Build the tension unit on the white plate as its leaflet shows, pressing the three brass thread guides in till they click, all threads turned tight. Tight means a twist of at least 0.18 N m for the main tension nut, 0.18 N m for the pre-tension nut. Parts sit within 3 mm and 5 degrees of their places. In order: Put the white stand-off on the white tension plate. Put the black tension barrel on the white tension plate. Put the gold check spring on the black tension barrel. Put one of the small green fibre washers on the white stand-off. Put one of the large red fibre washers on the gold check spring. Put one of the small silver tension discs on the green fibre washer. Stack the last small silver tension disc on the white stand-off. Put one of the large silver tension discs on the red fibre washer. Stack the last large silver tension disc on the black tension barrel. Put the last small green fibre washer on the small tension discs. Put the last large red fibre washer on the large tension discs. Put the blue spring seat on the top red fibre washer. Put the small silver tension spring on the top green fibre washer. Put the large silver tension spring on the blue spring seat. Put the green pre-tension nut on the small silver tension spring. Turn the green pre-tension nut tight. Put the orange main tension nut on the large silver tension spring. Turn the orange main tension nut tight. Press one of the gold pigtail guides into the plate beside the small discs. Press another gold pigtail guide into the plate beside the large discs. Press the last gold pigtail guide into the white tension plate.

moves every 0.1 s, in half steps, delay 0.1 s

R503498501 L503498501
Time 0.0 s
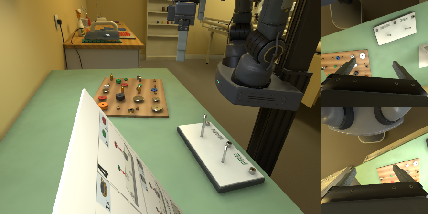C527 R546516496500600500487500401110e605449549 L518534393500600500487500401110e589455418

R503494503 L503492501
R503480503e500482500 L503478503e500482500
R503464503e500464500 L503462503e500464500
R503454501e500454500 L503454503e500454500
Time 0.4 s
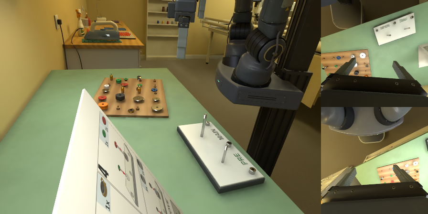C527 R546512497500600500487500401110e605445549 L518530393500600500487500401110e589451418

R503460501e500456500 L503458501e500458500
R503470501e500466500 L503470501e498466501
L503486501
hold
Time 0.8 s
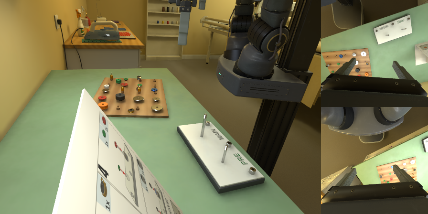C527 R546506496500600500487500401110e604439548 L518524393500600500487500401110e589445418

hold
hold
hold
R503498503 B500499498
B500496489
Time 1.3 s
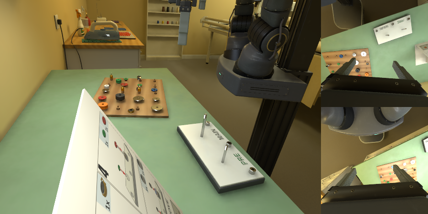C527 R546506496500600500487500401110e605438549 L518524393500600500487500401110e589445419

B500491474
L502496506 B499486457
B499481444
B498478434
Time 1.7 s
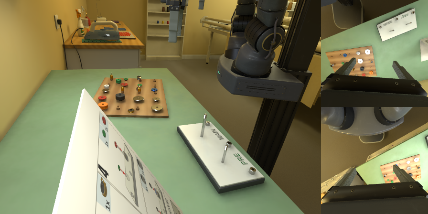C527 R547506508500600500478500402110e612438556 L510524407500600500478500402110e582445428

B498476429
B498476429
B499478435
B499481442
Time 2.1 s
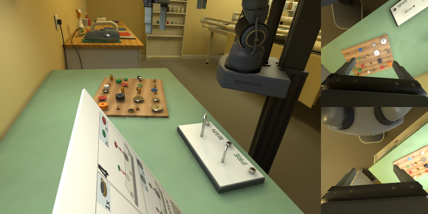C527 R554506533500600500459500409110e626438567 L496524441500600500459500409110e571445448

B499485454
B499490469
B500495486
hold
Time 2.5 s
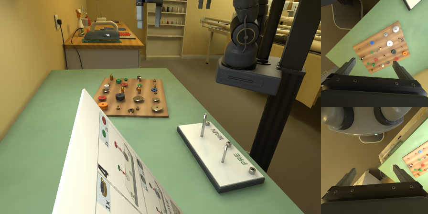C527 R560506546500600500449500414110e633438570 L492524462500600500449500414110e567445457

hold
hold
hold
hold
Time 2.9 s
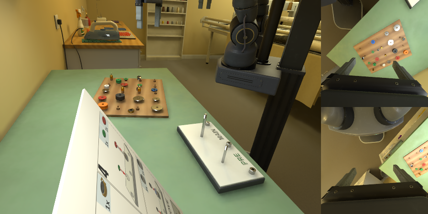C527 R559506546500600500449500414110e633438570 L492524462500600500449500414110e567445457

L494508500500502500500
L483520500500506500500
L462540501500512500500
L445556500501518502460
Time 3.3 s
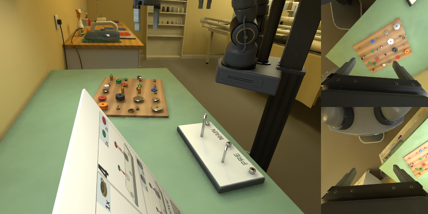C527 R559506546500600500449500414110e633438570 L489527462501600500446500416110e565445458

L432570501501526502460
L425578499500530500460
L424580501500532500500
L422580500499534503500
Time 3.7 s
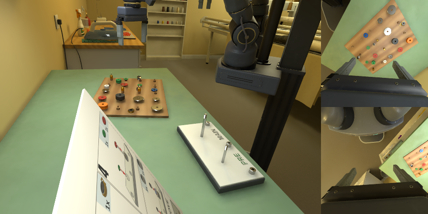C527 R559506546500600500449500414110e633438570 L472545462501600500429501429110e543455461

L423578500499534504500
L423580500501534504500
L426582501501532502460
L435580502501528502460
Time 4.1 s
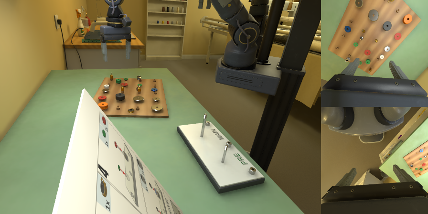C527 R559506546500600500449500414110e633438571 L457560461501600500416501446081e531466462

L451574500499522503460
L468562501499516503500
L485540501
L496526501
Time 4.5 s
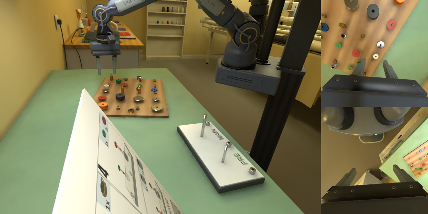C527 R559506546500600500449500414110e633438571 L448575461500600500409500459037e519483463

L500510500
hold
hold
L504498501
hold
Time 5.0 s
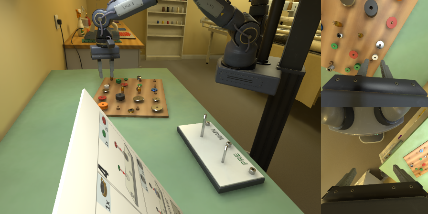C527 R559506546500600500449500414110e633438571 L447577461500600500409500459034e518484463

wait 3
L503496501
L503494503
hold
hold
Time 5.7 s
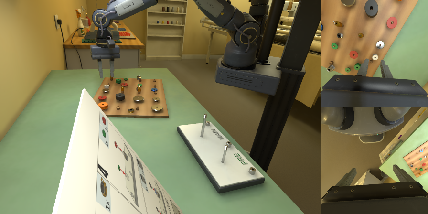C527 R559506546500600500449500414110e633438571 L447577462500600500409500459034e518484463

hold
L502506499
L502516499
L502530499500502500500
L500538500
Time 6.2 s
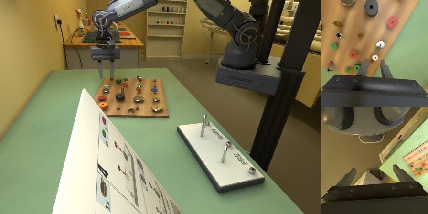C527 R559506546500600500449500414110e633438571 L447579462500600500409500459034e518484463

L500540500
L502534499
L503524501
L503514501
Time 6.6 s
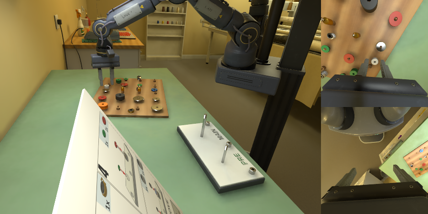C527 R559506546500600500449500414110e633438571 L447588461500600500409500459034e515490463

L503504501
hold
hold
L502498499500500500466
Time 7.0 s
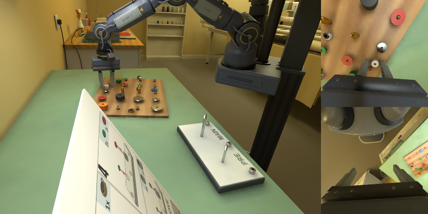C527 R559506546500600500449500414110e633438571 L447589461500600500409500459034e515490463

hold
hold
hold
hold
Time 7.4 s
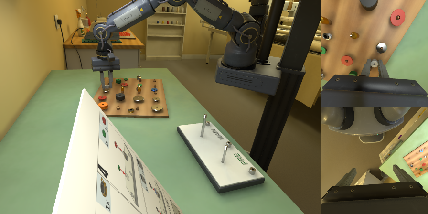C527 R559506546500600500449500414110e633438571 L447589461500600500409500459020e515491463

hold
hold
L503496501
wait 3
L503486501
L503470501
L503442501
L507422495500498500500
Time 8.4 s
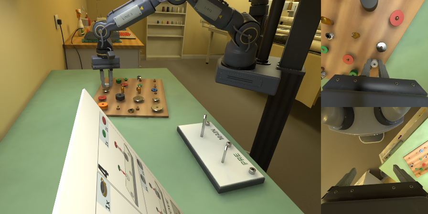C527 R559506546500600500449500414110e633438571 L447585461500600500409500459020e517487463

L526420472500494500500
L549438447500490500500
L564460424500482500500
L571478420502476499500
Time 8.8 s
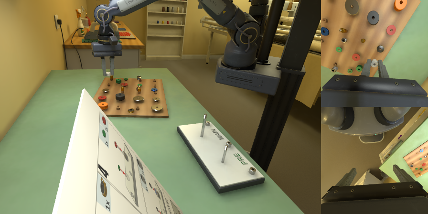C527 R559506546500600500449500414110e633438571 L453571454499600500411499455020e525475458

L574488416500472500500
L576490414500472500500
L576490416499470498500
L572490417499468498500
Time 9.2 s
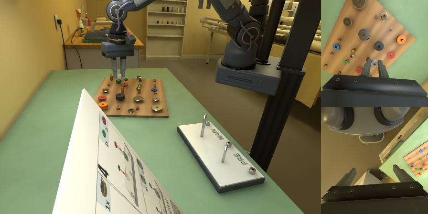C527 R559506546500600500449500414110e633438570 L466569438499600500420500440020e532469452

L572490417500466500500
L572490417500466500500
L576490416500464500500
L576490414500462500500
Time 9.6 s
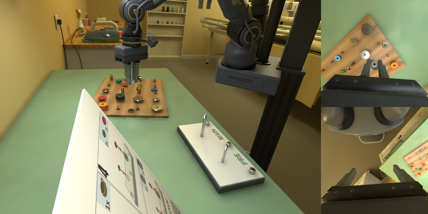C527 R559506546500600500449500414110e633438571 L481567421500600500437500423020e540464447

L572490417500464500500
L574490415499464498500
L574490416499464498500
L572490417500462500500
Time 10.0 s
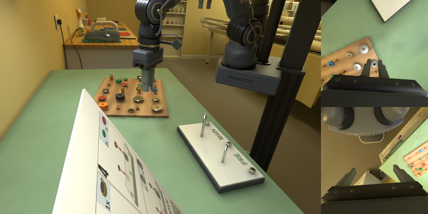C527 R559506546500600500449500414110e633438571 L498566401500600500463500407020e548461441

L574490416498462501500
L574492416498464501500
L572492417500466500500
L574492415500466500500
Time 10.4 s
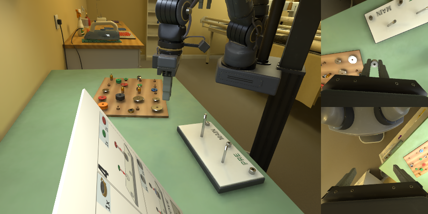C527 R559506546500600500449500414110e633438571 L513564383500600500488500401020e551462436

L576494414500468500500
L574496416500470500500
L574498416498470501500
L574498415498472501500
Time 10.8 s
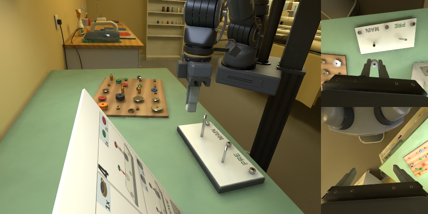C527 R559506546500600500449500414110e633438571 L528563365500600500511500401020e553467428

L572498417498474501500
L566504424500478500500
L550520444
L531534468500496500500
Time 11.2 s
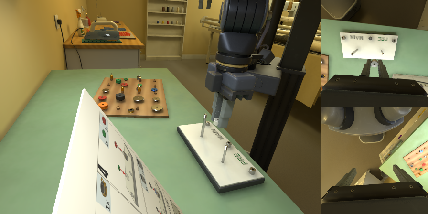C527 R559506546500600500449500414110e633438571 L542564349500600500529500404020e556476419

L514534486
L505524496
L501512502
hold
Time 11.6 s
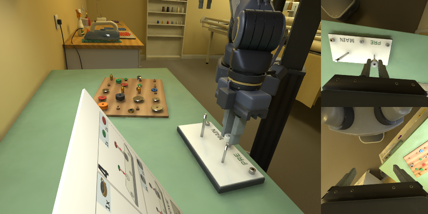C527 R559506546500600500449500414110e633438571 L545570346500600500529500404020e556479416

hold
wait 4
L500498500
hold
L501498502
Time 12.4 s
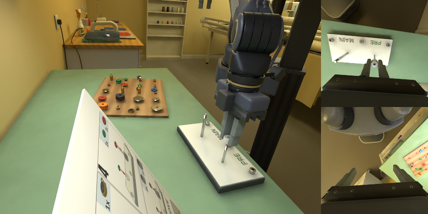C527 R559506546500600500449500414110e633438571 L544571346500600500529500404020e556479416

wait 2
L503504501
L503508503
L503510503
L503508501
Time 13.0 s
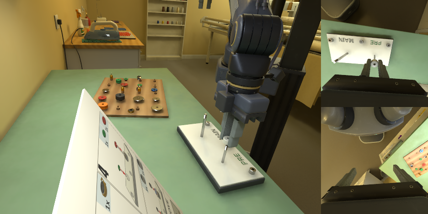C527 R559506546500600500449500414110e633438571 L545572346500600500529500404020e556480416

L503506501
L503504501
L503504501
hold
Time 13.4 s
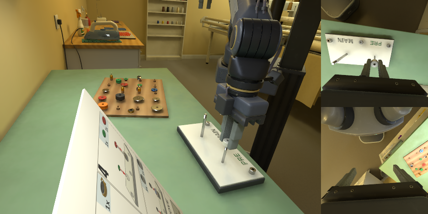C527 R559506546500600500449500414110e633438571 L545573346500600500529500404020e556480416

hold
L501498502
L501492502
L500494500
L502498499
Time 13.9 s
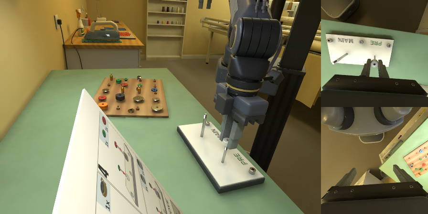C527 R559506546500600500449500414110e633439571 L545573346500600500529500404020e556480416

L502504499
L503506501
L501504502
hold
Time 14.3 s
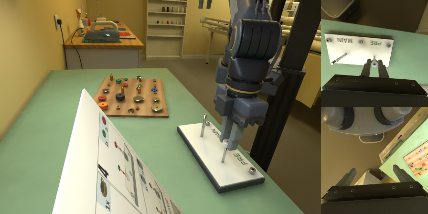C527 R559506546500600500449500414110e633438571 L545574346500600500529500404020e556480415

hold
hold
L503506501
L503518501
L503534501
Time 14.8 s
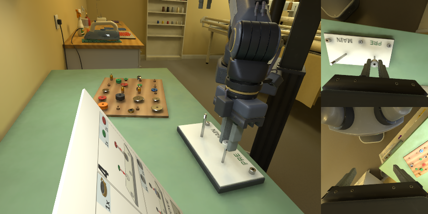C527 R559506546500600500449500414110e633438571 L545576346500600500529500404020e556481415

L501542502
L501540502
L503532501
L503520501
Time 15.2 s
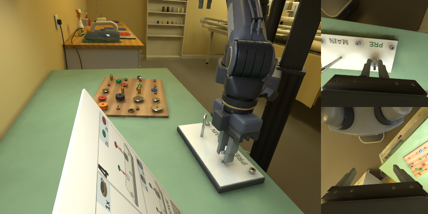C527 R559506546500600500449500414110e633438571 L545584346500600500529500404020e555486413

L503512501
L501506502
hold
hold
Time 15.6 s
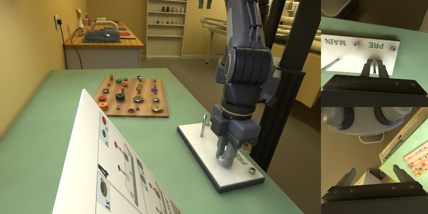C527 R559506546500600500449500414110e633438571 L545586346500600500529500404020e555487412

hold
L503498501500500500510
hold
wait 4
L501490502
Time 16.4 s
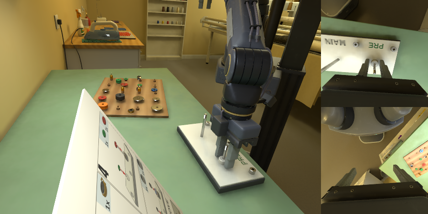C527 R559506546500600500449500414110e633438571 L545586346500600500529500404030e555487412

L501478502
L501456502
L503432501
L498410505500500500517
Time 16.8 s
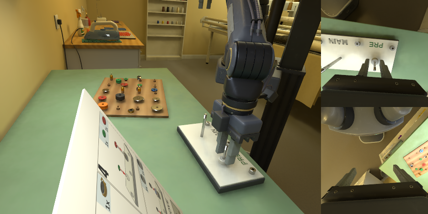C527 R559506546500600500449500414110e633438571 L545580346500600500529500404030e556482414

L488400515
L470420536
L447454561
L431484580
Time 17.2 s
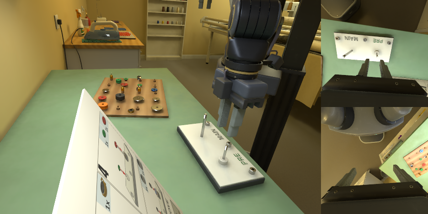C527 R560506546500600500449500414110e633438571 L540562351500600500529500404034e555472423

L426496585
L426500585
L426502585
L428504583
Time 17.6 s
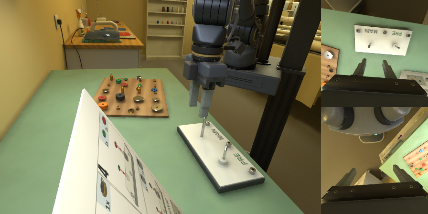C527 R559506546500600500449500414110e633438571 L524562368500600500529500404047e551465433

L428508583
L428512583
L428514585501500502500
L426514585
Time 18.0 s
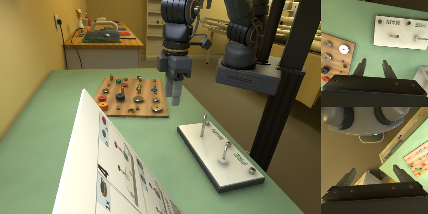C527 R559506546500600500449500414110e633438571 L509564385500600500529500404047e547463440

L426514585
L428516583
L428516583
L428514583
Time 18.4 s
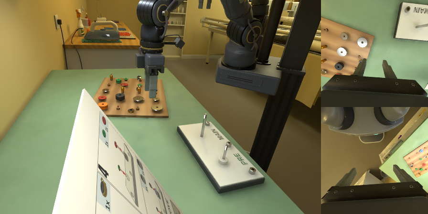C527 R559506546500600500449500414110e633438571 L493568403500600500529500404047e541464446

L426514585
L428516585
L432516579
L440516570
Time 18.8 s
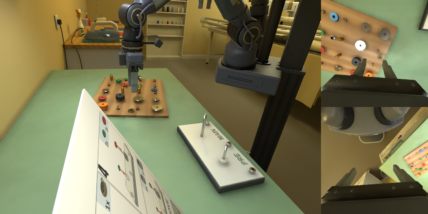C527 R559506546500600500449500414110e633438571 L477571420500600500529500404047e533468452

L450518558
L467518539
L483518523
L495512510
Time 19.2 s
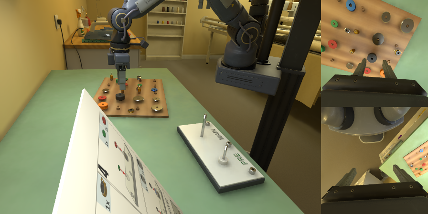C527 R559506546500600500449500414110e633438571 L468575430500600500529500404047e528472456

hold
L503500501
hold
hold
hold
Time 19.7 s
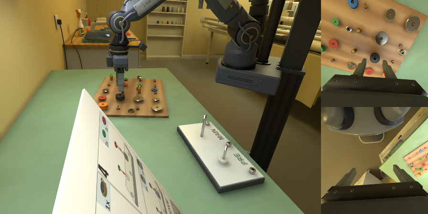C527 R559506546500600500449500414110e633438571 L467577432500600500529500404047e527473456

hold
L504496499
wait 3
L503508501
L503520501
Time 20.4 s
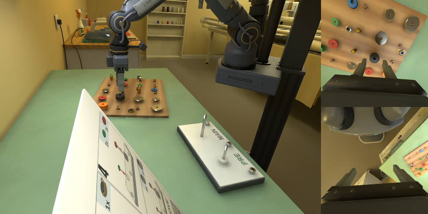C527 R559506546500600500449500414110e633438571 L467577431500600500529500404047e527473456

L503536501
L500542500
L500534500
L503520501
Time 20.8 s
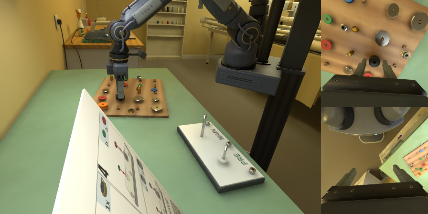C527 R559506546500600500449500414110e633438571 L467586431500600500529500404047e524478455

L503508501
hold
hold
L503498501500498500460
L504498501500498500460
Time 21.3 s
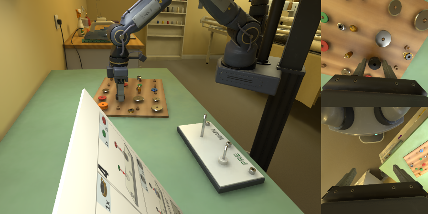C527 R559506546500600500449500414110e633438571 L467587431500600500529500404047e523479455

L503496501500500500460
L502496499
hold
L503498501500500500465
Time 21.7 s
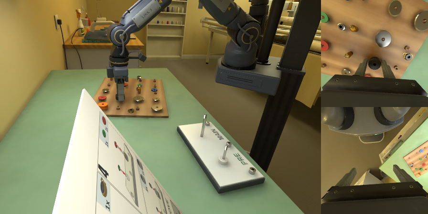C527 R559506546500600500449500414110e633438571 L467587431500600500530500404034e524479455

hold
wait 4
L502484499
L504468499
L506438498
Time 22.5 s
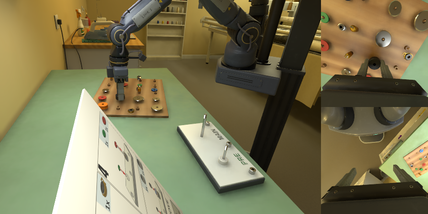C527 R559506546500600500449500414110e633438571 L467585431500600500530500404033e524477455

L513418493
L539422471
L566442447
L583462430
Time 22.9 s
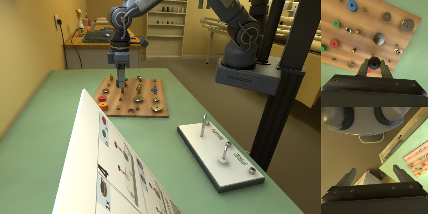C527 R559506546500600500449500414110e633438571 L470572429500600500529500404033e530470455

L590474426
L590482426
L590482426
L588482426
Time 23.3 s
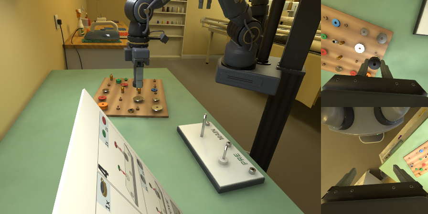C527 R559506546500600500449500414110e633438571 L490566411500600500530500404033e544460448

L588480426
L588480426
L592482425
L592484425
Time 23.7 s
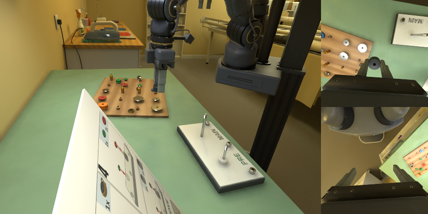C527 R559506546500600500449500414110e633438571 L508562396500600500529500404033e551458443

L592484423
L590488426
L585492429
L571504443
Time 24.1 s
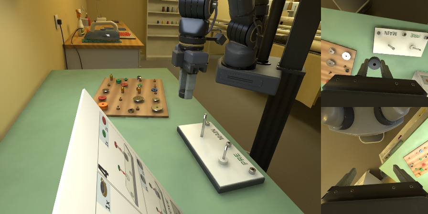C527 R559506546500600500449500414110e633438571 L525560382500600500530500404033e555457440

L554514455
L534520475
L514518491
L504510499
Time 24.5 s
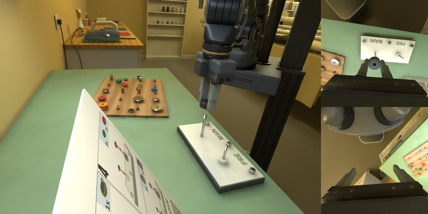C527 R559506546500600500449500414110e633438571 L536563372500600500529500404033e556461434

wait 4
L501498502
hold
L501500502
hold
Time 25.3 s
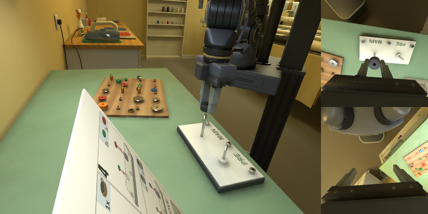C527 R559506546500600500449500414110e633438571 L536564372500600500530500404033e556461434

L501498502
hold
L503498501
L503504501
L503510501
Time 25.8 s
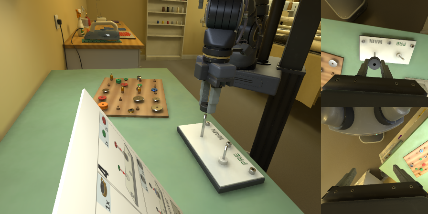C527 R559506546500600500449500414110e633438571 L536564372500600500530500404033e555461434

L503514501500502500500
L503514501
L503510501
L501506502
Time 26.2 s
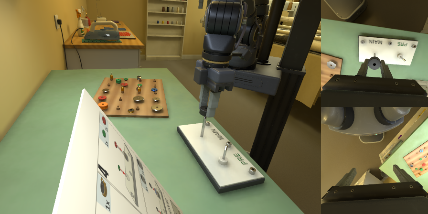C527 R559506546500600500449500414110e633438571 L536567372500600500529500404033e555462433

hold
hold
hold
L503512501
L503528501
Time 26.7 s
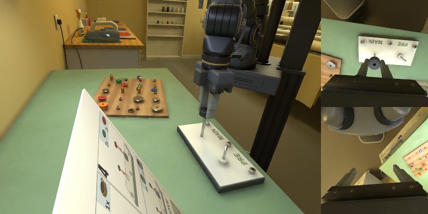C527 R559506546500600500449500414110e633438571 L536569372500600500529500404033e554463432

L503548501
L501560502
L501562502
L503552503
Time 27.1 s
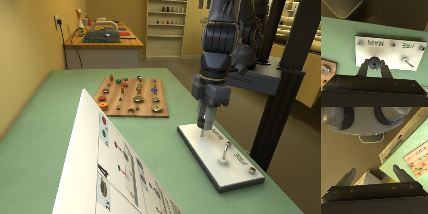C527 R559506546500600500449500414110e633438571 L536580372500600500529500404033e551469428

L503534503
L503520501
L501508502
hold
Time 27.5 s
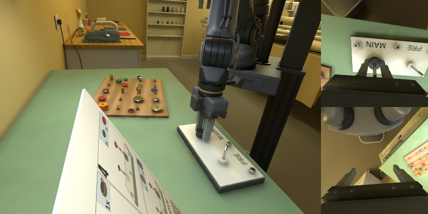C527 R559506546500600500449500414110e633438571 L536586372500600500529500404033e550471426

hold
hold
L503498503500500500511
hold
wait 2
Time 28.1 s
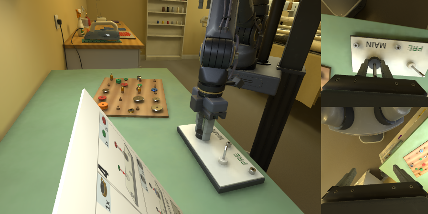C527 R559506546500600500449500414110e633438571 L536586372500600500529500404042e550472426

hold
hold
L500490500
L500478500
L502456499
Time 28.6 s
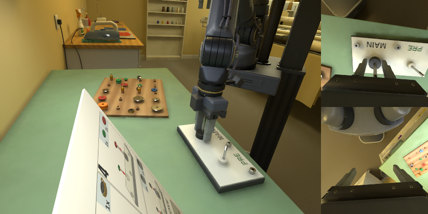C527 R559506546500600500449500414110e633438571 L536585372500600500529500404044e550471426

L503428501
L499408504500500500492
L496402506
L481424513500506500500
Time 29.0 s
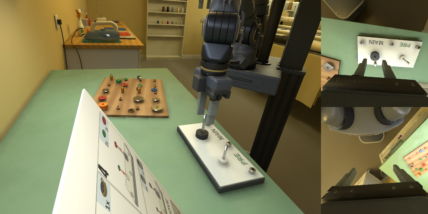C527 R559506546500600500449500414110e633438571 L536567373500600500529500404044e555462433

L466458525500520500500
L456486532500532500500
L456498532500536500500
L458500530500538500500
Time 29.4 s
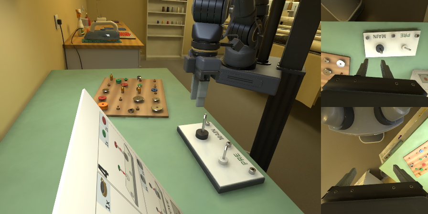C527 R559506546500600500449500414110e633438571 L528562377500600500513500401036e555459437

L463502528500540500500
L464504525500540500500
L466504525500540500500
L466504525501538502500
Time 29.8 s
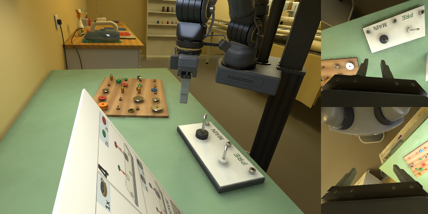C527 R559506546500600500449500414110e633438571 L519563383500600500481500402036e554459438

L468506524501538502500
L470506523500538500500
L470506523500540500500
L469506521500538500500
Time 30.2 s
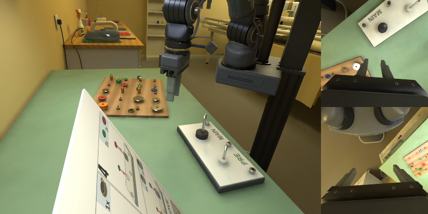C527 R559506546500600500449500414110e633438571 L512564388500600500454500411036e552460438

L469506521500538500500
L471506521500538500500
L472508523501538502500
L471508521499538503500
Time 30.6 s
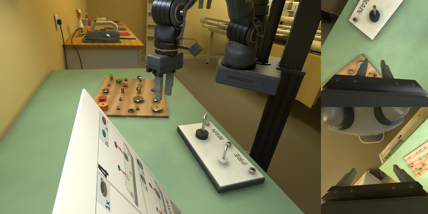C527 R559506546500600500449500414110e633438571 L506566392500600500432500427036e550462438

L470508523498538501500
L470506523500538500500
L470506523500538500500
L469508521500538500500
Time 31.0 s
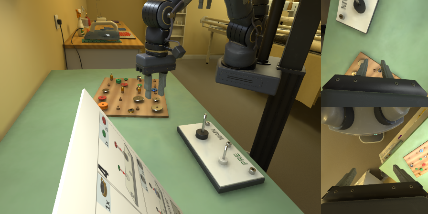C527 R559506546500600500449500414110e633438571 L500568396500600500416500446036e549463438

L468508524500538500500
L468508524500538500500
L468508524500538500500
L466510525501538502500
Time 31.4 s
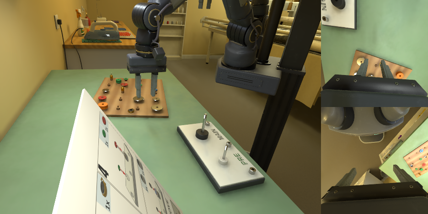C527 R559506546500600500449500414110e633438571 L492570402500600500403501474036e545466437

L463512526501538502500
L461516529500538500500
L461518529500534500500
L466520525500526500500
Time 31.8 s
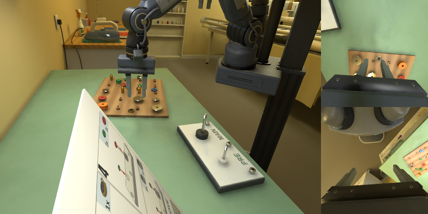C527 R559506546500600500449500414110e633438571 L483574407500600501400500501036e540470437

L482518515498514501500
L493514509
L501506502501500502500
L502500499
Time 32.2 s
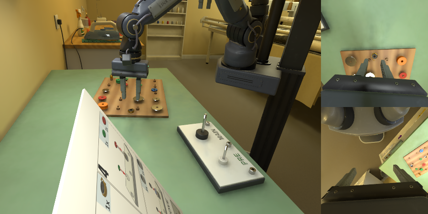C527 R559506546500600500449500414110e633438571 L480577409500600500400500507036e538473437

hold
hold
L503504501
L502516499500502500500
L503530497500504500500
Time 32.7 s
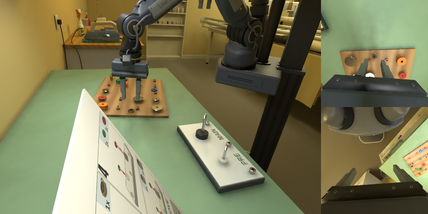C527 R559506546500600500449500414110e633438571 L480578409500600500400500507036e537474437

L501538497500506500500
L502540499
L502534499
L503524501
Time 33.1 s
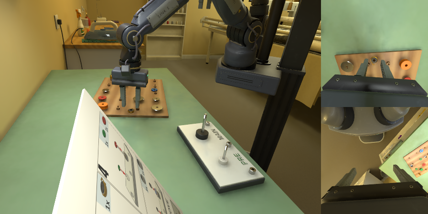C527 R559506546500600500449500414110e633438571 L480585409500600501401500510036e535477435

L503514501
L503506501
hold
hold
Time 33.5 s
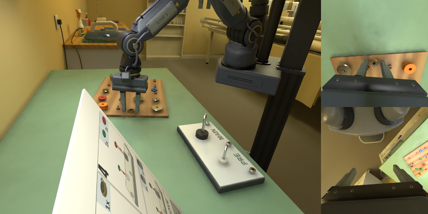C527 R559506546500600500449500414110e633438571 L480589409500600500401500510036e534480435

L503496501498500501464
hold
L503498501
hold
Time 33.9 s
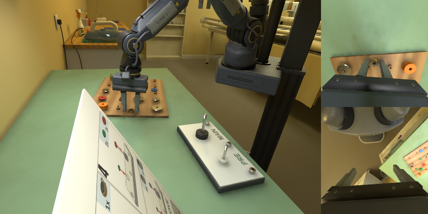C527 R559506546500600500449500414110e633438571 L480589409500600500401500510025e534479435

hold
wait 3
L502486499
L502468499
L503440501
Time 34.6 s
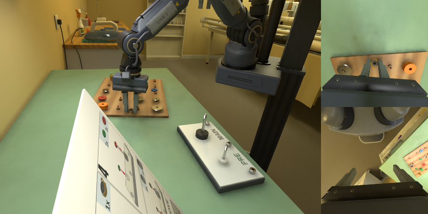C527 R559506546500600500449500414110e633438571 L480588409500600500401500510021e535478435

L508420499
L525422487502490499500
L544442474502480499500
L554462466500470500500
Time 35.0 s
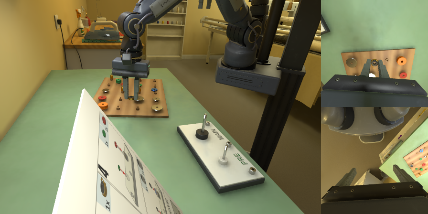C527 R559506546500600500449500414110e633438571 L483573407500600500400500506021e542469437

L554474466500464500500
L549482470500462500500
L547486471500462500500
L546486473500462500500
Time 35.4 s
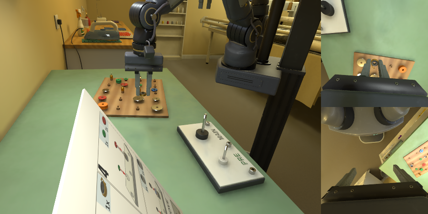C527 R559506546500600500449500414110e633438571 L493568400500600500402500481021e547465437

L546488473500460500500
L542486475500460500500
L542488475500462500500
L542488475500462500500
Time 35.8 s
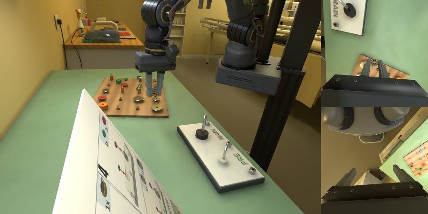C527 R559506546500600500449500414110e633438571 L501566395500600500410500457021e550462437

L542488475500462500500
L541488477500462500500
L540488475500462500500
L540488475500462500500
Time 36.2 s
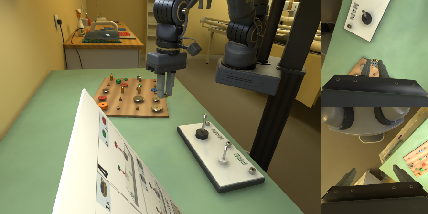C527 R559506546500600500449500414110e633438571 L510564389500600500428500431021e553460437

L540488475500462500500
L542490475500462500500
L544490474500462500500
L544492474500462500500
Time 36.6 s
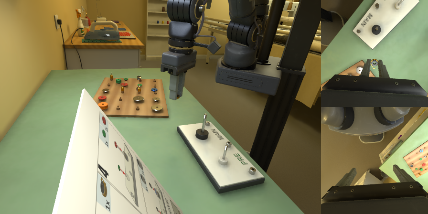C527 R559506546500600500449500414110e633438571 L518562384500600500450500414021e556459437

L547494471500462500500
L551496469500462500500
L553498469500462500500
L553506469500468500500
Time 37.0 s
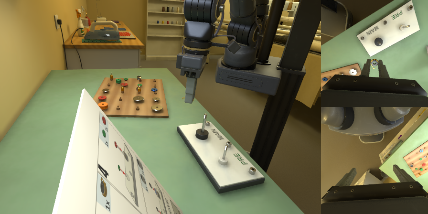C527 R559506546500600500449500414110e633438571 L526561378500600500472500404021e557459436

L547514471500476500500
L531518480500486500500
L516520492
hold
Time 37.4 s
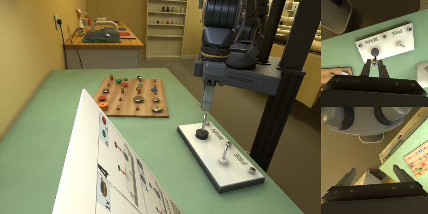C527 R559506546500600500449500414110e633438571 L536565372500600500490500400021e557461433

hold
hold
L503502501500512500500
L504504499500524500500
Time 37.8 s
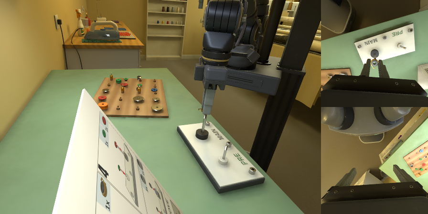C527 R559506546500600500449500414110e633438571 L536566372500600500490500401021e557461432

L504506499500528500500
L504506501500526500500
L503506501
L503506501
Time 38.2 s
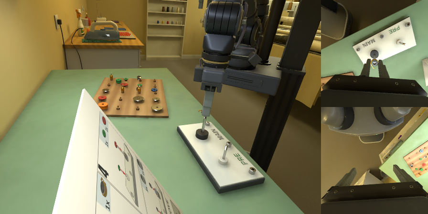C527 R559506546500600500449500414110e633438571 L536567372500600500471500404021e558462431

L501504502
hold
hold
hold
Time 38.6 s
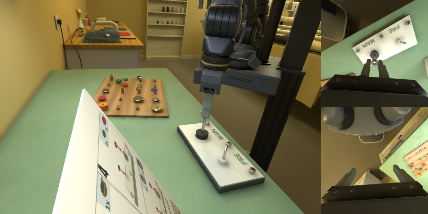C527 R559506546500600500449500414110e633438571 L536568372500600500471500404021e557462431

L503508501
L503520501
L503538501
L503548501498502501500
L503548501
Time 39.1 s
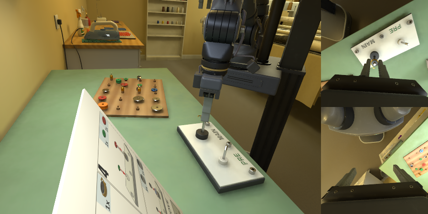C527 R559506546500600500449500414110e633438571 L536574372500600500471500404021e556466428

L501536502
L501524502
L503514501
L503506501
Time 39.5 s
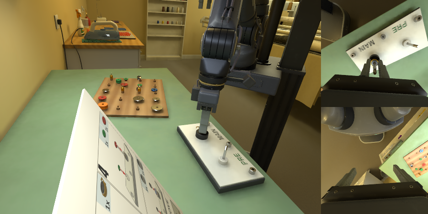C527 R559506546500600500449500414110e633438571 L536581372500600500470500405021e554468426

hold
hold
hold
L503498501500500500510
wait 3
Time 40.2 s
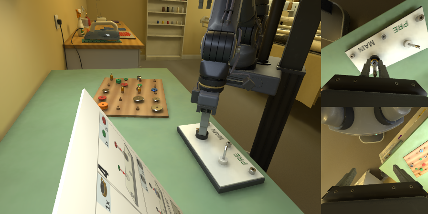C527 R559506546500600500449500414110e633438571 L536582372500600499470499405021e554469426

L500498500
L500498500
L501490502
L503478501
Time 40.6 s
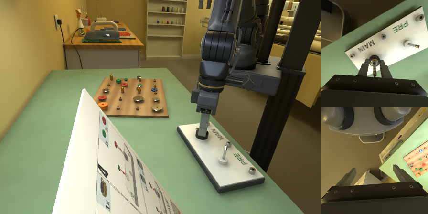C527 R559506546500600500449500414110e633438571 L536582372500600500470500405031e554469426

L503454501
L503426501
L495414515500498500503
L480422539500496500500
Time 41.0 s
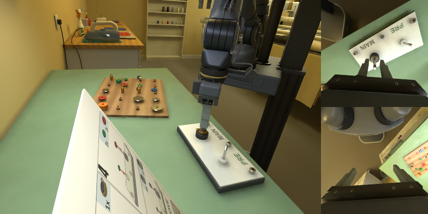C527 R559506546500600500449500414110e633438571 L536571372500600499470499404031e557462432

L464448566502494499500
L455476588502490499500
L448500599500486500500
L446508604500484500500
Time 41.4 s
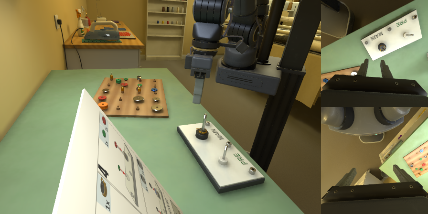C527 R559506546500600500449500414110e633438571 L528562386500600500476500403034e559454441

L444512605500484500500
L447512602500484500500
L447512602501482502500
L446512604503480501500
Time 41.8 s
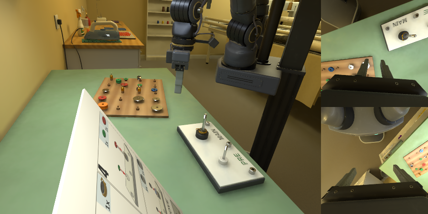C527 R559506546500600500449500414110e633438570 L516565408500600499488499401034e558452447

L447512603502480499500
L447512603500482500500
L446512604500482500500
L447512603501480502500
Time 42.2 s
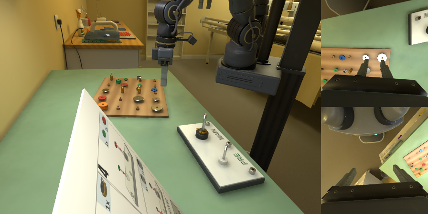C527 R559506546500600500449500414110e633438570 L506567426500600499500499400034e555452451

L447514603501482502500
L447514603500482500500
L447514602502484499500
L448512599503486501500
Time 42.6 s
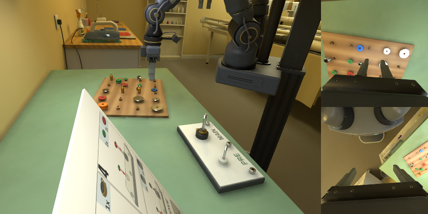C527 R559506546500600500449500414110e633438570 L493571451501600499514499401034e545455459

L455514588501488502500
L463516575500492500500
L476518551500494500500
L487518528
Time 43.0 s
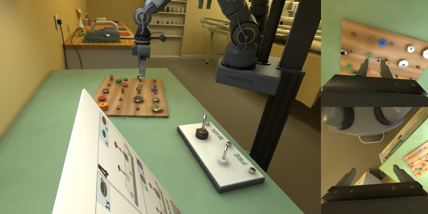C527 R559506546500600500449500414110e633438570 L485574466501600500521499402034e538458465

L496514512
hold
hold
hold
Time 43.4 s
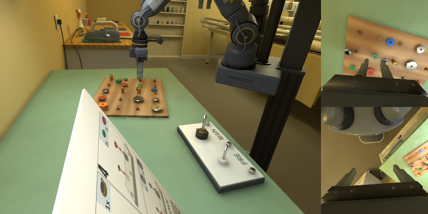C527 R559506546500600500449500414110e633438570 L482577470500600500523500403034e535460468

hold
hold
L504498499
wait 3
L503508501
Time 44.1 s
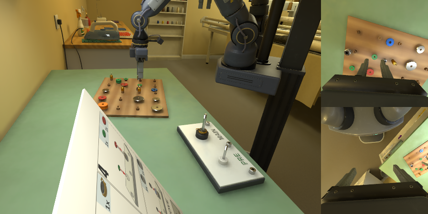C527 R559506546500600500449500414110e633438570 L483577470500600500523500403034e535460467

L503522501
L503536501
L503544501
L502538499
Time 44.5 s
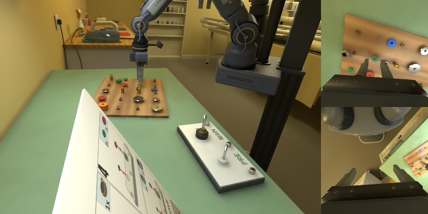C527 R559506546500600500449500414110e633438570 L483583470500600500523500403034e533463468

L502524499
L503508501
hold
hold
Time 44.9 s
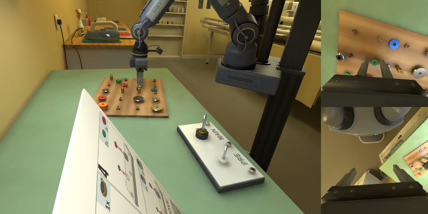C527 R559506546500600500449500414110e633438570 L483588470500600500523500403034e530466468

L502498499500500500465
hold
hold
hold
hold
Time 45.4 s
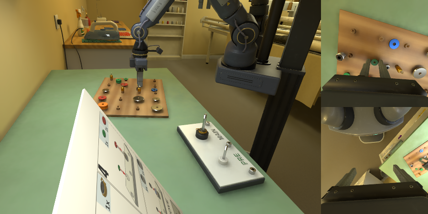C527 R559506546500600500449500414110e633438570 L483588470501600500523500403020e530466468

hold
L503498501
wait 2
L503484501
L502466499
L506440494
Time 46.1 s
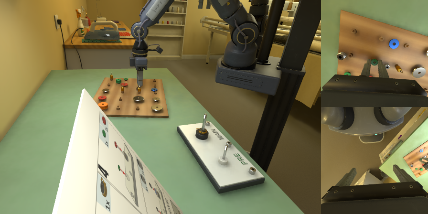C527 R559506546500600500449500414110e633438570 L482586470500600500523500403020e530466468

L512424481
L529432450
L543456419500500500500
L553474398
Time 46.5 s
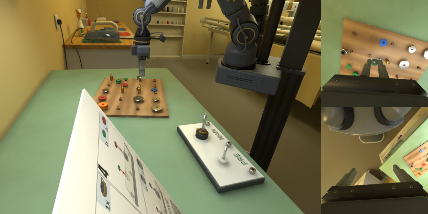C527 R559506546500600500449500414110e633438570 L487572460500600500522500403020e542456463

L554484396500498500500
L554488396
L553490398
L555490398500498500500
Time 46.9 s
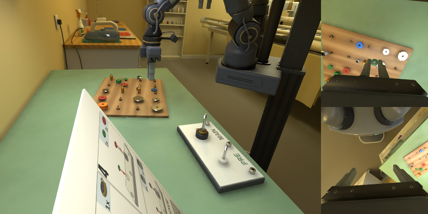C527 R559506546500600500449500414110e633438570 L498570438500600500523500403020e549454455

L554488396
L554488396498498501500
L554488394498498501500
L553488397
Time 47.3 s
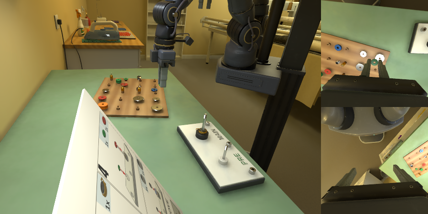C527 R559506546500600500449500414110e633438570 L508568419500600500524500403020e553453450

L554488394499498498500
L553490398
L556490395498496501500
L555490398
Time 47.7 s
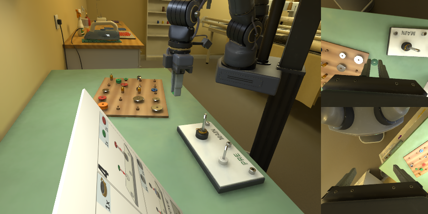C527 R559506546500600500449500414110e633438570 L518566397501600500526500403020e555455444

L554492396
L553494398500498500500
L554498396
L554498394
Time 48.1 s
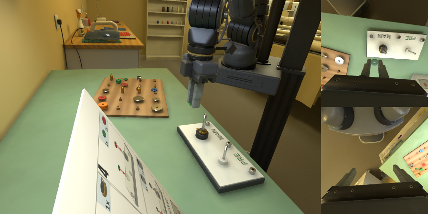C527 R559506546500600500449500414110e633438571 L531565373500600500528500404020e555462433

L553498398
L553500398498498501500
L550504406
L538518427
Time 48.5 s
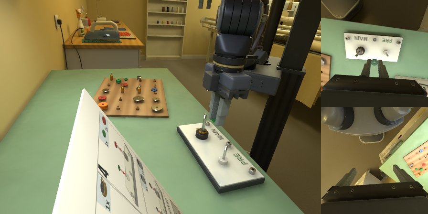C527 R559506546500600500449500414110e633438571 L540565354500600500528500404020e555470424

L524534455
L512536481
L504524494
L501512502
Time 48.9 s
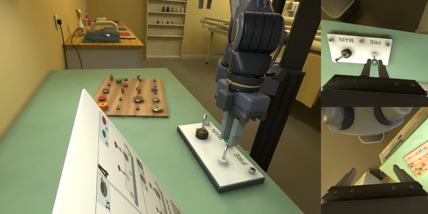C527 R559506546500600500449500414110e633438571 L544571345500600500528500404020e557479416

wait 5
L501498502
hold
hold
L499502503
L499508503
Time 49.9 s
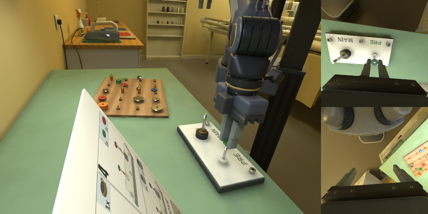C527 R559506546500600500449500414110e633438571 L544572346500600500529500404020e556480416

L499510503
L501508502
L501504502
L501504502
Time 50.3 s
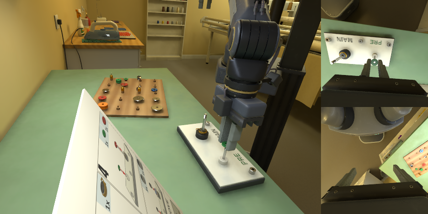C527 R559506546500600500449500414110e633438571 L544574346500600499529499404020e556481415

hold
hold
L501510502
L501522502
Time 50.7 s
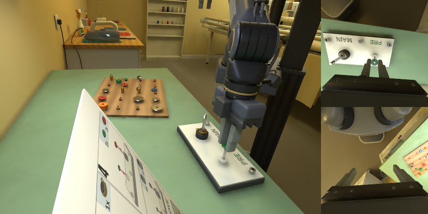C527 R559506546500600500449500414110e633438571 L544575346500600499529499404020e556481415

L501534502
L501536502
L501544502502500499500
L501530502
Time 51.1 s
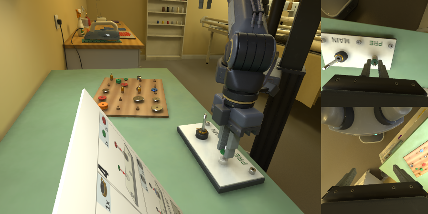C527 R560506546500600500449500414110e633438571 L544581346500600500529500404020e555484414

L501506502
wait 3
L501498502500500500510
hold
hold
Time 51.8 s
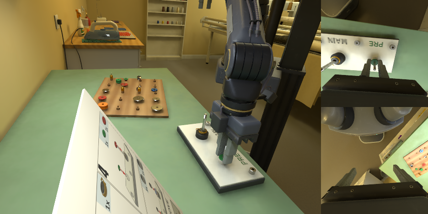C527 R559506546500600500449500414110e633438571 L544583346500600500529500404020e555486413

hold
hold
hold
L503496501
L503486501
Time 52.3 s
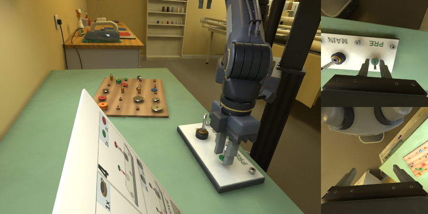C527 R559506546500600500449500414110e633438571 L544583346500600500529500404030e555486413

L503472501500500500506
L503448501
L501428504500502500500
L496426514500514500500
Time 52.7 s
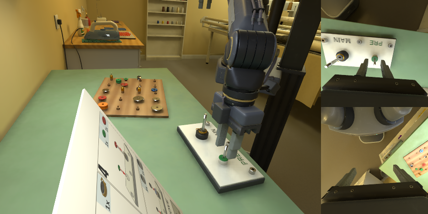C527 R559506546500600500449500414110e633438571 L544574346500600500528500404036e556481415

L493436528500528500500
L489460542500534500500
L486480550500536500500
L485492554500536500500
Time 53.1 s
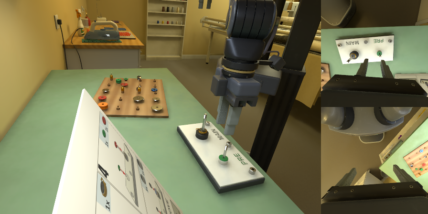C527 R559506546500600500449500414110e633438571 L542565352500600500509500400036e557473420

L485496554500536500500
L487498558500536500500
L483502561500536500500
L485516558500528500500
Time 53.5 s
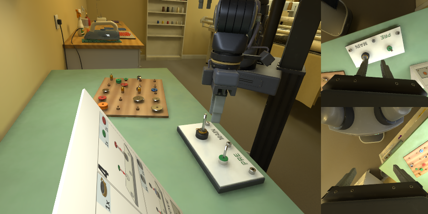C527 R559506546500600500449500414110e633438571 L538565365500600499480500402036e558464429

L486534551502520499500
L493552534
L498556513500504500500
L503552501
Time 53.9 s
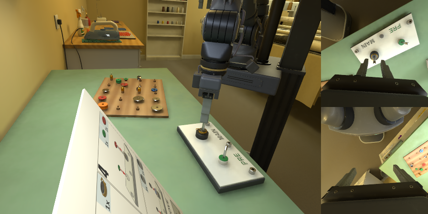C527 R559506546500600500449500414110e633438571 L536575372500600500471500404036e556465428

L502540499
L503530501
L501520502
L503510501
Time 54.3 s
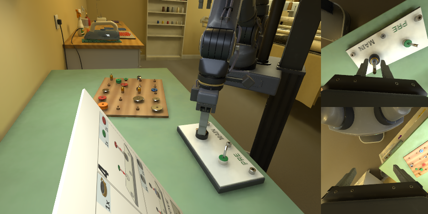C527 R559506546500600500449500414110e633438571 L536582372500600500471500404036e555469426

hold
hold
L503498501500500500464
hold
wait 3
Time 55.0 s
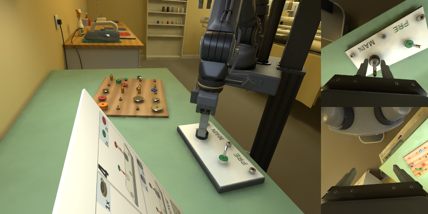C527 R559506546500600500449500414110e633438571 L536582372500600500471500404028e555469425

hold
hold
hold
L501498502500494500500
L501498502500488500500
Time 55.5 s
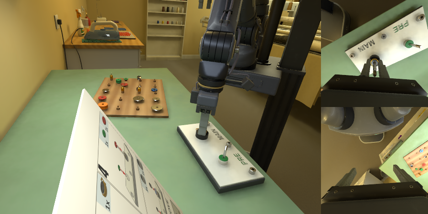C527 R559506546500600500449500414110e633438571 L536582372500600500471500404021e555469426

L501498502500480500500
L503498501501478502500
L503498501501478502500
L503498501500484500500
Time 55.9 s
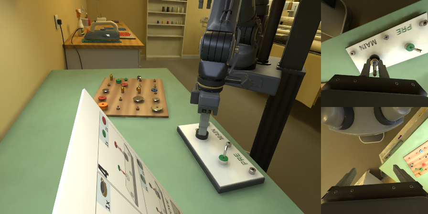C527 R559506546500600500449500414110e633438571 L536582372500600500485500401021e554469426

L501498502500492500500
hold
hold
L503498501500500500510
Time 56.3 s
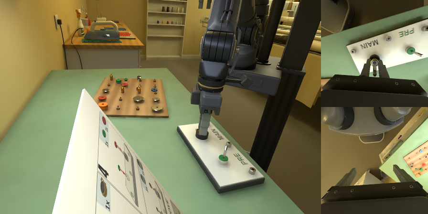C527 R559506546500600500449500414110e633438571 L536582372500600500490500400021e554469426

hold
hold
hold
L501496502
L500486500
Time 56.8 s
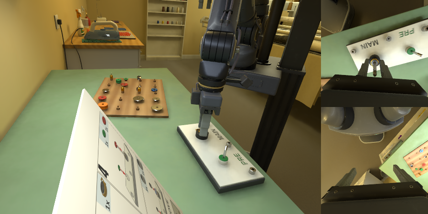C527 R559506546500600500449500414110e633438571 L536582372500600500490500400031e554469426

L502470499
L503444501
L499422504500500500512
L484414514500498500500
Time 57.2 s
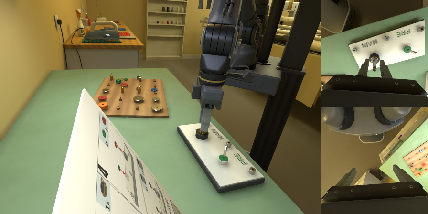C527 R559506546500600500449500414110e633438571 L536574372500600500490500400031e556464430

L464424525
L437456544500496500500
L420486556500492500500
L410504564500490500500
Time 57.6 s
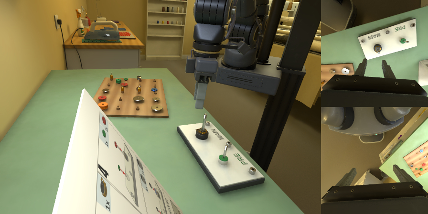C527 R559506546500600500449500414110e633438571 L529562377500600500492500400043e557459436

L408508564500488500500
L410510564500488500500
L410512564500488500500
L410514564501488502500
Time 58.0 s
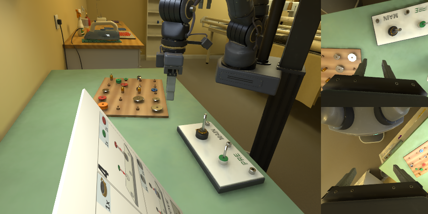C527 R559506546500600500449500414110e633438571 L507564392500600500501500400043e548461441

L412514563501488502500
L410514564500488500500
L412512563500488500500
L412512563501488502500
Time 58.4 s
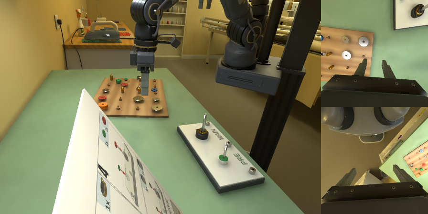C527 R559506546500600500449500414110e633438571 L488567404501600500510500400043e539466445

L412512563501488502500
L409514562501488502500
L410514564500488500500
L413514560500490500500
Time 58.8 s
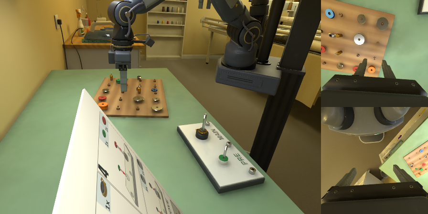C527 R559506546500600500449500414110e633438571 L469570417500600500519500402043e528475450

L420514556499492503500
L434516547499494503500
L449518537501496502500
L468518524
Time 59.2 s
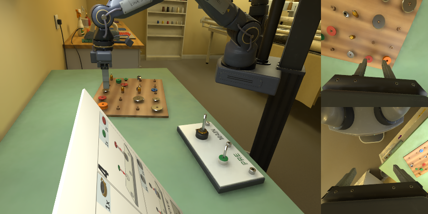C527 R559506546500600500449500414110e633438571 L453574428500600500524500403043e519486455

L487516511
hold
L503502501
hold
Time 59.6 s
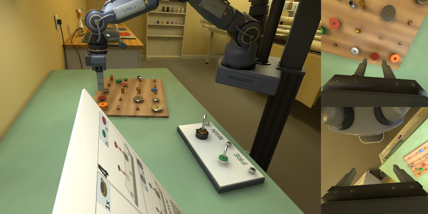C527 R559506546500600500449500414110e633438571 L449577431500600500525500403043e518489456

hold
hold
hold
L504496501
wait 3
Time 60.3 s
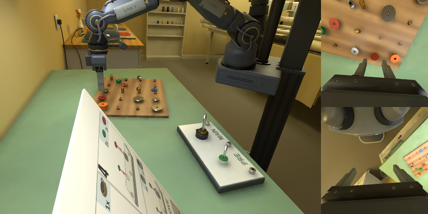C527 R559506546500600500449500414110e633438571 L450577431500600500525500403043e518488456

L503508501
L504522501
L504538501
L504544501
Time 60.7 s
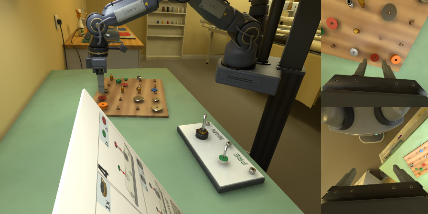C527 R559506546500600500449500414110e633438571 L450580431500600500525500403043e518489455

L503536501
L503524501
L503510501
hold
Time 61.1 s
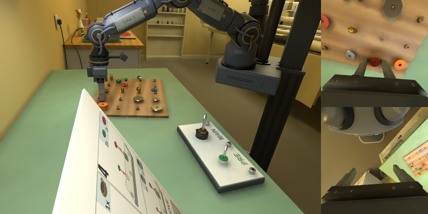C527 R559506546500600500449500414110e633438571 L450588431500600500525500403043e516493455

hold
L502496499500500500460
L502496499500500500460
L503498501500500500460
hold
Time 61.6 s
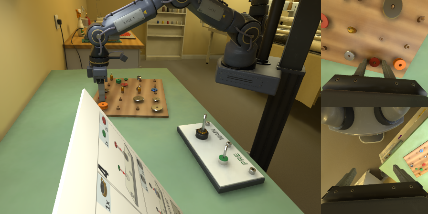C527 R559506546500600500449500414110e633438571 L450588430500600500525500403039e516494455

L503498501500500500468
hold
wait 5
L503484501
L504466501
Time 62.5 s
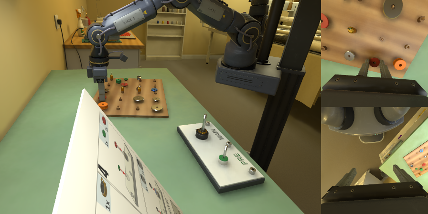C527 R559506546500600500449500414110e633438571 L450587431500600500525500403030e516494455

L509438497
L519422489
L548428468
L578452449500498500500
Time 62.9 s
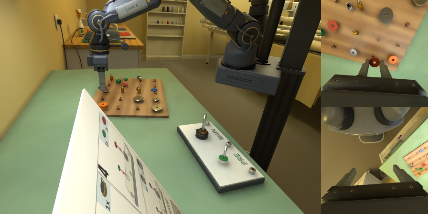C527 R559506546500600500449500414110e633438571 L452575429500600500525500403030e519487455

L594468437
L598478436
L599484437499498498500
L599484437
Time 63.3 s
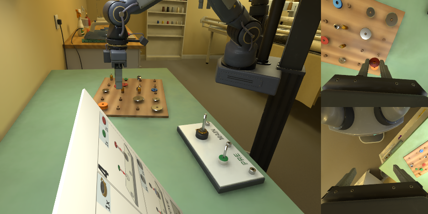C527 R559506546500600500449500414110e633438571 L473569414500600500526500403030e532471449

L598484436
L599484433500498500500
L596484436
L598482436
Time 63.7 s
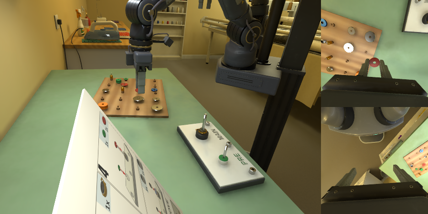C527 R559506546500600500449500414110e633438571 L493566401500600500527500404030e543464444

L598482436500498500500
L598484436
L596486436
L598488436499498498500
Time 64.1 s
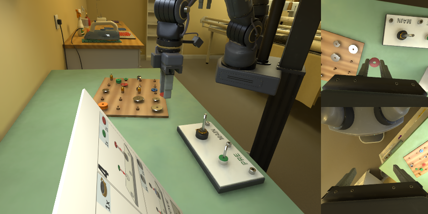C527 R559506546500600500449500414110e633438571 L513563387500600500528500404030e551460440

L596490436
L592494442
L578504451
L561514462
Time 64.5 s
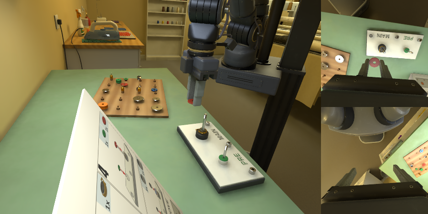C527 R559506546500600500449500414110e633438571 L532562375500600500529500404030e556460435

L534520477
L516518490
L504510499498498501500
hold
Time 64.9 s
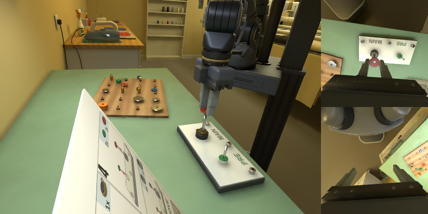C527 R559506546500600500449500414110e633438571 L536566372500600500529500404030e556462433

hold
hold
hold
L501500502
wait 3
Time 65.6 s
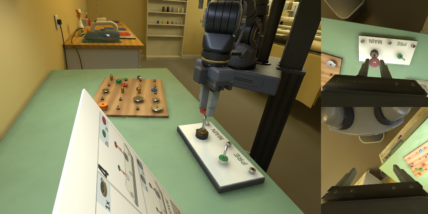C527 R559506546500600500449500414110e633438571 L536567372500600499529499404030e556462433

L503504501
L504510501
L504512501
L503514501
L501528502
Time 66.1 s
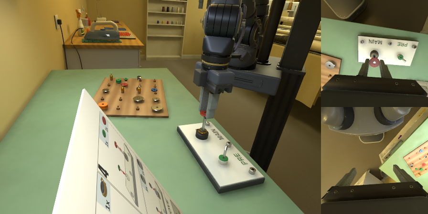C527 R559506546500600500449500414110e633438571 L536569372500600500530499404030e555463432

L501542502
L503546501
L503538501501500502500
L503528501
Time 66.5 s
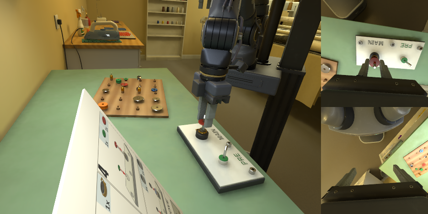C527 R559506546500600500449500414110e633438571 L536577372500600500529500404030e553467428

L503516501
L501508502
hold
hold
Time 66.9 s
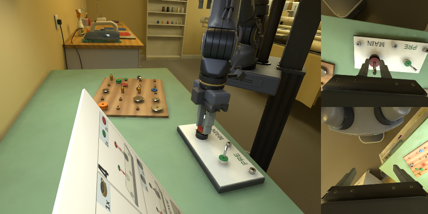C527 R559506546500600500449500414110e633438571 L536581372500600500529500404030e553469427

L501498502500502500510
hold
L501498502500500500500
hold
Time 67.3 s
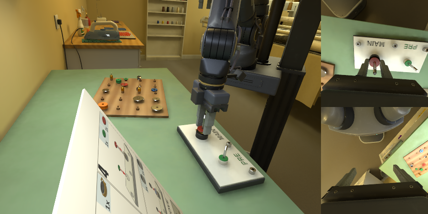C527 R559506546500600500449500414110e633438571 L536581372500600500529500404039e552469428

L502496499
L504486499
L504470499
L503444501
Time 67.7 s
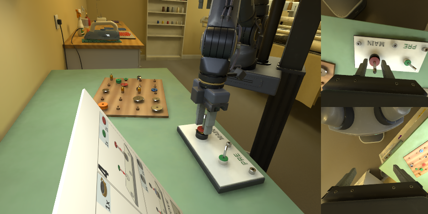C527 R559506546500600500449500414110e633438571 L536579372500600500529500404040e553468428

L500424506500500500503
L488420526
L473436550
L461466575
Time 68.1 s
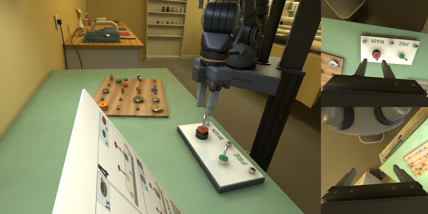C527 R559506546500600500449500414110e633438571 L533563377500600500529500404043e557459436

L454494591
L449510596
L448516599
L449520596
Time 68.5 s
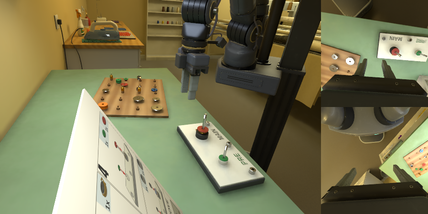C527 R559506546500600500449500414110e633438570 L523564396500600500529500404043e557454444

L450520594
L450520594
L449522596
L451524596
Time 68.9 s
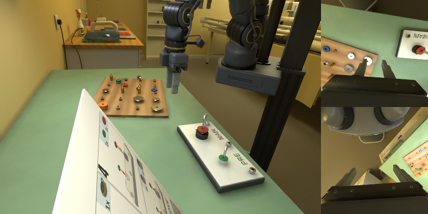C527 R559506546500600500449500414110e633438570 L512569416500600499529499404043e554453449

L454524591
L463524570
L473524554
L484522533
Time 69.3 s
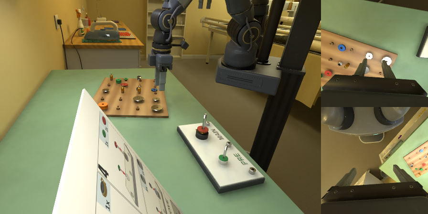C527 R559506546500600500449500414110e633438570 L503575431500600499529499404043e548455452

L493516517
L500508506
hold
hold
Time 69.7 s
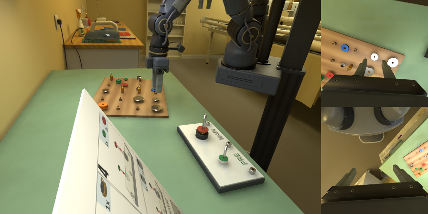C527 R559506546500600500449500414110e633438570 L502577433500600500529500404043e546456453

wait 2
L502510499
L503522501
L501538502
L503544501
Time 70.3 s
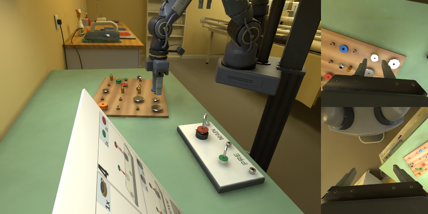C527 R559506546500600500449500414110e633438570 L502582434500600500529500404043e543459452

L502538499
L503524501
hold
hold
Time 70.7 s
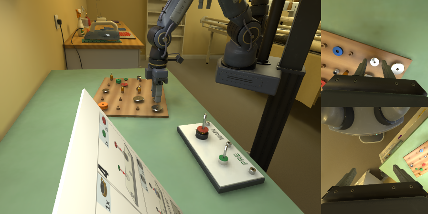C527 R559506546500600500449500414110e633438571 L502588434500600500529500404043e540462451

L502498499
L502498499500500500460
L502498499500500500460
L503498501500500500460
hold
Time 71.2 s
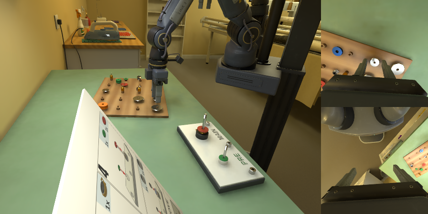C527 R559506546500600500449500414110e633438571 L502588433500600500529500404043e540462451

L503498501501500502465
hold
L503498501500500500500
hold
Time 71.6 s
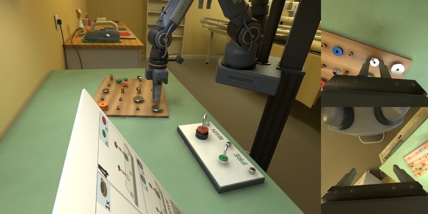C527 R559506546500600500449500414110e633438570 L502588433500600500529500404028e540462451

hold
hold
hold
L502484499
L502468499
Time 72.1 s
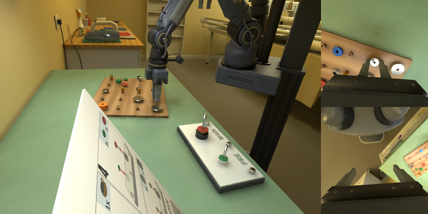C527 R559506546500600500449500414110e633438570 L502587433500600500529500404028e540462451

L505442496
L510424486
L524430455
L540448422
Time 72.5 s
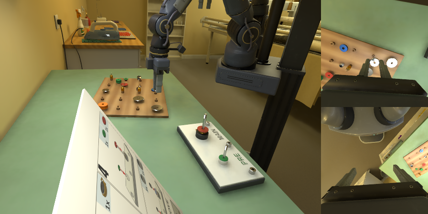C527 R559506546500600500449500414110e633438571 L503575431500600500529500404028e546456452

L549468404
L551476399
L549482400
L551482397
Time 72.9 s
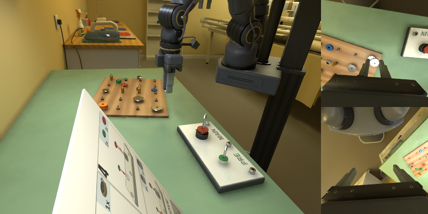C527 R559506546500600500449500414110e633438570 L513569411500600500529500404028e554454448

L550482402
L551482399
L551486399
L553490397
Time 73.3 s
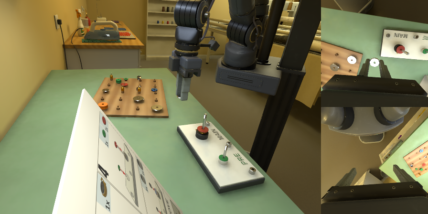C527 R559506546500600500449500414110e633438571 L522566390500600500529500404028e555456442

L551494397
L549496400
L549498400
L549498400
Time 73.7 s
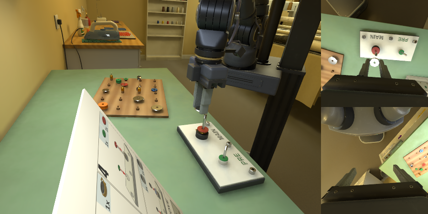C527 R559506546500600500449500414110e633438571 L533565369500600501529501404028e555463432

L550500402
L546504409
L534520435
L522534460
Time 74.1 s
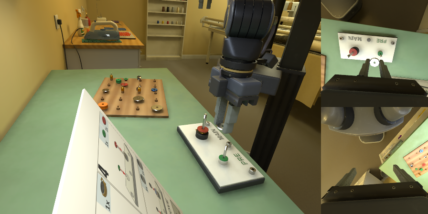C527 R559506546500600500449500414110e633438571 L542566349500600501529501404028e556474420

L509534484
L503524497
L503512501
hold
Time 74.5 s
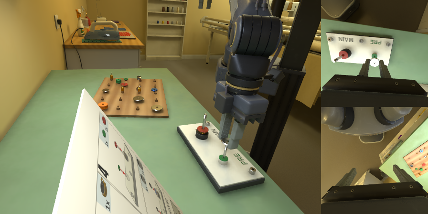C527 R559506546500600500449500414110e633438571 L544572345500600500529500404028e557480415

L501498502
hold
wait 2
L503504501
L503510501
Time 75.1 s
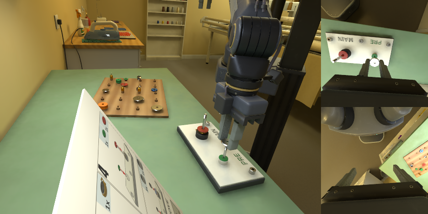C527 R559506546500600500449500414110e633438571 L544572345500600500529500404028e557480415

L501516502
L501520502
L501530502
L503538501
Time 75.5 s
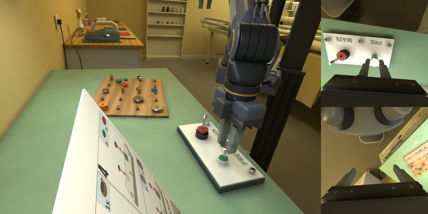C527 R559506546500600500449500414110e633438571 L544576345500600500529500404028e556483414

L503532501
L503520501
hold
hold
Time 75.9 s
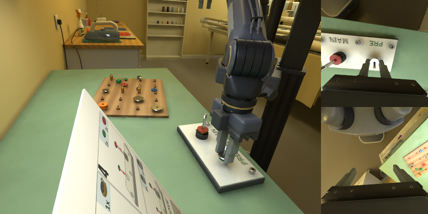C527 R559506546500600500449500414110e633438571 L544583345500600500529500404028e556485413

hold
L501500502500500500510
hold
hold
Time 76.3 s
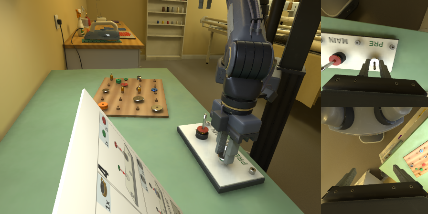C527 R559506546500600500449500414110e633438571 L544583346500600500529500404028e555485413

hold
hold
hold
L503490501
L503478501
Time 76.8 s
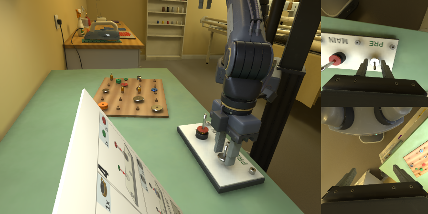C527 R559506546500600500449500414110e633438571 L544583346500600500529500404038e555485413

L503456501
L503430501
L493414509500500500504
L478416527
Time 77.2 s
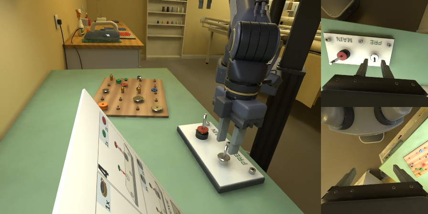C527 R559506546500600500449500414110e633438571 L544570346500600500529500404038e557479416

L458436549
L439468568
L429490580
L424498586
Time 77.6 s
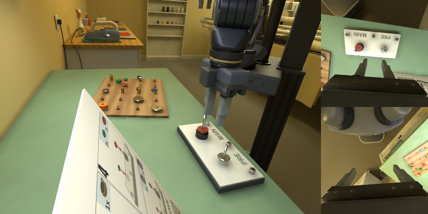C527 R559506546500600500449500414110e633438571 L532562359500600500529500404042e554469426

L428500583
L426502584
L424504584
L424506586
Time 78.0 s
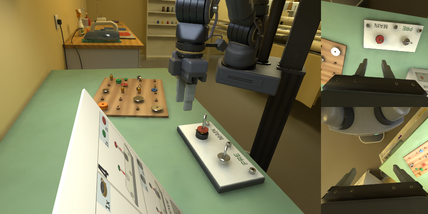C527 R559506546500600500449500414110e633438571 L518562374500600500529500404042e551465433

L426508584
L428510583
L429512582
L428510583
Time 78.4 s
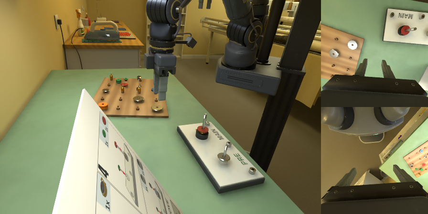C527 R559506546500600500449500414110e633438571 L500565393500600500529500404042e545463441

L428510583
L426510584
L426512584
L429510580
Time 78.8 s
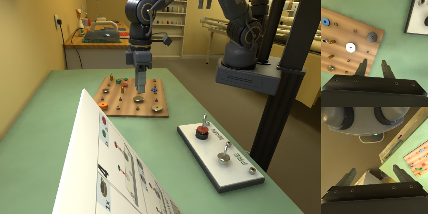C527 R559506546500600500449500414110e633438571 L484567411500600500529500404042e538465447

L429510580
L428510583
L428512583
L428512583
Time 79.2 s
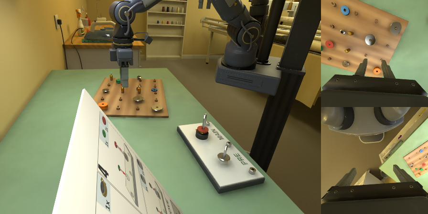C527 R559506546500600500449500414110e633438571 L468570428500600500529500404042e530471454

L431510580
L429512582
L438514571
L452516555
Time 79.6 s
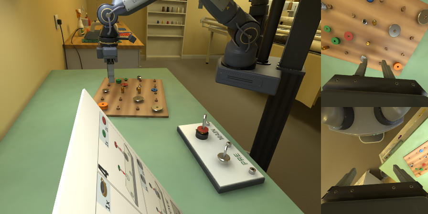C527 R559506546500600500449500414110e633438571 L454573444501600500529500404042e521479462

L467516539
L483516523
L494512508
hold
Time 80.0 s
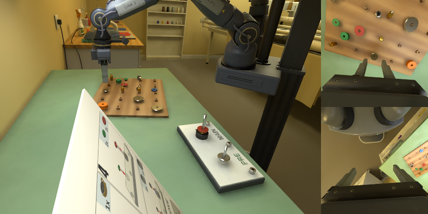C527 R559506546500600500449500414110e633438571 L449577449500600500529500404042e518484465

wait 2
L503498501
L503500501
L503508501
L502520499
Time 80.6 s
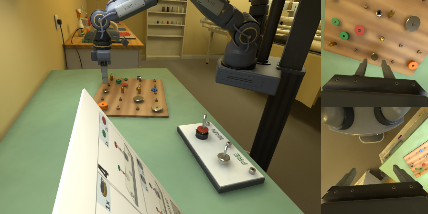C527 R559506546500600500449500414110e633438571 L449578449500600500529500404042e518485465

L502536499
L503544501
L503536501
L503524501
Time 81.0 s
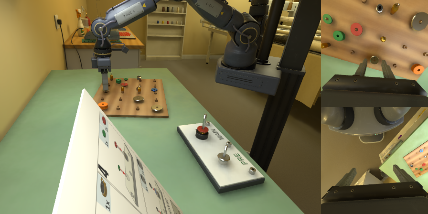C527 R559506546500600500449500414110e633438571 L449586449500600500529500404042e515489464

hold
hold
hold
L503498501500500500460
L503498501500500500460
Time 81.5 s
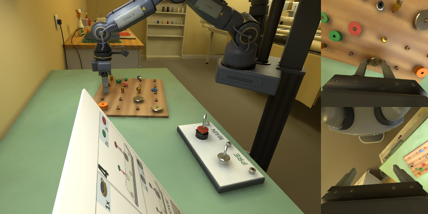C527 R559506546500600500449500414110e633438571 L448588449500600500529500404042e515490464

L503498501501500502460
L504498501501500502461
hold
hold
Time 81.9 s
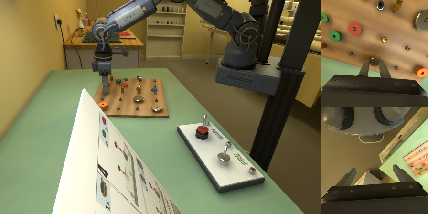C527 R559506546500600500449500414110e633438571 L449588449500600501529501404027e515489464

L502498499
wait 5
L503486501
L503470501
L506442498
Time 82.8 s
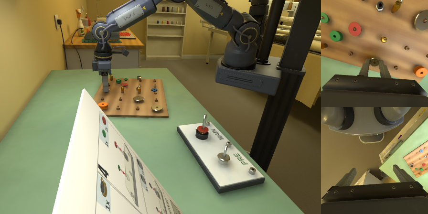C527 R559506546500600500449500414110e633438571 L449585449500600501529501404027e516488464

L513424489
L535430466
L559450439
L574472423
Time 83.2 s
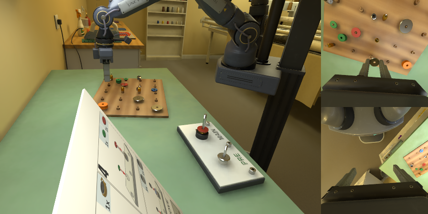C527 R559506546500600500449500414110e633438571 L455573442499600500529501404027e523477461

L578484420
L578490420
L578488420
L578488420
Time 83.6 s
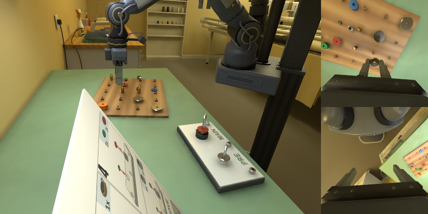C527 R559506546500600500449500414110e633438571 L470570426499600501529501404027e531469453

L579488417
L576490420
L576490422
L578490420497500499500
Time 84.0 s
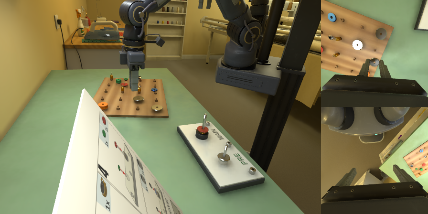C527 R559506546500600500449500414110e633438571 L486568408499600501529501404027e539465446

L578490420
L578490420
L576488420
L578488420
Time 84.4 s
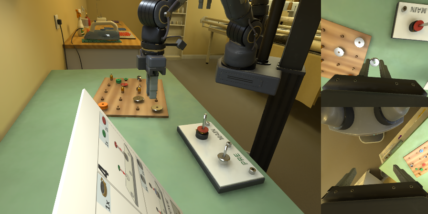C527 R559506546500600500449500414110e633438571 L502567392500600500529500404027e545464440

L579490419
L578490420
L577492418
L577494418
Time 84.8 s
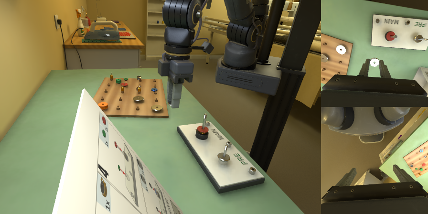C527 R559506546500600500449500414110e633438571 L517565374500600500529500404027e550465433

L578496420
L578496420
L576498420
L574502423
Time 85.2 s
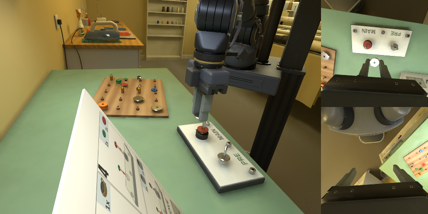C527 R559506546500600500449500414110e633438571 L533565357500600500529500404027e554471424

L567506432
L550520448
L532534470
L513534489
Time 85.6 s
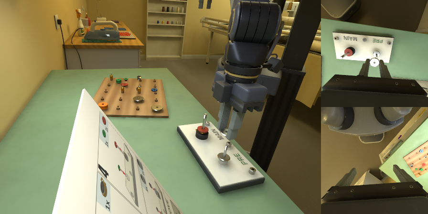C527 R559506546500600500449500414110e633438571 L544569346500600500529500404027e557478416

L506524498
L501510502
L501502502
hold
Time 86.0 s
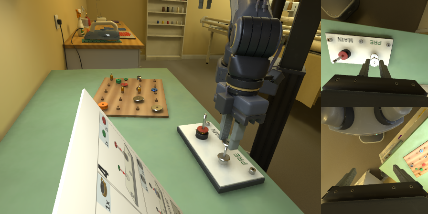C527 R559506546500600500449500414110e633438571 L544572345500600500529500404027e557480415

hold
L501504502
L499510503
L499514503
L500516500
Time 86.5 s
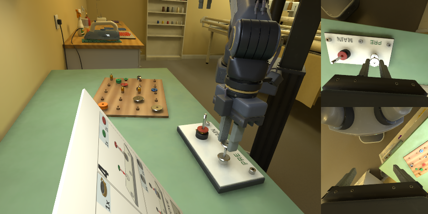C527 R559506546500600500449500414110e633438571 L544574346500600500529500404027e557480415

L503526501
L503536501
L503532501
L503520501
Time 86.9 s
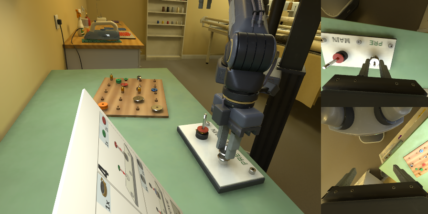C527 R559506546500600500449500414110e633438571 L544580345500600500529500404027e556483414

hold
L501500502
hold
hold
L503498501500500500510
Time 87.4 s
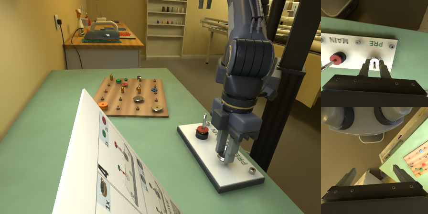C527 R559506546500600500449500414110e633438571 L544582345500600500529500404027e556485413

hold
hold
L501498502
L501492502
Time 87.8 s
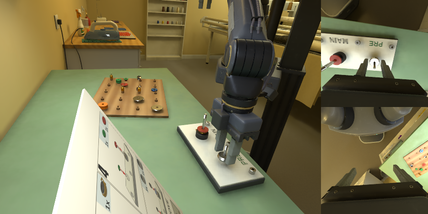C527 R559506546500600500449500414110e633438571 L544582345500600500529500404037e556485413

L501480502
L503458501
L503432501
L494418513500500500518
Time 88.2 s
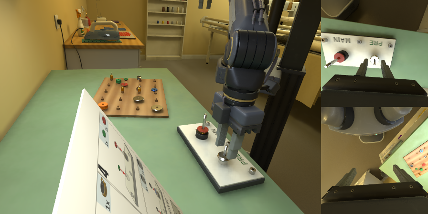C527 R559506546500600500449500414110e633438571 L544574345500600500529500404037e557481415

L480418535
L466440561
L454468580
L446490593
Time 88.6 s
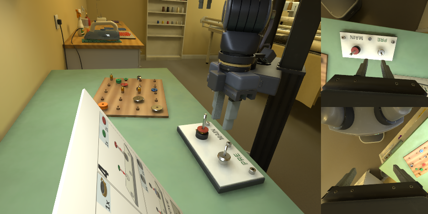C527 R559506546500600500449500414110e633438571 L538562356500600500529500404037e556469425

L445498598
L446500600
L447500595
L445506596
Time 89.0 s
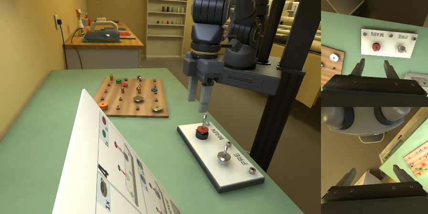C527 R559506546500600500449500414110e633438571 L527562374500600500529500404055e555462433

L446514593
L447522595
L450526592
L448532593
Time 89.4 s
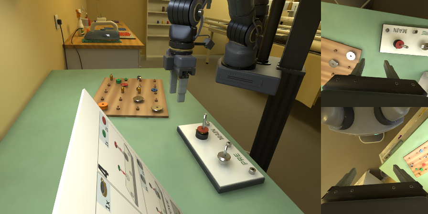C527 R559506546500600500449500414110e633438570 L514566396500600500529500404055e553457442

L452534585
L457532577
L468530560501500502500
L479528542
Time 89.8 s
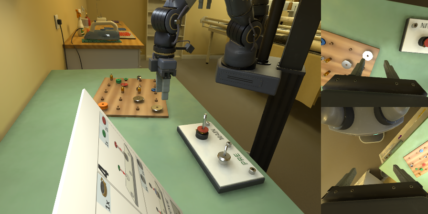C527 R559506546500600500449500414110e633438570 L505574412500600500529500404055e548459446

L489522523
L497512510
L501504504
hold
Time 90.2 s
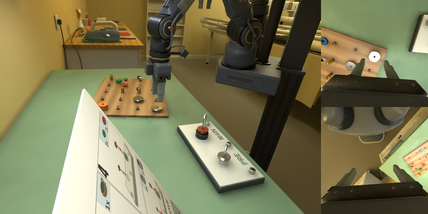C527 R559506546500600500449500414110e633438571 L503577415500600500529500404055e545460446

hold
L503508501
L503522501
L503538501
L504544501
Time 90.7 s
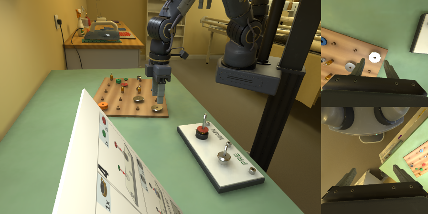C527 R559506546500600500449500414110e633438571 L503580415500600500529500404055e543462445

L504536501
L503524501
hold
hold
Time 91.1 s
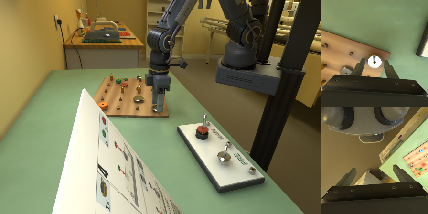C527 R559506546500600500449500414110e633438571 L503588415500600500529500404055e540466444

hold
L503498501500500500460
L503498501500500500460
L502498499500500500460
hold
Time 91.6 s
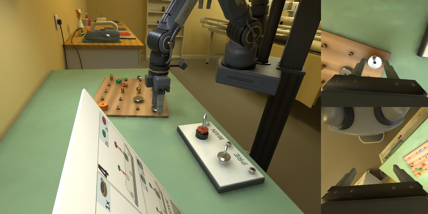C527 R559506546500600500449500414110e633438571 L503588415500600500529500404049e540466444

L503498501500500500460
L503498501500500500490
L503498501500500500490
L502498499500500500490
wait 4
L503486501
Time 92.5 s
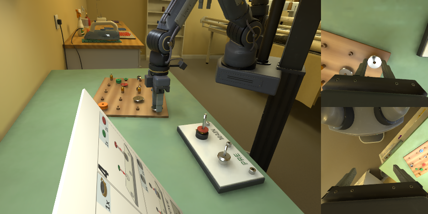C527 R559506546500600500449500414110e633438571 L503588415500600500529500404041e540466444

L504468501
L507440495
L514420486
L533422461
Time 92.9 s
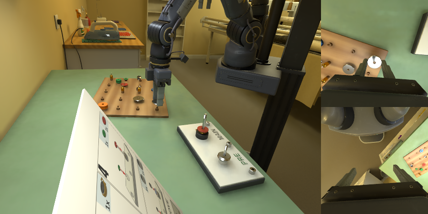C527 R559506546500600500449500414110e633438571 L504577413500600500529500404041e546460446

L553436435
L566454417
L569462412
L570468411
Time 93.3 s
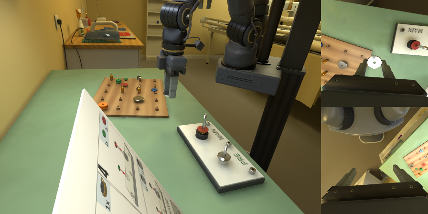C527 R559506546500600500449500414110e633438570 L516567398500600500529500404041e554456443

L570470411
L571478413
L568488417
L556504429
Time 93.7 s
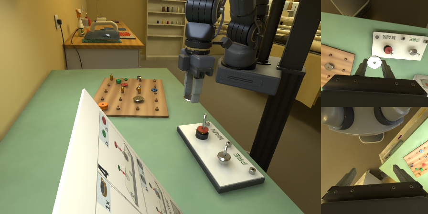C527 R559506546500600500449500414110e633438571 L528562382500600500529500404041e557457439

L544514444
L527520469
L513518489
L504510499
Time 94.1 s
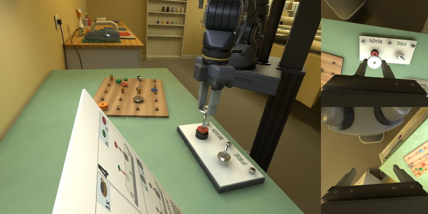C527 R559506546500600500449500414110e633438571 L536566372500600500529500404041e556462433

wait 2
L501498502
L501500502
L501504502
L501508502
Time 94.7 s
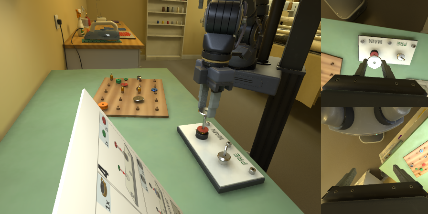C527 R559506546500600500449500414110e633438571 L536567372500600500529500404041e556462432

L503510501
L503514501
L503526501
L503538501
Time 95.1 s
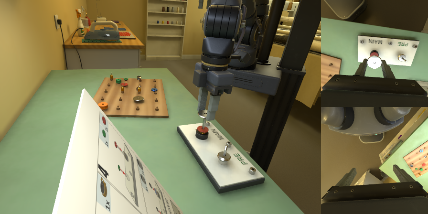C527 R559506546500600500449500414110e633438571 L536570372500600500529500404041e555464431

L503542501
L503538501
L503528503
L501516502
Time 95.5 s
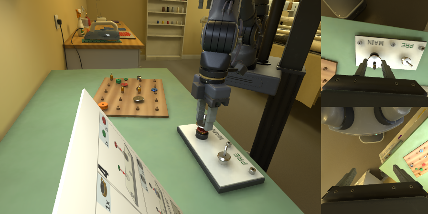C527 R559506546500600500449500414110e633438571 L536578372500600500529500404041e553467428

hold
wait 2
L503498501500500500511
hold
hold
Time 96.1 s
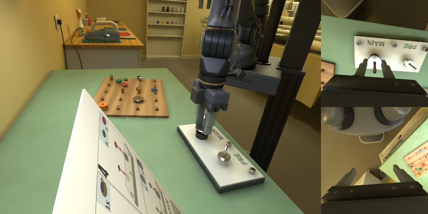C527 R559506546500600500449500414110e633438571 L536580372500600500529500404041e553468428

hold
hold
hold
L503492501
L503480501
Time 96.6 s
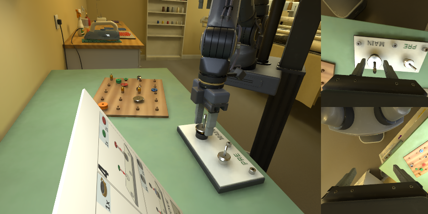C527 R559506546500600500449500414110e633438571 L536580372500600500529500404052e553468428

L501460502
L501436502
L491424512498500501504
L477430531
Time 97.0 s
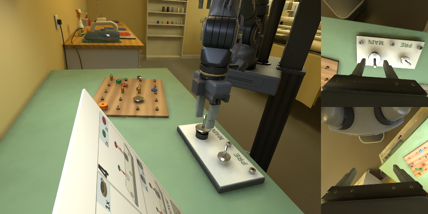C527 R559506546500600500449500414110e633438571 L536570372500600500529500404052e556462432

L458450555
L441478572
L433502581
L432512583
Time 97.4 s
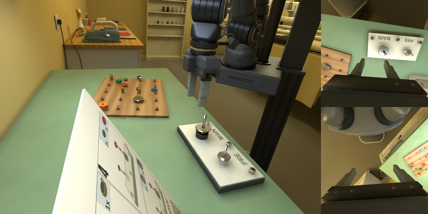C527 R559506546500600500449500414110e633438571 L528562382500600499529499404056e556457439

L434514583
L432516583
L435518580
L432518583
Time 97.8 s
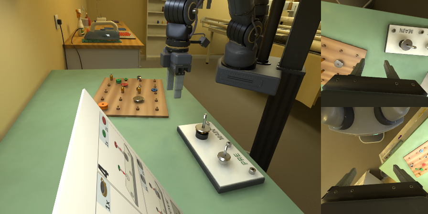C527 R559506546500600500449500414110e633438570 L513565399500600499529499404056e553456444

L432518583
L433518585503500501500
L435518580
L438520577
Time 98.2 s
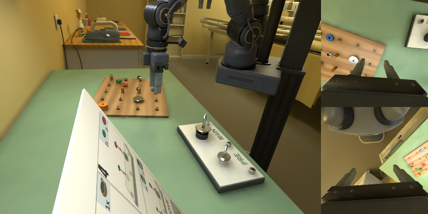C527 R559506546500600500449500414110e633438571 L497570418500600500529500404056e545459450

L447520565
L457522553
L473520537
L486518522
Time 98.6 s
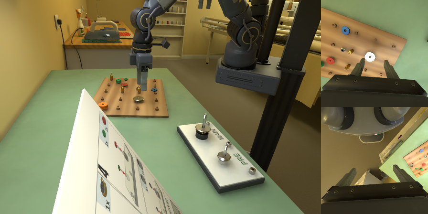C527 R559506546500600500449500414110e633438571 L486575431500600500529500404056e538462453

L496510508
L501504502
hold
L503498501
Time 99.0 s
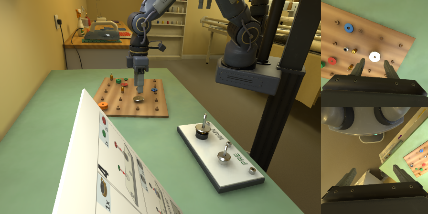C527 R559506546500600500449500414110e633438571 L485577433500600500529500404056e537463454

hold
L503504501
L502514499
L504530499
L504542501
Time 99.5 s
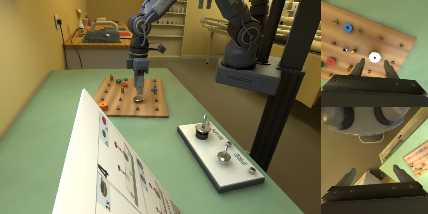C527 R559506546500600500449500414110e633438571 L485580432500600500529500404056e535465453

L503542501
L503532501
L502516499498500501500
hold
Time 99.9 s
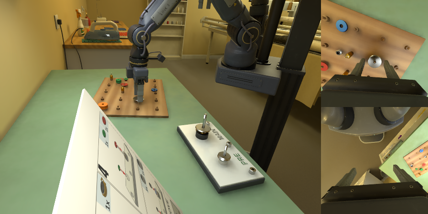C527 R559506546500600500449500414110e633438571 L485588432500600500529500404056e532469453

L503498501
L503498501
L503498501500500500460
L503498501500500500460
L502498499500500500460
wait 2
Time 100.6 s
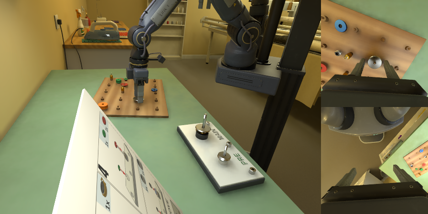C527 R559506546500600500449500414110e633438571 L485588432500600500529500404052e532469453

L503498501501500502460
L503496501500500500490
L503498501500500500490
L503498501500500500490
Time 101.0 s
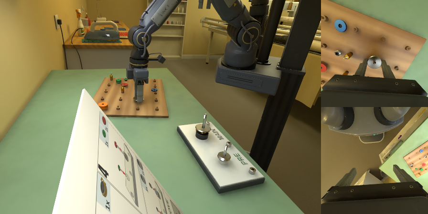C527 R559506546500600500449500414110e633438571 L485588432500600500529500404041e532469453

L503498501
hold
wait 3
L502484499
L504466499
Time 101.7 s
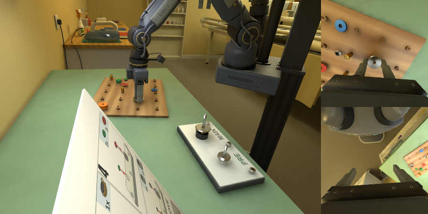C527 R559506546500600500449500414110e633438571 L485587433500600500529500404041e532469453

L507440495
L517422488
L537428461
L559446433
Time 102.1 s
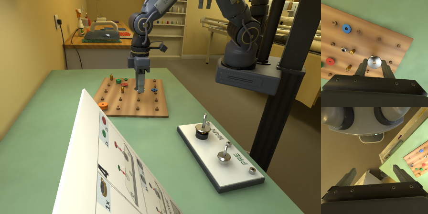C527 R559506546500600500449500414110e633438571 L486575431500600500529500404041e537463453

L574464415
L577474413
L577478413
L577480413
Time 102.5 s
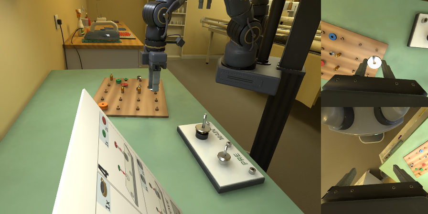C527 R559506546500600500449500414110e633438570 L501568413500600500529500404041e548457448

L576480414
L576480414
L577480411
L576482414
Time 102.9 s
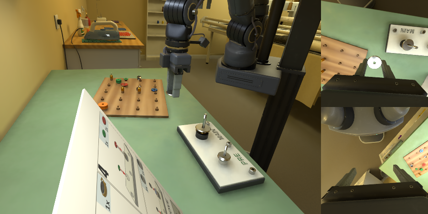C527 R559506546500600500449500414110e633438570 L519564393500600500529500404041e555456442

L574486416
L571492420
L562502429
L548514449
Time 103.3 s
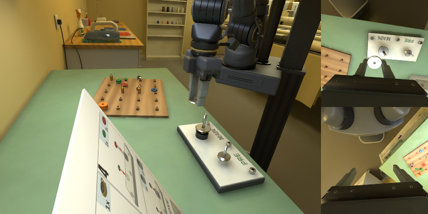C527 R559506546500600500449500414110e633438571 L533563376500600501529501404041e556459436

L530518470
L513518489498500501500
L504512499
L501504502
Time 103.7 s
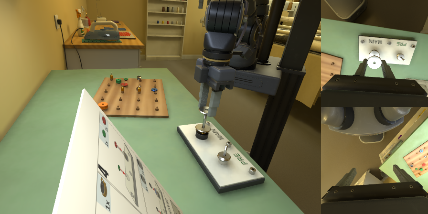C527 R559506546500600500449500414110e633438571 L536566372500600500529500404041e556462433

hold
hold
L503502501
L503508501
L503512501
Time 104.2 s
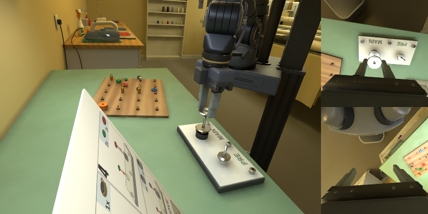C527 R559506546500600500449500414110e633438571 L536567372500600500529500404041e556462432

L501514502
L501524502
L503534501
L503538501
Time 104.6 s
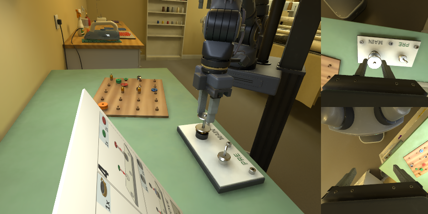C527 R559506546500600500449500414110e633438571 L536573372500600500529500404041e554465431

L503534501
L503524501
L503514501
L503506501
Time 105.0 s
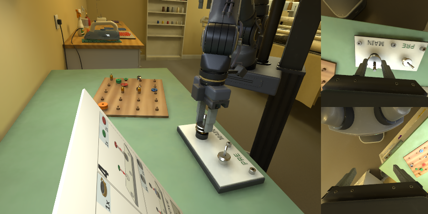C527 R559506546500600500449500414110e633438571 L536578372500600500529500404041e553467429

L503500501
hold
hold
L503498501500500500511
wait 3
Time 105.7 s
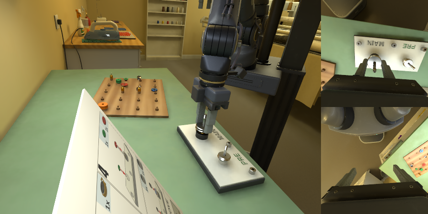C527 R559506546500600500449500414110e633438571 L536579372500600500529500404041e553468428

hold
hold
L501490502
L501478502
L503456501500500500482
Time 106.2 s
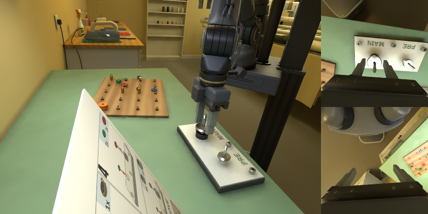C527 R559506546500600500449500414110e633438571 L536578372500600500529500404052e553467429

L503428501
L490422519
L469438551
L455466577
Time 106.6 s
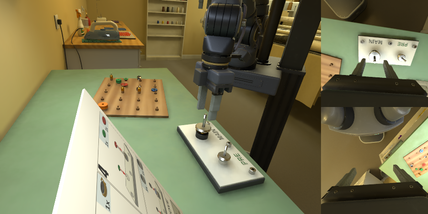C527 R559506546500600500449500414110e633438571 L535566373500600500529500404052e556461434

L444488594
L443502597
L443508597
L441508597
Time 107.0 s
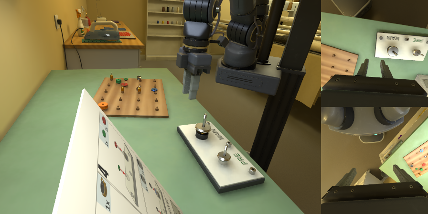C527 R559506546500600500449500414110e633438570 L523563393500600499529499404034e557454444

L440510600
L442508599
L443508597
L442510599
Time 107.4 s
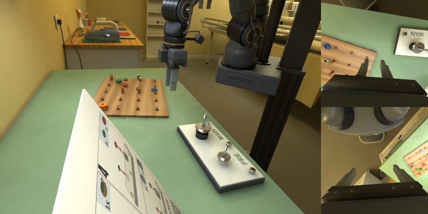C527 R559506546500600500449500414110e633438570 L510565413500600499529499404034e555452450

L444510598
L442510599
L443508597
L443508597
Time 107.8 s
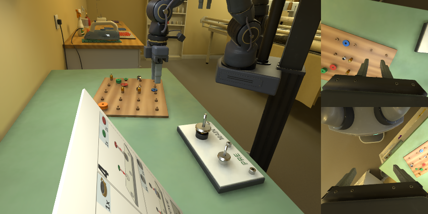C527 R559506546500600500449500414110e633438570 L498567434500600499529499404034e549454455

L442510599
L442510599
L442510599
L443508597
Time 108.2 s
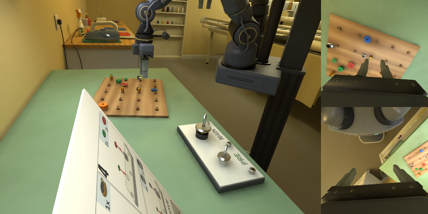C527 R559506546500600500449500414110e633438570 L485570454500600499529499404034e540457462

L442508599
L445510596
L446510593
L451512583
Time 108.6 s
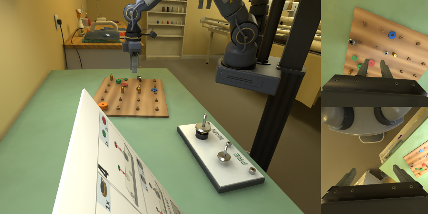C527 R559506546500600500449500414110e633438570 L473572474500600499529499404034e531463472

L459516570
L474518547
L486516526
L496510512
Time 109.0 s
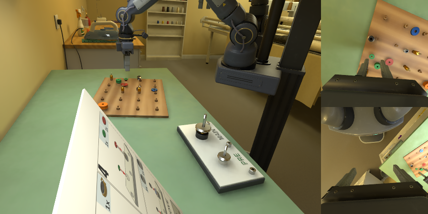C527 R559506546500600500449500414110e633438570 L465576487500600499529499404034e526469478

L499504504
hold
hold
hold
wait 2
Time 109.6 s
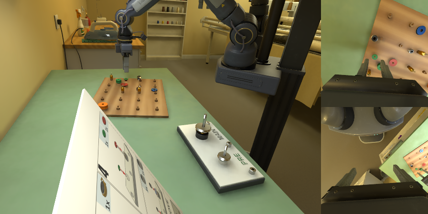C527 R559506546500600500449500414110e633438570 L464577488500600500529500404034e525470479

L504498499
hold
L504496501
hold
hold
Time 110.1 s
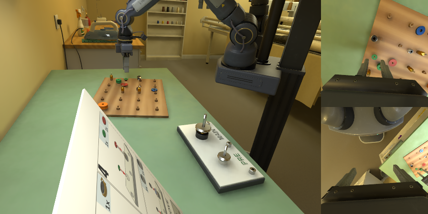C527 R559506546500600500449500414110e633438570 L464577488500600500529500404034e526469478

L502510499
L502524499
L500538500
L501544502
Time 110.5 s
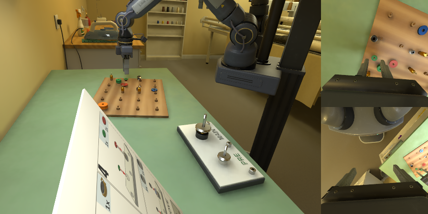C527 R559506546500600500449500414110e633438570 L464581488500600500529500404034e524472479

L502538499
L504524499
L503508501
hold
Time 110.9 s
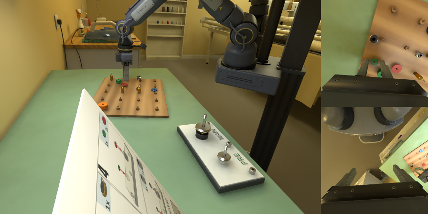C527 R559506546500600500449500414110e633438570 L464588487500600500529500404034e521475479

L503498501
L502498499500500500466
hold
L503498501
hold
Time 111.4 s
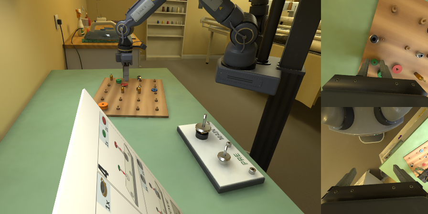C527 R559506546500600500449500414110e633438570 L464588487500600500529500404021e521475479

hold
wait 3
L503484501
L504466499
L506440494
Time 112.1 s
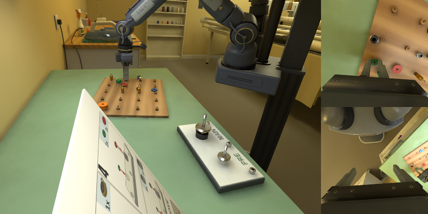C527 R559506546500600500449500414110e633438570 L464586488500600500529500404020e522474479

L512422481
L531434451
L549456421
L557478403
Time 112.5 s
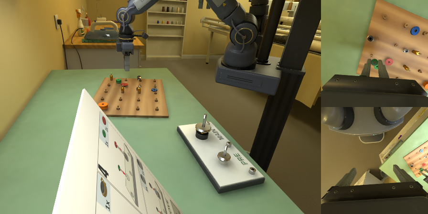C527 R559506546500600500449500414110e633438570 L468573480500600500529500404020e531464473

L558486401
L559492398
L558492401500500500500
L560490400
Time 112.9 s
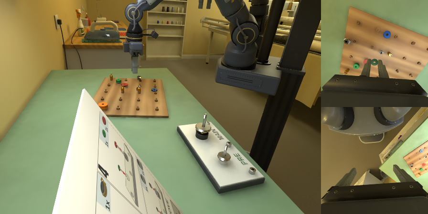C527 R559506546500600500449500414110e633438570 L480571460500600500529500404020e539458462

L561490398
L559490398
L558490401
L558490401
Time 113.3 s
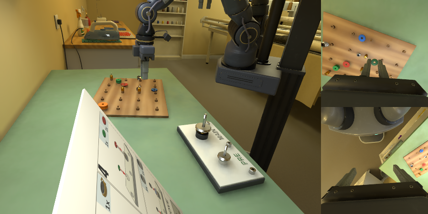C527 R559506546500600500449500414110e633438570 L492569438500600500529500404020e547455454

L559490398
L558490401
L559490398
L560490400
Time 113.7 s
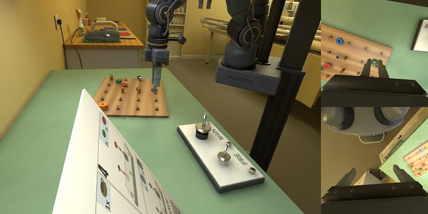C527 R559506546500600500449500414110e633438570 L502568420500600500529500404020e551455450

L561492398
L558492401
L559492398
L561490396
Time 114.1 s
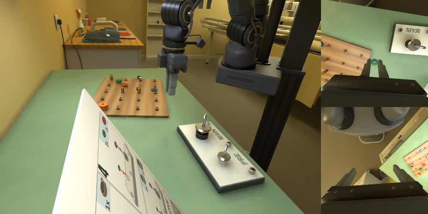C527 R559506546500600500449500414110e633438571 L516566396500600500529500404020e554457442

L559492398
L558494401
L558496401
L559498398
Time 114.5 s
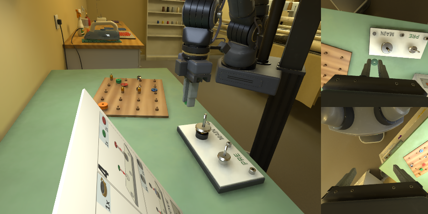C527 R559506546500600500449500414110e633438571 L528565375500600500529500404020e554463433

L560498400
L560500400
L554504407
L540520433
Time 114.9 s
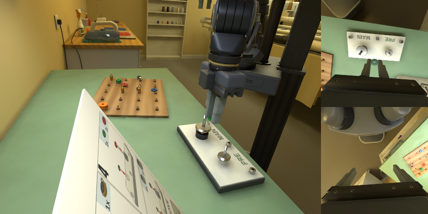C527 R559506546500600500449500414110e633438571 L540565354500600501529501404020e556473421

L527532456
L512534481
L504526494
L501512502
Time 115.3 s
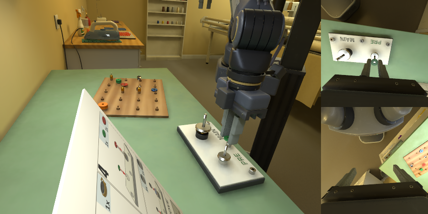C527 R559506546500600500449500414110e633438571 L544571345500600500529501404020e557480415

hold
hold
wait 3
L501500502
hold
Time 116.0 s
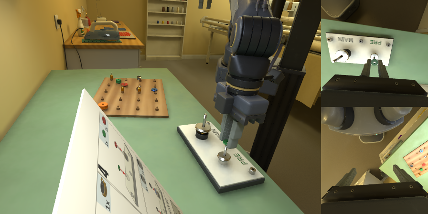C527 R559506546500600500449500414110e633438571 L544572345500600500529500404020e557480415

hold
hold
L501502504
L501508504
L501512502
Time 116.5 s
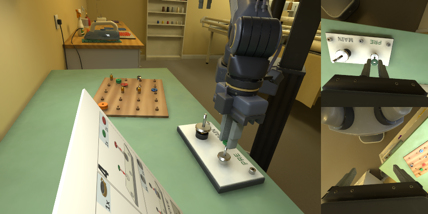C527 R559506546500600500449500414110e633438571 L544573346500600500529500404020e557480415

L502516499
L503526501
L503532501
L503524501
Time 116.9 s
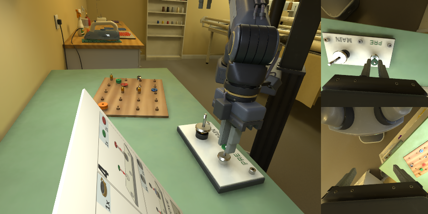C527 R559506546500600500449500414110e633438571 L544577346500600500529500404020e556482414

L501516502
L501506502
hold
hold
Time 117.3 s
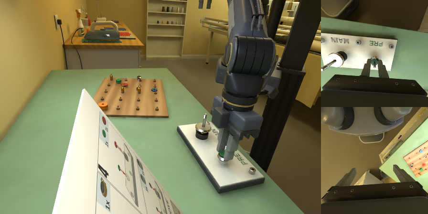C527 R559506546500600500449500414110e633438571 L544581346500600500529500404020e556484413

L503498501500500500510
hold
hold
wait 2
L501498502
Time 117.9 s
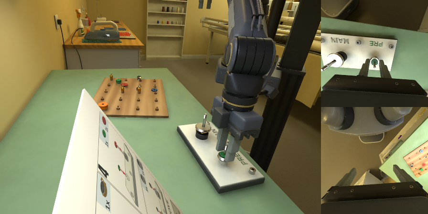C527 R559506546500600500449500414110e633438571 L544581346500600500529500404030e556484413

L501496502
L501484502
L503468501500500500514
L503442501
L498420505
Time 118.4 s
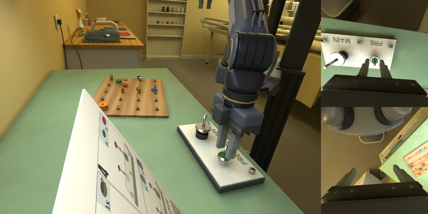C527 R559506546500600500449500414110e633438571 L544578346500600500529500404030e556483414

L483418529
L466438559500502500500
L450466581
L445488590500504500500
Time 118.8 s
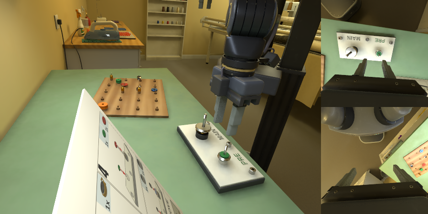C527 R559506546500600500449500414110e633438571 L539562354500600500528500404044e556469425

L440498595
L441498597500504500500
L440500600500504500500
L443504597502504499500
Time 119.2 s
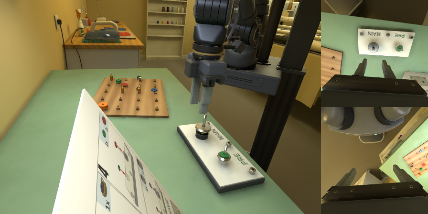C527 R559506546500600500449500414110e633438571 L526562373500600499526499403044e554461436

L441506597502504499500
L441508597500506500500
L440508595501506502500
L441510597
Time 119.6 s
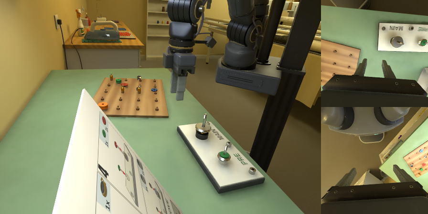C527 R559506546500600500449500414110e633438571 L515563391500600499523499403044e553458441

L440512600502504499500
L441512597500506500500
L441512597500506500500
L439510598
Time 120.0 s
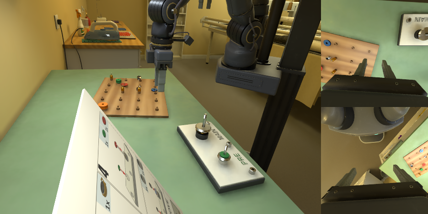C527 R559506546500600500449500414110e633438570 L501566413500600500519500402044e549456448

L439510598500504500500
L440510595501506502500
L443510597
L444510594500504500500
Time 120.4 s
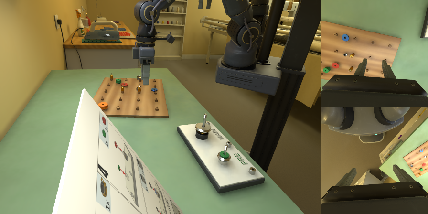C527 R559506546500600500449500414110e633438570 L488569434500600500516500401044e542458455

L442510595500504500500
L442512595500504500500
L442512595501504502500
L445512590
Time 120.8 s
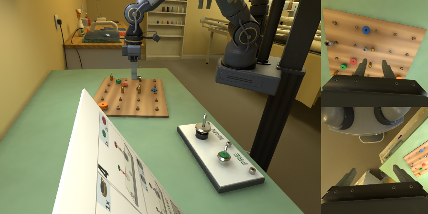C527 R559506546500600500449500414110e633438570 L475572453500600499513499401044e534463463

L455514575
L466516561502502499500
L481518536
L491516518
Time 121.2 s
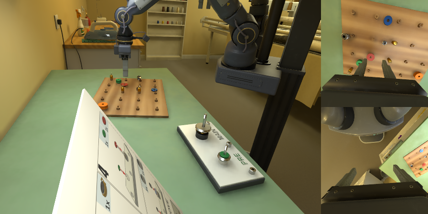C527 R559506546500600500449500414110e633438570 L466575468501600500512500401044e527469469

L498508505
L501500502
hold
hold
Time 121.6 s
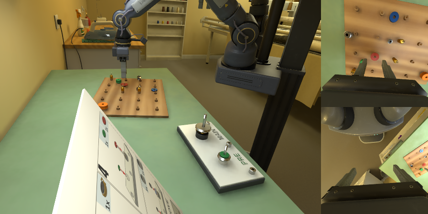C527 R559506546500600500449500414110e633438571 L465577469500600500512500401044e526469469

hold
hold
L504498499
hold
L504498501
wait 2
L502508499
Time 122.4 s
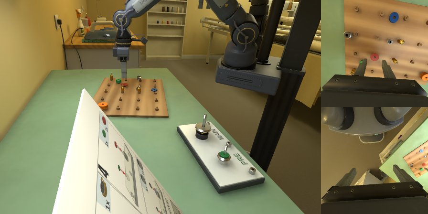C527 R559506546500600500449500414110e633438570 L465577469500600500512500401044e527469469

L502520499e492512494
L502536499e485520495
L503544501e482524498
L503536501
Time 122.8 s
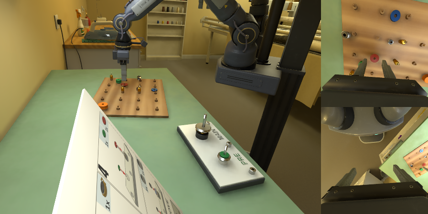C527 R559506546500600500449500414110e633438570 L465583469500600500512500401044e524473468

L503522501
L503510501499500503500
hold
hold
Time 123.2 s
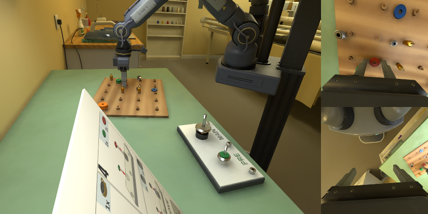C527 R559506546500600500449500414110e633438571 L465588469500600500512500401044e523475469

L502496499500500500460
L502496499500500500460
L502498499500500500460
L503498501
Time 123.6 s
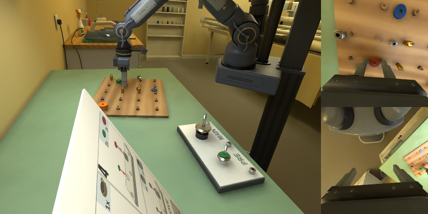C527 R559506546500600500449500414110e633438570 L465588469500600500512500401043e523475469

L503498501500500500464
hold
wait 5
L503486501
L503470501
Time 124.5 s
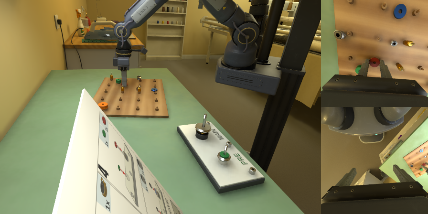C527 R559506546500600500449500414110e633438570 L465588469500600500512500401030e523474469

L506444498
L511426490
L531430461500498500500
L551450433
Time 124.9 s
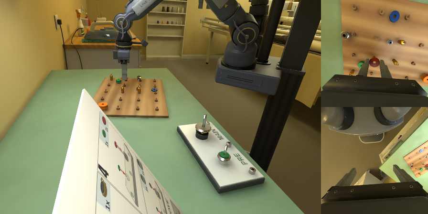C527 R559506546500600500449500414110e633438570 L466576467499600500512500401030e530466466

L562470417500496500500
L565482413500496500500
L569486412499496498500
L569486412499496498500
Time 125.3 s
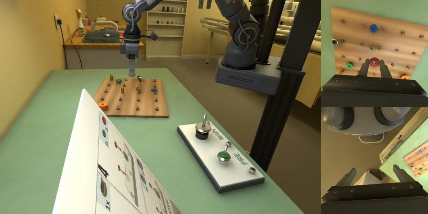C527 R559506546500600500449500414110e633438570 L477570452499600500514500401030e537461460

L567486413500494500500
L567488413500494500500
L567488413500494500500
L567486413500494500500
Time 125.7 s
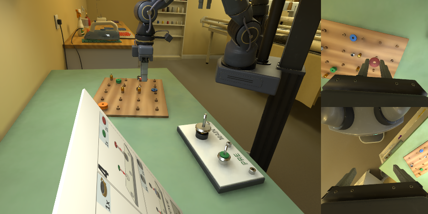C527 R559506546500600500449500414110e633438570 L493568431500600500518500402030e548456452

L569486412500494500500
L567486413497494499500
L569488412497494499500
L567488413500496500500
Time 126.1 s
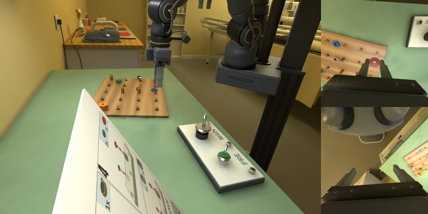C527 R559506546500600500449500414110e633438570 L506565413500600500523500403030e554454448

L568486410500496500500
L568486410500494500500
L567488413498494501500
L566490415498496501500
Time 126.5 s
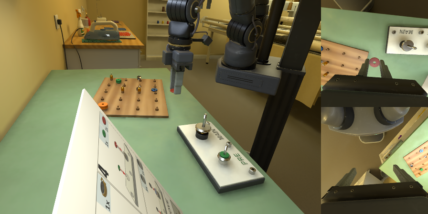C527 R559506546500600500449500414110e633438570 L520563394500600500526500403030e556455443

L566492415500496500500
L564496418500496500500
L553508433
L538516452
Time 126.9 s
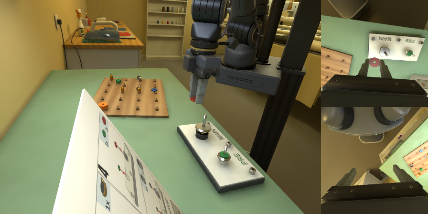C527 R559506546500600500449500414110e633438571 L533562377500600500529500404030e557459436

L522520473
L511518488
L504510499
hold
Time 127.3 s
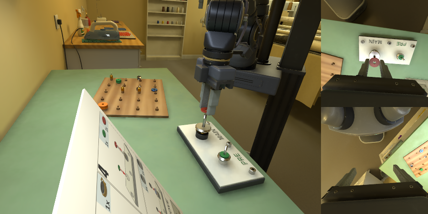C527 R559506546500600500449500414110e633438571 L537566372500600500529500404030e556462433

hold
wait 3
L501500502
hold
hold
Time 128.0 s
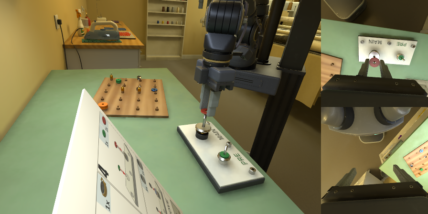C527 R559506546500600500449500414110e633438571 L536567372500600500529500404030e556462433

hold
L500502500
L500506500
L501510502
L503512501
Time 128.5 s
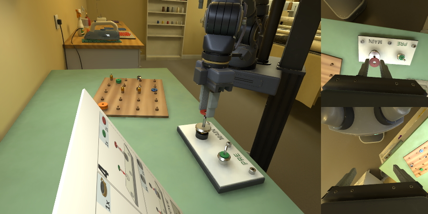C527 R559506546500600500449500414110e633438571 L536568372500600500529500404030e555463432

L503522501
L501532502
L501536502
L501530502
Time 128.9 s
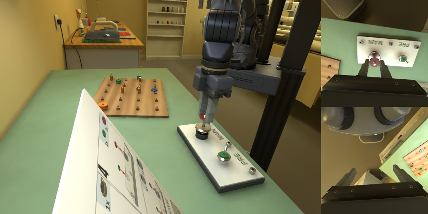C527 R559506546500600500449500414110e633438571 L536572372500600500529500404030e554464431

L503520501
L503512501
L503506501
hold
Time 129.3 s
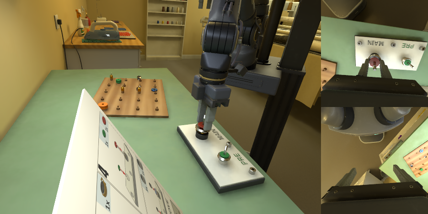C527 R559506546500600500449500414110e633438571 L536578372500600500529500404030e553467429

hold
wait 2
L501498502500500500510
hold
hold
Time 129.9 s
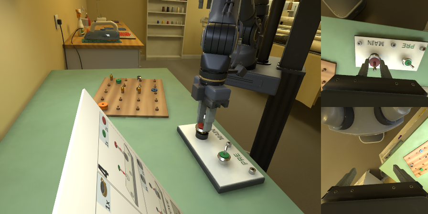C527 R559506546500600500449500414110e633438571 L536578372500600500529500404030e553467429

hold
hold
L502498499
L502492499
L503480501
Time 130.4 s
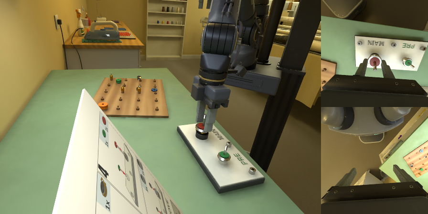C527 R559506546500600500449500414110e633438571 L536578372500600500529500404040e553467429

L503458501
L503432501
L493426522500498500500
L478442557500494500500
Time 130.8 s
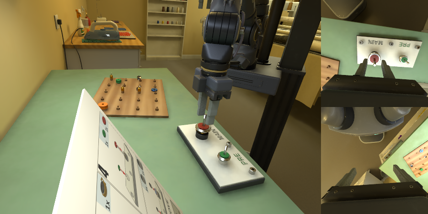C527 R559506546500600500449500414110e633438571 L536570372500600500529500404040e555463432

L467468586502490499500
L464492597502486499500
L460504603500484500500
L461510601500482500500
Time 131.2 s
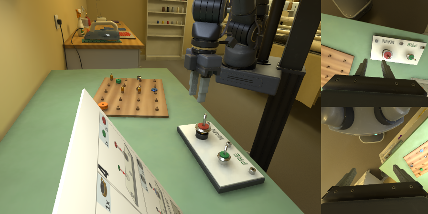C527 R559506546500600500449500414110e633438571 L530562387500600500535500406040e558455442

L459512601501480502500
L462514603501480502500
L462514603500480500500
L462514603502480499500
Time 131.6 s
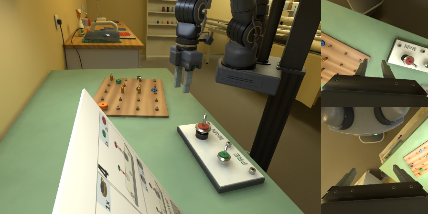C527 R559506546500600500449500414110e633438570 L520565411500600499549500413040e560450450

L460514603502480499500
L461514601500480500500
L460516603500480500500
L461516601501480502500
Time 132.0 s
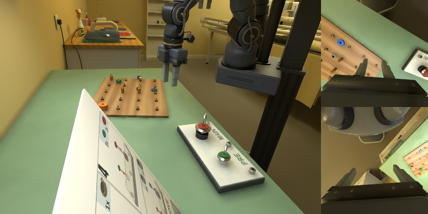C527 R559506546500600500449500414110e633438570 L512568429500600499560499420040e557450453

L461514601501482502500
L463514598501484502500
L469516585502486499500
L473520569502490499500
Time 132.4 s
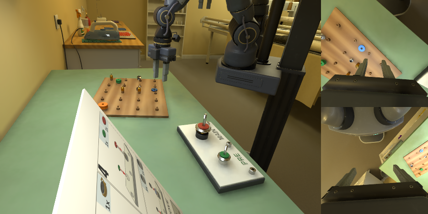C527 R559506546500600500449500414110e633438570 L503572453500600499570500429040e549452461

L483520548
L492516526501498502500
L500510511
hold
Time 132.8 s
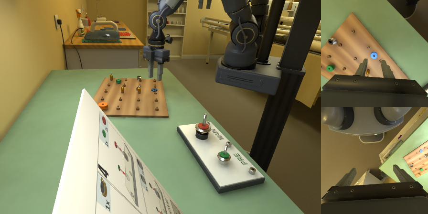C527 R559506546500600500449500414110e633438570 L500576461500600500573500432040e545454464

L503500501
hold
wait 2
L503506501
L503516501
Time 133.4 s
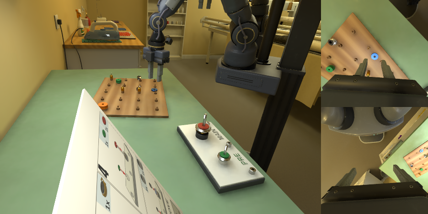C527 R559506546500600500449500414110e633438570 L499577461500600500573500432040e544454464

L503530501
L502540499
L502540499e471526495
L500534500e475522494
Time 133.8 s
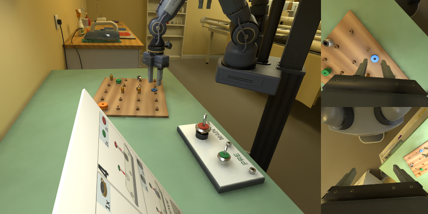C527 R559506546500600500449500414110e633438570 L500583461500600500573500432040e540457464

L503524501
L503516501
hold
hold
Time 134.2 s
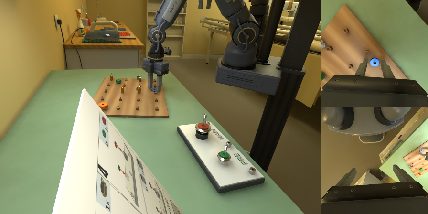C527 R559506546500600500449500414110e633438570 L499589461500600500573500432040e536461464

L503498501
L503498501500500500460
hold
hold
hold
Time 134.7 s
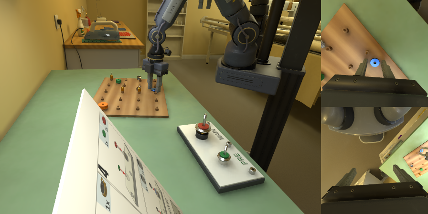C527 R559506546500600500449500414110e633438570 L499589461500600500573500432038e536461464

hold
hold
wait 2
L503486501
L503470501
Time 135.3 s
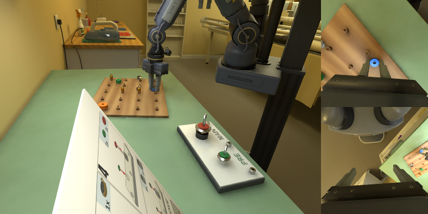C527 R559506546500600500449500414110e633438570 L499589461500600500573500432026e536460464

L504442499
L506424492
L517422464500504500500
L531438432500508500500
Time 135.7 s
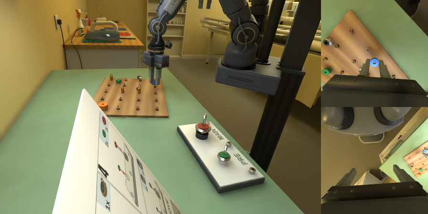C527 R559506546500600500449500414110e633438570 L500577460500600500573500431026e547453462

L540460409500512500500
L543476400500514500500
L544482397499518498500
L543484400498520501500
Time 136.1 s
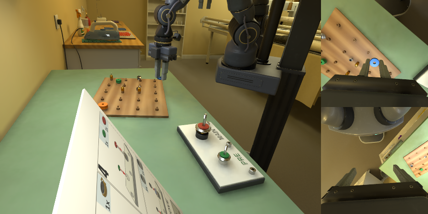C527 R559506546500600500449500414110e633438570 L508569441500600501566501425026e556450455

L546484397498520501500
L546484397498520501500
L544482395499522498500
L543484400499522498500
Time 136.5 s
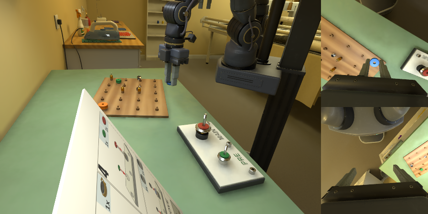C527 R559506546500600500449500414110e633438570 L516566420500600500555500416026e560450450

L544484397500522500500
L545484399498520501500
L544486397498520501500
L545488399500518500500
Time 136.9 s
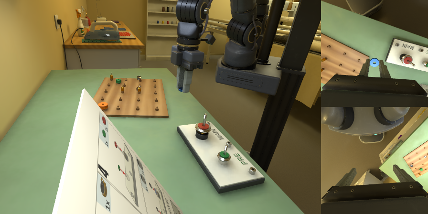C527 R559506546500600500449500414110e633438570 L525563398500600500541500409026e559453445

L544490402500516500500
L541494405498514501500
L533504425498510501500
L527514444500506500500
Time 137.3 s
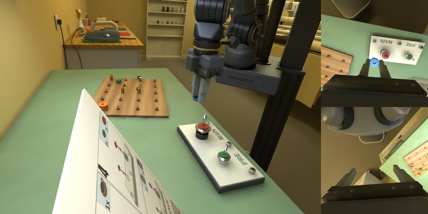C527 R559506546500600500449500414110e633438571 L534562378500600500531500405026e557458436

L516520467
L508520487
hold
L503502501498500501500
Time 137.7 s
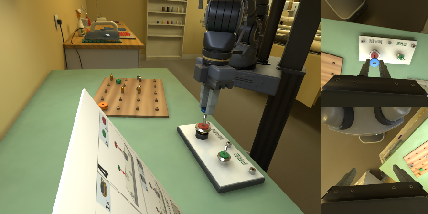C527 R559506546500600500449500414110e633438571 L536566372500600501529501404026e556462433

hold
hold
L503504501
L503510501
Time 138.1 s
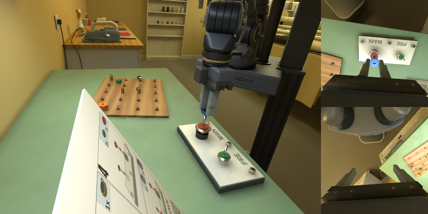C527 R559506546500600500449500414110e633438571 L536566372500600500529500404026e556462433

L503516501
L501520502
L501530502
L503538501
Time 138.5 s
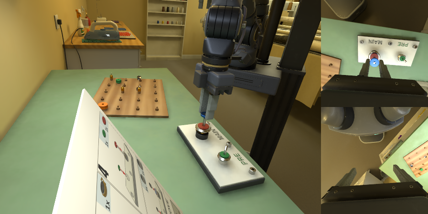C527 R559506546500600500449500414110e633438571 L536570372500600500529500404026e554464431

L503534501
L501520502
L501508502
hold
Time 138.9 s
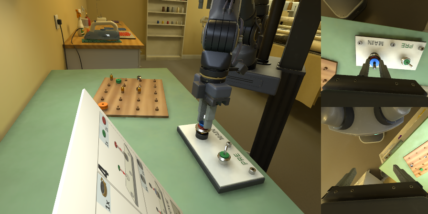C527 R559506546500600500449500414110e633438571 L536577372500600500529500404026e553467429

hold
hold
L503498501500500500510
hold
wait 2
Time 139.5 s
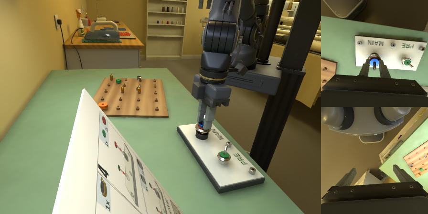C527 R559506546500600500449500414110e633438571 L536577372500600500529500404033e553467429

hold
hold
L503490501
L503478501
L501456502500500500491
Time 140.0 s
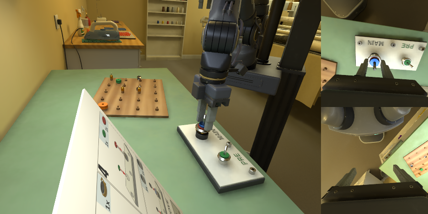C527 R559506546500600500449500414110e633438571 L536576372500600500529500404036e553466429

L498430507
L485428529500498500500
L464450561500490500500
L447478589500484500500
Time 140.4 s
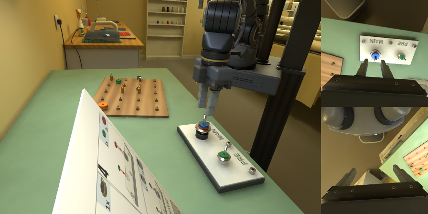C527 R559506546500600500449500414110e633438571 L535565374500600500530500405036e556460435

L441498597500478500500
L441508597500476500500
L443510597502474499500
L442512599502472499500
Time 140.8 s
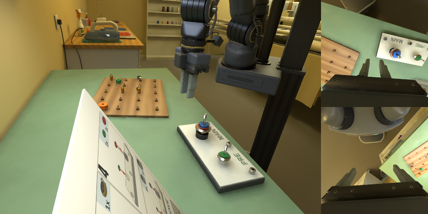C527 R559506546500600500449500414110e633438570 L521563396500600499545500411027e556454446

L442514595500470500500
L441514597501470502500
L444514598501470502500
L445514596500470500500
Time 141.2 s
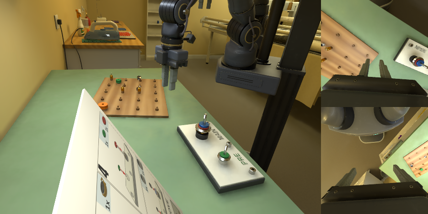C527 R559506546500600500449500414110e633438570 L509566416500600500563500422027e552453451

L441514597502470499500
L441514597501470502500
L442514599501470502500
L445514596500474500500
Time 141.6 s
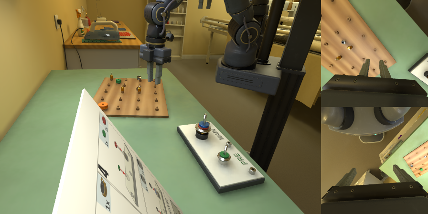C527 R559506546500600500449500414110e633438570 L498569433500600500576500435027e547454457

L445514591500476500500
L450516586501480502500
L460518567501486502500
L474518545
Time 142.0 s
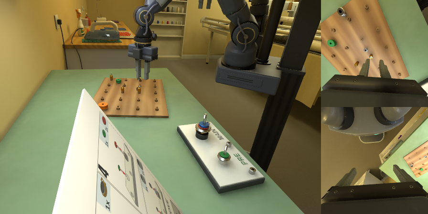C527 R559506546500600500449500414110e633438570 L486573452500600499586499450027e539458466

L486518526
L496512512
hold
L503500501500498500500
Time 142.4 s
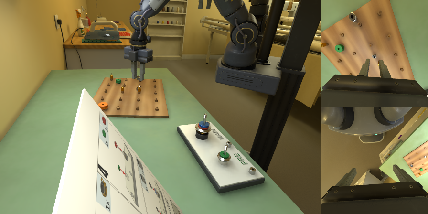C527 R559506546500600500449500414110e633438570 L481577459500600499588500452027e534461469

hold
hold
L503506501
L503516501
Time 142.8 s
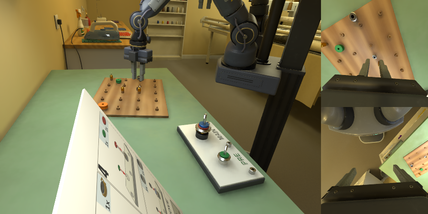C527 R559506546500600500449500414110e633438570 L481577459500600499588500453027e534461470

L503530501
L501538502
L503538501
L503532501
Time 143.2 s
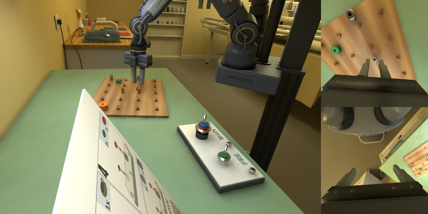C527 R559506546500600500449500414110e633438570 L481584459500600499588499453027e530465470

L502524499
L502514499501500502500
L503506501
hold
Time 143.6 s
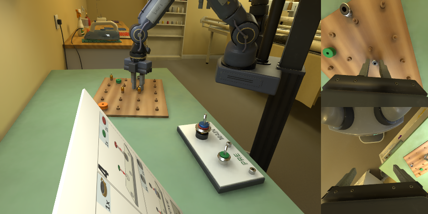C527 R559506546500600500449500414110e633438570 L481589459500600500588500453027e528468470

hold
L502498499500500500472
hold
hold
hold
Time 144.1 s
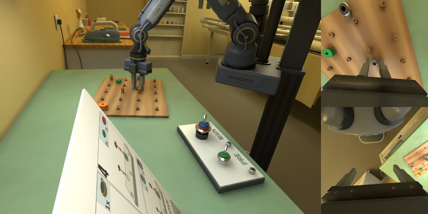C527 R559506546500600500449500414110e633438570 L481589459500600500588500453027e528468469

L503496501
hold
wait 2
L503486501
L503470501
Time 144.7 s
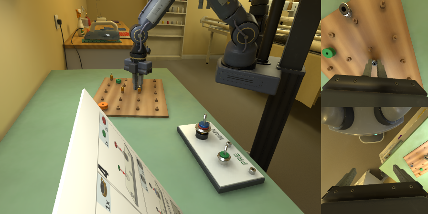C527 R559506546500600500449500414110e633438570 L481589459500600500588500453014e528468469

L503442501
L506420494
L520420467500504500500
L537436438500508500500
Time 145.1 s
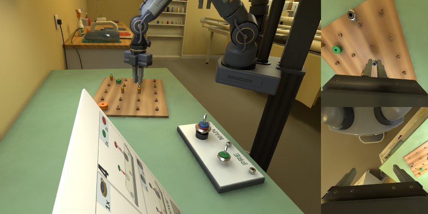C527 R559506546500600500449500414110e633438570 L482576458499600500588500453014e537459468

L551462416499512498500
L553478405500516500500
L558486399500518500500
L558488401500518500500
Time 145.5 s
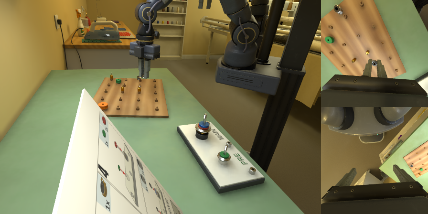C527 R559506546500600500449500414110e633438570 L490569443500600500584500446014e543455461

L559488403499520498500
L558488401499522498500
L555488402500522500500
L556488402498522501500
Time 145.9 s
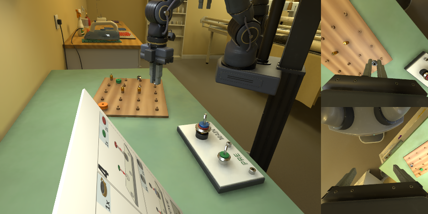C527 R559506546500600500449500414110e633438570 L503567420500600500574500433014e550454451

L558488401498524501500
L558488401498524501500
L556488402500524500500
L556488402500524500500
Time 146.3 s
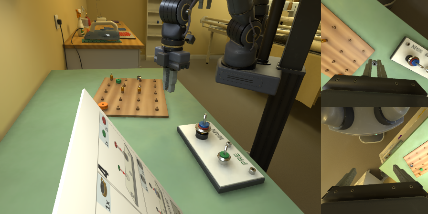C527 R559506546500600500449500414110e633438571 L515565399500600500562500421014e553456445

L556490402500524500500
L558492401498524501500
L556494402498522501500
L556496402498522501500
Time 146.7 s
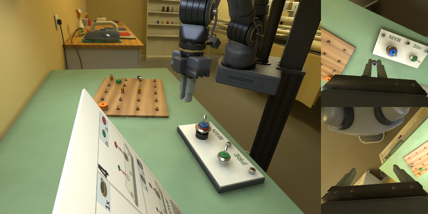C527 R559506546500600500449500414110e633438571 L526563379500600500548500412014e554461436

L556498402500520500500
L558498401500518500500
L555500404498516501500
L552504412498514501500
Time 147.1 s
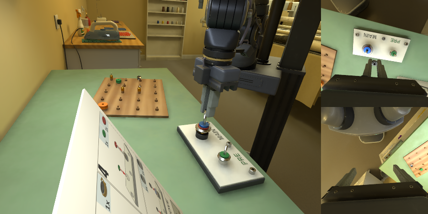C527 R559506546500600500449500414110e633438571 L537563358500600501535501406014e555470424

L538520434498510501500
L524534460
L511534483
L505524496499500498500
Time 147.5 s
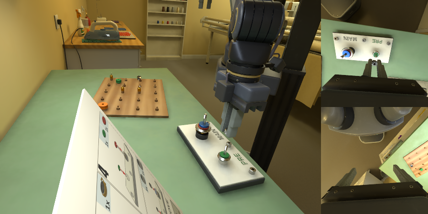C527 R559506546500600500449500414110e633438571 L544567346500600500529500404014e557477417

hold
L501502502
hold
hold
L501504502
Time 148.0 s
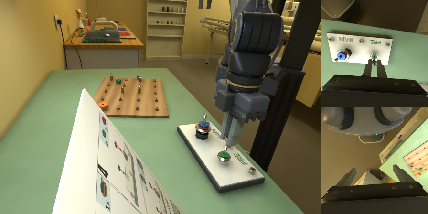C527 R559506546500600500449500414110e633438571 L544571345500600500529500404014e556480416

L501508502
L501512504
L503510503
L503508501501502502500
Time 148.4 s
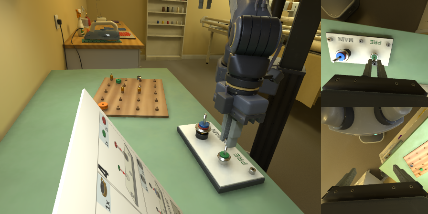C527 R559506546500600500449500414110e633438571 L544573346500600500529500404014e556480415

L501506502
hold
hold
L503498501
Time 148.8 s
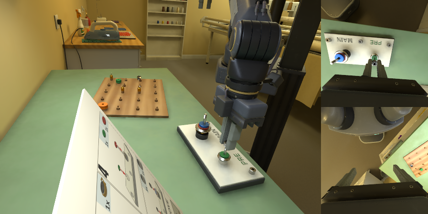C527 R559506546500600500449500414110e633438571 L544574346500600500529500404014e556481415

hold
L503500501
L501506502
L501512502
L503518501
L503520501
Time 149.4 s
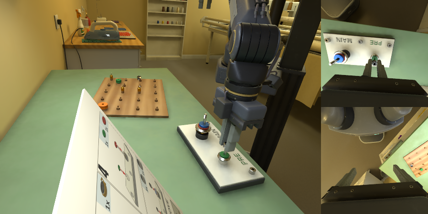C527 R559506546500600500449500414110e633438571 L544575346500600501529501404014e556482415

L503518501
L501510502
L503504501
hold
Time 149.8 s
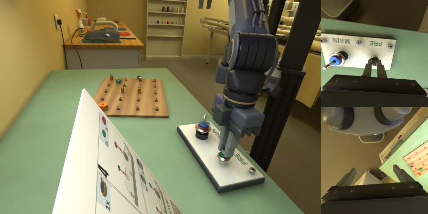C527 R559506546500600500449500414110e633438571 L544579346500600500529501404014e556483414

hold
hold
L501498502500500500510
hold
hold
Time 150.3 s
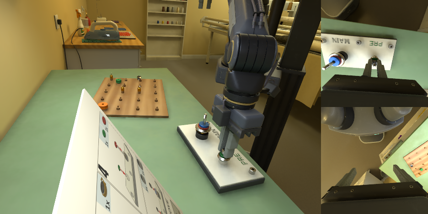C527 R559506546500600500449500414110e633438571 L544580346500600500529501404014e556484414

hold
L503490501
L503478501
L503454501498500501510
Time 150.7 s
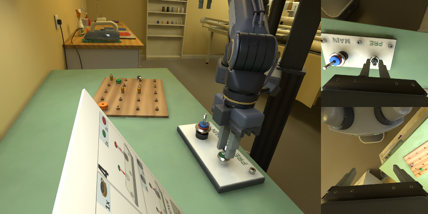C527 R559506546500600500449500414110e633438571 L544579346500600500529501404024e556483414

L501426502
L493420522500502500500
L478436557500506500500
L463460587500512500500
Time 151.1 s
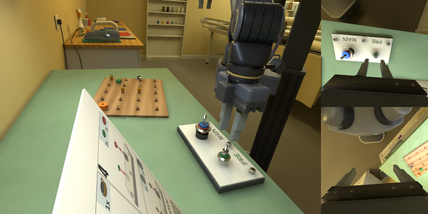C527 R559506546500600500449500414110e633438571 L542564350499600500527500404034e557472421

L458482602500516500500
L455494607502520499500
L456498605502520499500
L455500607500522500500
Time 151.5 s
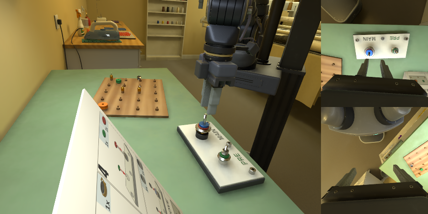C527 R559506546500600500449500414110e633438571 L533562372499600500514500401034e557460434

L457502606500524500500
L454502610502526499500
L455504607502526499500
L455508607500526500500
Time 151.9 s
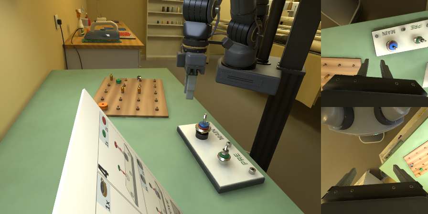C527 R559506546500600500449500414110e633438570 L523563394500600500496500400034e559454443

L457510606500528500500
L457510606500528500500
L456508609500528500500
L456508609500528500500
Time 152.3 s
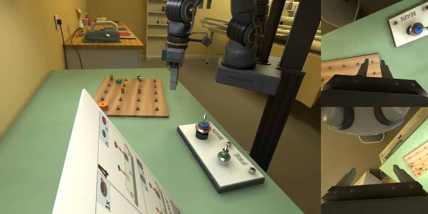C527 R559506546500600500449500414110e633438570 L513565416500600499476499403034e559451448

L458510604502528499500
L456510605503528501500
L457510606501528502500
L456510609500528500500
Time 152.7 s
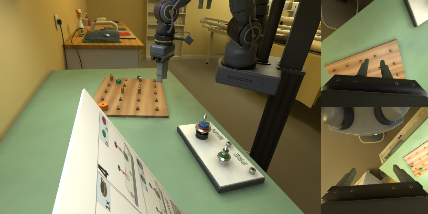C527 R559506546500600500449500414110e633438570 L504567438500600500457500410034e556451452

L457510606500526500500
L456510605500524500500
L457510606501526502500e460518518
L458508604503524501500
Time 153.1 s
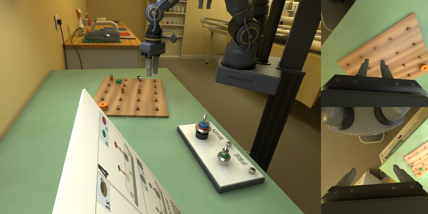C527 R559506546500600500449500414110e633438570 L494570460500600500441500419034e548454456

L457508606502522499500
L456508605500520500500
L458512604501520502500
L465512593501516502500
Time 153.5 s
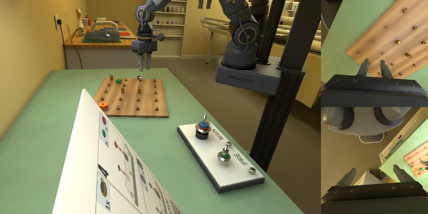C527 R559506546500600500449500414110e633438570 L485572482500600500429500430034e538459463

L470516576500510500500
L479516554500506500500
L489518529
L496512512
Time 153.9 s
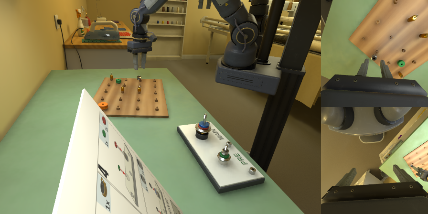C527 R559506546500600500449500414110e633438570 L480576494501600500425500433034e532463469

hold
hold
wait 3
L504498499
hold
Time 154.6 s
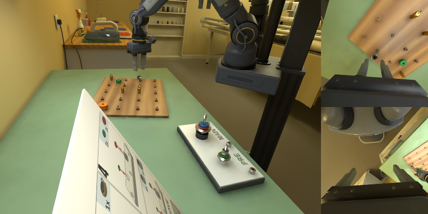C527 R559506546500600500449500414110e633438570 L479577494500600500425500433034e531464470

hold
hold
L504510501
L504524499
L504542499
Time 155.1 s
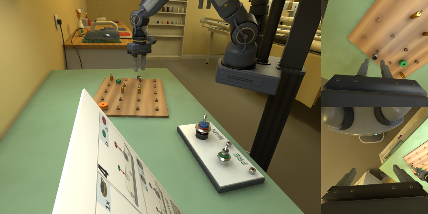C527 R559506546500600500449500414110e633438570 L480580494500600500425500433034e530465470

L502548499
L502540499
L502526499
L504512501
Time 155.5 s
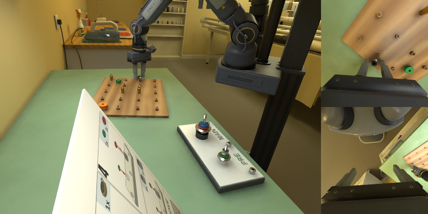C527 R559506546500600500449500414110e633438570 L480588494500600500425501433034e526470471

L503502501
hold
L503498501501500502466
hold
hold
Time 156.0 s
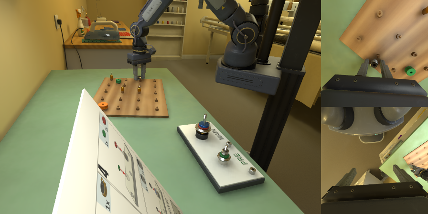C527 R559506546500600500449500414110e633438570 L480589494500600500425500433034e526470471

hold
hold
hold
hold
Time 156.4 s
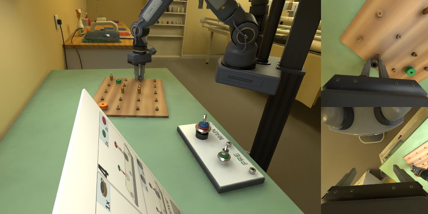C527 R559506546500600500449500414110e633438570 L480589494500600501425500433020e526470471

hold
L502484499
L502468499
L503438501
L506420498
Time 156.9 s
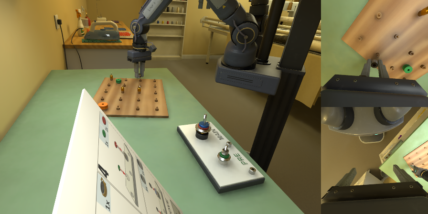C527 R559506546500600500449500414110e633438570 L480583494500600501425500433020e529466470

L517418471500496500500
L531434438499490498500
L543458413499482498500
L548476402500478500500
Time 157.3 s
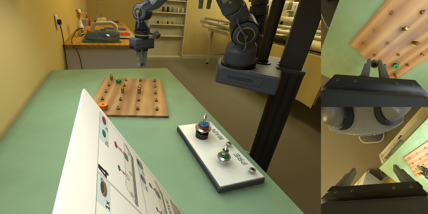C527 R559506546500600500449500414110e633438570 L485569483500600500430500429020e540457463

L550486395500474500500
L550488395500472500500
L549488400498470501500
L553488397497468499500
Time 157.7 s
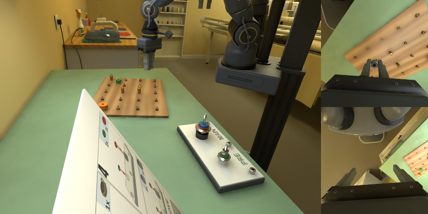C527 R559506546500600500449500414110e633438570 L494567464499600501443500418020e548453458

L551488397499468498500
L551488397500468500500
L551488397500466500500
L551488397500466500500
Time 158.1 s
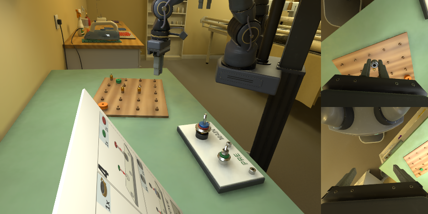C527 R559506546500600500449500414110e633438570 L505564439500600501467500406020e559449452

L551486397500466500500
L549486400498466501500
L549488400497466499500
L552488395499468498500
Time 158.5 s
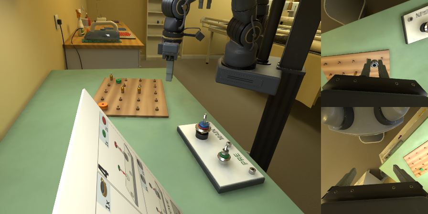C527 R559506546500600500449500414110e633438570 L515562418500600500492500400020e562449450

L551490397500470500500
L549490400500470500500
L551488397498470501500
L551488397498472501500
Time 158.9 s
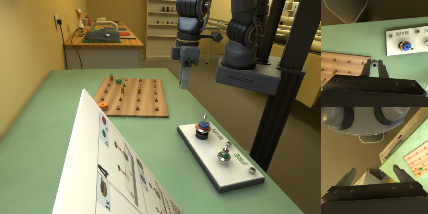C527 R559506546500600500449500414110e633438570 L525560396500600500514500401020e561451445

L549492400500476500500
L547496405500480500500
L540506420498486501500
L530514441
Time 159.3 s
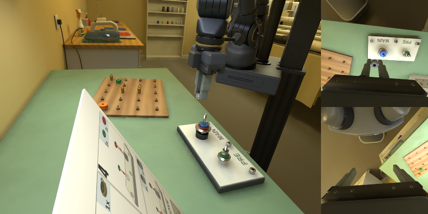C527 R559506546500600500449500414110e633438571 L534559378500600500527501404020e558456439

L520520465
L508518487
L502512499
hold
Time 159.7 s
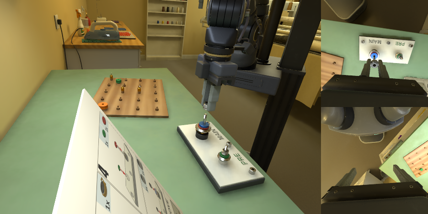C527 R559506546500600500449500414110e633438571 L537563372500600500529500404020e556460434

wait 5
L501498502
hold
hold
hold
L503504501
L504512501
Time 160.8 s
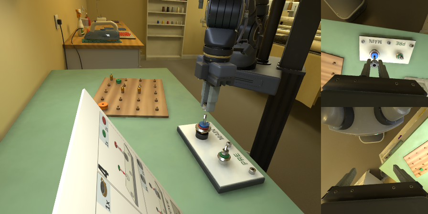C527 R559506546500600500449500414110e633438571 L536564372500600500529500404020e556461434

L504516501
L503514501
L501510502
L503508501
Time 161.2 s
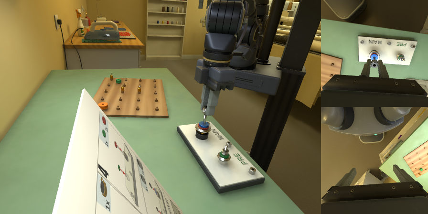C527 R559506546500600500449500414110e633438571 L537567372500600500529500404020e555462433

L503504501
hold
hold
L503506501
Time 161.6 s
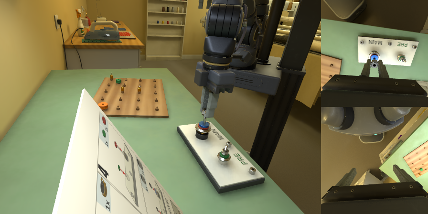C527 R559506546500600500449500414110e633438571 L537568372500600500529500404020e555462433

L503516501
L503526501
L503526501
L503528501
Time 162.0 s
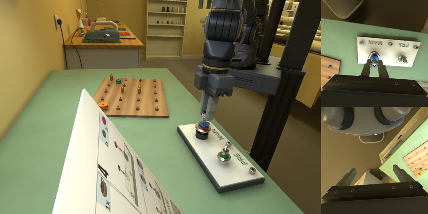C527 R559506546500600500449500414110e633438571 L537572372499600499528499404020e554464431

L503522501502498499500
hold
hold
L503498501
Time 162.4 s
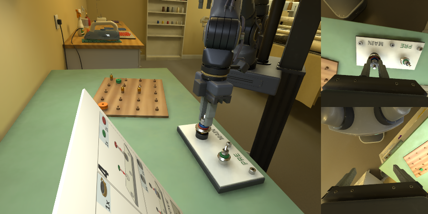C527 R559506546500600500449500414110e633438571 L537575372500600500529500404020e553466430

hold
hold
hold
L503498501500500500510
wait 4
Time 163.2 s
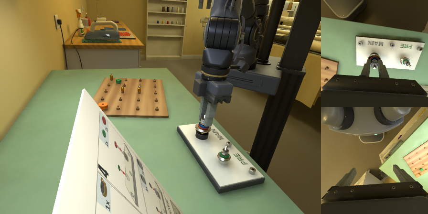C527 R559506546500600500449500414110e633438571 L537575372500600500529500404027e553466430

hold
L501492502
L501480502
L499460504500500500507
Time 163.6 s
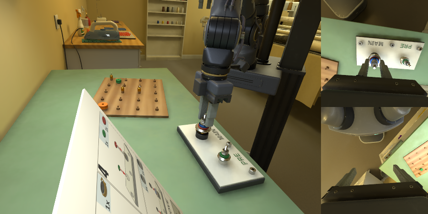C527 R559506546500600500449500414110e633438571 L537573372500600500529500404030e554465431

L494436508
L480436528
L459458559
L443484579
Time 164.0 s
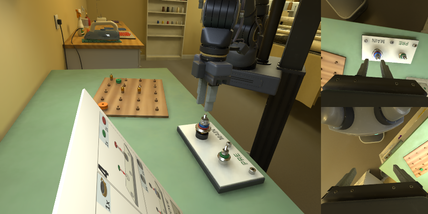C527 R559506546500600500449500414110e633438571 L532562378500600500529500404037e556458437

L436498588
L438506588
L436508588
L436508588
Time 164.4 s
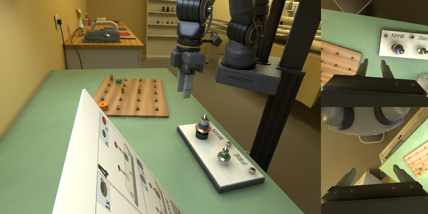C527 R559506546500600500449500414110e633438570 L518563396500600500529500404037e555454445

L438508588
L438508588
L436510588
L437510586
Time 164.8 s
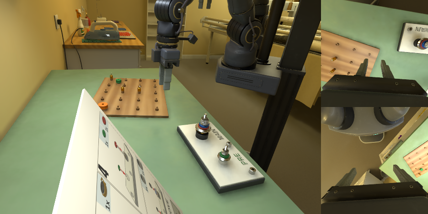C527 R559506546500600500449500414110e633438570 L505565414500600500529500404037e552454449

L438510588
L438508588
L436508588
L438508588
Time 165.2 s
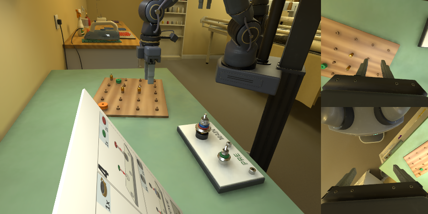C527 R559506546500600500449500414110e633438570 L491568433500600500529500404037e545456455

L438510588
L438510588
L437508586
L438508588e458530532
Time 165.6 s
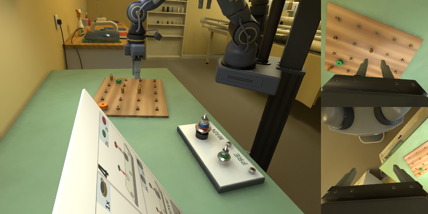C527 R559506546500600500449500414110e633438570 L479570449500600500529500404037e539459460

L436508588
L439510585
L442510582
L449512573
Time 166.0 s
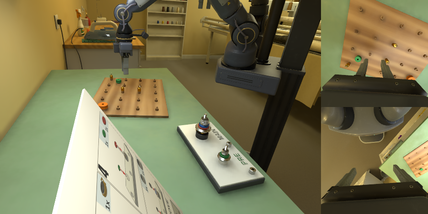C527 R559506546500600500449500414110e633438570 L464573469500600500529500404037e528468470

L459514559
L472516540
L485516524
L495512510
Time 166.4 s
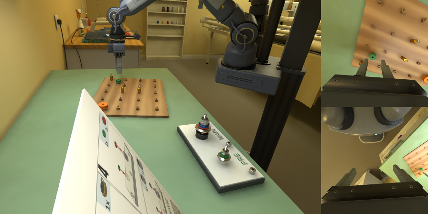C527 R559506546500600500449500414110e633438570 L457576478500600500529500404037e523474475

hold
hold
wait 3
L504498499
hold
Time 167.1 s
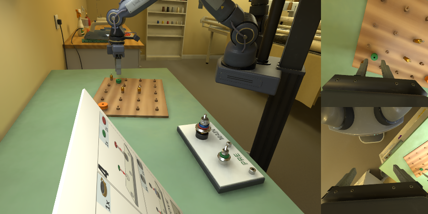C527 R559506546500600500449500414110e633438571 L457577478500600500529500404037e522474476

hold
hold
L503510503
L503524503
L503542503
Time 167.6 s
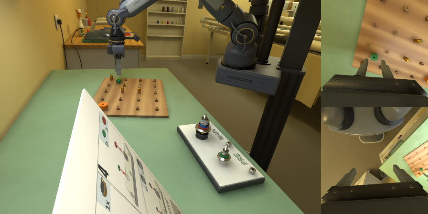C527 R559506546500600500449500414110e633438570 L457579478500600500529500404037e521475476

L503548501
L503540501
L503526501
L503510501
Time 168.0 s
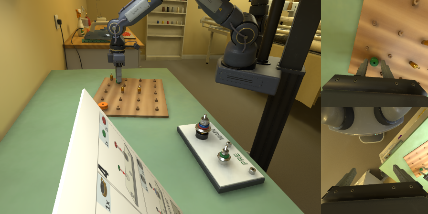C527 R559506546500600500449500414110e633438570 L457588479500600500529500404037e518480476

L503502501
hold
L503498501500500500462
hold
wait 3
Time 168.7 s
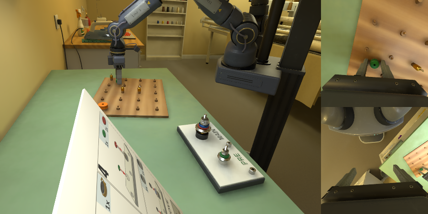C527 R559506546500600500449500414110e633438571 L457589479500600500529500404037e518480476

hold
hold
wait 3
L502484499
L502466499
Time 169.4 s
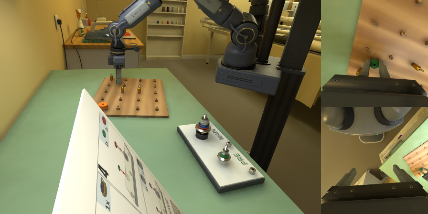C527 R559506546500600500449500414110e633438570 L457588479500600500529500404024e518480476

L502436499
L507416495
L523418470
L544434440
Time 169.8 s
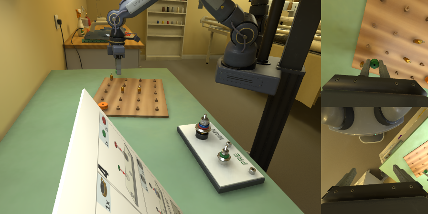C527 R559506546500600500449500414110e633438571 L458573476499600500529500404024e525471474

L559462415
L562480406
L566490405
L566490405
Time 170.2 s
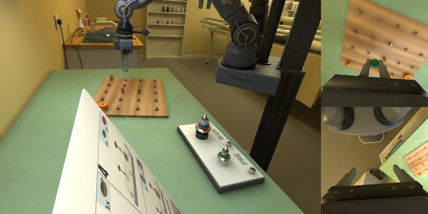C527 R559506546500600500449500414110e633438570 L471568458500600500529500404024e534463465

L567490402
L566490405
L566490405
L567490402
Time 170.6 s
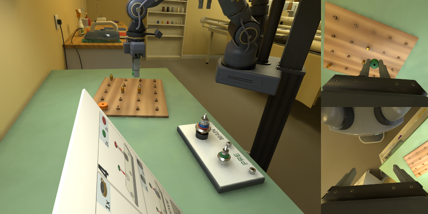C527 R559506546500600500449500414110e633438570 L482567440500600500529500404024e540459458

L566490405
L568490404
L568490404
L564490405
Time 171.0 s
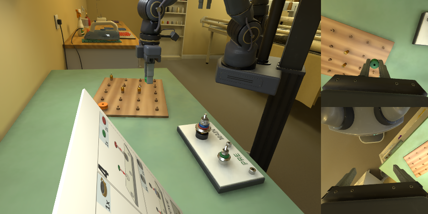C527 R559506546500600500449500414110e633438571 L498565417500600500529500404024e549456449

L563490403
L566490405
L567490402
L567490402
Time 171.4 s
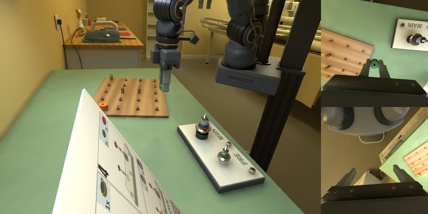C527 R559506546500600500449500414110e633438570 L509563399500600500529500404024e552456445

L568492404
L567494406
L565494403
L565496403
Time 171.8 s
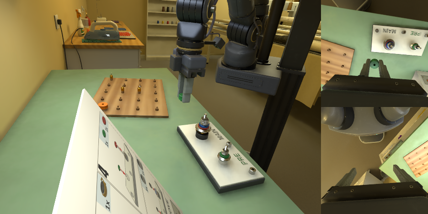C527 R559506546500600500449500414110e633438571 L524562376500600501529501404024e553461436

L567496402
L567498406
L565498407
L559504414
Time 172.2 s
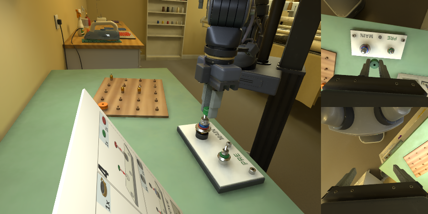C527 R559506546500600500449500414110e633438571 L538562356500600501529501404024e555470424

L544518433
L531534457
L515534482
L505524496
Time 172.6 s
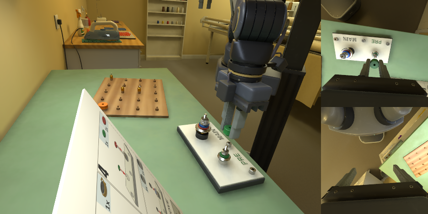C527 R559506546500600500449500414110e633438571 L545568346500600501529501404024e557478417

L501510502
L501504502
hold
hold
hold
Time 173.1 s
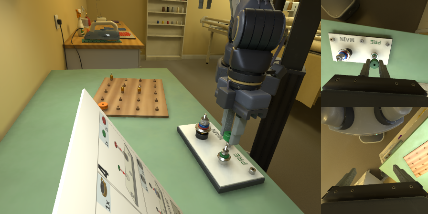C527 R559506546500600500449500414110e633438571 L544569345500600500529500404024e557479416

hold
hold
L501498504
hold
L501498502
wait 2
L503506501
L503514501
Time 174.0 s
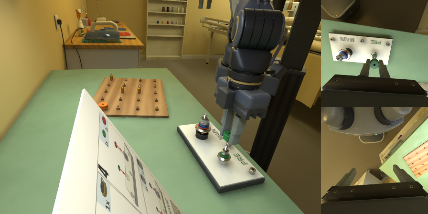C527 R559506546500600500449500414110e633438571 L544569346500600500529500404024e557479416

L501516502
L500514500
L501512502
L503512501
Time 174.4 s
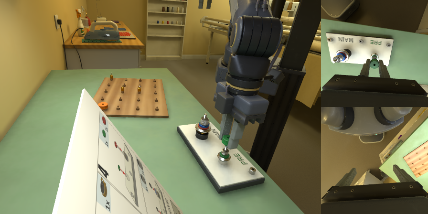C527 R559506546500600500449500414110e633438571 L544573346500600500529500404024e556481415

L503510501
L503508501
hold
hold
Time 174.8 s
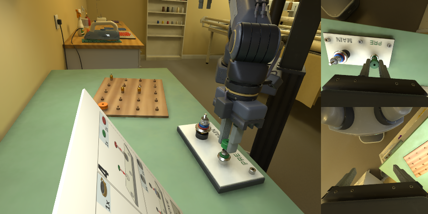C527 R559506546500600500449500414110e633438571 L544575346500600500529500404024e556481415

L501500502500522500500
L501500502500548500500
L501500502500574500500
L501500502500588500500
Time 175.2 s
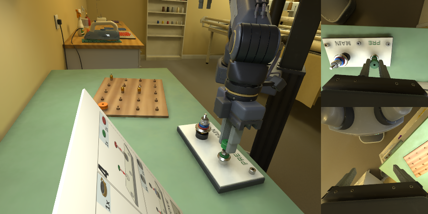C527 R559506546500600500449500414110e633438571 L544575346500600500513500401024e557481415

L501500502500598500500
L501500502498598501500
L501500504498600501500
L501500504498600501500
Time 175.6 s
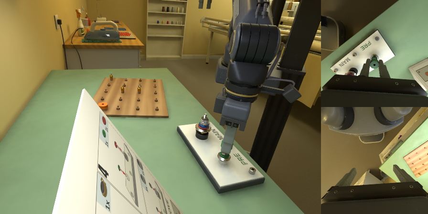C527 R559506546500600500449500414110e633438571 L544575345500600500442500418024e561480413

L501500504500600500500
L501500504500596500500
L501500504500582500500
L503500503500560500500
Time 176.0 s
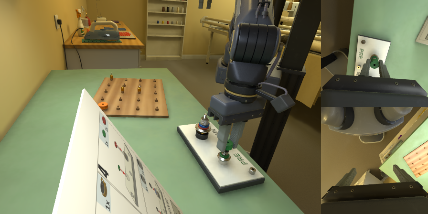C527 R559506546500600500449500414110e633438571 L544575345500600500405500468024e564480412

L503500503500534500500
L503500503500514500500
hold
hold
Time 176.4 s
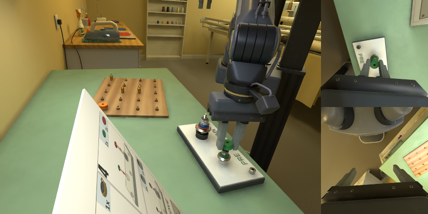C527 R559506546500600500449500414110e633438571 L544575345501600500400501497024e565480412

L501500504501498502510
L501500504501498502509
hold
hold
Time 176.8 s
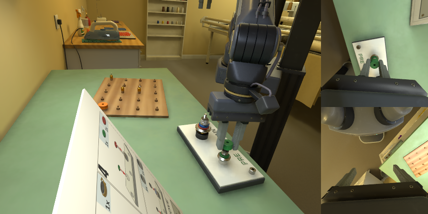C527 R559506546500600500449500414110e633438571 L544575346500600500400500497031e565480412

L503498501498494501500
L503498501498476501500
L501498502500452500500
L501496502500424500500
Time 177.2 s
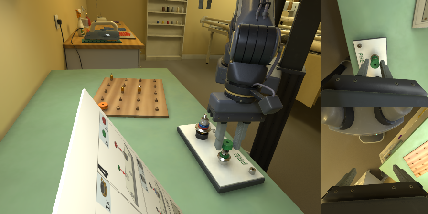C527 R559506546500600500449500414110e633438571 L544576346500600500401500485033e565480412

L502496499500404500500
L503498501500394500500
L501498502500392500500
L501498502500392500500
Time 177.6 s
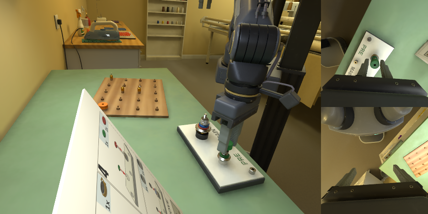C527 R559506546500600500449500414110e633438571 L544575346500600500440500420033e561480413

L503498501500390500500
L503498501500394500500
L501498502500392500500
L501498502500394500500
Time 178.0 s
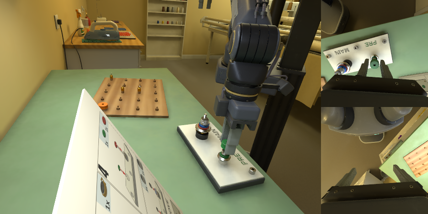C527 R559506546500600500449500414110e633438571 L544575346500600500504500400033e558481414

L503500501500394500500
L503498501500394500500
L501498502500394500500
L501498502500392500500
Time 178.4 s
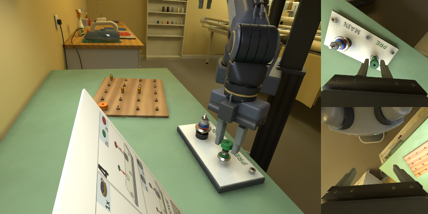C527 R559506546500600500449500414110e633438571 L544575346500600500578500438033e554482416

L501498502500392500500
L503498501500392500500
L503498501500394500500
L503498501500392500500
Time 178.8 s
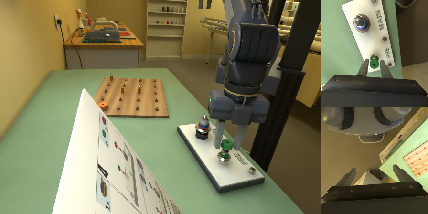C527 R559506546500600500449500414110e633438571 L544575346501600500599499511033e550484417

L501498502498392501500
L501498502498394501500
L501498502501396502500
L503498501501394502500
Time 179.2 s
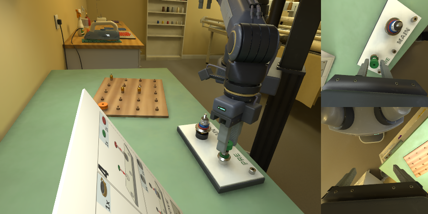C527 R559506546500600500449500414110e633438571 L544575346500600500571500570033e548485418

L503498501500392500500e479518505
L501498502500392500500
L500498500500394500500
L503498501500392500500
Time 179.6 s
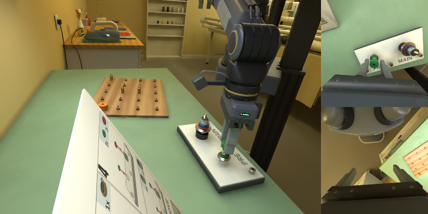C527 R559506546500600500449500414110e633438571 L544575346500600500502500600033e544488419

L503498501500396500500
L503498501500410500500
L503500501500434500500
L503498501500464500500
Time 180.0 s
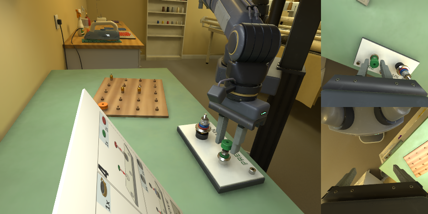C527 R559506546500600500449500414110e633438571 L544575346500600500434500576033e541491420

hold
hold
L501498502498500501467
hold
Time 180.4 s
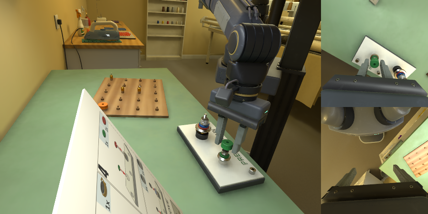C527 R559506546500600500449500414110e633438571 L544575346500600500430500571033e541491420

L503498501500500500500
hold
L503498501500504500500
L503498501500526500500
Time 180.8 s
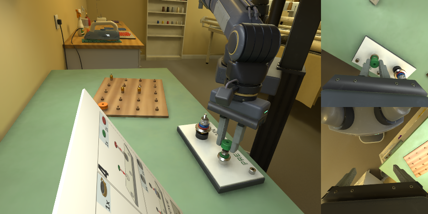C527 R559506546500600500449500414110e633438571 L544575346500600500431500572024e541491420

L503498501500552500500
L501498502500580500500
L501498502500600500500
L501498502500608500500
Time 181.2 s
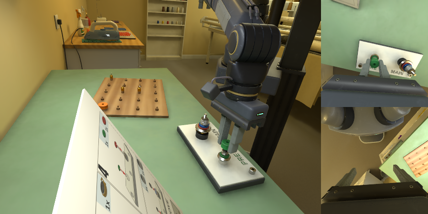C527 R559506546500600500449500414110e633438571 L544575346500600500467500594024e542489419

L501498502500612500500
L501498502500614500500e511494494
L501498502500614500500
L501500504500612500500
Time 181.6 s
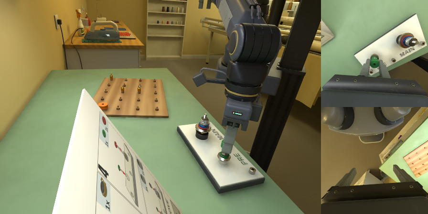C527 R559506546500600500449500414110e633438571 L544575345500600500554500584024e546487418

L501500504500612500500
L501500504500614500500
L501500504500612500500
L501500504500612500500
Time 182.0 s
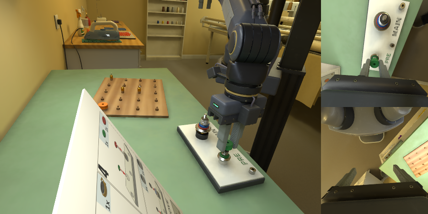C527 R559506546500600500449500414110e633438571 L544575345500600500598500518024e550484417

L501500504500612500500
L504500505500616500500
L504500505500614500500
L504500505500614500500
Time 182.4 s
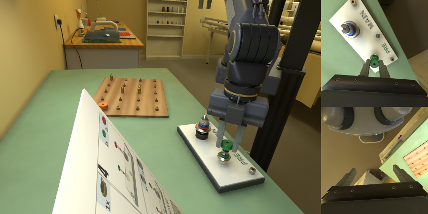C527 R559506546500600500449500414110e633438571 L544575345500600500581500441024e553482416

L504500505500612500500
L504500505500612500500
L505500502500612500500
L505500502500614500500
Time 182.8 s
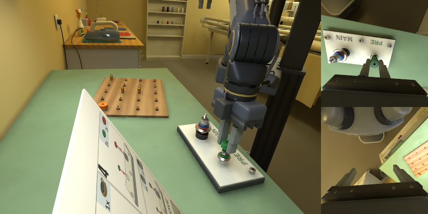C527 R559506546500600500449500414110e633438571 L544575345500600500512500401024e558481414

L505500502500612500500
L505500502500614500500
L505500502500608500500
L505500502500594500500
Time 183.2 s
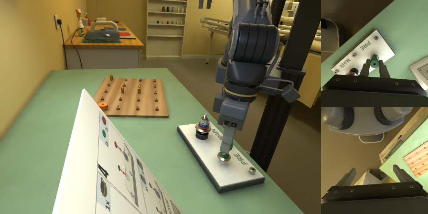C527 R559506546500600500449500414110e633438571 L544575346500600500438500422024e562480413

L504500501500570500500
L504500501500540500500
hold
hold
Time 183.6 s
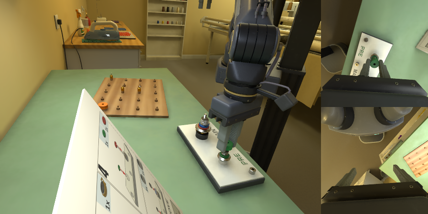C527 R559506546500600500449500414110e633438571 L544575346500600500415500447024e563480412

hold
L504500501500498500510
L504500501500498500508
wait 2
L501498502
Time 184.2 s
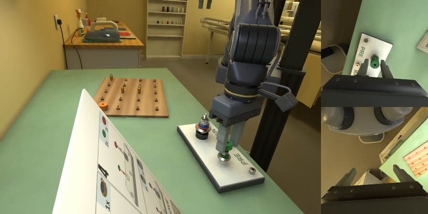C527 R559506546500600500449500414110e633438571 L544576346500600500415500447034e563480412

hold
L501498502498486501500
L501498502498464501500
L501498502500434500500
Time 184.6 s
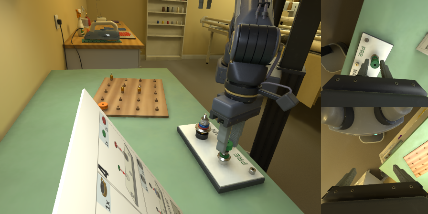C527 R559506546500600500449500414110e633438571 L544576346500600500422500437032e563480413

L502496499500408500500
L500498500500392500500
L503498501500388500500
L501498504500388500500
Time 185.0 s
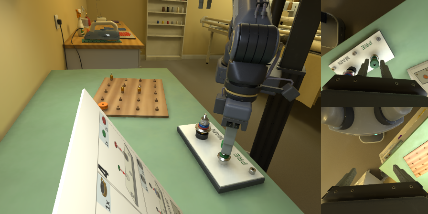C527 R559506546500600500449500414110e633438571 L544575346500600500473500404032e560480413

L503498503500386500500
L501500502501388502500e475512507
L503500501501388502500
L501498502500388500500
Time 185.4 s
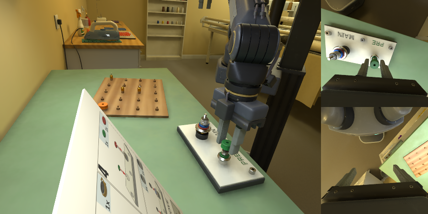C527 R559506546500600500449500414110e633438571 L544576346500600500559500420032e554482415

L503496501500386500500
L500498500500388500500
L503498501500388500500
L501500502500388500500
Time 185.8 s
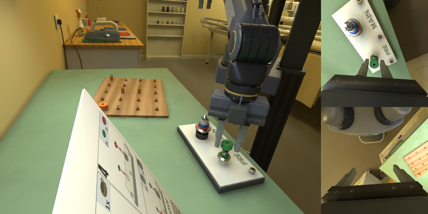C527 R559506546500600500449500414110e633438571 L544575346500600500598500479032e552483416

L503500501500388500500
L503498501500386500500
L503496501500386500500
L501498502501388502500
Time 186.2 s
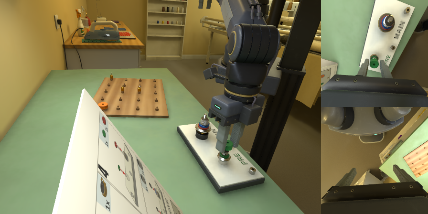C527 R559506546500600500449500414110e633438571 L544575346501600500583500556032e548485418

L501500502500386500500
L503498501500386500500
L503498501500386500500
L503498501500386500500
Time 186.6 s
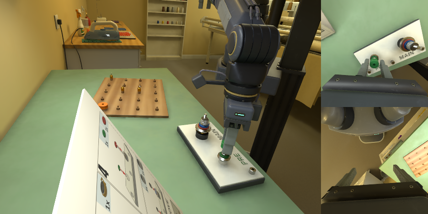C527 R559506546500600500449500414110e633438571 L544575346500600500516500599032e545488418

L501500502500388500500
L501498502498398501500
L503498501498418501500
L503498501500444500500
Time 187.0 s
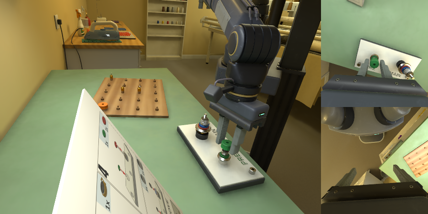C527 R559506546500600500449500414110e633438571 L544575346500600500439500579032e542490420

L503498501500474500500
hold
hold
L503498501500502500467
hold
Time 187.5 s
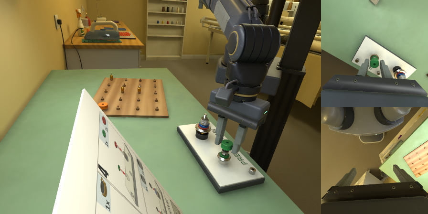C527 R559506546500600500449500414110e633438571 L544575346500600500430500571032e541490420

hold
hold
hold
hold
L500498500500512500500e497508499
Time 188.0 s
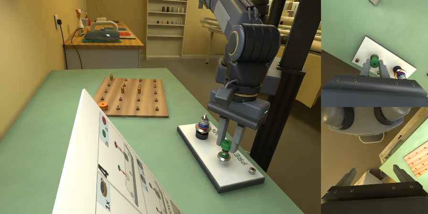C527 R559506546500600500449500414110e633438571 L544575346500600500430500572024e541490420

L500498500500536500500
L500498500500566500500
L501500502500594500500
L501500502500608500500
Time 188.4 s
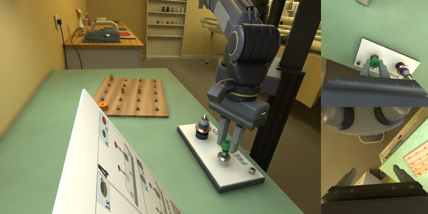C527 R559506546500600500449500414110e633439571 L544575346500600500450500587024e542490420

L501500502500612500500
L501500502500612500500
L501500502500614500500
L501500504500614500500
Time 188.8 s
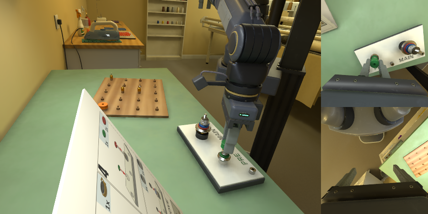C527 R559506546500600500449500414110e633439571 L544575345500600500537500593024e546487418

L501500504500610500500
L501500504500614500500
L501500504500612500500
L502500506500614500500e511496494
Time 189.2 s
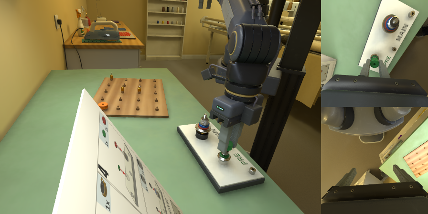C527 R559506546500600500449500414110e633439571 L544575345500600500592500538024e550484417

L502500506500614500500
L502500506499612498500
L504500505499612498500
L504500505499612498500
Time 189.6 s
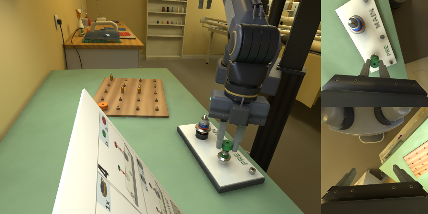C527 R559506546500600500449500414110e633439571 L544575345500600499591500458024e553483416

L504500505499612498500
L504500505499610498500
L506500504499612498500
L506500504499612498500
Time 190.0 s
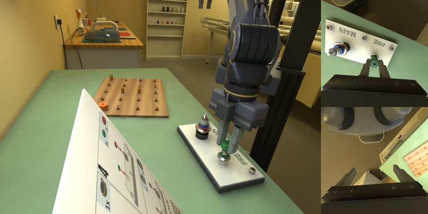C527 R559506546500600500449500414110e633439571 L544575345499600500533500405024e557481415

L505500502499612498500
L505500502499612498500
L505500502499612498500
L505500502500602500500
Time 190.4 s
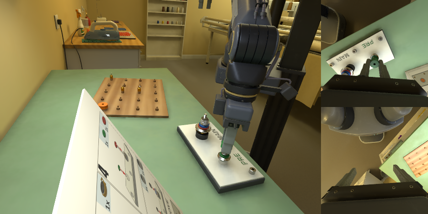C527 R559506546500600500449500414110e633439571 L544576346500600500454500411024e561481413

L504500501500584500500
L504500501500554500500
L504500501500526500500
hold
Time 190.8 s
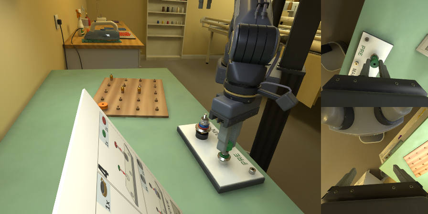C527 R559506546500600500449500414110e633439571 L544576346500600500416500446024e563480412

hold
L504500501498500501510
L504500501498500501509
hold
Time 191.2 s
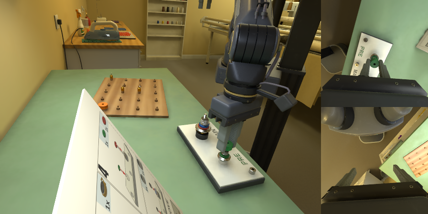C527 R559506546500600500449500414110e633439571 L544576346500600500415500447024e563480413

L504500501500498500500
hold
hold
L501496502500496500500
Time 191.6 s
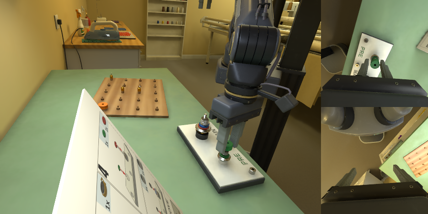C527 R559506546500600500449500414110e633439571 L544576346500600500415500447033e563480412

L501496502500476500500
L500498500500450500500
L501498502500420500500
L501500502500398500500
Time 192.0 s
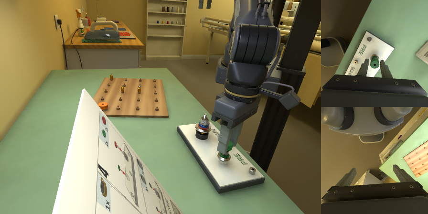C527 R559506546500600500449500414110e633439571 L544576346500600500437500422033e561481413

L503498501500386500500
L503498501500388500500
L501498502500390500500
L501500502500388500500
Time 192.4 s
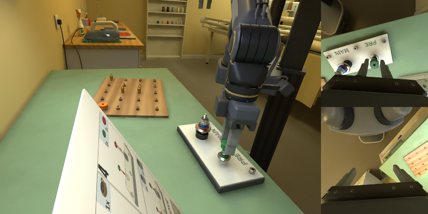C527 R559506546500600500449500414110e633439571 L544576346500600500513500401033e557481414

L503500501500386500500
L503498501500388500500
L501498502500388500500
L501498502500386500500
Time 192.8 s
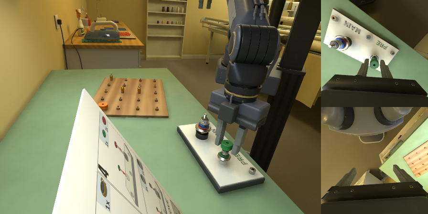C527 R559506546500600500449500414110e633439571 L544576346500600500574500433033e555482415

L501498502500386500500
L503498501500388500500
L501498502500388500500
L503498501500386500500e477514506
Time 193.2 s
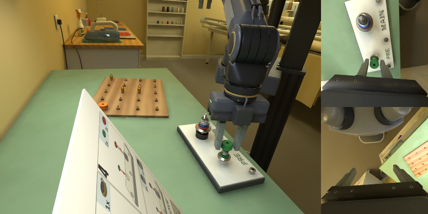C527 R559506546500600500449500414110e633439571 L544576346500600500600500509033e551484417

L501498502500386500500
L503498501500388500500
L503500501500386500500
L503498501498388501500
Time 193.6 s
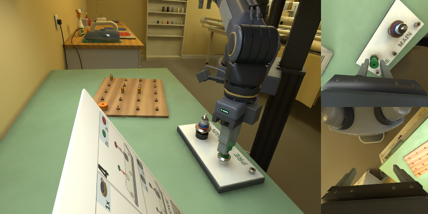C527 R559506546500600500449500414110e633438571 L544576346501600500562499578033e547486418

L501498502498386501500
L503498501500388500500
L501498502500388500500
L502498499500390500500
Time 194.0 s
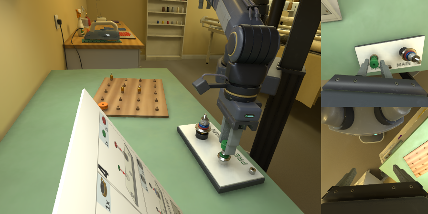C527 R559506546500600500449500414110e633438571 L544576346500600500486500599033e543489419

L503498501500406500500
L503500501500430500500
L501498502498462501500
hold
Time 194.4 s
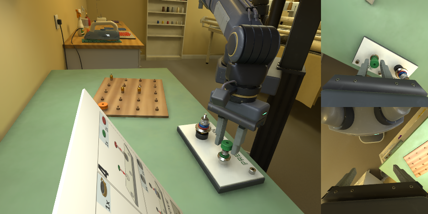C527 R559506546500600500449500414110e633438571 L544576346500600500432500573033e541491419

L503498501500498500500
L503498501500500500467
hold
hold
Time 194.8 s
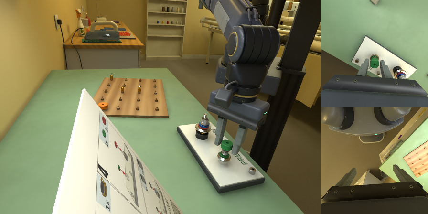C527 R559506546500600500449500414110e633438571 L544576346500600500430500571033e541491420

hold
hold
hold
L501498502500504500500
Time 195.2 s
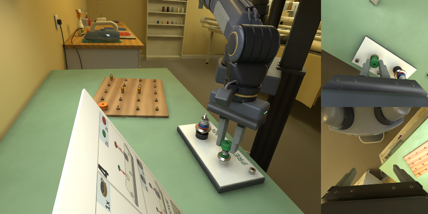C527 R559506546500600500449500414110e633438571 L544576346500600500430500571024e541491420

L503498501500526500500
L503500501500552500500e503502497
L503500501500580500500
L501500502500600500500
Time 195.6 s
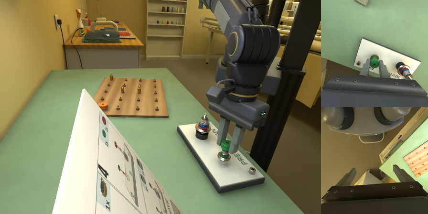C527 R559506546500600500449500414110e633439571 L544576346500600500458500591024e542490419

L501500502500610500500
L501500502500610500500
L501500502500612500500
L501500502500612500500
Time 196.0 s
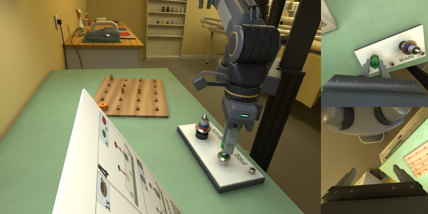C527 R559506546500600500449500414110e633439571 L544576345500600500536500593024e545487418

L501500504500614500500
L501500504500614500500
L501500504500614500500
L501500504500612500500
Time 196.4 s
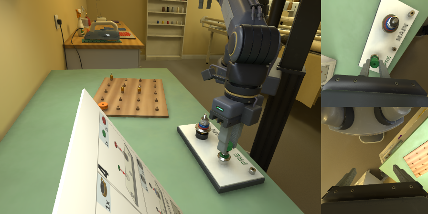C527 R559506546500600500449500414110e633439571 L544576345500600500592500538024e549485417

L501500504500614500500
L504500505500612500500e509496497
L504500505500612500500
L504500505500614500500
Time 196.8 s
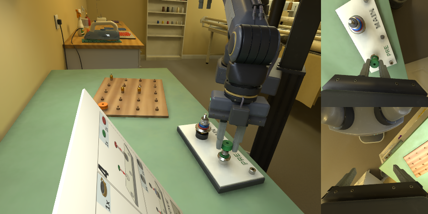C527 R559506546500600500449500414110e633439571 L544576345500600500591500459024e552484416

L504500505499612498500
L504500505499614498500
L504500505500612500500
L505500502500614500500
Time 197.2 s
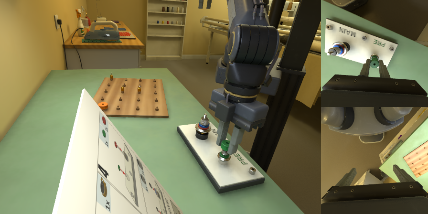C527 R559506546500600500449500414110e633439571 L544576345500600500533500406024e556482415

L505500502500614500500
L505500502500612500500
L505500502500614500500
L505500502498608501500
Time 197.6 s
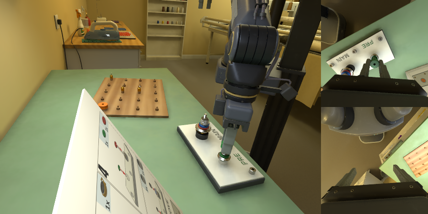C527 R559506546500600500449500414110e633439571 L544576346500600500454500411024e560481413

L505500502498592501500
L504500501500570500500
L504500501500538500500
hold
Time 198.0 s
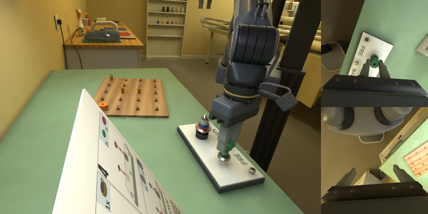C527 R559506546500600500449500414110e633439571 L544576346500600500417500445024e562480413

L504500501500502500500
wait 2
L504500501500498500510
L504500501500498500508
hold
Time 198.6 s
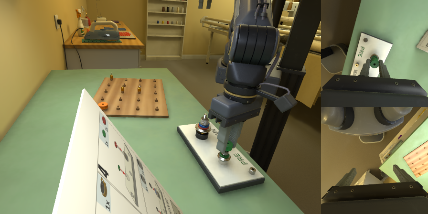C527 R559506546500600500449500414110e633439571 L544576346500600500415500447024e563480412

hold
L501498502498496501500
L501498502498476501500
L501496502500448500500
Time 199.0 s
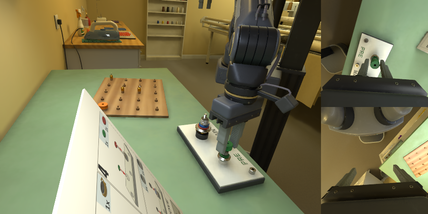C527 R559506546500600500449500414110e633439571 L544576346500600500416500446032e563480413

L501498502500420500500
L500498500500398500500
L503498501500388500500
L501498502500386500500
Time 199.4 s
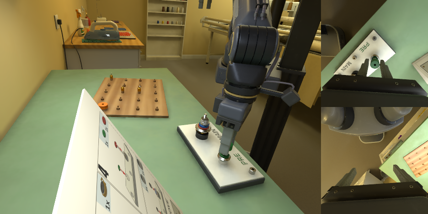C527 R559506546500600500449500414110e633439571 L544576346500600500454500411032e560481413

L501500502500388500500
L503498501500388500500
L503498501500388500500
L503498501500388500500
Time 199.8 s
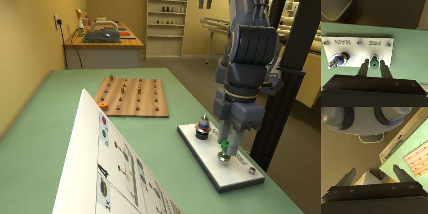C527 R559506546500600500449500414110e633439571 L544576346500600500543500410032e555482415

L501498502500388500500
L501498502500386500500
L501498502500386500500
L503498501500388500500
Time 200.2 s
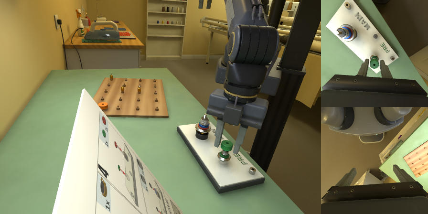C527 R559506546500600500449500414110e633439571 L544576346501600500595500469032e551484416

L503498501498388501500
L503498501498388501500
L501498502500388500500
L501498502501388502500
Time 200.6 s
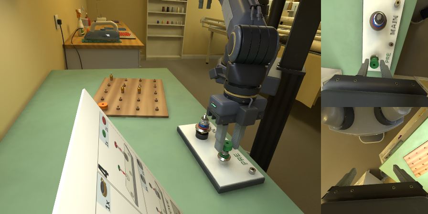C527 R559506546500600500449500414110e633439571 L544576346500600500588500548032e548486418

L501500502501388502500
L503500501500386500500e479518505
L502498499500388500500
L503498501500388500500
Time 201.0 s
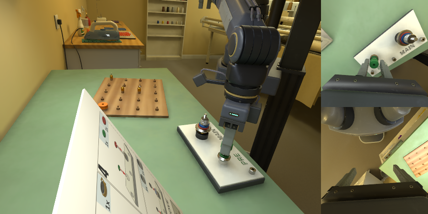C527 R559506546500600500449500414110e633438571 L544576346500600500526500597032e544489419

L503498501500386500500
L501498502500390500500
L501498502500406500500
L503500501500432500500
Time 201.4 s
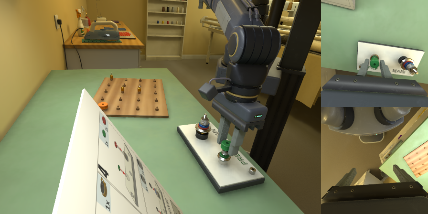C527 R559506546500600500449500414110e633438571 L544576346500600500450500586032e541491419

L503498501500460500500
hold
hold
L503498501498502501467
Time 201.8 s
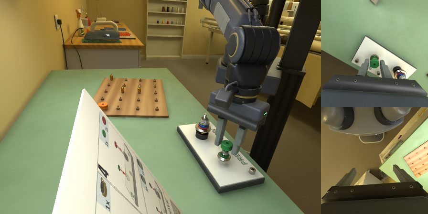C527 R559506546500600500449500414110e633438571 L544576346500600501430500571032e541491419

hold
L501498502500500500500
L500498500
hold
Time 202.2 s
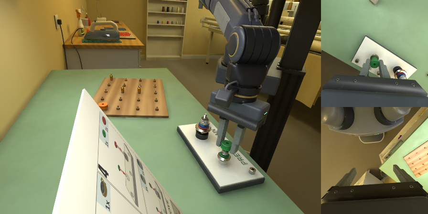C527 R559506546500600500449500414110e633438571 L544576346500600500430500571024e541491420

hold
L500498500500504500500
L500498500500526500500
L500498500500552500500
L500498500500580500500
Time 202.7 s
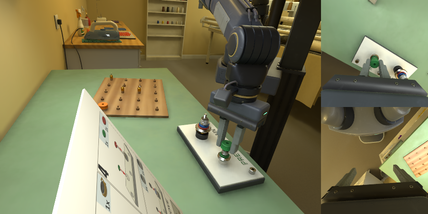C527 R559506546500600500449500414110e633438571 L544576346500600500439500579024e542491419

L500498500500600500500
L501498502500614500500e509492497
L501498502500614500500
L501498502500614500500
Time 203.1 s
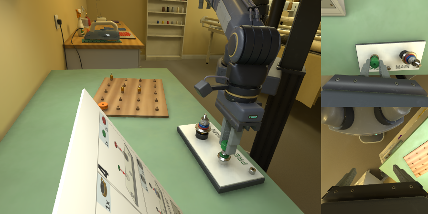C527 R559506546500600500449500414110e633438571 L544576346500600500495500600024e543489419

L501498502500616500500
L501498504500614500500
L501498504500612500500
L501498504500614500500
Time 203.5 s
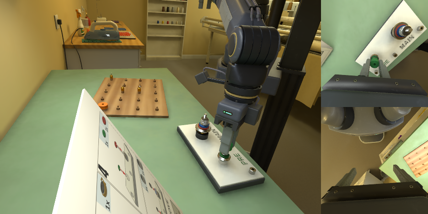C527 R559506546500600500449500414110e633438571 L544576345500600500577500564024e547486417

L501498504500614500500
L502498506500612500500
L502498506500614500500
L502498506500612500500
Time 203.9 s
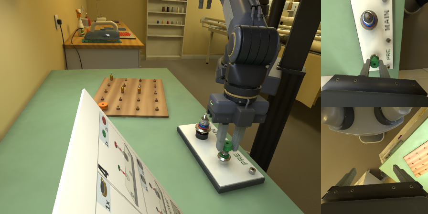C527 R559506546500600500449500414110e633438571 L544576345500600500599500489024e551484416

L504498505500614500500
L504498505500614500500
L504498505500614500500
L506498504500614500500
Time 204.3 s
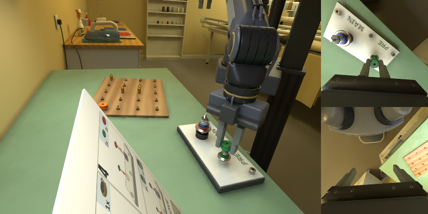C527 R559506546500600500449500414110e633438571 L544576345500600500560500420024e555482415

L506498504499612498500
L506498504499614498500
L505498502500612500500
L505500502500616500500e513502493
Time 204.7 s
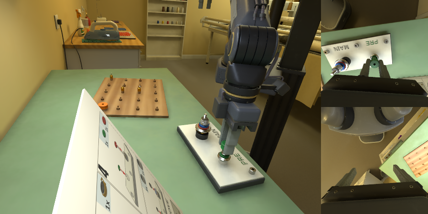C527 R559506546500600500449500414110e633438571 L544576346500600500483500402024e560481413

L505500502499608498500
L505498502499594498500
L504498501500570500500
L504498501500540500500
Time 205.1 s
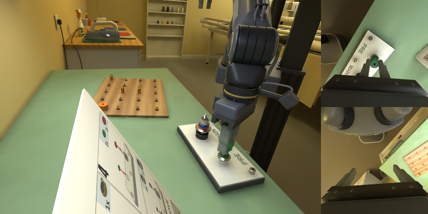C527 R559506546500600500449500414110e633439571 L544576346500600500426500433024e561480413

hold
hold
hold
L504498501500500500510
L504498501500500500509
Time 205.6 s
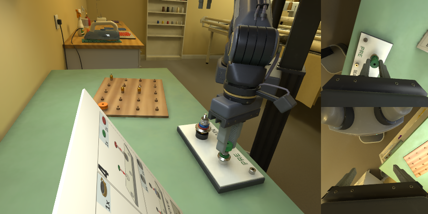C527 R559506546500600500449500414110e633439571 L544576346500600500415500447024e562480413

hold
hold
hold
hold
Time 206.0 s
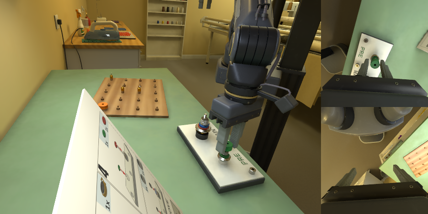C527 R559506546500600500449500414110e633439571 L544576346500600500415500447033e562480412

L501500502500486500500
L501498502500462500500
L501498502500434500500
L501498502500408500500
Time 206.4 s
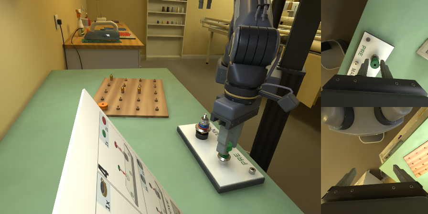C527 R559506546500600500449500414110e633439571 L544576346500600500426500433033e562481413

L503500501500392500500
L501498502500388500500
L503498501500386500500
L501498502500388500500
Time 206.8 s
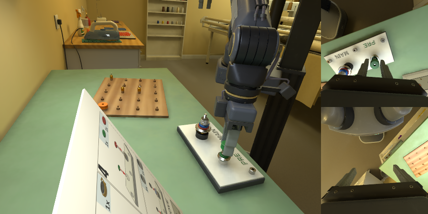C527 R559506546500600500449500414110e633439571 L544576346500600500504500400033e557481414

L503498501500388500500
L503498501500388500500
L503498501500386500500
L501498502500388500500
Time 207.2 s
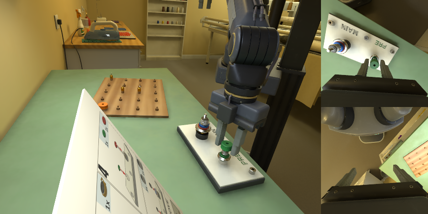C527 R559506546500600500449500414110e633439571 L544576346500600500575500434033e553483416

L501498502500388500500
L503498501500388500500
L501498502500386500500
L500498500500386500500
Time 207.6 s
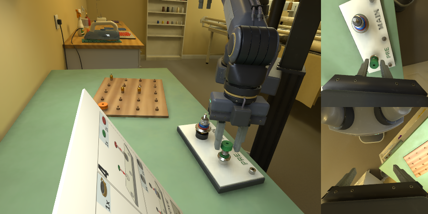C527 R559506546500600500449500414110e633439571 L544576346500600500600500508033e550485417

L500498500500386500500
L503498501500388500500
L503500503500390500500
L503500501498388501500
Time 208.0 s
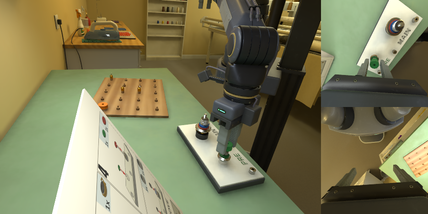C527 R559506546500600500449500414110e633439571 L544576346501600500561499579033e546487418

L503498501498388501500
L503498501500386500500
L501498502501388502500e482518504
L500498500500388500500
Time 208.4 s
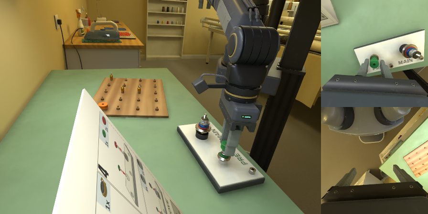C527 R559506546500600500449500414110e633439571 L544576346500600500495500600033e544489419

L503498501500400500500
L503498501500418500500
L503498501498446501500
L501498502500476500500
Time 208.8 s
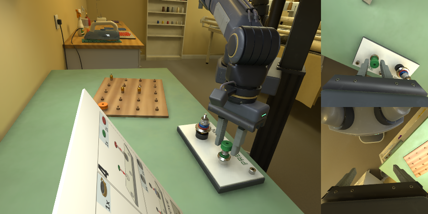C527 R559506546500600500449500414110e633438571 L544576346500600500432500574033e541492420

L501498502500494500500
hold
L503498501500500500493
hold
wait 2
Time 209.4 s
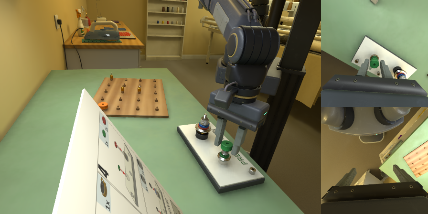C527 R559506546500600500449500414110e633438571 L544576346500600500430500571033e541492420

L503498501500500500493
hold
hold
hold
L503498501500514500493
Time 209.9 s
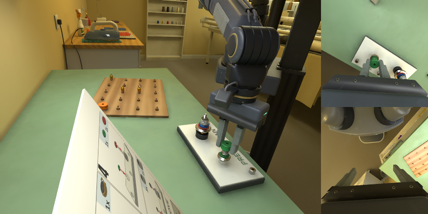C527 R559506546500600500449500414110e633438571 L544576346500600500430500571024e541492420

L503498501500538500500
L503498501500566500500
L501498502500592500500
L501498502500608500500
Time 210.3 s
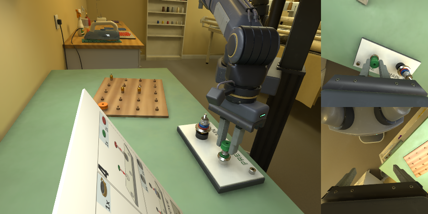C527 R559506546500600500449500414110e633438571 L544576346500600500458500591024e542490419

L501498502500612500500
L501498502501612502500e511492496
L501498502501612502500
L501498504500612500500
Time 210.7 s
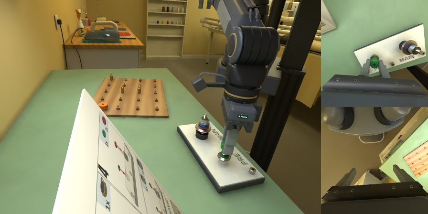C527 R559506546500600500449500414110e633438571 L544576345500600500527500596024e545488418

L501498504500614500500
L501498504500614500500
L501498504500612500500
L501498504500612500500
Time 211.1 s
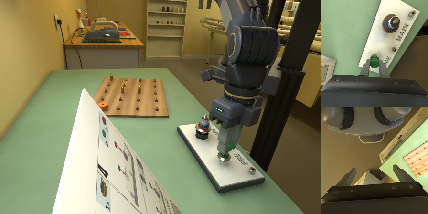C527 R559506546500600500449500414110e633438571 L544576345500600500588500547024e548486417

L503498503500614500500
L503498503500612500500
L504498505502614499500
L504498505502614499500
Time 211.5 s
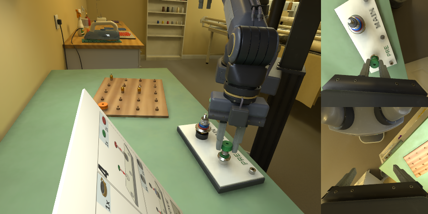C527 R559506546500600500449500414110e633438571 L544576345500600499591500459024e553483416

L504498505500612500500
L503498503500614500500
L503498503500612500500
L505498502499612498500
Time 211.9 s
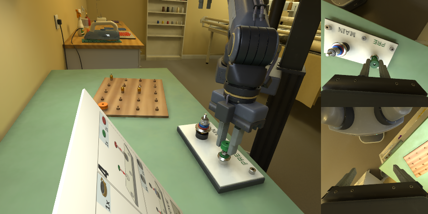C527 R559506546500600500449500414110e633438571 L544576345500600500533500406024e557481414

L505498502499614498500
L503498503500614500500
L503498503500616500500
L503498503500606500500
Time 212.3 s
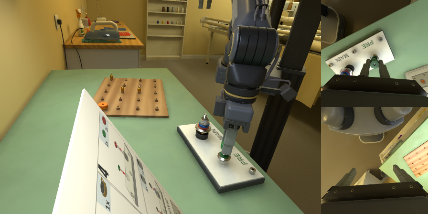C527 R559506546500600500449500414110e633438571 L544576346500600500455500411024e561480413

L503498503500586500500
L503498503500558500500
L501498504500528500500
hold
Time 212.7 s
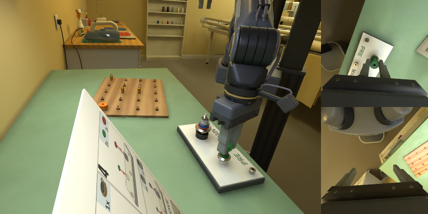C527 R559506546500600500449500414110e633438571 L544576345500600500416500445025e563480412

hold
L503498503500502500510
L503498503500502500509
hold
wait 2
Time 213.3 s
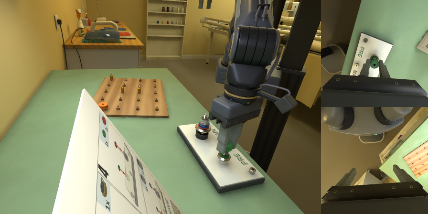C527 R559506546500600500449500414110e633438571 L544576346500600500416500446033e563480412

hold
L500490500
L500478500
L499454503500500500512
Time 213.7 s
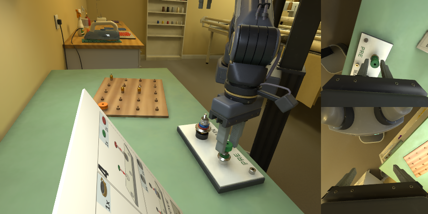C527 R559506546500600500449500414110e633438571 L544575346500600500415500447034e563479413

L494430508
L473430525500494500500
L440452547500484500500
L415480566500474500500
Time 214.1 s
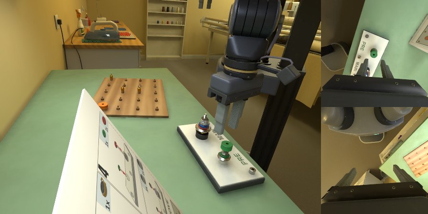C527 R560506546500600500449500414110e633438571 L538563350500600500418500442046e562472418

L406494571500468500500
L406500571500464500500
L412504569500464500500
L412508569500462500500
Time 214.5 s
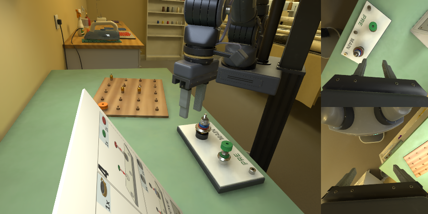C527 R559506546500600500449500414110e633438571 L521562363500600500432500426046e556469424

L416510564500460500500
L416512564502460499500
L420512562500460500500
L420514562500462500500e453516529
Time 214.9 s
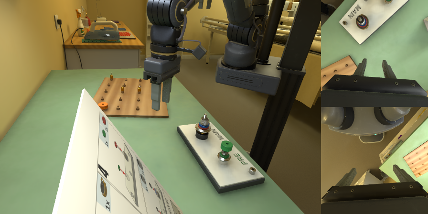C527 R559506546500600500449500414110e633438571 L501565378500600500459500409046e546470431

L422512562501462502500
L420514562501462502500
L418512563500460500500
L415514566500460500500
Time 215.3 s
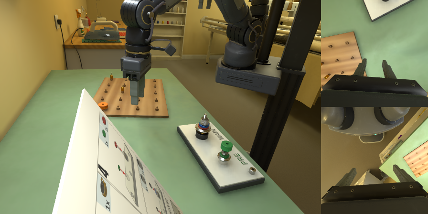C527 R559506546500600500449500414110e633438571 L486568389500600500482500402046e539473436

L413514567500462500500
L412516569501464502500
L413516567501466502500
L423516559500472500500
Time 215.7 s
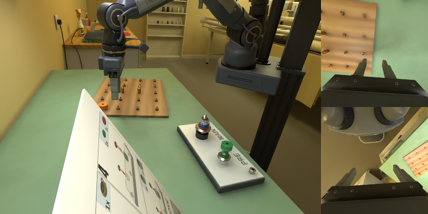C527 R559506546500600500449500414110e633438571 L465572404500600500512500401046e526483444

L437520550500480500500
L459520534501488502500
L479518520
L492512507
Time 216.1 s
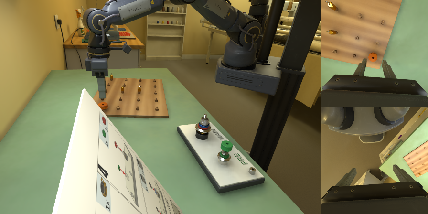C527 R559506546500600500449500414110e633438571 L455576412500600500522500402046e521490447

hold
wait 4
L504498501
hold
hold
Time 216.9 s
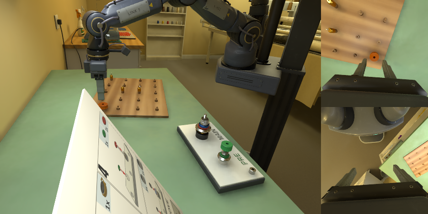C527 R559506546500600500449500414110e633438571 L455577412500600500521500402046e520492447

hold
L504508501
L505522502
L505542502
L503550503498500501500
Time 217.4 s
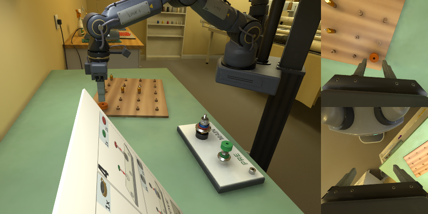C527 R559506546500600500449500414110e633438571 L455581412500600500521500402046e519494447

L503542503
L503526501
hold
hold
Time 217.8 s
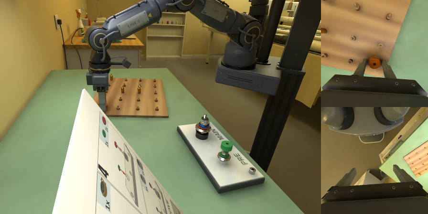C527 R559506546500600500449500414110e633438571 L455589413500600500521500402046e518497447

hold
L503498503500500500460
L503498501500500500460
L503498501500500500460
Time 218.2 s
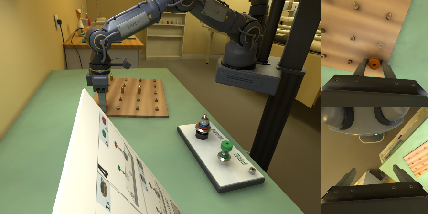C527 R559506546500600500449500414110e633438571 L455589413500600500521500402046e518497447

hold
hold
hold
L503498501500500500467
hold
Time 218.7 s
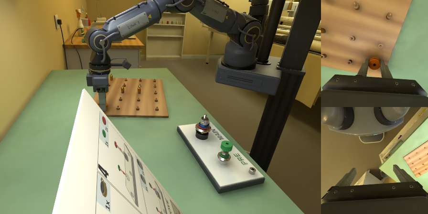C527 R559506546500600500449500414110e633438571 L455589413500600500521500402032e518497447

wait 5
L503486501
L503470501
L502442499
L508422497
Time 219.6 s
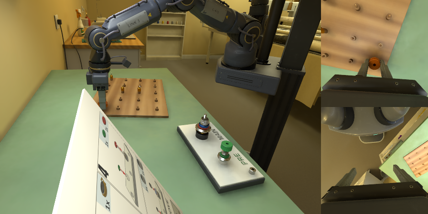C527 R559506546500600500449500414110e633438571 L455585413500600500521500402032e519494447

L528416488
L553426477
L576446463
L592466455500498500500
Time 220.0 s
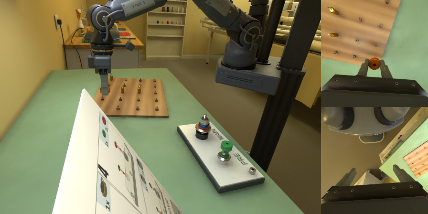C527 R559506546500600500449500414110e633438571 L462569409500600500521500402032e527480446

L598480453500496500500
L598480455
L598482453499498498500
L598482453499496498500
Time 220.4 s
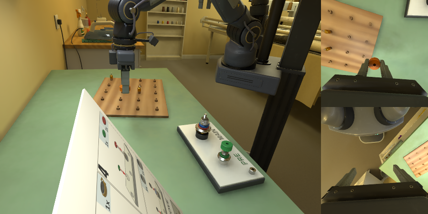C527 R559506546500600500449500414110e633438571 L479566400499600500523500403032e535471444

L598482453
L600482452500496500500
L598484453
L600484452500496500500
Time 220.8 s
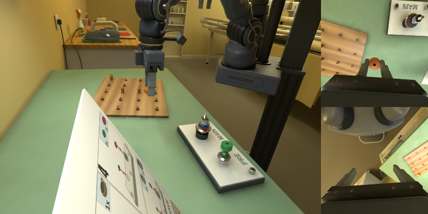C527 R559506546500600500449500414110e633438571 L499563390500600499525499403032e545464441

L598484453
L600486452500496500500
L595490456
L589496458
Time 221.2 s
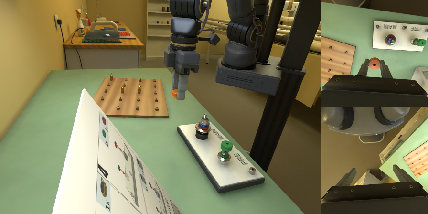C527 R559506546500600500449500414110e633438571 L522560379500600500528500404032e554459438

L573506466499498498500
L556514474
L531518487
L513518495
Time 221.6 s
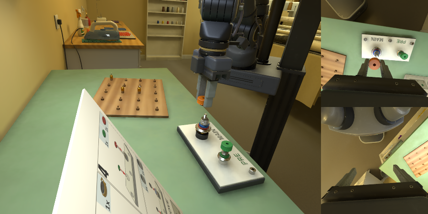C527 R559506546500600500449500414110e633438571 L536561372500600500529500404032e556460435

hold
hold
L503498501
hold
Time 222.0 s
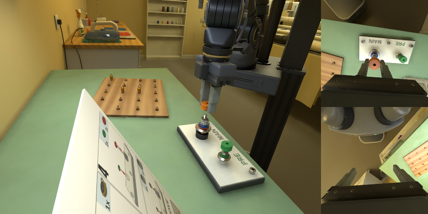C527 R559506546500600500449500414110e633438571 L536564372501600499529499404032e556461434

hold
hold
L501498502
L498498501
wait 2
L503498501501500502500
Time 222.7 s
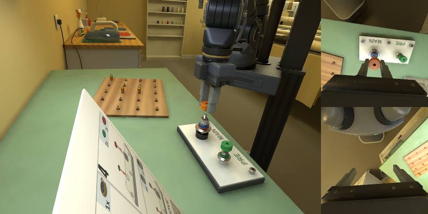C527 R559506546500600500449500414110e633438571 L536564372501600499529499404032e556461434

hold
L503502501
L503510501
L503514503
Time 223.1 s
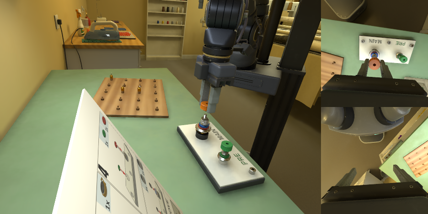C527 R559506546500600500449500414110e633438571 L536564372500600500529500404032e556461434

L503514503
L503514501
L503512501
L503510501
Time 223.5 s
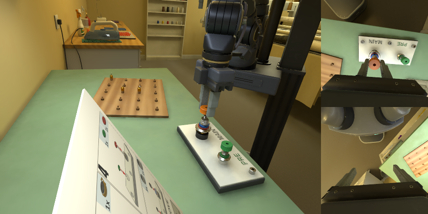C527 R559506546500600500449500414110e633438571 L536568372500600500529500404032e555462432

L503508501
L503506501
hold
hold
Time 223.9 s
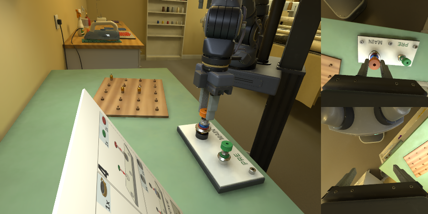C527 R559506546500600500449500414110e633438571 L536569372500600500529500404032e555463432

L503500501500524500500
L503500501500550500500
L503500501500578500500
L503500503500596500500
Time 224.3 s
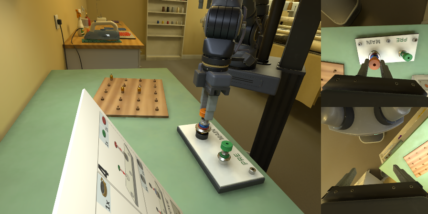C527 R559506546500600500449500414110e633438571 L536569372500600500506500400032e556463431

L503500503500606500500
L503500503500608500500
L503500503500606500500
L503500503500608500500
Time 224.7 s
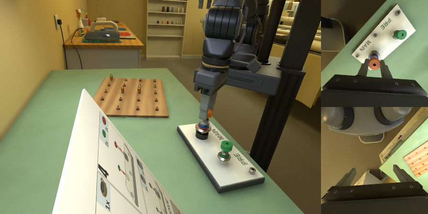C527 R559506546500600500449500414110e633438571 L536569372500600500430500428032e560462429

L503500503500610500500
L503500503500604500500
L503500503500588500500
L503500503500566500500
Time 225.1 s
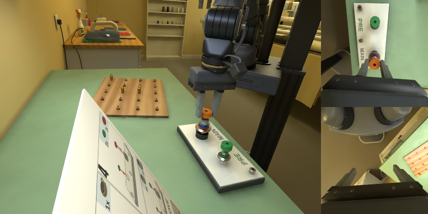C527 R559506546500600500449500414110e633438571 L536569372500600500401500486032e562462428

L503500503500538500500
hold
hold
hold
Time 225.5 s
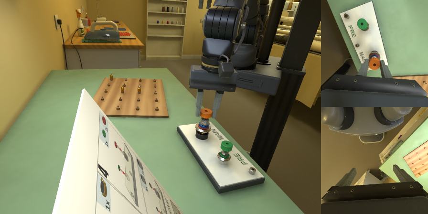C527 R559506546500600500449500414110e633438571 L536569372500600500400500509032e564462427

L503500503500500500510
L503500503500500500509
hold
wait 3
L503498501500488500500
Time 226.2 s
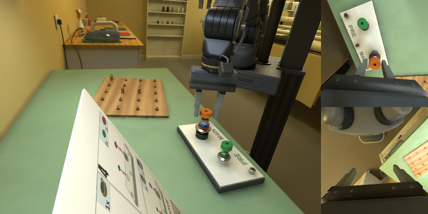C527 R559506546500600500449500414110e633438571 L536570372500600501400500509041e564462427

L503498501500466500500
L503498501500438500500
L501498502500412500500
L501498502500398500500
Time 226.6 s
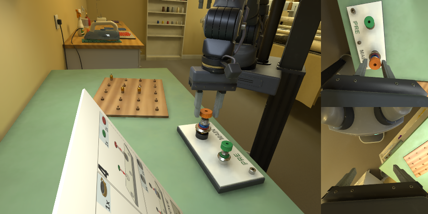C527 R559506546500600500449500414110e633438571 L536569372500600501401500486041e563462428

L501498502500394500500
L503498501500394500500
L503498501500394500500
L503498501500396500500
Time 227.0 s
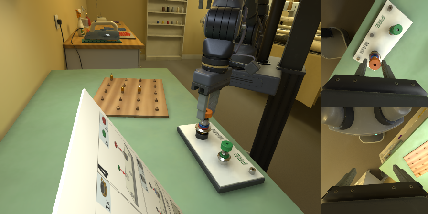C527 R559506546500600500449500414110e633438571 L536569372500600500445500416041e558462430

L503498501500394500500
L503498501500392500500
L503498501500392500500
L501498502500396500500
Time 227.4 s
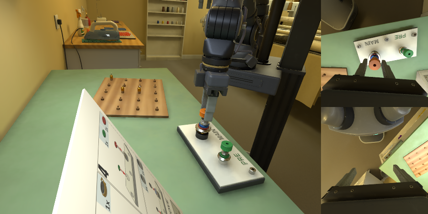C527 R559506546500600500449500414110e633438571 L536569372500600500518500402041e555463432

L500498500500392500500
L500500500500392500500
L503500501500392500500
L503498501500394500500
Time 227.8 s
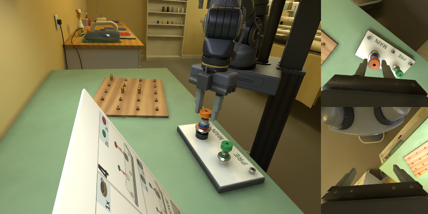C527 R559506546500600500449500414110e633438571 L536570372500600500582500443041e551464434

L503496501500396500500
L503498501500394500500
L503500501500392500500
L503498501500396500500
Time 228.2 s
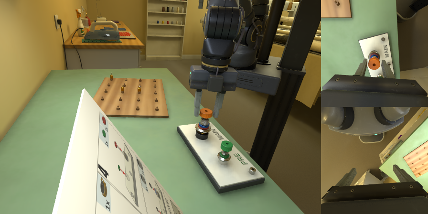C527 R559506546500600500449500414110e633438571 L536569372500600500600500506041e547465435

L503498501500394500500
L503498501500394500500e472516512
L500498500498392501500
L501498502498392501500
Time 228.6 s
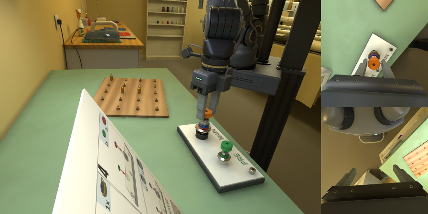C527 R559506546500600500449500414110e633438571 L537569372501600500568499573041e543468437

L503498501501392502500
L503498501501394502500
L503498501500392500500
L503498501500406500500
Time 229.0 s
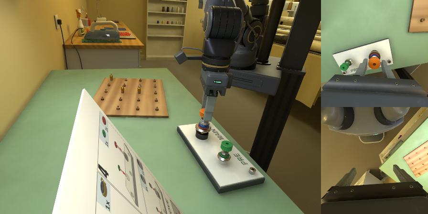C527 R559506546500600500449500414110e633438571 L536569372500600500488500599041e537472440

L503498501500422500500
L503498501500450500500
L503500501500476500500
hold
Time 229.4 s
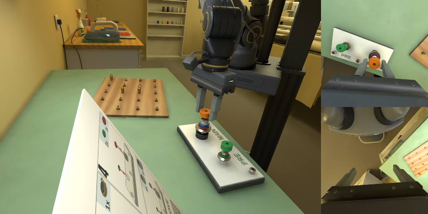C527 R559506546500600500449500414110e633438571 L536569372500600500443500582041e534474441

hold
L502498499500502500460
hold
L503498501
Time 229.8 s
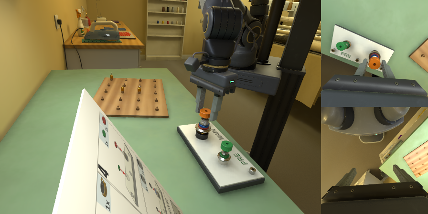C527 R559506546500600500449500414110e633438571 L536569372500600500442500582041e534474441

hold
hold
hold
hold
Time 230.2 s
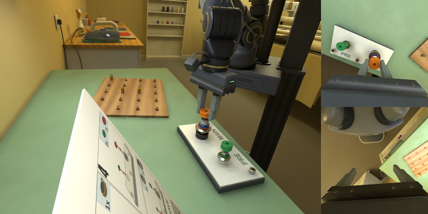C527 R559506546500600500449500414110e633438571 L536569372500600500442500582032e534474441

hold
L503498501500512500500
L503498501500536500500
L503498501500566500500
L503498501500592500500
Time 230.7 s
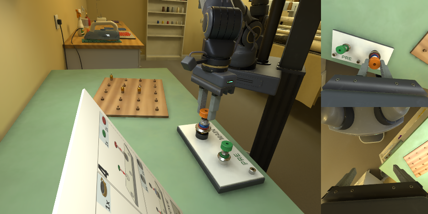C527 R559506546500600500449500414110e633438571 L536569372500600500465500594032e536473440

L503498501500606500500
L503498501500610500500
L503498501500614500500e520488491
L501498504500614500500
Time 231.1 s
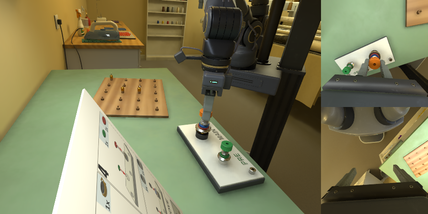C527 R559506546500600500449500414110e633438571 L536569372500600500541500591032e541469438

L501498504500610500500
L501498504500612500500
L503498503500614500500
L503498503500612500500
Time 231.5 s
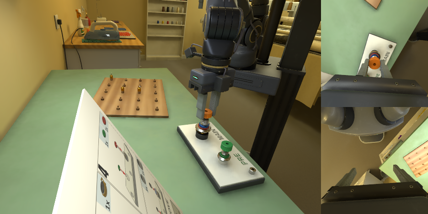C527 R559506546500600500449500414110e633439571 L536569372500600500594500534032e545467436

L504498505500612500500
L504498505500614500500
L504498505500612500500
L504498505500612500500
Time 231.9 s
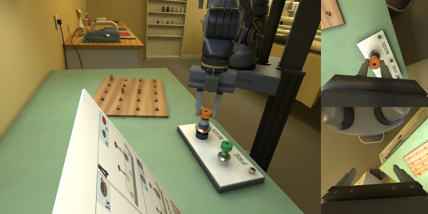C527 R559506546500600500449500414110e633439571 L536569372500600499593500464032e549465435

L504498505502610499500
L506498504502612499500
L506498504500614500500
L506498504500612500500
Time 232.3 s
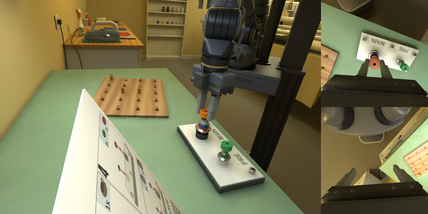C527 R559506546500600500449500414110e633439571 L536570372500600500528500404032e555463432

L506498504500610500500
L505498502500612500500
L505498502499614498500
L507498502499612498500
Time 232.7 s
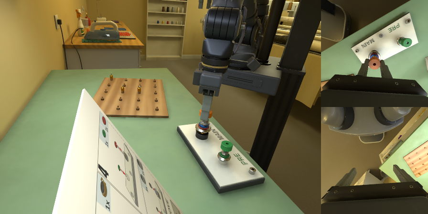C527 R559506546500600500449500414110e633439571 L536570372500600500450500413032e558463430

L505498502500600500500
L504498501500584500500
L504498501500552500500
L504498501500524500500
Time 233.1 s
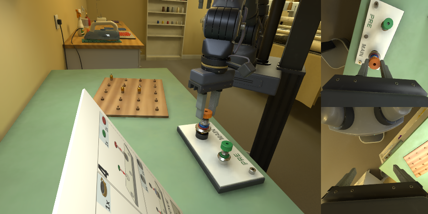C527 R559506546500600500449500414110e633439571 L536570372500600500410500456032e561462429

hold
hold
L504498501500498500510
L504498501500498500509
hold
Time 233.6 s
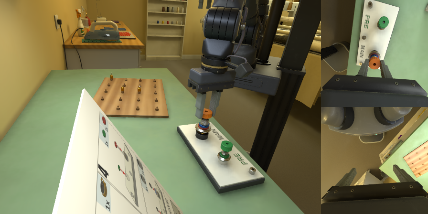C527 R559506546500600500449500414110e633439571 L536570372500600500409500459032e561462428

hold
L503498501500496500500
L501498502500476500500
L501498502500450500500
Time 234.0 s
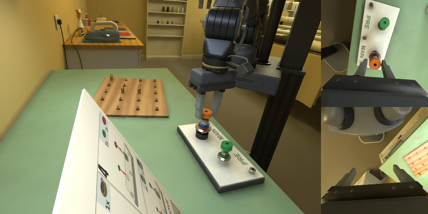C527 R559506546500600500449500414110e633439571 L536570372500600500410500456041e561462429

L501498502500420500500
L503498501500400500500
L503498501500390500500
L503498501500388500500
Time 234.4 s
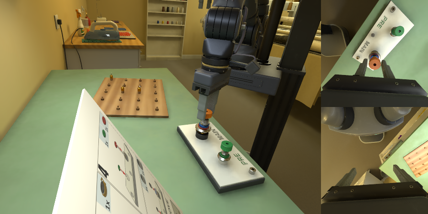C527 R559506546500600500449500414110e633439571 L536569372500600500443500418041e559463430

L503500501500388500500
L501498502500390500500
L501498502500386500500
L502498499500386500500
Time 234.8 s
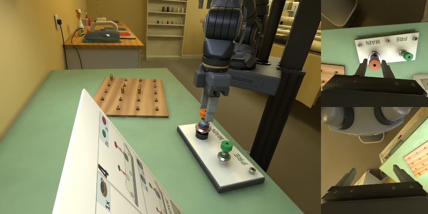C527 R559506546500600500449500414110e633439571 L536569372500600500530500404041e554463432

L502498499500390500500
L503498501500386500500
L503498501500388500500
L503500501500386500500
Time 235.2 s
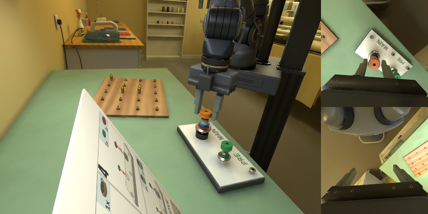C527 R559506546500600500449500414110e633439571 L536569372500600500589500455041e550465434

L503498501500386500500
L501498502501390502500
L501498502501390502500
L503500501500388500500
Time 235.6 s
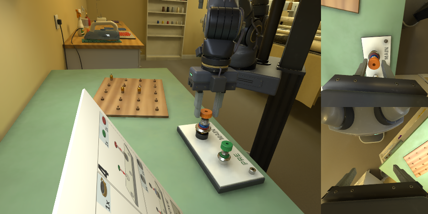C527 R559506546500600500449500414110e633439571 L536569372500600500597500524041e546466436

L503500501500388500500
L503498501500388500500e469518513
L503498501500388500500
L501498502500390500500
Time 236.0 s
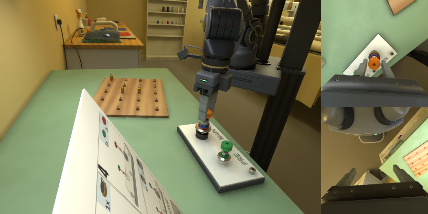C527 R559506546500600500449500414110e633438571 L536570372500600500540500592041e539470439

L503498501500388500500
L503498501500392500500
L503500501500408500500
L503498501500432500500
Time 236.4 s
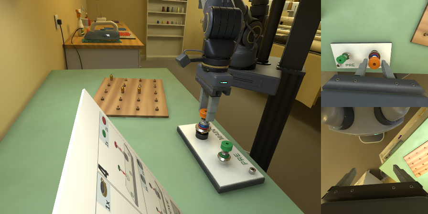C527 R559506546500600500449500414110e633438571 L536569372500600500463500593041e535473441

L502498499500462500500
L502498499
hold
L503498501500500500460
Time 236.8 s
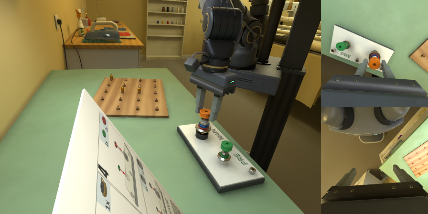C527 R559506546500600500449500414110e633438571 L536569372500600500442500581041e534474441

hold
hold
hold
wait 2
L503498501500504500500
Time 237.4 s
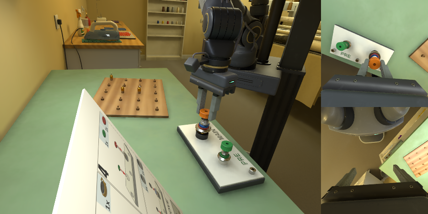C527 R559506546500600500449500414110e633438571 L536569372500600500442500582032e534474441

L503498501500526500500
L503498501500552500500
L503498501500578500500
L503498501500598500500
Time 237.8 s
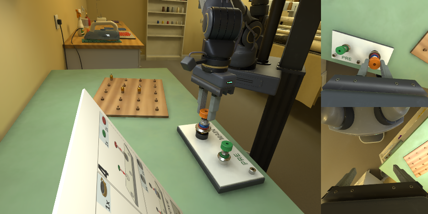C527 R559506546500600500449500414110e633438571 L536570372500600500458500591032e535473441

L503498501500610500500
L503498501500614500500
L503498503500612500500
L503498503500610500500
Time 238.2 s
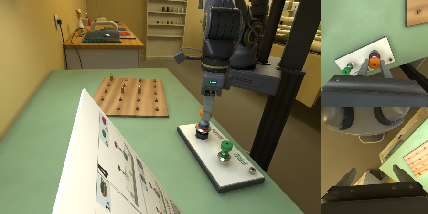C527 R559506546500600500449500414110e633438571 L536570372501600500541500591032e541469438

L503498503500612500500
L503498503500612500500
L503498503500612500500
L503498503500614500500
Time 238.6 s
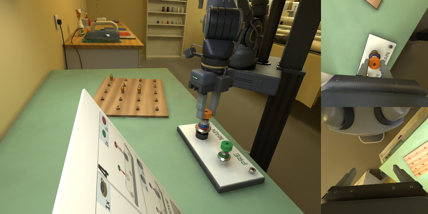C527 R559506546500600500449500414110e633438571 L536570372501600500594500534032e546466436

L503498503500612500500
L503498503500612500500
L504498505500612500500
L504498505500614500500
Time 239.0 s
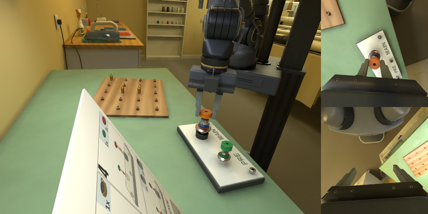C527 R559506546500600500449500414110e633438571 L536570372500600499589500455032e551464434

L506498504500612500500
L505498502500612500500
L505498502500612500500
L505498502500610500500
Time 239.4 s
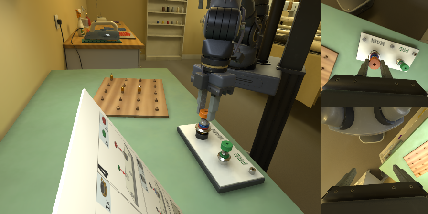C527 R559506546500600500449500414110e633438571 L536570372500600499529500404032e555463432

L505498502500612500500
L505498502500614500500
L505498502500612500500
L505498502499606498500
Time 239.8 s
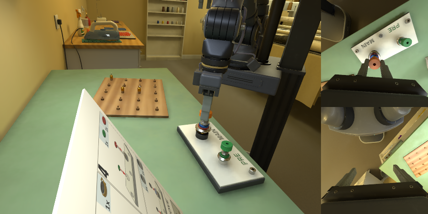C527 R559506546500600500449500414110e633438571 L536570372499600500451500413032e559463430

L505498502500592500500
L505498502500570500500
L504498501500538500500
L504498501500514500500
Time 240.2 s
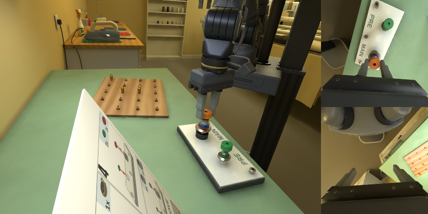C527 R559506546500600500449500414110e633438571 L536570372500600500410500456032e562462428

hold
hold
L504498501500498500510
L504498501500500500508
hold
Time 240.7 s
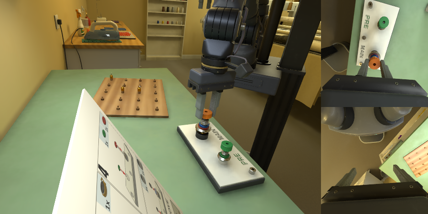C527 R559506546500600500449500414110e633438571 L536570372500600500409500459032e562462428

hold
L504498501500498500500
hold
L501498502500486500500
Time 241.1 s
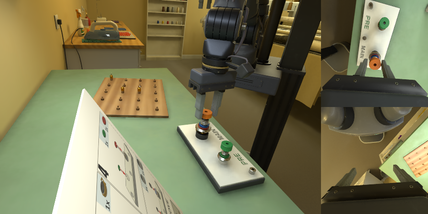C527 R559506546500600500449500414110e633438571 L537570372500600500409500458040e562462428

L501498502500462500500
L501498502500434500500
L501500502500410500500
L503500501500394500500
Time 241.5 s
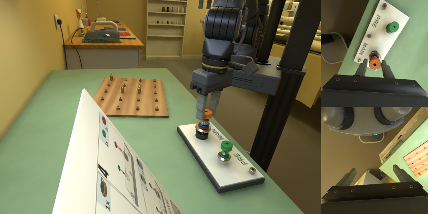C527 R559506546500600500449500414110e633438571 L536570372500600500428500431040e560462429

L503498501500388500500
L503498501500388500500
L503498501500390500500
L503498501500386500500
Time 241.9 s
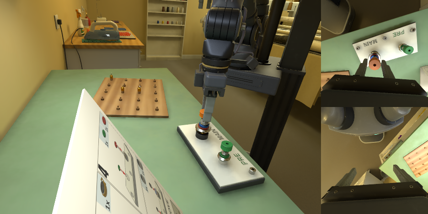C527 R559506546500600500449500414110e633438571 L536570372500600500499500400040e557463431

L501498502500388500500
L501498502500386500500
L502498499500388500500
L502498499500386500500
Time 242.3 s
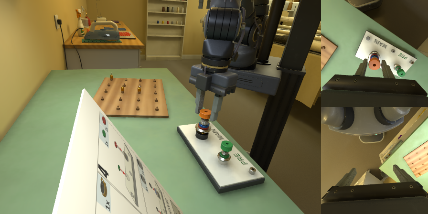C527 R559506546500600500449500414110e633438571 L536570372500600500579500438040e552464433

L503498501500388500500
L503498501500388500500
L503500501500386500500
L501500502500386500500e470514513
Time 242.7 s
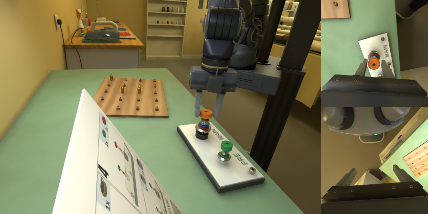C527 R559506546500600500449500414110e633438571 L536570372501600500600499505040e548465435

L501498502498390501500
L501498502498390501500
L503498501501390502500
L503498501501388502500
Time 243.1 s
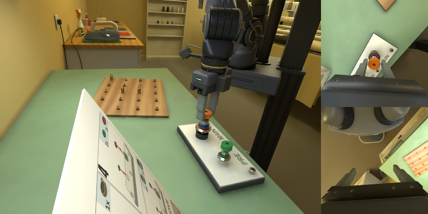C527 R559506546500600500449500414110e633438571 L536570372501600500566500575040e543468437

L503498501500388500500
L503498501500388500500
L503500501500388500500
L503498501500400500500
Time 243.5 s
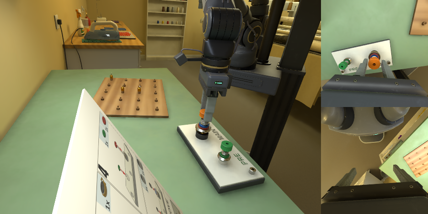C527 R559506546500600500449500414110e633438571 L536570372500600500480500598040e537472440

L503498501500420500500
L503498501500446500500
L503500501500474500500
hold
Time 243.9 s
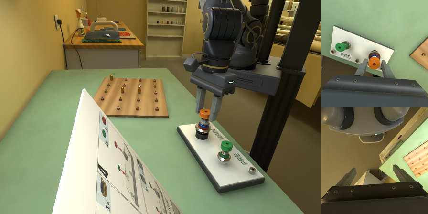C527 R559506546500600500449500414110e633438571 L536570372500600500443500582040e534474441

hold
L502498499500500500460
hold
hold
hold
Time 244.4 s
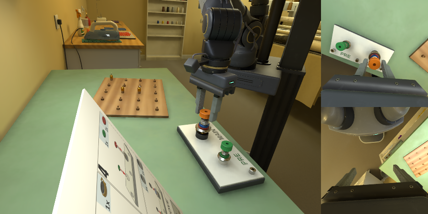C527 R559506546500600500449500414110e633438571 L536570372500600500442500581035e534474441

hold
hold
L503498501500514500500
L503498501500538500500
L503498501500566500500
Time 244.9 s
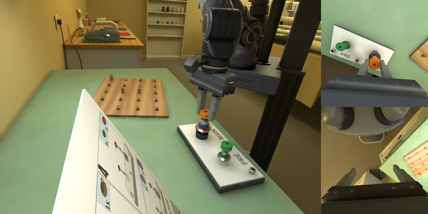C527 R559506546500600500449500414110e633438571 L536570372500600500448500585032e535474440

L503498501498590501500e515488495
L503498501498608501500
L503498501500612500500
L503498503500612500500
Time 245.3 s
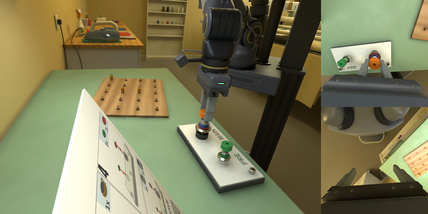C527 R559506546500600500449500414110e633439571 L536570372501600500512500599032e539471439

L503498503500610500500
L503498503500610500500
L503498503501614502500
L503498503501612502500
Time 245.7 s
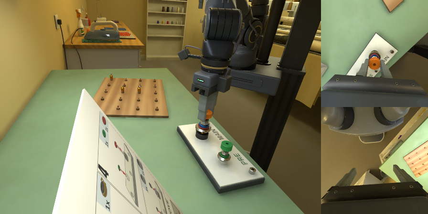C527 R559506546500600500449500414110e633439571 L536570372501600500579499561032e544468437

L503498503501614502500
L503498503500612500500
L503498503500612500500
L503498503500612500500
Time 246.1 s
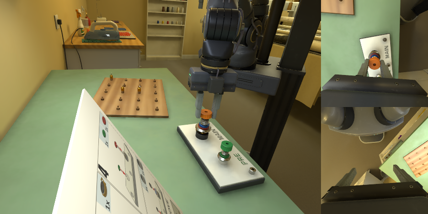C527 R559506546500600500449500414110e633439571 L536570372500600500599499483032e549465434

L503498503500610500500
L503498503500612500500
L505498502500614500500
L505498502500612500500
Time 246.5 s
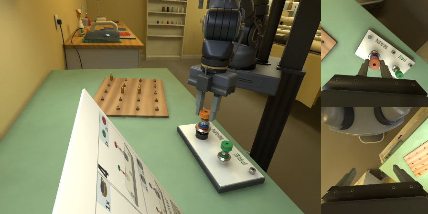C527 R559506546500600500449500414110e633439571 L536570372500600499556499417032e553464432

L505498502502612499500
L505498502502612499500
L505498502500612500500
L505498502500612500500
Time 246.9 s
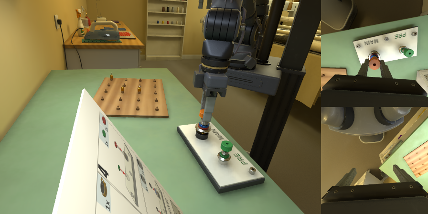C527 R559506546500600500449500414110e633439571 L536570372500600500479500402032e558463430

L505498502500612500500
L505498502500602500500
L505498502499582498500
L505498502499552498500
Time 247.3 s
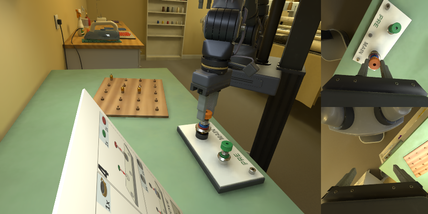C527 R559506546500600500449500414110e633439571 L536570372499600500418500443032e561463429

L505498502500526500500
hold
hold
hold
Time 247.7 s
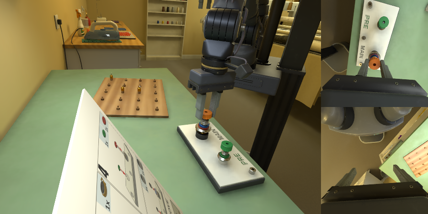C527 R559506546500600500449500414110e633439571 L536570372499600500409500459032e561462428

L504498501500498500510
L504498501500498500509
hold
hold
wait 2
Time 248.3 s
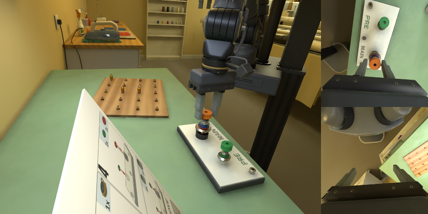C527 R559506546500600500449500414110e633439571 L536570372500600500409500459041e562462428

L501498502500486500500
L501498502500462500500
L501498502500434500500
L503498501500408500500
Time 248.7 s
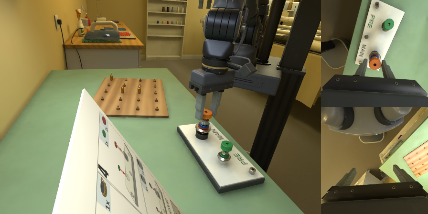C527 R559506546500600500449500414110e633439571 L536570372500600500423500437041e560463429

L503498501500394500500
L503498501500390500500
L501498502500388500500
L503498501500386500500
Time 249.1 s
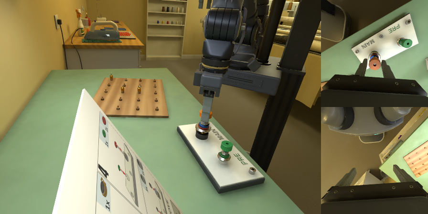C527 R559506546500600500449500414110e633439571 L536570372500600500489500401041e556463431

L503498501500388500500
L503498501501388502500
L501500502501386502500
L503500501500390500500
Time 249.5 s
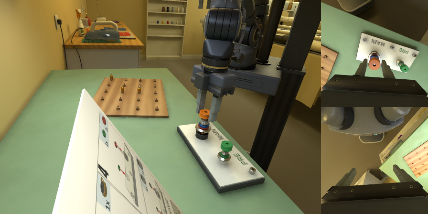C527 R559506546500600500449500414110e633439571 L536570372500600500565500424041e553464433

L503498501500390500500
L502496499500388500500
L503498501500386500500
L501500502500386500500
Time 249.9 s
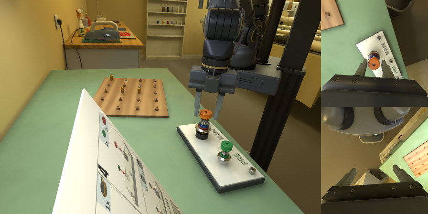C527 R559506546500600500449500414110e633439571 L536570372500600500600500494041e548466435

L501500502501386502500
L502498499501388502500
L503498501500388500500
L503498501500388500500
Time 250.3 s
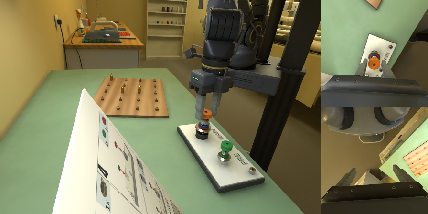C527 R559506546500600500449500414110e633439571 L536570372500600500573500568041e543468437

L503498501500386500500e469518513
L503498501500388500500
L501498502500388500500
L503498501500390500500
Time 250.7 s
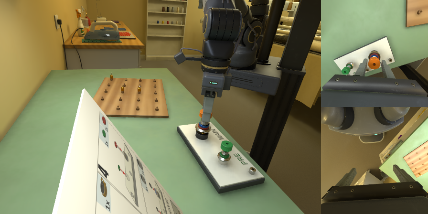C527 R559506546500600500449500414110e633438571 L536570372500600500501500600041e537471439

L503500501500398500500
L503500501500420500500
L503498501500448500500
L503498501498474501500
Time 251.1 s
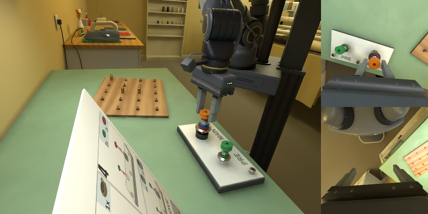C527 R559506546500600500449500414110e633438571 L536570372500600501445500583041e534474441

hold
hold
L502498499500502500460
hold
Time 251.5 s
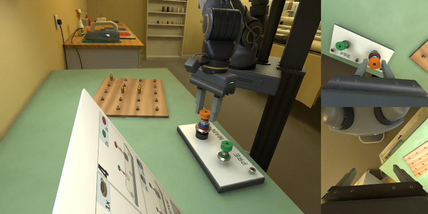C527 R559506546500600500449500414110e633438571 L536570372500600500442500581041e534474441

hold
hold
hold
hold
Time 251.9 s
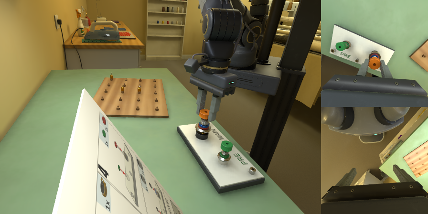C527 R559506546500600500449500414110e633438571 L536570372500600500442500582032e534474441

L503498501500514500500
L503498501500536500500
L503498501500566500500
L503498501500592500500
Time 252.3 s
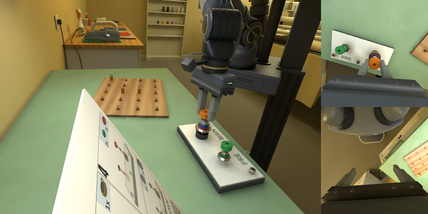C527 R559506546500600500449500414110e633438571 L536570372500600500457500590032e534474441

L503498501500606500500
L503498501500612500500
L503498501500612500500
L503498503500612500500
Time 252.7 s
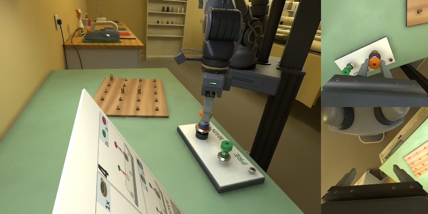C527 R559506546500600500449500414110e633438571 L536570372500600500531500595032e539470439

L503498503500614500500
L503498503500612500500
L503498503500612500500
L503498503500612500500
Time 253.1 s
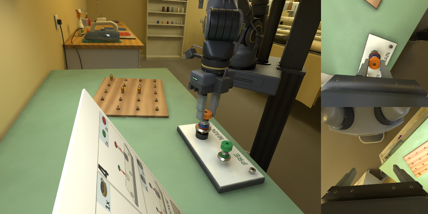C527 R559506546500600500449500414110e633438571 L536570372500600500590500543032e545467436

L503498503500614500500
L504498505500612500500
L504498505500610500500
L504498505500614500500
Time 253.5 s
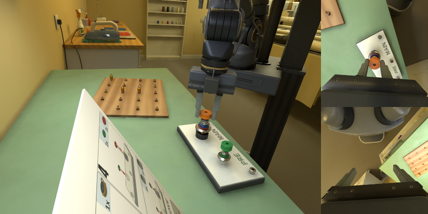C527 R559506546500600500449500414110e633438571 L536570372500600500593500464032e549465434

L506498504500612500500
L506498504500612500500
L506498504500612500500
L506498504500614500500
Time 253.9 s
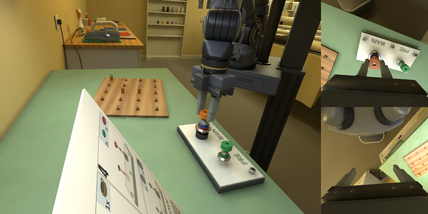C527 R559506546500600500449500414110e633438571 L536570372500600500529500404032e555464431

L505498502500612500500
L505498502500612500500
L505498502500612500500
L505498502500612500500
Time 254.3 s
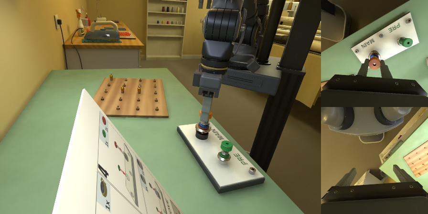C527 R559506546500600500449500414110e633438571 L536570372500600500451500413032e559463429

L505498502500602500500
L504498501498584501500
L504498501498554501500
L504498501500524500500
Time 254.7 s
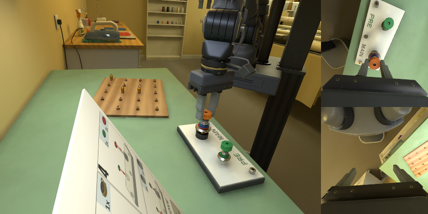C527 R559506546500600500449500414110e633438571 L536570372500600501410500456032e561463428

hold
L504498501498500501500
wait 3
L504498501500500500510
L504498501500500500509
hold
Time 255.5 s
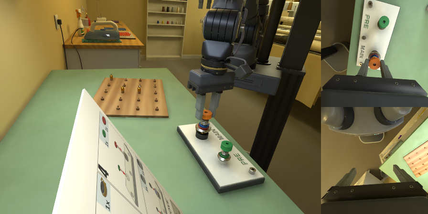C527 R559506546500600500449500414110e633438571 L536570372500600501409500459032e561463428

hold
hold
hold
L501498502498486501500
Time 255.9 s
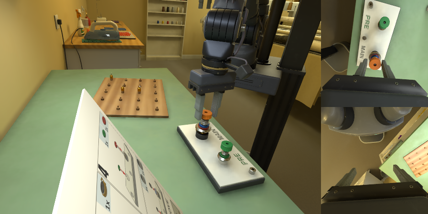C527 R559506546500600500449500414110e633438571 L536570372500600501409500459041e562463428

L503498501500462500500
L503498501500434500500
L500498500500410500500
L501498502500394500500
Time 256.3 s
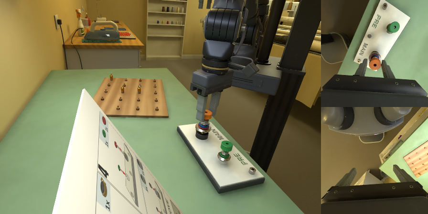C527 R559506546500600500449500414110e633438571 L536570372500600500435500424041e560463429

L501498502500388500500
L503498501500388500500
L503498501500388500500
L503498501500388500500
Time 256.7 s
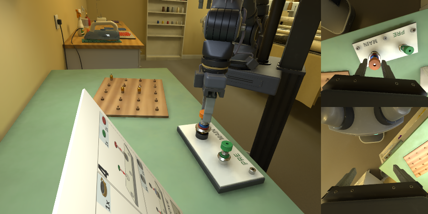C527 R559506546500600500449500414110e633438571 L536570372500600500510500400041e556463431

L501500502500388500500
L501500502500388500500
L503498501500390500500
L503498501500388500500
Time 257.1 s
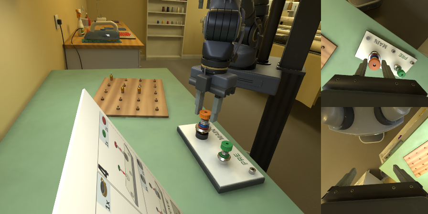C527 R559506546500600500449500414110e633438571 L536570372500600500573500431041e552464432

L503498501500390500500
L503498501500388500500e472512512
L503498501500388500500
L501498502498388501500
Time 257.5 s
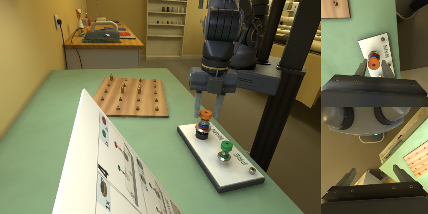C527 R559506546500600500449500414110e633438571 L537570372501600500600499505041e548466435

L502498499498388501500
L503500501500390500500
L503498501501388502500
L503498501500390500500
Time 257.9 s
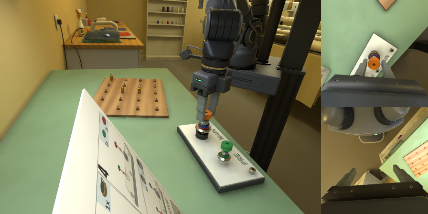C527 R559506546500600500449500414110e633438571 L536570372500600500558500582041e541469438

L503498501500388500500
L501498502500390500500
L503500501500386500500
L503498501500398500500
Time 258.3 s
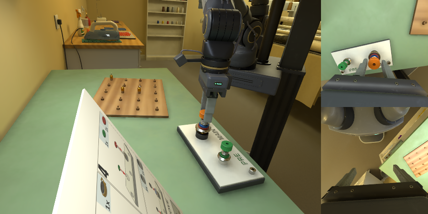C527 R559506546500600500449500414110e633438571 L536570372500600500481500598041e536472440

L502498499500416500500
L503498501500446500500
hold
L503498501498494501500
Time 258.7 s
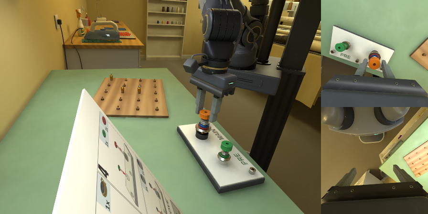C527 R559506546500600500449500414110e633438571 L536570372500600501443500582041e534474441

hold
L502498499500500500495
hold
hold
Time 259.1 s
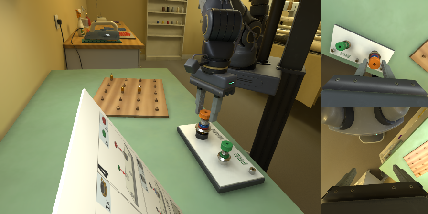C527 R559506546500600500449500414110e633438571 L536570372500600500442500581041e534475441

hold
L503498501500500500495
hold
L503498501500500500495
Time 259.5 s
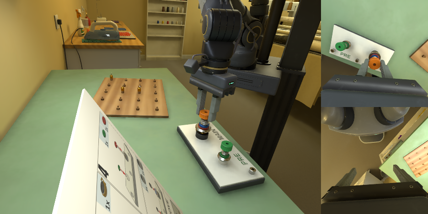C527 R559506546500600500449500414110e633438571 L536570372500600500442500581033e534475441

hold
L503498501500514500495
L503498501500538500500
L503498501500566500500
L503498501500590500500e514488493
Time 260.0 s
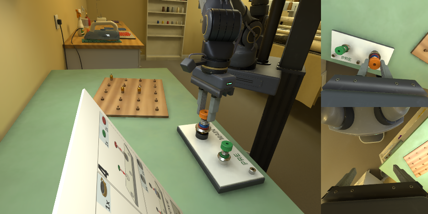C527 R559506546500600500449500414110e633438571 L536570372501600500465500594033e535473440

L503498501500604500500
L503498501500610500500
L503498503500614500500
L503498503500614500500
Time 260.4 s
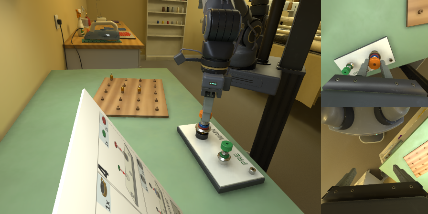C527 R559506546500600500449500414110e633438571 L536570372501600500540500592033e540470438

L503498503501614502500
L503498503500614500500
L503498503500614500500
L503498503500612500500
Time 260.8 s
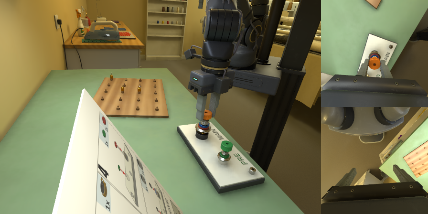C527 R559506546500600500449500414110e633438571 L536570372500600499591500542033e544467436

L503498503500610500500
L503498503500612500500
L503498503502612499500
L503498503502612499500
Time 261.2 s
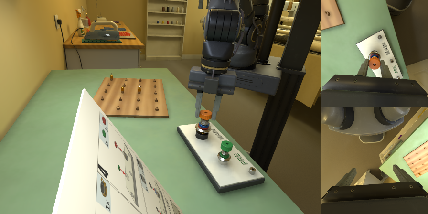C527 R559506546500600500449500414110e633438571 L536570372500600500589500455033e550465433

L505498502500612500500
L505498502500610500500
L505498502500614500500
L505498502500612500500
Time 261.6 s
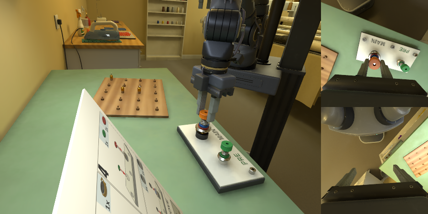C527 R559506546500600500449500414110e633438571 L536571372500600500539500408033e553464432

L505498502500612500500
L505498502500612500500
L505498502500614500500
L503498503500614500500
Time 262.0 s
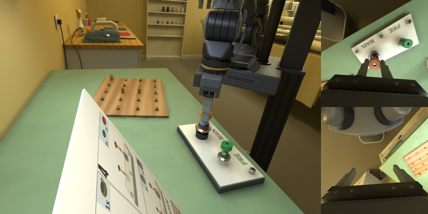C527 R559506546500600500449500414110e633438571 L536571372500600500452500412032e558463429

L503498503500604500505
L501498504500586500500
L502498506500558500500
L502498506500528500500
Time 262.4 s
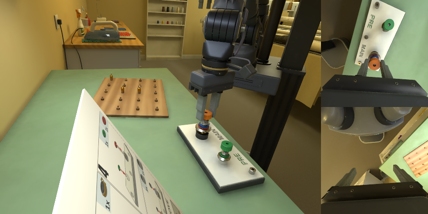C527 R559506546500600500449500414110e633438571 L536571372500600500411500455033e561463428

L503498503
hold
L503498503500500500505
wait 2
L503498503500512500500
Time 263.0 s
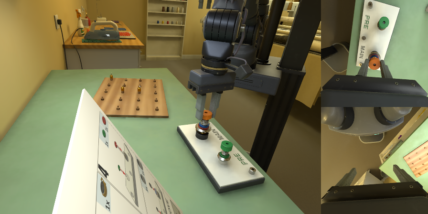C527 R559506546500600500449500414110e633438571 L536571372500600500409500459032e561463428

L503498503500524500500
L503498503500532500500
L505498502500532500500
L503498503502522499500
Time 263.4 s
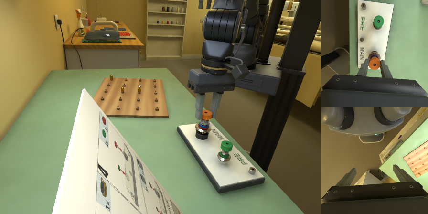C527 R559506546500600500449500414110e633438571 L536571372500600500404500473033e562462428

L503498503
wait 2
L503498503500502500510
L503498503500502500509
hold
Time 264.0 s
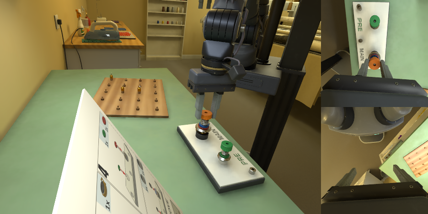C527 R559506546500600500449500414110e633438571 L536571372500600500402500479033e562463427

hold
L502492499
L502480499
L497464510500498500484
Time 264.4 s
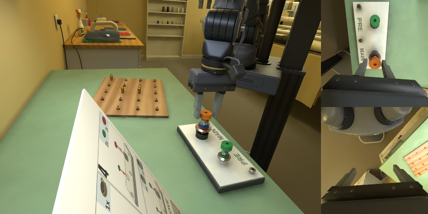C527 R559506546500600500449500414110e633438571 L536570372500600500402500480042e563462428

L486448526500496500500
L468448554500490500500
L448456582501480502500
L443496592502468499500
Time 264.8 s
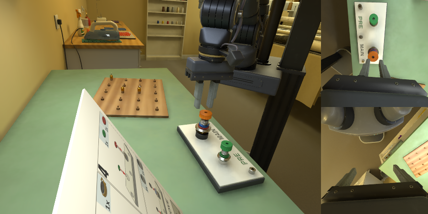C527 R560505546500600500449500414110e634438571 L532561379500600500403499474026e564455436

L440512589502464499500
L442514588500462500500
L450514581500462500500
L450514581500462500500
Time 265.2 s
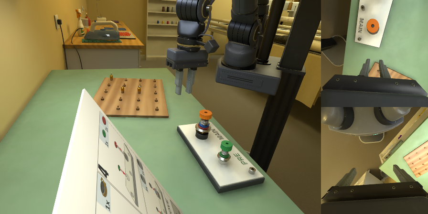C527 R559506546500600500449500414110e633438570 L521563395500600500411500454026e562454440

L450514579500462500500
L451514579501460502500
L452512574501462502500
L453512576502462499500
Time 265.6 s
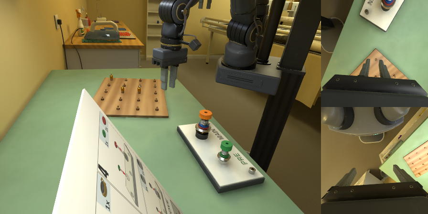C527 R559506546500600500449500414110e633438570 L509566413500600500430500429026e557454445

L451514579502462499500
L450514579500462500500
L448514582500462500500
L445514585501462502500
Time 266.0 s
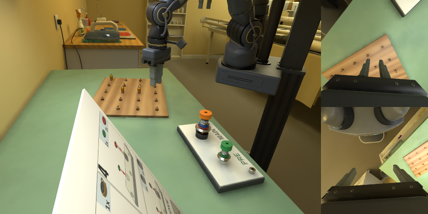C527 R559506546500600500449500414110e633438570 L498570430500600500452500412026e549456449

L448516586501464502500
L451518579500472500500
L458522566500478500500
L475520543500486500500
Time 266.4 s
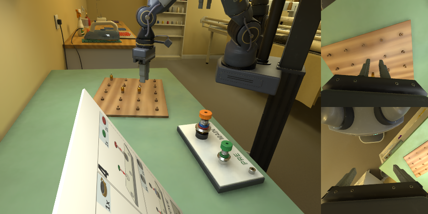C527 R559506546500600500449500414110e633438570 L488573445500600500471500404026e543458454

L487518524501494502500
L498512511
hold
hold
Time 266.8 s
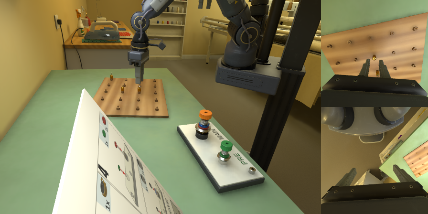C527 R559506546500600500449500414110e633438570 L484577451500600500477500403026e538461456

L503498501
hold
L502504499
L502512499
L502522499
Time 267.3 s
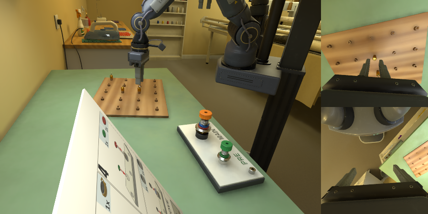C527 R559506546500600500449500414110e633438570 L484579451500600500477500403026e537462456

L502534499
L502534499
L503526501
L503512501
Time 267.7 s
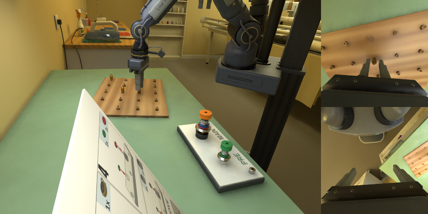C527 R559506546500600500449500414110e633438570 L484585451500600500477500403026e533466456

hold
hold
L503498501500500500474
hold
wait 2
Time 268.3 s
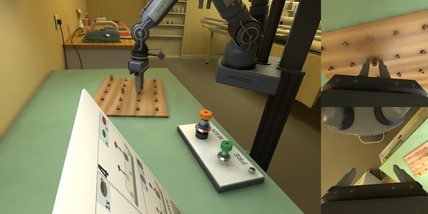C527 R559506546500600500449500414110e633438570 L484586451500600500477500403019e533466456

hold
hold
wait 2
L502484499
L502466499
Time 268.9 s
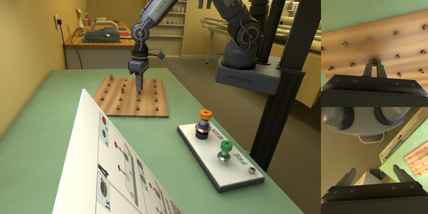C527 R559506546500600500449500414110e633438570 L484586451500600500477500403012e533466456

L503438501
L507416495
L525418468
L546436437500498500500
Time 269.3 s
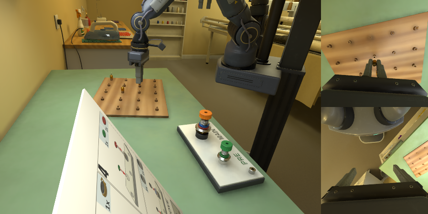C527 R559506546500600500449500414110e633438570 L484575451500600500477500403012e539460456

L560460413500496500500
L565476407500496500500
L566484405500496500500
L566484405500494500500
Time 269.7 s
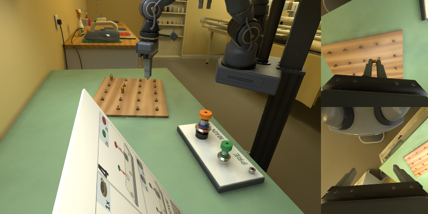C527 R559506546500600500449500414110e633438570 L496565432499600500479500402012e553453450

L567484402499494498500
L566484405499494498500
L567484402498494501500
L566486405498494501500
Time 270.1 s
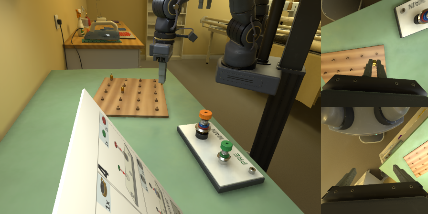C527 R559506546500600500449500414110e633438570 L510562412500600501483501401012e558452447

L566486405500494500500
L567486406500492500500
L566486405498492501500
L566490405498494501500
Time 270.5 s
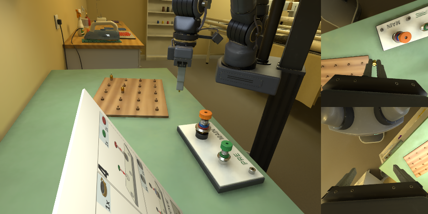C527 R559506546500600500449500414110e633438570 L521560394500600500488500401012e559453443

L566494405500494500500
L570496403500494500500
L568498404500494500500
L566498405498494501500
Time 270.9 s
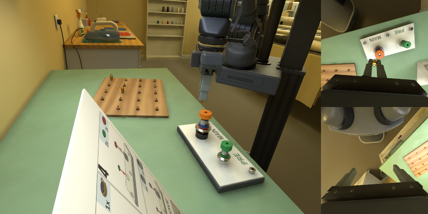C527 R559506546500600500449500414110e633438571 L535559374500600500492500400012e559458436

L567498402497492499500
L566498405
L567500406500494500500
L560502413
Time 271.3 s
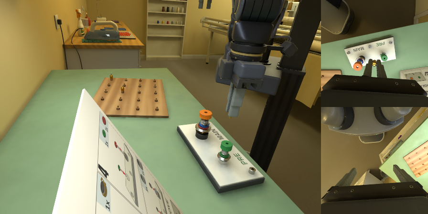C527 R559506546500600500449500414110e633438571 L550559351500600500497500400012e561470421

L549516430498496501500
L533534454498496501500
L516548479
L506552494
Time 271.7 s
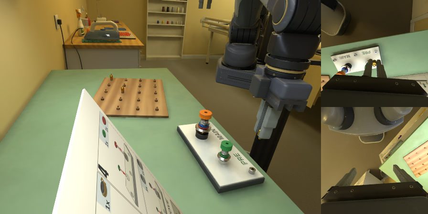C527 R559506546500600500449500414110e633438571 L559562339500600500500500400012e564479413

L501554502
L501552502500498500500
L501542502
L501526502
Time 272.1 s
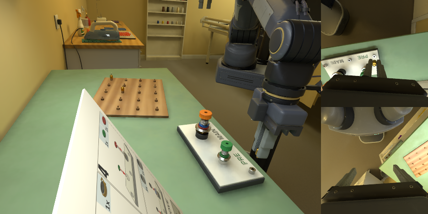C527 R559506546500600500449500414110e633438571 L559575338500600500501500400012e563485409

L501512504
hold
hold
hold
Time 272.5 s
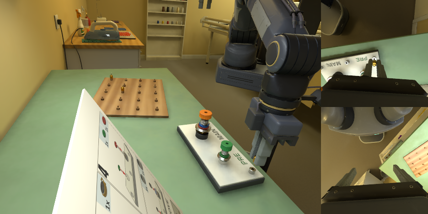C527 R559506546500600500449500414110e633438571 L559578338500600500501500400012e563486409

L500504500
L501512502
L501514502
L501512502
L501510502
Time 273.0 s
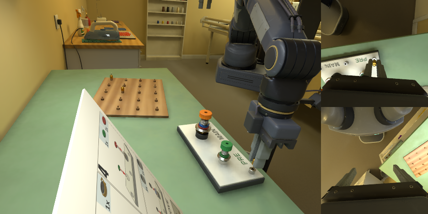C527 R559506546500600500449500414110e633438571 L559580338500600500501500400012e563487408

L501510502
hold
hold
hold
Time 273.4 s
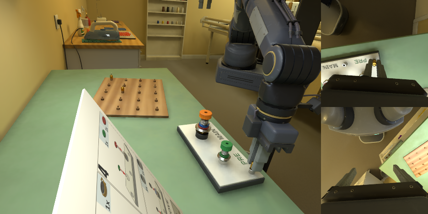C527 R559506546500600500449500414110e633438571 L559582338500600500501500400012e563488408

L501504502
L501510502
L501514502
L503514501
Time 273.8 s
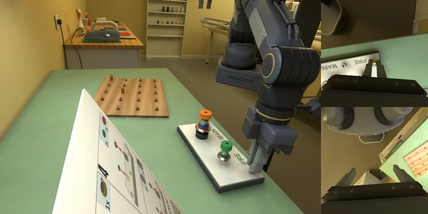C527 R559506546500600500449500414110e633438571 L559583338500600500501500400012e563489408

L503516501
hold
hold
L500508500
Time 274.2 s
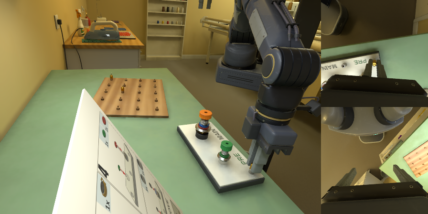C527 R559506546500600500449500414110e633438570 L559583338500600500501500400012e563489407

L500502500
L500498500
L502494499
hold
hold
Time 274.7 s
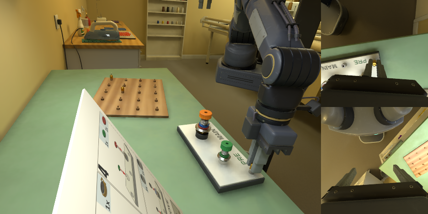C527 R559506546500600500449500414110e633438570 L559583338500600500501500400012e563489408

L502494499500500500510
hold
hold
hold
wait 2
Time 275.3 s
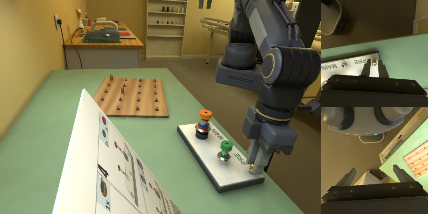C527 R559506546500600500449500414110e633438571 L559583338500600500501500400022e563489408

L501490504
L501478504
L501454502
L501428502
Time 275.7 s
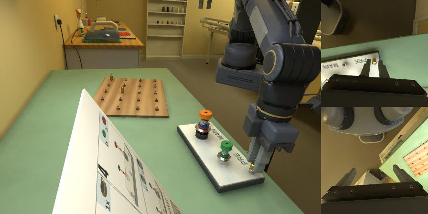C527 R559506546500600500449500414110e633438571 L559581338500600500501500400022e563487408

L493412511498500501504
L479414531
L459434553
L441466574
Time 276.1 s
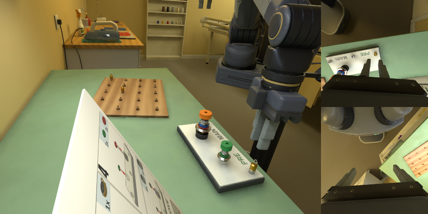C527 R560506546500600500449500414110e633438571 L557565340499600499501499400024e563478414

L431490586
L426498592
L426498592
L426498592502500499500
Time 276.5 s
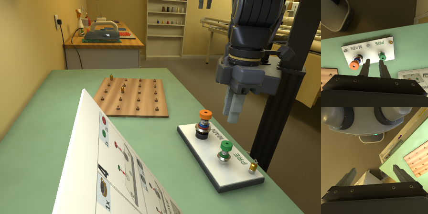C527 R559506546500600500449500414110e633438571 L544560356500600499501499400026e558466426

L430498589
L426500592
L428502591
L428506591
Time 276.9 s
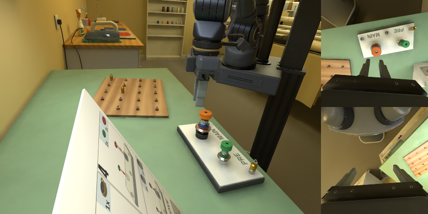C527 R559506546500600500449500414110e633438571 L528561375500600500501500400026e556460436

L428510591
L428512591
L430514589
L430516589
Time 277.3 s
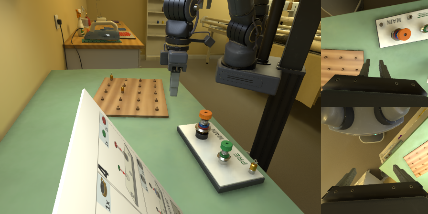C527 R559506546500600500449500414110e633438571 L511563396500600500501500400026e552457444

L430516589
L430514589
L428514591
L428516591
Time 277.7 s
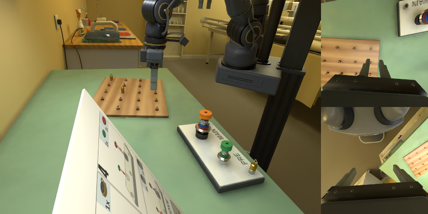C527 R559506546500600500449500414110e633438570 L497566412500600500501500400026e547458447

L428516589
L430514589
L431514588
L433516587
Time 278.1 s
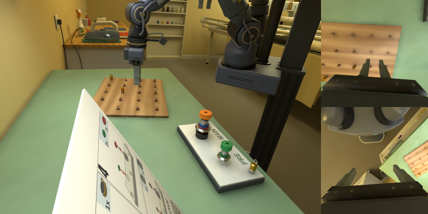C527 R559506546500600500449500414110e633438570 L480570433500600500501500400026e536463455

L440518576
L452518562
L466518542
L481518526
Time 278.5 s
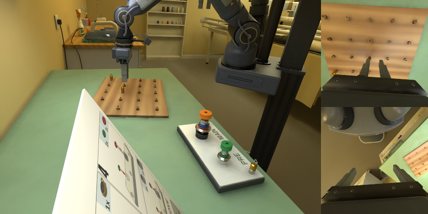C527 R559506546500600500449500414110e633438570 L468574448501600500501500400026e529469461

L495514510
hold
hold
L503496501
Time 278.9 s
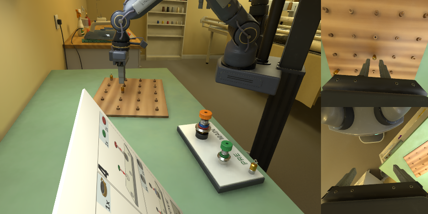C527 R559506546500600500449500414110e633438571 L466577450500600500501500400026e527470462

hold
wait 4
L504506501
L504516501
L504530501
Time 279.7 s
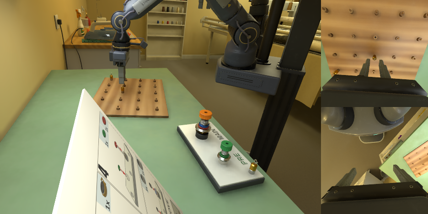C527 R559506546500600500449500414110e633438570 L466579450500600500501500400026e527471462

L502536499
L502532499
L503520501
L503508501
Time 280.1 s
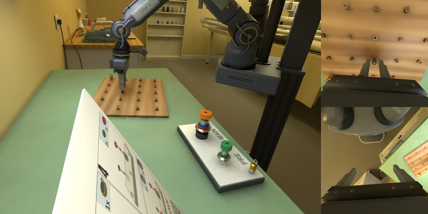C527 R559506546500600500449500414110e633438570 L466585450500600500501500400026e524474461

hold
hold
L503496501500500500474
hold
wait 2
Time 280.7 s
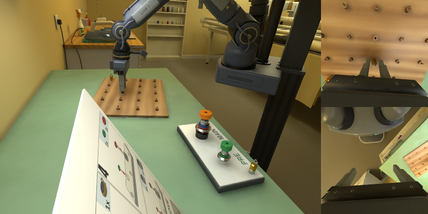C527 R559506546500600500449500414110e633438571 L466586450500600500501500400024e524475461

hold
hold
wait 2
L503484501
L503466501
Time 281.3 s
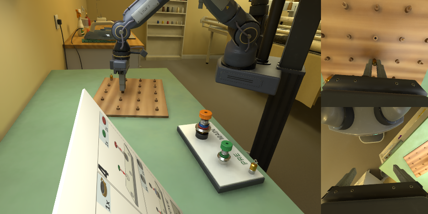C527 R559506546500600500449500414110e633438570 L466586450500600500501500400012e524474462

L502436499
L507418495
L530416472
L555434446500498500500
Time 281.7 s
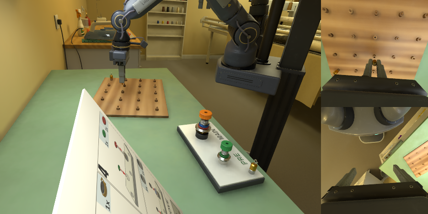C527 R559506546500600500449500414110e633438571 L467572449500600500501500400012e531466461

L575458425
L582476420500496500500
L584486419500494500500
L584486419500494500500
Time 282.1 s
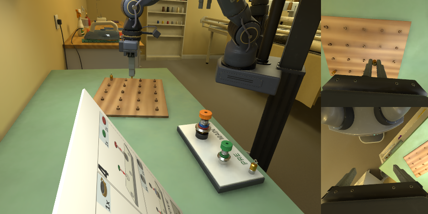C527 R559506546500600500449500414110e633438570 L480565436500600500503500400012e540459456

L585486417500494500500
L583486418500494500500
L583486418499492498500
L584486419499492498500
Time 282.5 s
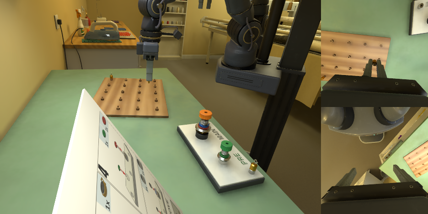C527 R559506546500600500449500414110e633438570 L499562417500600500508500400012e552454449

L585486417500492500500
L583486418500494500500
L583486418500494500500
L584486419498492501500
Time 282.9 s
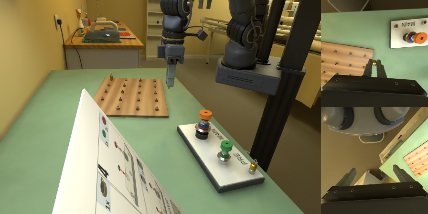C527 R559506546500600500449500414110e633438570 L514560401500600500513501401012e556453447

L585488417498492501500
L582492420499492498500
L585496417499494498500
L585498417500494500500
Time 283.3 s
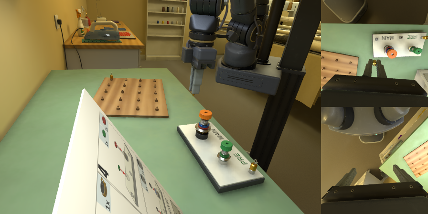C527 R559506546500600500449500414110e633438570 L531558384500600500518500402012e559454442

L584498419500494500500
L577500424498494501500
L560516443498496501500
L542534462498496501500
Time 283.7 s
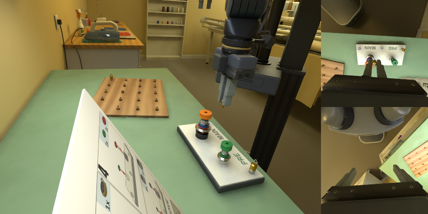C527 R559506546500600500449500414110e633438571 L549558366500600500522500403012e559461432

L519548483
L507554495500498500500
L503556501500498500500
L501552502
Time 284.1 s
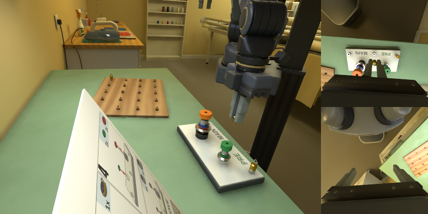C527 R559506546500600500449500414110e633438571 L553569362500600500524500403012e557466426

L501540502
L503526501
L503512501
hold
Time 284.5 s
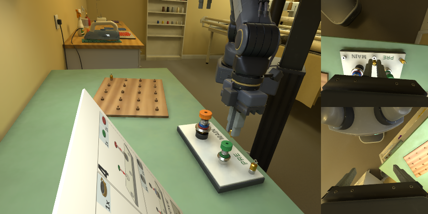C527 R559506546500600500449500414110e633438571 L553577362500600500525500403012e556469424

hold
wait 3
L500498500
hold
hold
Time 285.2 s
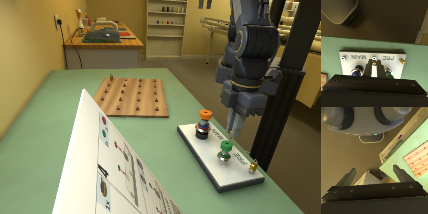C527 R559506546500600500449500414110e633438571 L553577362500600500524500403012e556470424

L501498502
hold
L501500502
L501506502
L501512502
L503514501
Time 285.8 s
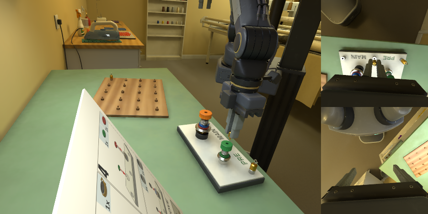C527 R559506546500600500449500414110e633438571 L553578362500600500524500403012e556470423

L503514501
L501512502
L501508502
L503504501
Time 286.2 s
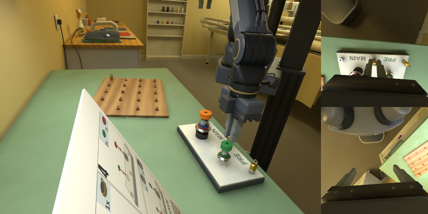C527 R559506546500600500449500414110e633438571 L553581362500600500525500403012e556472422

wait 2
L501498502
hold
L501504502
L503510501
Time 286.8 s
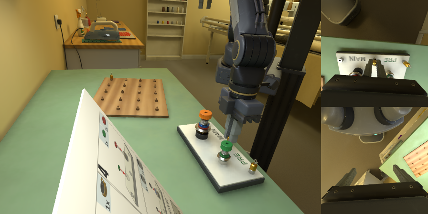C527 R559506546500600500449500414110e633438571 L553582362500600500525500403012e555472422

L503514501
L503514501
L501516502
hold
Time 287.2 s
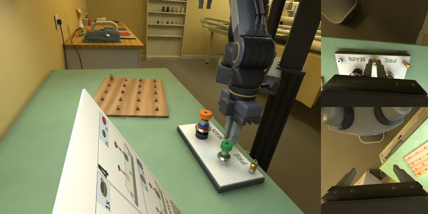C527 R559506546500600500449500414110e633438570 L553583362500600500524500403012e555473421

L501514502
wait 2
L501508502
L501504502
L501500502
L501496502
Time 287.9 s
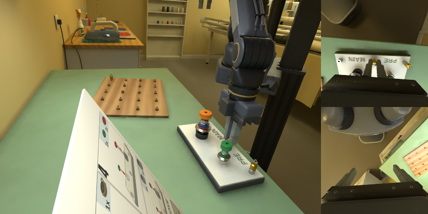C527 R559506546500600500449500414110e633438570 L553583362500600500524500403012e555473422

L501494502
hold
hold
L501494502500500500510
hold
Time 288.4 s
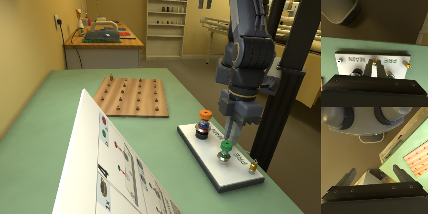C527 R559506546500600500449500414110e633438571 L553583362500600500524500403012e555472422

hold
hold
L503494501
L503482501
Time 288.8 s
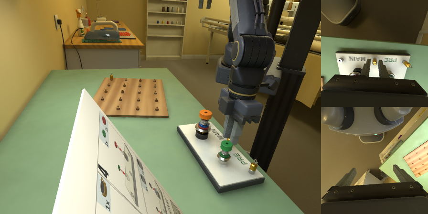C527 R559506546500600500449500414110e633438571 L553582362500600500524500403022e555472422

L503458501
L503430501
L495414510500500500504
L481412526
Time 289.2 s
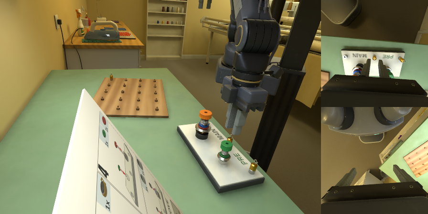C527 R559506546500600500449500414110e633438571 L552569363500600500524500403022e557465427

L464434547
L444464569
L431490582502502499500
L427498587500504500500
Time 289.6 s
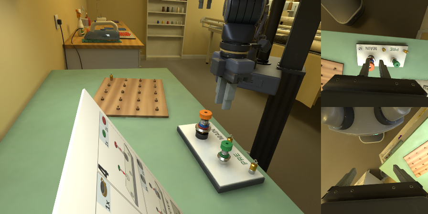C527 R559506546500600500449500414110e633438571 L542561375500600500524500403026e558457438

L429500587500504500500
L431504586501504502500
L429506587503504501500
L427508587500504500500
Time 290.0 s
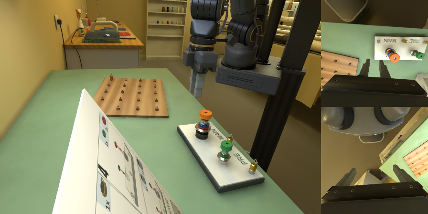C527 R559506546500600500449500414110e633438570 L528561391500600500521500402026e559453443

L430508584500504500500
L431508586
L431508586502504499500
L431510586500504500500
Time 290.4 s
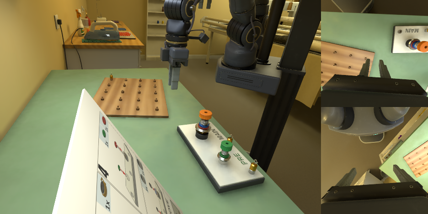C527 R559506546500600500449500414110e633438570 L511563411500600500519500402026e555452449

L429510587501504502500
L431510586501504502500
L430508584500504500500
L429508587500506500500
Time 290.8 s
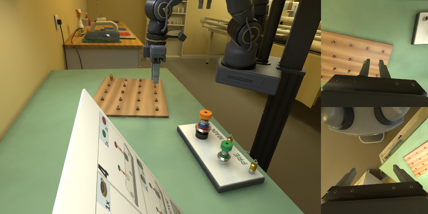C527 R559506546500600500449500414110e633438570 L496566429500600500516500401026e548454454

L430508584
L432510583501504502500
L432510583501504502500
L431508586500504500500
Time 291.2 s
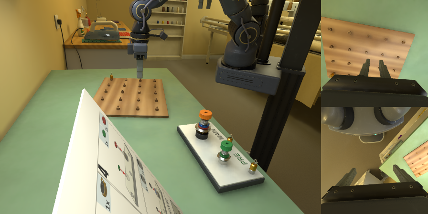C527 R559506546500600500449500414110e633438570 L481568446500600500512500401026e539459460

L429508587500504500500
L432508583
L431510586501504502500
L432510583501504502500
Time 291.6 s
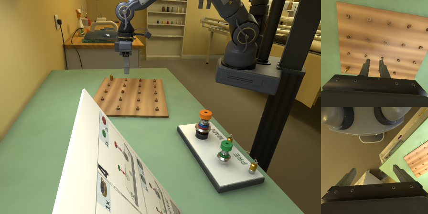C527 R559506546500600500449500414110e633438570 L467570462501600500511500401026e532464466

L432510583
L432510583500502500500
L442512571500502500500
L453514559501502502500
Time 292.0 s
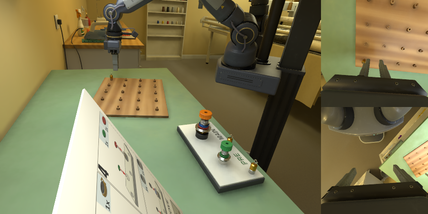C527 R559506546500600500449500414110e633438571 L453573479501600500508500400026e522474475

L469516539
L485516522
L493512511
hold
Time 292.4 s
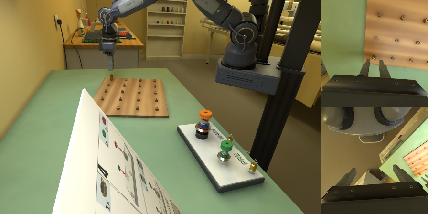C527 R559506546500600500449500414110e633438570 L447577487500600500508500400026e517483481

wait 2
L504498501
L503500501
L503506501
L504516501
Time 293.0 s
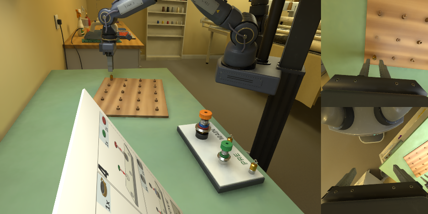C527 R559506546500600500449500414110e633438570 L446577487500600500508500400026e517483481

L504530501
L503538501
L502530499
L502518499
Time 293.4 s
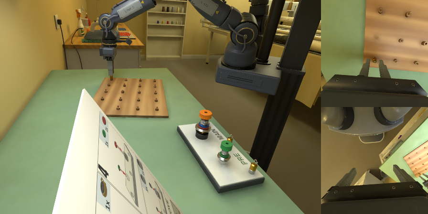C527 R559506546500600500449500414110e633438570 L447584487500600500508500400026e515487481

L504508501
hold
hold
L502496499500502500474
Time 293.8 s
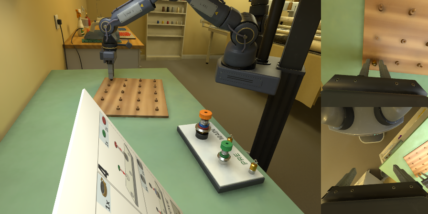C527 R559506546500600500449500414110e633438570 L447586487500600500508500400026e515487481

hold
L503498501500500500500
L503498501
hold
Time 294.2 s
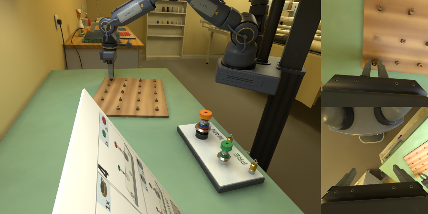C527 R559506546500600500449500414110e633438570 L447586487500600500507500400013e515487481

hold
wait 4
L504496501
hold
hold
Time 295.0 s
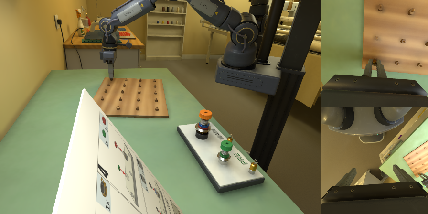C527 R559506546500600500449500414110e633438570 L447586486500600500507500400012e515487481

L503498501
hold
L503496501
L503484501
L503466501
L503438501
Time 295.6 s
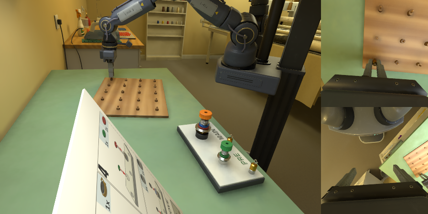C527 R559506546500600500449500414110e633438570 L447583487500600500507500400012e515486481

L509418495
L530418472
L555434446500498500500
L574460427500496500500
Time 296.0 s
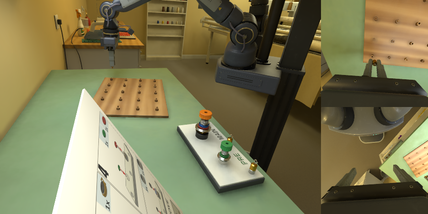C527 R559506546500600500449500414110e633438570 L451569483500600500507500400012e520477479

L580480421499496498500
L585488417499496498500
L586490419500494500500
L584490419500494500500
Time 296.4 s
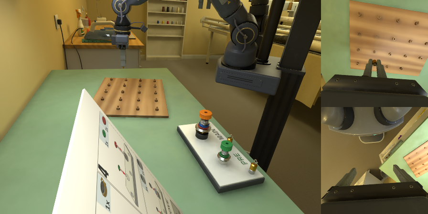C527 R559506546500600500449500414110e633438570 L469565464500600500511500401012e534461468

L584488419499494498500
L583488418499494498500
L585490417500494500500
L585490417500494500500
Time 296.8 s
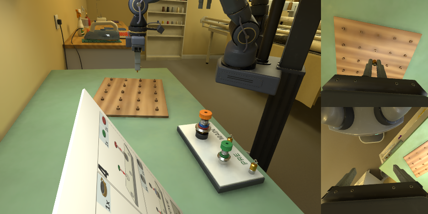C527 R559506546500600500449500414110e633438570 L484563449500600500515500401012e542456462

L584488419500494500500
L583488418500494500500
L585490417499492498500
L586490419499492498500
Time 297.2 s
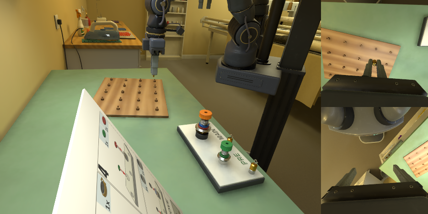C527 R559506546500600500449500414110e633438570 L501561432500600501519501402012e554451455

L584490419500494500500
L583490418498494501500
L583490418498494501500
L584490419500494500500
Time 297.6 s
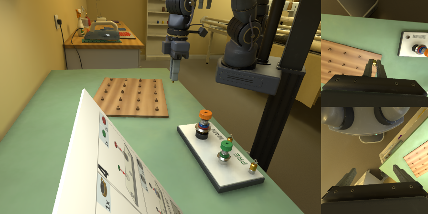C527 R559506546500600500449500414110e633438570 L520560413500600500525500403012e563448452

L586490419499494498500
L583492418499494498500
L582496420500494500500
L572512432500496500500
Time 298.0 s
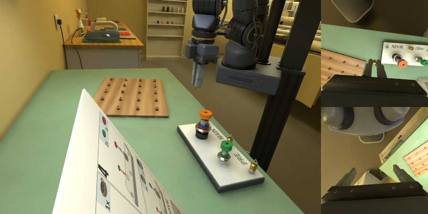C527 R559506546500600500449500414110e633438570 L535558398500600500528500404012e564448450

L555532446498496501500
L530548470
L511554490
L503556501500498500500
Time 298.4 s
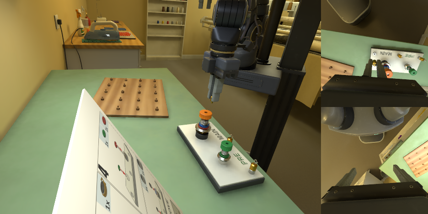C527 R559506546500600500449500414110e633438570 L544566388500600500530500405012e560452444

L501550502
L503542501
L503528501
L503512501
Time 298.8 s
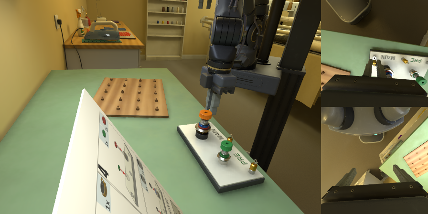C527 R559506546500600500449500414110e633438571 L544576388500600500531500405012e555458439

hold
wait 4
L500498500
hold
hold
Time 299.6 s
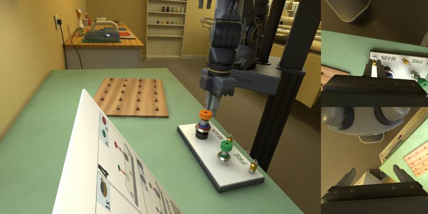C527 R559506546500600500449500414110e633438570 L544577388500600500531500405012e554459438

hold
L501506502
L501514502
L501516502
L503514501
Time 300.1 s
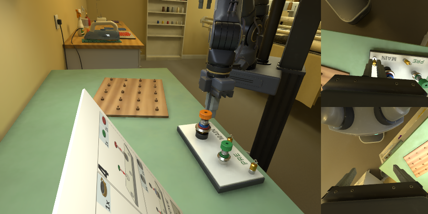C527 R559506546500600500449500414110e633438570 L544578388500600500531500405012e554460437

L503510501
L503508501
L503504501
hold
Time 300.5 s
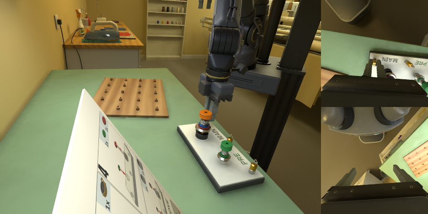C527 R559506546500600500449500414110e633438571 L544581388500600500531500405012e553461436

hold
L503504501
L503512501
L503514501
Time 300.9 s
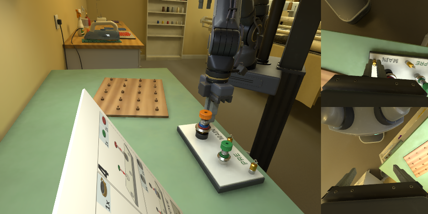C527 R559506546500600500449500414110e633438571 L544583388500600500531500405012e552462435

L503514501
hold
hold
hold
L503508501
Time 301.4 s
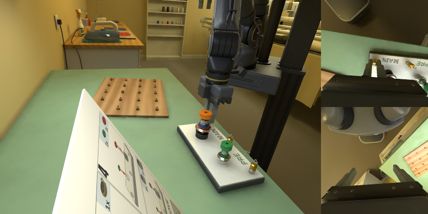C527 R559506546500600500449500414110e633438570 L544583388500600500531500405012e552462435

L503504501
L503500501
L503496501
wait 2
L503496501500500500510
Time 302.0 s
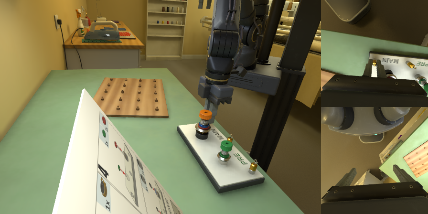C527 R559506546500600500449500414110e633438570 L544583388500600500531500405012e552462435

hold
hold
hold
L501496502
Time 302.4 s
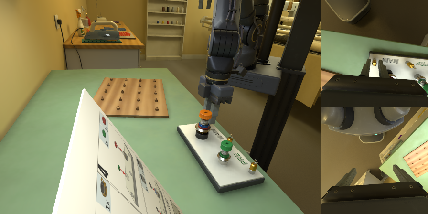C527 R559506546500600500449500414110e633438571 L544583388500600500531500405022e552462436

L501486502
L503472501
L503448501
L501424502500500500540
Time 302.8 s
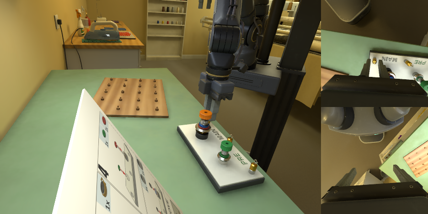C527 R559506546500600500449500414110e633438571 L544577388500600500531500405022e554459438

L499406503500500500540
L493400509500500500540
L472412529500500500540
L449428548500500500531
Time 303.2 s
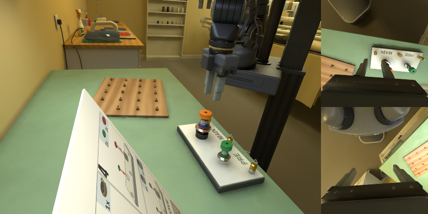C527 R559506546500600500449500414110e633438570 L542560390500600500531500405046e561451445

L438448560
L435458561
L443470554
L455478541
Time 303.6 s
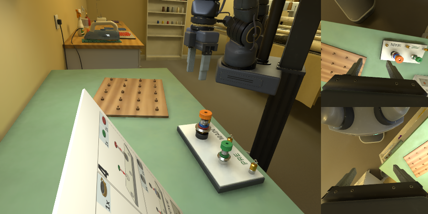C527 R559506546500600500449500414110e633438570 L528549402500600500531500405070e569445452

L470484530
L483490519
L493494511
hold
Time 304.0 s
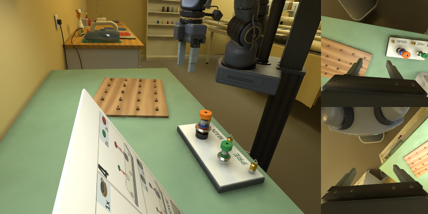C527 R559506546500600500449500414110e633438570 L523547407500600500531500405070e570445453

hold
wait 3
L504500501
hold
hold
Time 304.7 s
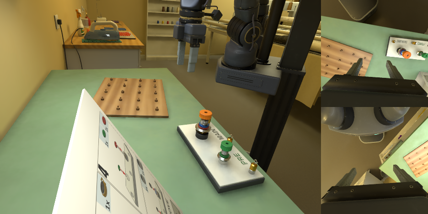C527 R559506546500600500449500414110e633438570 L524547407500600500531500405070e570445453

hold
hold
hold
hold
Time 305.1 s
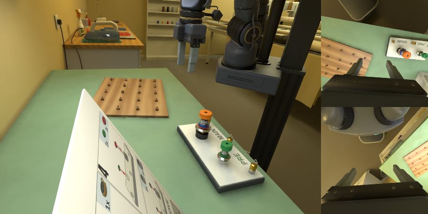C527 R559506546500600500449500414110e633438570 L524547407500600500531500405070e570445453

hold
hold
hold
hold
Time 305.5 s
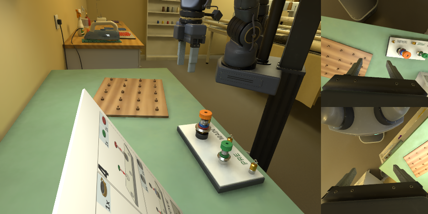C527 R559506546500600500449500414110e633438570 L524547407500600500531500405070e570445453

done
